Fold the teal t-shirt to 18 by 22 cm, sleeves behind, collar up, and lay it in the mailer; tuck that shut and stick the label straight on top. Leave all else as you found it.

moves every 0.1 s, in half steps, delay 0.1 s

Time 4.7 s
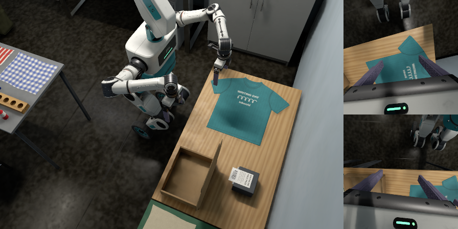C559 R481847460500600500551500586128e407791463 L551856523500600500551500586128e545801597

hold
B504500502
B516500506
B531500512
B544501518
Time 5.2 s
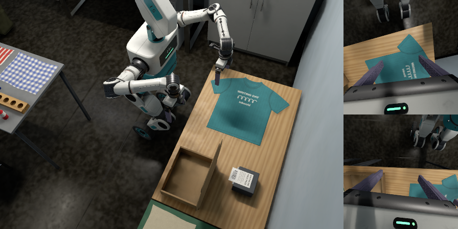C559 R486847458501600500550500586128e410791461 L555856522500600500550500587128e547801596

B553501521
B557501523
B556501522
B550501520
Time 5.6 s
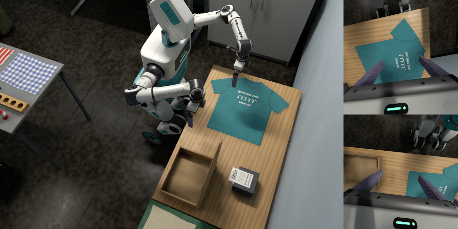C559 R514847450500600500544500590128e436791449 L579856518500600500544500590128e565801592

B541501516
B528501512
B512500506
hold
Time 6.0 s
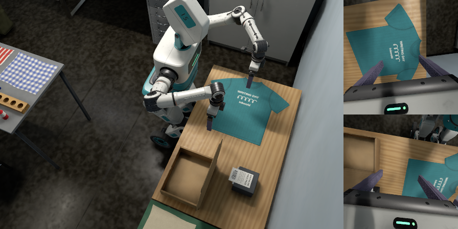C559 R535847445500600500540500591128e459791440 L596857517499600500540500592128e580801589

hold
hold
hold
hold
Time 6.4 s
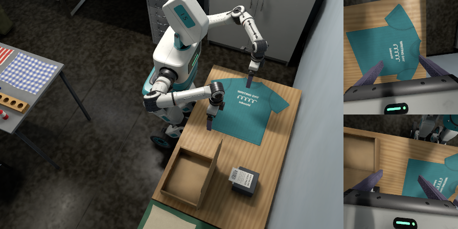C559 R534847446500600500540500591128e460791440 L595856517500600500540500592128e580801589

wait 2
R499500498500502500500
R496500498502504499500
R492500496503506498500
R486500495503510498500e483504500
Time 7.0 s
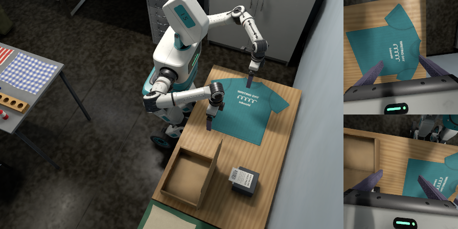C559 R533847445501600501542499591128e459791439 L595856517500600500540500592128e580801589

R484500495504514499500e478502501
R484502495506516498500e474508499
R480504493509520496500e470512497
R476504495511522494500e465516496
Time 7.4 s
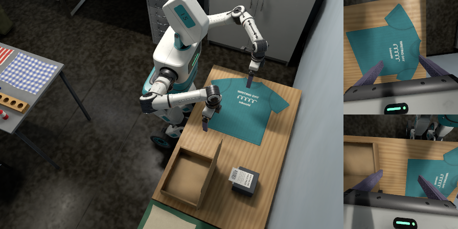C559 R530848444503600505552494585128e455792439 L595856517500600500540500592128e580801589

R475504496512522496500e465518496
R474508499515524496500e465524496
R476510501516526495500e462528496
R476510505518528497500e461532494
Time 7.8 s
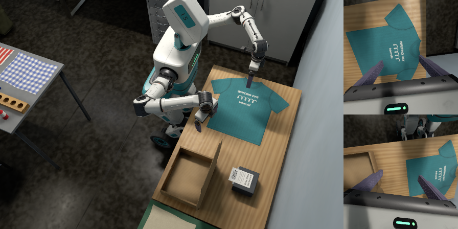C559 R524849443509599514566484573128e446797438 L595856517500600500540500592128e580801589

R478512511520528497500e464534495
R482516516525528496500e465540494
R485516524528526497500e468546491
R490516530529524498500e470550490
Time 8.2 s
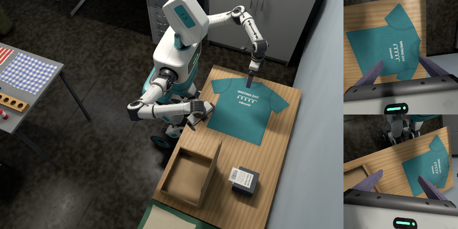C559 R520852446516594528579470554128e438805437 L595856517500600500540500592128e580801589

R494516535530522500500
R497516542531520502500
R501514549532516503500e492558486
R505510554532512503500e502560483
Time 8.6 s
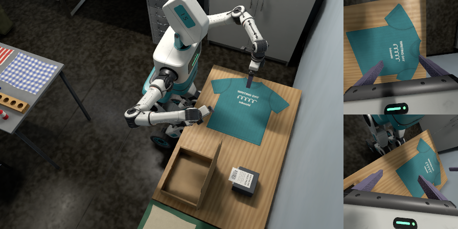C559 R519855455522586546586461532128e433817434 L595856517500600500540500592128e580801589

R509506553531508504500e507560482
R512504546524504505500e518554481
R515504536517500502500e523550480
R517504530511498502500e528544481
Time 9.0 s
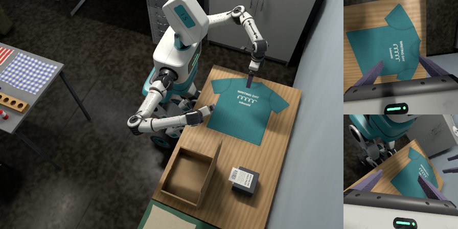C559 R521857466522575562589458519128e435829430 L595856517500600500540500592128e580801589

R520502527508496501500e537538483
R522502529504494502500e544532482
R523500530501492502500e548520484 Le500496503
R522498533498490504500e551508485 Le498500501
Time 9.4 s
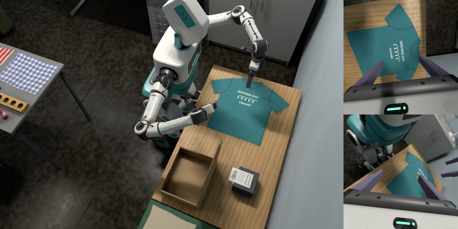C559 R525857472519573566589458520128e443838427 L595856517500600500540500592128e580801589

R522498533495490504500e558502484
R521496532492490506500e556494488 Le500502500
R517498530489490506500e553484491 Le500500500
R516496528486490505500e551478495
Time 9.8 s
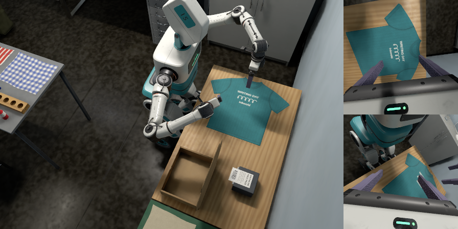C559 R530857479511576564588463529128e454839424 L595856517500600500540500592128e580801589

R515498526484492505500e548472497
R513498520482494506500e544466499
R512498516481496504500e542460503
R511496512479496506500e538458504
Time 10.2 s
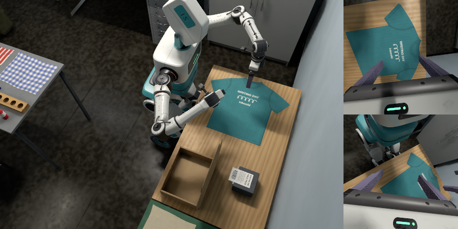C559 R533856484504584554588472538128e466832423 L595856517500600500540500592128e580801589

R509498508476498505500e533452508
R507498502476500505500e526448511
R506496498477502502500e520450513
R506494495477502502500e518452514
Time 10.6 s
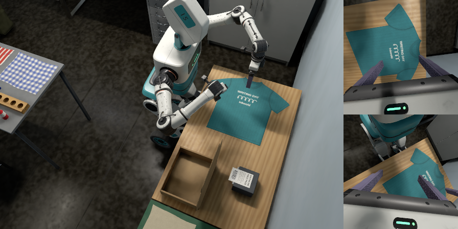C559 R535856486500593538588482543128e473822425 L595856517500600500540500592128e580801589

R504496492477504502500e515452516
R503494490477506502500e509454516
R502494489478506501500e508458517
R503494488481506502500e505460516
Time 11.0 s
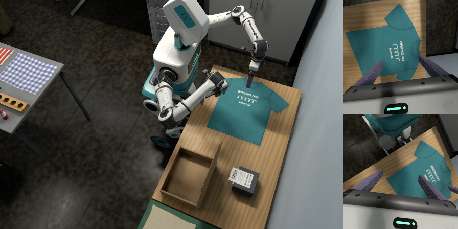C559 R536854484499598521590492543128e476811428 L595856517500600500540500592128e580801589

R502494486483506500500e502464516
R500492487483506500500e499468516
R500492487486506501500e499472516
R502494489487504500500e497476512
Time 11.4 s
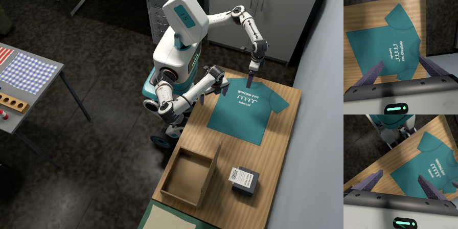C559 R536853481499600507592498539128e477803432 L595856517500600500540500592128e580801589

R500494490490504500500e497480510
R500496493493504500500e498486507
R501498494494502499500
R500498497
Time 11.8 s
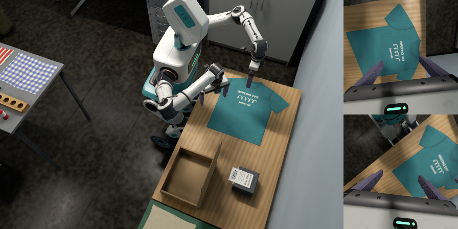C559 R536852479500600501593500536128e477799434 L595856517500600500540500592128e580801589

hold
hold
R503500498500502500492 L501500502500502500492
R518502484500508500500 L510500503500514500500
R533504470500516500484 L516502505500526500484
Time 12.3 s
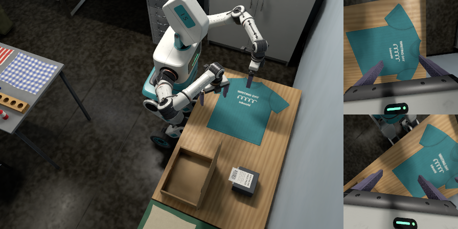C559 R536852478500600500593500536128e477799434 L595856517500600500541500591128e580801589

R541506465500520500500 L521504504500532500500
R542506466500520500492e516496505 L519504506500534500492
R542508466500520500500 L520506507500532500500
R540510467500520500492 L520508507500532500492
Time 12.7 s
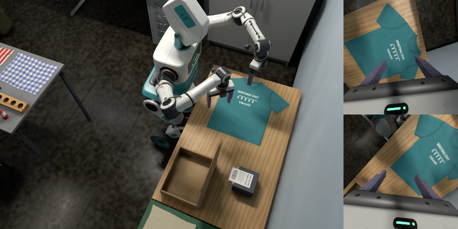C559 R544853472500600500597500523104e480799435 L599857518500600500560500580104e582803590

R540512467500520500500 L522510506500532500500
R540514467499520498492 L522510506500532500492
R538516471499520498500 L520512507500532500500
R537518470499520498492 L522514509500532500492
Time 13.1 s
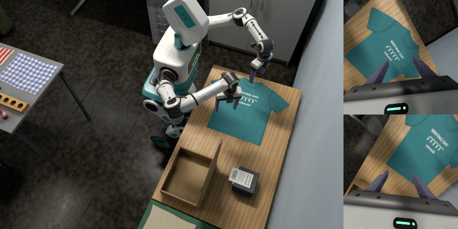C559 R553855464500600500600500508088e485800435 L604859519499600500578500563088e583806590

R537520470500518500500 L522514509500534500500
R537520472500518500492e523500508 L523516508500534500492e505506504
R537522472499520498500 L522518506500532497500
R535524474499520498492 L520520507500532497492
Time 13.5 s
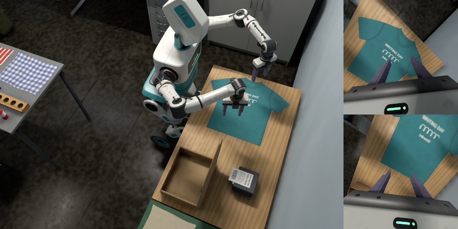C559 R562860458499600501600501493072e490801436 L609862521499600500591501541072e585809591

R535528474499520498500 L520522507500532500500
R535528474500520500492 L523522508500532500492
R536528475500520500500 L523522508500532500500
R535530476499518498492 L523524508500532500493
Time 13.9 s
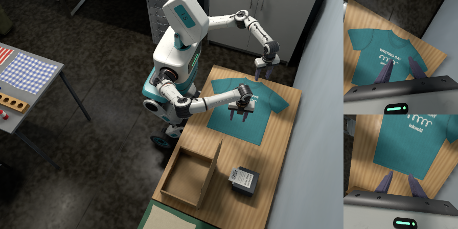C559 R570865452500600501597501478056e496803438 L614867523500600500599500517056e586812592

R533532478499518498500 L524528509500532500500
R533534478500520500495 L522528509500532500494
R533538478500516500500 L522534509500532500500
R533544478499510498497 L523540508500530500497
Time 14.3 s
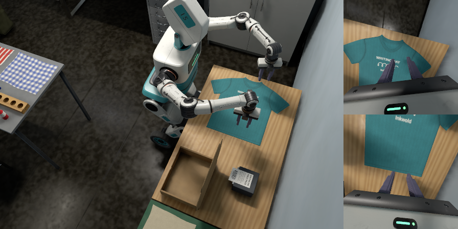C559 R577872448500600501593501464043e503806439 L618872525500600500600500493043e588816592

R532558479 L523558508500528500500e506524508
R530574480500502500496e530530507 L524574509499526498496
R531586482500500500500 L524588509499526498500
R528586484 L522586509500524500500
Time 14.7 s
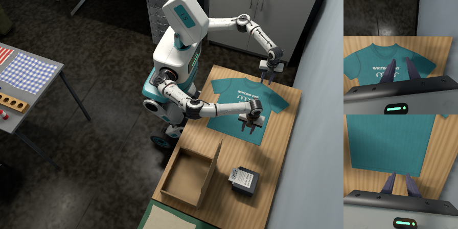C559 R584885443500600501591501459036e509812441 L624885527500600500596500471036e590822594

R516556491 L514554505500516500500
R505518496499500498500
L500498500
hold
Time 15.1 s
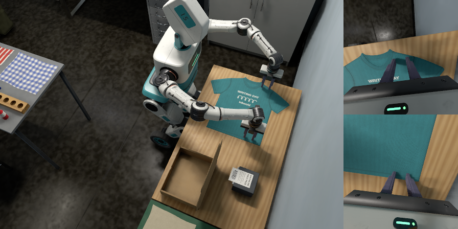C559 R588897441500600501591501460036e514818441 L627897528500600500591500459036e591829594

L500502500
R500504500 L500506500
R500510500 L500512500
R500516500 L500516500
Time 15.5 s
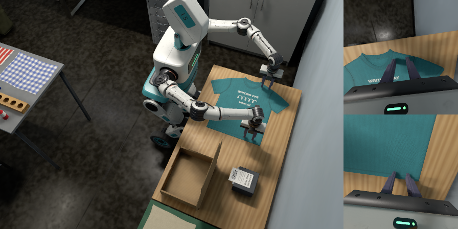C559 R588897441500600500591500459036e514818441 L627897528500600500591500460036e591829594

R500516500 L500516500
R500512500 L500514500
R500510500 L500510500
R500508500
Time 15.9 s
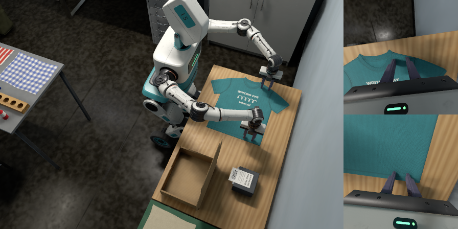C559 R588900441500600500591500459036e514820441 L627901528500600500591500460036e591831594

R500506500
R500508500 L500504500
hold
hold
L500504500
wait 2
R500508500500500500494 L500504500500500500494
hold
L500506500
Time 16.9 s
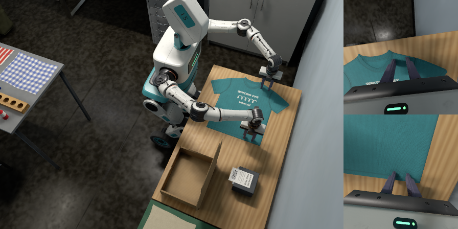C559 R588901441500600500591500459036e514820441 L627901528500600500592500460036e591831594

R500506500
hold
R500508500 L500504500
R500508500501500502495 L500504500501500502495
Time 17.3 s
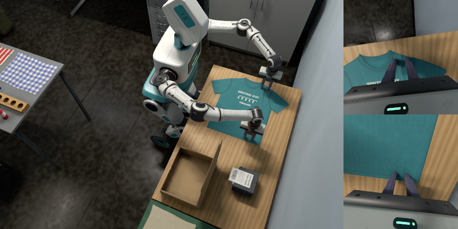C559 R588901441500600500591500459030e514820441 L627901528500600499592500460030e591831594

hold
hold
R498508501500500500500 L500506500
R498508501500500500495 L500506500502500499495
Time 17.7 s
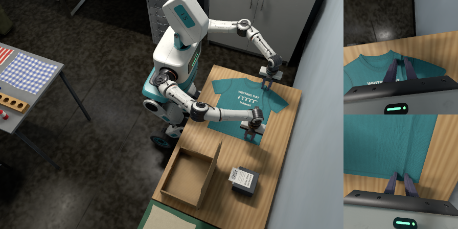C559 R588901441500600500591500459026e514820441 L626901528499600500592500460025e591831594

hold
L502506499500500500500
hold
R500506500501500502494 L500506500500500500495
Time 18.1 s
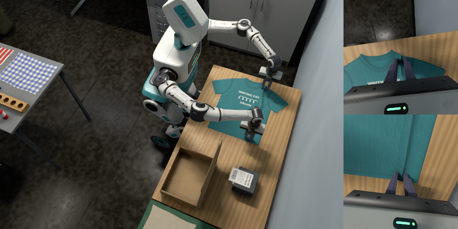C559 R588901441500600500591500459021e514820441 L626901528500600500592500460020e591831594

hold
R500508500
R500508500500500500500
R500506500500500500495 L502508499500500500495
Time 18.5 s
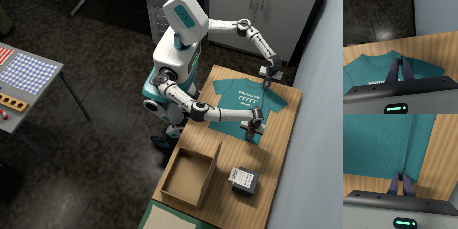C559 R588901441500600500591500459015e514820441 L626901528500600500592500460016e591831594

hold
L500506500
hold
R499506498500500500497 L500506500500500500496
R499506498500500500497
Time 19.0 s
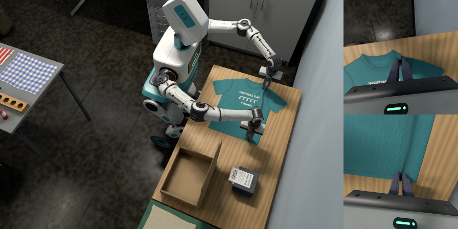C559 R588901441500600500591500459006e514820441 L626901528500600500592500460005e591831594

hold
hold
L501508502
hold
R499508498
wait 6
L500506500
hold
hold
hold
hold
L503508500
hold
hold
L500506500
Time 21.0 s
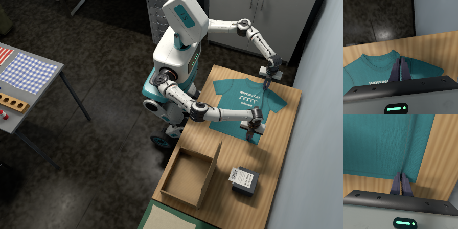C559 R588901441501600500591499459006e514820441 L626901528500600500592500460005e591831594

hold
L501508502
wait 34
R500488500 L502490499503500500500
R500470500500498503500 L503470500
R502458499501498502495 L503456498
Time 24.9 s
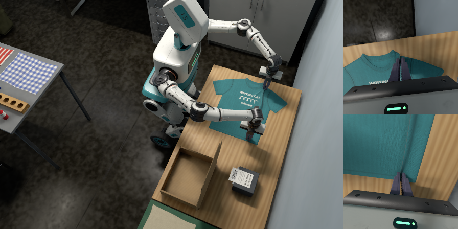C559 R588900441500600500591500459006e514820441 L627901528500600500592500460005e591831594

R502456499500500500500 L503454498
R505456496498500497500 L505456496499500496500
R506456498497500492500 L508454497497500492500
R506456498496500491500 L508454497496500491500
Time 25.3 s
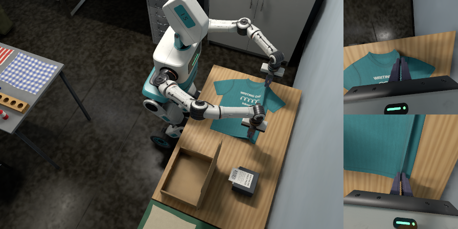C559 R589891441501600500592499460005e513816442 L627891527501600500592499460005e590827593

R508456497494500489500 L508456497494500489500
R509456496496500491500 L509456496494500489500e497470512
R509454496496500491500 L509456496496500491500
R509454496496500491500 L509456496497500490500
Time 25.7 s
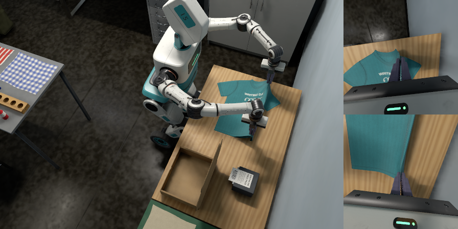C559 R590881440508600496591491460004e510812441 L629881527509600496591490460005e590821596

R509456496494500489500 L509456496496500491500
R512456496494500489500 L509456496496500491500
R512458496496500491500 L510458497496500491500
R508474497498500494500 L506474498498500494500
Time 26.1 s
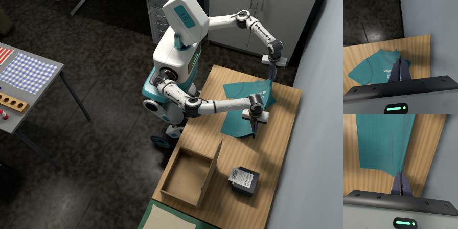C559 R593871439516598492590483461004e507808441 L631871526516598493590483460005e589816597

Re497490502
hold
hold
hold
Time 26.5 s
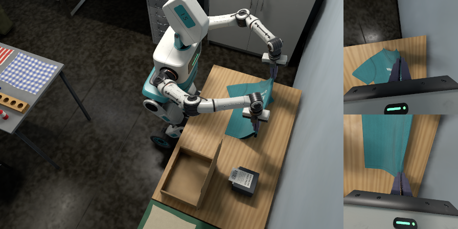C559 R594868439518598492590480461004e506806442 L632868525519598492590480461005e588815598

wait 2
R498502501
hold
R499500498
hold
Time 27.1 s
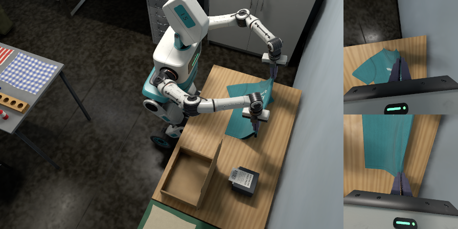C559 R593868439518598492590480461004e506806441 L632868525519598492590480460005e588815598

hold
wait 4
R502496499 L502496499499500498500
R508478497497500492500 L508478497497500492500
R515458494495500486500 L514458495493500488500
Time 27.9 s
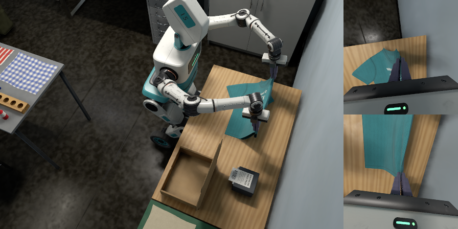C559 R593868439518598492590480461004e506806441 L632868525519598492590480461005e588815598

R518448491494500485500 L517448492494500485500
R520450490494500485500 L520448493494500485500
R520450490492500483500 L520450490494500485500e491476504
R520448490492500483500 L520450493492500486500e490474507
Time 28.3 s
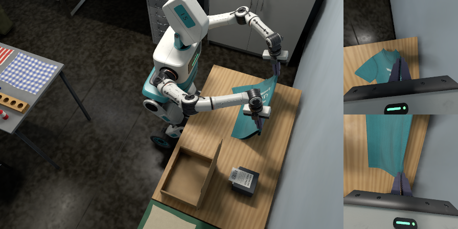C559 R597858437528595488587469462004e503803442 L636858524529595488587469462005e587811599

R520450490492500486500 L520450493494500485500
R521450492492500486500 L521450492494500485500
R523450490492502483500 L522450489494502485500
R522450489492502483500 L522450489492500483500
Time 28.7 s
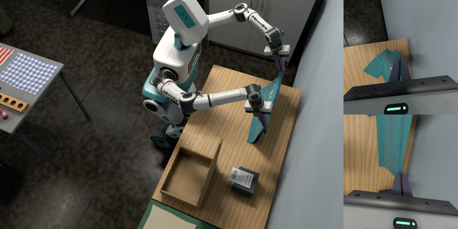C559 R602847435539591483583458464004e501800442 L640847522539590483583457463005e585806600

R522452489492500483500 L523450490492500483500
R523450490492500483500 L523450490492500486500
R524450489492500483500 L524452489492500486500
R526452488494500485500e500486510 L523452488492500483495
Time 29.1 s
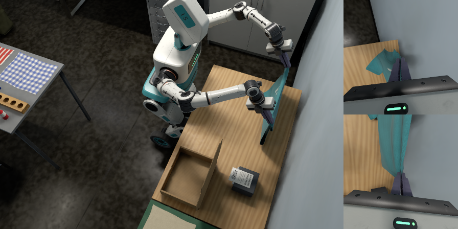C559 R606836433550584478577446466004e500797443 L645836520549584478577446466005e584803600

R528452487494500485500 L526452488492500483500
R526450485492500483500 L526452488492500483500e491484494
R526450488492500483500 L526452488492500483500e491484494
R524450489492500483500 L524448489492500483500e492484493
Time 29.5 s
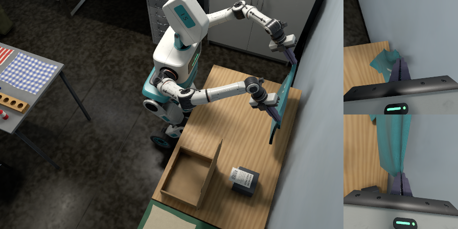C559 R612825430559576474570436469004e500795445 L651825517559576474570436469003e582800599

R521450492491500484500 L523448490494500485500
R517452490492500486500 L520452493494500485500
R510470493496500491500 L509470496
hold
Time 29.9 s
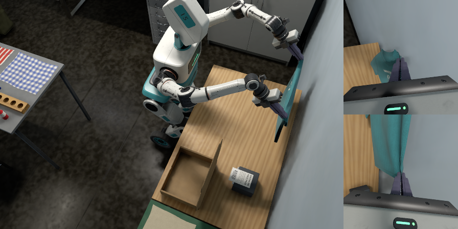C559 R617814428567568470562427473004e500793447 L655814515567568470562427472003e580798598

hold
R500500500
hold
hold
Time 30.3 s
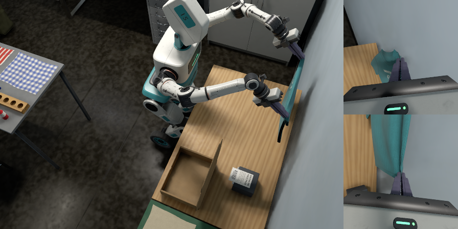C559 R617813428568567470561425473004e500793447 L656813515568567470561426473003e580797598

hold
hold
hold
hold
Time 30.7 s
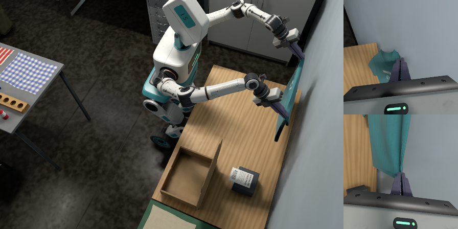C559 R617813428568567470561425473004e500793447 L656813515568567470561426473003e580797598

hold
hold
hold
hold
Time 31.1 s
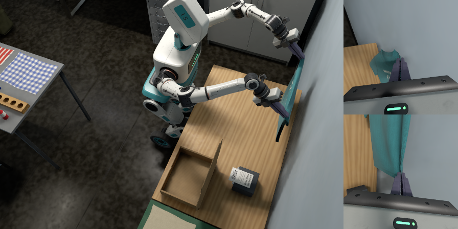C559 R617813428568567470561425473004e500793447 L656813515568567470561426473003e580797598

hold
hold
hold
hold
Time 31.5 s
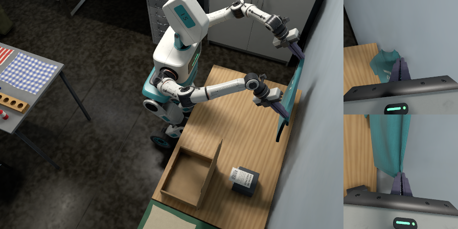C559 R617813428568567470561425473004e500793447 L656813515568567470561426473003e580797598

hold
hold
R485518506502500503500 L486518505501500502500
R469536516503500508500 L472536513502500506500
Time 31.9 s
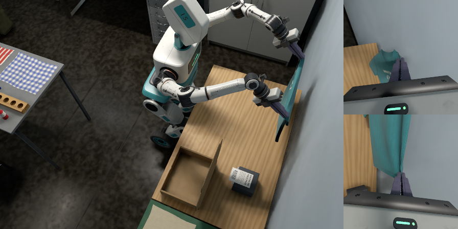C559 R617813428568567470561426473004e500793447 L655813515568567470561426473003e580797598

R460536517503500508500 L462538519503500508500
R459532518503500508500 L457532519504500509500
R456530521504500509500 L454528519503500508500
R454528522504500509500 L454528522503500508500e500496530
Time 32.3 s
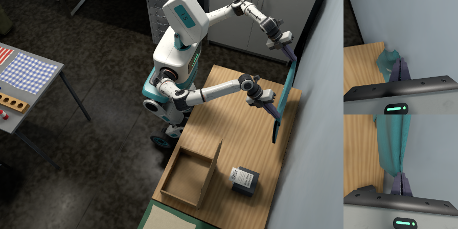C559 R608821432564571472565430471004e494794443 L647821519564571472565430471003e582799605

R454528522503500508500 L454528522503500508500e499494528
R456528521503500508500 L456530521504500509500
R457530519504500509500 L457532519504500509500
R457534519504500509500e474500492 L459534518504500509500
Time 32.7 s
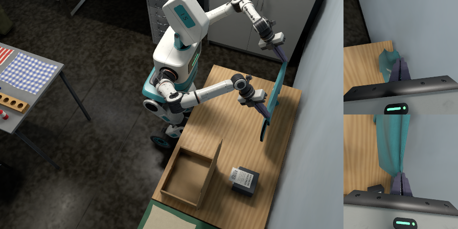C559 R598827437560576473569435470004e487795439 L637828523560575473569434469003e582798611

R457534519504500509500 L459534518504500509500
R459534518504500509500 L457534519504500509500
R459536518504500509500 L459536518504500509500
R460536520504500509500 L460536517504500509500
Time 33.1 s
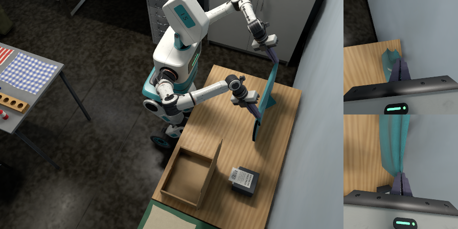C559 R589835441555580476573440468004e482796437 L628835527555580476573440468003e583800616

R460536520504500509500 L460536517504500509500
R463534518504500509500 L463536518504500509500
R477522510 L478522511
R492508503 L492508503
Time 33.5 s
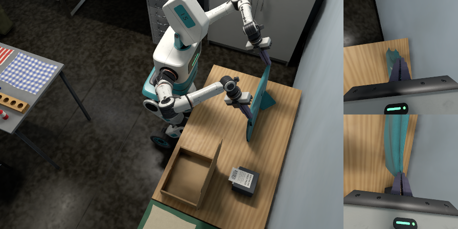C559 R581842444550584478577445466004e477798435 L620843531550584478576445466003e584802619

Le496492498
hold
hold
L500500500
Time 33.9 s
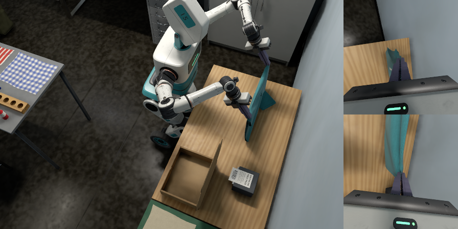C559 R581843444550584478577446466004e477798434 L619843531550584478577445466003e583801620

hold
hold
R502498499
hold
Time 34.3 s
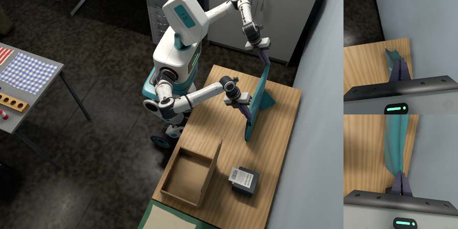C559 R581843444550584478577446466004e477798434 L619843531550584478576445466003e583801620

hold
hold
hold
hold
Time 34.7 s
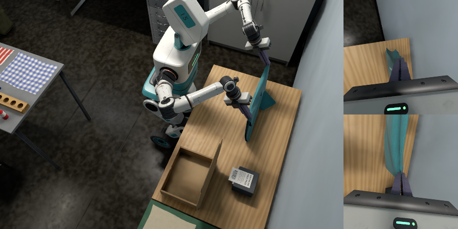C559 R581843444550584478577446466004e477798435 L619843531550584478576445466003e583801620

hold
hold
hold
hold
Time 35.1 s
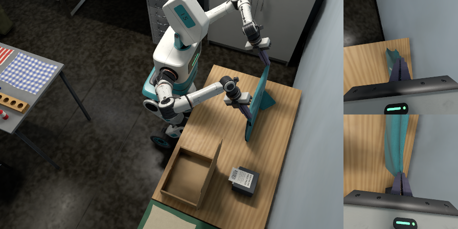C559 R581843444550584478577446466004e477798435 L619843531550584478576445466003e583801620

hold
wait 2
R483516508502500503500 L485514506501500504500
R469530516503500508500 L471528514503500508500
R465536516504500509500 L465534516504500509500
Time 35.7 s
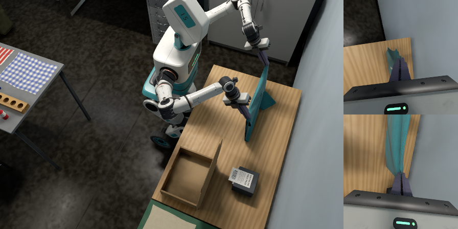C559 R579845445548585479578447465004e476799434 L617845532548585478578447466003e583801620

R465536516506500511500e488504497 L465534516506498511500
R464538515506500511500 L465536516506498511500
R465536516504500509500 L465536516504500509500
R465536516504500509500 L465536516504500509500
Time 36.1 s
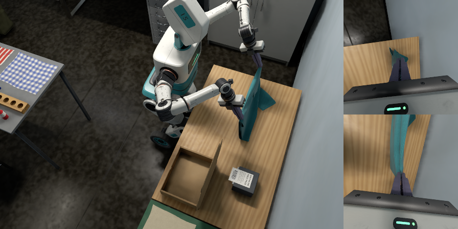C559 R571853449542589482581454464004e473800433 L609853535543589482581454465003e584803622

R466536515503500510500 L465534516506500511500
R466536515504500509500 L465534516506500511500
R466538515504500509500 L466536515504500509500
R465538516506500511500 L465538514504500509500e502506506
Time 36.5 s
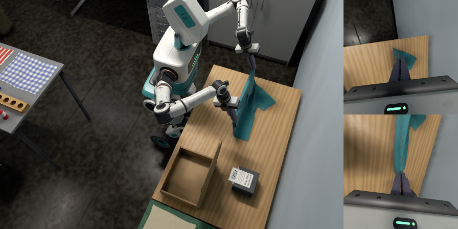C559 R563861452537592484584460463004e471803431 L602861539536592485584461463003e585806624

R465538516506500511500 L465538514504500512500e502506506
R466536515504500509500 L466536515504500512500
R466536515503500510500 L468536517504500509500
R466538515504500512500e496504498 L466538515504500509500
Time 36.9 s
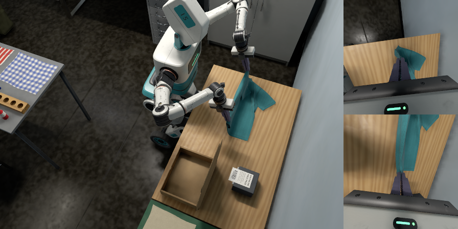C559 R556869455530595487586467462004e469806430 L594869542529595487587468462003e586808625

R468538517506500511500 L466538515504500509500
R468536517504500509500 L466536515504500509500
R465536516504500509500 L464536515504500509500
R466536515504500509500e493528488 L465538516504500509500
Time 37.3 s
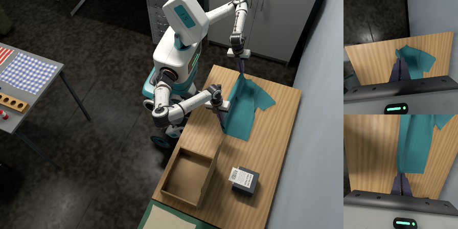C559 R548877459523597490589475461004e468808429 L587877545523597490589475461003e587811626

R466536515504500509500 L466536515504500509500
R466536515504500509500 L466536515504500509500
R465536516504500509500 L466536515504500509500
R465536516504500509500 L466534515503500510500e502508503
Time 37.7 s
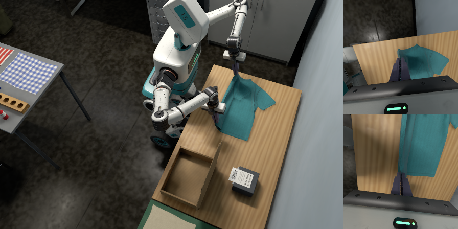C559 R541885462516598493590482460004e466813427 L579885549517598493590482461003e588814626

R465534516503500508500 L465534516503500510500
R465534516503500508500 L465534516503500508500
R465534516503500508500e491530492 L464534515505500506500
R464532515503500508500 L464534515503500508500
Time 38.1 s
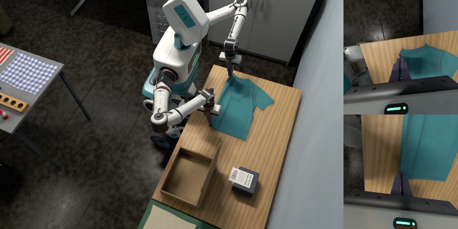C559 R533893466511599495591488460004e465816426 L572893552511599495591488460003e589816626

R465530514 L466530515502500506500
R480518510502500503500 L478516511
L492506503
hold
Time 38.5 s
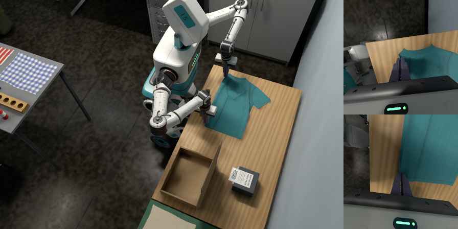C559 R527898468508600497591492459004e463821425 L566898555508600496591491460003e589819625

hold
hold
R500500500499500498523 L500500500500500500523
hold
hold
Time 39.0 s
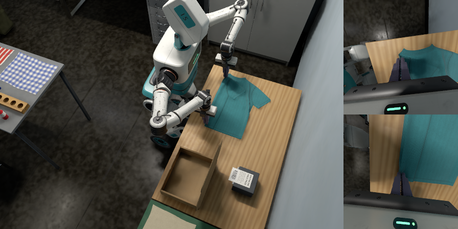C559 R528898468508600497591491459004e463821425 L566898555508600497591491460003e589819625

hold
hold
hold
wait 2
R496474501501500502503 L497474502500502500503
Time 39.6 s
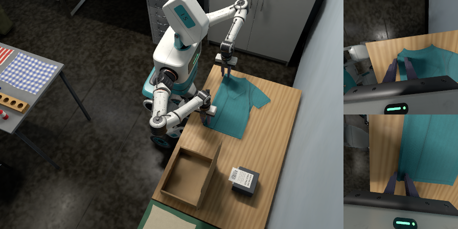C559 R528898468508600497591491459027e463821425 L566898555508600497591492460026e589819625

R493448500 L494448505
R497438500500500503500 L496438501501500502500
R506440498501498504500 L504440495502500503500
R518442491503500508500 L516442488502502506500e492474499
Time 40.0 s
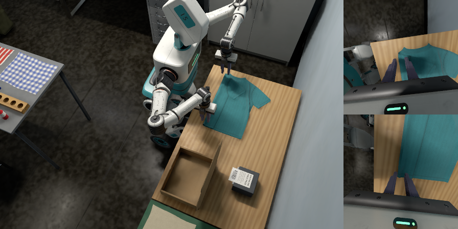C559 R527889468507600497591492459029e461819425 L565889555507600497591492460029e588816627

R528444487503500508500 L525444484503500508500
R534452485503500508500 L533452478503500508500
R540462483503500508500e536468511 L535462476505500506500
R538474481e534472512 L536474475504500505500
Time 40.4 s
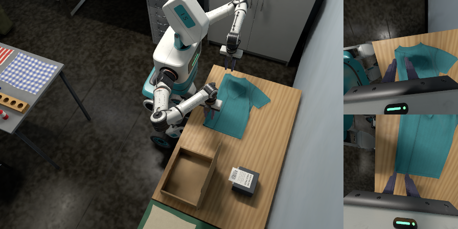C559 R532877466502600499591498460030e467813427 L570877552502600499591498459029e587811625

R538482481 L538482474
R540486483 L541486472
R543488481 L546486471
R544490479 L547490470
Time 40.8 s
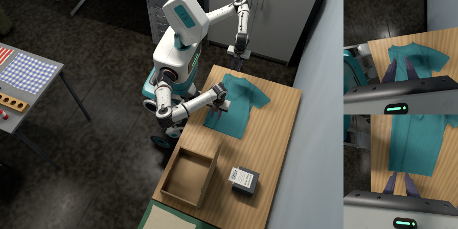C559 R541872462499600500591501460030e473809429 L578872546500600500591501459029e588811620

R544492479 L550492467e501496472
R546492478 L552492466
R548494477 L555492464
R552496476 L560498463
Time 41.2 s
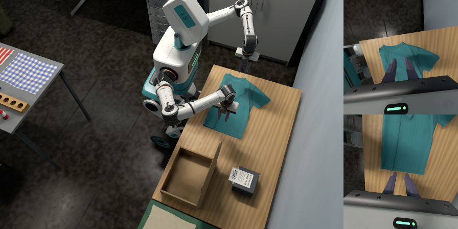C559 R551870458499600500591501460030e481807431 L589870539500600500591501459029e588810613

R550498477 L558498464
R532500486 L535500476
L511500492
hold
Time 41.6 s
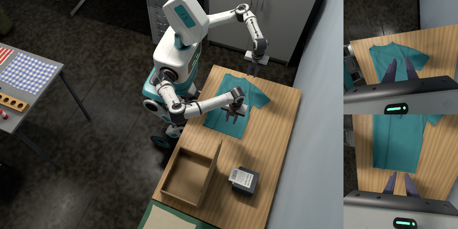C559 R560870453499600501591501460030e488807433 L600869532499600501591501459029e589812605

hold
R516506488e509496506 L528506474496500501500
R530514477 L555516447492500503500e497510450
R536524475 L562526439492500503500e497520440
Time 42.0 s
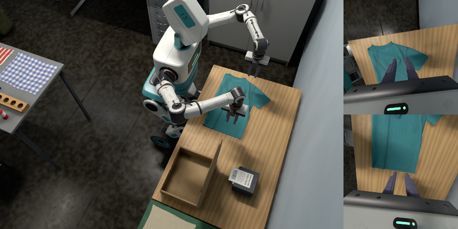C559 R562870453500600500591500460030e489806433 L603869530500600499591500459029e589813603

R533532478500500500497 L557530443491500502497e499528441
R528534481 L552536446491500502497e495530444
R527538482497500500500 L547540450491498502500
R525544484 L543544453491498502500
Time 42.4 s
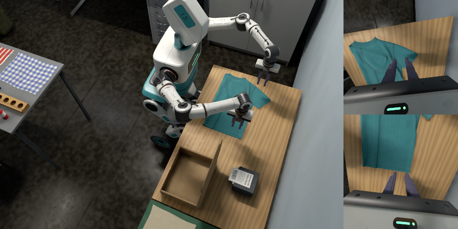C559 R569876448499600500592501460030e495808434 L615876517497600493591500459029e588818590

R522548486499500498500 L536548458491500502500
R519552488 L531552462493500500500
R516556491 L525556466
R512566493 L521566472497500500500
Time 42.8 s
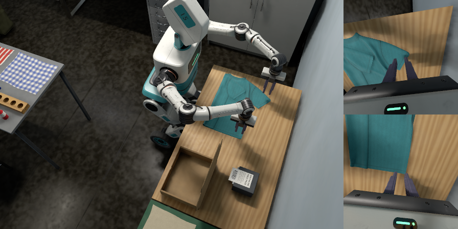C559 R574887445500600500592500460027e500813435 L623886508495599488591500460026e585826579

R509570496 L518568477
R506546498 L512544486
hold
hold
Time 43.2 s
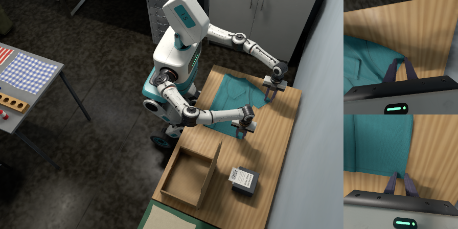C559 R576900444500600500592500460027e503819434 L627899503494599487591500460026e581834568

hold
L502500499
R500504500 L499504498
R500508500 L499510498
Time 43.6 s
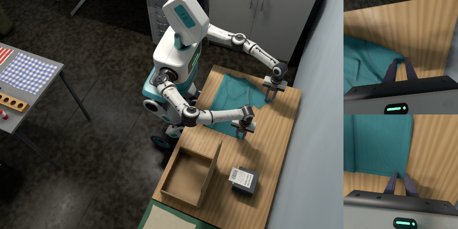C559 R576900444500600499592500460027e503819434 L627899503495599487592499460026e580834568

R500508500 L500514500
R500506500 L499510498
R500504500
R500506500
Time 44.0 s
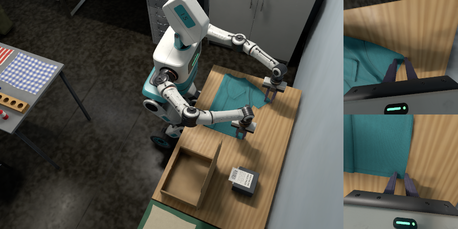C559 R576901444500600499591500460027e503819434 L627901503495599487591499460026e581835568

hold
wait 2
R500506500500500500490 L502502499500500500490
R500506500500500500490 L502502499500500500490
R500506500500500500490 L499504498500500500490
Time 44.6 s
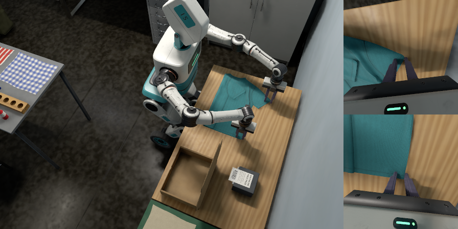C559 R576901444500600499591500460027e503819434 L627901503495599487591499460026e580835568

hold
L502504499500500500503
R502508499
R500508500500500500494 L500504500500500500490
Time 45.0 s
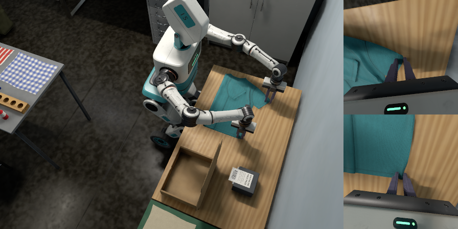C559 R576901444500600499591500460017e503819434 L627901503495599487591499460019e580835568

R500506500 L500504500500500500490
L502504499500500500490
hold
L502504499500500500503
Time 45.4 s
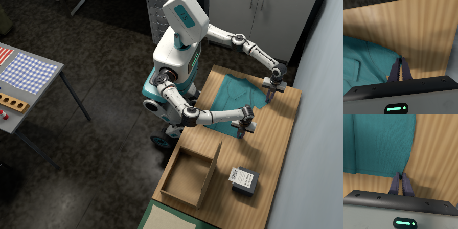C559 R576901444500600499591500460011e503819434 L627901503495599487591499460009e580835568

hold
R502506499500500500496 L502506499500500500497
hold
L500504500500500500495
hold
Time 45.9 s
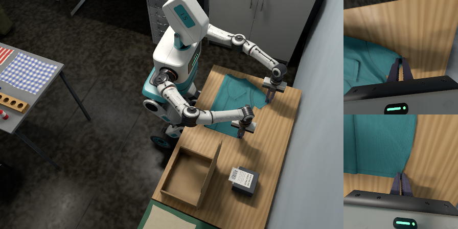C559 R576901444500600499591500460006e503819434 L627901503495599487591499460012e580835568

L502506499
R500506500500500500496 L502506499500500500504
L500506500500500500495
hold
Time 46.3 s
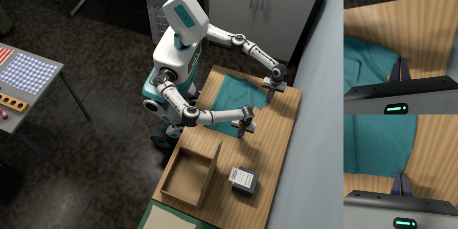C559 R576901444500600499591500460004e503819434 L627901503495599487591499460004e580835568

hold
L500504500
hold
hold
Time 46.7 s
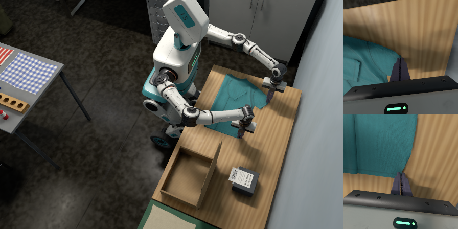C559 R576901444500600499591500460004e503819434 L627901503495599487591499459002e581835569

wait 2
R500498500 L500482503
R498490501500500497500 L496460505502498499500
R497484502 L492450506503498498500
R496484501500500497500 L488452507503500498500
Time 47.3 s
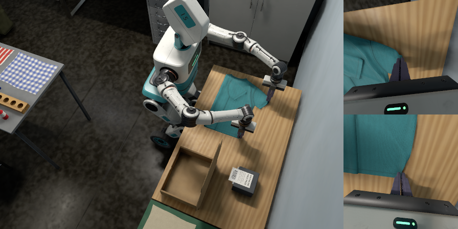C559 R576900444501600499591499460004e502819434 L626895504496599487592499460002e582833570

R497486502500500497500 L485456506
R495486504 L482460509500500497500
R492486503498500497500 L478460511
R492488503 L474462515502500499500
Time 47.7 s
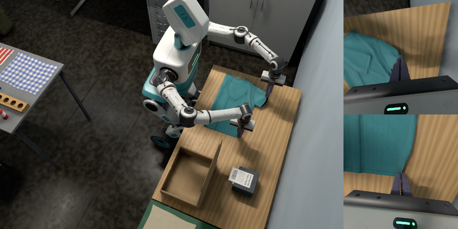C559 R575896445503600499591497460004e500818433 L623886505499599488592497460002e584827576

R491488504 L468466514502500499500e510472533
R491490504499500498500 L466470515500500497500
R491492504 L466474518500498497500
R491492504500500497500 L465476516502498499500
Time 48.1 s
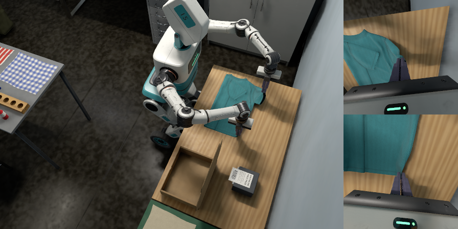C559 R573894445504600498591495460004e497816432 L616879509501599489592495460002e587822584

R489492506500500497500 L462480516502500499500
R488492504 L460480517
R489494506499500498500 L460482520502500499500
R489496506 L459486518502500499500e500482527
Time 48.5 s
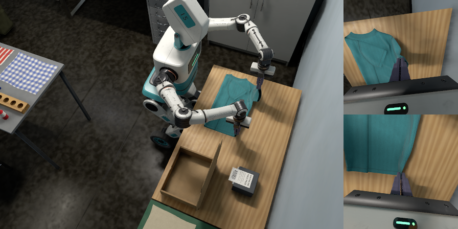C559 R571892446506600498591494460004e494816431 L608874512503599489592493461002e588818591

R486496505499500498500 L457490519500500497500
R486496505498500497500 L458492521502500496500
R489498506 L457496519
R489500506 L459500518502500499500
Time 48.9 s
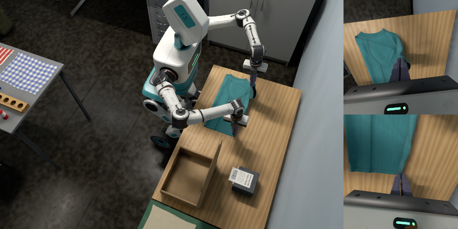C559 R568891448508600496591491460004e491815430 L598872517506599490591491461002e588815597

R489502506500500497500 L459504518502500499500
R486502505 L457506519502500499500
R486502505499500498500 L456510521502500499500e499490516
R489502506499500498500 L457512519500500497500
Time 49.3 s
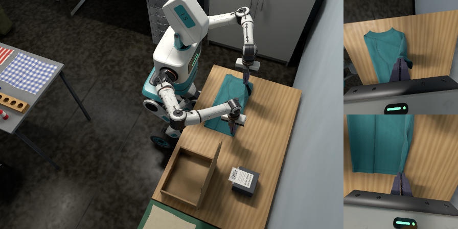C559 R565892449510599496591490460004e487816429 L589873521507599491591490461002e589814601

R489502506 L459512518500500497500
R488502504499500498500 L460514517
R489504506498500497500 L463518517502500499500
R491506504 L465524516500500497500
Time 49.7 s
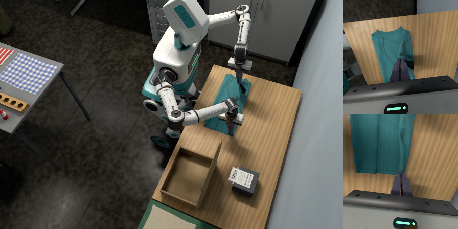C559 R563892450511599495591488460004e485816428 L580876525509599491591488461002e589813604

R491506504500500497500 L465528516502500496500
R491508504500500497500 L468532517
R491510504498500497500 L472536513502500499500
R494510505 L476538511500500497500e500504497
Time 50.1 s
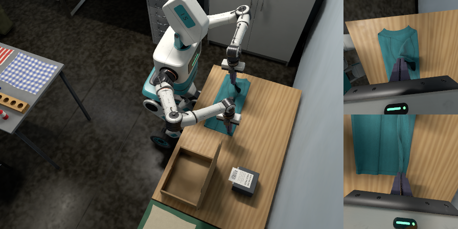C559 R561894451513599495591486460004e482817427 L572882528512599492591486461002e589814605

R494510502499500498500e494500499 L479540508
R496512501500500497500e492498499 L483542508502500496500
R498512501499500496500 L490544507502500496500
R498512501 L492544506500500497500
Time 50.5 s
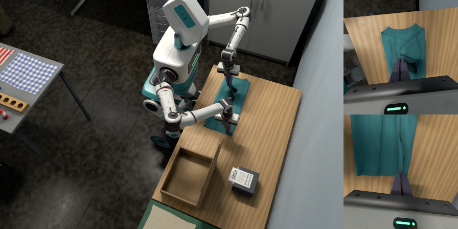C559 R559896451515599494590484460004e481817427 L568891530514599493590484460002e589815603

R498508501499500498500 L495528504
hold
hold
hold
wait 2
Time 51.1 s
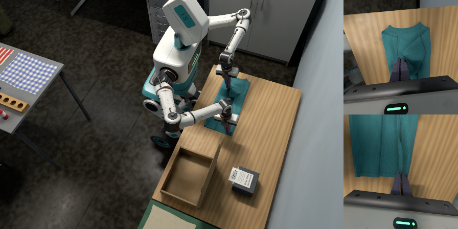C559 R559897452516598493590483460004e480818427 L567896531515599493590484460002e590818602

hold
R500500500500500500522 L502500499499500498524
hold
L500500500
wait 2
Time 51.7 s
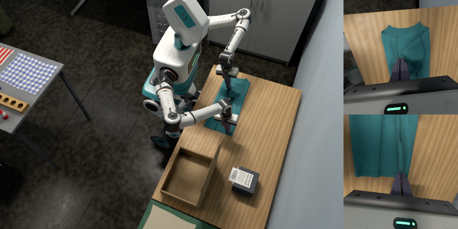C559 R559897452516599493590483460013e480818427 L568896531516599493590483460004e590818602

hold
hold
hold
hold
R483492508500500500504 L480496507502500499504
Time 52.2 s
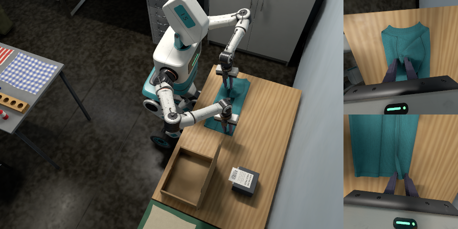C559 R559897452516598493590483460026e480818427 L568896531516599493590483460026e590818602

R466480515 L462488513
R466466515 L465474514
R474458512 L480462513
R482454509 L490456513501500502500
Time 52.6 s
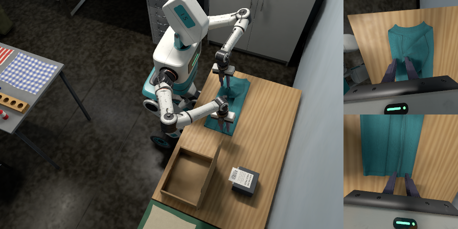C559 R554893454516598493590482460030e475817426 L562893533516598493590482460030e589816601

R485454506500502503500 L497456512502500503500
R486460508502500506500 L504458512502500506500
R488462511503500508500 L510462513503500508500
R488462511503500508500 L515464514503500508500e496486525
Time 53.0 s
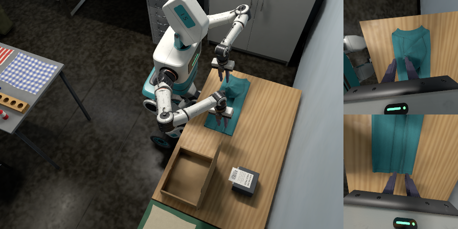C559 R550884456515599494590484460030e473815426 L561884535514599494590485460030e588812605

R488464511503500508500 L519466516504500505500
R488466511503500508500 L525466516504500505500
R491466512502500506500e503480508 L529466518503500508500
R492468513502500506500e504478509 L536468518503500508500
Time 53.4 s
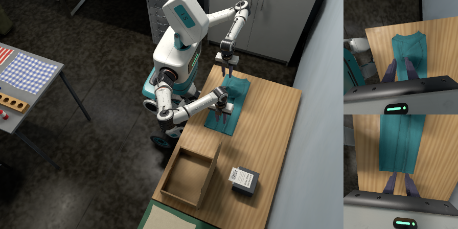C559 R547876458509600496591490460030e474812428 L565876539509599496591490460030e588810610

R492470513503500508500 L542470519504500505500
R494472512505500506500 L547472520504500505500
R495472514505500506500 L553472521502500506500
R498474514502500506500 L558474521503500508500
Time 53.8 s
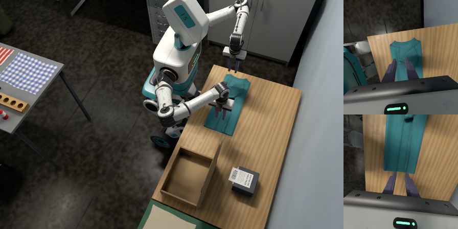C559 R546869461504600498591495459030e475808429 L574869543504600499591496459030e588810617

R501478514502500506500 L559478519504500505500
R500488507 L538488511
hold
hold
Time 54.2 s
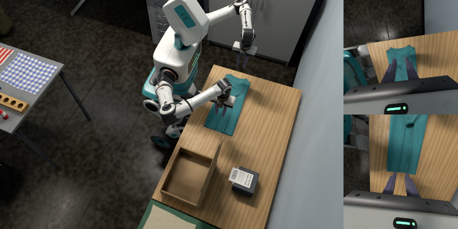C559 R546864463500600500591500459030e478805431 L585864547500600500591500459030e588812620

L500500500500498500500
hold
hold
Re506512495
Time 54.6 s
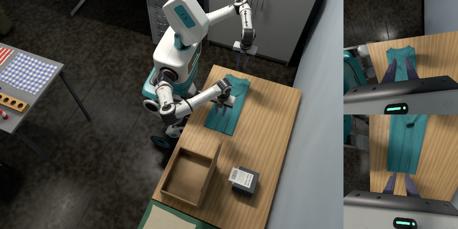C559 R546864463501600500591499459030e478806431 L585864547500600500592500460030e588812620

Re512528489
Re513534488
Re513532490
Re514532492
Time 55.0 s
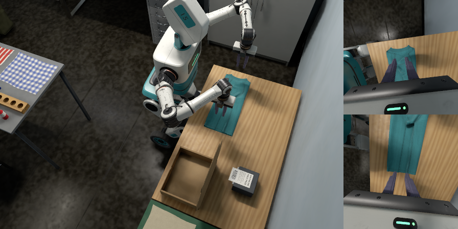C559 R546864463501600500591499459030e479810429 L585864547500600500592500460030e588812620

Re514532492
R512502509501508502500e526522498 L496500505500492500500
R533504520500522503500 L490502517500478500500
R546506531498530501500 L486504525500470500500
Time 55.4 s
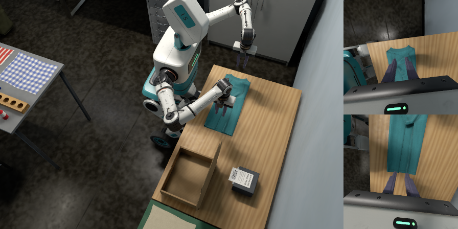C559 R546864464500600500590500457030e483817428 L585864547500600500593500462030e588812621

R548506534499532498500 L485506526500468500500e492492526
R545508534500534500500 L484508525501466502500
R546508535500534500500 L484508522501466502500
R547510540500532500500 L486508521500468500500
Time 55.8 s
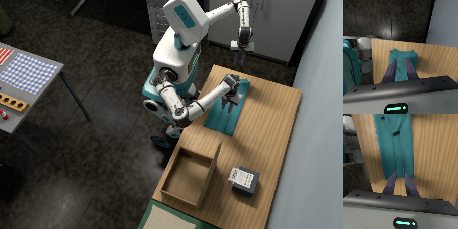C559 R556866471499600500577500437030e494814432 L581866553500600500599500486030e586811626

R545510541500532500500 L486510518500468500500
R544510542500532497500 L485510516500468500500
R544512542500532497500 L486512515500468500500
R542512543500532500500 L487512512500468500500
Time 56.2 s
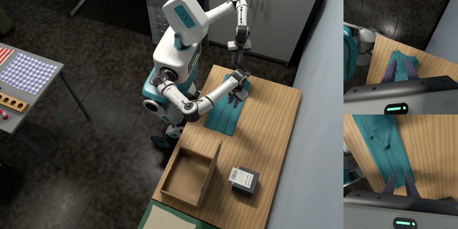C559 R566868480499600500559500419030e505812438 L578868557500600500599500511030e585811631

R540514547500532500500 L488512511501466502500
R540514550499532498500e541488539 L489512508501466502500e496494511
R538514551499532498500 L489512508500468500500e494492509
R538512554500532500500 L489512506498470501500e496498511
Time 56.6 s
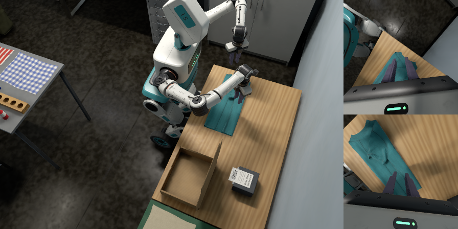C559 R575871491499600500538500407030e515811446 L576870559500600501594500535030e584810633

R539514559500532500500 L490514503497470502500
R541514565499530498500 L490514500497468502500
R543514571499530498500 L488514497497468502500
R545516574499530498500 L486516495498470504500
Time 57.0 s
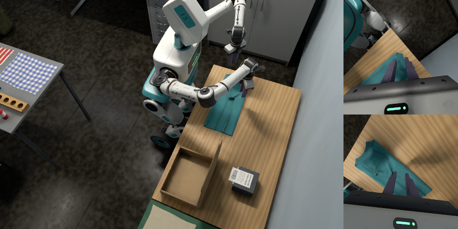C559 R584874504499600499514499401030e525810458 L573873560499600499582502557030e584810635

R545518577499530498500 L488518494498470504500
R543520575499530498500 L488520494497470502500
R541522572497532500500 L488522491497470502500
R537524567497532500500 L491524492497470502500
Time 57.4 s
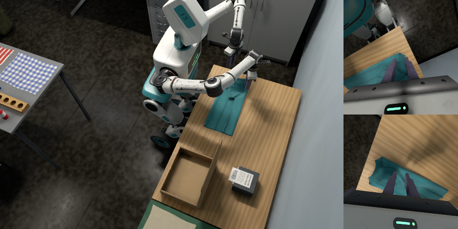C559 R593878520499600498491498400030e535812474 L570877559497600497567504574030e584811635

R533526560499530498500 L491526492497470502500e500500500
R527530550499528498500 L491530492497470502500e501502502
R521534542499526498500 L494534492497472502500e504508499
R517548532499520498500 L495548494497482502500e508516497
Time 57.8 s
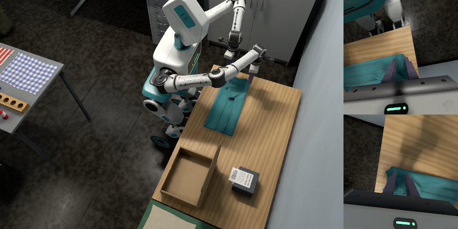C559 R600884533497600497468496405030e541817491 L568883557497600494548507588030e584812635

R511566522 L496564495498492501500
R506556511 L498554497
R504526505 L499526498
hold
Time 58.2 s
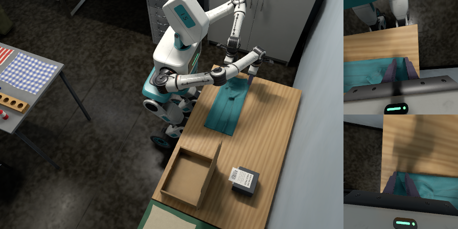C559 R603896539497600496460496409030e543823497 L568895556496600493540508591030e587816633

hold
hold
hold
R500504500 L502504499
R499512498 L502512499
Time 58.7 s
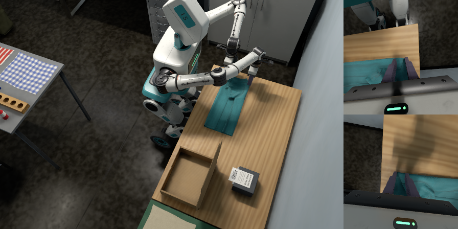C559 R603896539498600497460496409030e543824497 L567895556496600492540508591030e587816633

R499516498 L499516498
R500514500 L497512500
hold
R500502500
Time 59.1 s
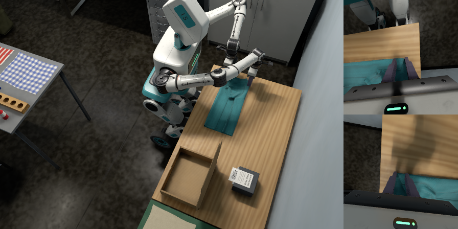C559 R603899539498600497460496409030e544825497 L567898555496600492540508591030e587818633

R500502500
L502502499
R500502500
L500502500
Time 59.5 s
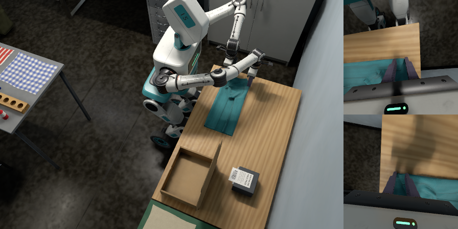C559 R603899539498600497460496409030e544825497 L568898555496600492540509591030e587818632

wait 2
R500500500500500500492 L500500500500500500492
R500502500
R500504500 L500502500
R500506500 L500502500500500500490
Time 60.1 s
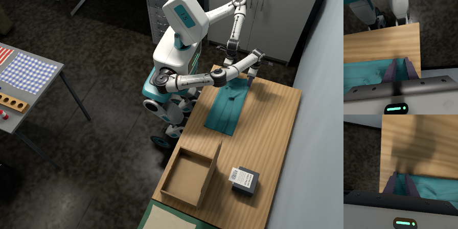C559 R603900539498600497460496409030e544825497 L568899555496600492540508591026e587818632

R500506500 L500502500
R500506500 L500502500
R500506500500500500492 L500502500500500500494
hold
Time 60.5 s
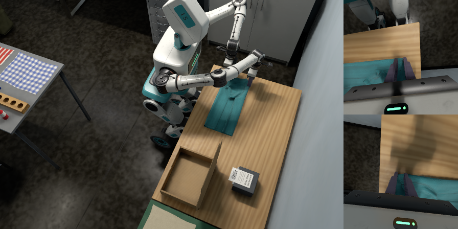C559 R603901539498600496460496409014e544826497 L568899555496600492540508591014e587818632

L500502500
hold
R498506501502500499493 L500502500500500500494
hold
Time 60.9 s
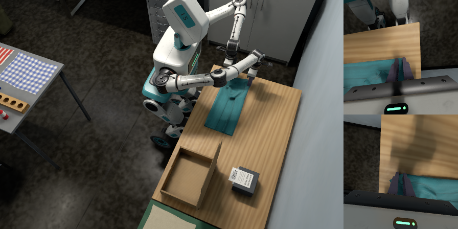C559 R603901539498600496460496409006e544826497 L568899555496600492540508591006e587818632

R500504503500500500495 L500502500500500500494
L500502500
L500502500
R500504500 L500502500
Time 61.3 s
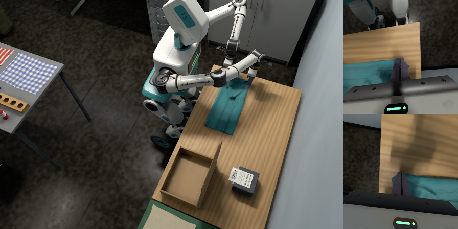C559 R603901539498600496460496409002e544826496 L567900555497600492540508591002e588818632

hold
R500506500 L500504500
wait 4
R500508500
hold
R500506500 L502504499
hold
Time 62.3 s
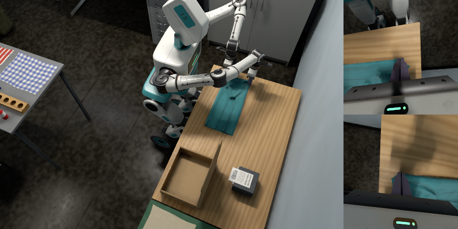C559 R603901539498600496460496409002e544826496 L567900555497600492540508591002e588818632

hold
hold
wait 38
R499492498 L499486498
R498478497 L499472496
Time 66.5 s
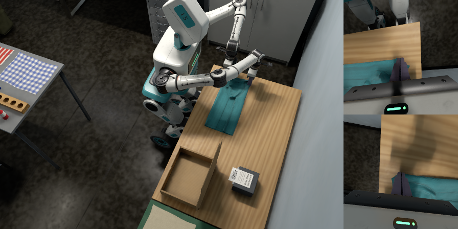C559 R603901539498600496460496409002e544826496 L567900555496600492540508591002e588819632

R498468494 L499468496
R499466496 L499470496
R499470496 L498470494
R498470494 L498470494
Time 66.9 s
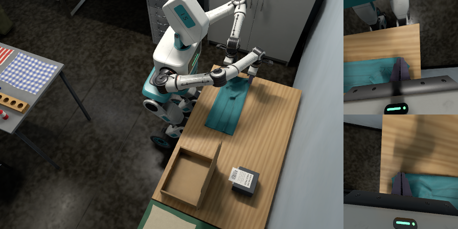C559 R602894538498600497460496409002e543822495 L567893554497600492540508591002e587816632

R498468494503500500500 L498470494
R498472494 L496472495498502501500
R499484496 L499484498
L500496500
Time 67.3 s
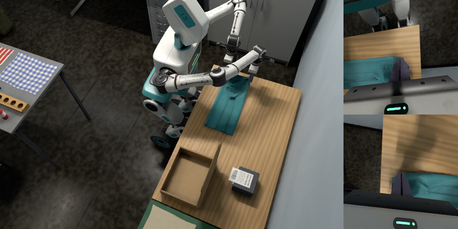C559 R602888536498600498460497409002e542819494 L567887553496600492541509591002e586813631

L500500500
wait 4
R498502501
hold
R500500500
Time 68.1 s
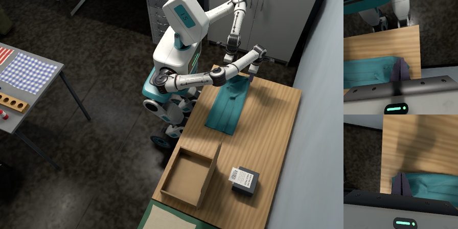C559 R602888536498600498460497409002e542819494 L567887553496600492541509591002e586813632

hold
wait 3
R496478491 L496480488
R492458479499500498500 L490460477
R488450471 L487454472498498501500
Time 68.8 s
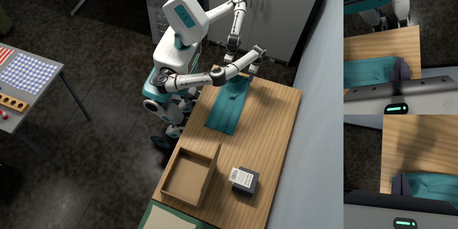C559 R601886536498600497460497408002e542818493 L566885552496600492541509591002e586812631

R486452471 L486458471e494472475
R486458471 L487460470
R485460466 L485462466
R484464465502500499500 L485466464497500500500
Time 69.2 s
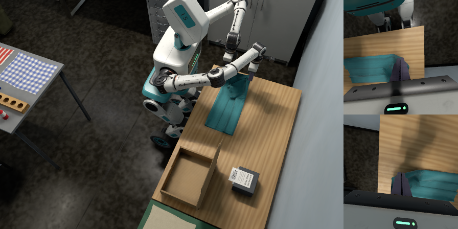C559 R599876529499600497460497409002e539812486 L563875546496600491540510591002e585806625

R483466463 L484468462496500501500
R483468460 L482468459
R481470457501500502500 L481470457497500502500
R479474456503500500500 L479474456
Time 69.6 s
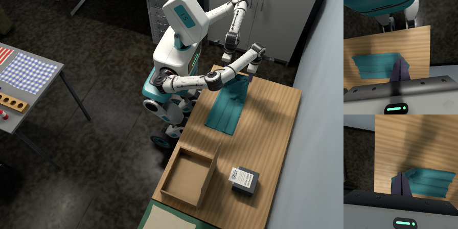C559 R595868521500600498460498409002e535807478 L560868537495599489540512591002e584802617

R479476456 L478478454e489480458
R478482454 L480482453496500501500e489482458
R478486454 L480486453e490488460
R478488454502500499500 L479488451497500502500e492492459
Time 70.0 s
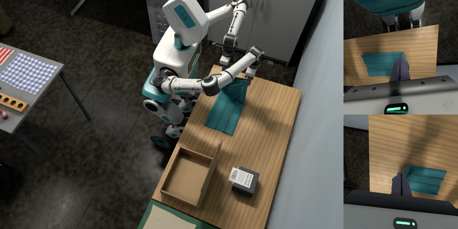C559 R591863511500600499460499409002e529805468 L555863527495599488540514591002e582798607

R479488451 L477490450497500502500
R477490450 L477490450496500501500
R477494450501500502500 L477492450494500502500
R477496450503500500500 L477496450
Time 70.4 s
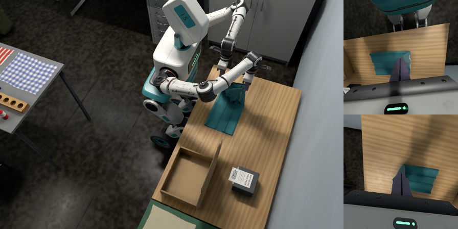C559 R586861500501600500460500408002e523804459 L551860517493599486539516591002e580797597

R479498451 L479500451496500501500
R477502452 L479502451494500502500
R477504452500500500500 L479504451494500502500e485500464
R479508451502500499500 L479508448494500502500e484500462
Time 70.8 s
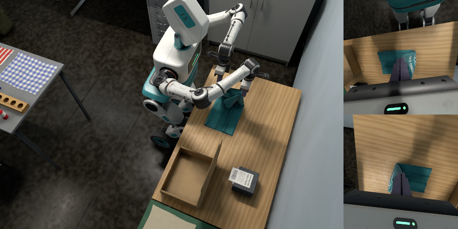C559 R581860490501600501460502408002e516805450 L546860506492598482539519590002e577797588

R479510451503500500500 L477510450494500502500
R479516451503500500500 L479514451
R479516456 L482516456496500501500
R487510472 L487512472
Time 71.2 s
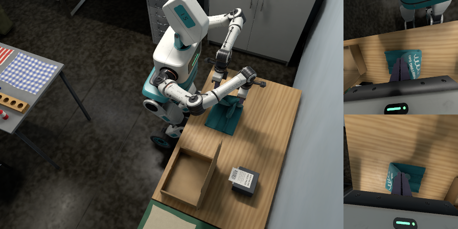C559 R576862479502600503460504409002e509808443 L541862495491597479539523589002e574798579

R497502492500500500500
L500498500498500501500
hold
R500500500 L500500500
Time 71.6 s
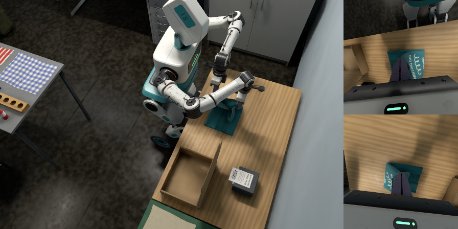C559 R575864475502600503460504409002e507809440 L539864491490597478539524589002e573799576

hold
hold
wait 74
R492508483502500499500 L492508483497500502500
R485518466503500498500e472508479 L485516466494500502500
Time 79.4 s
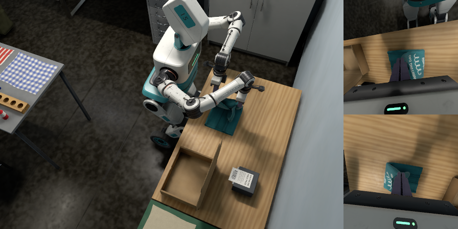C559 R575864475502600503460504409002e507809440 L539864491490597477539525589002e573799576

R482524459 L483522460494500502500
R483524463503500500500 L483524463494500502500
R485526466503500500500 L483526468494502502500
R486528468503500498500 L486528468494502502500e493510480
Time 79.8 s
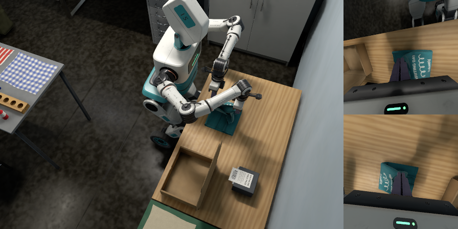C559 R571869467502600506460506409002e501812435 L536869483488596474538529588002e572803571

R487530470 L486530471494500502500
R487532472502500499500 L487530472492500503500
R488534474503500500500 L490534473492500503500
R488538474504500499500 L490536473492500503500
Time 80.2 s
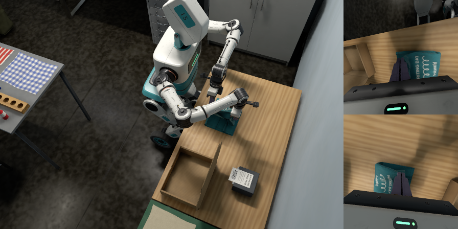C559 R568876460504600508460509409002e495816431 L533876476486594469539533586002e571806566

R490540477 L490540477492500503500
R491540482503502498500 L491542482492500503500
R495542486 L493542488492500503500
R494542489503500498500 L494542489492500503500
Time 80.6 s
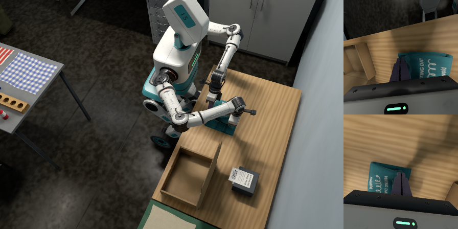C559 R566884456505599511459512409002e491821428 L531884471484592464538539584002e571811564

R497544492503500498500 L497544492492500503500e506518498
R496542495504500499500 L498542494492500503500
R498526497 L499526498
L500508500
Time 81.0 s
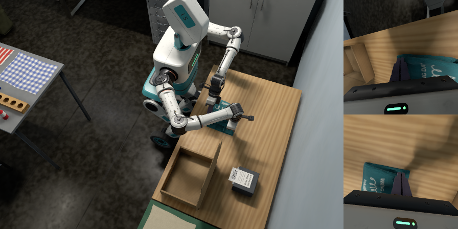C559 R565894454506599513460514410002e489826427 L530894470482590460537544582001e573816563

R500500500
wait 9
R500500500500500500518 L500500500500500500518
hold
hold
hold
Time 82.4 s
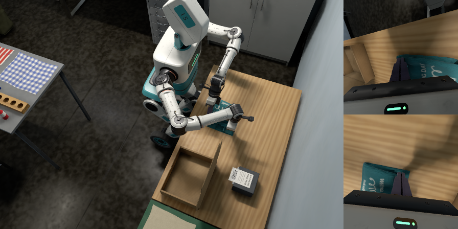C559 R565894454506599513460514410002e488826427 L530894470482590459537544582001e573816563

hold
hold
hold
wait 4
R490500480486500505500 L492500479494500505500
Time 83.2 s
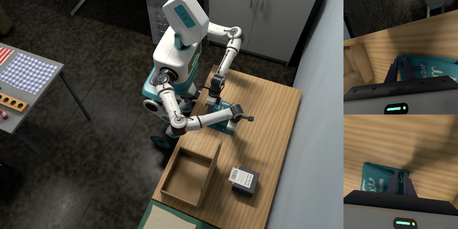C559 R565894454506599513460514410020e488826427 L530894470482590459537544582019e573816563

R479500461476500511503 L483498458486498508503
R477498460471500514503 L483498453482498509500
R481494464471500514503e521476512 L484494462483500508500
R488480474477498510503e516474511 L490482473485500506500
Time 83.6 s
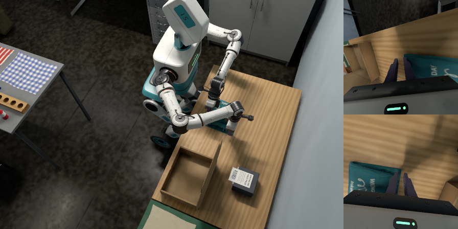C559 R561894447498600496459495409020e490824428 L527893462478584451534554577019e573820562

R491466482485498506500 L491468482488500504500
R494456489491498504500 L496456491
R498450494 L499450498500502500500e496476505
R499456498498494501500 L505452506505504496500
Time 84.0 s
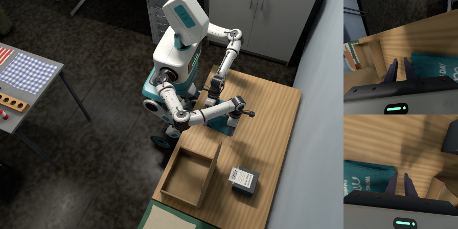C559 R560886443494599485461484409023e492819429 L525886459476580445532560573022e573819562

R500464503503492500503 L509460516510504493503
R502470506504490499500 L515466526513506490500
R501472504503490500500 L521468534513506490500
R500474507503490500500 L525468541513506490500
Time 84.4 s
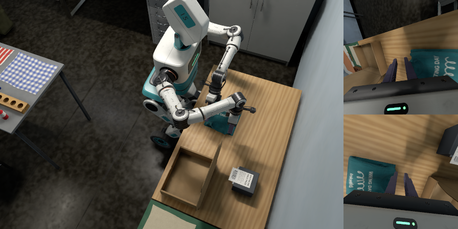C559 R560878444495599486467485407023e492816430 L528877463479585452539552576025e572814563

R500476510504490499500 L527470547514506492500
R499478508504490499500 L528472551514506492500
R500480507503490500500 L531474554513506490503e506474528
R500480510503490500500 L533476555513506490500e506472531
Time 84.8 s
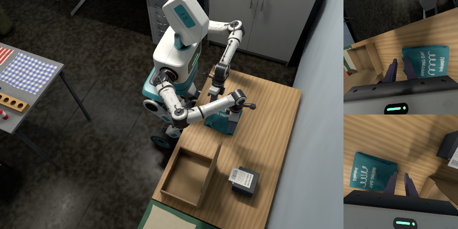C559 R560873445496599489474488404026e491815430 L534870473482591462545542579029e574809568

R499480508503490500504 L533478558514506492500e507478530
R498482507503490500500 L532480556514506492500e508482527
R498484507504490499505 L531484554514508492500e506482525
R498484507504486499500 L529486553514508492500e505484524
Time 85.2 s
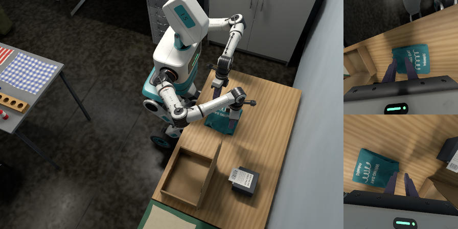C559 R560869447497599490482490402030e491813431 L541866486487595471551531580028e575804575

R495484506504482499500 L530488550513506490504
R492484506503478500500 L527488550512506493500
R490486507503472500504 L526488548512508493506
R489486508506470501500 L526488548512508493500
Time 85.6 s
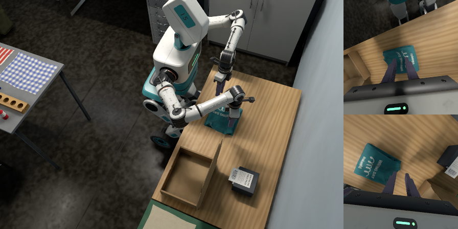C559 R558865449498600493496493400035e489813430 L547863497491598481557521580035e577801581

R486486508506472501500 L527490550511508494500
R484488509504472499500 L528490551511508494500
R483488510504470499503 L527492552512510493504e502488526
R480488510504470499500 L525492551512510493500
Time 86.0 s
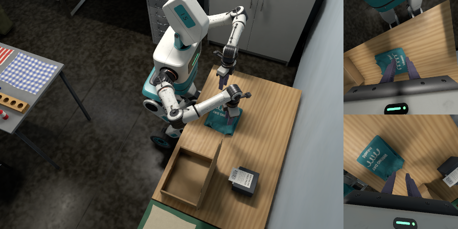C559 R555862451500600496519496402038e487813429 L553860508495599489563512577039e578800586

R478490511504472499500e483496498 L528494551512508493500
R480490513503472500500 L529496553511508494500
R480492510503474500500 L527498550511506494500
R488496507503484500500 L516498531508504497500
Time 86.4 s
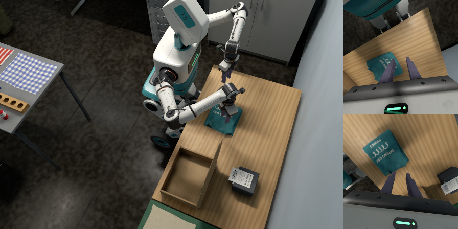C559 R550860453501600499540499408038e483813428 L559859520499600498568502573038e579798593

R496498501503494500503
R500500500 L501500502
hold
hold
R500500500500502500503
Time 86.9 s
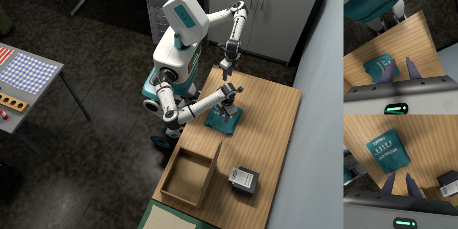C559 R549859453500600500545500411038e481814428 L561859522500600500569500572038e580798595

R500500500500502500503
R500500500500500500503
hold
hold
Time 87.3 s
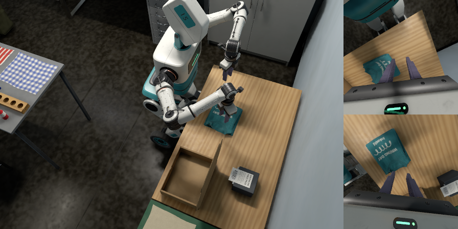C559 R549859453500600500544500410041e482814428 L561859522500600500569500572038e580798595

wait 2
R496502501500516500500 L495502494499508498500
R492502503500530500500 L493504488500516497500
R491502504500534497500 L492504486502520499500
R492502506500536497500 L492506486500520500500
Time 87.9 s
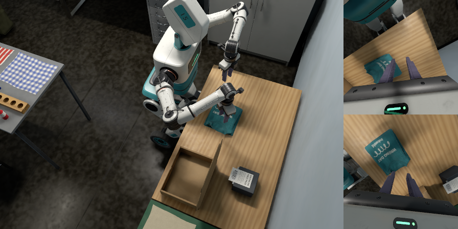C559 R549860454500600500534500406041e481814428 L560860521501600500573499568038e580798593

R492502506500536500500 L493506488499518498500
R491504504500536500500 L492506489499518498500
R491506504502536499500 L490508487499520498500
R491506504502534499500 L492508486499520498500e496500488
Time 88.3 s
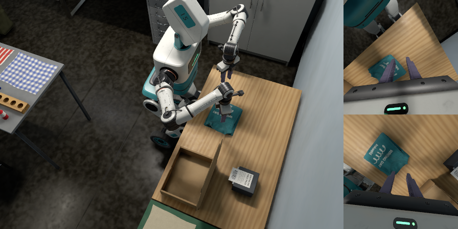C559 R547860455502600500507500400041e479814427 L558861518502600500582499557038e580800590

R492506506500534500500 L493510488500518497500
R492506506499536498500 L492510489500518497500
R491508504500536497500e487498500 L492510489500518500500
R491508504502534499500e486494501 L492510489500520500500
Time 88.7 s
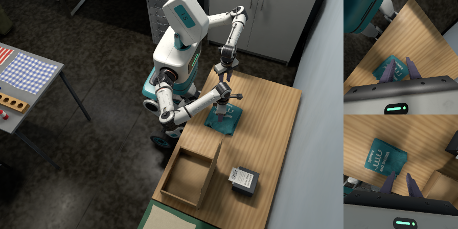C559 R545862456503600499480500402041e476815427 L556863515503600500590497544038e579800587

R490508507502534499500e490498500 L492512489499520498500
R490510507500536500500 L492512489499518498500
R489510506500536500500 L493512488499518498500
R491510504500534497500 L493512488499520498500
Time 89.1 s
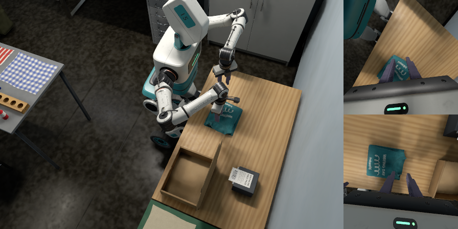C559 R543864457504600499455501411041e474814427 L555865513504600499595497531038e579802584

R489510506500534497500 L492512489500520497500
R490510507500536500500 L490514490500518497500
R490510507500536500500 L493514490500518500500
R490512507502534499500 L493514490500518500500
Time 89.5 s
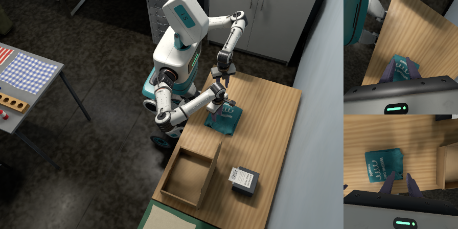C559 R540866459505600498432502426041e472815426 L553868510505600498599495516038e578804581

R489514508503534498500 L493514490500516497500
R489514508503536498500 L492514489500516497500
R489516508502536499500 L493516490500516497500
R490518507502536499500e487500500 L493518490500516497500
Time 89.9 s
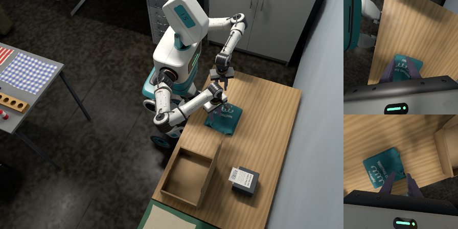C559 R538869460506600498415504447041e469816426 L551871508506600498600494503038e578806578

R489520508502534499500 L491520492499516498500
R490520510502534496500 L491520492500516500500
R490524510502536496500 L493520490502516499500
R487526510503536498500 L493522490500516497500e495504486
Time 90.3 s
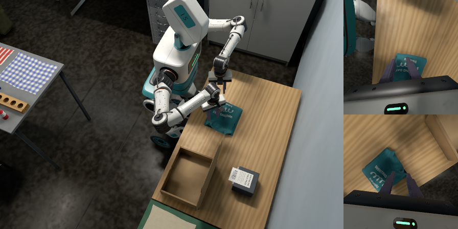C559 R536873462507600497404506472041e467817426 L549875506507600497599493491038e578808576

R488526511502534499500 L491524492500516497500
R488526511502534499500 L491522492500516497500
R488528511503536498500 L491524492500516497500
R488530511503536498500 L491526492499516498500
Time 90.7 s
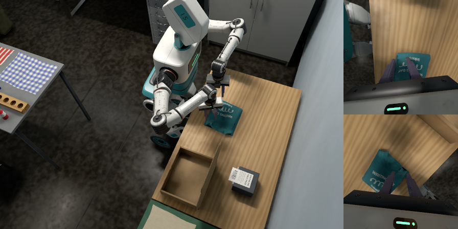C559 R533879464508600497400508498041e465819425 L548880504508600497597491479038e577810573

R488530511502534499500 L493526490500516500500
R488530511502534499500 L492526493502516499500
R488532511503536498500 L492526493500516497500
R488530511503534498500 L492524493500516497500
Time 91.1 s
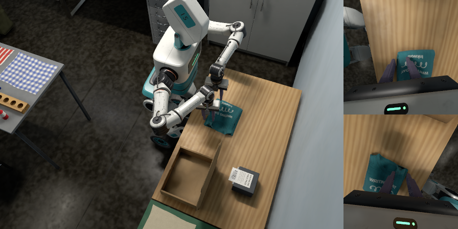C559 R531885467509600496404510525041e464821425 L546886502509600497594490467038e577813570

R493518508502520499500 L495516494500510500500
R498506504500506500500
L500500500
hold
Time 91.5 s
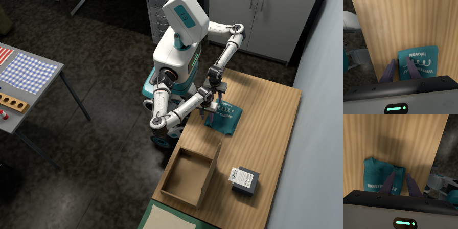C559 R529890468510599496409511540041e464823424 L545890501510599496591490460038e577815568

hold
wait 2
R500498497
hold
hold
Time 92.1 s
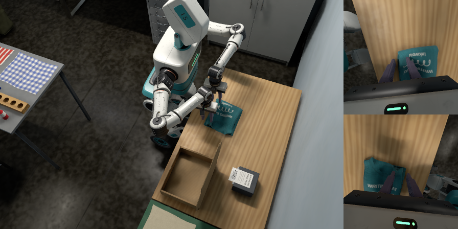C559 R529889468509599496409510540041e464823424 L545890501510599496591490460038e577815569

hold
R500512500e501496502 L500510500
R501524502500500500503 L502522499
R503526500 L503528500
R503526500500500500504 L503526500
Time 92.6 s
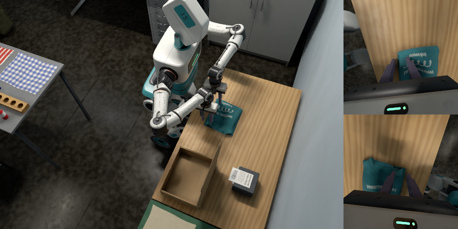C559 R529892468509599496409510540041e464823424 L545892501509599496591490460038e577816568

R500526500 L502524499
R502524499 L502524499
R502516499
L500504500
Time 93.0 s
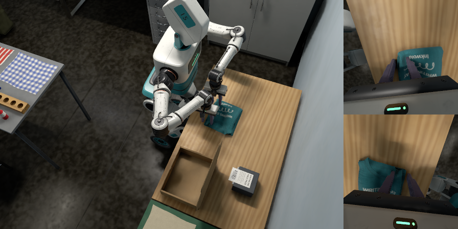C559 R530898468509599496409510540045e465824424 L546897501509599496591490460038e577819568

hold
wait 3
R500502500 L500502500
R500506500 L500506500
R500508500 L500508500
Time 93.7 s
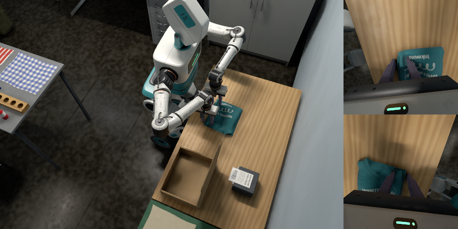C559 R530898468509599496409510540045e465825424 L546898501510599496591490460038e577820568

R500510500
R500508500 L500504500
L502504499
R500504500 L502504499
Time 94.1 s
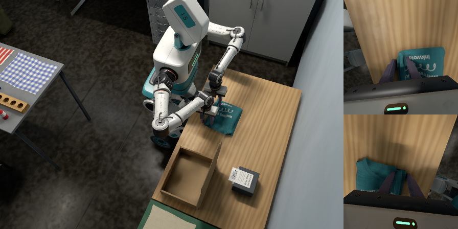C559 R530900468510599496409511540045e465825424 L546899501510599496591490460038e578820567

L500504500
R500504500 L500504500
L500504500
R500506500 L500504500
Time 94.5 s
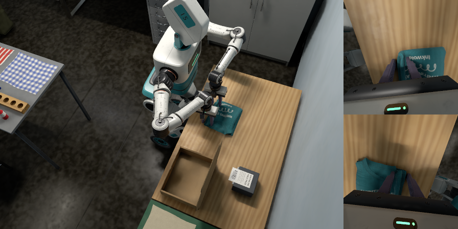C559 R530900468510599496409511540045e465825424 L546900501510599496591490460038e578821567

L500504500
R500504500 L502506499
hold
hold
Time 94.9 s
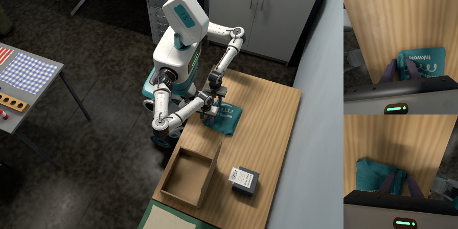C559 R530900468510599495409511540045e465825424 L546900501510599496591489460038e578821567

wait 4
R500504500501500502495 L500504500500500500496
hold
R500506500
L503506500
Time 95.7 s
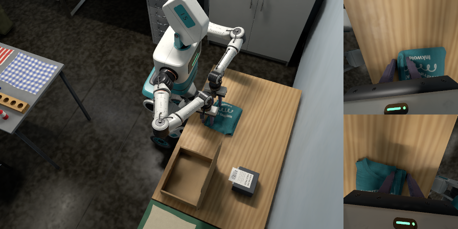C559 R530900468510599496409511540045e465825424 L546900501510599496591489460039e578821567

hold
hold
R499506498500500500495 L500506500500500500497
R502506499 L502506499
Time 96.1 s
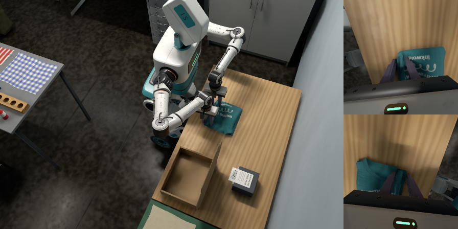C559 R530900468511599495409512540035e465825424 L546900501511599495591488460032e578821567

R502506499500500500495 L503506500502500499495
R503506498 L504506499
R502508499500500500496 L504506499500500500496
R503508498499500498500 L504506499499500498500
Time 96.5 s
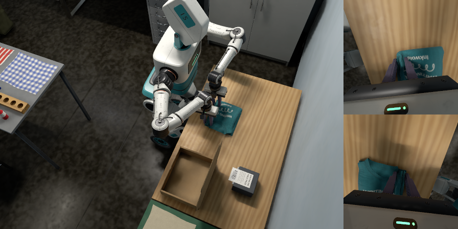C559 R531900468512599495409513540027e465826424 L547900500512599495591487460023e577821567

R503506498500500500495 L504506499499500498496
R505506496500500500500 L506506498500500497500
R503508498499500498495 L504506499500500497496
R503508498 L506506498
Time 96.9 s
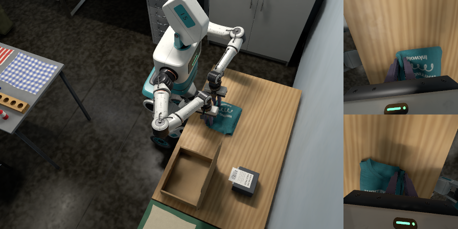C559 R532900467514599494410515540018e465826424 L547900500514599494590485460017e577820567

R503506498500500500495 L506506498499500498495
R505506496500500500500 L506506498
R503508498499500498495 L506506498499500498496
R503508498 L507506500
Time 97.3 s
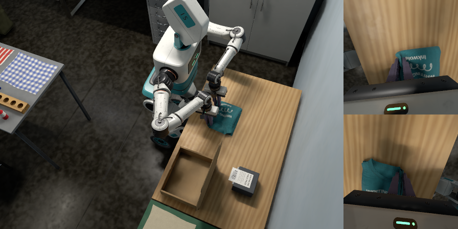C559 R533900467516599493410517540010e465826424 L548900500515599493590483460011e577820567

R503506498500500500496 L507506500500500497495
R505506496499500498500 L509506498
R505508496 L506508498500500497500
hold
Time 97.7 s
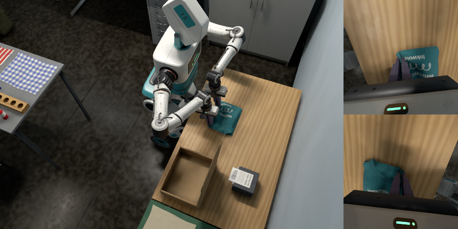C559 R534900467517598492410519540008e465826424 L549900500517598492590481460007e577819567

L504506499
R500506497
L504508499
hold
R502508499
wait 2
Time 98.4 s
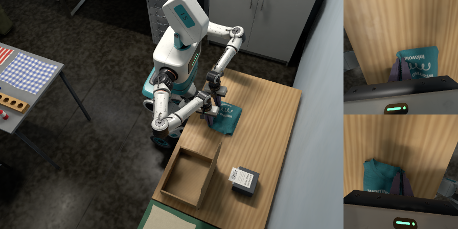C559 R534900466517598492410519540008e465826424 L549900499518598492589481460007e577819567

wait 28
R502490496 L506492501500498500500
R504474495 L507476500
R506468495502500499500 L507468500500498500500
R506466498500500497500 L508466497
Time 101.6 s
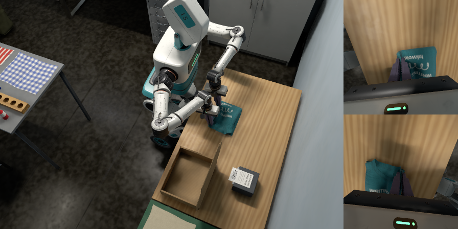C559 R535897466517598492410519540007e465825424 L549897499518598492590481460006e577818567

R508466497498500497500 L509466496499500496500
R509466496496500495500 L510468497498500494500
R511468494498500494500 L510468497498500494500
R511468494498500494500 L509468496498500494500
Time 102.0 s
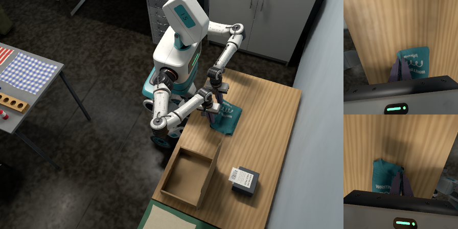C559 R536890465520598491411522539007e464823424 L551890499520598491589478461006e576814568

R512468493 L511468494
R511470494498500497500 L512470496499500496500
R508482497 L509482496
L503494498499500498500
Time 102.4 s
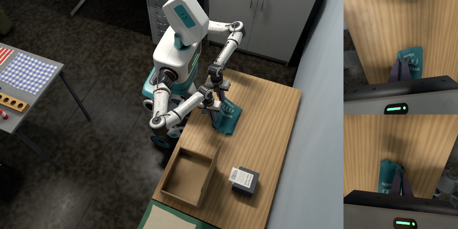C559 R539883464523597490411525539007e464822424 L554883498523597490589475461006e575811569

hold
hold
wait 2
R500502500
hold
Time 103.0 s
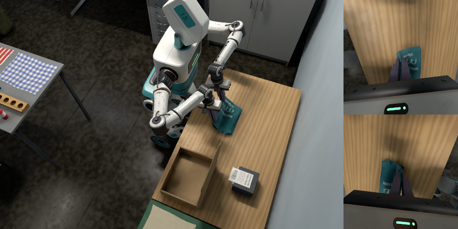C559 R539882464523597490411525539007e464822425 L554882497524597490589474461006e575811569

hold
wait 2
R512484493496502495500 L514484495498500497500
R526468488497502492500 L526468488497500492500
R532460486497500492500 L529460486496500491500e491476504
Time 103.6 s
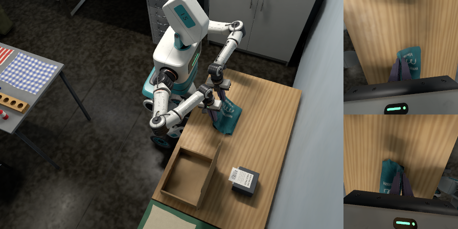C559 R540881463524596489412527539007e464821425 L555881497524596489588473461006e575810570

R529460486496500491500e506480505 L528460487496500491500e489476506
R528458487496500491500 L529458488497500492500e492478506
R527458490496500491500 L526458488497500492500
R524458489496500491500 L524456489496500491500
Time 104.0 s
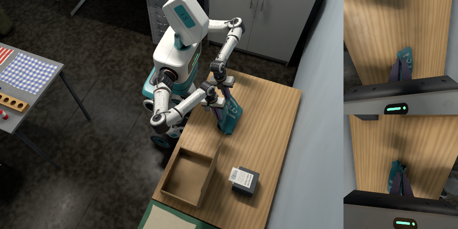C559 R546872461530594487414533539007e465817426 L562872494530594487586467462006e574806571

R524456489496500491500 L524456489496500491500
R524452492496500491500 L524454492496500491500
R525452494494500489500 L525452494496500488500
R520454497494500489500 L520452497496500488500
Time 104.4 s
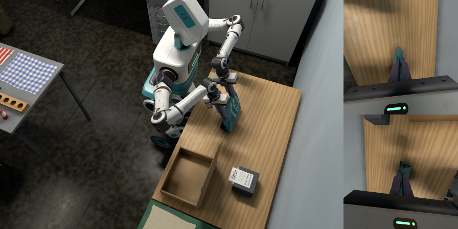C559 R552862459536592484416540537007e467814426 L567862492536592484584461463006e572802572

R516456501496500491500 L516458501496500491500
R512462509 L513462510
R512466519 L512466519
R513468528499500498500 L513468528499500498500e504480529
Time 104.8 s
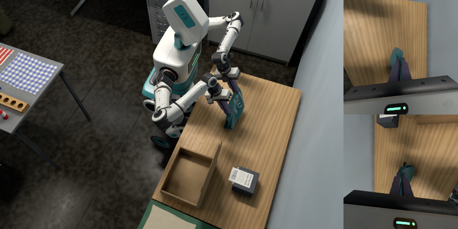C559 R556853459542589481419546536007e469811428 L571853492542589482582454464006e571798574

R516470535 L516470535
R521472542500500497500e530464520 L518472544
R522476546500500497500 L520474547
R520478547 L520478547500500497500
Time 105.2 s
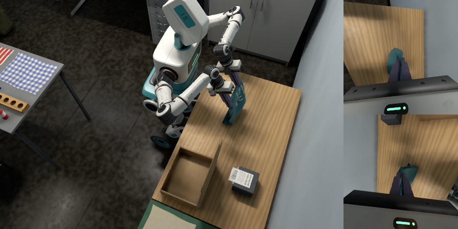C559 R559846467542589481419546536007e475804431 L574846500542589481581454464006e573794582

R519480546499500498500 L519482546
R519484543 L521486544
R521486542 L519488543
R519488543 L517490542
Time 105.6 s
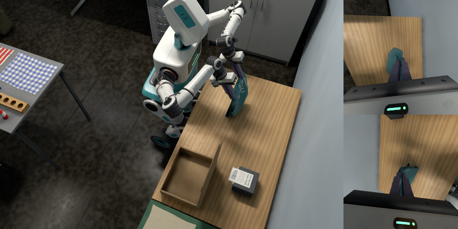C559 R563842477543588481420547536007e483797436 L578842510543588481581453464006e576794592

R517490542 L517490542e508496544
R517492542 L518490544e506496545
R518490544 L518490544e506502545
R519492546 L517492547e506504545
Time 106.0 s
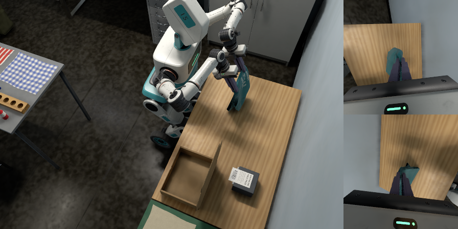C559 R567840486543588481419547536007e490792442 L582840519543588481581453464006e578793602

R519494546 L517494547
R517496547 L517496547
R515498544e525480534 L517498542
R510498527 L510498527
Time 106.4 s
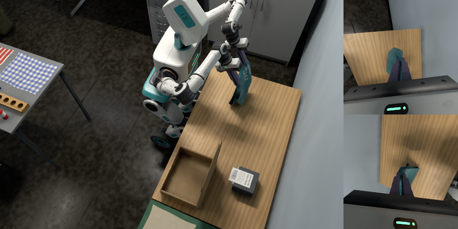C559 R571838496543588481419547536007e498788449 L586838530543588481581453464006e580795612

L503500510
hold
hold
hold
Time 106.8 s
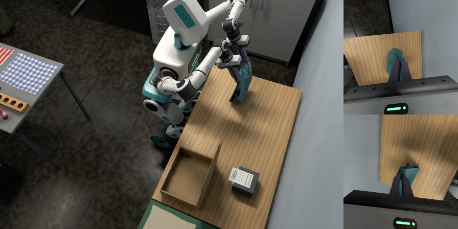C559 R573838500543588481420547536007e499787452 L587838533543588481581453464006e581796616

hold
hold
R502498499
hold
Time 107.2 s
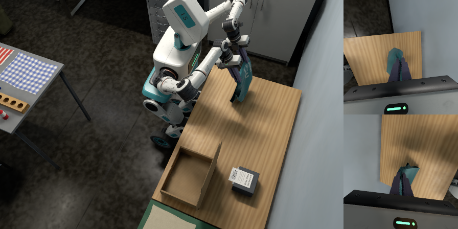C559 R573838500543588481420547536007e499787452 L587838533543588481581453464006e580796616

hold
hold
hold
hold
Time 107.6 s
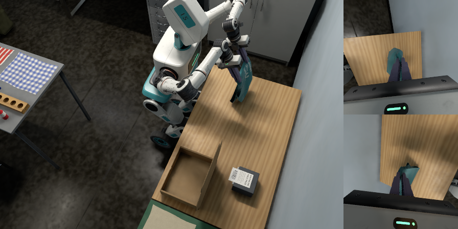C559 R573838500543588481419547536007e499787452 L587838533543588481581453464006e580796616

hold
hold
R503498480499500498500 L504498479499500498500
R506498458498500497500 L508496457496500495500
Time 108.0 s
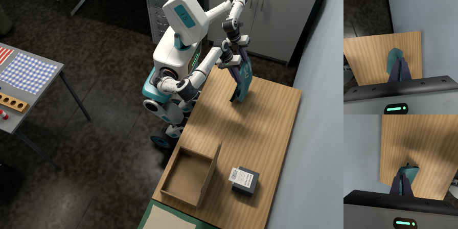C559 R573838500543588481419547536007e499787452 L587838533543588481581453464006e580796616

R508498447498500494500 L511496447498500494500
R509498448498500494500 L510496450498500494500
R510498453496500495500 L511496452496500495500
R511498452496500495500 L513496450496500495500
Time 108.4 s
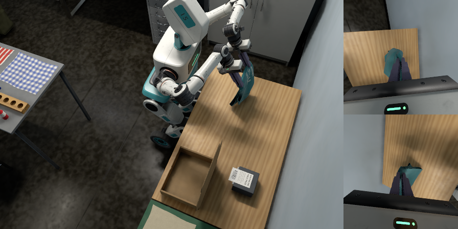C559 R574837490546586480421550535007e495790446 L589837523546587480579450465006e580795607

R511498452496500495500 L513498450498500494500
R513498450498502494500 L513498450498500494500
R514498452498502494500 L514498452496500495500e489496466
R514498452496500495500 L517498452495500494500
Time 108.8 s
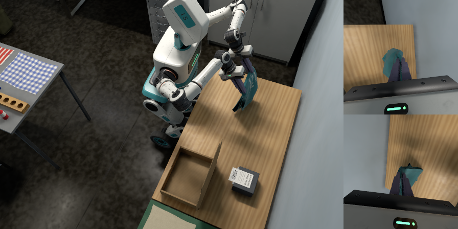C559 R577837479549584478423554535007e492794442 L592837512549585479578447466006e579795598

R516498451495500494500 L517498452497500492500
R519498448497500492500 L519500448497500492500
R522500446498500494500 L522500446497502492500
R527500445498500494500 L527498445495502494500
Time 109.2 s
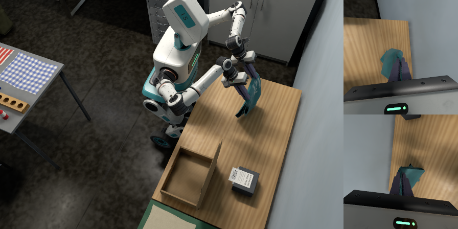C559 R581837468552582476425558533007e488798438 L596837502552582477575443467006e576795589

R528500444495500494500e490512490 L528498444495500494500
R528500444495500494500e490512490 L529500446497500492500
R525500446497500492500e493514490 L528502447497500492500
R526502448497500492500 L525502449497500492500
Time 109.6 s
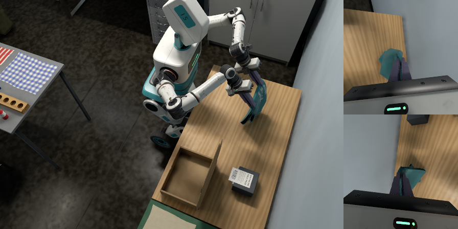C559 R587837456556579475427561532007e487801435 L602837489556579475572439468006e573797579

R523502453497500492500 L521502454497500492500
R516504461497500492500 L516502461495500494500
R509506468 L512504469495500494500
R502508476496500495500 L503508478
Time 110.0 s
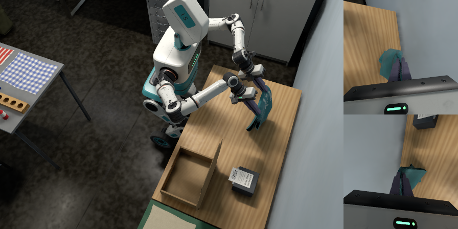C559 R592838446560576474431565531007e485804433 L607837479559576474570435470006e570800571

R495524486499500498500 L495524486
R486542495501502502500 L488542494501500502500e503508498
R478544504502500506500 L478544504504500505500
R470534513502500506500 L470534513503500508500
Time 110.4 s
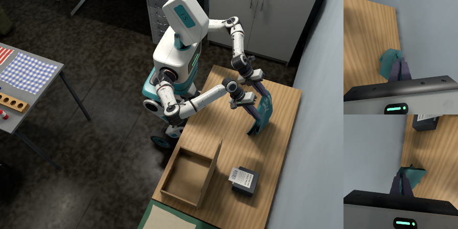C559 R591843443560575473431566531007e483808431 L606843476560575474569434470006e569802568

R460526520503500508500 L462526519503500508500
R456526521504500509500 L456526521503500508500
R454526519504500509500 L454528519503500508500
R457528519504500509500e480502497 L457528519504500509500
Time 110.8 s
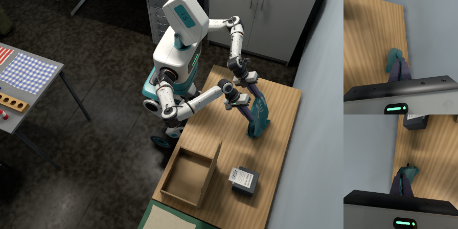C559 R583850446556579475427561532007e479810429 L598850479556579475573439468006e571803570

R462530519504500509500 L459530518506500511500
R463532518504500509500 L462534516506500511500
R463536518504500509500 L465536516504500509500
R463536517504500509500 L465534516504500509500e505504504
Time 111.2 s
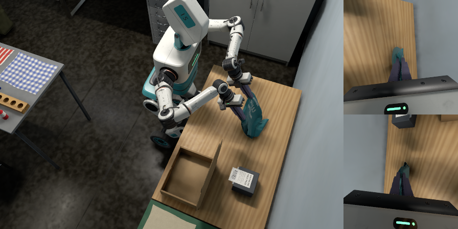C559 R574856450550583478424555534007e475811428 L589856483550584478577445466006e573804571

R465534516506500511500 L463534518504500509500e504504502
R464536515504500512500 L463536517504500509500e506508501
R465536516503500510500 L465536516506500511500
R465536516504500509500 L465536516506500511500
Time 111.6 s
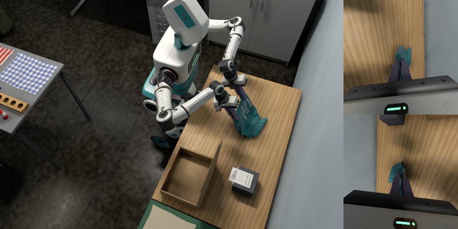C559 R566864454544588480420548535007e473814427 L581864487544587480580451465006e574806572

R464536515506500511500 L464536515506500511500
R466536515506500511500 L465536514506500511500
R466538515506500511500 L466538515504500512500
R466538515506500511500 L466538515503500510500
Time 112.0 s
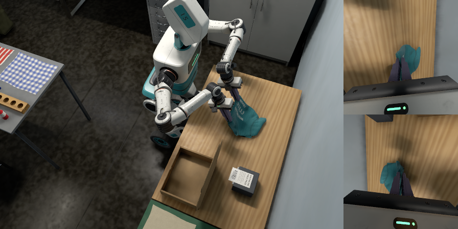C559 R558872457537591483417541537007e471816426 L573872490537591484584459463006e575809571

R466536518506500511500 L466536515504500509500
R466536515504500509500 L466536515504500509500
R466536515503500510500e492504499 L466538515506500511500e504512495
R466536515503500510500 L466538515506500511500
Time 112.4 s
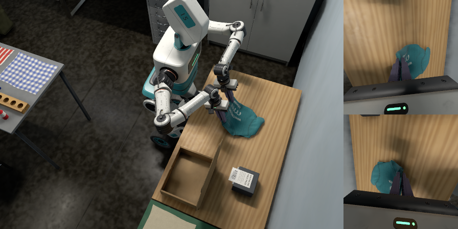C559 R551880460531594487414533538007e469819425 L566880493530594486586467462006e577813571

R466536515504500509500 L466536515504500509500
R465538516506500511500 L465536516504500509500
R466536515504500509500 L464536515504500509500
R465536516504500509500 L466536515504500509500
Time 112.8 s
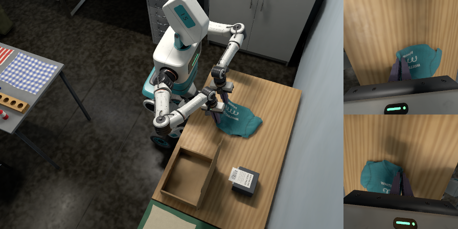C559 R543888464524597489412526539007e468821425 L558888497524597490588474461006e578816570

R465534516504500509500 L465534516503500508500
R466530515503500508500 L466530515503500508500
R477518510 L479518508
R492506503501500502500 L492506503
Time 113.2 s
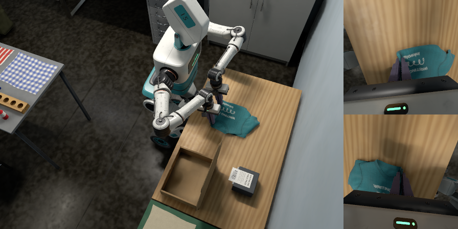C559 R536896467518598492410520540007e466824424 L551896500518598492590480461006e578821568

hold
hold
hold
hold
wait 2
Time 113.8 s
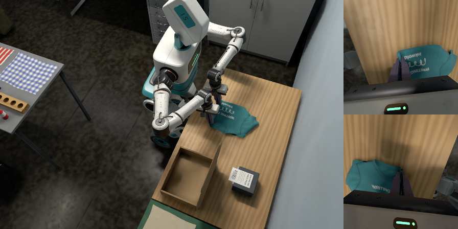C559 R535897467518598492410519540007e466825424 L550897500517598492590481461006e578821568

R500502500500500500523 L500500500500500500524
hold
hold
hold
hold
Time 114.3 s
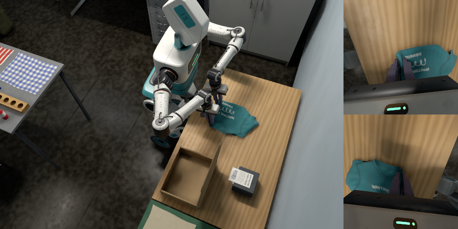C559 R535897467518598492410519540020e466825424 L550897500518598492590481461027e578821568

hold
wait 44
R498500501501500502500
R496500501501500504500 L496502501501500504500
R492500503502500506500 L491502504503500508500
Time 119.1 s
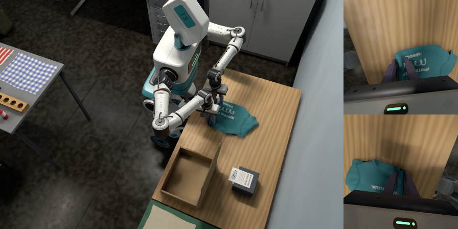C559 R535897467517598492410519540030e466825424 L550897500517598492590481461030e578821568

R489500506 L489500506
R491500504501500502500 L489498506
R494498502
hold
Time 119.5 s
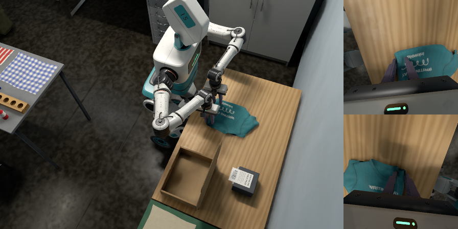C559 R533897468514599493410516540030e466825424 L547897501514599494590484460030e579822568

hold
hold
R498470501501494504500 L496470501502500503500
R496440501503488508500e499474506 L494442502504500509500e498474507
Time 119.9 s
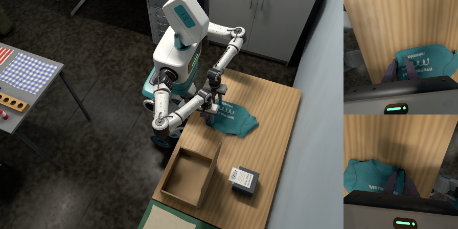C559 R532896468514599494409515540030e466825424 L547896502514599494591485460030e579822568

R496434501503484510500 L495436504504502509500
R494444499503480510500 L501442504503502508500
R496456495503476508500 L513450510503500508500
R500460493502472506500 L529454518503500508500
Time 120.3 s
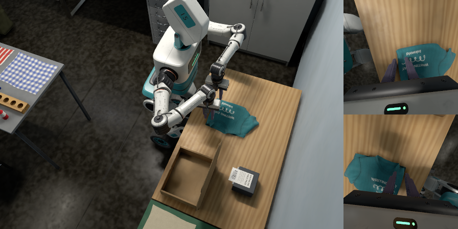C559 R531883468507600497404508527030e466820425 L547882502507600496591492459030e578817570

R503464490500472507500 L542458526504500505500
R504468489500472507500 L552460533504500505500
R503474488502470506500 L558466537502500506500
R503478488501470504500 L559472539504500505500
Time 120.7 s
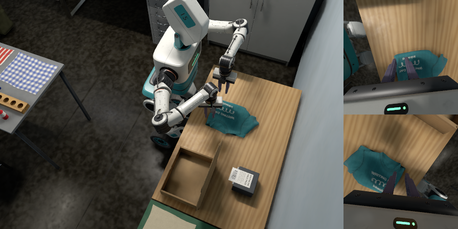C559 R532875466503600499400503506030e467818425 L557873509503600498591497459030e582815578

R502482486501470504500 L555478537502500503500
R502486486500470503500 L550484533502500503500e513494540
R502490489500468503500 L547490533
R502492489500468500500 L546490531
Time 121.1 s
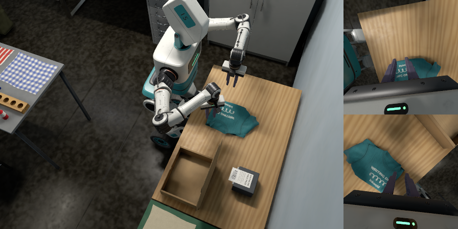C559 R532871463500600500402500482030e468817426 L568869516499600500591500459030e586814588

R503492488500468500500e496496501 L543492531
R502494489500466500500 L543494531
R502496489500466500500 L541496532
R502496489499470498500 L539498529
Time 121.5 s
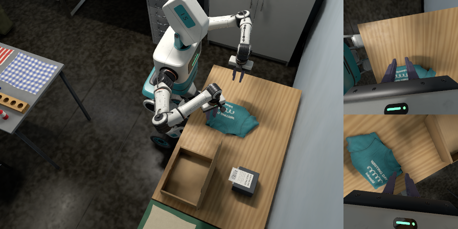C559 R533870461499600500409500458030e468817426 L578867523499600500591501459030e588815595

R501498492499482498500 L523498518
R500500497500494500500 L508500507
hold
hold
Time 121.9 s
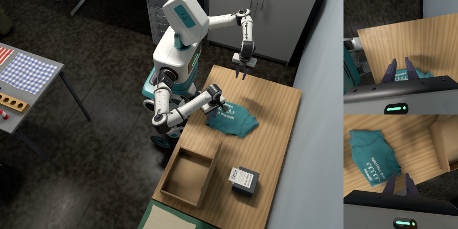C559 R533869459500600500415500448030e467818425 L582867527500600500591500459030e589816600

hold
hold
R512506493500492500500 L512496519
R528512487500482500500 L523490538
R532514486500478500500 L529490546500498500500
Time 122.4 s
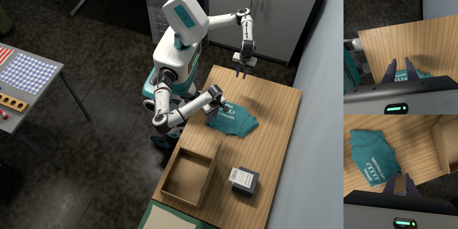C559 R535870458500600500417500444030e468818425 L583866529500600500591500459030e589816601

R529514486500478500503 L528490544
R529514486499478498500 L528490544e499494543
R529516486499480498500 L528492544e496488545
R526516488500480500500 L528492544e495490544
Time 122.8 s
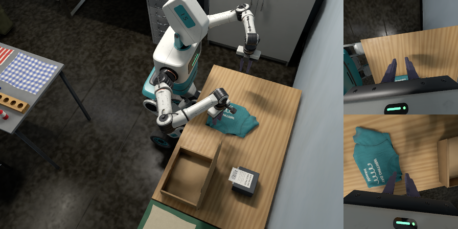C559 R542873455500600500428500431030e473818426 L590864539500600500592500460030e590816611

R523518488500478500500 L528492544500500500500
R522518489499478498500 L529492543
R518518491499480498500 L529494543e493494540
R517518492499482498500 L528494544e488484541
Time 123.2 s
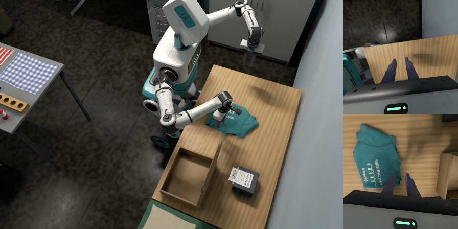C559 R547877453500600500440500420033e477819426 L596863549500600500592500460030e589815620

R515518494500482500500 L529492546e490490540
R514518495500486500500 L530492547
R515518494500492500500 L534494549
R512518493500494500500 L535494551
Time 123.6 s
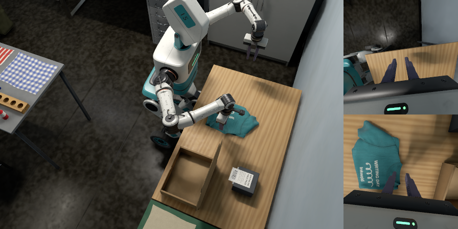C559 R550881452500600500449500414033e479820426 L602861559500600500592500460030e587814629

R511518494500492500500 L534494552
R512520496499492498500 L533496550
R510524497499492498500 L532496546e486492531
R508526497500492500500e503502500 L528496541e483484528
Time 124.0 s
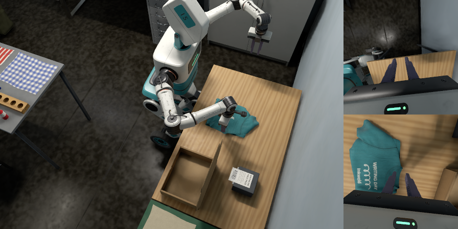C559 R553886451500600500455500411033e481821426 L610860570500600500591500460030e585816637

R505526496500494500500 L525494536e488492521
R504530499502494499500 L522498529
R502538499 L520500520
R500546500500498500500 L515500514
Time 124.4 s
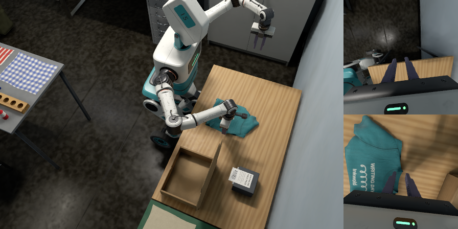C559 R554892450500600500459500409033e482823426 L615859578500600500592500460030e583815642

R500550500 L512500509
R500534500 L506500505
hold
hold
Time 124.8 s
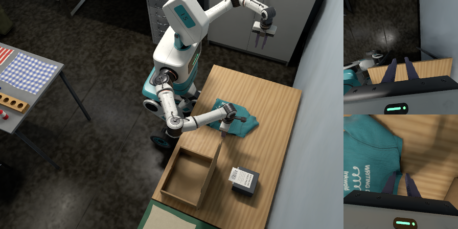C559 R554900450500600500460500409033e483826425 L617859579500600500592500460030e583815642

hold
R500500500500500500495
hold
R500502500
hold
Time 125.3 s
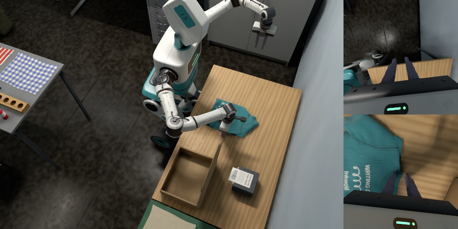C559 R554900450500600500460500409030e483826425 L617859579500600500592500460030e583815642

R500502500500500500494
hold
R501502502500500500492
R501502504
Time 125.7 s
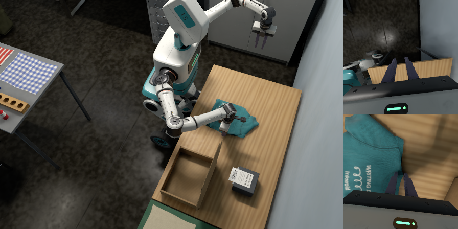C559 R554900450500600500460500409015e483826425 L617859579500600500592500460030e583815642

R502502506500500500495
hold
R502502503
R502502503500500500497
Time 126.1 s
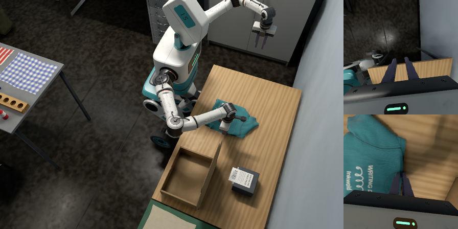C559 R554900451500600500460500409009e483826425 L617859579500600500592500460030e583815642

hold
R500502500500500500504
R500502500500500500495
hold
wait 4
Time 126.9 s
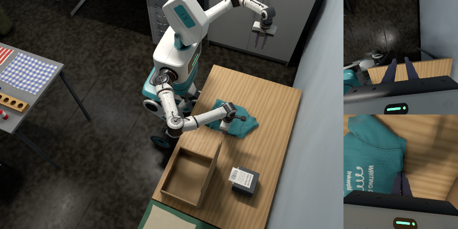C559 R554900452500600500460500409003e484826425 L617859579500600500592500460030e583815642

hold
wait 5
R501490502
R501476502
R502470503
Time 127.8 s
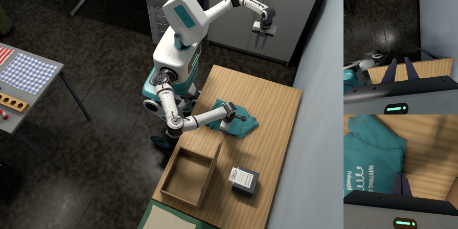C559 R554900452500600500460500409002e484826426 L617859579500600500592500460030e583815642

R504470505
R505472506
R504472509
R506474511
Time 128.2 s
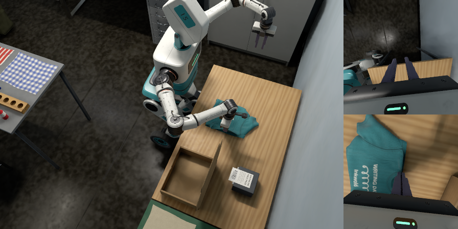C559 R555893453500600500460500409002e484824426 L617859579500600500592500460030e583815642

R506476511
R503484508
hold
hold
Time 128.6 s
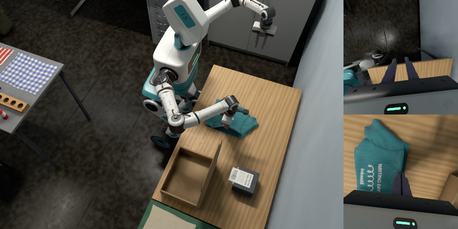C559 R556888455500600500460500409002e486822427 L617859579500600500592500460030e583815642

hold
R506480511
R513458520e518474511
R515448526498500501500
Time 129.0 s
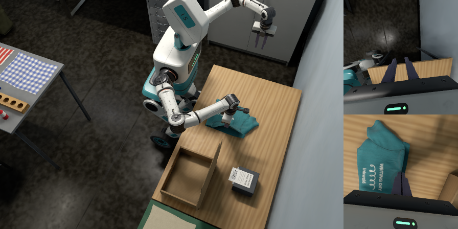C559 R557885456500600500460500408002e486821427 L617859579500600500592500460030e583815642

R513452528
R514456529
R516458531
R516460535502500499500
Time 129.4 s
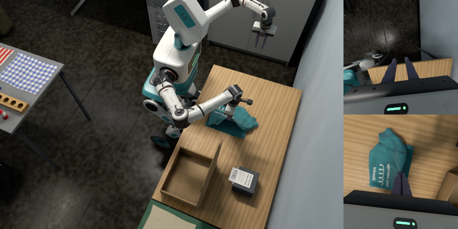C559 R560875463499600499460499409002e492815430 L617859579500600500592500460030e583815642

R518462537
R519464538503500498500
R521464542
R521468544504500499500
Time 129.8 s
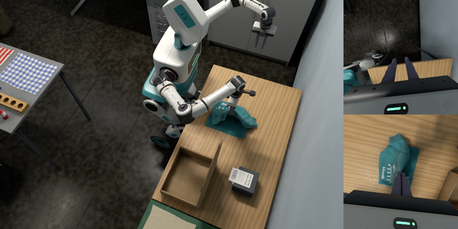C559 R564866471501600501460501409002e497811434 L617859579500600500592500460030e583815642

R520472547
R520478547503500498500
R522484546503500498500e526482525
R521488549504500499500
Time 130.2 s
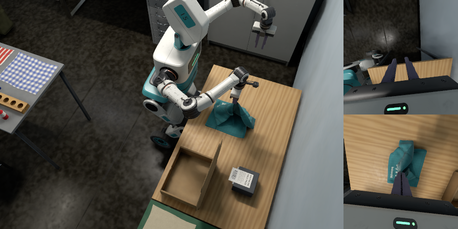C559 R568861481502600503460503409002e503807439 L617859579500600500592500460030e583815642

R524490552503500498500
R525492554505500496500
R524494552
R524496552506500498500
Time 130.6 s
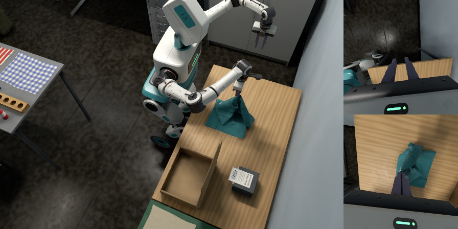C559 R573859492503600506460506409002e510804445 L617859579500600500592500460030e583815642

R524500552506500498500
R524504549505500496500
R524506549506500495500
R524510552508500497500
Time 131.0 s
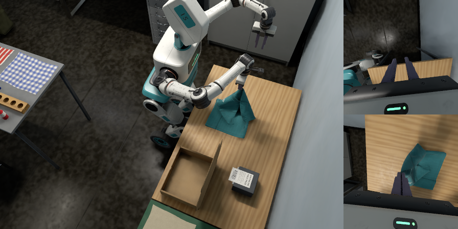C559 R578859504504600509460510409002e516804451 L617859579500600500592500460030e583815642

R524514552508500497500
R524518552506500495500
R520520547506500495500
R513512528
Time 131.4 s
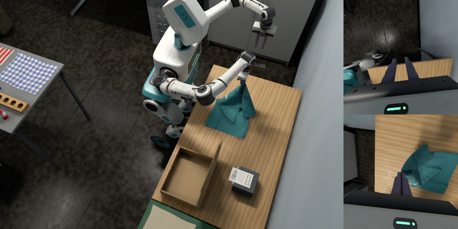C559 R583862515506599514460515410002e522805456 L617859579500600500592500460030e583815642

R506504508
hold
hold
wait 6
R506510515504500499500
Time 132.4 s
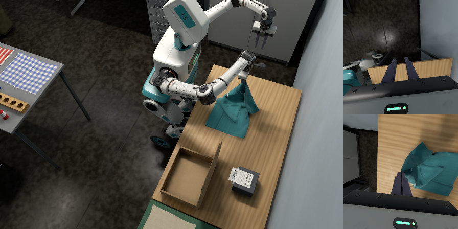C559 R584863517507599515460517410002e523806458 L617859579500600500592500460030e583815642

R513520530506500498500
R515524536506500498500
R516522535506500498500e512506513
R515524534508500497500
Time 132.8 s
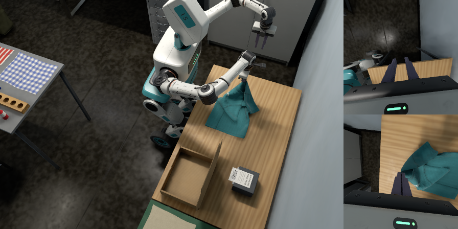C559 R586867523508598518460520410002e526808459 L617859579500600500592500460030e583815642

R514526532506500495500
R514528532506500495500
R514526532508500497500
R513528530506500498500
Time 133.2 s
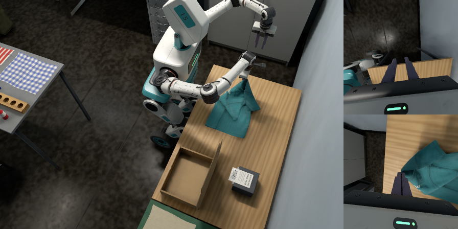C559 R590873530510597523461525411002e529811462 L617859579500600500592500460030e583815642

R513530528506500498500
R512532526508500497500
R512530526506500495500
R511532524505500496500
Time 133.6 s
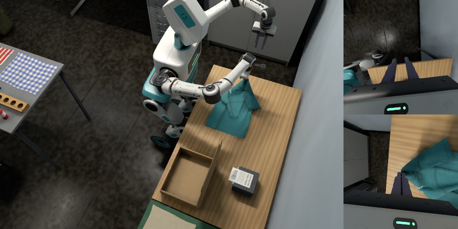C559 R592879536511595528461530413002e532815464 L617859579500600500592500460030e583815642

R511534524505500496500
R511536524506500498500
R511534524508500497500
R511534522508500497500
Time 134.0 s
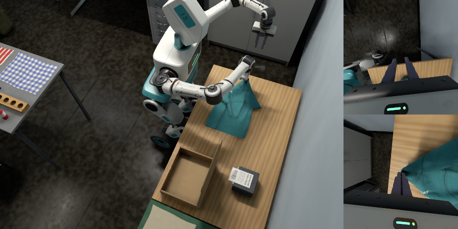C559 R595887542513594531462534414002e534820466 L617859579500600500592500460030e583815642

R511534522506500495500
R510536523506500495500
R508534521506500498500
R506520511504502499500
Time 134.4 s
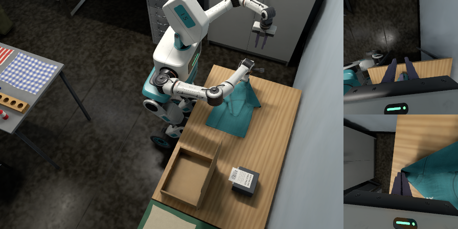C559 R597894547516592536463539416002e536825467 L617859579500600500592500460030e583815642

R502506503
L500500500
hold
hold
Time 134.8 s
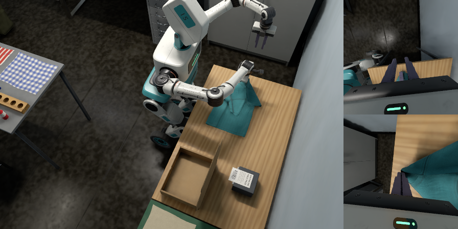C559 R597897548516591538463541417002e536827467 L617859579500600500592500460030e583815642

R500500500500498500518
hold
R500500500500500500500
hold
hold
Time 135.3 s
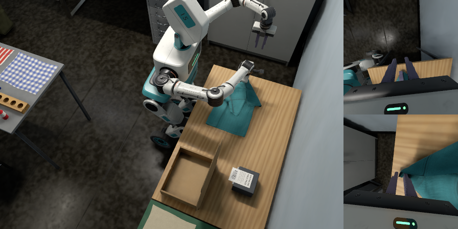C559 R598897548516591538463541416020e537827467 L617859579500600500592500460030e583815642

hold
hold
R505472506
R507446510499500498503
R504436499495496496503
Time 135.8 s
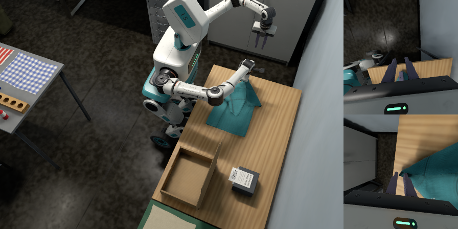C559 R598893549516591537463541417020e537826468 L617859579500600500592500460030e583815642

R504440482491492494503
R504442465488490491500
R501446452488488491500
R501456444488488491500
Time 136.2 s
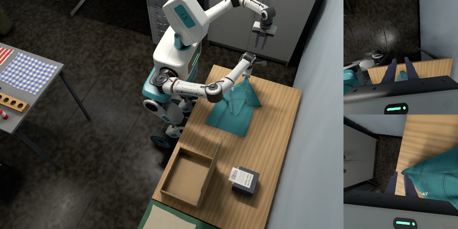C559 R599880544519593532471537412023e535818468 L617859579500600500592500460030e583815642

R501470442488486491497
R501482444487482492500
R499490446484478495500
R500494443484478495500
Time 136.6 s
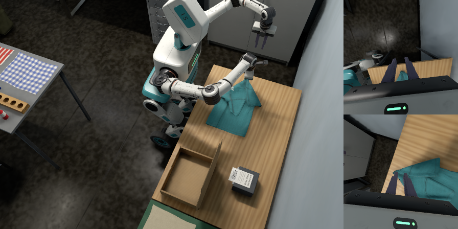C559 R599874532522594526484529406020e531814462 L617859579500600500592500460030e583815642

R500496440484478495497
R501498437482476493500
R501496437484476492500
R501496434485478494500
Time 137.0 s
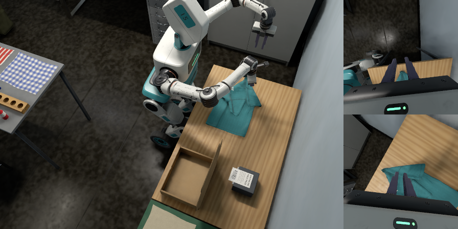C559 R599873518523596518503517402017e527813458 L617859579500600500592500460030e583815642

R501498432484478495496
R501498432484476495500
R500498430484476495500
R501498427484478495500e475494476
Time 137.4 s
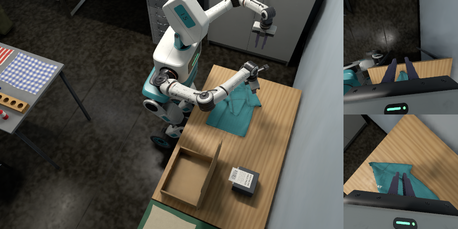C559 R600872503525596511521505402013e523813453 L617859579500600500592500460030e583815642

R503500423484478495497
R501500422484478495500
R502500426485478494500
R501500454489486496500
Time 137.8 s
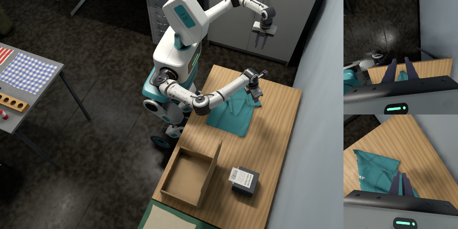C559 R600872487528596503537493407010e518813447 L617859579500600500592500460030e583815642

R499500486
hold
hold
R499502508498488504503
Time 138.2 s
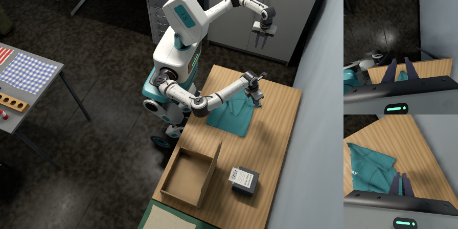C559 R600872483529596501541489409010e515814445 L617859579500600500592500460030e583815642

R498502517496474508505
R496506521496470508500
R494508519493470508503
R496510518493470508500
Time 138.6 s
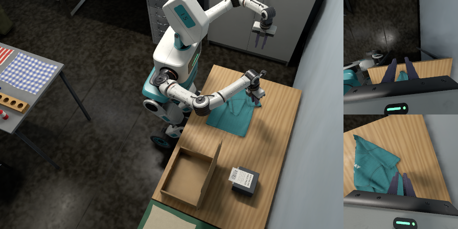C559 R600873486524597503557489419018e518814447 L617859579500600500592500460030e583815642

R497512520494470509500
R496516518494470509500
R496518518496470508505
R496520518496470508500
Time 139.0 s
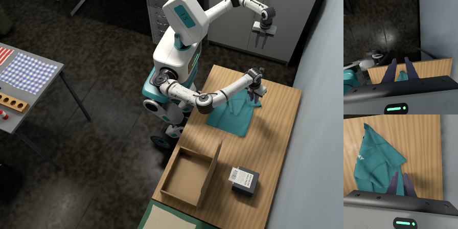C559 R599876490516599503575490434023e522816450 L617859579500600500592500460030e583815642

R496520518493470508503
R498522517493470508500
R498524517493470508500
R498526517494470509500
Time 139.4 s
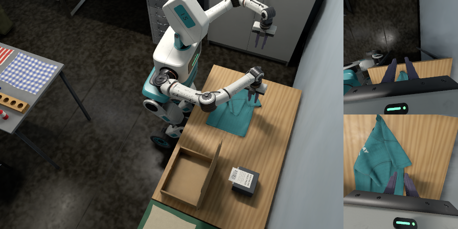C559 R598880494510600502588492454026e526818454 L617859579500600500592500460030e583815642

R498526517494470509504
R497528520496470508500
R499534518498472507500
R500542517499474506500
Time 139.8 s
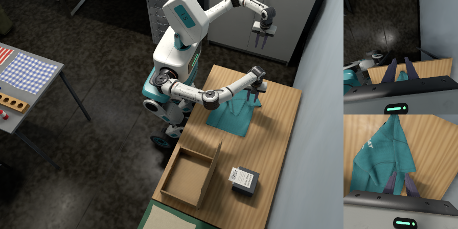C559 R597887498503600500597497476030e530821459 L617859579500600500592500460030e583815642

R499550516501476504500
R499554508502486503500
R500550503501496502500
R500530500
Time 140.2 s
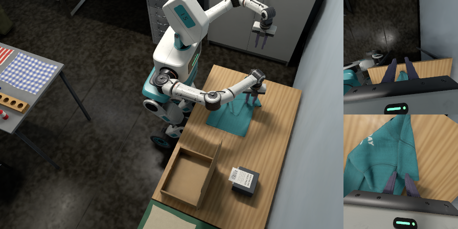C559 R597897500500600500599500489030e533826461 L617859579500600500592500460030e583815642

hold
R500500500
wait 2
R500502500
R500504500500500500490
hold
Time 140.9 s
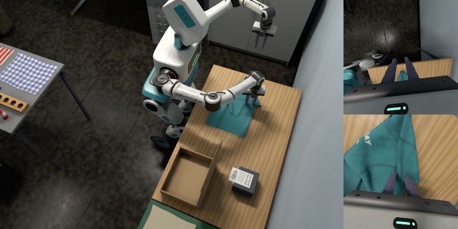C559 R597900501500600500599500489030e533828461 L617859579500600500592500460030e583815642

hold
hold
R500502500
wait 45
R500502500500500500490
hold
hold
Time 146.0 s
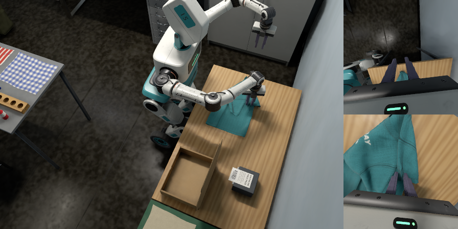C559 R597900501500600500599500489020e533829461 L617859579500600500592500460030e583815642

hold
R500500500500500500497
R500500500500500500495
R500502500500500500504
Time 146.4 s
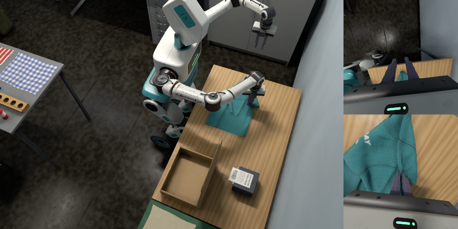C559 R597900501500600500599500489004e533828461 L617859579500600500592500460030e583815642

hold
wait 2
R500500500500500500495
R500500500500500500495
R500500500500500500495
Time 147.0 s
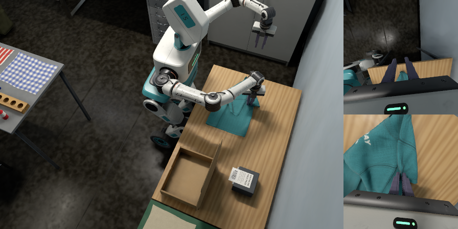C559 R597900501500600500599500489010e533829461 L617859579500600500592500460030e583815642

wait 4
R500502500500500500490
hold
hold
hold
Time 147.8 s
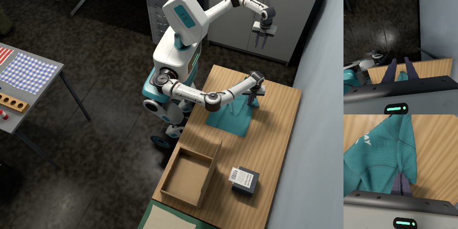C559 R597900501500600500599500489004e533828461 L617859579500600500592500460030e583815642

hold
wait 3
R500486500
R502472499e502480506
R504468499499498498500
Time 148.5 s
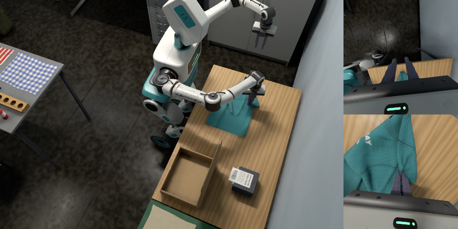C559 R597898501500600500599500489003e533828461 L617859579500600500592500460030e583815642

R507470502499498496500
R514472505501500492500
R519472506500502490500
R525474506500500490500
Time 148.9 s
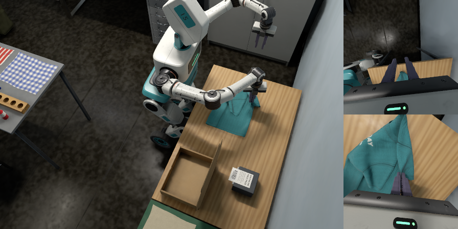C559 R600892501505600500599496490003e533824461 L617859579500600500592500460030e583815642

R527478510500500490500
R518488507
R507496502500500497500
hold
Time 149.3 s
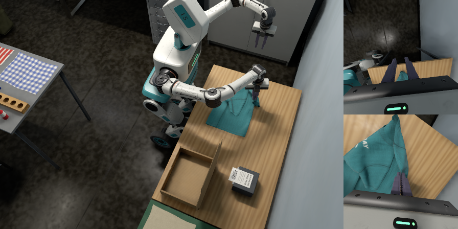C559 R604888503510600500599490490003e533822463 L617859579500600500592500460030e583815642

hold
hold
R514492502501500494500
R529484506501500492500
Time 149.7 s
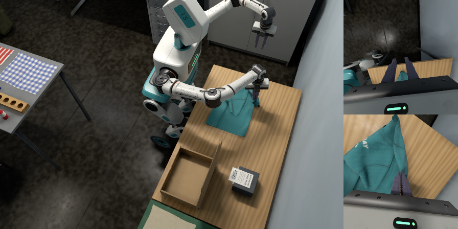C559 R604888503510599501599490490003e533822462 L617859579500600500592500460030e583815642

R534482509501500492500
R534488509500500490500
R533492508500502490500
R530494507500502490500
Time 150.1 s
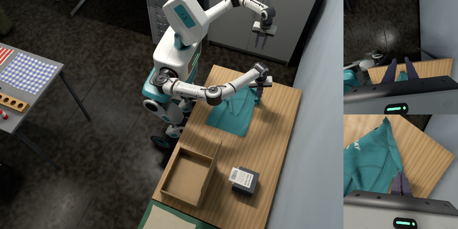C559 R612885504517599501598483490003e534821465 L617859579500600500592500460030e583815642

R530500507500500490500
R532504506500500490500
R532510506500500490500
R532516509500500490500
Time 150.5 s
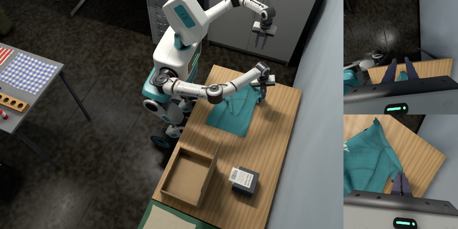C559 R618885506524597501597477489003e536822468 L617859579500600500592500460030e583815642

R530520507501500492500
R528522507501500492500
R526522505500500490500
R526520505500500490500
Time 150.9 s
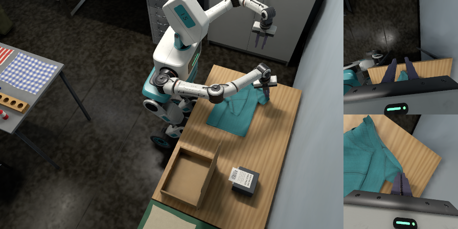C559 R625890508530596502595471489003e538825471 L617859579500600500592500460030e583815642

R524522505501500492500
R522526503500500493500
R522526503500500493500
R518524504501500492500
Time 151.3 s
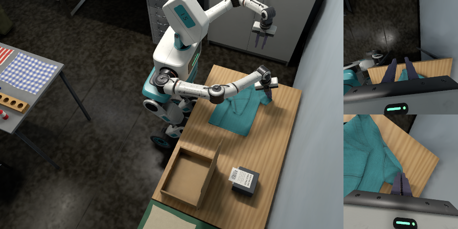C559 R630895509535594502593466489003e539829473 L617859579500600500592500460030e583815642

R511516502
hold
hold
hold
hold
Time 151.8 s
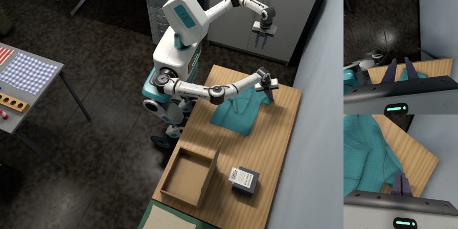C559 R632897509538593503592463489003e539831473 L617859579500600500592500460030e583815642

hold
R500500500500500500517
hold
hold
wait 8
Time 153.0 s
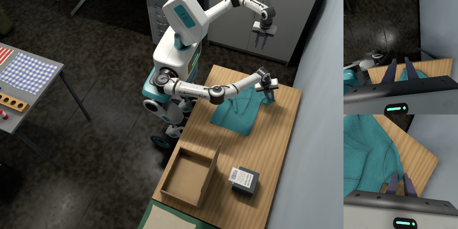C559 R632897509538593503592463489020e539831473 L617859579500600500592500460030e583815642

R511482502498500501504
R520464503497500502505
R506446498498500507500
R486436485499500508500
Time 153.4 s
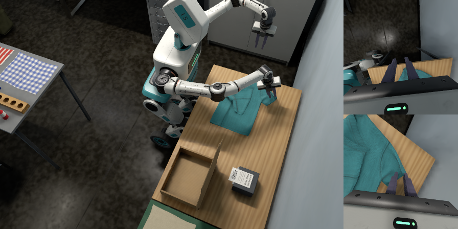C559 R634892510536593501593464490020e541830477 L617859579500600500592500460030e583815642

R475444476500500507500
R470460473500502507500
R468474467500506510500 L499502496
R466484461500508510500 L498502491
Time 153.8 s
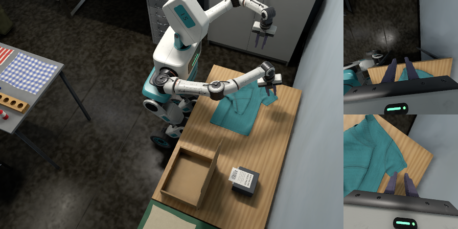C559 R628881504530595501595470489025e539823475 L617859579500600500592500460030e583815642

R462488456500510510500 L496502485
R457490449500510510500 L496504481
R454492445500508510500 L495506476
R453492443501508512500 L495506474
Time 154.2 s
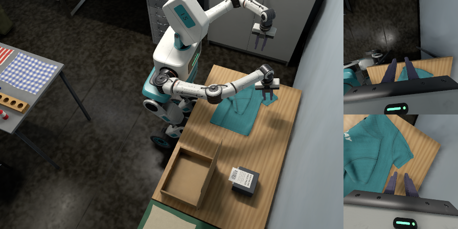C559 R620879494524597499596477482025e535821467 L616860576500600500592500460030e584815640

R451492441501510512500 L494506469
R453494440498510511500 L493508468
R453496440498508511500 L492508466
R454498442500508510500 L491510464
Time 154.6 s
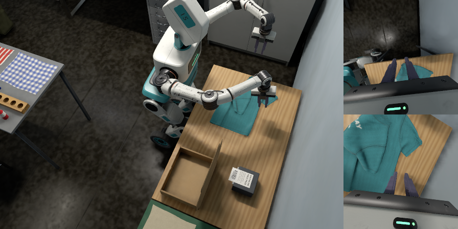C559 R610877481516599497596484475025e529819458 L615862569500600500592500460030e585815636

R455498443500510510500 L493510463e503492478
R459498448500510510500e478490477 L491510462499500498500
R464498455500508510500 L491510462
R467500460502506509500 L490514460
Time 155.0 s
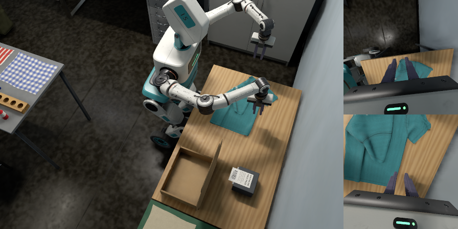C559 R600877469509600497595491469025e523818451 L613864561501600500592499460030e587813630

R471506462502506506500 L489516456
R473510463502506503500 L489518451
R474512465501504504500 L488522447
R475514466501504504500 L485524444
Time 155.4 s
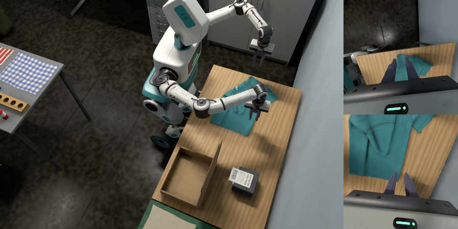C559 R594878460505600498593495464025e518819445 L611868551500600500592500460030e588814623

R476518468502504503500 L483526438
R476520468502506503500 L482528436e504502445
R478520471501506504500 L483530433e501502442
R482520476501504504500 L485528436
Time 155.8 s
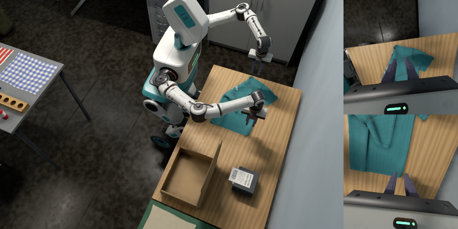C559 R589882453502600499592498461025e514821441 L607873537500600500592500460030e590815611

R489514486 L490518460
L495506486
L500500500
hold
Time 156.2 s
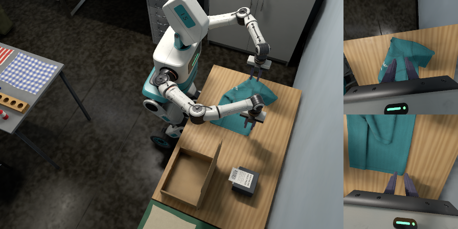C559 R587884451500600499592500460025e512822439 L605877530500600500592500460030e590816603

R499500498
hold
R500502497 L499506496
R501510494 L498516484
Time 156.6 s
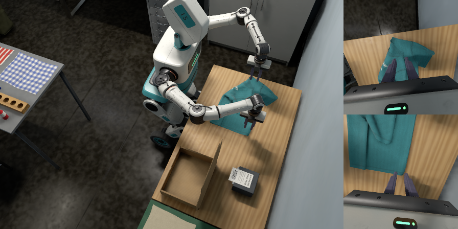C559 R587884450500600499592500460025e512822439 L605877530501600500592499460030e590817603

R500516493 L496526478
R500518493 L496528478
R500518493 L497528480
R500518493 L498530481
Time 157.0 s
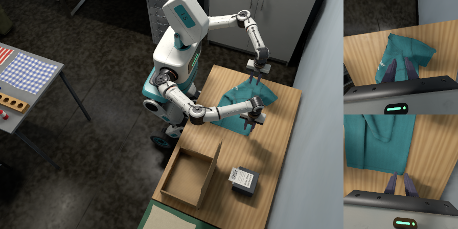C559 R587887449500600499592500460025e512823439 L605882525500600500592500460030e590819600

R501520494501502502500 L498530484
R502522496 L498530487
R500522497 L497530490501500502500
R499522498 L498532491e499508488
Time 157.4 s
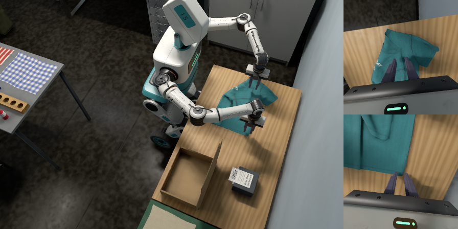C559 R587892448499600500591501459025e513825439 L604889522500600500592500460030e590822596

R500524500 L498532494
R500526500 L498532497
R500528500 L496532495
R500530500 L499534496
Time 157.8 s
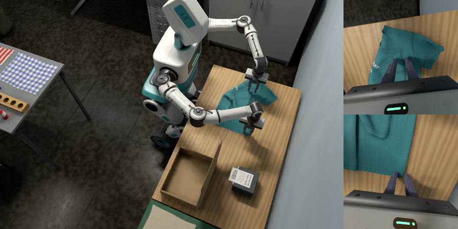C559 R587897448499600500591500459025e512828438 L604896521500600500592500460030e590825595

R500524500 L499526498
R500512500 L500512500
hold
hold
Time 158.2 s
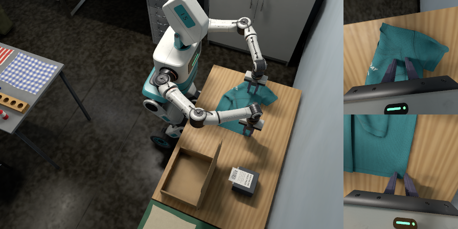C559 R587901448500600500591500459025e513830438 L603900520500600500592500460030e591828594

L498502501501500504500
L497504500503500508500
hold
hold
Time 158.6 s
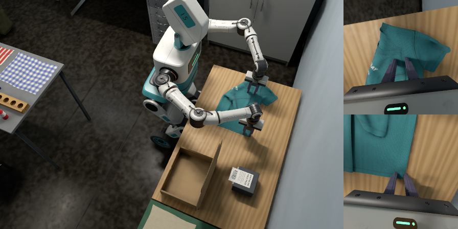C559 R587901448500600500591500459025e513830438 L603901520497600502592504460030e591828593

hold
R500506500502500499490 L500500500498500501490
R500506500502500499490
R500506500500500500490 L500502500
hold
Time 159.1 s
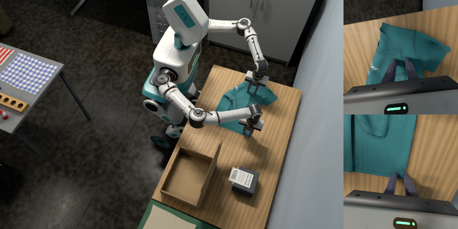C559 R587901448500600500591500459025e512830438 L603900520496600501591504460030e591829593

hold
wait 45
R500506500500500500492 L500502500502500499490
hold
hold
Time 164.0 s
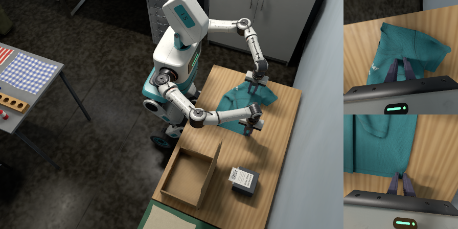C559 R587901448500600500591500459016e512830438 L603901521496600501591504460020e591829593

hold
R502506499500500500503
hold
R500506500
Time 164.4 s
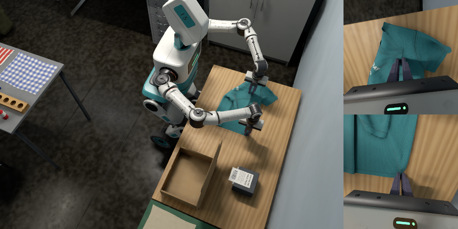C559 R587901448500600500591500459006e512830438 L603901521496600502591504460010e591829593

hold
R499506498500500500497 L502500499500500500497
L502500499500500500509
L502502499500500500490
L500502500
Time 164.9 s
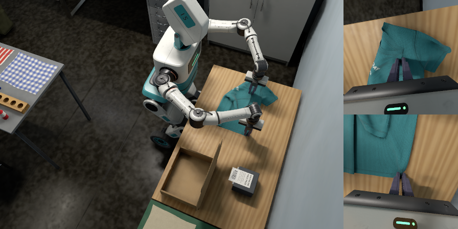C559 R587901448501600500591500459007e512830438 L603901520496600502592504460010e591828593

R499506498500500503506 L500502500500500500505
hold
R498506501500500500500
hold
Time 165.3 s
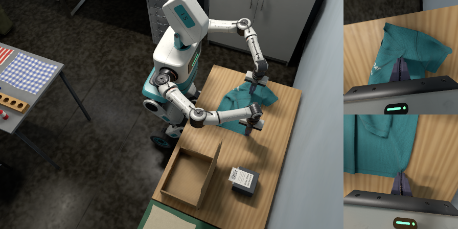C559 R587901448500600500591500459008e513830438 L603901520496600502592504460002e591829593

hold
hold
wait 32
R500506500501500502495 L500500500500500500495
L500500500500500500495
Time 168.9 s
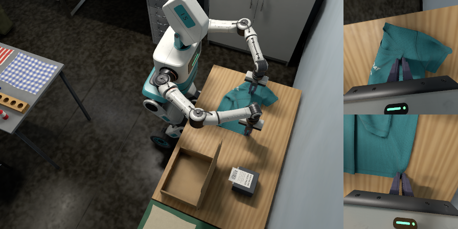C559 R587901448500600500591500459008e512830438 L603901520496600502592504460010e591829593

L500502500500500500495
L502502499
hold
hold
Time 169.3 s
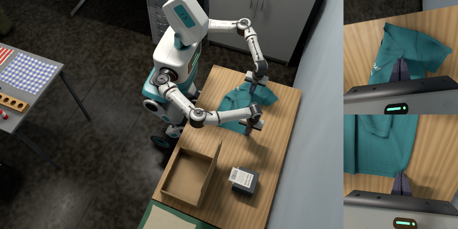C559 R587901448500600500591500459002e512830438 L603901520497600501592504460003e591829593

hold
R497506500500500500490
hold
hold
R500506500
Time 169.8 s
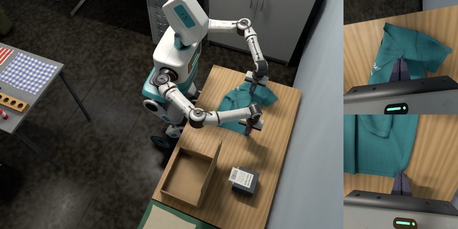C559 R587901448501600500591500459002e512830437 L603901520496600501592504460003e591829593

hold
hold
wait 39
R496504498 L497488500499500498500
R493502498498498501500 L493474500496502495500
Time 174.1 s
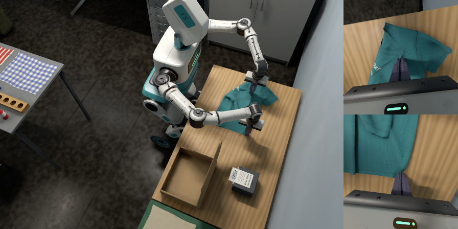C559 R587901448500600500591500459002e512830438 L603901520496600501592504460003e591829593

R492500496 L491468502495502496500
R491500494 L490470503494500499500
R491500494 L486472505494498502500
R491500494 L484472505492500503500e501482524
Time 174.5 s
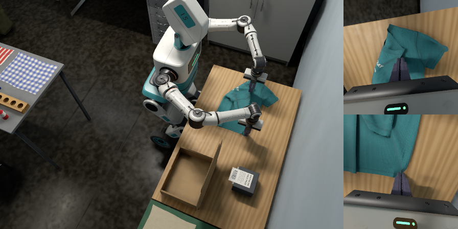C559 R586901447500600500592500460002e511830437 L601895521499600498591500459003e591826596

R491500494 L482472506491500504500
R488500494 L479476508491500504500
R488500494 L478476511491500504500
R488500494 L480478513492500506500
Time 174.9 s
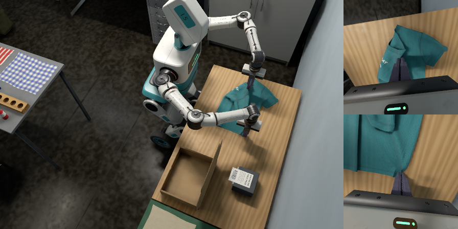C559 R583900446500600500592500460002e509830435 L597889522496600491591500460003e591823603

L486488508
L495498504498500501500
L500500500
hold
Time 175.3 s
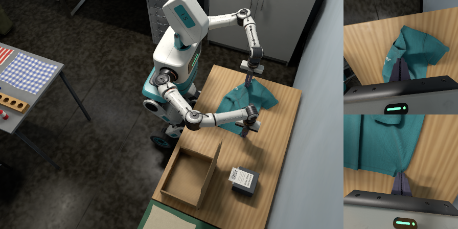C559 R582900445500600500592500460002e507830434 L594886524494599487591500459003e592822607

hold
hold
R502500493 L488488504492500503500
R503500488 L477476510485500506500
R503500488 L474474512483500508500
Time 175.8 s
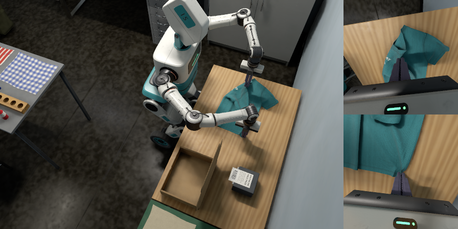C559 R582900444500600500592500460002e508830435 L593885524493599485591500459003e592823609

R503500488 L474478512486500508500
R500500487 L474484512486500508500
R500500487 L474488515483500508500
R500500490 L473494518483500508500
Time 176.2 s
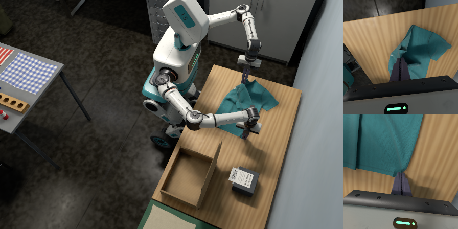C559 R583900442500600500592500460002e508830435 L588880527488596474592500460003e591824619

R498500491 L474500519484500509500
R498500491 L476502521484500509500
R500500490 L477504522485500506500e486514555
R498500491 L476506525485502506500
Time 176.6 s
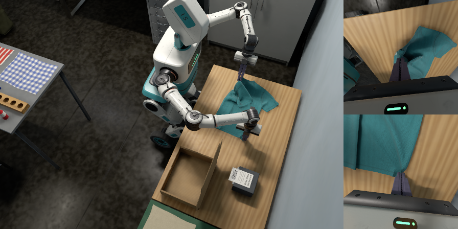C559 R582900440500600500592500460002e507830434 L582879531483591462592500460003e590829631

R498500491 L478508527486502508500
R498500491 L481510524486500508500
R498500494 L482510523486500508500
R496500495 L482512523486500508500
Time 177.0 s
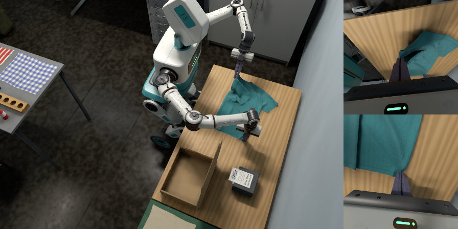C559 R582900438500600500592500460002e507830434 L577881536479585452591500460003e586833643

R498500497 L484516522488500507500
R499500496 L486518521486500505500
R499502496 L486520521486500505500
L486524521488500507500
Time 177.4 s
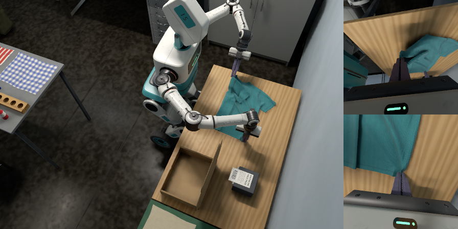C559 R582900437500600500592500460002e507830434 L574884541475578443592500460003e580838654

R499500498 L487526520488500507500
R499500498 L488526517488500507500
L489526516489500506500
L491526514489502506500
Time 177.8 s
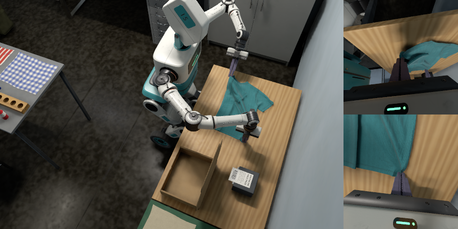C559 R582900437500600500592500460002e506830434 L571889545471571435592500460003e573842662

L491528514488500504500
L491530512488500504500
L491528512491500504500
L495516506495500504500
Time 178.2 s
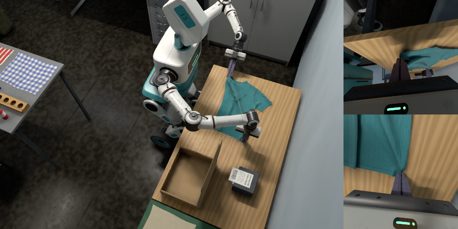C559 R582900437500600500592500460002e506830434 L568895548469564429591500459003e568845668

hold
hold
hold
hold
R503500500 L502502496
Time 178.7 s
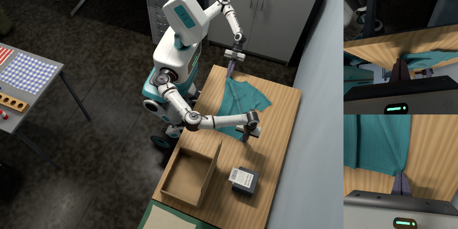C559 R582900437500600500592500460002e506830434 L568897549468561428591500460003e567846669

R504500502 L502502493
R504502505 L504502492
R504502505 L504502492
R506500505 L503502490
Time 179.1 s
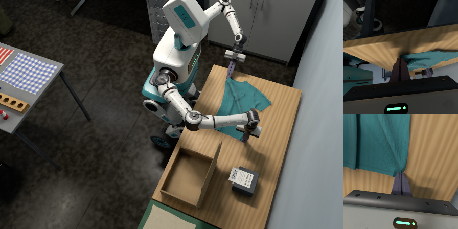C559 R582900437500600500592500460002e507830434 L568898548468562428591500459003e568846668

R505500504 L503502490
hold
hold
R501500502502500499500
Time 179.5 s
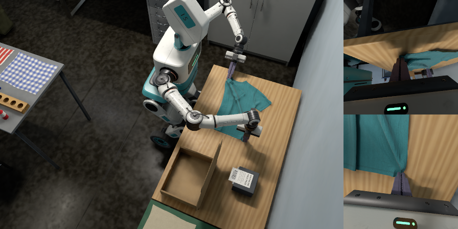C559 R583900438500600500592500460002e508830435 L569898546468562428591500459003e569847666

hold
hold
hold
L500500500500500500517
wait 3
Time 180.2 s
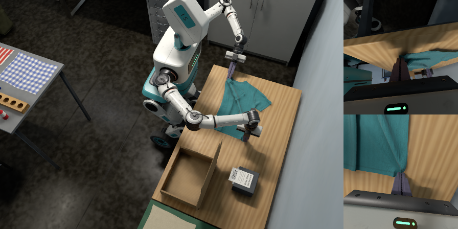C559 R583900438500600500592500460002e508830435 L569898546468562428591500459003e569847666

hold
hold
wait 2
L508482517503500498500
L516462531508500494504
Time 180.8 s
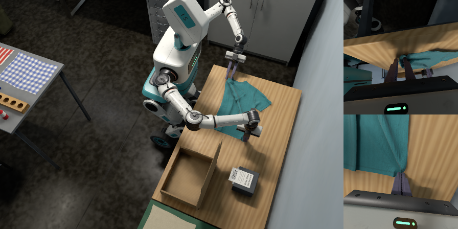C559 R583900438500600500592500460002e508830435 L569898547468562428591500459020e569847666

L516452525517500492500e501470502
L515454514524500489505
L521454504528500487500
L526454501529500488500
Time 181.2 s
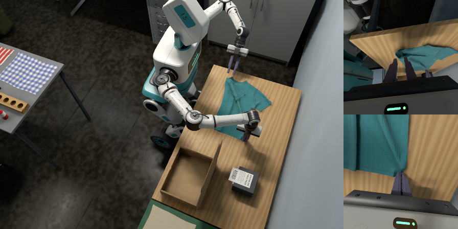C559 R583900438500600500592500460002e508830435 L573888552473574438591499460025e569841667

L530460497529500488500
L531466494526500488500
L532472489524500489500
L531476484520500490500
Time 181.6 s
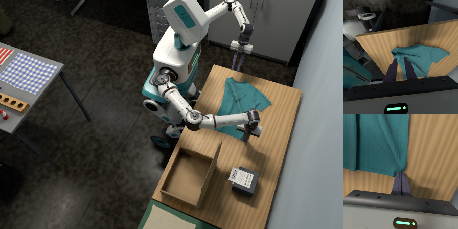C559 R583900438500600500592500460002e508830435 L579879551480587454592500460025e579835656

L533480478518500491500
L537482472518500491500e528464434
L538484464518500491500
L542486459517500492500
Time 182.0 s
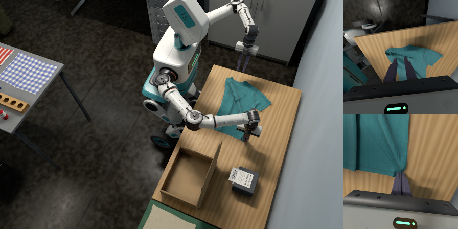C559 R583900438500600500592500460002e508830435 L587875546486594468591500459025e586828642

L543488453517500492500
L546490448518500491500
L547494443517500490500
L545496444516500491500
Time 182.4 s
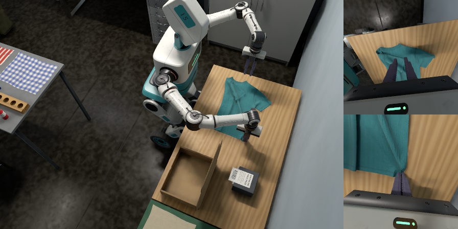C559 R583900438500600500592500460002e508830435 L597872535491598481591501459025e591822623

L528498464510498493500
hold
L503500500499500498500
L500500500
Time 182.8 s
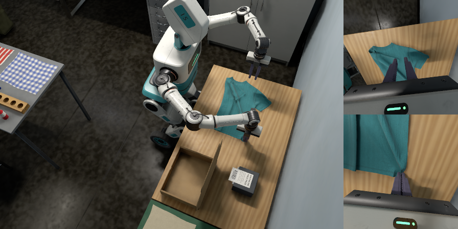C559 R583900438500600500592500460002e508830435 L602872529495599488592500460025e591820609

L496502495500498500509
L489504478503492500500e496488481
L479506461504486499516e495488459
L474508452504482499500e494494452
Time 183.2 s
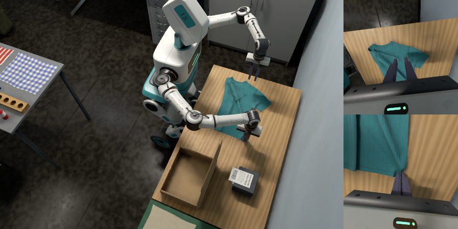C559 R583900438500600500592500460002e508830435 L600872526495599488593500463028e591819608

L474510455504480499509e493496450
L475514456506480501500e490494453
L475516456506482501508
L476518458504482499500
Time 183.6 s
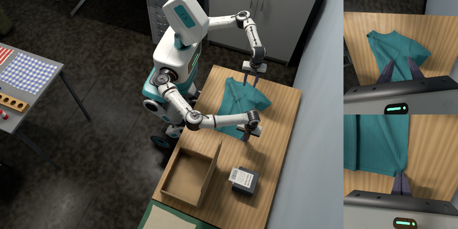C559 R583900438500600500592500460002e508830435 L594875516497600492597502478056e589817597

L475520459504482499508
L476520461503482500500
L479522461503482500507
L477524462504482499500
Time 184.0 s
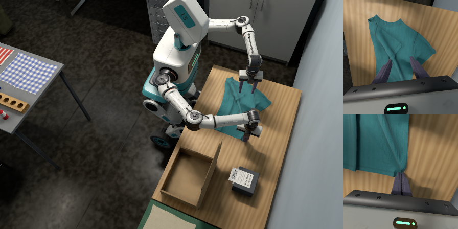C559 R583900438500600500592500460002e508830435 L589879507498600495600502491071e586818586

L475526464504482499508
L478524464504482499500
L479526466504482499500
L476528465503488500500
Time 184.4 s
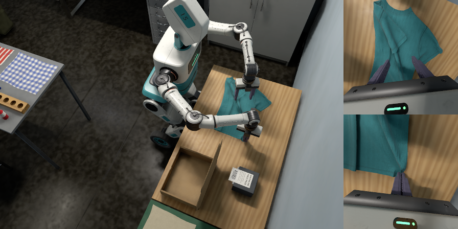C559 R583900438500600500592500460002e508830435 L584885499498600499600502505079e583820576

L475532464e480510463
L480536470
L486540478
L493546488
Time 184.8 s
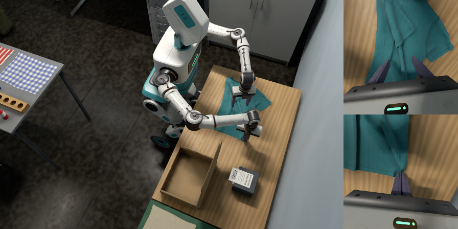C559 R583900438500600500592500460002e508830435 L580892492498600500600502509079e578823568

L496548495
L500530500
hold
hold
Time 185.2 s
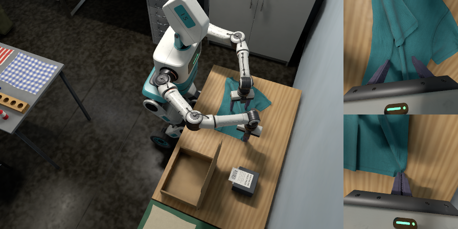C559 R583900438500600500592500460002e508830435 L579900491498600499600502509079e578828566

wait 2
L500502500
L500504500
hold
L500504500
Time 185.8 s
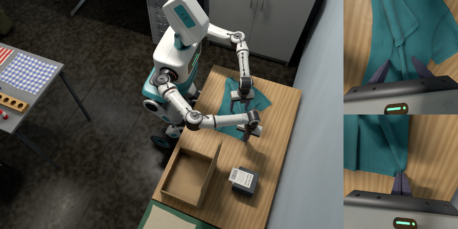C559 R583900438500600500592500460002e508830435 L579900491498600499600502509079e578828566

hold
hold
L500502500
L500504500
hold
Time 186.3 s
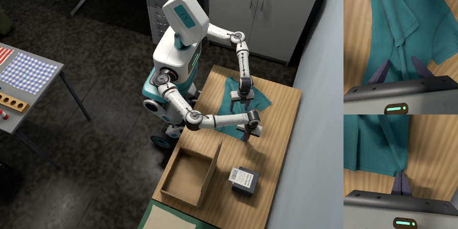C559 R583900438500600500592500460002e508830435 L579901491498600499600502509079e578829566

hold
hold
hold
L500502500500500500505
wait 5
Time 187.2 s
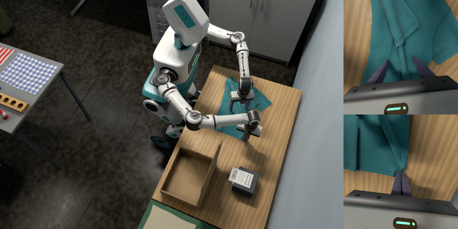C559 R583900438500600500592500460002e508830435 L579901491498600499600502509084e578829566

L500502500500500500506
L497502500
L494502499500500500505
L493502500
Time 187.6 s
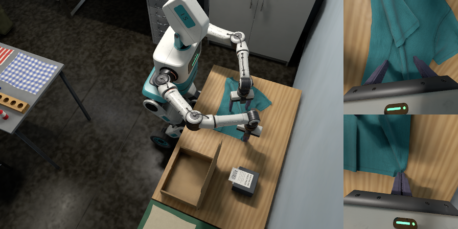C559 R583900438500600500592500460002e508830435 L578901491498600499600502509095e578829566

L493502500500500500506
L493504498
L493504498500500500505
L492502499
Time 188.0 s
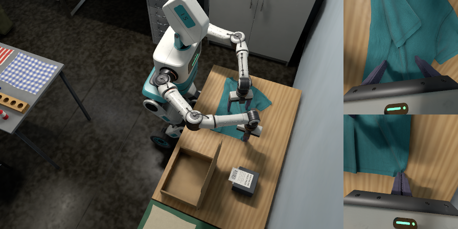C559 R583900438500600500592500460002e508830435 L577901491499600499600501509106e578829566

L493504500501500502506
L493504500
L492504499500500500505
L492504499
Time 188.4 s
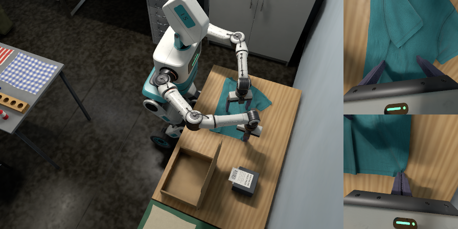C559 R583900438500600500592500460002e508830435 L576901490498600500600502509117e578829566

L492504499
L492504499
L492504499
hold
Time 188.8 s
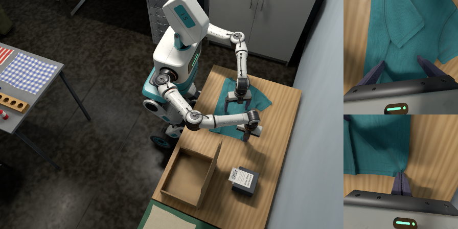C559 R583900438500600500592500460002e508830435 L575901490499600500600501509117e578828566

hold
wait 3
R504502502 L497476500
R506502505498502501500 L498448501500502503490
R506500505 L508442504498508501487
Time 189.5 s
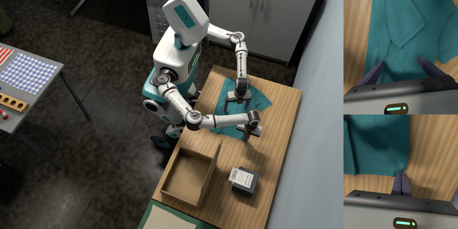C559 R583900438500600500592500460002e508830435 L574899490498600500600502509117e578828566

R505500504 L516454508497512500473
L526460515497514500500
R501502502 L537462522496516501464
L550466527496518501500e518482534
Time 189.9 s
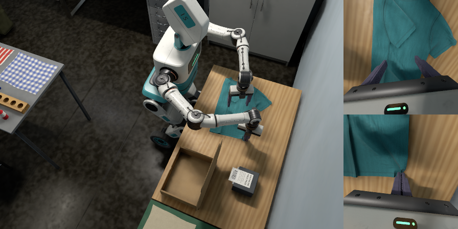C559 R584900439500600500591500459002e509830436 L577888492498600498600502501090e579823569

R501500502 L558470531497518500486
R501500502 L561474532497516500500
L560480530497516502487
L559488526496516501500
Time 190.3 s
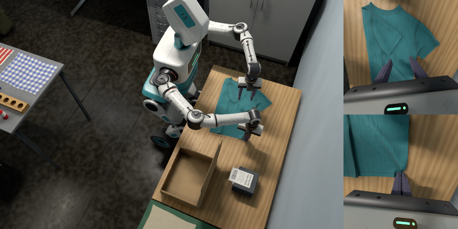C559 R585900439500600500591500459002e509830436 L589881499497600495599502488061e583820577

L557496520496518501493
L558500514496518501500
L557504510494516499492
L558508507494516499500
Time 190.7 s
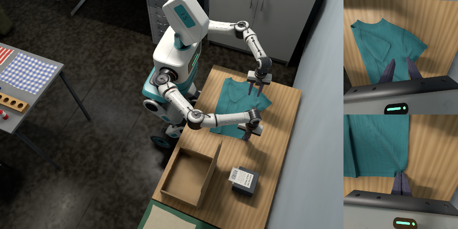C559 R585900439500600500591500459002e510830436 L602880503495600492597503475041e585822581

L559510506494516499493
L561516502494516499500
L557518500494514499500
L536512498497510500500
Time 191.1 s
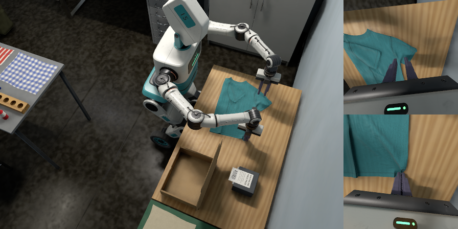C559 R585900439500600500591500459002e510830436 L615882505494599488593501463026e585825579

hold
L502500499
hold
hold
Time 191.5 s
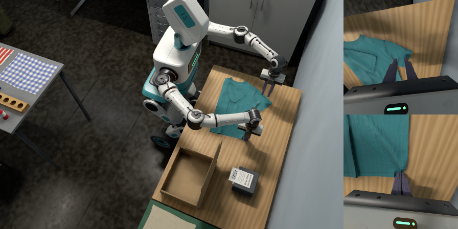C559 R585900439500600500591500459002e510830436 L620883505493599487591501459026e584827576

L514512492498496497500
L526526485495492496500
L527534482494490495500
L522536483494490495500
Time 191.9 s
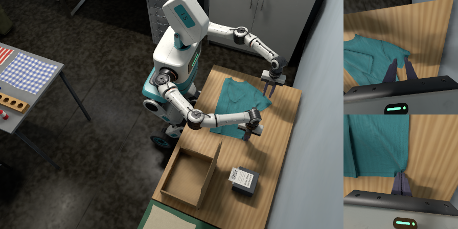C559 R585900439500600500591500459002e510830436 L623886503495599485592499461026e584828574

L519536486494492495500
L515538486496494495500
L512540489
L507538490
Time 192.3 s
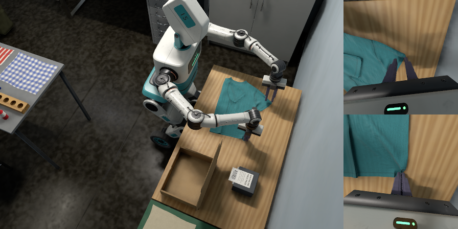C559 R585900439500600500591500459002e510830436 L627894500500598482594494467026e584833574

L504524495
L500508497
hold
hold
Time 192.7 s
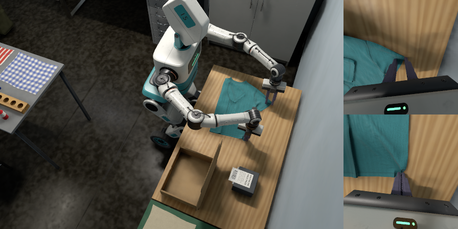C559 R585900439500600500591500459002e510830436 L628900499500598482594494468026e582836571

L500500500
L500502500
L500504500
L500504500
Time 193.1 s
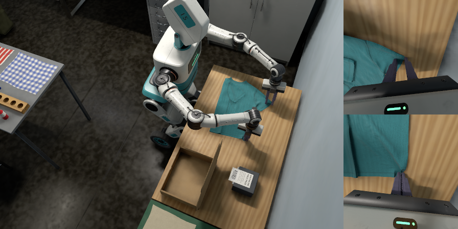C559 R585900439500600500591500459002e510830436 L628900499500598481594494468026e582836571

L502504499
hold
L499504498
hold
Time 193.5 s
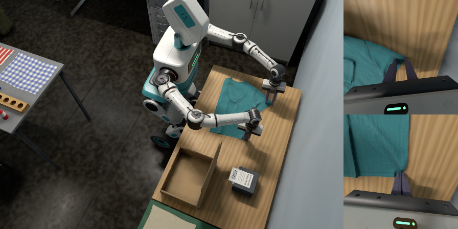C559 R585900439500600500591500459002e510830436 L628901498500598481594494468026e582836571

L500502500
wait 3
L500502500498500501494
hold
L500504500500500500500
hold
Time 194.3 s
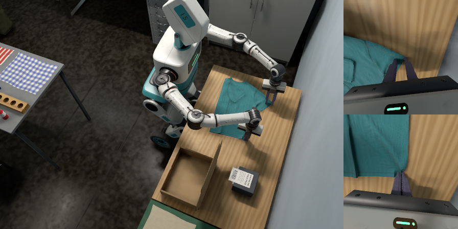C559 R585900439500600500591500459002e510830436 L628900498500598481594494468026e582836571

hold
hold
L500502500500500500495
L497504500
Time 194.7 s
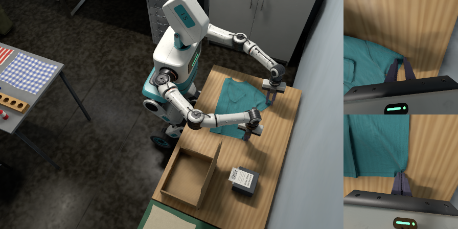C559 R585900439500600500591500459002e510830436 L628901498500598481594494468015e582836571

L497504500500500500495
L496504501
L494504502500500500497
L492504503
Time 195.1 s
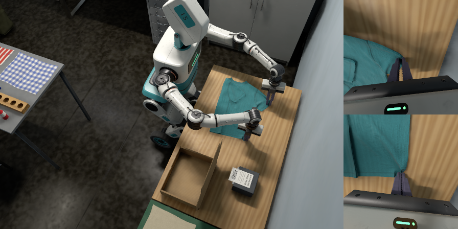C559 R585900439500600500591500459002e510830436 L627901499500598481594494468003e583836572

L495504504500500500495
L494506502
hold
hold
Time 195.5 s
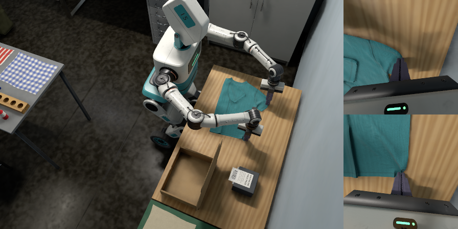C559 R585900439500600500591500459002e510830436 L625901499500598481594494467002e584837574

L498506501
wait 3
R500494500499498496500 L497484502502498499500
R500488500497498492500 L494464505502498496500
R498484501497498492500 L491454504501498494500
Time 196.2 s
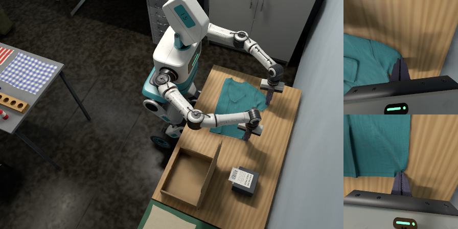C559 R585900439501600499591499460002e509830435 L625900499500598481594494468002e585836575

R497486502497498492500 L489456506501500494500
R496488501497498492500 L489460506501500494500
R496488501498498494500 L485462506
R494486502498498494500 L480462507499498496500
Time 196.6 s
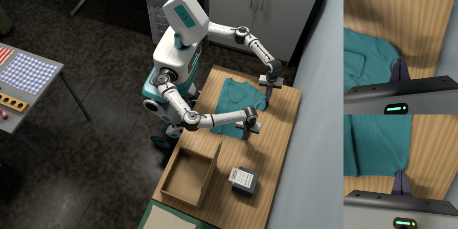C559 R584897440507600497592492461002e504828433 L623890500505598482594489468002e586831579

R492488503497498492500 L476464508501498494500
R492488503497498492500 L473468510501500494500
R492490503498500494500 L468472511499500496500e506476525
R491492504498500494500e480490493 L468474511499498496500
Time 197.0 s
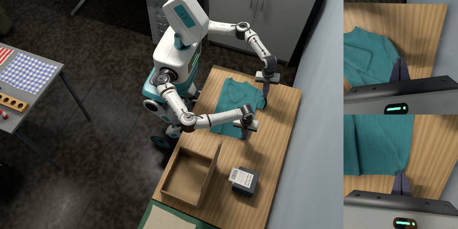C559 R582894440512599495592487463002e500827431 L618882502509598482594485469002e588827585

R489492506497498492500 L468478511501498494500
R490492503495498494500 L465482514502500496500
R490496503496498495500 L465482514502500496500
R488496504498498494500 L462482513499500496500
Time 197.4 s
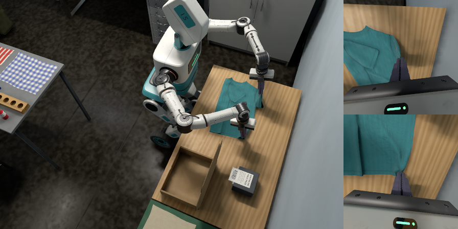C559 R580892441517598492591481464002e495826429 L610877504514597482594482470002e589822590

R488494504498498494500 L461486514499500496500
R488494504498500494500 L461490514501498494500
R488498504497500492500 L461492514
R488500504495498494500 L461496514502500496500
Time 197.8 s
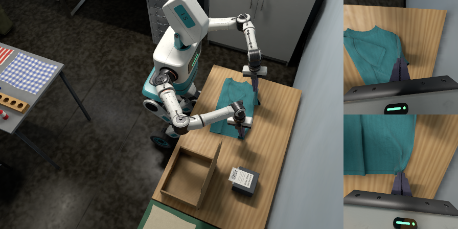C559 R578891442522597491591477465002e490826427 L602874507518597482593477471002e589820594

R488500504496498495500 L461500514501500494500e498486511
R488500504498498494500 L461504514499500496500
R488502504497498492500 L461506514499500496500
R488502504497500492500 L461510514501500494500
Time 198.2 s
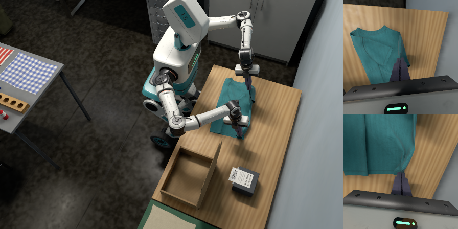C559 R575891443526596489590471467002e486827426 L593874511522596482592474471001e589817597

R488502504496500495500 L461512514501498494500
R488502504496498495500 L461512514502498496500
R491504504497498492500 L464514512502500496500
R490506503497500492500 L466518511501500494500
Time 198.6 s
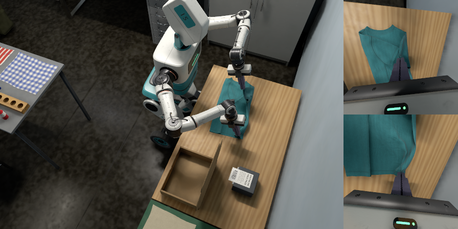C559 R572891444531594486589466468002e481828425 L585876514526595483591470472001e589817597

R490508503495500494500 L467522512499500496500
R490508503495498494500 L467526512499500496500
R492508503497498492500 L470530510501500494500e497498490
R492510503497498492500 L474534509501500494500
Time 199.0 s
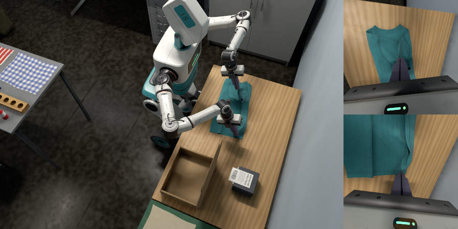C559 R570893444536592484587460470002e477829424 L577881516530594483590466472001e589817596

R494512502497498492500 L479534508501500494500
R496512501495498494500 L483536508501500494500
R496512501495500494500 L486538505500500493500
R497512502497500492500 L490540503500498493500
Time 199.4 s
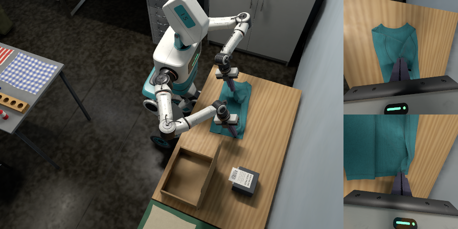C559 R569895445542589482585455473002e473831423 L573888518534592483588462472001e588818593

R498512501497498492500 L491540502501498494500
R497508500 L496526501500500497500
hold
hold
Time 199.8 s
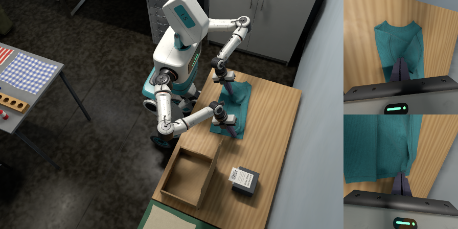C559 R568898445546587480583450474002e471833423 L571896518538591484587458473001e588821590

hold
hold
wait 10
R494498502 L498500501
R487498502 L498500504499500498500
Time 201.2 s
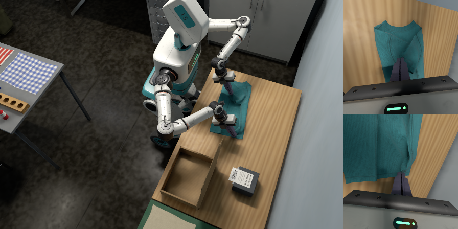C559 R568898445546587480583450474002e471833423 L571896519538591483587459473001e588821590

R484498502501500502500 L498500504
R486498501
R484498502500500503500 L498500501
R484496502500500503500 L497500502
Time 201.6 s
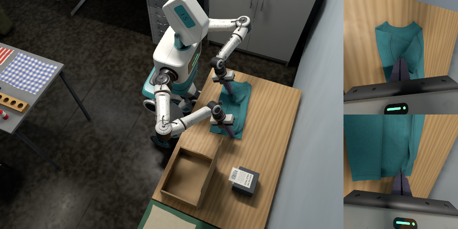C559 R565897445545587481583451474002e468833423 L570896519539591483587458473001e588821590

R484496502 L497500502
R486498501501500502500 L498500501
R491500502
hold
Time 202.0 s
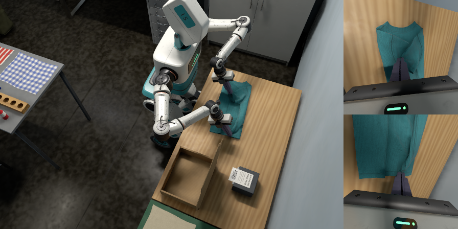C559 R561896446544588481584453474002e466833423 L570896520539591483586458473001e588821590

hold
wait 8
R497500500 L495500504
R494502502 L489500506
R493502500501502502500 L486500505500502500500
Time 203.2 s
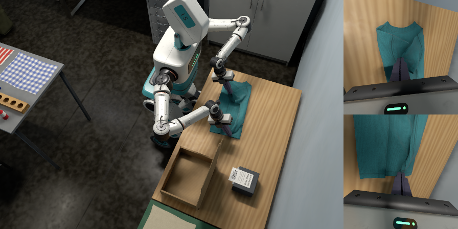C559 R561897446543588481584453474002e466833423 L569896520539591483587458473001e588821590

R493502500 L489500506
hold
L498500501
hold
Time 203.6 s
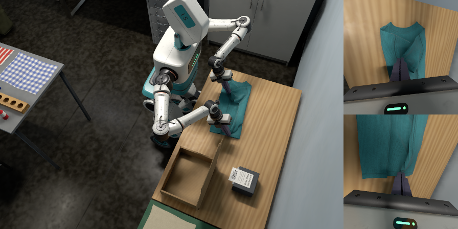C559 R560897446543588481584454473002e465833423 L567896521539591482586458472001e588821590

hold
hold
R500500500500500500518 L500500500500500500519
hold
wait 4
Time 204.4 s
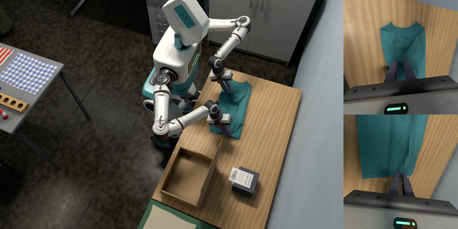C559 R560897446542589481584454473020e465833423 L567896521539591483586458472020e588821590

hold
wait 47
R485496506506498511503 L480498503506500511503
R470490513511498522505 L463494508510500520505
R471476514509498518500e507478502 L470482510511498522500
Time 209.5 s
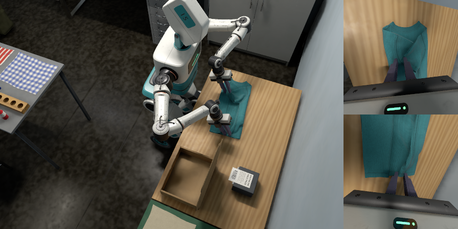C559 R558896447538591484587459472020e465833423 L564896521534593485588463471020e588821589

R481462512504500509506 L486468511509498518506
R489454508501502504500 L496456511506498515500
R494454509501502504500 L500452513506496515500e501480522
R499456508505506506500 L505456516504490512500e500478523
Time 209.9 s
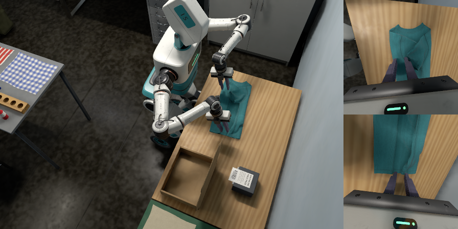C559 R553888449531594486589466471026e466829423 L561888524521597491593477471026e589820592

R502460509508510511500 L509462518502484509500
R501464512508512514500 L512464523502482509500
R502464513507512512503 L515464526502482509500
R504468515507510512500 L517466530503482508500
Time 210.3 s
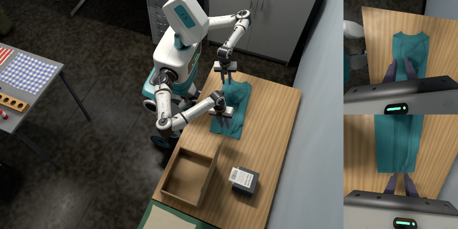C559 R554879451522597489589475462026e471824424 L563879528514599495597485481026e589816597

R505468514507510512500 L520468530503482508503
R506470515508512511500 L525470534502482509500
R509472518508512511500 L528472537502482509500
R510474520507510512500 L530474540503482508500
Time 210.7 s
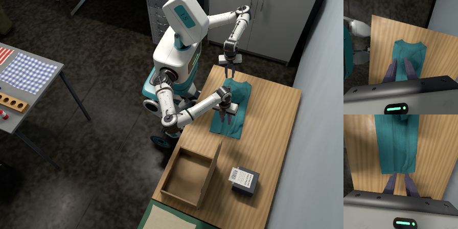C559 R555872455512599494588486454029e479820426 L568872535508600497600492495029e589815605

R510478520508510514500 L532478543503482508500
R513480520508512514500 L536480548502482509500
R516484521507512510500 L536484545502484509500
R510490513504506505500 L522492529502490506500
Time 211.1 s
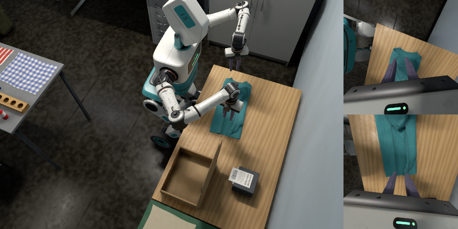C559 R557868459502600499584498446029e488816429 L575867545502600499600498508029e590816616

hold
hold
R500500500500500500500 L500500500
R504500505500502500500 L500500500502498499500
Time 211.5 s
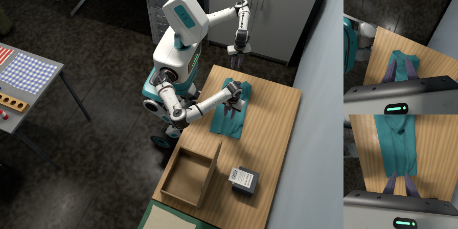C559 R558867460501600500583500445029e490815430 L577867548500600500599500511029e589816620

R518502524500514500500 L497502502500488500500e497490502
R532502543500526500500 L492506503500478500500
R539504556500530500500 L490510507500474500500
R540506557500532500500e550482530 L489510506500472500500
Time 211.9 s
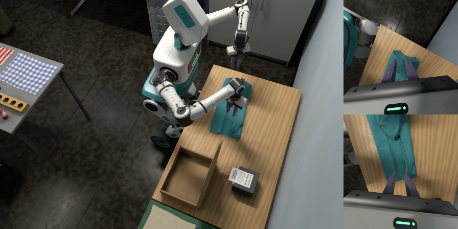C559 R563867467500600500575500434029e495813432 L576868548500600501598500522029e589815620

R539508556500532500500e550482533 L491510504500472500500
R541506555500532500500e548486534 L491510504500472500500
R539508556500532500500e546490535 L491512504500472500500
R539510559502532499500e545490537 L492514503500474500500
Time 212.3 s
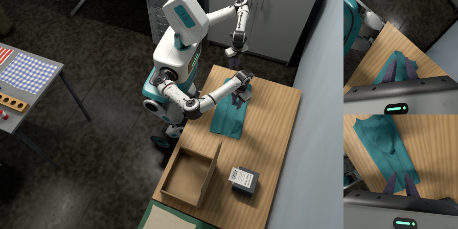C559 R571869479500600500557500418029e506810439 L574870549500600501590499543029e589815621

R537510557502532499500e546494538 L494514505500474500500
R537512557500532500500e545496541 L492514503500472500500
R537512557500530500500 L492514503498472501500
R539512559499530498500 L494514502498474501500
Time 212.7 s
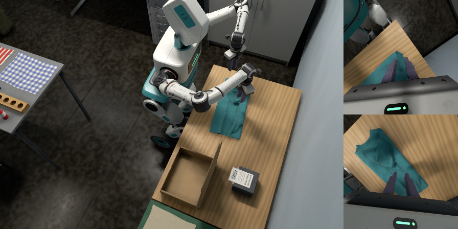C559 R579871492499600500535500406029e517808448 L572873550500600501580499561029e589815622

R539514563499532498500 L493514500498474501500
R539514566497532500500 L492516499497472502500
R541516569497530500500 L493516498494472502500
R543520571499530498500 L492516496494474502500
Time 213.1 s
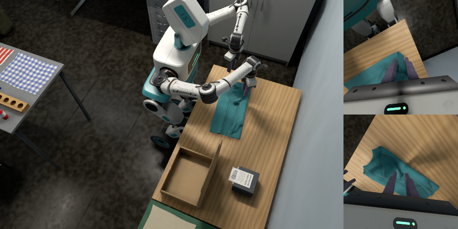C559 R588874506499600498512498401029e527808461 L571877550499600499565502576029e589815623

R541524569499532498500 L491518494497474502500
R539526566496532498500 L491520492497474502500
R535528561496530498500 L491522492495472504500
R531532554497530500500 L492524493495472504500
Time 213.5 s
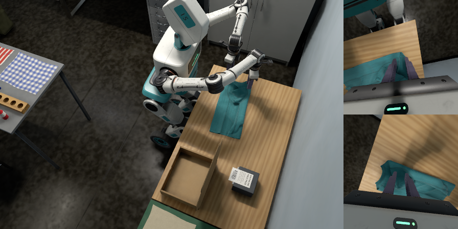C559 R596880522499600496488496401029e536811477 L569881548498600495549505587029e589817624

R525536544497528500500 L495530494497476502500e501506502
R518542534499524498500 L497536492497480502500e502508499
R514556525499514498500 L498552494498488501500
R510566517 L498564494
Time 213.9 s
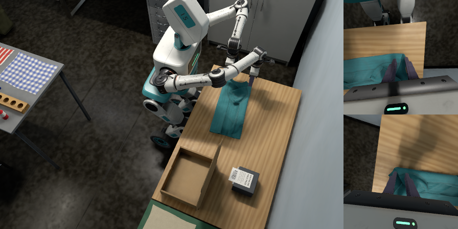C559 R601888530498600495469495405029e541816490 L568888547497600492533508594029e589819625

R504544509 L498544497
hold
hold
hold
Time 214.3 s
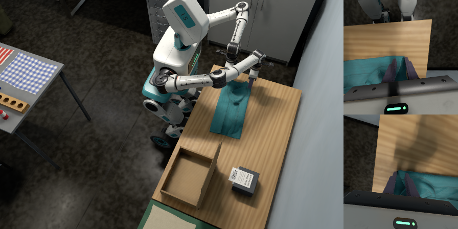C559 R602896532498600495468494405029e543821492 L567896547497600493532508594029e591823623

R503508500 L502508499
R503516500502500499500 L502518499497500500500
R502520499 L500522500
R502518499 L498518501
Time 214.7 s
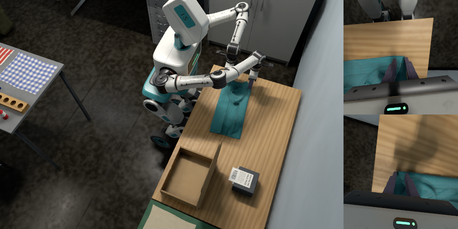C559 R602898532498600495468495405029e543822492 L568898546498600491532509594029e591824624

R500512500 L500512500
L500504500
hold
hold
hold
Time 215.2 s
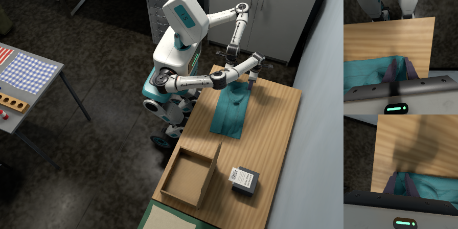C559 R602900532498600496468495405029e543824491 L567900546498600491532509594029e591826624

R500502500 L500502500
R500504500 L500504500
R500506500 L500506500
R500506500 L500506500
hold
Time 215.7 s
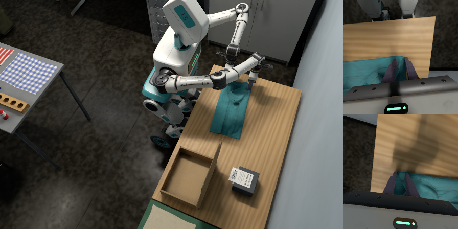C559 R602901532498600496468495405029e543824491 L568901546498600491532509594029e591826624

R500504500
R500506500 L500504500
hold
R500506500
R500506500500500500500
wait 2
R500506500500500500490 L500504500501500502490
R500506500500500500490 L500504500501500502490
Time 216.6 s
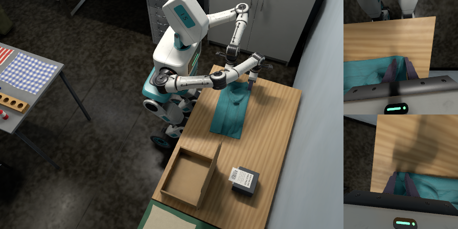C559 R602901532499600495468495405029e543824491 L568901546498600491532509594029e591826624

R500508500500500500490 L499504498500500500490
hold
R501506502
hold
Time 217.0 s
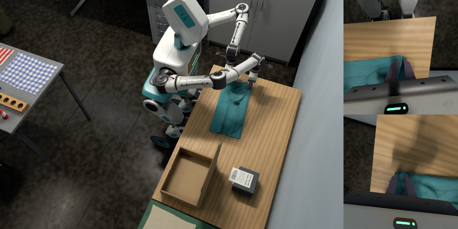C559 R602901532499600495468495405020e543824491 L567901546498600491532509594020e591826623

R500506500500500500493 L500504500500500500493
R500508500
hold
R501506502503500500504 L500506500500500503504
hold
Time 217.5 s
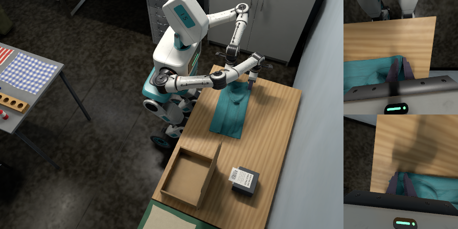C559 R602901532499600494468494405020e543824492 L567901546498600491532509594013e591826623

R500508500
R500508500500500500493 L500504500500500500493
R500506500500500500493 L500504500500500500493
L501506502
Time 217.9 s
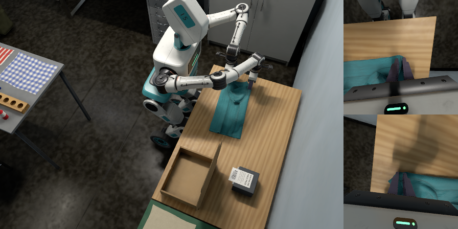C559 R602901532499600495468495405014e543824491 L567901546498600491532509594014e591826624

hold
L500506503503500500503
R500508500500500500503
R500508500500500500495 L500506500500500500495
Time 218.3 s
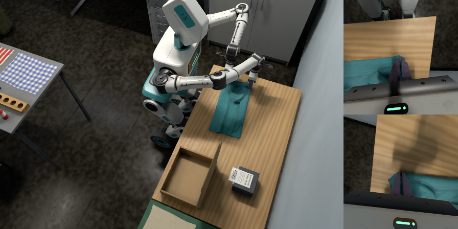C559 R602901532499600495468495405005e543824491 L567901546498600491532509594007e591826624

R500506500
hold
hold
hold
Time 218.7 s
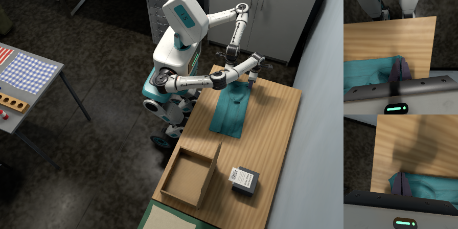C559 R602901532499600495468495405002e543824491 L567901546498600491532510594003e591826624

hold
L500506503
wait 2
R499482498 L500482500
R498460497 L498460497504500502500
R497450492501500502500 L497450492
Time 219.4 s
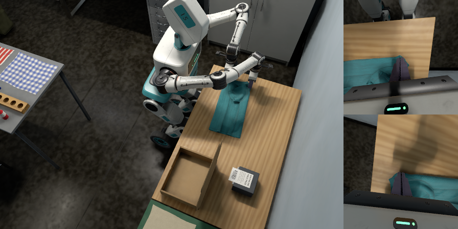C559 R602898532499600495468495405002e543823491 L567898546498600491532509594002e591826624

R497450490 L497452490
R498454487 L496454488
R496456485 L494456485
R491458482 L493458480498500501500
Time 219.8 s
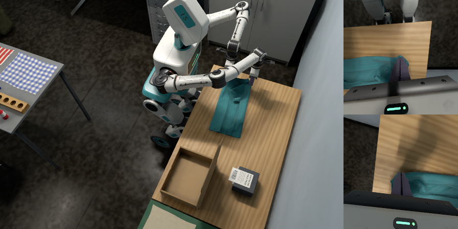C559 R602888529498600496468495405002e541818489 L566887544497600492532508594002e590821621

R493460480 L493462478
R495476486 L496476485
hold
hold
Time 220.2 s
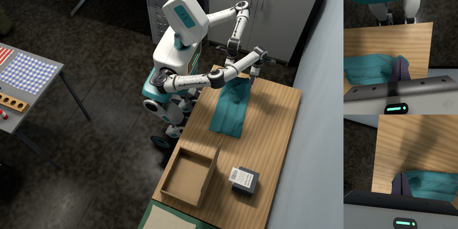C559 R600881526498600496468495405002e539814486 L565881540497600492532509594002e590817618

hold
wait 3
R501502502
hold
hold
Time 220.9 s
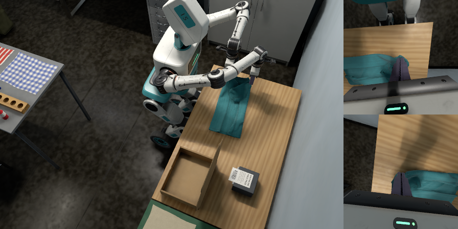C559 R600881526498600496468495405002e539814486 L565881540497600491532509594002e590817618

hold
R495482486 L495482486498500501500
R490464473 L488466474496498501500e494476482
R488460464 L485462466
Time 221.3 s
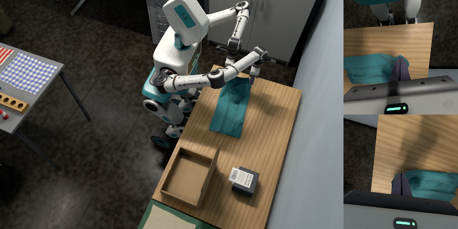C559 R600879524498600495468495405002e539813486 L565878538496599490532510594002e590816617

R488464467 L488466467497500500500
R488470467 L489470466
R488470467502500499500 L488470464497500502500
R485472464 L486470461496500501500
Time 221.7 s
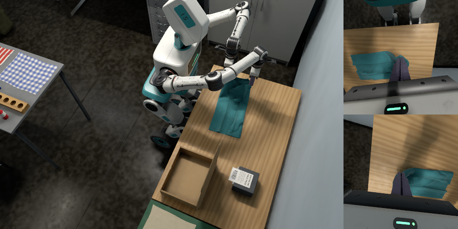C559 R597871517499600496468496405002e536808479 L562871531496599489531512594002e588811610

R486474461 L486474461496500501500
R485476459501500502500 L485478459
R486480458 L485480456497500502500
R486484458 L485482456496500501500
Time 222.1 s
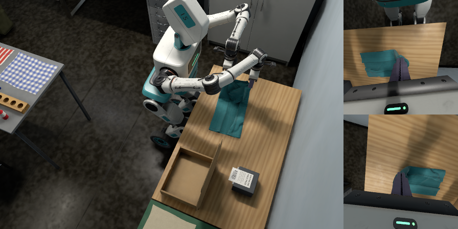C559 R594865508499600497468497405002e531805472 L559866522495599487531514594002e587809602

R486486458 L486486458496500501500
R485488456502500499500 L485490456496500501500
R485490456 L484490455496500501500e486490465
R484492455 L483490453496500501500e485490466
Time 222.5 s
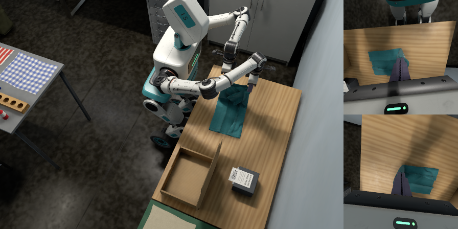C559 R591862499499600498468498405002e527804464 L556863512494599484531517594002e585807594

R482492456 L485492454494500502500e486494465
R484494455 L485494454
R484498455503500500500 L484498455496500501500
R484500455 L483500453494500502500
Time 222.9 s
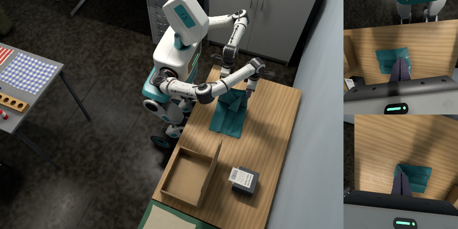C559 R588861489499600498468498405002e522804457 L552861502493598481531520593002e582805586

R485502456 L485502454494500502500
R485506456502500499500 L484506455494500502500
R484510455 L484508455494500502500
R484512455 L484510455494500502500
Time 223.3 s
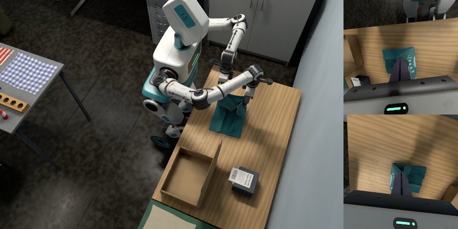C559 R584862479500600500468500405002e516805450 L549862492492597478531524592002e579807578

R485512456503500500500 L484512455494500502500
R486514458e475506476 L485514456494500502500
R485514459 L485516456493500500500
R486516461502500499500 L485518459491500502500
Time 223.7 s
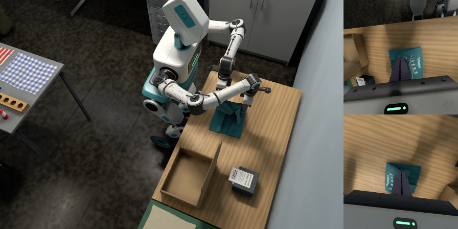C559 R581865469500600502468502405002e511807444 L545865482491596474530528591002e576809571

R486522461 L486520461492500503500e489510478
R486526461502500499500 L487526460492500503500
R487528462502500499500 L487528460492500503500
R488530464503500498500 L486530465492500503500
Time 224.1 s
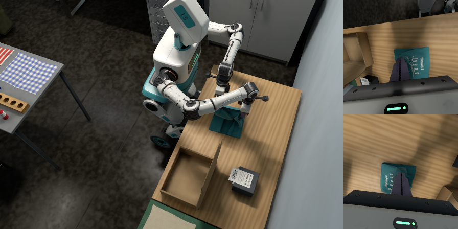C559 R578870461501600503468503405002e506810439 L542870473489594469530533589002e573812566

R489532468 L489530468491500502500
R490534470503500500500 L490534470491500502500
R491538472503500500500 L488538471491500502500
R491542474504500499500 L491540474491500504500
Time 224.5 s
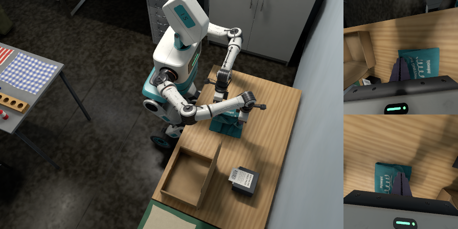C559 R576877454501600505468505405002e501815435 L540877466488592464529539587002e572817562

R492542479 L492540479491500504500
R492542483503500498500 L495544484490500503500
R495544486 L495544486490500503500e509520506
R496546491503502498500 L497544490490498503500
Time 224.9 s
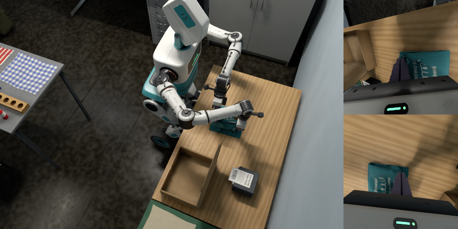C559 R574886449503600508468508405002e498820432 L538886462485589457529545584002e573824561

R499542496503500498500 L498542494491500504500
R500526497 L499528498
L500510500
hold
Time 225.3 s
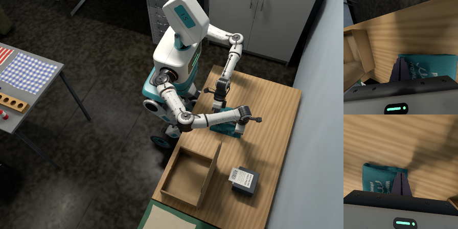C559 R574894448503600509469510406002e497824430 L538894461483586453527550582002e576828563

R500500500
hold
R500498500e501492502 L501496502
R502480506 L502480506502500499500
R504460512 L504462512503500498500
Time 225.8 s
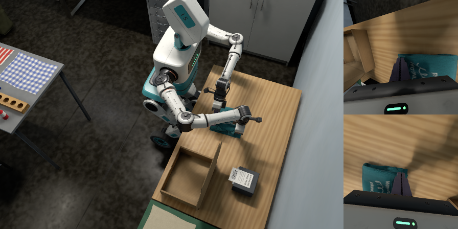C559 R574893448503600509469510406002e497823430 L538893461484587453527550582002e576828563

R505452516500502503500 L505454516505500496500
R506456518 L506454518506500498500
R508458521 L507458520506500498500
R508458521 L508458521506500498500
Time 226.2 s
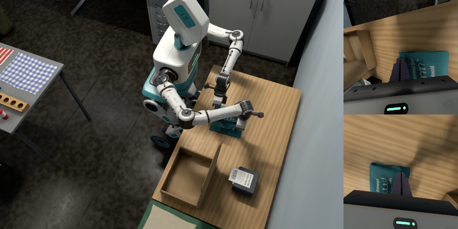C559 R575884451502600509468509406002e499819432 L539884464485588456528547584002e576823564

R509458526497500500500 L506458525506500498500
R509460526 L508460527508500497500
R512460529498500501500 L509462528509500498500e497468512
R513462530498500501500 L512462529509500498500e498470514
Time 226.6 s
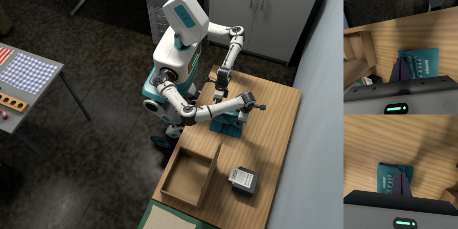C559 R576875457502600507468508406002e502815435 L540875469487591460529542586002e576817566

R514466535 L512466533508500497500
R512468536498500501500 L512470536508500497500
R512472536498500501500 L512474536510500497500
R515476536497500500500 L513476538510500497500
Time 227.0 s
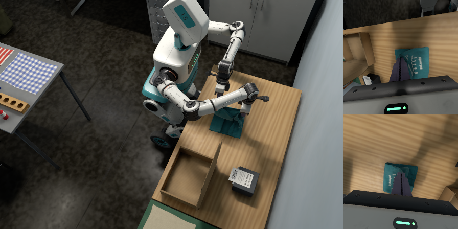C559 R579867464501600506468506406002e506811439 L543867476489593465530536588002e576811570

R514478539497500500500 L514478539510500497500
R514480542498500501500e524478529 L514478542509500498500
R517482542498500501500 L515482544509500498500
R518484544497500500500 L515486544509500496500
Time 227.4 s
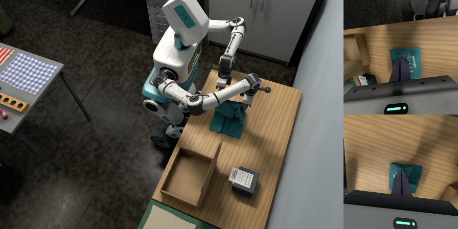C559 R582863473501600504468504405002e511807445 L546862485491596472530529591002e577808574

R516490545497500500500 L515490544509500496500
R515494544 L515496546508500497500e508486527
R516498545498500501500 L516500545509500498500
R516502545 L515502544
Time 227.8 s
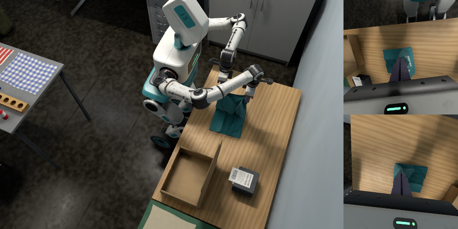C559 R585860482501600502468502405002e517804451 L549860495493597478531523592002e579805580

R516506545 L515506544506500498500
R516508545 L516508545506500498500
R516512545499500498500 L515512546509500498500
R515514541 L515514544
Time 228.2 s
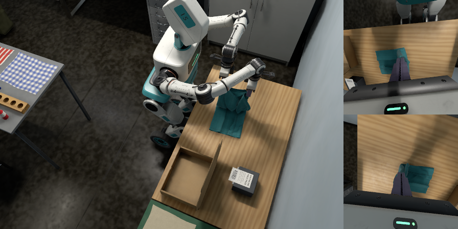C559 R589861492500600501468501405002e522804458 L553861505495598482531519593002e582805587

R509510526498500501500 L510510527504500499500
hold
hold
hold
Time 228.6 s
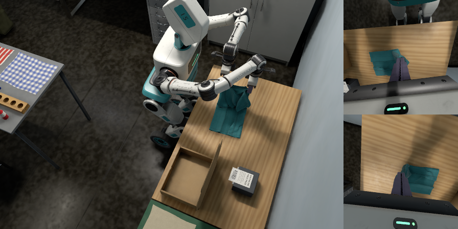C559 R591863498500600500468500405002e526804462 L555863511495599485531516594002e583806591

hold
hold
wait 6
R495496484 L495496484497500500500
R489494468502500499500 L488492467496500501500
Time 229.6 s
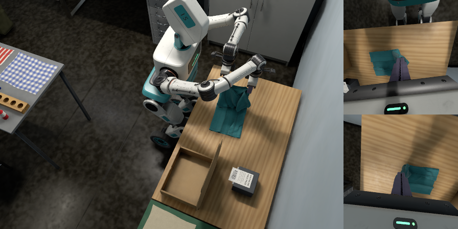C559 R591863498500600500468500405002e525804462 L555863511495599485531516594002e583806591

R486494461 L485494459496500501500e487492472
R486496461 L486496461496500501500
R487498462 L489498461496500501500
R487500462500500500500 L489498461494500502500
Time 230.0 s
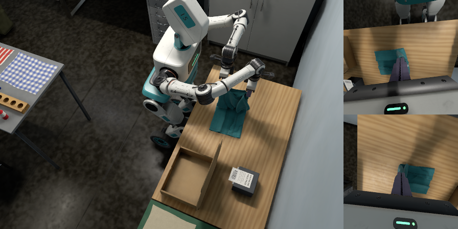C559 R588862490500600501468501405002e521804456 L552862503495598482531519593002e581805585

R485502464502500499500 L487502462494500502500
R486504465 L485504464494500502500
R488508464503500500500 L488508464494500502500
R487512462503500500500 L488510464494500502500
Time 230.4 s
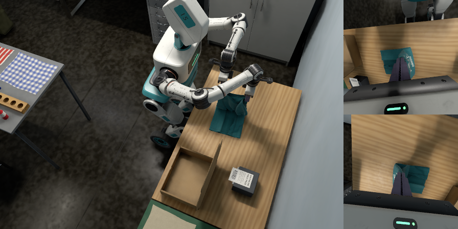C559 R585862482501600502468502405002e517805450 L549862495493597478531523592002e579806579

R485514464 L488514464494500502500
R486516465502500499500 L486516465494500502500
R489518466 L489518466494500502500
R490518467503500500500 L489520468494500502500e492506483
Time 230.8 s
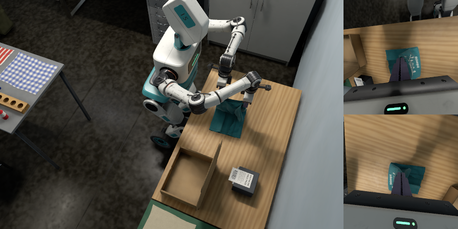C559 R583865474501600504468504405002e512808445 L547865487492596474531527591002e578809574

R490520470504500499500 L489520468494500502500
R488522471 L490520470
R490526473503500498500 L490524473496500501500
R490528473 L490526473494500502500
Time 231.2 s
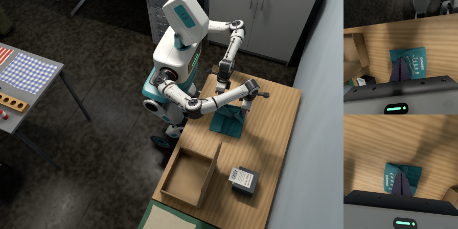C559 R580870468502600506468506405002e508811440 L544870480490595471530530590002e576811570

R491530474504500499500 L491530474494500502500
R492532476504500499500e484514485 L492532476496500501500
R493532478e483510488 L493534478496500501500
R494532482503500498500 L493532480496500501500
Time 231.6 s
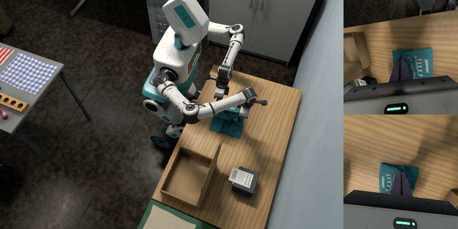C559 R578876462503600509468509406002e504815436 L542876474489594468530534589002e575815567

R494534482 L494532482496500501500
R494536485503500500500 L496536485
R495536486503500500500 L496536488498500501500
R496538488503500498500 L496538488498500501500
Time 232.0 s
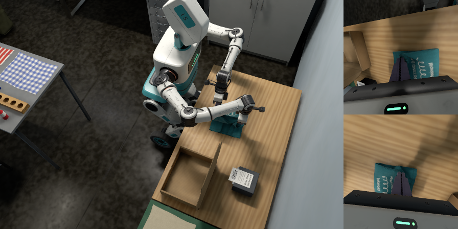C559 R577884458503599511468511406002e501819433 L541884470489593465530536588002e575820564

R497538490503500498500 L496538488
R497536492 L496536491498500501500
R499522496502500499500 L499522496
R500508497 L500508500
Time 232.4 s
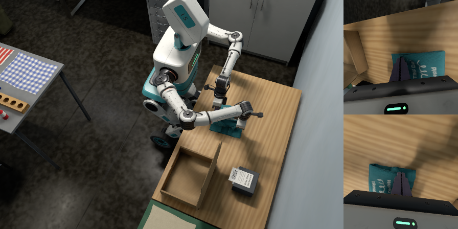C559 R576892456504599513468514406002e500823432 L540892468488593464530537588002e574824562

hold
hold
L500500500
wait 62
R502502499 L496504498e497492500
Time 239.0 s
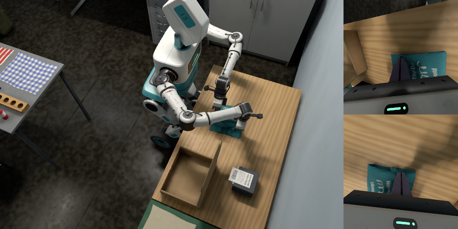C559 R576893455505599513469514406002e499823431 L540893468488593464530538588002e575825562

R505506496 L493508498e496494498
L494506499e498500497
hold
hold
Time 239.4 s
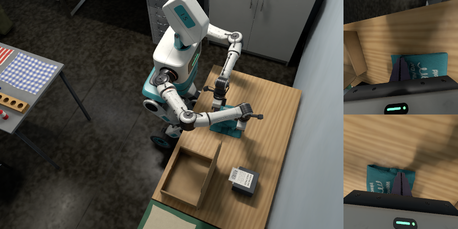C559 R577894455505599513469514406002e500824431 L539894467488593464530538588002e574824561

hold
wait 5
R502500499500500500518 L500500500500500500518
hold
hold
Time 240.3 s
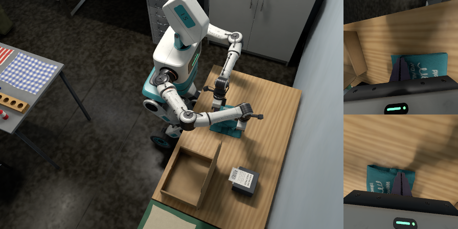C559 R577894455505599513469514406002e500824431 L539894467488593464530538588002e574824561

hold
hold
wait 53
R485500476489500506500 L496502475488500504500
R473500453477500510500 L490502450479500508500
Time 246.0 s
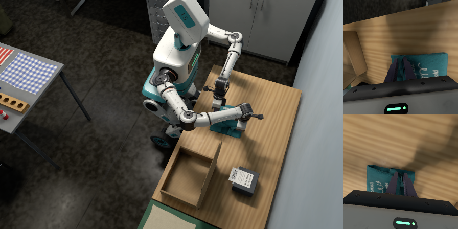C559 R577894455505599513469514406020e500824431 L539894467488593464530538588020e574824561

R470500443474500509500 L486500438474500509500
R470500440474502509500 L482500436474500509500
R476498448477502510500 L484498445478500507500
R483492460479500508500 L488490457479500506500
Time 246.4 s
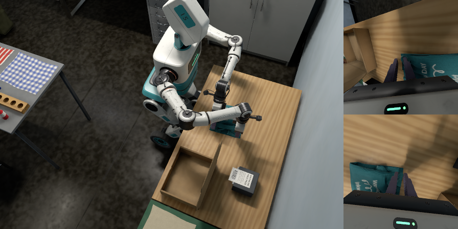C559 R571894443498600495468495405020e498821431 L536894455482584449527554580020e574831560

R489470476482498506500e504474509 L491468472484500505500e500496500
R494448489488498504500 L494448485e498480501
R498446497492498503500 L498444497499504498500e495474496
R500458500497496502503 L501454504504508495503e494472499
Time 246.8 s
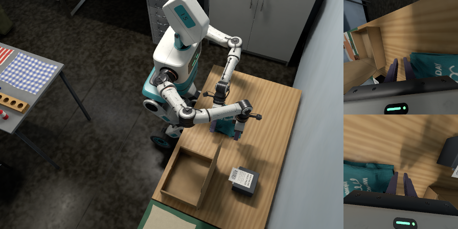C559 R568887437494598483469481407020e499816433 L534888448480578440525563573020e573831559

R501468504501492502500 L506460515508512491500
R499472508504490499504 L510464527512514489500
R498476511506490501500 L515466536510514487500
R498478511504490502500 L519468543510514487500
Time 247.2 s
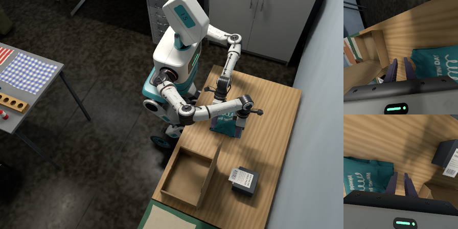C559 R568879438494598482474481405024e498813434 L535878452480582446535557574023e572825559

R497480512503490500500 L520468550512516489500
R495480514504490499503 L523468555513514488503
R495482514506490501500 L525472556513514488500
R496484515506490501500 L524476559513514488500
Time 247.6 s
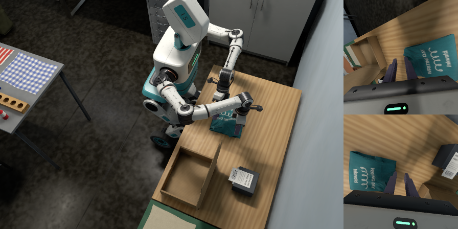C559 R567875441495599485481484403027e497812434 L540871462483588455548547574026e574819564

R495484514504492499500 L525480561513514488500e510474527
R492484513504492499500 L526480558512516489503e509472528
R492486513503490500500 L526484555512516489500
R491488512504488502504 L525488554513514488500
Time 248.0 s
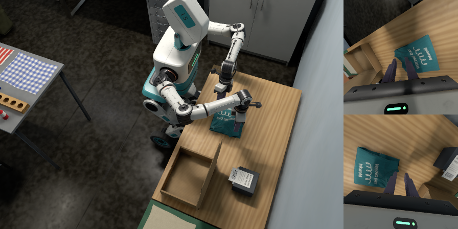C559 R566871444496599488488488402027e496811434 L545866475487593465560536572029e577814570

R490488510506484501500 L520492550512518489500
R490488507506478501505 L518494544510522490503
R489488506503472500500 L519496543508524491500
R488488507503468500507 L521496542508526494500
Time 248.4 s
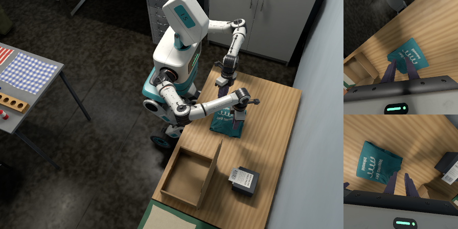C559 R564868446497600491501491400027e494811433 L550864486490596474572525565032e579811574

R486488508506468501500 L518496541508526494500
R484490509506468501500 L518496541510526493500
R483490510503468500500 L520496540510526493500
R483490510503468500500 L521496539508526494504e506492518
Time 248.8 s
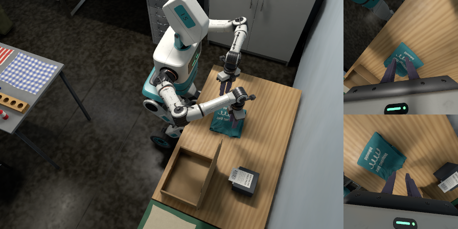C559 R561866447498600493525494403034e491812431 L554863496491598482585517550032e581812579

R483490510504468502500 L521498539508526494500
R483490510504468502503 L521498539508526491505
R480492510504468499500e482498496 L520498537508526491500
R478492511504468499505 L520496537508526494500
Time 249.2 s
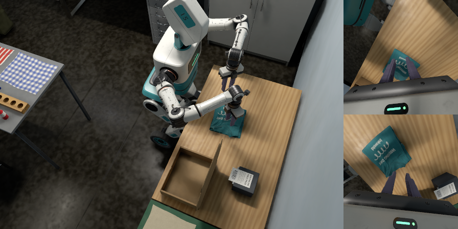C559 R557864450499600495548496412034e488812430 L559862504493599489594510533037e582811583

R478494511504468502500 L520498537508526494500
R478494511504468502500 L523500538510526493500
R477496512504468502500 L525500536510526493500
R478496511503470500500 L520498533508524494503
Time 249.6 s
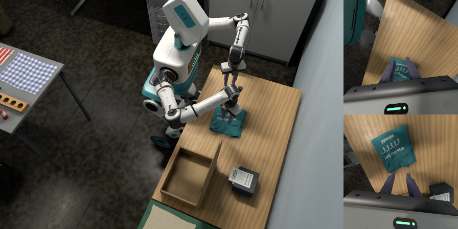C559 R553862452500600498568499427039e483813429 L564862512497600496599503514037e584811586

R486498508503482500500 L513500520505514496500
hold
hold
L500500500500500500500
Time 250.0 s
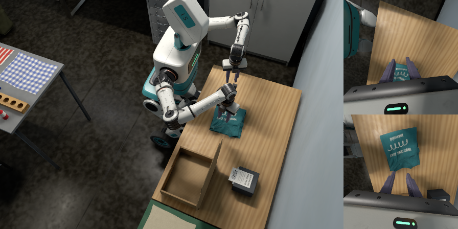C559 R549862454500600500578500437039e481814428 L567862517500600500600500503040e585811588

R500500500500500500500
hold
hold
B499500497
B499500487
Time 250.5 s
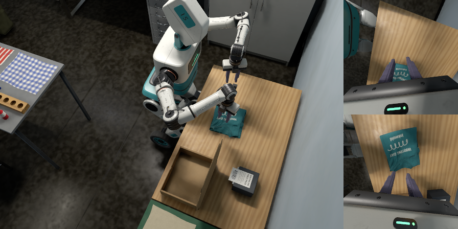C559 R549862454500600500578500437039e481814428 L567862517500600500600500502040e585811588

B499500473
R498500497 L498500497 B498500459
B497500448
B497500439
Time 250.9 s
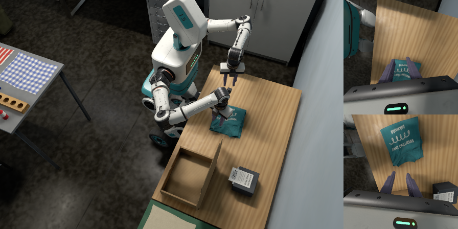C559 R538862448499600500571500430039e471814429 L561862509499600500600501493040e586811580

B497500432
B497500428
B496501427
B496501429
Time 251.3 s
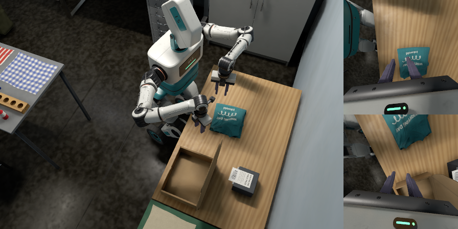C559 R512862438500600500555500417039e443814434 L547862494500600500596500472040e586811559

L500500500 B497500434
B498500442
B498500452
B498500463
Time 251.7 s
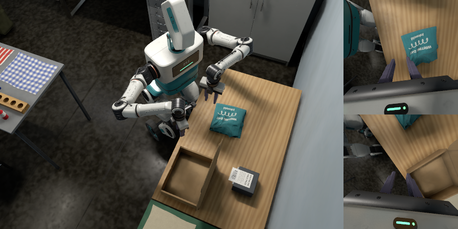C559 R487862435500600500538500408039e417814445 L532862483500600500589500454040e582811538

B499500477
L502500501 B500500491
R504500500 L504500501
hold
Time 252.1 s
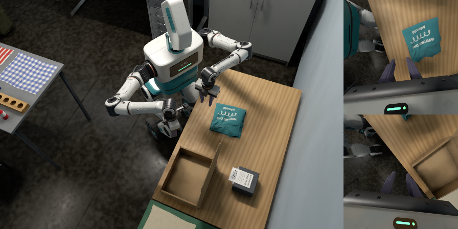C559 R479862435500600500533500406039e407814450 L527862480500600500586500449040e580811531

hold
hold
R502500501498484499500 L513500494501506498500
R505500504499470497503 L527500487501514498500
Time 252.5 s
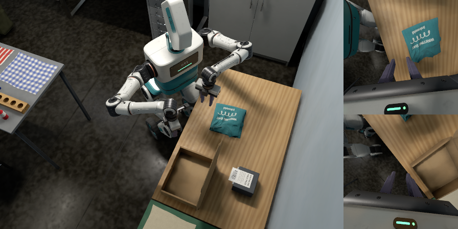C559 R480862435500600500534500406039e408814450 L528862480500600500586500449040e580811531

R506500507499466497500 L532500485501516498500
R507502505499464497500 L531500486501516498500e502492505
R509500506497464497500 L529502486501516496500e499482508
R509500506497464497500 L530500484501516496500e498486506
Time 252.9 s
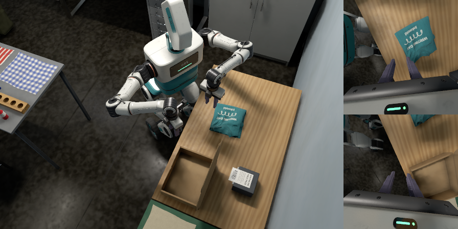C559 R481862436502600499558498419042e408815449 L535862477502600501579499439040e581811532

R510502506499464497500 L530500484501516498500
R512502507499464497500 L528500483501514498500
R513502510499466497500 L527502485501514496500
R513502510499466497500 L526502484500516496503
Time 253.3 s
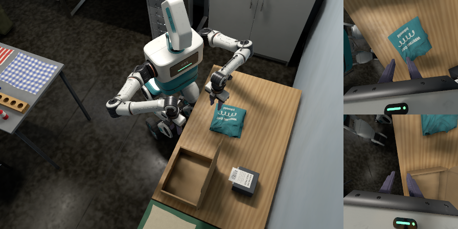C559 R483862438504600498578496437042e408816449 L541862473503600502572499430040e581810532

R516502508499464497500 L526502484499516497500
R516500508499464497500 L526502484501516498500
R517502511499466497500e507496498 L526502482501516496500
R517502511497466497500 L524502483501516496500
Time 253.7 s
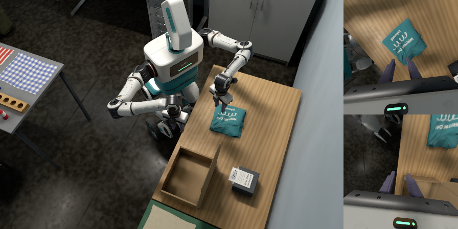C559 R487862440506600499592494461042e410816448 L547862470506600502562498422043e581811531

R517502511497464497500 L524502483501516496500
R520504510499464497500 L524504483501514496500
R522504511499466497500 L522504483501514498500
R522502511499466497503 L524502483501516498500
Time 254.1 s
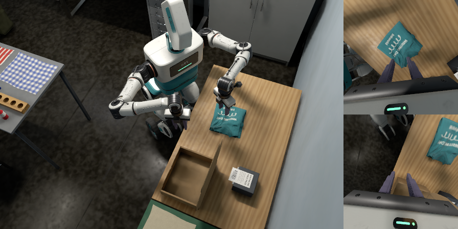C559 R491863443509600499599491487042e412816448 L552863466508600503553498415043e580812530

R521502512499464497500 L522502483500516496500
R521502512497464497500 L522502483500516496500
R521504512497464497500 L519502484501516498500
R522504511499466497500 L521504485501516498500
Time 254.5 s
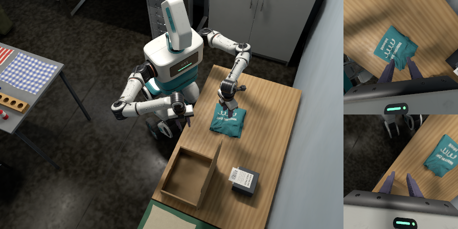C559 R495864445511599500598489514045e415817446 L557864463510599502542497409043e579813529

R525504512499466497500e516496498 L522504483501518496500
R528504515497466497500 L520504482503522497500
R533504515495464496500 L519504479505526498500
R538504517495464496500 L520506478505526498500
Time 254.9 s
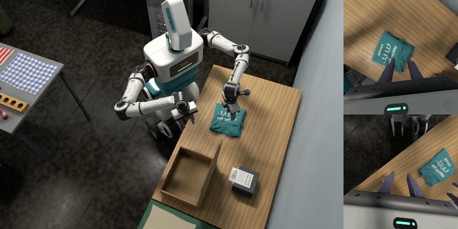C559 R501864448512599502591488540045e419817446 L561864459512599503527499404043e577814527

R544506519495466496500 L520508476503526497500
R548508521495466496500 L520508476503526497500
R550510520495466496500 L518508475505526498500
R551510518496466494500 L517510474505526498500
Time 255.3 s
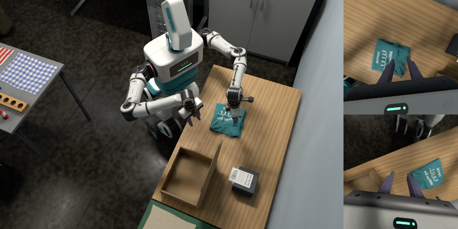C559 R511866453515599502577488563045e427817444 L565866454514599504508503400043e572815523

R551512518496464494500 L516512476503526497500
R550512515495464496500 L515512478503526497500
R549514513495466496500e539502500 L514514480503526497500
R546516509496466494500 L511516483503526497500
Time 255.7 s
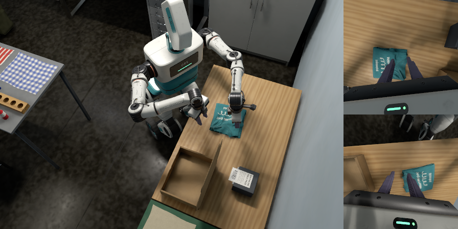C559 R522869456517598503556488582045e437819444 L569869449517598504488507401043e566817519

R541520505496466494500 L507518488503526497500
R536524501495468496500 L506524491505524498500
R532536495495478496500 L502538494503516497500
R526554493497490497500 L499554497501508498500e516518502
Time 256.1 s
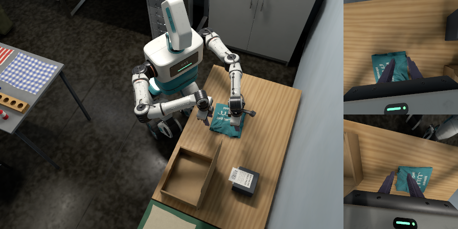C559 R531873457519598504534489593045e444821444 L570874446519598505470510405043e563820517

R523578492 L500576500e525528503
R520588493500500500500 L500588500e523540502
R513560494 L502560501
L500520500
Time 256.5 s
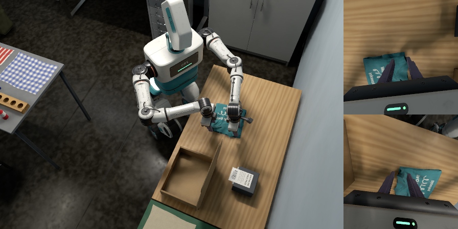C559 R536890456519598505532489594045e447828443 L570890446520598504468511406043e567826518

hold
hold
R500500500
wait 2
R500498500
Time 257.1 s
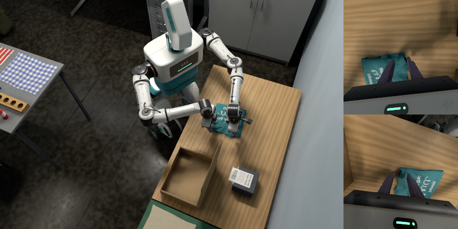C559 R536891456520598504532489594045e448830443 L570891446520598504468510406043e568828518

hold
hold
hold
R503510503 L500510500
R503520508 L498518499
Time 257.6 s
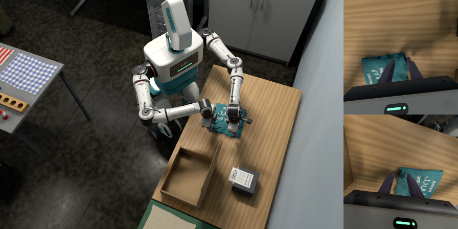C559 R536890456520598504532489594045e448829443 L570891446520598504468510406043e568828518

R502526507 L498524499
R500524504499498502500 L498524499
R501524503 L500524500
R502524501500500500500 L502522501
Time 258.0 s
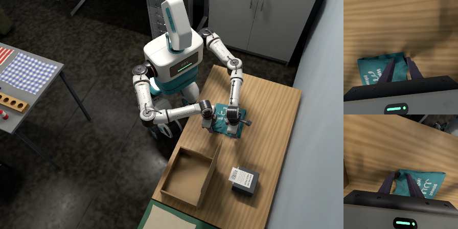C559 R536896457519598504531490594045e449832443 L570896446520598504468510406043e568830518

R500516500 L500514500
hold
hold
hold
R500502500 L500504500
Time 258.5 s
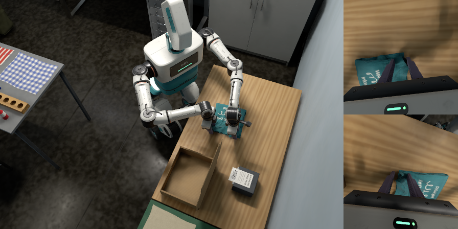C559 R536898457520598504531490594045e449833442 L570898446520598504468510406043e569832518

R502506501 L502508501
R502508501 L502510501
R502508501 L502512501
R500506500 L502510501
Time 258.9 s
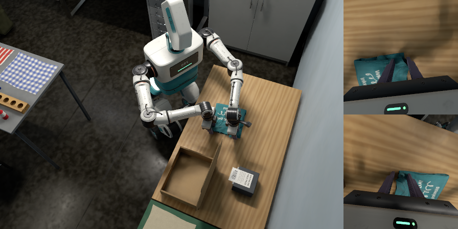C559 R537899457520598504531490594045e449834442 L570899446520598504468510406043e569832518

R500506500
hold
R503506499 L503508499
hold
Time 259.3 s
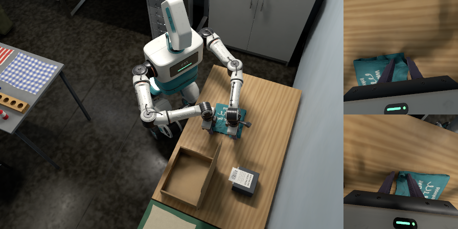C559 R537900457520598504531490594045e449834442 L570900446520598504468510406043e569833518

hold
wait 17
R500506500500500500495 L503508499500500500497
R501506503 L504508501
R503506503502500501490 L505508504503500499492
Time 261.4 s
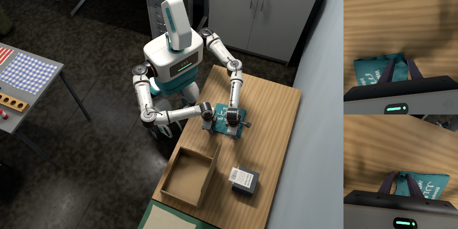C559 R537900457520598505531489594045e449834442 L570900446520598505468511406043e568833517

R504506506504500500500 L505508504
R501506503504500500494 L503508503503500499493
R502506505503500499500 L504508506503500499500
R502508505503500499495 L505510504503500499495
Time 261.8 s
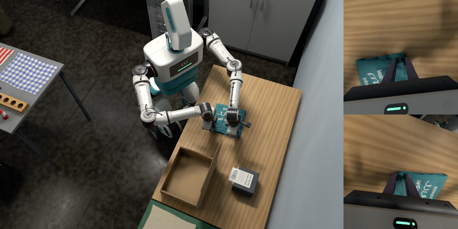C559 R537900458521598507531487594029e449835442 L571900447521598507468513406029e568833517

R502506505504500500500 L504508506504498500500
R502506505504500500495 L505510504504500500495
R502508505 L504510506503500497500
R502508505502500501494 L504510506503500497495
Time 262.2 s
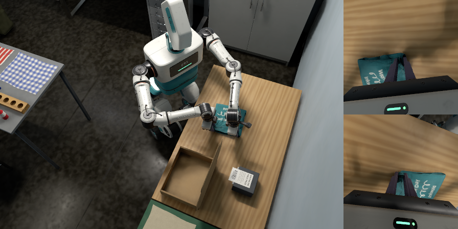C559 R538900460522597510531484594020e448836442 L571900448521597510469516406019e567833517

R502506505504500500500 L504510506504500500500
R500508504504500500495 L504510506504500500494
R502508507 L506510507
R502508507501500503497 L506510507501500498496
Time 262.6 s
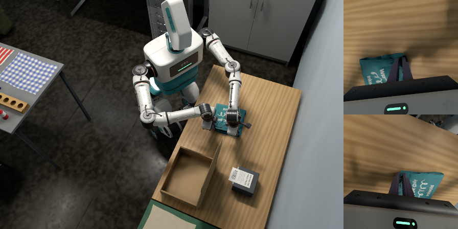C559 R538900461523597512531481593010e448836442 L572900449522597512469519407011e566833516

L504508506
R501510503
L503510503502500501500
R499508502
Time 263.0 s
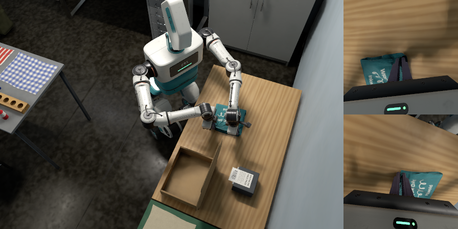C559 R539900461523597512531481593008e449836442 L572900450523597512469519407008e567833517

R499508502
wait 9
R499510502
hold
R499508502
hold
hold
hold
R499510502
L501508503
hold
L503510503
R499508502
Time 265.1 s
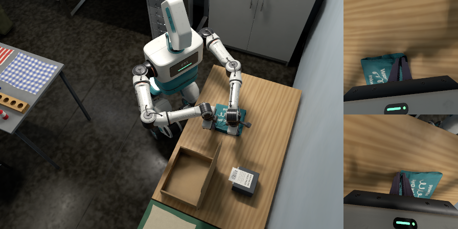C559 R539900462523597512531481593008e449836442 L572900450523597512469519407008e567833517

hold
L502510501
hold
R499510502
hold
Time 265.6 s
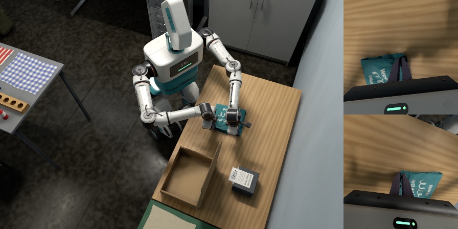C559 R539900462523597512531481593008e449836442 L572900450523597512469519407008e567833517

hold
hold
L502508501
R499508502
hold
L501510503
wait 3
L502508501
hold
hold
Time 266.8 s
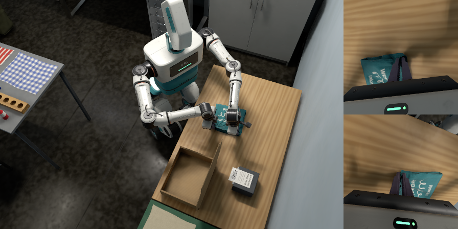C559 R539900462523597512531481593008e449836442 L572900450523597512469519407008e567833517

L501510503
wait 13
R500494500497500503500 L502496501497500503500
R500480500494500504500 L502482501492500503500
R501472503492500503500 L503472503490500505500
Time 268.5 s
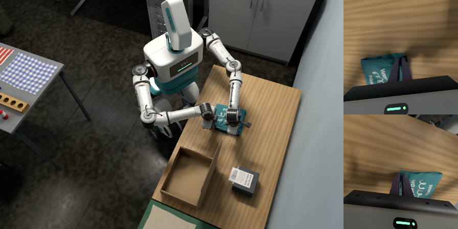C559 R538899462522597511531482593007e449836442 L572899450522597511469518407008e568833517

R501468503490500503500 L501468503490500505500
R501468503490500505500 L501468503492500503500
R503466503492500503500 L501468503492500503500
R502468505492500503500 L502468505490500503500
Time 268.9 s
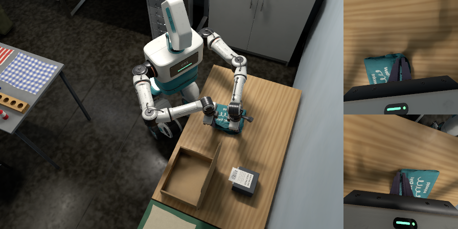C559 R539893462519598504532490594007e452831443 L572893451519598504468510406007e575829522

R502468507490500503500 L503468510490500505500
R503470510490500505500 L505468510491500505500
R505472510492500503500 L505472510492500503500
R504482506495500502500 L502484507
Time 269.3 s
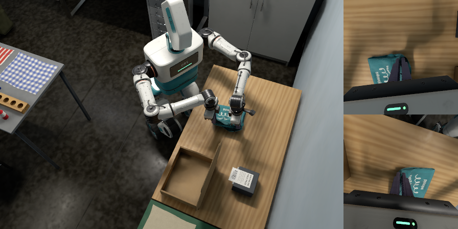C559 R539886464517599497532497595007e455825445 L573885453517599497468502405007e582826527

hold
hold
R498502499
hold
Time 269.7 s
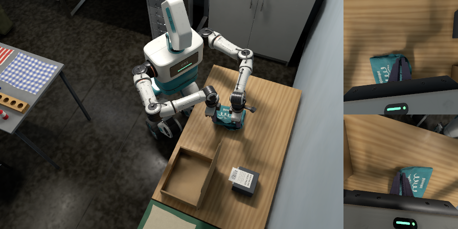C559 R540883464516599495532500595007e457823446 L573883453516599495468500405007e584825529

hold
hold
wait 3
R503482510498502499500 L502482507496502499500e510484513
R505462519494502498500 L504464517494502498500e519476523
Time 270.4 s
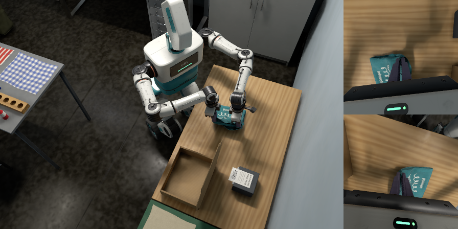C559 R540884464516599495532500595007e457823446 L573883454516599495468501405007e583825529

R506454524494502498500 L506454522494502498500e520476525
R505458521494502498500 L503456520496502499500e517478524
R503458520495502496500 L502460518496502499500e513478522
R501456524497502497500 L502458518494504498500
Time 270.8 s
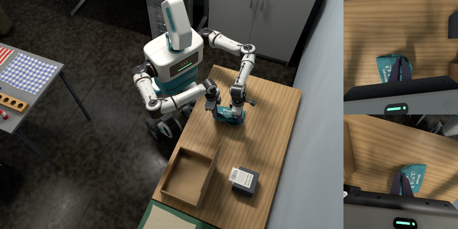C559 R540875469517598491534503594007e459818448 L574875458518598491466497406007e587820534

R501458526496504499500 L500458517495504496500
R503458525497506497500 L498458516497504497500
R502458529498508495500 L498458516500506496500
R501456530500510494500 L498456516501510492500
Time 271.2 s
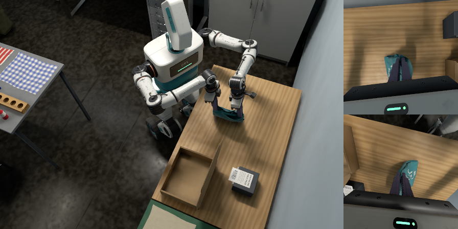C559 R541865474520597488537504593007e460812450 L574866461520597487464495407007e589815538

R500456532502510494500 L495456517501512492500
R499458530502510494500 L492458516501512492500
R499462525501512492500 L492464514501512492500
R496468522501512492500e494474510 L489468511501512492500e492466510
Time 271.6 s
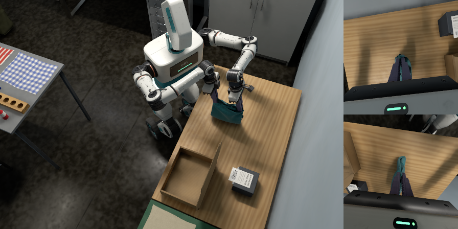C559 R541856481523596486544502590007e461807453 L573856465524596486456498410007e589810540

R493474517500514494500 L487474506498514493500e490462513
R493478512498518495500 L485478500497518492500e495472513
R494482510497518497500 L484484496496518494500
R493482508497518497500 L482482491496518494500
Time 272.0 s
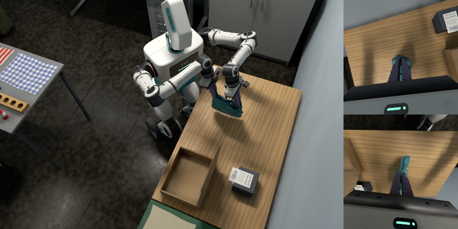C559 R540850485526595483554500584007e460801455 L570850466528594482446500416007e587804542

R493484506497520497500 L477484487496520494500
R491486505498520495500 L474488483494520493500
R491492505498518495500 L475492482494518493500
R492494503497516497500 L475494482496518494500
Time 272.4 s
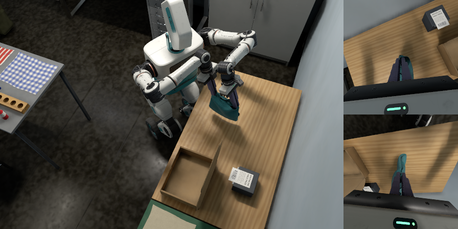C559 R538846486526594477565500576007e460797458 L566847464529592474435500424007e586802542

R496496500496510499500 L484496487497512497500
R500500500498504499500
R500500500
L500500500
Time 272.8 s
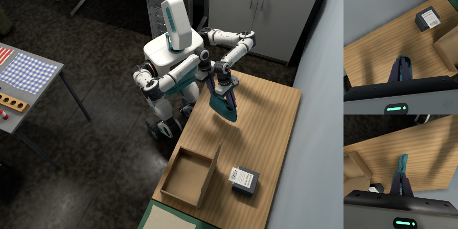C559 R537846487526593473571500570007e460795459 L562846461530591470428500430007e585802541

hold
hold
hold
hold
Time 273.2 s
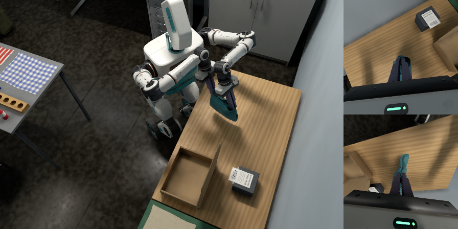C559 R537846487526593473571500570007e460795459 L562846461530591470429500430007e585802541

hold
R500496500 L500494500
R500482500e499480502 L500482500e499480502
R500466500e499462502 L500466500e499462502
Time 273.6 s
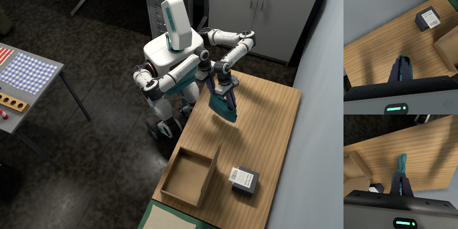C559 R537845487526593473571500570007e460795459 L562845461530591470429500430007e585802541

R499454502e499454502 L500454500e499454502
R499448502e499454502 L500448500e497454501
R500450500e499456502 L500452500e498456499
R500456500e500458500 L500456500e500458500
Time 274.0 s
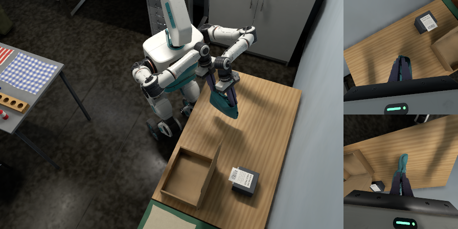C559 R537836487526593473571500570007e460786460 L562836461530591470429500430007e584793541

R500460500e500460500 L500460500e500460500
R500466500e501462498 L500466500e502462501
R500478500e501468496 L500478500e504468500
hold
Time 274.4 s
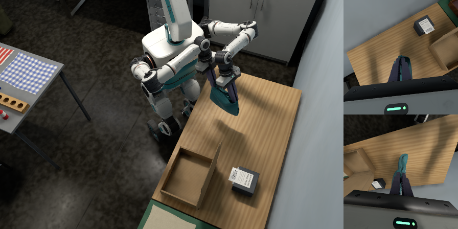C559 R537827487526593473571500570007e460777460 L562827461530591470429500430007e584784541

hold
hold
hold
hold
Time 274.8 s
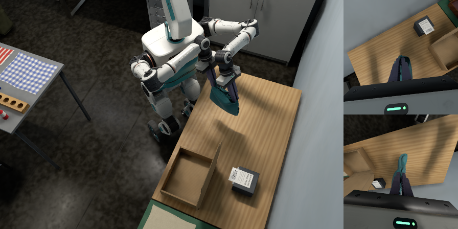C559 R537826487526593473571500570007e460775459 L562826461530591470429500430007e585782541

hold
hold
hold
B499500499
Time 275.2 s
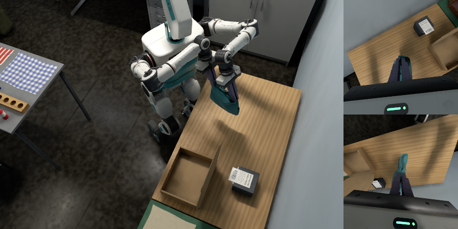C559 R537826487526593473571500570007e460775459 L562826461530591470429500430007e585782541

B495500491
B488500477
B479501461
R496498501 L496498501 B472501447
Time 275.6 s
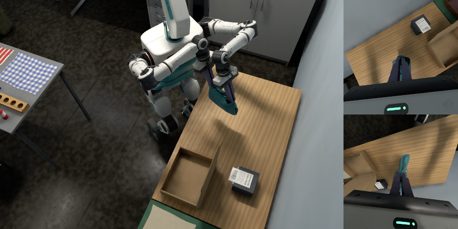C559 R532826487525593472574500567007e455775462 L556826460528591468425500433007e583782540

L496498501 B467502438
B464502432
R500498500500502500500 B462502430
L500498500 B463502432
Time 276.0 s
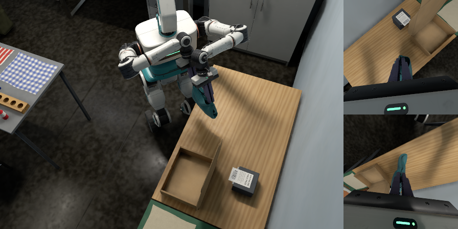C559 R508826490519593468586500551007e431775479 L526826460522591464414500449007e570782533

B466503437
B472502446
B479501458
L502502500 B486500473
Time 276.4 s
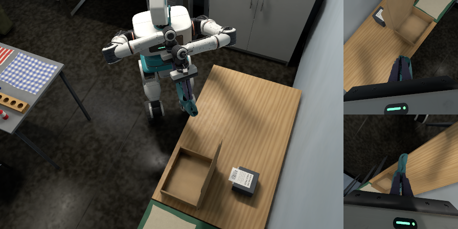C559 R488826499513593465594500534007e408775503 L500825465515591460406500465007e555782528

R502502500 L504502500 B494500488
R504500500 L506500500 B502500493
B508500486
B513500473
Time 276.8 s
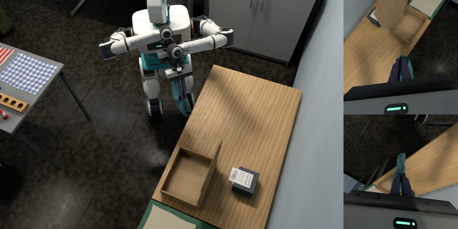C559 R484826499511593464595500530007e403775510 L495826465513590459405500470007e551782527

L494500499 B518499461
R498500500 B523499450
B527499441
L500502498 B531498434
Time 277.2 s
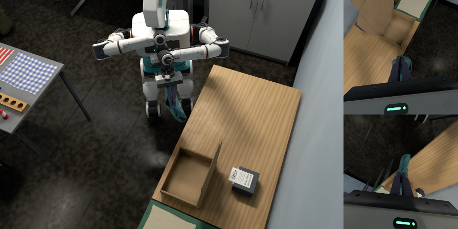C559 R472826489506593463599500517007e395775509 L478826454507591458402500482007e544782510

R498500500 B533498429
L497500499 B535498426
B535497424
B535497424
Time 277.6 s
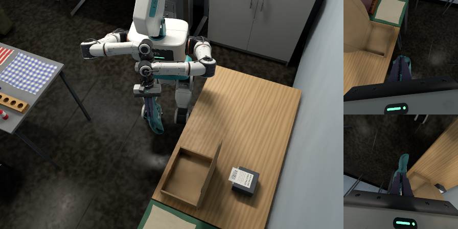C559 R449826475498593463600500495007e379775512 L447826439498591458400500504007e524782481

L498500501 B534497426
B533498430
R500500500 B530498436
B526499444
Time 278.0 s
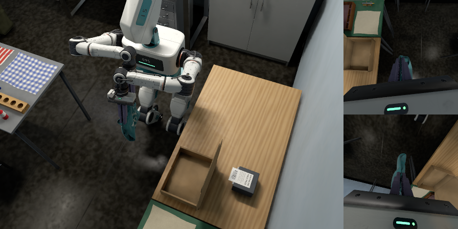C559 R423826467490593464596500473007e362775518 L413826432489591459403500526007e497782455

B521499454
L503498500 B517500464
R503498500 B512500475
B506500486
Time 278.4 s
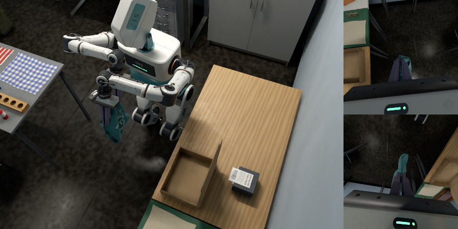C559 R407826464486593466592500461007e353775524 L393826431484591461408500539006e477782442

L503498500 B503500496
L504498501 B508500500
B517500501
R498502496 B526500500
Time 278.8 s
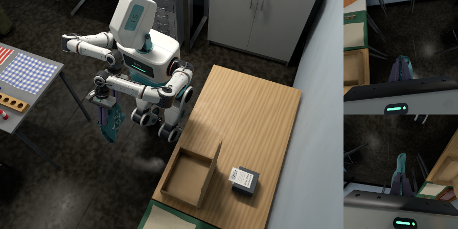C559 R405825463485593466591500460007e351775524 L391825430483590461408500540006e473782439

B534500500
B542500499
B549500499
B555500499
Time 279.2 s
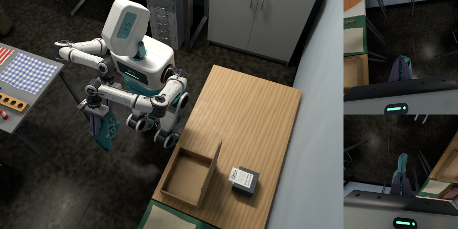C559 R396825449485593466591500459007e343775512 L382825416483590461408500540006e466782427

B560500500
B564500500
B567500499
B569500499
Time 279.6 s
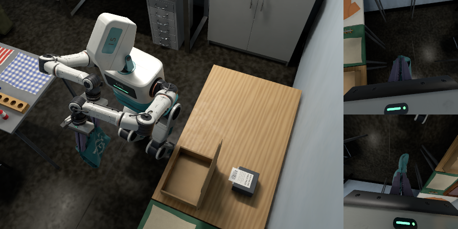C559 R381826427485593466591500459007e329775491 L366826394483591461408500540006e451782406

B569500499
B568500499
B566500499
B564500500
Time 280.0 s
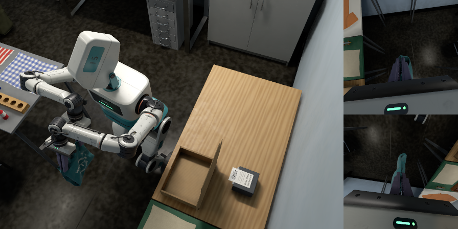C559 R363826402485593466591500459007e312775466 L349826369483591461409500540006e434782380

B560500500
B555500500
B548500499
B541500499
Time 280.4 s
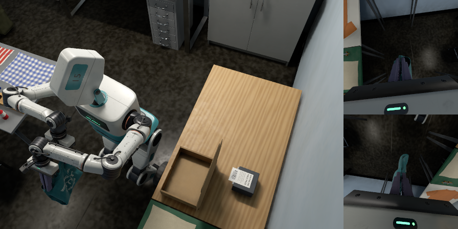C559 R349826380485593466591500459007e297775444 L335826347483591461409500541006e419782358

B534500500
B527500500
B518500500
B509500500
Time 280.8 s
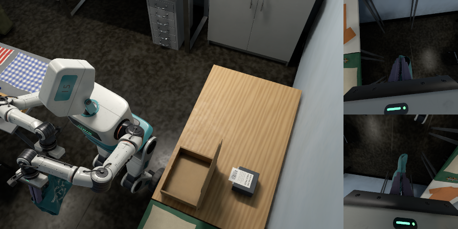C559 R341826368485593466591500459007e288775431 L327826336483591461409500541006e410782345

B502500502
B499500507
B500500513
B501500521
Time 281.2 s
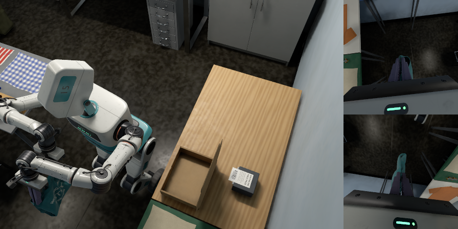C559 R342826367485593466592500460007e287775428 L328826334483591461408500539006e410782343

R501500499500498500500 B502500528
L501500499 B502500534
B501500540
B501500546
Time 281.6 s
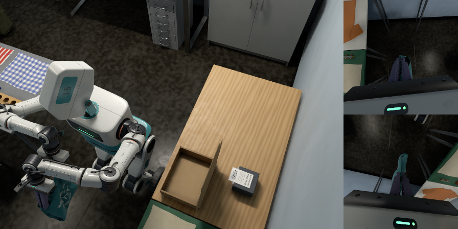C559 R349826363489593464595500470007e289775420 L338826328487591460405500531007e418782345

B502500552
L502500499 B502500558
L502500499 B502500562
B502500566
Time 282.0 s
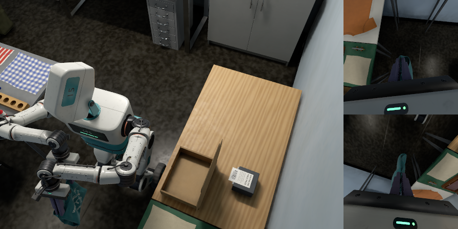C559 R364826357495593463599500486007e295775404 L359826321494591458401500515007e434782350

B503500571
B503500575
R502500499 B502500577
B502500579
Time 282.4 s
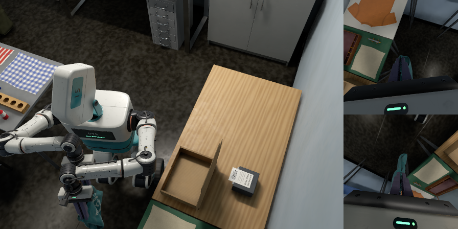C559 R385826352503593463600500508007e307775384 L388826317503591458400500493007e455782361

L501500502500498500500 B503500581
B503500583
B503501583
B503501583
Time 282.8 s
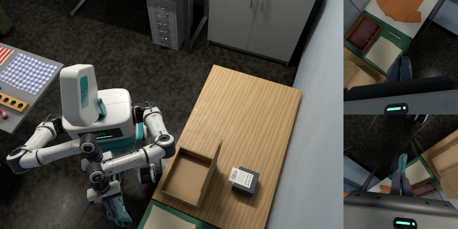C559 R409826353512593465595500532006e326775365 L421826320513591460405500468007e474782379

B503500583
B502500582
B502500581
B503500578
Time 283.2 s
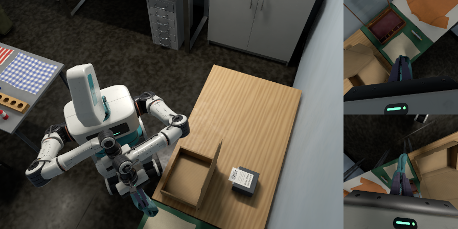C559 R433826361520593469584500555006e349775350 L453826331523591465416500445007e489782402

B503500575
B502500572
B502500569
B502500565
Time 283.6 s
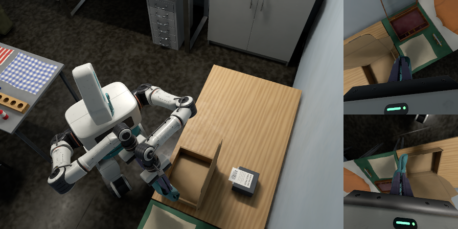C559 R452826372527593474569500572006e373775343 L478826347530591471431500427007e498782425

B502500560
B502500554
R498500499 B502500549
B502500543
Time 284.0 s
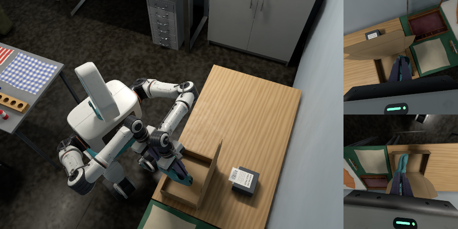C559 R465826384531593479555500584006e393775341 L495826364535591476445500416007e500782445

B501500537
L498500499 B501500530
B501500524
B501500517
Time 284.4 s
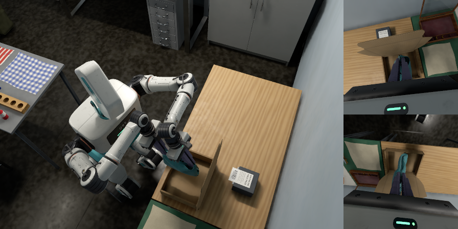C559 R471826392533593483546500589006e406775341 L503826375537591480454500411007e500782457

R498500499 L500500497 B500500511
hold
hold
hold
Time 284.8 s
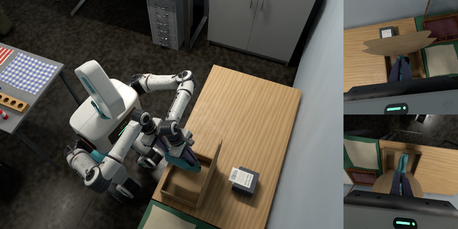C559 R472826394534593484543500590006e410775342 L505826378538591482457500410007e499782461

hold
hold
hold
hold
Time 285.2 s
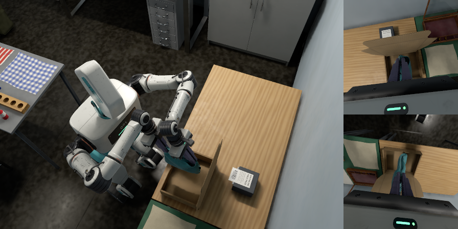C559 R472826394534593484543500590006e409775342 L505826378538591482457500410007e499782461

hold
hold
hold
hold
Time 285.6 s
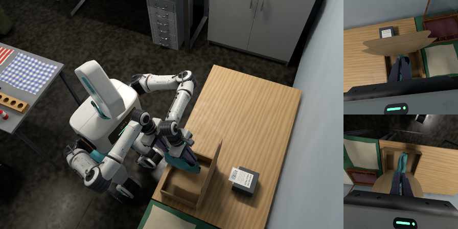C559 R473826394534593484543500590006e409775342 L505826378538591482457500410007e499782461

hold
hold
hold
hold
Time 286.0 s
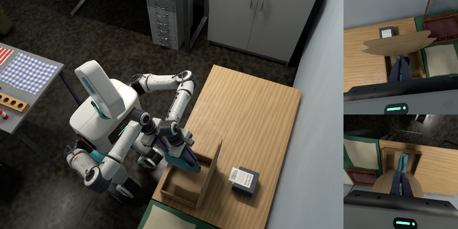C559 R473826394534593484543500590006e409775342 L505826378538591482457500410007e499782461

R514502512 L512502513
R527502524 L527502527
R533504532500498500500 L533504532500498500500
R532506528 L530506529
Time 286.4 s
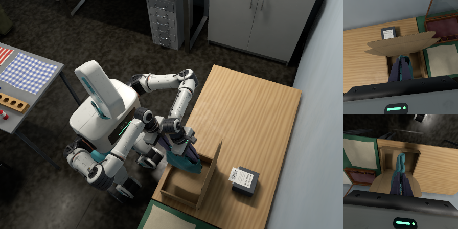C559 R476826397534593484543500590006e412775344 L509826382538591482457500410007e501783464

R528508522 L529508525
R528510522 L529510525
R528514522500498500500 L530512524500498500500
R527516521 L528516522
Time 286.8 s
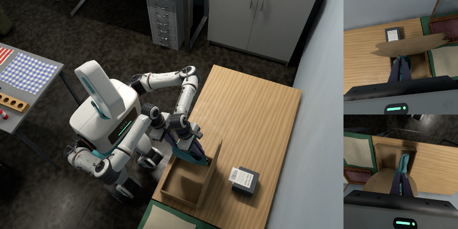C559 R483828402533593484542500591006e418776350 L515828388538591482458500409007e504785470

R527522518 L528524519500498500500
R527528518500498497500 L528530519
R522532514 L522532517500498500500e508512521
R515534510500498500500 L516532512e507510517
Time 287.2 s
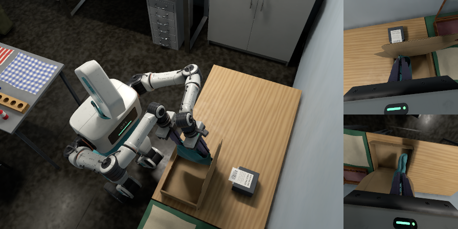C559 R488834407534593484541500591006e422778355 L521834392538591482459500409007e507789476

R508534507 L508534507501498498500
R503536503 L503538505
R500540503 L500538503
R500540503 L502540501
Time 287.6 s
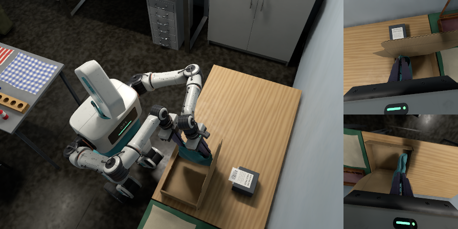C559 R490842408534593485541500591006e425782356 L523842393539590483460500409007e508792478

R500542503 L502544501
R500540500 L500542500
R500526500 L500524500
L500506500499500502500
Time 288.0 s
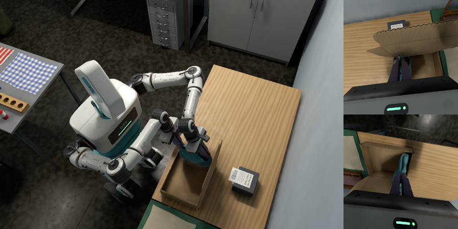C559 R490850408534593485541500591006e427785355 L523850394539591483460501408007e510796479

hold
L499500502
hold
hold
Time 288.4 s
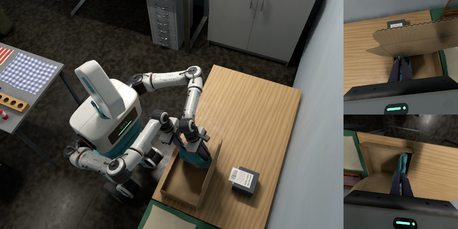C559 R490851408534593485541500591006e427786355 L523851394538591483460500409007e510797479

hold
hold
hold
hold
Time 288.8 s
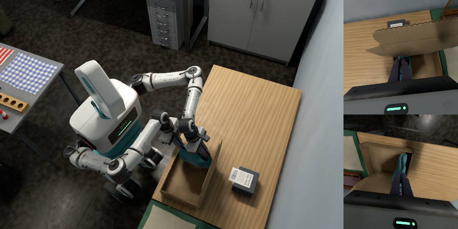C559 R490851408534593485541500591006e427786355 L523851394538591483460500409007e510797479

hold
hold
hold
hold
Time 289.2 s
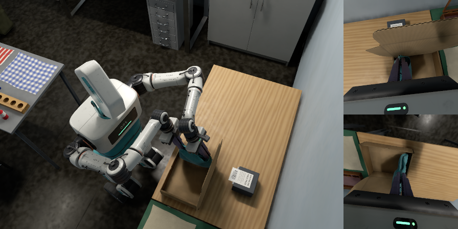C559 R490851408534593485541500591006e427786355 L523851394538591483460500409007e510797479

hold
hold
hold
hold
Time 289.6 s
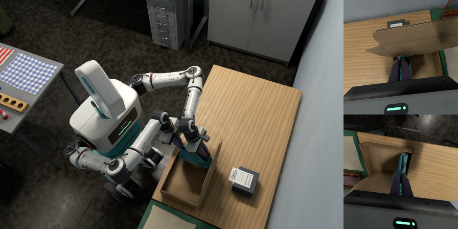C559 R490851408534593485541500591006e427786355 L523851394538591483460500409007e510797479

hold
hold
hold
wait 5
R498514499 L501514498501500498500
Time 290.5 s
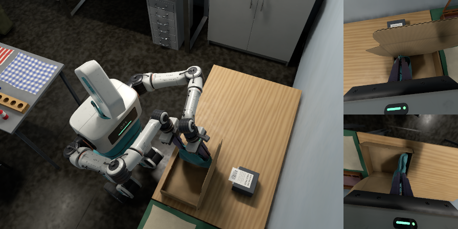C559 R490851408534593485541500591006e427786355 L523851394538591483460500409007e510797479

R498526499501498498500 L501526498
R500532497504498498500 L500532497504500498500
R500530497504500498500 L500530497
R498528496 L498530496504498498500e499504489
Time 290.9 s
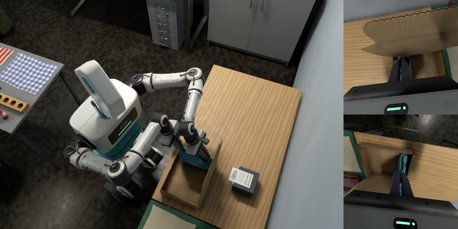C559 R490856408535593487540498592006e427788353 L523856393539591484459502409007e510798478

R497528495501500498500 L498528496
R497526492504500498500 L497526492503500497500
R495526490505500497500 L495526490505500497500
R495526488505500497500 L495524488505500497500
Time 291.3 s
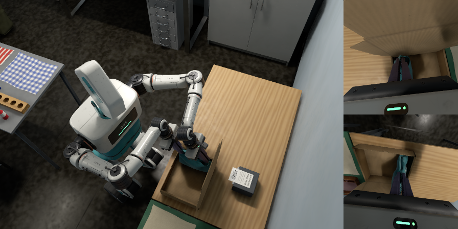C559 R489862406536593489540495591006e427791350 L522862392541590487460505409007e510800475

R492524485506500500500 L493524486504500498500
R492522482506500500500 L492524482504500498500
R492522479505500497500e483506474 L492522479505500497500
R490522481505500497500e481508473 L490520481505500497500
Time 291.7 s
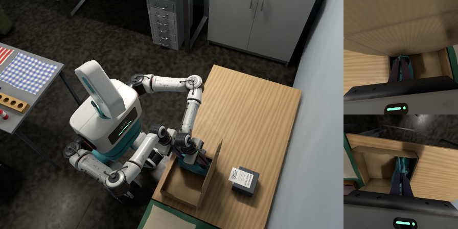C559 R488867403538592493540491591006e424795345 L521867388542590490460509409007e509802469

R492518482505500497500 L492518482504500498500
R490518481504500498500 L492518482504500498500
R490516478504500498500 L492518479505500497500
R490516478507500498500 L490518478505500497500
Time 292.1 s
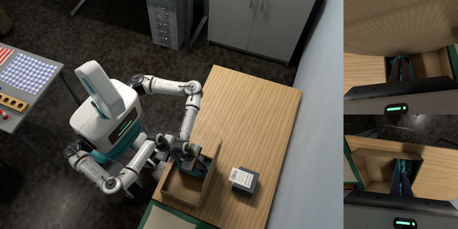C559 R486871399540592496540487591006e420797339 L519872384544590494460513409007e508803462

R490518478 L490516478505500497500
R492516479504500498500 L490516478505500497500
R490516478505500497500 L492516479504500498500
R490518478505500497500 L492516479504500498500
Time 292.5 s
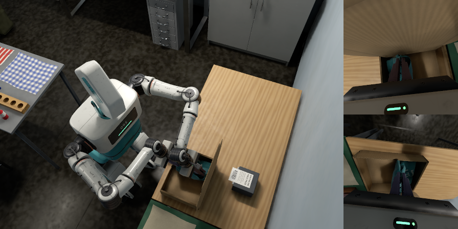C559 R484875394541591500540482590006e416800333 L517875379546589498460518410007e505805454

R490518478504500498500 L490516478505500497500
R490516481504500498500 L490518478505500497500
R489518479505500497500 L490518478504500498500
R492518479505500497500 L492518479504500498500
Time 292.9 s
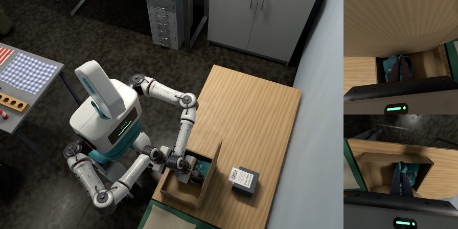C559 R482879389543590503539478589006e410804327 L515879375547588501461522411007e501808447

R492516479504500498500 L492516479505500497500
R492516479506500500500 L490516481505500497500
R490518478504500498500 L490518481504500498500e478506470
R490518478505500497500 L492518479504500498500
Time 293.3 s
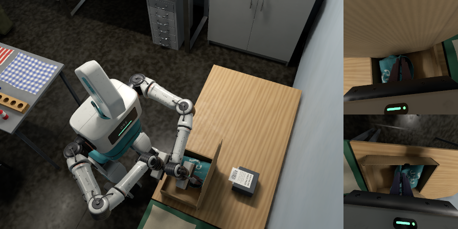C559 R480883384544590507539474588006e404807323 L513883370548587505461526412007e497810440

R489518479505500497500 L492516479504500498500
R492518479504500498500 L490518478505500497500
R490518481504500498500 L492518479
R490518481504500498500 L490518481503500497500
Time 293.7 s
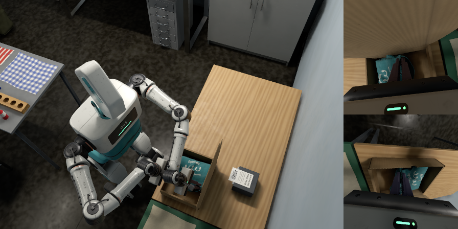C559 R478887380546588510538470587006e398811319 L511887365550586508462530413007e492813433

R492518479504500498500 L490518481504502498500
R492520479504500498500 L492520479505502497500
R490518481504500498500 L493518481
R494510489 L495510488501500498500
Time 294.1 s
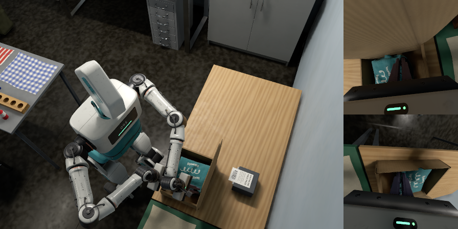C559 R476891375547587513538467586006e392815316 L509891361551585511462534414007e486817427

hold
L500500500
hold
hold
hold
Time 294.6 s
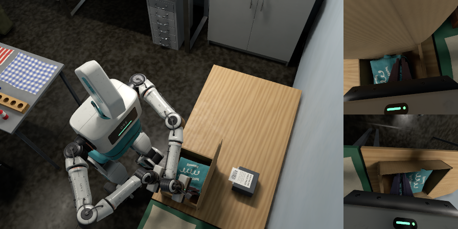C559 R475892375547587514538466586006e390816315 L508892360551585511462534414007e484818425

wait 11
R498500496501500498510 L497500497502500501509
R497500492501500498524 L495500493502500501523
R494500489 L492500488
R495500488 L493498486
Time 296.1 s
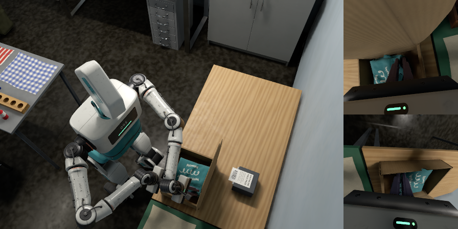C559 R475892373548587514538465586006e389816315 L508892359551585511462534414023e483818425

R496498489 L495496490
R497496495 L498496493
R497492497499500502500 L498492496497500500500
R498488496497500503500 L498488496496500502500
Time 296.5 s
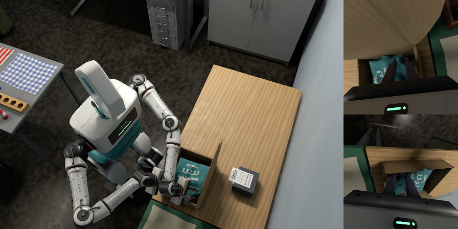C559 R474891372547587514538466586030e386816314 L507891357551585511462534414030e480819423

R498478496495500503500e507474504 L498478496493500502500
R498468496492500503500 L498470496492500503500
R494466498490500505500 L497466497490500505500
R496466499489500506500 L496466499490500505500
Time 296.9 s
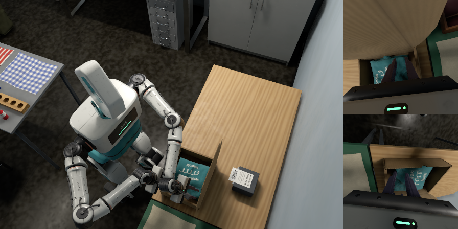C559 R473886371545589510538471588030e388811315 L506886356549587507461529412030e483815425

R498466499488500505500 L496466499490500505500
R497466500488500505500 L497468500489500506500
R496468502488500505500 L496468502488500505500
R498468506489500506500 L499468504488498505500e523474525
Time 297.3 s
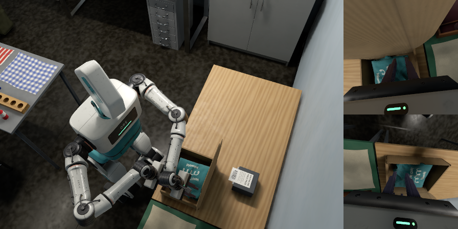C559 R473878370542591501540480590030e391805317 L505878356546589499460520410030e488811429

R499466507489500506500 L499466507489500506500
R501466508488500505500 L499468510489500506500
R501468511488500505500 L499468510488500505500
R501468514489500504500 L501468511488500505500
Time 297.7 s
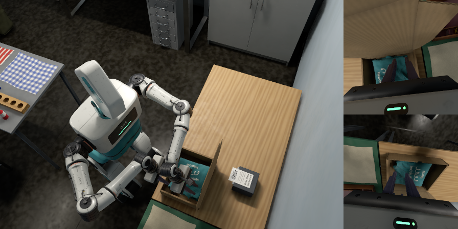C559 R472871372538592493540490591030e396798321 L505871358542590491460510409030e493806436

R501468514489500504500 L501468514489500506500
R501472514489500506500 L500470516490500505500
R502482510 L501482511495500503500
hold
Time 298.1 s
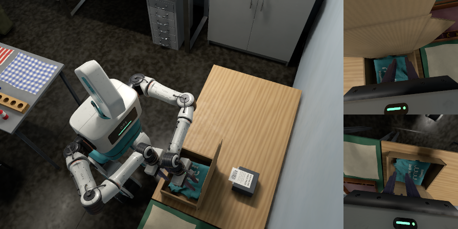C559 R473865375535593485540499592030e402792326 L505864361539591483459501409030e499803444

R498500499500500500500
hold
hold
hold
R493494483506514500500 L502488523496488505500
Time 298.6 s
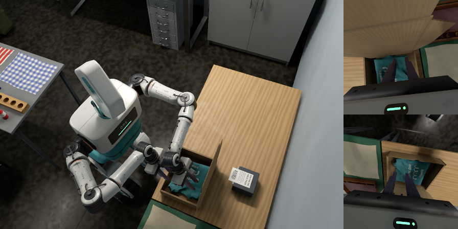C559 R472864375534593485540500591030e403791327 L505864361539591483459500409030e499803445

R489488467510528501500 L502474547493476508500
R488484463511532502500 L502468555494472510500
R489486464513532501500e471494488 L502472552494474510500
R492486464511532499500 L503474551494474510500
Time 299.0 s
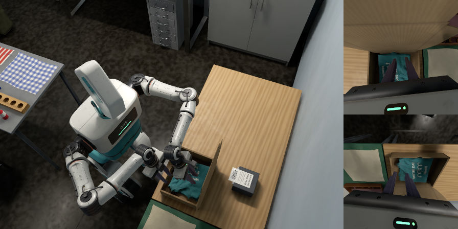C559 R470862370531594486555495584030e399791324 L505860369536592485473495404030e502801451

R493486465511532502500 L505474552494472510500
R495486469511532502500 L506476551494472510500e514486544
R497486470513532501500 L507476546494474510500
R498486472511532499500 L509478545495474512500
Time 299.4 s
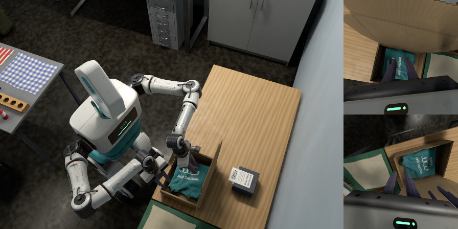C559 R469859362527595487573488567030e393791322 L506854380532594486494488401030e506798461

R501486474510532501500 L511480545495472512500
R503486479509532502500 L514482544496470510500
R504486477509532502500 L514482542496470510500
R504488477509532502500 L514484542498470509500
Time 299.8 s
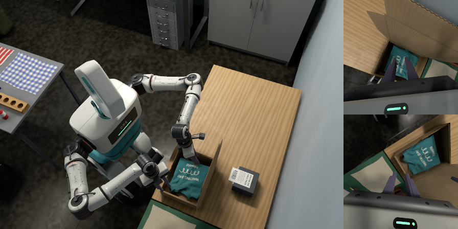C559 R469856357524596489587484546030e391791321 L509849390527596488516484403030e509797470

R504488477507532504500 L515484540498468509500
R507488480507532504500 L514484542498468509500
R510486479507532504500 L515484540498470509500
R511488478509532502500 L514484539499470510500
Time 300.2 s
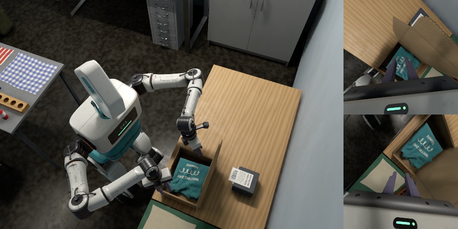C559 R470853352519598490596484522030e392790322 L512846399523597492539483410030e510797476

R511488478507534501500 L514484539496470510500e501494533
R513488479506534502500e511490509 L512486537496470510500e499492534
R516486482507532504500e514488512 L512488537498470509500
R517488483509532502500 L515490537498468509500
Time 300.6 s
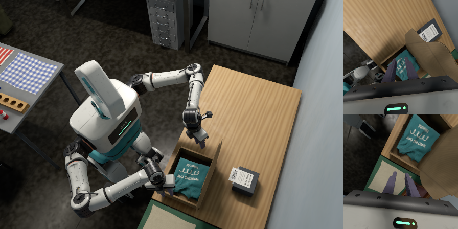C559 R473850347514599491599485496030e394789323 L515842407517598494560485422030e510796484

R517488483509532502500 L514490536498468509500
R520488486509532502500 L512490535498470509500
R521490489506530502500 L512492532498472509500e496492529
R511494494504518501500 L507496519499482507500
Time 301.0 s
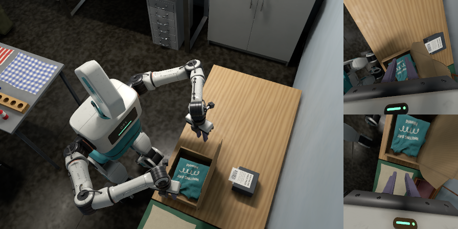C559 R477847344510599495595489471030e398788325 L518840415512599495578488438030e510797490

R503498497500506500500 L502498507
hold
hold
hold
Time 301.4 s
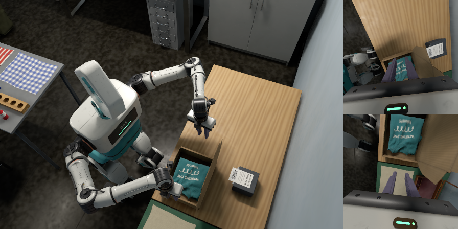C559 R478847343509599496592490463030e400788326 L518839418509599496583490445030e510795492

R497500497 L498500496 B501500502
R493500496500502500500 L495500496500502500500 B502500505
R490500499 L493500496 B503500508
R486500501500502500500 L491500495500502500500 B504500511
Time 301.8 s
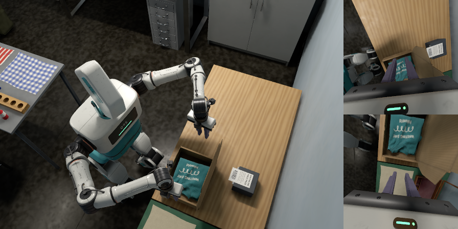C559 R479847343509599495592490463030e400788326 L518839418509599496583490445030e510795492

R480500498500504500500 L488500492500504500500 B505500514
R476500494 L485500489500504500500 B506500517
R471500492500504500500 L484500485500504500500 B507500519
R466500489500506500500 L484500482500506500500 B508500520
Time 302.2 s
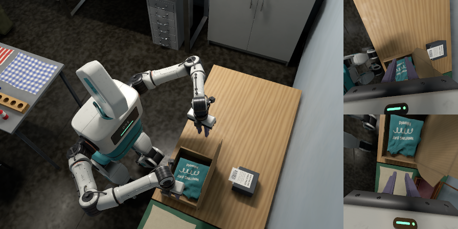C559 R480847345510599495593489465030e403788323 L519839421509599496584490446030e509795495

R462500487501508501500 L482500479500508500500 B508500521
R459500487501508501500 L479500476500508500500 B508500522
R459500486500508500500 L479500475500508500500 B508500522
R460500485500508500500 L480500475500508500500 B508501521
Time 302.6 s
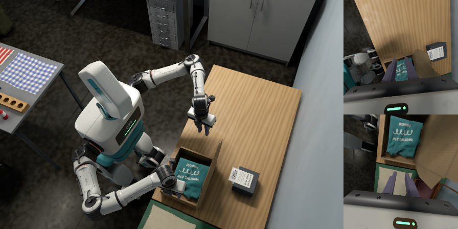C559 R482847346510599496593490466030e406788318 L519839422509599496585490448030e509795496

R460502485501508501500 L482500473500508500500 B508501520
R460500484501508502500 L484500472500508500500 B507500518
R463500481500508500500 L484500472500506500500 B506500516
R468500482500506500500 L484500474500506500500e498490481 B505500514
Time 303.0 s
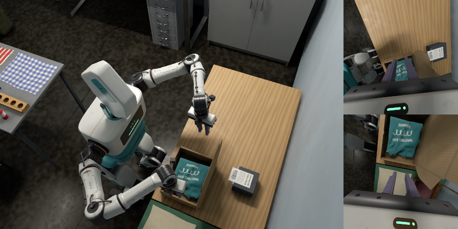C559 R482847346510599496593490466030e409789313 L520840422509599496584490447030e509794497

R472500487500506500500e474498493 L488500479500506500500 B504500511
R477500490 L493500480500506500500 B503500507
R483500490500504500500 L492500483 B502500504
R487500490 L495500486498504501500
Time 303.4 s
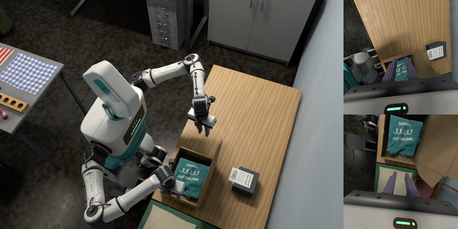C559 R481847344510599496593489465030e408790310 L519839420510599496584490447030e509792495

R491500492498504501500 L497500490
R494500495 L500500493499502498500
R496500498 L499500496
hold
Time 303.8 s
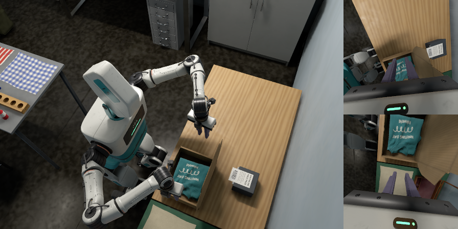C559 R479847343510599495592489463030e407790310 L519840418509599496583490445030e509792494

hold
hold
R510498483501500502500 L519504508501496502500
R522498466502502503500 L536508518501492504500
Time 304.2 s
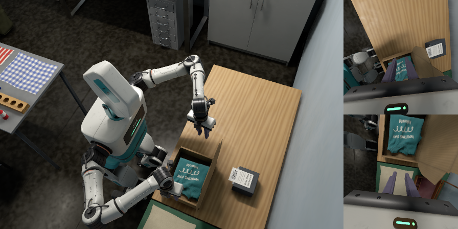C559 R479847342510599495592489463030e407790310 L519840418510599495583489445030e509792494

R527500460502502506500 L543510518502492506500
R530498463502500506500 L542510516502492506500
R530498467502500503500 L539510508501492504500
R532500469502502503500 L538508504502490503500
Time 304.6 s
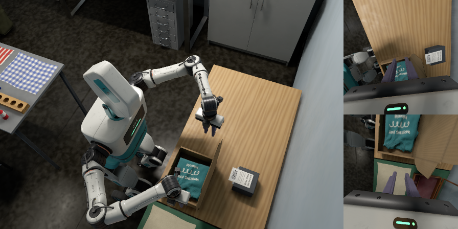C559 R485846334505600498592494462030e411791310 L528842422505600497587494450030e510795495

R536498471501502504500 L536508495502492503500
R541500474501502504500 L536510488502494503500
R545500476 L539512486502494503500
R546500475501502502500 L540512483502494503500
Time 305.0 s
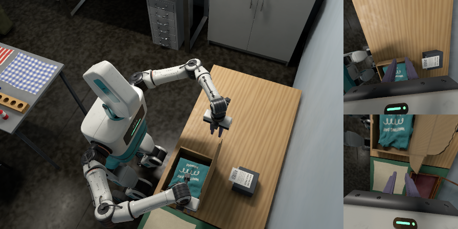C559 R493846328502600499592498461030e418791313 L536844420502600499590498455030e510796490

R542500479501502502500 L535510484500494503500
R535500486500502503500 L526508485500494503500
R524500502 L512506483
R519500518500500500500 L498504474
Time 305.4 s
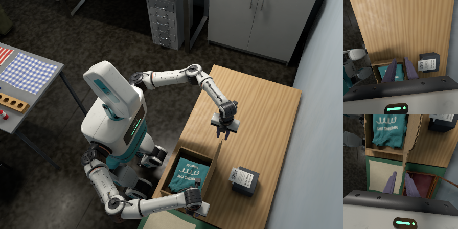C559 R502846325500600500591500460030e427792318 L543846417499600500591501459030e510797483

R519500536e518490517 L486502461e493492468
R522500546 L481500452
R515500534 L486500468
hold
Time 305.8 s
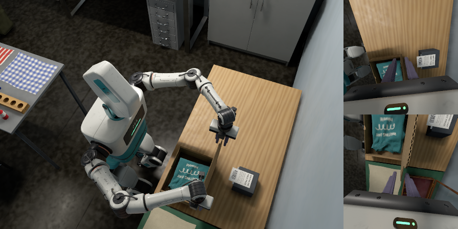C559 R506846333500600500592500460030e432790322 L540846409500600500591500459030e509797476

hold
L500500500
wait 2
R503500500500500500488 L502500499500500500488
R506500501500502500482 L504500499500498500482
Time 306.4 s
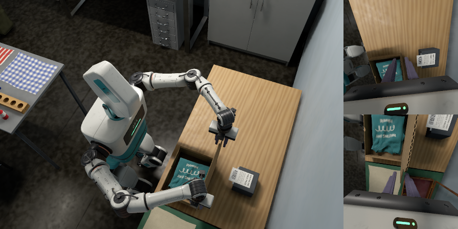C559 R506846333500600500591500460030e432790322 L540846408500600500591500459030e509797475

R503500500500504500500 L503500500502496499500
R498500501500508500479 L498500501502492499483
R496500501500512500500 L494500502500488500500
R495500504500516500500 L494500502500482500500
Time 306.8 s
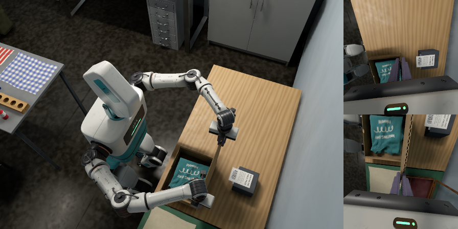C559 R507846333500600500590500455006e433790323 L540846408500600500593500464008e509797474

R494500505500522500500 L494500502500478500500
R492500503500528500500 L491500502500474500500
R491500504500532500500 L488500501500470500500
R490500507500534500500 L488500501500466500500
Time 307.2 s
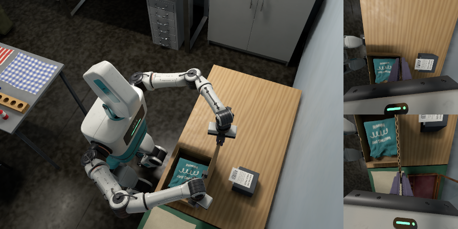C559 R505846334500600500580500440007e432790322 L538846409500600500598500481008e509797475

R492500509500536500500 L488500501498464501497e500492507
R493500510500536500500 L487500500498462501500
R492500513501536502500 L486498498500462500500
R494500515501538502500 L486498498500464500500
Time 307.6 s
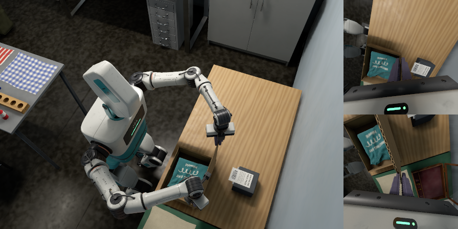C559 R503846336501600500561499421008e430789321 L536846409500600500600500508003e509796477

R496500511500536500500 L489500498500466500506
R498500507500520500500 L493500498500478500500
hold
hold
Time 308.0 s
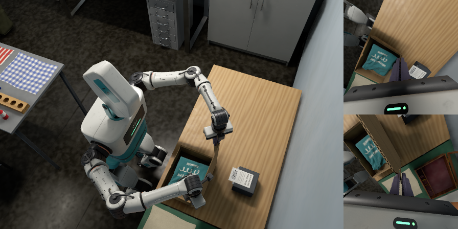C559 R502846337500600500545499410008e429788321 L534846409501600500596499528007e509795478

R501500502
R500500500 L500500500500500500497
hold
hold
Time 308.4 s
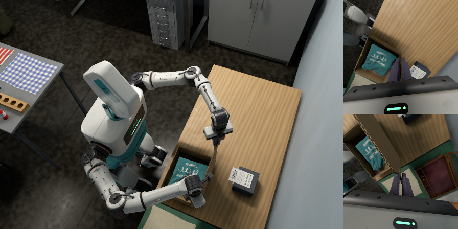C559 R502846337500600500545500411008e429788321 L534846409500600500596500528008e509795478

hold
L502500503500498500506
hold
hold
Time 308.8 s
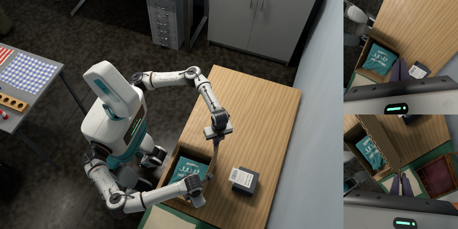C559 R502846338500600500545500411008e429788321 L534846408500600500596500528003e509795478

hold
L500500500500500500500
L500500500500500500497
hold
hold
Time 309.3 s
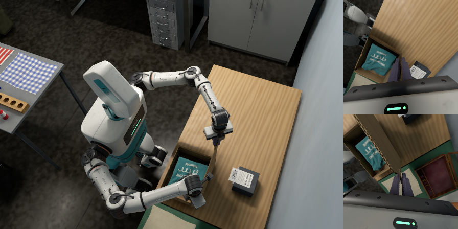C559 R502846337500600500545500411008e429788321 L534846409500600500596500528008e509795478

hold
L502500503502498499505
hold
hold
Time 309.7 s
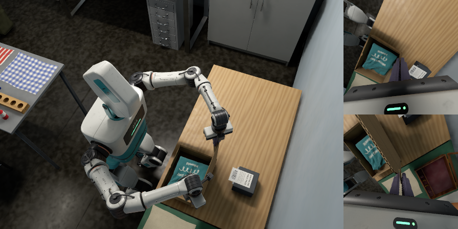C559 R502846338500600500545500411008e429788321 L534846408500600500596500528003e509795478

hold
L500500500500500500500
L500500500500500500497
hold
hold
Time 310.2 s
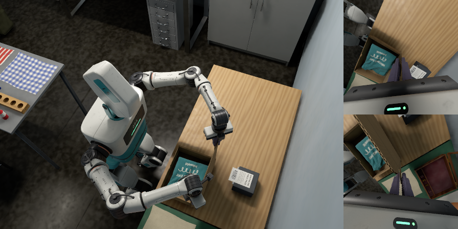C559 R502846337500600500545500411008e429788321 L534846409500600500596500528008e509795478

hold
L502500503500498500505
hold
hold
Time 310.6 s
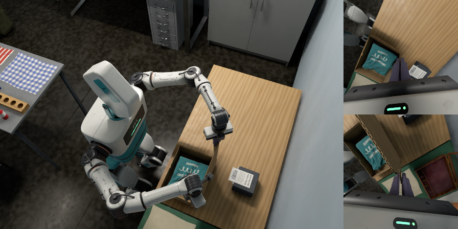C559 R502846338500600500545500411008e429788321 L534846408500600500596500528003e509795478

hold
hold
hold
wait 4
R496500505500518500500 L494500499500486500500
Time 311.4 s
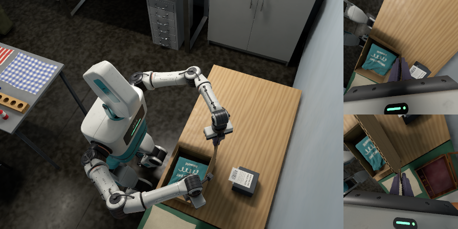C559 R502846338500600500545500411008e429788321 L534846409500600500596500528007e509795478

R496500511500534500500 L489498496500470500500
R495500514501538502500 L485498494500464500500
R498500514501538502500 L486498491500464500500
R499500516500538500500 L487500490498462501500
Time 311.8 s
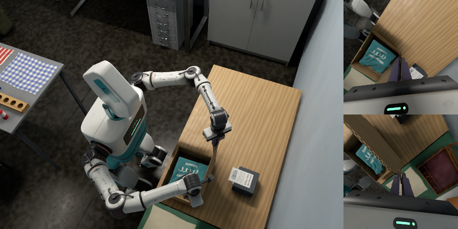C559 R501846339500600500527500404008e429787321 L532846408500600500589500545007e509795478

R500500517500538500500 L489500488498462501500
R502500516502536499500 L489500488500464500500
R502500516502536499500 L488500487500464500500e495490494
R502500513500530500500 L489500488498470501500
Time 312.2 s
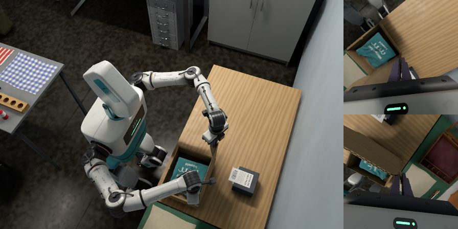C559 R501846341500600500499500400007e429786322 L530846407500600500574500568007e509795477

hold
hold
R504500505502500499500
hold
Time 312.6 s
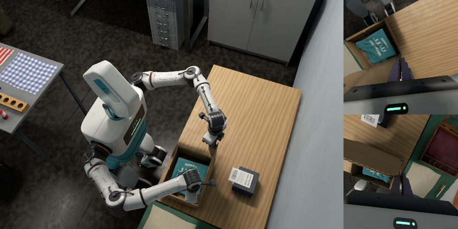C559 R501846343500600499486499401007e429786322 L529846406500600500564500577007e509794477

R500500500500500500500 L500500500500500500500
hold
hold
hold
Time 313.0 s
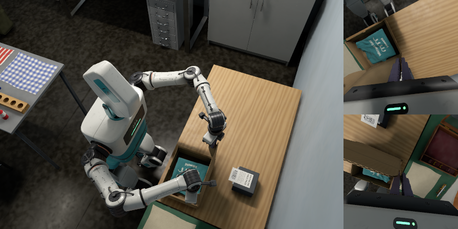C559 R501846342500600500485500401007e429786322 L530846406500600500564500577007e509794477

hold
R502500509500512500500 L496500491500486500500
R504500515500526500500 L491500484500474500500
R505500516502532499500 L490498483500468500500
R506500515502536499500 L492500486499464498500
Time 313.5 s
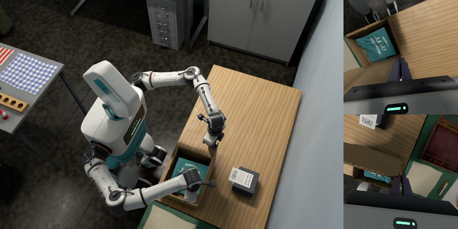C559 R501846344500600499476499403007e429785323 L529846405500600501556500583007e508794476

R508500514500538500500 L494500485497462500500
R508500514500538500500 L494500485498462501500
R508500514500538500500 L495500486500462500500
R508500511502536499500 L495500486500464500500
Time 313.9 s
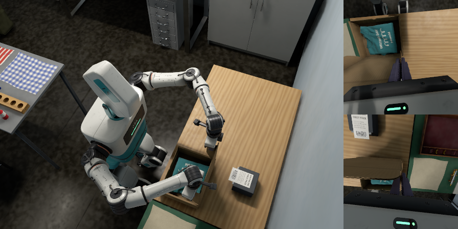C559 R502846346500600500451499413007e430784324 L528846403500600500531500595006e508793474

R510500513502536499500 L496500485498464501500e493490488
R510500510500538500500 L498500484498462501500
R510500510500536500500 L498498484500464500500
R510498510500532500500 L498500487500468500500
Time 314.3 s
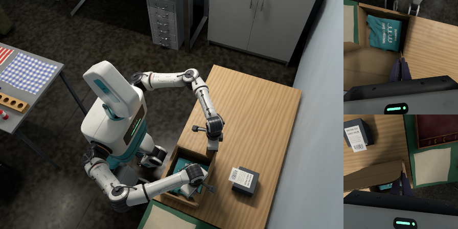C559 R504846348500600500429500430007e432783326 L527846400500600500504500600006e507792471

R509498508502530499500 L498500487498470501500
R509500508502528499500 L499500488498472501500
R508500507500524500500 L499500488500476500500
R508500504500520500500 L500500490499480498500
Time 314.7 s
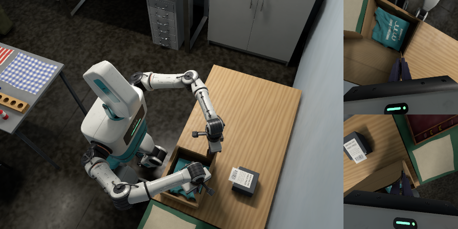C559 R505846350500600500415500448007e434782328 L527846398500600500481499598006e506792468

hold
R502500503502504499500 L500500497498496501500
hold
hold
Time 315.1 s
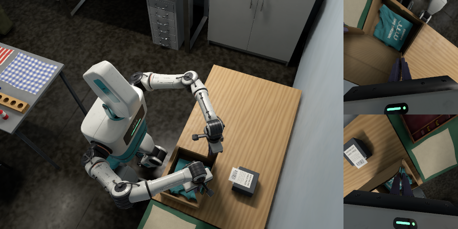C559 R506846350500600500410500456007e434782329 L527846397500600500472500596007e505791467

hold
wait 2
R498500497499496498508e494492499 L498500501499504498508
R494500495499492498516 L498500507499508498516
R490500493500490500500 L497500512500512500500
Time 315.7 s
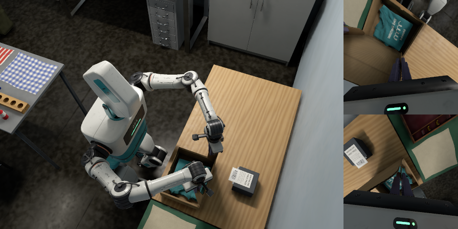C559 R506846350500600500411500455007e434782329 L527846397500600500473500596006e506791468

R487500492500488500523 L498500514498512501523
R488500491500486500500 L500500513498512501500
R490500493500486500510 L500500513500512500527
R491500494500490500500 L498500511500512500500
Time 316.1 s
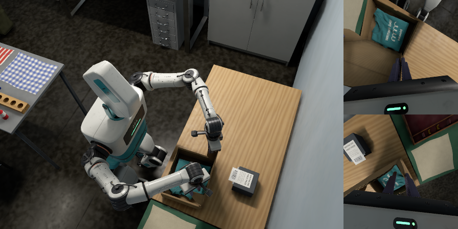C559 R504846349500600499416500446030e431781327 L527846400500600500482500598007e507792471

R494500495500492500500 L499500508500510500500
hold
hold
hold
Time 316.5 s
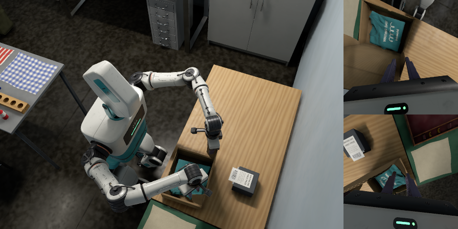C559 R502846348500600499419500441034e430782326 L526846402501600500489500599034e507792473

hold
hold
R499500498
hold
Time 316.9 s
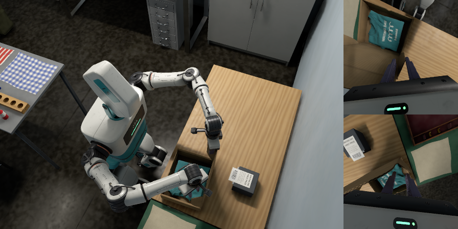C559 R502846348500600499419500441034e430782326 L527846401500600500489500599034e507792473

hold
hold
R496478501505506496500 L500490507
R490456500509514496500 L500480513
R488446501511516494500 L501474514498498501500
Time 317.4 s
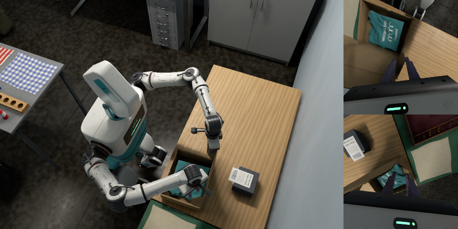C559 R502845348501600501418501443034e429781325 L527846402500600500489500599034e507791474

R492450503510516493503 L501476514
R496454501510518493500 L502476513501498502500
R498458504511520494500 L501476512501498502500e493484508
R502460506514522495500 L499476508498498501500
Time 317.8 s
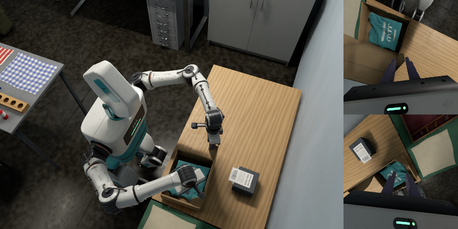C559 R500834348507599508412510454034e424779323 L527840405500600499488500599034e507789476

R504460509515524494505 L499474508497496500500
R506460511515526494500 L500474507498496501500
R506462515517526492500 L500474507498498501500
R509464516517524492500 L501476504497498502500
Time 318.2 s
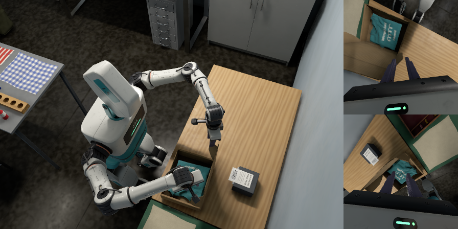C559 R501825350514598517406518473039e420777322 L527835407499600498485502599034e506787478

R510468517518524494500 L500478507497496502503
R512472519518526494500 L502482509
R512478519515526494503 L504488509498496501504
R516482521518522494500e488496497 L507494512496494501500
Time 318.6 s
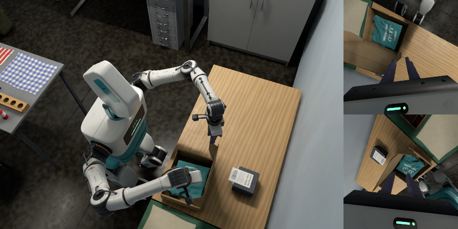C559 R503818354523594526403525494039e417777321 L527830409498600496483503599034e505785479

R526488521522520496504 L512498519494492502503
R540492517525520496500 L518504527495490504500
R555492517525518496500 L522508533494488505503
R560492517525518496500 L524512535494488505500
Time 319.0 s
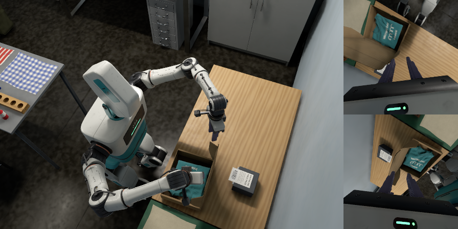C559 R508814358531588536405527514043e417777320 L529829413497600492478507597041e506786484

R556494521524516495500 L523514530494490505500
R542498519518512497500 L518516514495490504500
R528502517513510500500 L514518502495490504504e502506513
R519512518 L512526496497490502500
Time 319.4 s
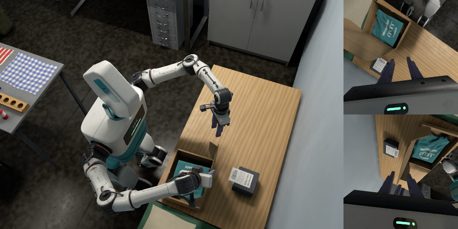C559 R520813362537581546408525530043e423780322 L534832418494599487469511595044e508789492

R513522518503502500500 L511534492497490502500
R510532517502500503500 L512544486495490504500
R509540516 L514550485494492502500
R509546516501500504500 L513556480496492501500
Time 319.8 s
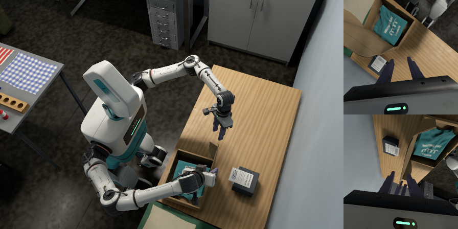C559 R523818366537579548408523533043e426782322 L537839417493598484462513592048e509793493

R507546512 L510554477497492502503
R503530508501500502500 L508536484
L504512495497498500500
hold
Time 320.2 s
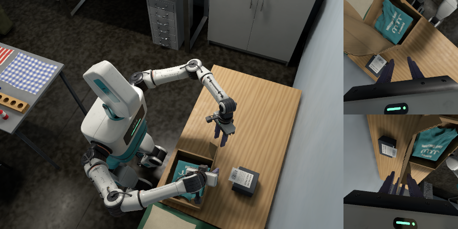C559 R525827369535580549408520533043e428785322 L539850413492598481457514589051e511798492

hold
hold
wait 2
R496500501500500500487
R492500503498500501473
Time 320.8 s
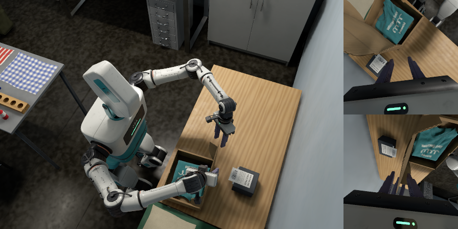C559 R525826369535580549408520533043e428785322 L539850413493598480457515589051e511798492

R492500503499500498500
R495500504498500497467
R498500501498500494500
R500500500497500492500
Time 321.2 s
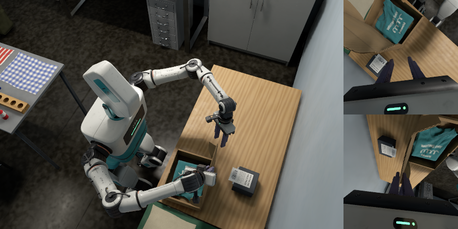C559 R523826369536580548408522533009e426784321 L539850413493598480457515589051e511798492

R500502500e496516488
Re506536485
Re512544486
Re513548488
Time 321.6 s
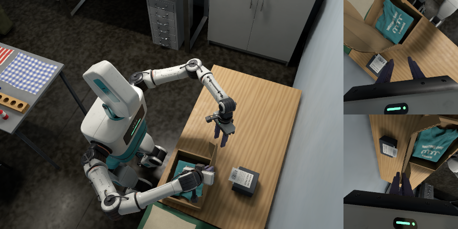C559 R523826370539579547409525533009e425788319 L539850413493598480457515589051e511798492

Re514548489
Re518546494
Re520550497
Re523552500
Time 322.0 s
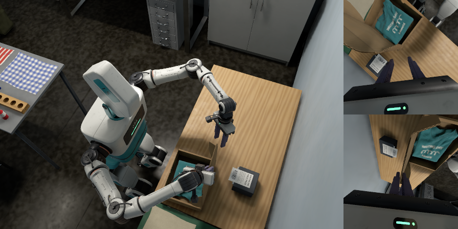C559 R523826370539579547409525533009e429798317 L539850413493598480457515589051e511798492

Re522550503 L500500500
Re522548506
Re522546509
Re525544514
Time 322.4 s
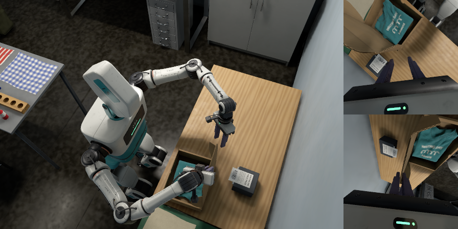C559 R523826369539579547409525533009e434808317 L539850413493598480457515589051e511798492

Re525546516
R501502502e528548521 Le500500500
Re529544526
Re530544530
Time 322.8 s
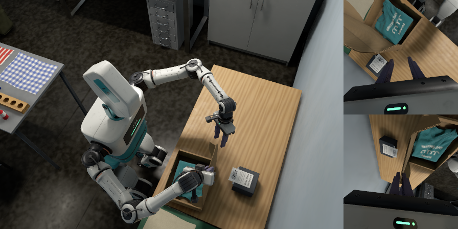C559 R523826369539579547409525533009e439819321 L539850413493598480457515589051e511798493

Re530540533
Re530538537
R498502501498498497497e523532530
R498502501494498489500e497524502
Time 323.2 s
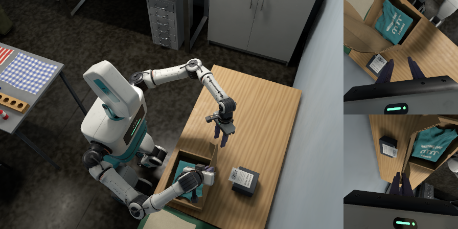C559 R523826369539579547409525533009e445827328 L539850413493598480457515589051e511798492

R498502501493500480500e475518476
R497502502491500474506e462522466
R497504502487500470500
R497502502486500465500
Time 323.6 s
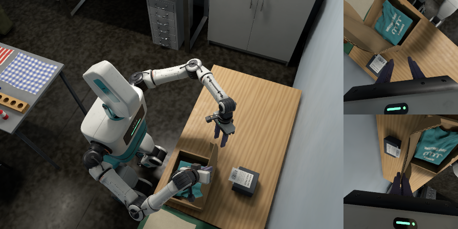C559 R522827370548576544413538531003e442832326 L539850413493598480457515589051e511798492

R497502502492500476500
R498500501
hold
R500500500500500500500
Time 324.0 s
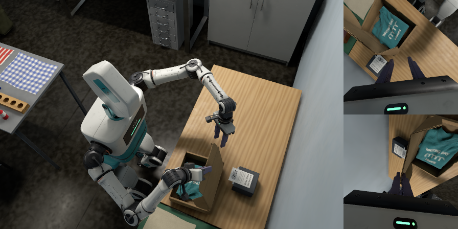C559 R522827370561569539420553529007e437838323 L539850413493598480457515589051e511798493

hold
hold
R500500500498500494500
R498500501496500488500
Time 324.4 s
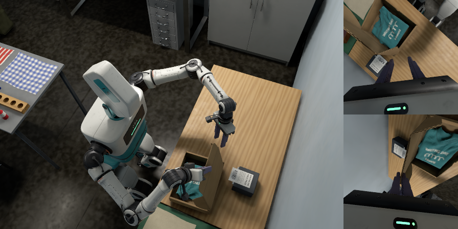C559 R522827370560570539420553529006e437838323 L539850413493598480457515589051e511798493

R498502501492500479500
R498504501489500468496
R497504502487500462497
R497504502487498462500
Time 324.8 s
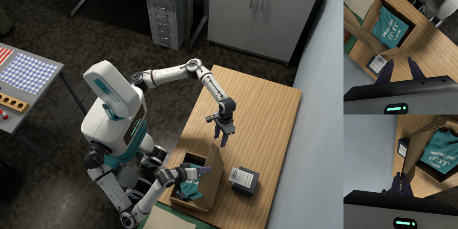C559 R521828370572560535431568525006e432843321 L539850413493598480457515589051e511798492

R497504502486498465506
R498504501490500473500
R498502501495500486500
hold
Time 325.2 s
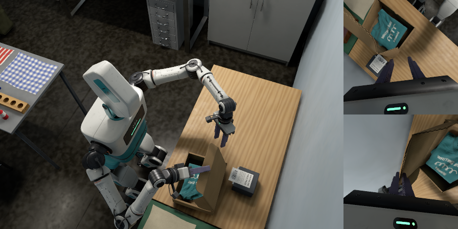C559 R521829371583546531448583519013e423852319 L539850413493598480457515589051e511798493

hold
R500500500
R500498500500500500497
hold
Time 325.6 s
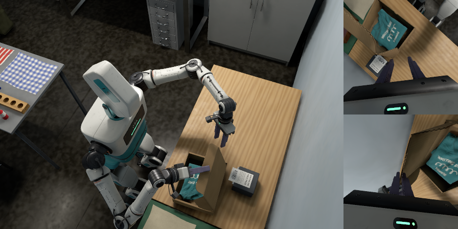C559 R521829371583546531448583519008e422852319 L539850413493598480457515589051e511798493

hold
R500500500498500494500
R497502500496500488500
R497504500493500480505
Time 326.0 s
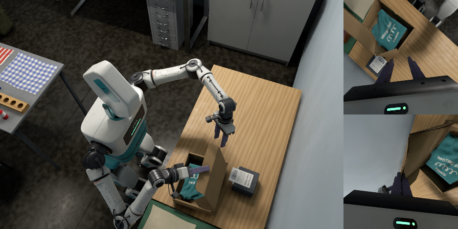C559 R520829371584544531449584518003e422853319 L539850413493598480457515589051e511798492

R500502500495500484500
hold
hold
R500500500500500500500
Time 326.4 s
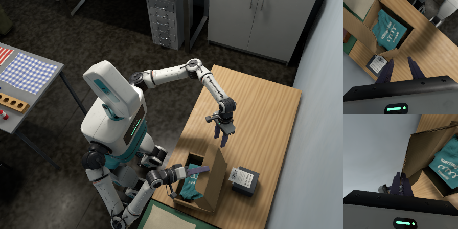C559 R520829371588538529456588516007e418856319 L539850413493598480457515589051e511798492

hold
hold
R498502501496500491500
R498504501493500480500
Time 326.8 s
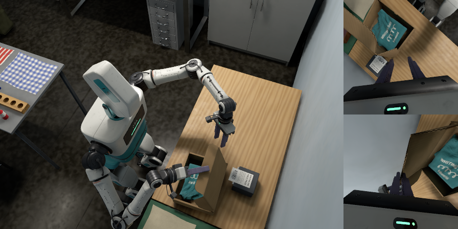C559 R520829371588538529456589516007e418856319 L539850413493598480457515589051e511798492

R498504501491500472500
R498504501488500467500
R498504501486498465500
R500504500488498464500
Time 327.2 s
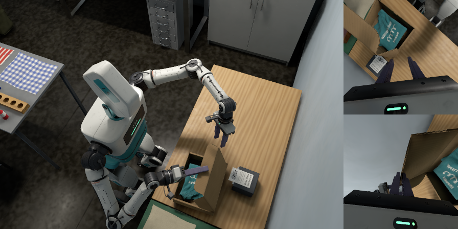C559 R520830371594522527475597509008e410863320 L539850413493598480457515589051e511798493

R500506500488500464500
R498506501487500462500
R500506503487500462500
R501506502488500464500e462538536
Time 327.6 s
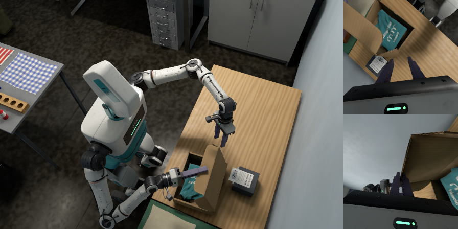C559 R520832371596499526502600499008e399873325 L539850413493598480457515589051e511798493

R501504502488498467500e471534534
R502504499489500468500
R502504499490500470500
R500504500490500473500
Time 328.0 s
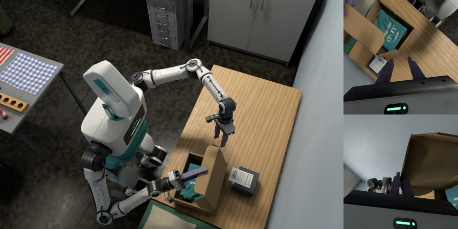C559 R520833371594478527525596491008e392880332 L539850413493598480457515589051e511799493

R500504500491500474500
R502502499492500476500
R502502499493500478500e504490489
R502500499494500482500
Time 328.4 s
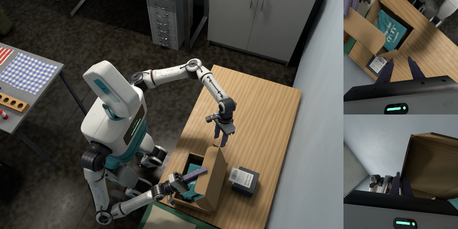C559 R520834371588463529542589485008e391880332 L539850413493598480457515589051e511798492

R500502497496500488500
R500500500497500492500
hold
hold
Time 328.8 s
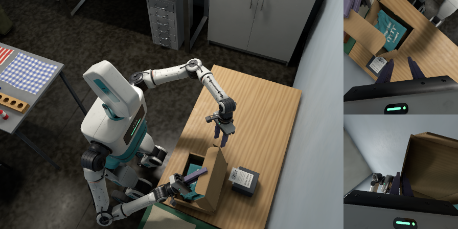C559 R520834370585457530549585482007e392878330 L539850413493598480457515589051e511798493

hold
L487508520502512493497
L473516538504522489500
R498500501 L468518541505526486500
L468520534506528488500
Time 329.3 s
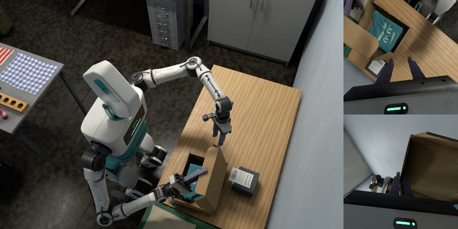C559 R520834370585458530549586482007e392878330 L536852417496598482465516592051e511799497

L469522528506528488495
L468524524506528488492
L470524520506526488500
L471524514506524488500
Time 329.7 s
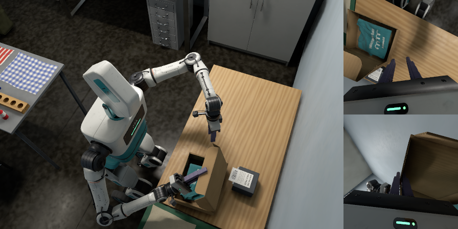C559 R520834371585458530549585482007e392878330 L529857423502599486487514598040e510800505

L468526507504522489500
L462526496506520491496
L458526484507518492500e503494480
L456528475506518491500e504494469
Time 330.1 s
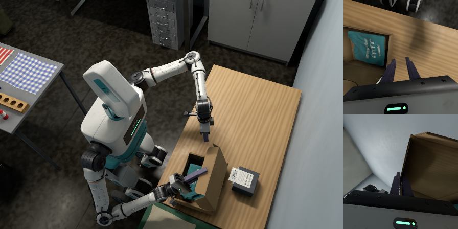C559 R520834371585458530549585482007e392878330 L522862425509599489505511599036e510801507

L454530469506518491500e507500462
L455532466506518491496e506500455
L461534464504518492500e505500449
L466534468504518492500
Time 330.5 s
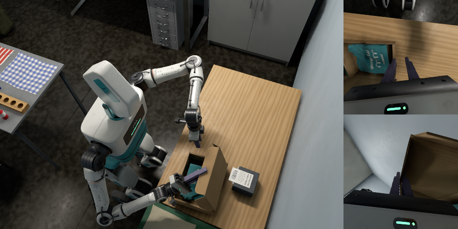C559 R520834371585458530549586482007e392878330 L512869418515599492519505598032e511800498

L476538475504516492500
L487542480504514495500
L498548484
L506548488502502499500
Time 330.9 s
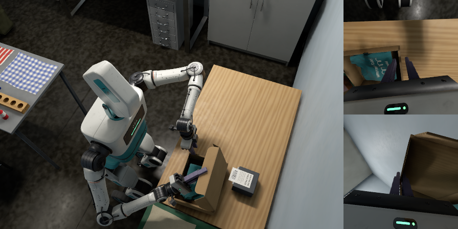C559 R520834371585458530549585482007e392878330 L507877412519598493531500595032e512802489

L506530495
L502510499
L500500500
hold
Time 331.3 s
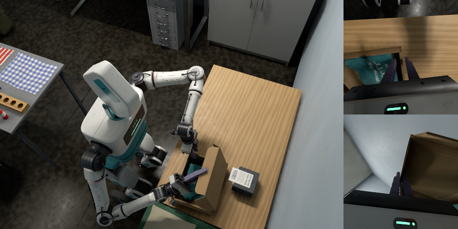C559 R520834371585458530549586482007e392878330 L508884411520598494532499595032e513806487

hold
L503510500
L504520499498502501500
L506524501
L506522501499502498500
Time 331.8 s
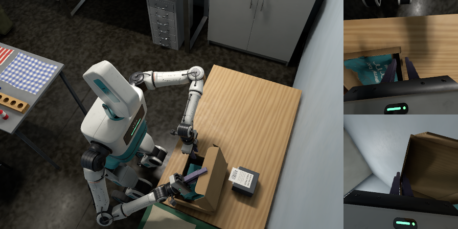C559 R520834371585458530549585482007e392878330 L508886411519598493533500595032e513807487

L504522499499502498500
L504520499500502500500
L504514502
hold
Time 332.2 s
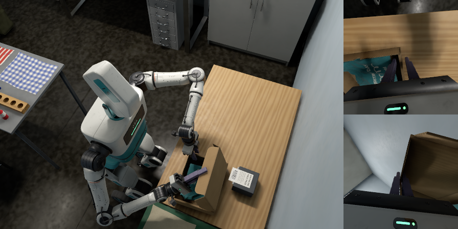C559 R520834371585458530549585482007e392878330 L509891411520598492534500594032e513810488

hold
hold
L500498497500500500497
hold
hold
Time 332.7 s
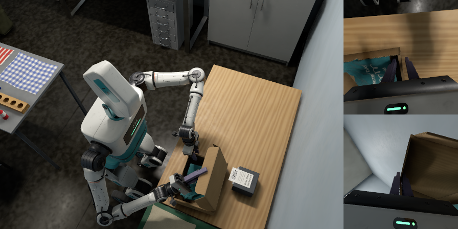C559 R520834371585458530549585482007e392878330 L510891411519598493534500594032e513810488

hold
L500500500500500500497
hold
L500500500500500500497
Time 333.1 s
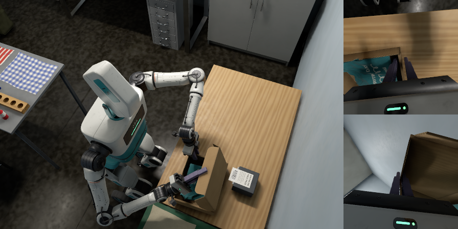C559 R520834371585458530549585482007e392878330 L510891411519598493534500594026e513810487

hold
L500500500500500500497
hold
L500500500500500500497
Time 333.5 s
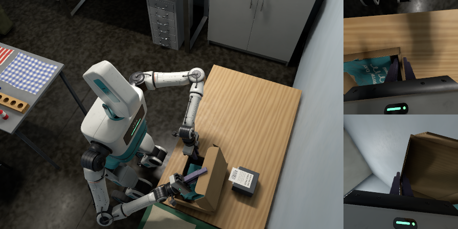C559 R520834371585458530549585482007e392878330 L510891411519598493534500594020e513810487

hold
L500500500500500500497
hold
L500500500500500500497
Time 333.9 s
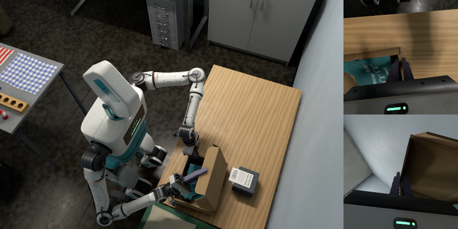C559 R520834371585458530549585482007e392878330 L510891411519598493534500594014e513810487

hold
L500500500500500500497
hold
hold
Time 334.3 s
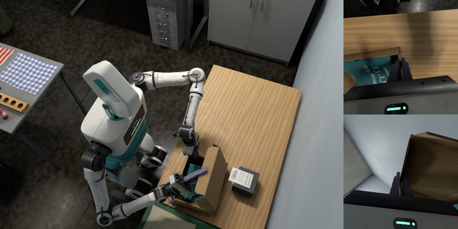C559 R520834371585458530549585482007e392878330 L510891411519598493534500594009e513810487

L498500501
hold
L500500503
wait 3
R500498497500498497500 L498502504502500499500
R502498496499496496500e506480478 L496502505
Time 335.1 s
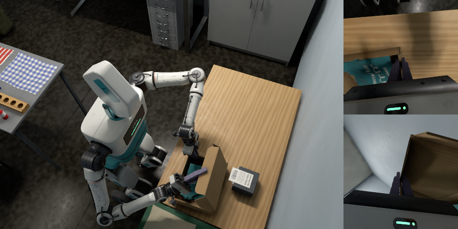C559 R520834371585457530549585482007e392878330 L509891411519598493534500594009e513810488

R505500496e508484481 L493502508503502500500
R506500498499502498500e508494494 L493502510
R504498499e507502502 L491504512501502502500
R506498501499502498500e506504505 L490504513501502502500e500494507
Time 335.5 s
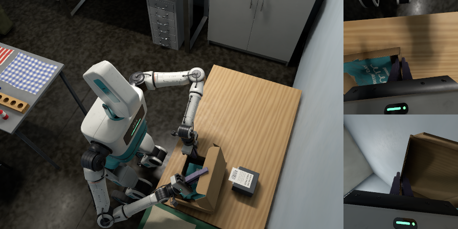C559 R522834371585456531550585482007e393876327 L508891412519598493535500594009e513810488

R507498500500502497500 L488502514
R509500498500502497500 L487502512501502502500
R509502498499504498500 L487502512502502503500
R508502497 L487502512
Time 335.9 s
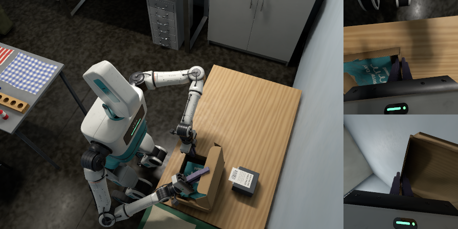C559 R523834371585456530550584482007e395877329 L505892414517598493536500593009e513809490

R504500499500502497500 L487502512503504500500
R504500499500502497500 L487502512
R503500500499502498500 L485502514
R503500500499504498500 L485502514500502500500
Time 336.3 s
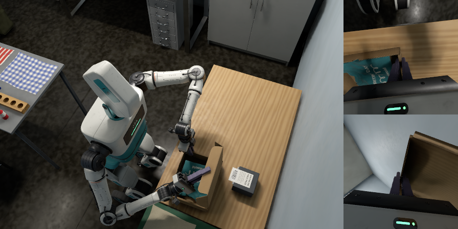C559 R524834371585455529551584481007e396878331 L503892416517598493537500593009e513809491

L485502514501504502500
R503500500 L485502514
R504500502499502498500 L485502514
L484502512500504500500
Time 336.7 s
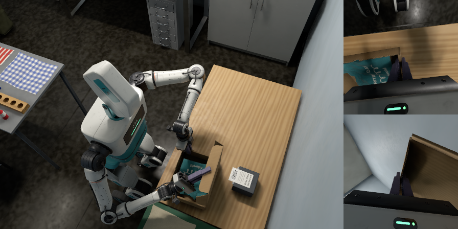C559 R525834371585455527551584479007e396879332 L500892418517598493538500593009e513810492

R501500502500502497500 L484502512
R503502500500502497500 L486502511503504500500
R503502500499502498500 L487502510503504500500
R503502500499502498500 L487502510
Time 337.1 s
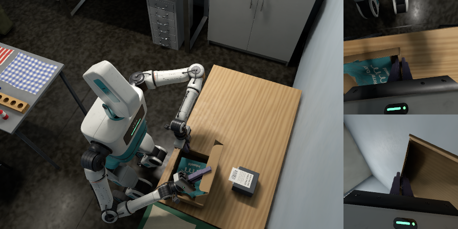C559 R525834371585454526552583479007e397881334 L498892421517598493539500592009e513810494

R503502500499502498500 L489502508500504500500
L492502506
L494502505501504502500
hold
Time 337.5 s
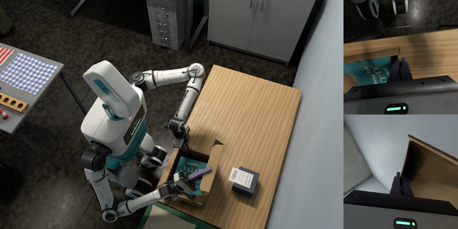C559 R526834371585454525552583478007e397881335 L496892422517598493539500592009e513810494

hold
hold
R497500502504502509500
R492498503507502520500
R489494508511500524500
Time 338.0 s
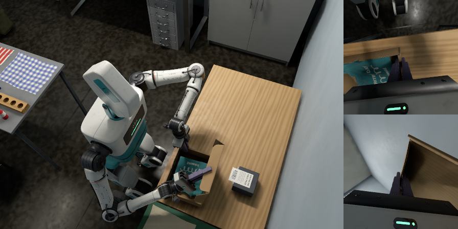C559 R526834371586456524549584478007e397883337 L496892422517598493539500592009e513810495

R489492508513500528500
R489492508513500530500e511532579
R489492506514500532500
R491492504516500531500
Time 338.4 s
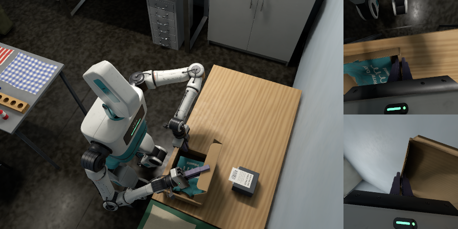C559 R523833373594473521530594486007e396890352 L496892422517598493539500592009e513810495

R492492506516500531500
R492492506514500532500
R492492503514500532500
R492492503514500532500
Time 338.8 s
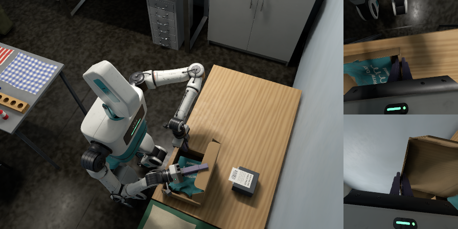C559 R521831374598495519505600498006e406892362 L496892422517598493540500592009e513809495

R492492503515500534500
R497492502515500534500
R501494502514500532500
R503494500513500528500
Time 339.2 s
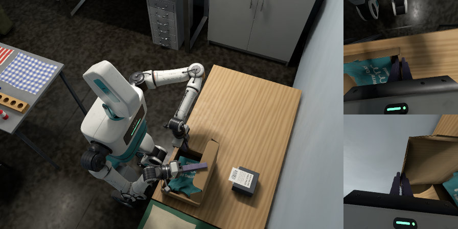C559 R519829374596519520479597509006e422885360 L496892422517598493540500592009e513809495

R503494498511500524500
R502496499505500514500
hold
hold
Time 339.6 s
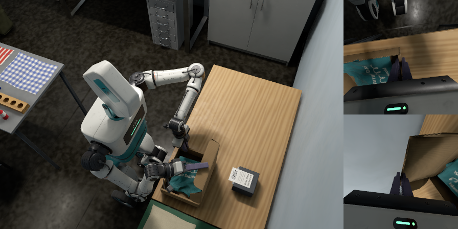C559 R520828374591534522462591516006e434877358 L496892422517598493541500591009e513809495

hold
R503498500504500505516e506492488
R503496500506500508530e512484479
hold
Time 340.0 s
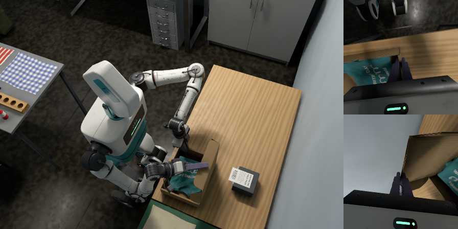C559 R520828374591536523460590518006e434876357 L496892422517598493540500591009e513810495

R500498500501500502500
hold
R499500498500500500504
R489496496e494500489
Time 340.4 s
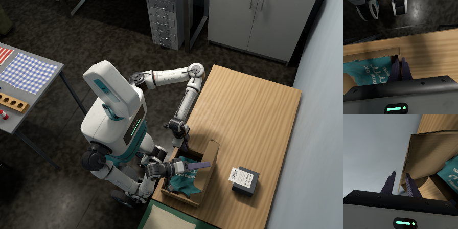C559 R520828374590537523459589519040e436874355 L496892422517598493540500591009e513810495

R478492494e491496474
R466488491e488492461
R457484490e484486452
R452478489e479480438
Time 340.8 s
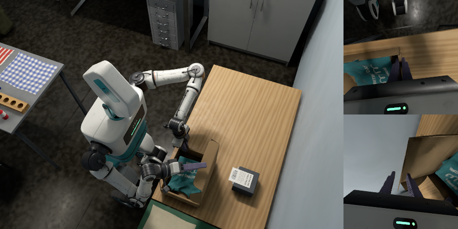C559 R514826373590537523459589519040e434873350 L496892422517598493540500591009e513810495

R452480489e475476434
R463486490e479480448
R475490494e486486468
Re492492483
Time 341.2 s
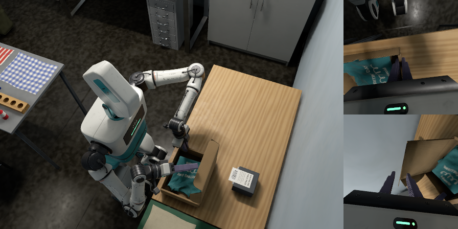C559 R505822370590537523459589519040e429869338 L496892422517598493540500591009e513810495

hold
hold
R500500500
R499498498500500500505 L500502500500500500519
R493498490e490496490
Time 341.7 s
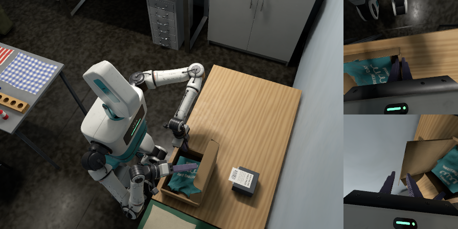C559 R504822370590537523459589518040e428868336 L496892422517598493540500591009e513810495

R488496481e479492476
R481496472498498504500e474482459
R479496466497496510500e469466446 L500496500
R476496455495492516500e463448433 L498476501
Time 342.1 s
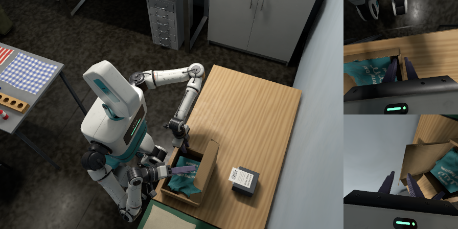C559 R502821366590538523458589518045e425866331 L496892422516598493540500591028e513810495

R475498446493490520500e456436428 L495456504500500500503
R475500444491490522500e457436435 L498448504
R478502447492490523500e462438449 L504450505500496503500
R479504448492490523500e467438460 L512452506499488506500
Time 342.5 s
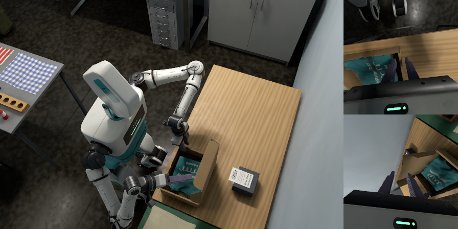C559 R496820355582551526445583510045e416853316 L495884423517598493540500591031e512806496

R481508447492490523503e470444467 L520454510496480508505
R481510447490490523500e474446472 L532456516497478510500
R483508450490488523504e480446477 L542456516497478510503
R486510455492490523500e487448482 L548460514497478510500
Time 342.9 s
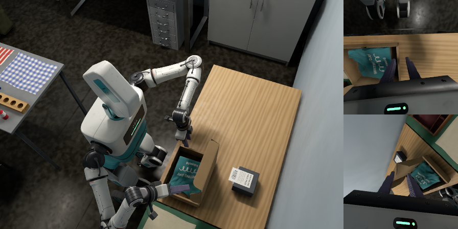C559 R492822344569567528431572500045e409841308 L499874425512599493529504596036e511802503

R491510462492490523500e499450488 L551462512494478509500
R499512468490490523500e511454494 L549464509494478509500
R505514476490490523500e519454498 L548464504497476510505
R514522479492490523500e528462504 L549464499497476510500
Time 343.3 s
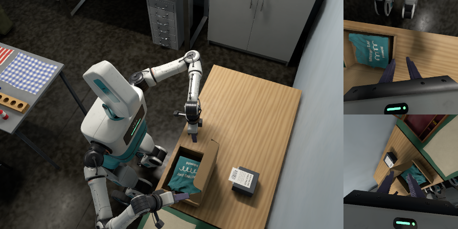C559 R490824335553580529419558489049e409830305 L510865428506599490512509599039e509801509

R522528479492490523500e533466508 L549466496496474511500
R526534478490490523500e530458507 L552468493496474511500
R529538478490490523500e532460509 L553468491496474511505
R528540477491490522500e536464515 L553470488494474509500e501494492
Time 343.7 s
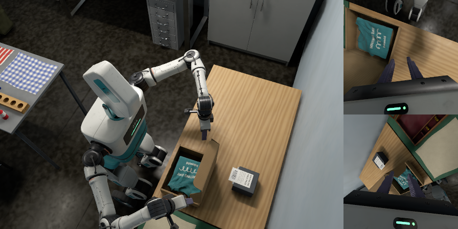C559 R494830331535590527412541478049e415821307 L521858427499599488491512599044e509800509

R526542481491490522500e539470518 L551476485494474509500e503492480
R522540489492490519500e536474518 L544484479496478508500
R520538497494492515500e526478515 L541488474498484507500
R522536513494496509500e522484513 L532492463498488504500
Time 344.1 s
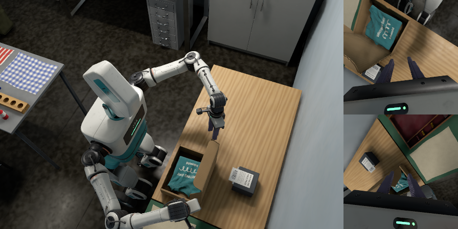C559 R500839327518596523408524469049e424814311 L532852424494599484472514595049e510798504

R527536530496498508500e524482515 L525492454497490502500
R531536542496498508500e530484520 L521494444497492502500
R530534547496496505500e530494520 L517496442498494501500
R518524531 L508500461500496500500
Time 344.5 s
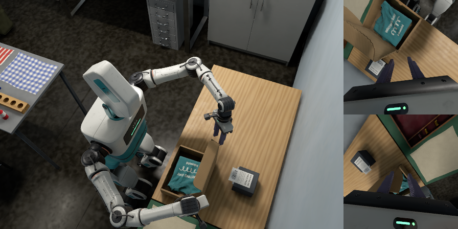C559 R506847333510597520408516465049e430810315 L538850414492598482464514592049e511798493

hold
R500500500500500500500
hold
hold
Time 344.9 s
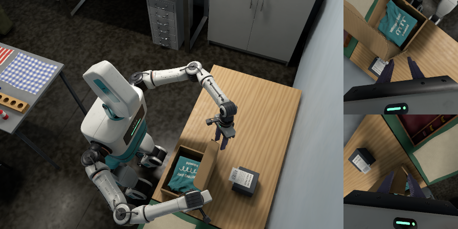C559 R508850337508598519408515464049e432810316 L539850409492598482462514592049e511798488

hold
hold
R503498510500502500500 L498498494498500501500
R504498519 L493498488
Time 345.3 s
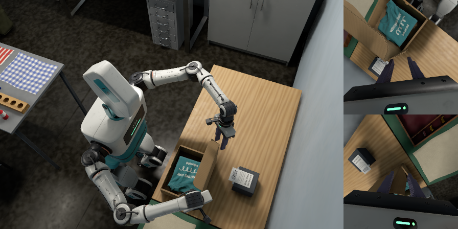C559 R508850337508598519408515464049e432810316 L539850409492598481462514592049e511798488

R507498522 L490498483
R507500522 L488500481
R507500522 L491500482
R507500520 L490500483
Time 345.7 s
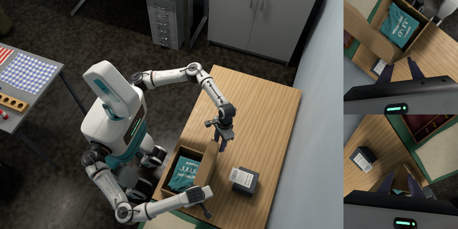C559 R509850342508598519408515465049e434810317 L537850405492598481462515591049e511798485

R506500518 L491500484
R505500516 L491500484
R505500514 L492500486
R506500511 L494500489
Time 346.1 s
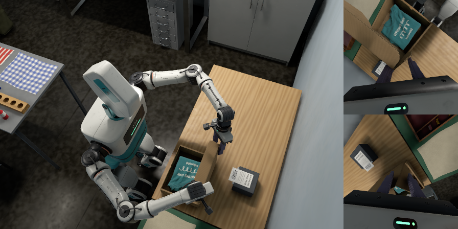C559 R510850345508598519408515464050e435810319 L535850402492598481462515592049e510797483

R506500511 L497500490
R504500509 L497500490
R503500508 L497500492
R502500506 L496500495
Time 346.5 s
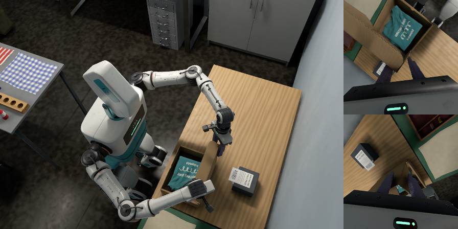C559 R511850347508598519408515464050e437810320 L534850400492598481462515592049e510797481

L498500497
hold
hold
R497502502500500497500 L494500499499498498500
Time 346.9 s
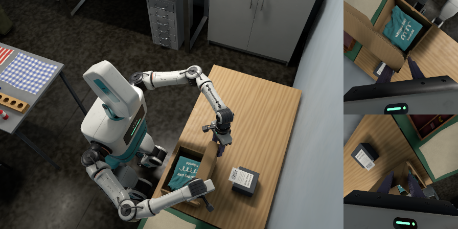C559 R512850348508598519408515464050e437810320 L534850400492598481463515592049e510797480

R492504506499500496500 L488502501498498497500
R488504507498500494500 L484504505495500494500
R484506509497500492500 L482504506494500492500
R480506510496502491500 L479506508496500491500
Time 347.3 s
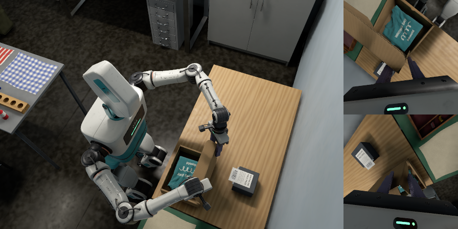C559 R509850349512598518408518464050e434811318 L531850401496598479463518591049e511797484

R476508511496500488500 L474508509496500491500e498490537
R474510512495500486500 L473510510494500489500e497490540
R472512513495500486500 L471512512495500486500
R472514513496500488500 L471514512495500486500
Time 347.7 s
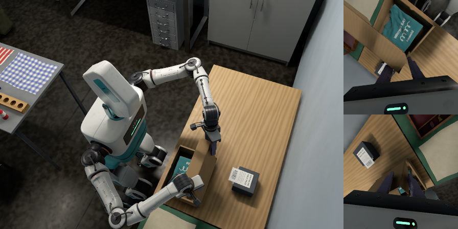C559 R504852351521597513410525463050e427813313 L526852403504597475465525590049e510796492

R474514512496500488500 L473516510493500488500
R474516512495500486500 L474518509493500488500
R474518512495500486500 L474518512494500489500
R477520512496500488500 L476520511496500488500
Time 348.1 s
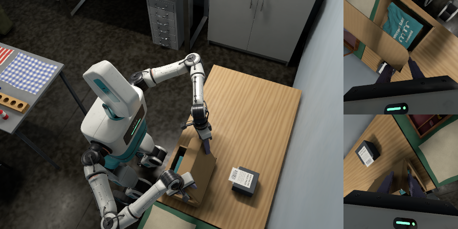C559 R498855354532594509413533462050e419816308 L520855405515594470468533589049e510796499

R478522511494500489500 L477522510495500486500
R478524511493500488500 L479524508495500486500
R480524510494500489500 L480522507494500489500
R489516506498500494500 L488514504
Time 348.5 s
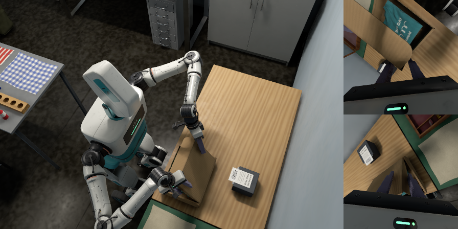C559 R493860356541591505417540461050e411818305 L515860407525591467471540587049e509796504

R497506502 L497506500499500498500
hold
hold
R494512502496498495500 L495510504499500496500
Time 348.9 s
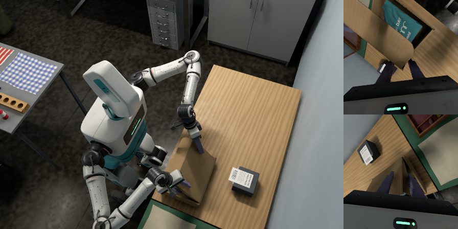C559 R492861356543590504418541461050e409819305 L514861408526590466472541587049e509797505

R488522504496498491500 L488518507498502491500
R484528505494500489500 L486524508496502488500
R484530505493500488500 L485526506495500486500
R485532506493500488500 L485530506495500486500
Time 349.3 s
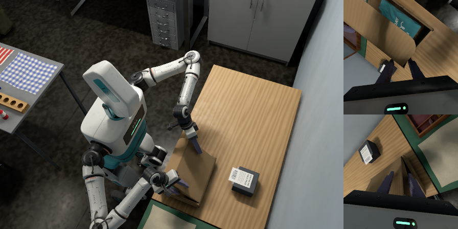C559 R489865357549587501421545459050e405821304 L512865409533587464476545586049e509798506

R486532505495500486500 L486528505493500488500e502508499
R489530506496500488500 L490526503493500488500
R491528504494500489500 L492524503494500489500
R492526503494500492500 L492524503496500491500
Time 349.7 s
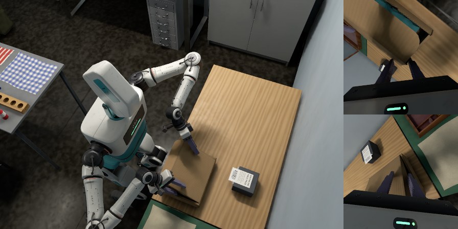C559 R487871358558581498426552457050e399825303 L509871410541582460481551584049e510800505

R494524502495500494500 L494520502496500491500
R496520501497500492500 L496516501497500492500
R497518502498500494500 L496514501498500494500
R498512501 L497508500
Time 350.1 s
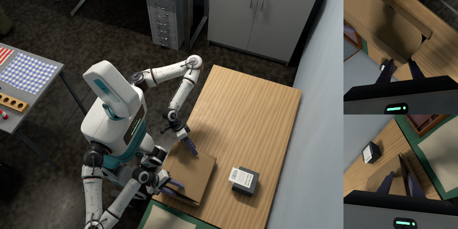C559 R485875359564577495430556455050e396828303 L508875411547578458484554582049e511804504

L499504498
R500504500
hold
L500500500
R499504496 L501500502497500500500
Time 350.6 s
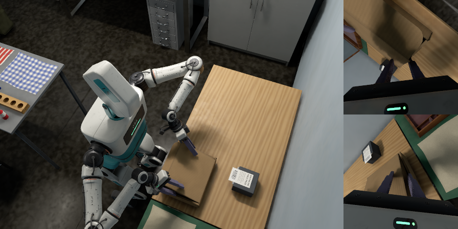C559 R485876359565576495431556455050e396829303 L507876411547577458485555582049e511805503

R498504494500500503500 L504498505
R497502490 L504498509
R498500487 L504498509
R498496487 L504496509
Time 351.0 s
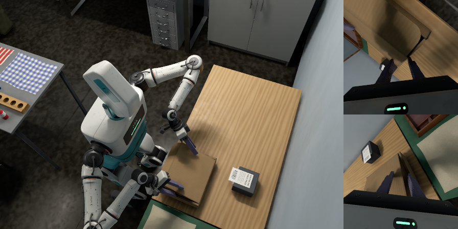C559 R485876358564577495430555455050e394829303 L508876412548576457485556582049e511806505

R500494490 L506494508
R502492493 L505492504
R504490495 L506492501
R502490496 L504490499
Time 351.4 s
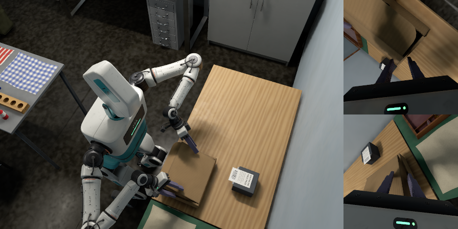C559 R485875356564577495430555455049e392828302 L509874414548576457485556582049e510805508

R503490498 L503490498e498488501
L502494499e498486501
L500498500e499496498
hold
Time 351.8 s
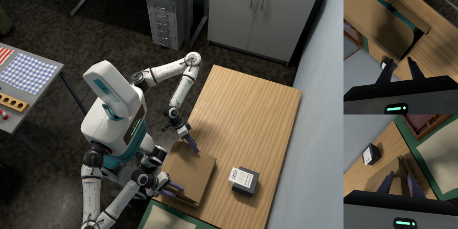C559 R485873356564577495430555455049e393827302 L510873413548576457485556582049e510803508

hold
L499476508508510501500
L499454516520520503500
L497452512521524502500
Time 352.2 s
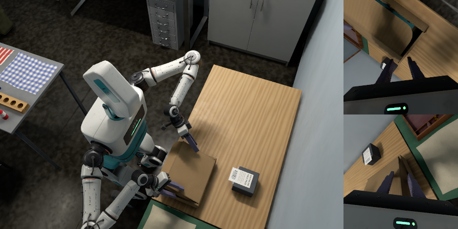C559 R485873356564577495430555455049e393827302 L510869415545579458489552585049e509802510

L493464508521526502503
L492470503520528500500
L493472500519530498504e490472500
L493476500518530497500
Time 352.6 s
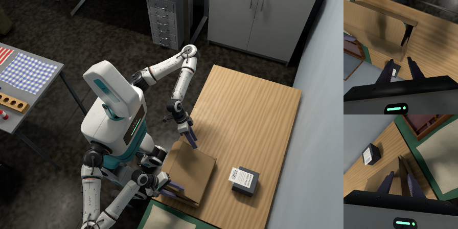C559 R485873356564577495430555455049e393827302 L508861416536585462507538592049e506794513

L493478500518530497505
L493478500519530498500
L493480498519528498500
L492482496518528497500
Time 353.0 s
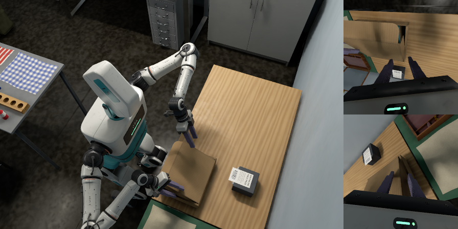C559 R485873356564577495430555455049e393827302 L507856416530590467529525593054e505790512

L493484498518530497503
L493484498519530498500
L493486498519530498500
L492490496518530497500e498484474
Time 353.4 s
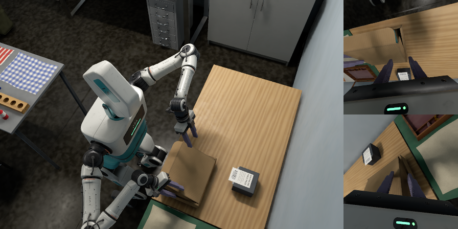C559 R485873356564577495430555455049e393827302 L505853416524593474549511586057e505787507

L492492496518528497500
L490494497519528498500
L491494494517530500504
L491498494514530499500
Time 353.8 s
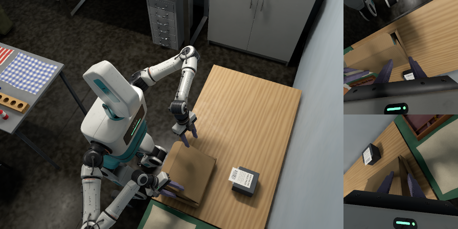C559 R485873356564577495430555455049e393827302 L503851415521596482567500574057e505784501

L489500496512530499505
L487500492510532500500
L483502490508534501500
L480504487507534502500
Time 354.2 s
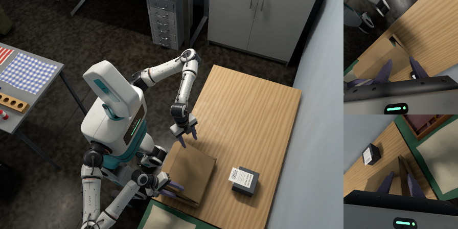C559 R485873356564577495430555455049e393827302 L500851413517598486583494555062e506784497

L479504486508532504500
L478502484508532504500e501498474
L475502484507534502503
L474504482507534502500
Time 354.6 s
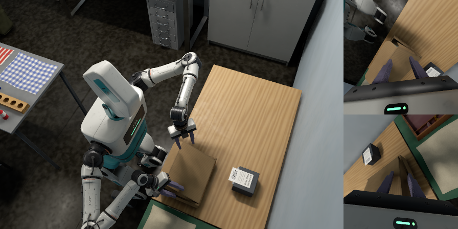C559 R485873356564577495430555455049e393827302 L496851410511599488595493532062e506785492

L474506482507532502504
L474506479507532502500
L474506479507534502500
L474508479508534504500
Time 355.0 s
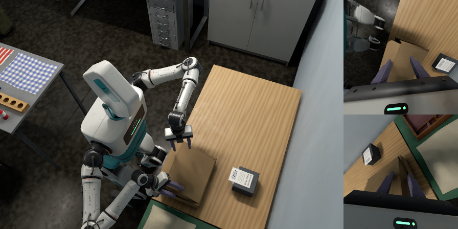C559 R485873356564577495430555455049e393827302 L490852406506599491600494507066e507786485

L477508480508532504500
L479508478505532504500
L479512478505534504503e495506466
L479526476507532502500
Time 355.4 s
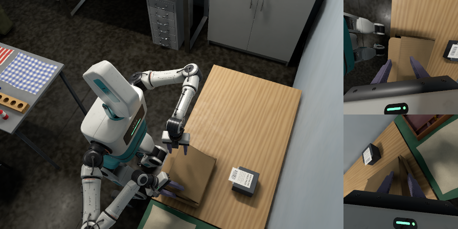C559 R485873356564577495430555455049e393827302 L485854401502600495598497481066e507789477

L481540472506528501500
R500500500 L487550480504522502500
L494550492503514500500
L499530498500506500500
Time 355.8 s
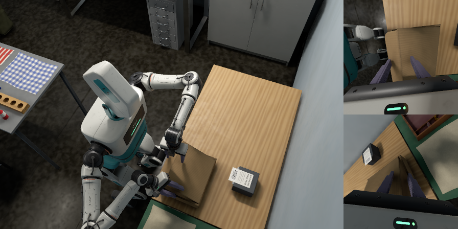C559 R485873356564577495430555455049e393827302 L481863396500600500593500462069e506793468

L498510501
L500502500
hold
hold
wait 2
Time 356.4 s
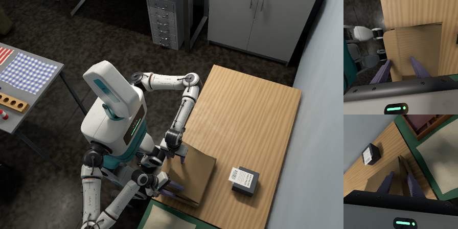C559 R485873356564577495430555455049e393827302 L481866396500600500592500461069e507795467

R500480483498494507500
R500464467497488512503
R509466468496486515500e494470495
R516478478496484515507
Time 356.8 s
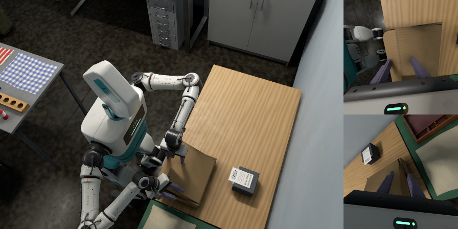C559 R485868351559581497429550450049e391824302 L481866396500600500592500461069e507795467

R526488485495482516500
R535494486494480519505
R541496484496480521500
R542496483494480519505
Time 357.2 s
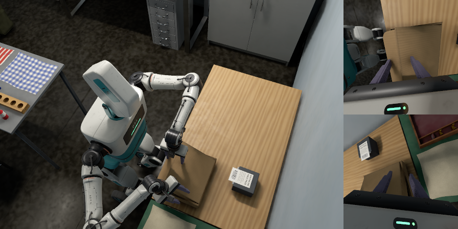C559 R492866348547588502431538438061e398821302 L481866396500600500592500461069e507795467

R544498485493480520500
R544500485493480520505
R539500488494480519500
R534500492495482516505
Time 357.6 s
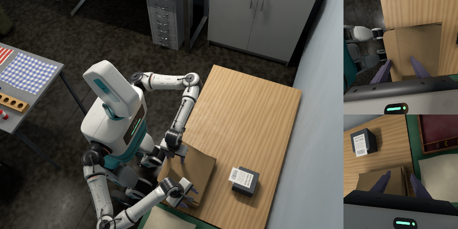C559 R501866345532595504437524426071e413819306 L481866396500600500592500461069e507795467

R536504501495484514500
R539506508496486511506
R543508518496488511500
R545510524496490511505
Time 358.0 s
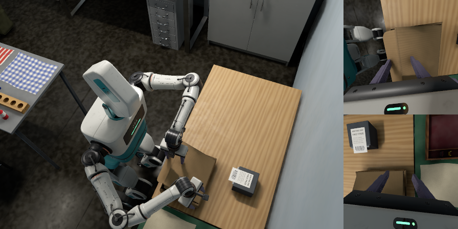C559 R509866345521598504444516418082e426817312 L481866396500600500592500461069e507795467

R548514531496490511500
R546518535496488511506
R544518539496488511500
R540520540496488511505
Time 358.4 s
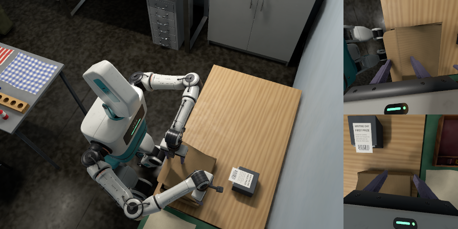C559 R519870353512599503451508413093e441816323 L481866396500600500592500461069e507795467

R534520539497488510500
R529522536497490510500
R521526534498492507500
R515532536498494504500
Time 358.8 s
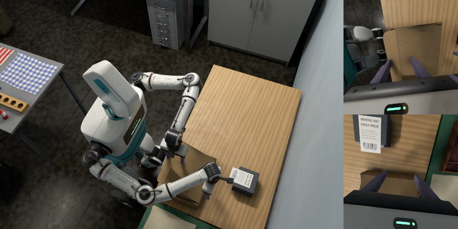C559 R526874361503600501458502409098e452816336 L481866396500600500592500461069e507795467

R511538534498496504500
R508544531
R504550522500498500500
R498552514500498500500
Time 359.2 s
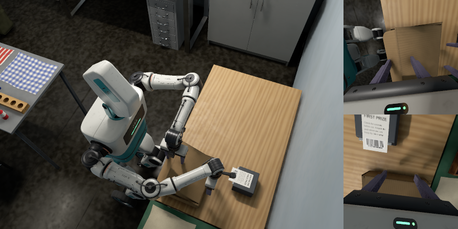C559 R528883368500600500460500408098e457819344 L481866396500600500592500461069e507795467

R492550509
R488544507
R491526502
hold
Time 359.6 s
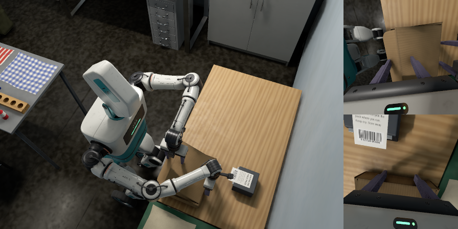C559 R526893370500600500461500408098e456825344 L481866396500600500592500461069e507795467

R500500500
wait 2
L503506500498500494500
L506510498496500488500
L506512498495500486500
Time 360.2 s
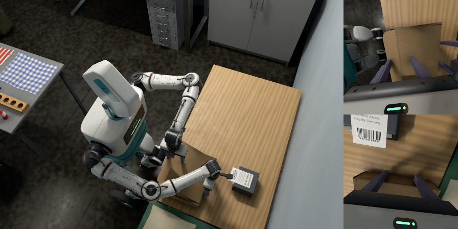C559 R526894370500600500461500408098e456825343 L482866396502600499592498461069e507794467

L506512498495500486500
L506512498494500489500
L506514498494500489500
L508514497497500490500
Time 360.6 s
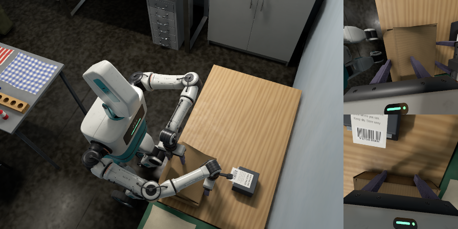C559 R526894370500600500461500408098e456825343 L483869396511599495591488461069e506793467

L506514495497500490500
L508512497497500492500
L509512498498500494500
L510512497498500494500
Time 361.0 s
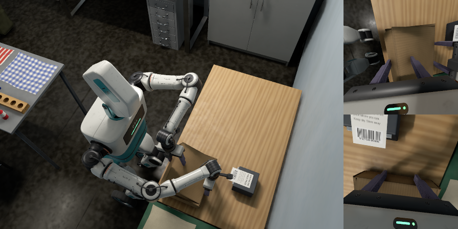C559 R526894370500600500461500408098e456825343 L484871395518598492590480461069e506793466

L509512496
L508512497499500498500
L508512497498500497500
L508512497e496496498
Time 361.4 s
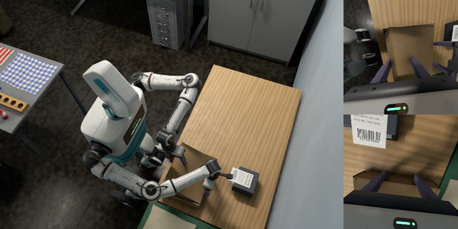C559 R527894370500600500460500408098e456825343 L485873395520598491590478461069e506794466

L504512499498500494500e495492496
L503512500497500492500e496496495
L500510500498500494500e499500496
L502506499499500496500
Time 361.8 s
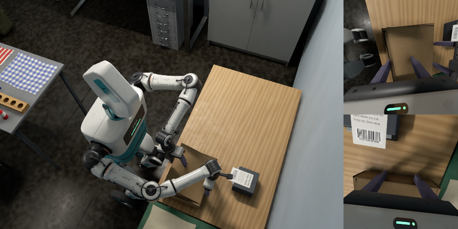C559 R527894370500600500460500408098e456826343 L486876394524597490589474462069e505793465

hold
hold
hold
L506504498499498498500
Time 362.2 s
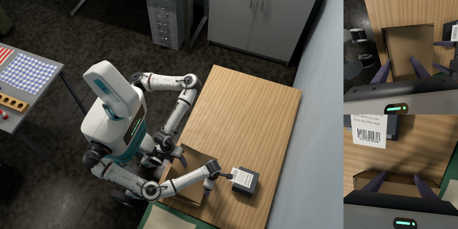C559 R527894370500600500460500408098e456826343 L485877395525596489588473462069e505793465

L508506497498498497500
L508510497496498495500
L504512499497500492500
L503512500497500492500
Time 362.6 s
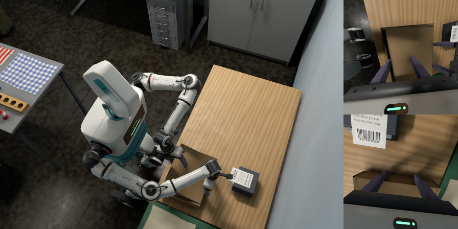C559 R527894370500600500460500408098e456826343 L486878394527596488588470463069e505794465

L502510499497500492500
L502510499498500494500
L500508500498500494500
hold
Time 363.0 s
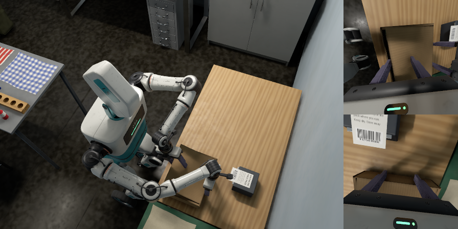C559 R527894370501600500460500408098e456826343 L486880394531594486586466463069e505794463

hold
hold
L498502501501500502509
L495502504504500505519
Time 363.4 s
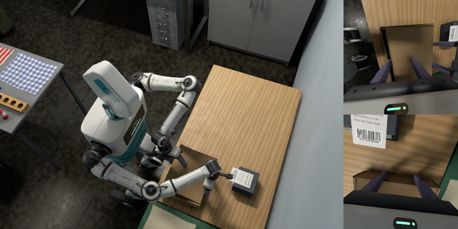C559 R527894370500600500460500408098e456826343 L486880394532594486586465463070e505794463

L491502504504500509500
L488500504505500514524
L488498504505500514500
L491496504507500512500
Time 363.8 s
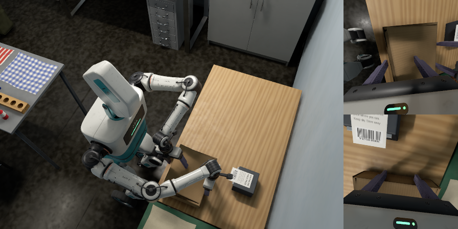C559 R526894370500600500461500408098e456826343 L484880395525596489588472462094e505795464

L495498504506500511500
L498500501504500509500
L497504500503498508500
L497508500503500508500
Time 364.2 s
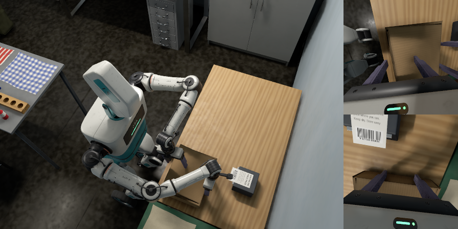C559 R526894370500600500461500408098e456826343 L483880396518598493590481461094e506796465

L498512501504500509500
L498512501504500509500
L498514501503500508500
L498516501502500506500
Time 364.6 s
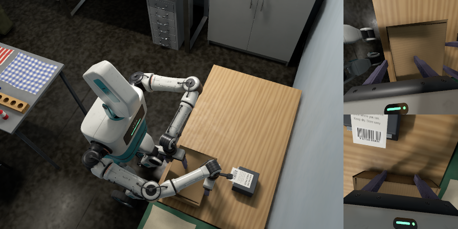C559 R526894370500600500461500408098e456826343 L482882396512599495591487461094e507799465

L498516501
L500514500
hold
L500504500
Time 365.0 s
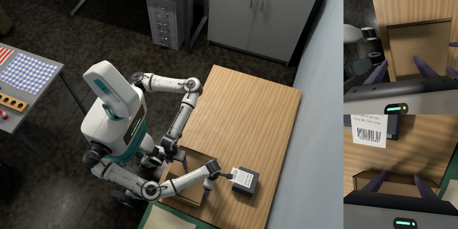C559 R526894370500600500461500408098e456826343 L482884396510599496591489461094e507801465

hold
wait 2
L500506500
hold
L500508500
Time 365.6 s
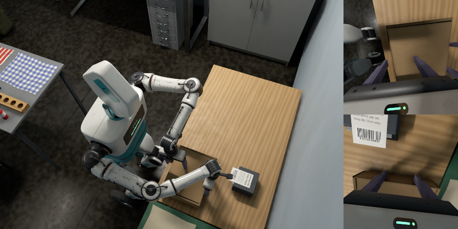C559 R526894370500600500461500408098e456826343 L482885396511599496591489461094e507801465

L500508500
hold
L500506500
L500508500
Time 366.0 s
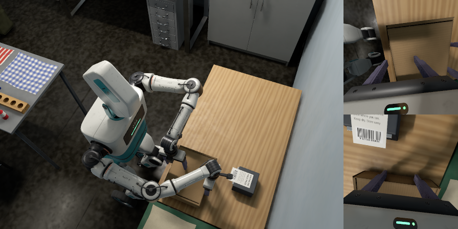C559 R526894370500600500461500408098e456826343 L482886396511599496591489461094e508801465

hold
L500506500
hold
L500506500
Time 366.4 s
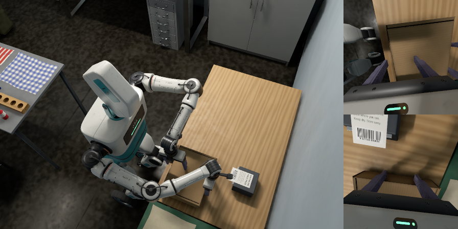C559 R526894370500600500461500408098e456826343 L482886396511599496591489461094e508802464

hold
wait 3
L500506500
hold
L500506500
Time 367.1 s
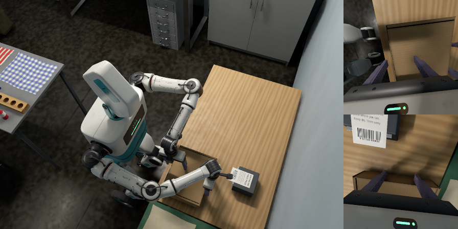C559 R526894370500600500461500408098e456826343 L482887396511599496591489461094e508802464

L500506500
hold
L500506500
L500506500
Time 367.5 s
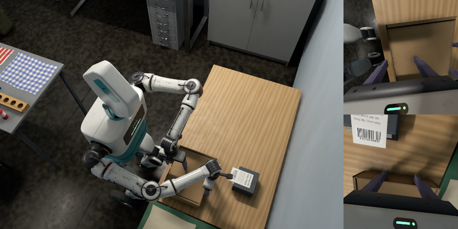C559 R526894370500600500461500408098e456826343 L482888396511599496592488461094e508803464

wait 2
R506478498500500500497 L501486502500500500497
R511456494500500500493 L503468500499500498500e495476504
R510444490 L504456499498500494500e495468506
R503444488500500500491 L506454501497502492500e493468508
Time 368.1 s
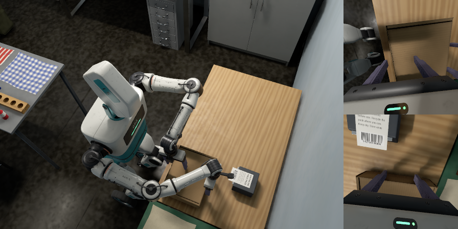C559 R528889370500600500460500408095e456823344 L482884396512599495591487461094e507800465

R498452484502500499500 L508458501496502491500
R496458481502500496494 L512464503494500489497
R492462473504500495500 L517468502496500488500
R488464467505500494493 L518470501497500490497
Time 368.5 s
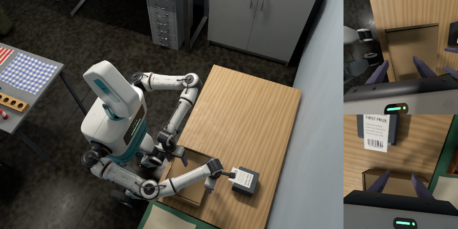C559 R528878366502600501461501408080e455818342 L484875396519598492590480461088e506794467

R484468459505500494500 L524470499496500491500
R484470455504502492493 L528472501496500491497
R481474452505502494500 L532476503496502491500
R480476450505500494494 L534478502496502491497
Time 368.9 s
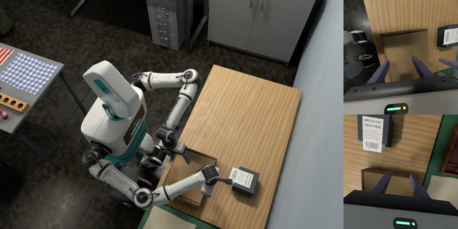C559 R525871358507600504460507408066e449816332 L490869397526596489588472462082e506790470

R480478450505500494500 L536480501496500488500
R480480453505502494493 L536480501495500486497
R480484453505502494500 L538482501494500485500
R481486454502500493494 L544484499491500482497e496484515
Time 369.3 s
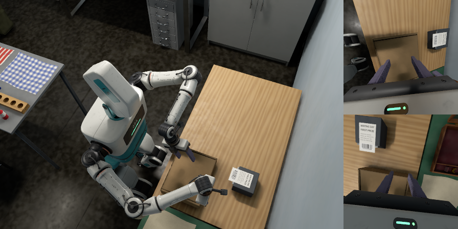C559 R520866347513599508460513409053e440815323 L497864397534593485585463462076e506788474

R479488456502500493500 L548486497490500477500
R478488454505500494493 L550484497490500477497
R479492451505502494500 L555486497490500480500
R479494456505502494500 L555488497490500480497
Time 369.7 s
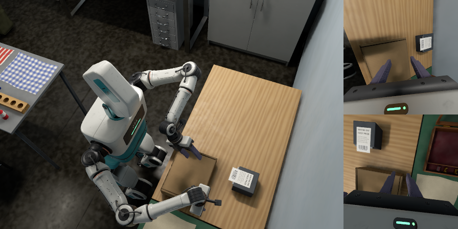C559 R516863337518598511461517410040e432816316 L507861397548585479578448465070e505785478

R487496472 L533494498495500486500
L510498500499500496497
hold
L500500500500500500497
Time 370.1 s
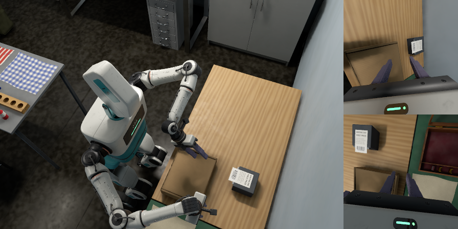C559 R513862330521597513461521410040e426816312 L515859396556579475573439468064e506785480

hold
L500500500500500500497
R500500500
L500500500500500500497
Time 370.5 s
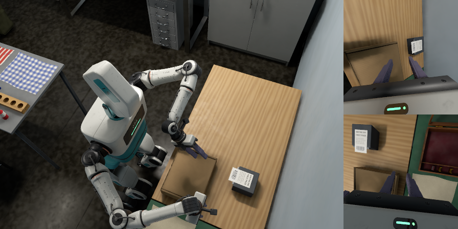C559 R513862330521597513461521410040e427816312 L515859396556579475572439468058e506785480

L502500499 B499500500
L508500497500500500497 B497500500
L511500494 B494500500
L515500494500500500497 B492500500
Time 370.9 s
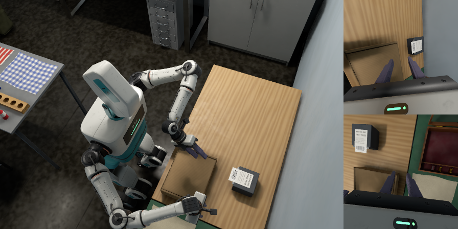C559 R513862330521597513461521410040e426816312 L515859396556579475573439468052e505786480

L518500491 B490500500
L522500489500500500497 B488500500
L524500489 B487500500
L526500488499500498497 B486500500
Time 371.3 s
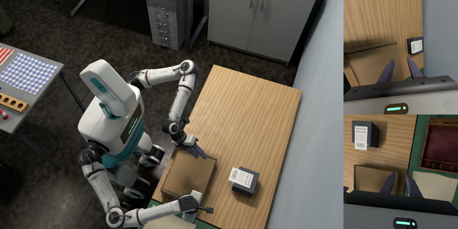C559 R509862332521597513461521410040e422816314 L515859396555580476573439467046e502787481

L529500488e500500500 B485500500
L529500488500500500497 B485500500
L529498486 B485500501
L529500486500500500497 B485500501
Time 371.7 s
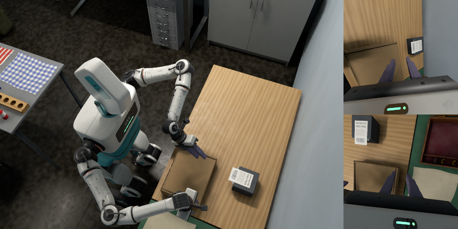C559 R503862335521597513461521410040e416816317 L516859396556579475572439468040e496787483

L528500487 B485500500
L526500488 B486500500
L524500489 B487500500
L523500490 B488500500
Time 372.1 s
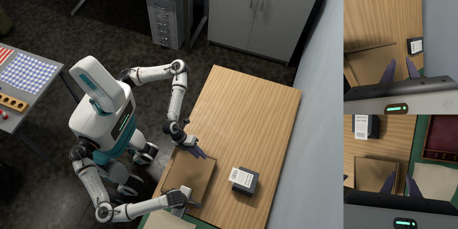C559 R497862338521597513461521410040e411816319 L516859396556579476573439468037e491789485

L518500491 B490500500
L514500492 B492500500
L511500494 B495500500
L506500498 B497500500
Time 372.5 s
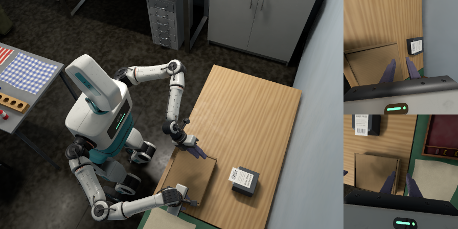C559 R493862339521597513461521410040e406816321 L516859396556579476573439468037e487791486

hold
hold
hold
L524504492497500492500
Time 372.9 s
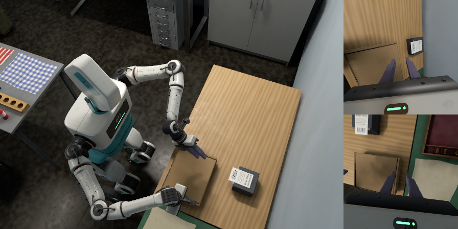C559 R492862340521597513461521410040e406816322 L516859396556579475572439468037e486791486

L550510483494500485500
L558514481492500483500
L557514483492500483500
L552516483492500483500
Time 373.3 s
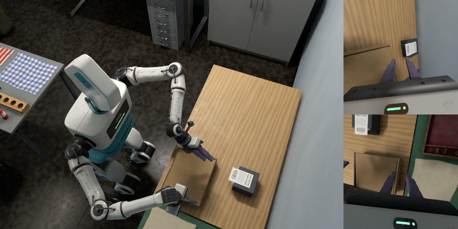C559 R492862340521597513461521410040e406816322 L526861393563572472566431471037e487794485

L551518482492500483500
L550520480491500484500e503522488
L547522480491500484500
L543524481495500486500
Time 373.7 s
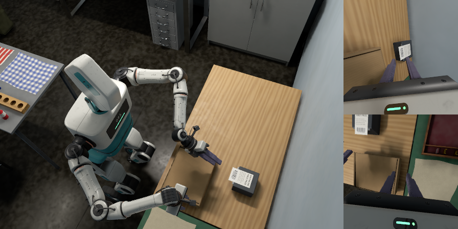C559 R492862340521597513461521410040e406816322 L537866389572562469557422475037e488799482

L541528482496500491500
L541532482496500491500
L541536482496500491500
L538538481497502492500
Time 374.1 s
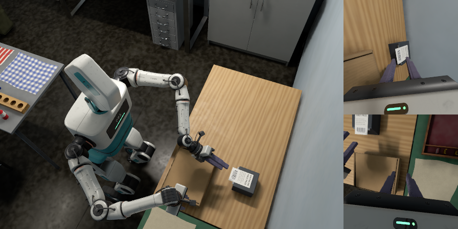C559 R492862340521597513461521410040e406816322 L547872385576556467551417478037e489806478

L534536485497502492500
L520524493
L506508498499500498500
hold
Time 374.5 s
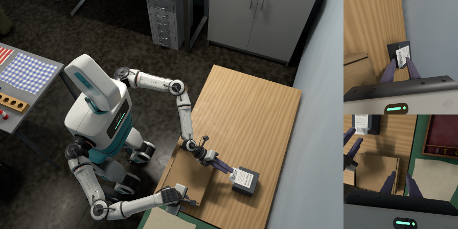C559 R492862340521597513461521410040e406816322 L553878382578552465547414479037e488814474

hold
L506502498
L512506496
L511508494e497506490
L511508494e496502488
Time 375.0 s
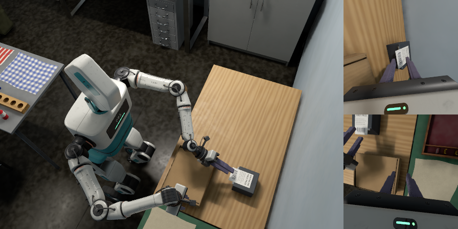C559 R492862340521597513461521410040e406816322 L554879382578552465547414479037e488815473

L512508493
L512508493
L511508494
L511508494
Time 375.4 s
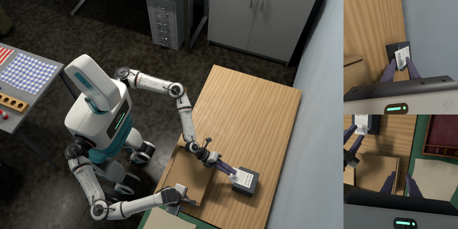C559 R492862340521597513461521410040e406816322 L556881380578552465547414479037e487816471

hold
hold
hold
L501500502499500498497
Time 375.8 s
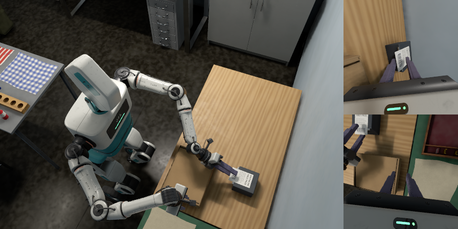C559 R492862340521597513461521410040e406816322 L558882380578552465547414479037e487817470

hold
hold
hold
hold
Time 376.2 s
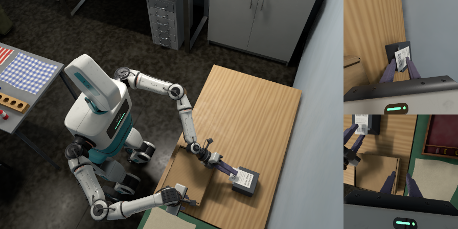C559 R492862340521597513461521410040e406816322 L558882380579551465547414479037e487818470

L500500500500500500497
hold
L500500500500500500497
hold
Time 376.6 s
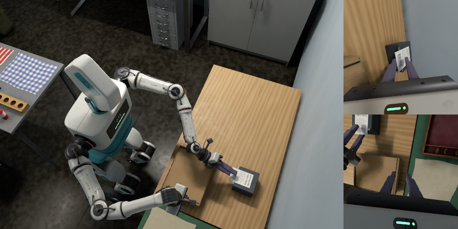C559 R492862340521597513461521410040e406816322 L558882380579551465547414479031e487818470

L500500500500500500497
hold
L500500500500500500497
hold
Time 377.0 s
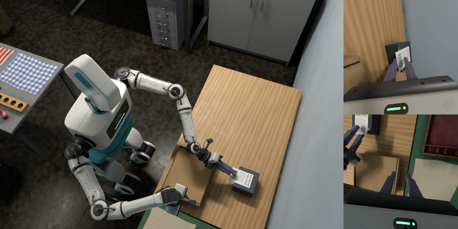C559 R492862340521597513461521410040e406816322 L558882380579551465547414479025e487818470

L500500500500500500497
hold
L500500500500498500497
hold
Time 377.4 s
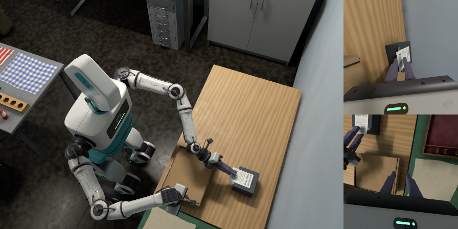C559 R492862340521597513461521410040e406816322 L558882380579551465547414479019e487818470

L499500498500500503497
hold
L501500502500500500497
L500500500
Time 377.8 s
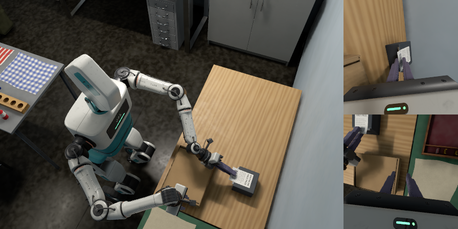C559 R492862340521597513461521410040e406816322 L558882380578552465548415480013e487817470

L500500500500500500497
hold
L500502500500500500497
hold
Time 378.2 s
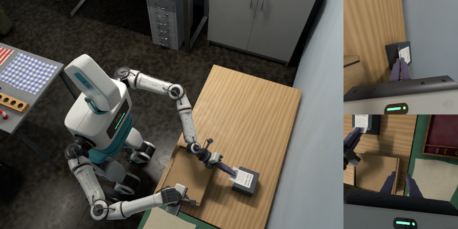C559 R492862340521597513461521410040e406816322 L558882380578552465547414480004e487817470

hold
hold
hold
hold
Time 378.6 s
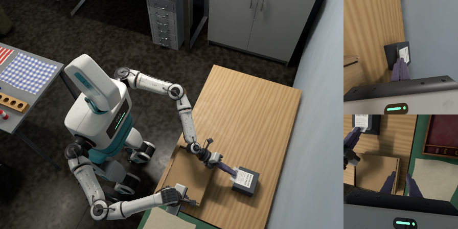C559 R492862340521597513461521410040e406816322 L558881380579550465546414480000e487817470

L498508501
L500504500
L502500499
L503494498
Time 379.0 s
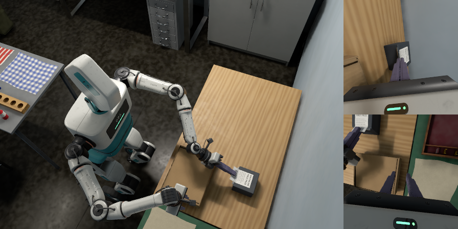C559 R492862340521597513461521410040e406816322 L558881380579551465546414480000e487817470

L505490496
L506488498
L506490498501500502500
L506490498
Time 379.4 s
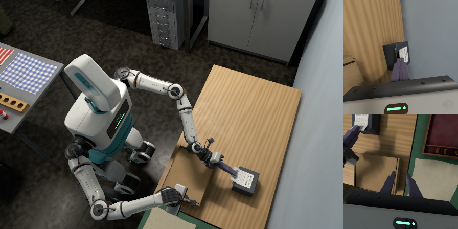C559 R492862340521597513461521410040e406816322 L559879379578552465547414480000e487816470

L505490496
L503490498
L504490499
L506490498
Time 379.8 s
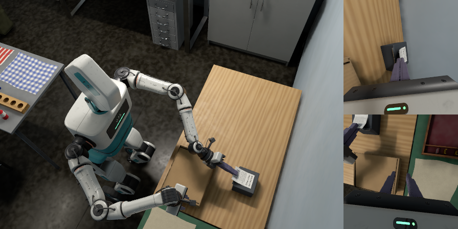C559 R492862340521597513461521410040e406816322 L560877379578552466548415479000e486816469

L506490498
L505490496
L505490496
L503490498
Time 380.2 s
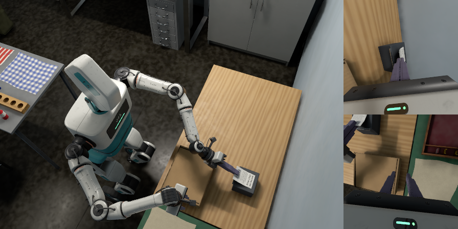C559 R492862340521597513461521410040e406816322 L562875378578552466548415479000e486815469

L506490498
L506490498
L505490496
L505490496
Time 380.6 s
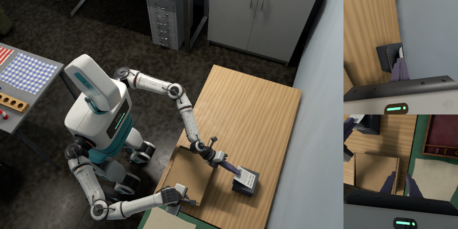C559 R492862340521597513461521410040e406816322 L563872378578552466548415479000e486814468

L506490498
L506492498
L506492498
L506490498
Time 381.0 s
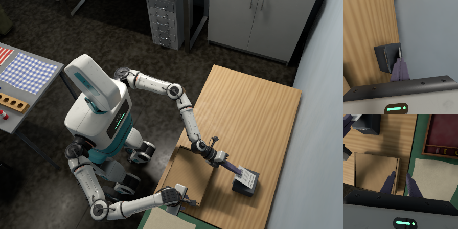C559 R492862340521597513461521410040e406816322 L564870377578552466548415479000e486814468

L506488498
L506490498
L504490499
L503490498
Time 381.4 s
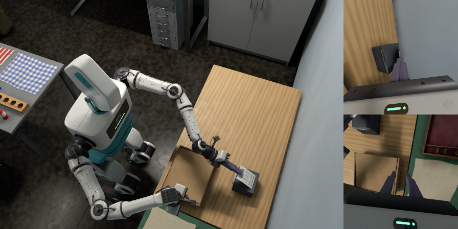C559 R492862340521597513461521410040e406816322 L565868377578552466548415479000e485813467

L503490498e496490495
L502490499
L500488500501500502500
L502488499
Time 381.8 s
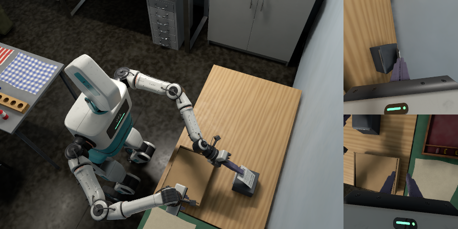C559 R492862340521597513461521410040e406816322 L566866376578552466548415479000e485811466

L502488499
L500490500
L501490502
L501490502
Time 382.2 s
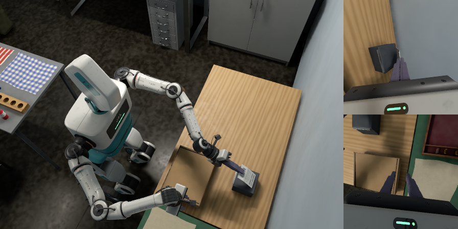C559 R492862340521597513461521410040e406816322 L566863376578553466548415479000e485810466

L500488500
L500488500
hold
hold
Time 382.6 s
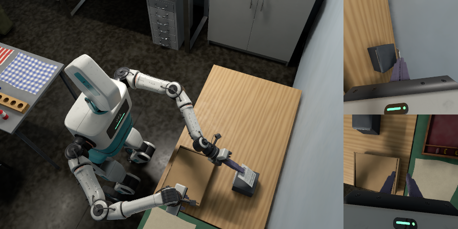C559 R492862340521597513461521410040e406816322 L566861376578553466548415479000e485809467

hold
L471498501498500497500
L442496506496500495500
L430494510496500495500
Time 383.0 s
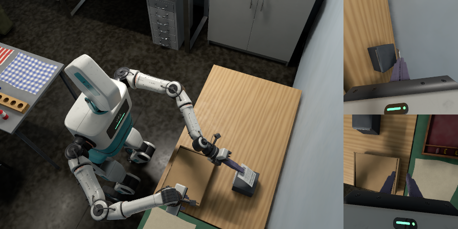C559 R492862340521597513461521410040e406816322 L564861376578552466548415479000e485808468

L432496509496500495500e503474518
L430498507498500494500
L432500509498498494500
L432500509496498495500
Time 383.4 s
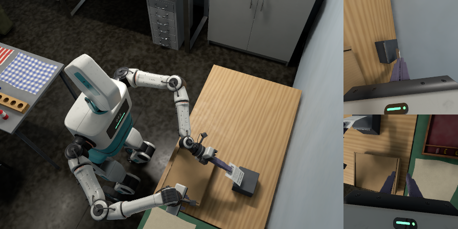C559 R492862340521597513461521410040e406816322 L548859378580548464544412481000e486803473

L430498507496500495500
L430498507498500494500
L432500509e493490488
L430504507498500497500e492490486
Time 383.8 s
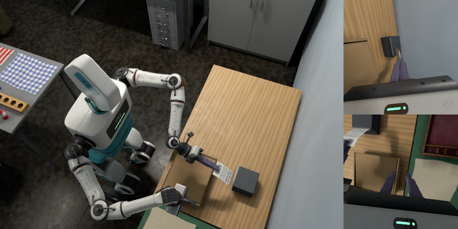C559 R492862340521597513461521410040e406816322 L533859380582543463540410484000e486802474

L430506507498500497500e492496483
L430508507498500497500e492502479
L429508505499498496500e490504473
L430510507499498496500e489506471
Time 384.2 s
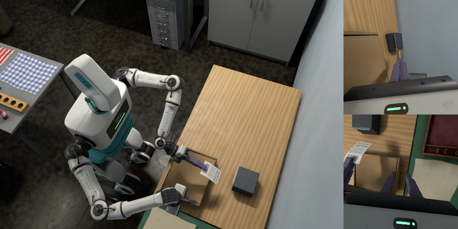C559 R492862340521597513461521410040e406816322 L518860381584540462537408485000e485800470

L432512509498500497500e489508471
L435514513498500497500
L438518514
L441528514500500497500
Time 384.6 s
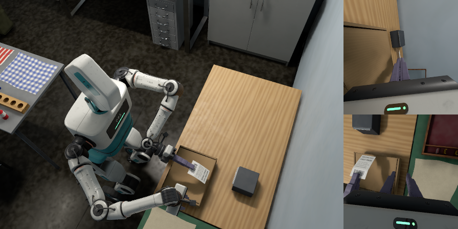C559 R492862340521597513461521410040e406816322 L502862383585537462535407487000e482802464

L448534517
L468522511499498498500
hold
L502500499500500500500
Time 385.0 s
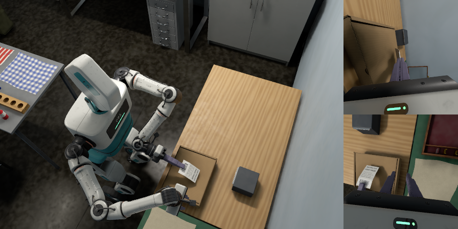C559 R492862340521597513461521410040e406816322 L492868386585535462533407488000e480807458

hold
R501500502
R505502514498500501500 L509502498
R509506526496500505500 L516504495
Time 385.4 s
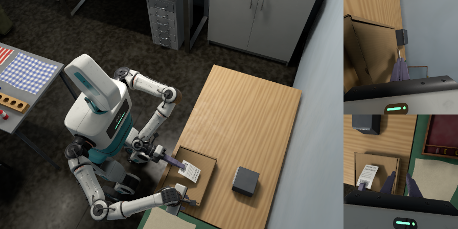C559 R492862340521597513461521410040e406816322 L492868386585535462533407488000e480807458

R513508530495500506500 L516506495503500500500e498492501
R513508530496500505500 L512506496e500496500
R513506530498500507500 L505504496e500498500
R513506530496498505500 L502506499e499500498
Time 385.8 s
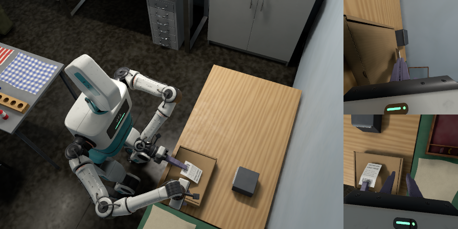C559 R494863346517598510460517410040e411816325 L495869385585536463533407486000e480807459

R514508532496498505500 L498510501e499504498
R514506529496500505500 L498508501e503510500
R513508530496500505500 L496512501e499508496
R513508530498500504500 L494512502e500508497
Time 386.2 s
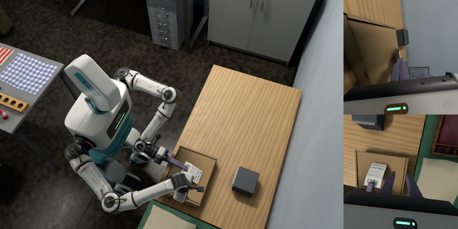C559 R497865353513599508460512409040e417815330 L495871385585536462533407486000e480808459

R514508529498500504500 L492514503e500512497
R514508529496500505500 L494512502e500508497
R513508530496500505500 L494512502e495504494
R513510530496498505500 L494514502e496504495
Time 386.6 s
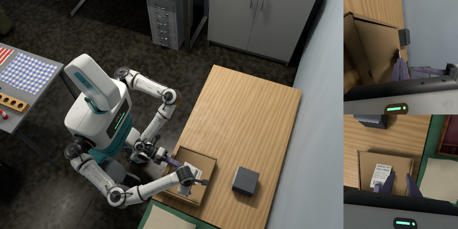C559 R500867359509599506460509409040e423814335 L494873386585536462533407486000e480810458

R513510530 L495512504e502508499
R513510530497500502500 L497510502
R511514529498500504500 L497512502
R513516528498500504500 L496512501
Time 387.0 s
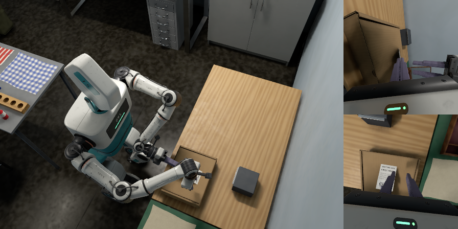C559 R503869366506600503460505408040e428814341 L493876386585536462533407487000e480811457

R513512528497500502500 L496510501
R511514529497500502500 L496512501
R511516529 L497512502
R513518528500500503500 L498512501
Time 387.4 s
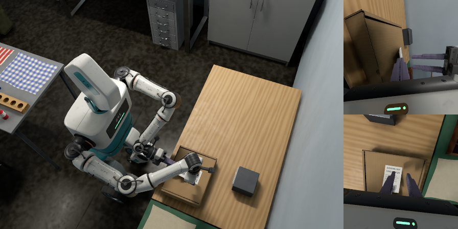C559 R505872372503600501460502408040e433815348 L492879387585536463533407486000e479813456

R513518528498500504500 L497512502
R510516527 L497510502
R505510516498498501500 L498506501
hold
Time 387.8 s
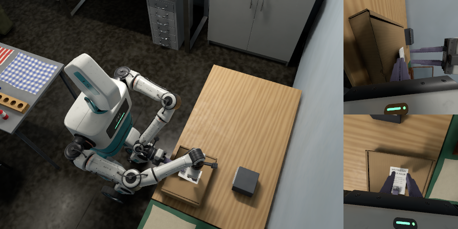C559 R508876379500600500460501408040e436816355 L491881387585536463533407486000e479815455

R500500500500500500500 L499500498
hold
hold
R500504500
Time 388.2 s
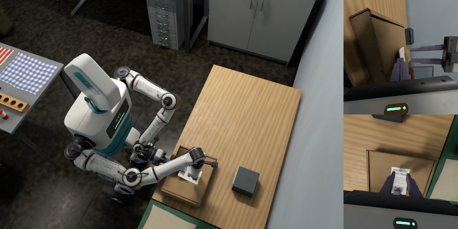C559 R508876379500600500460500408040e437816356 L491881387585536462533407486000e479815455

R503510500
R501512502
R501512502
R500512500
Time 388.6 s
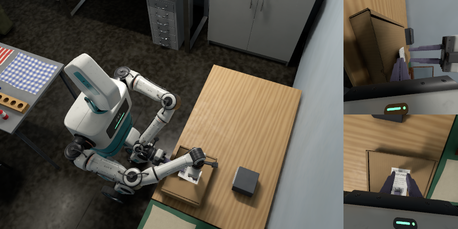C559 R508878379500600500461500408040e437817356 L491881387585536462533407486000e479815455

R500512500
R500510500
R501510502
R501510502
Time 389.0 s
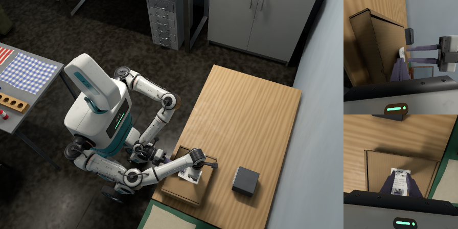C559 R508880379500600500460500408040e437818356 L491881387585536462533407486000e479815455

R500512500
R500512500
R500512500
R500512500
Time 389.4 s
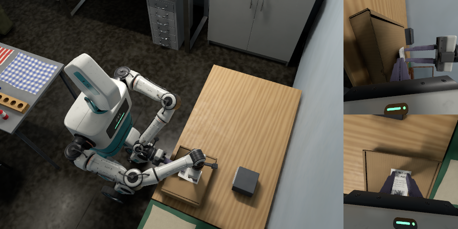C559 R509883380500600500460500408040e437819356 L491881387585536463533407486000e479815455

R500510500
R500510500
R500510500
R500514500
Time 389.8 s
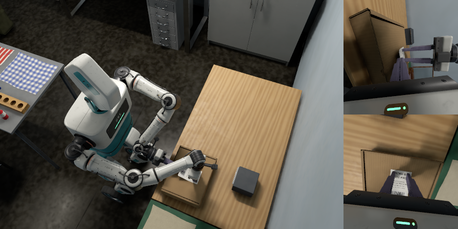C559 R509885380500600500460500408040e437820356 L491881387585536463533407486000e479815455

R500514500
R500500500
hold
hold
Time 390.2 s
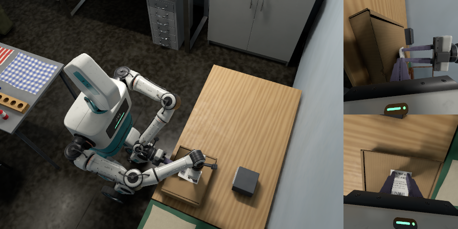C559 R509885380500600500460500408040e437820356 L491881387585536463533407486000e479815455

hold
hold
L502500499
R500502500
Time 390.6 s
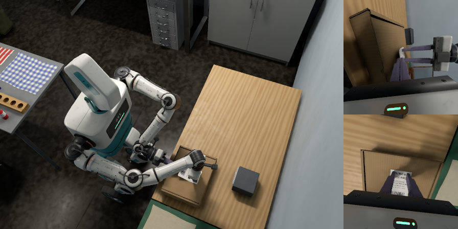C559 R509885380500600500460500408040e437820356 L491881387585536463533407486000e479815455

R500504500
hold
R500506500
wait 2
R500508500
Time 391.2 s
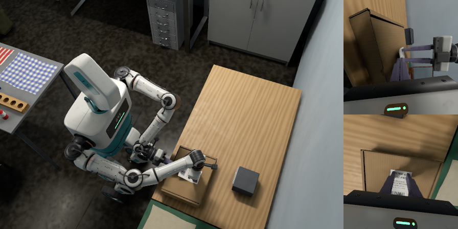C559 R509885380500600500460500408040e437820356 L491881387585536463533407486000e479815455

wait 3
L500500500500500500510
L500500500500500500509
hold
R500506500
hold
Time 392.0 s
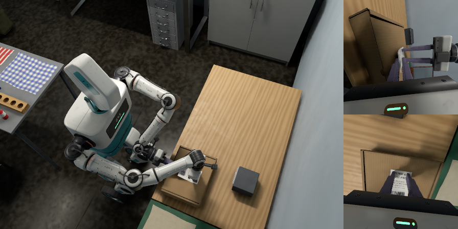C559 R509885380500600500460500408040e437820356 L491881387586536463533407486009e479815455

hold
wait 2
L495498504
L488494507
R500508500 L483492508
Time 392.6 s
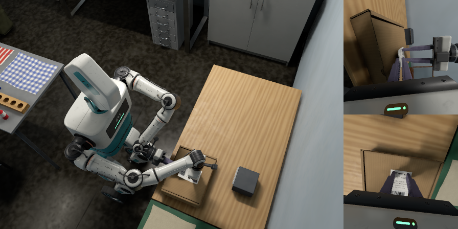C559 R509885380500600500460500408040e437820356 L490881387585536463533407486008e479815455

L483492508
L483494508
L483494508
L483494508
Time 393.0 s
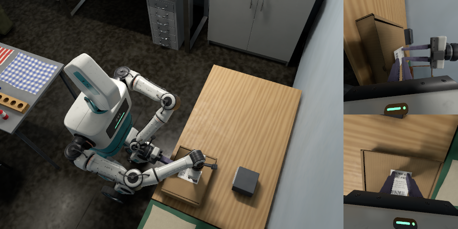C559 R509885380501600500460500408040e437820356 L486879389585536463533407486008e478815454

L485494506
L492496503
hold
hold
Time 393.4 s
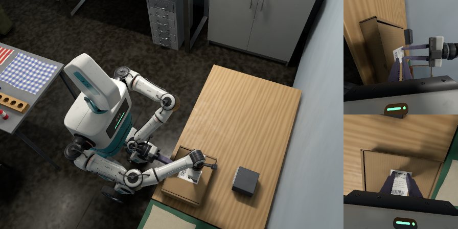C559 R509885380501600500460500408040e437821356 L484878390586536463533407486008e478815454

hold
hold
hold
L502502499
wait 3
R498500501 L502480519503502500503
R496492501 L505460536506504501511
R492488503 L512458546510504503500e522450543
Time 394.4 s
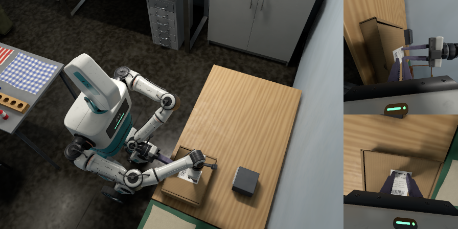C559 R509885380500600500460500408040e437820356 L484876392585536462533407485008e479814455

R489488506 L517464547512504503517
R486492505 L521468549514504502500
R485494506 L524470552513504500510
R483496508 L525474554513506500500
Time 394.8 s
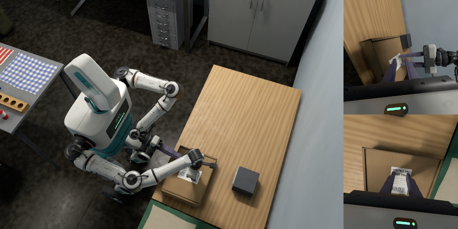C559 R506883381500600500460500408040e436820353 L487868402583541463534409476029e484803466

R482498509 L527478557514506502507e514456572
R482502509500502503500 L527482557514506502500e509456576
R482504509 L526484555514506502507
R486508508 L529486556514504502500
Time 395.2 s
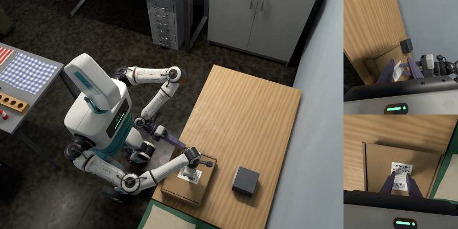C559 R502882382500600500460500408040e434820351 L493863414581546463534412465046e487794482

R491508504 L532488556514504502507
R494514502 L532490556514506502500
R496516501 L529492553514504502500
R498512501 L518496531508502501500
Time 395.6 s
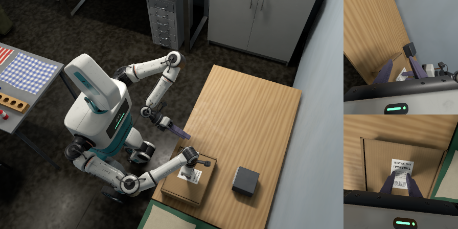C559 R500885383500600500460500409040e433821349 L499860427578551464534417455060e487788502

L507500510
hold
hold
hold
hold
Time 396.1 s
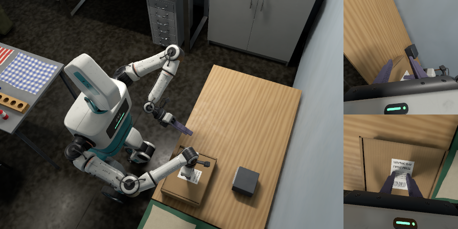C559 R500885383500600500460500409040e433822349 L501859431578553466534419451060e486787508

R498506501
hold
hold
hold
R498508501
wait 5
R494498502501498502500
R488490504
R483486508
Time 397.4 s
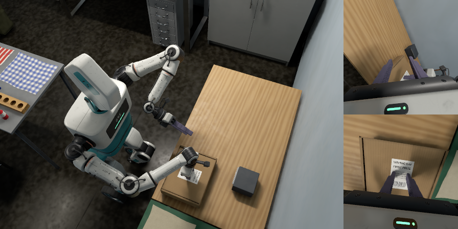C559 R499885384500600500460500408040e433822348 L501860431578553466534419452060e486787508

R479488508
R479494508
R478498511
R478504511
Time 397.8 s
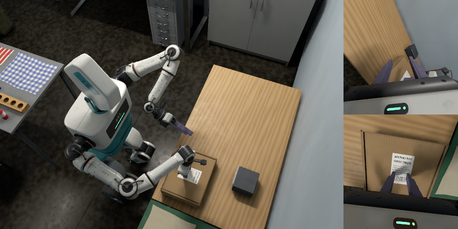C559 R495883385500600500460500408040e431821346 L501860431578553466534419451060e486787508

R479508508
R485514506
R491518504
R497514502
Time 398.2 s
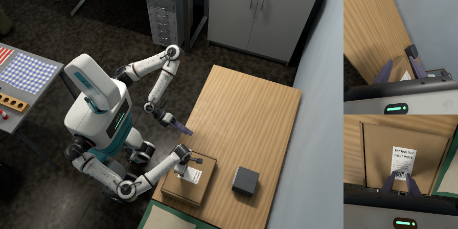C559 R491885387500600500460500408040e430822344 L501859431578553466534419452060e486787508

hold
hold
hold
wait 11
R500478500
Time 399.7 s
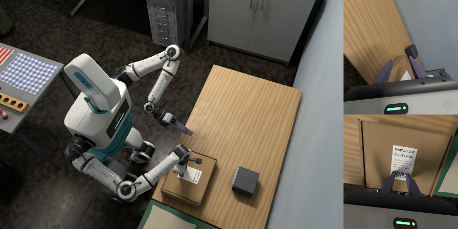C559 R491886387500600500460500408040e429823343 L501859431578553466534419452060e486787508

R499452498500500500514
R496438491502500496500
R488442481502500493527
R484446472502500493500
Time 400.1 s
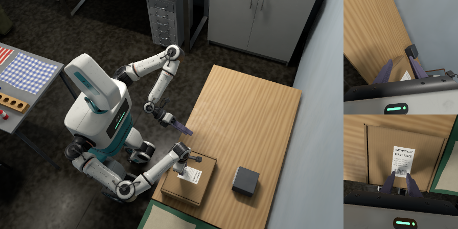C559 R490877387501600501460501408040e429819342 L501860431578553466534419452060e486787508

R479448466501500494527
R476452461501500494500
R473456458502500493514
R473460458502500493500
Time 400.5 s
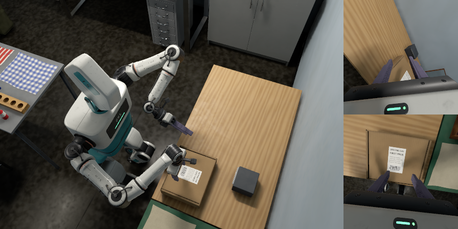C559 R486866379507600502460504408079e422814334 L501860431578553466534419452060e486787508

R475464459501502494513
R473466458501502494500
R471468454502500493514
R469472451502500493500
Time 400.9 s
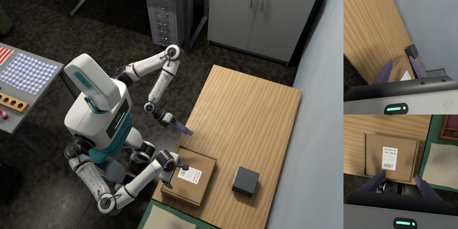C559 R480857370512599503460508409106e413812326 L501860431578553466534419452060e486787508

R471476454501500494500
R481486472500500497500
hold
hold
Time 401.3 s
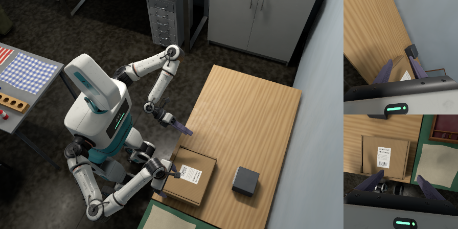C559 R474852361517598504461511409120e403811320 L501859431578553466534419452060e486787508

hold
hold
hold
hold
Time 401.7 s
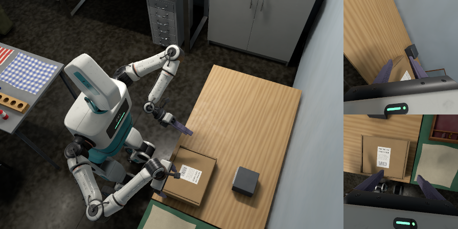C559 R474852361516599504460510409120e403811320 L501860431578553466534419452060e486787508

hold
hold
hold
hold
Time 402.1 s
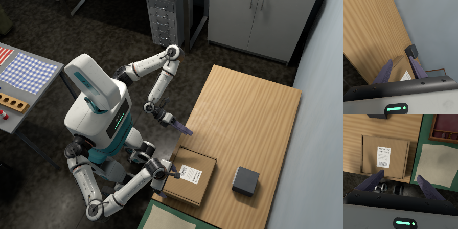C559 R474852361516599504460510409120e403811320 L501860431578553466534419452060e486787508

hold
hold
hold
hold
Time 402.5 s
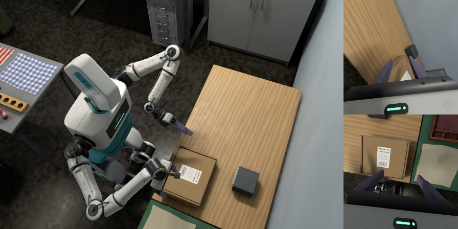C559 R474852361516599504460510409120e403811320 L501860431578553466534419452060e486787508

done
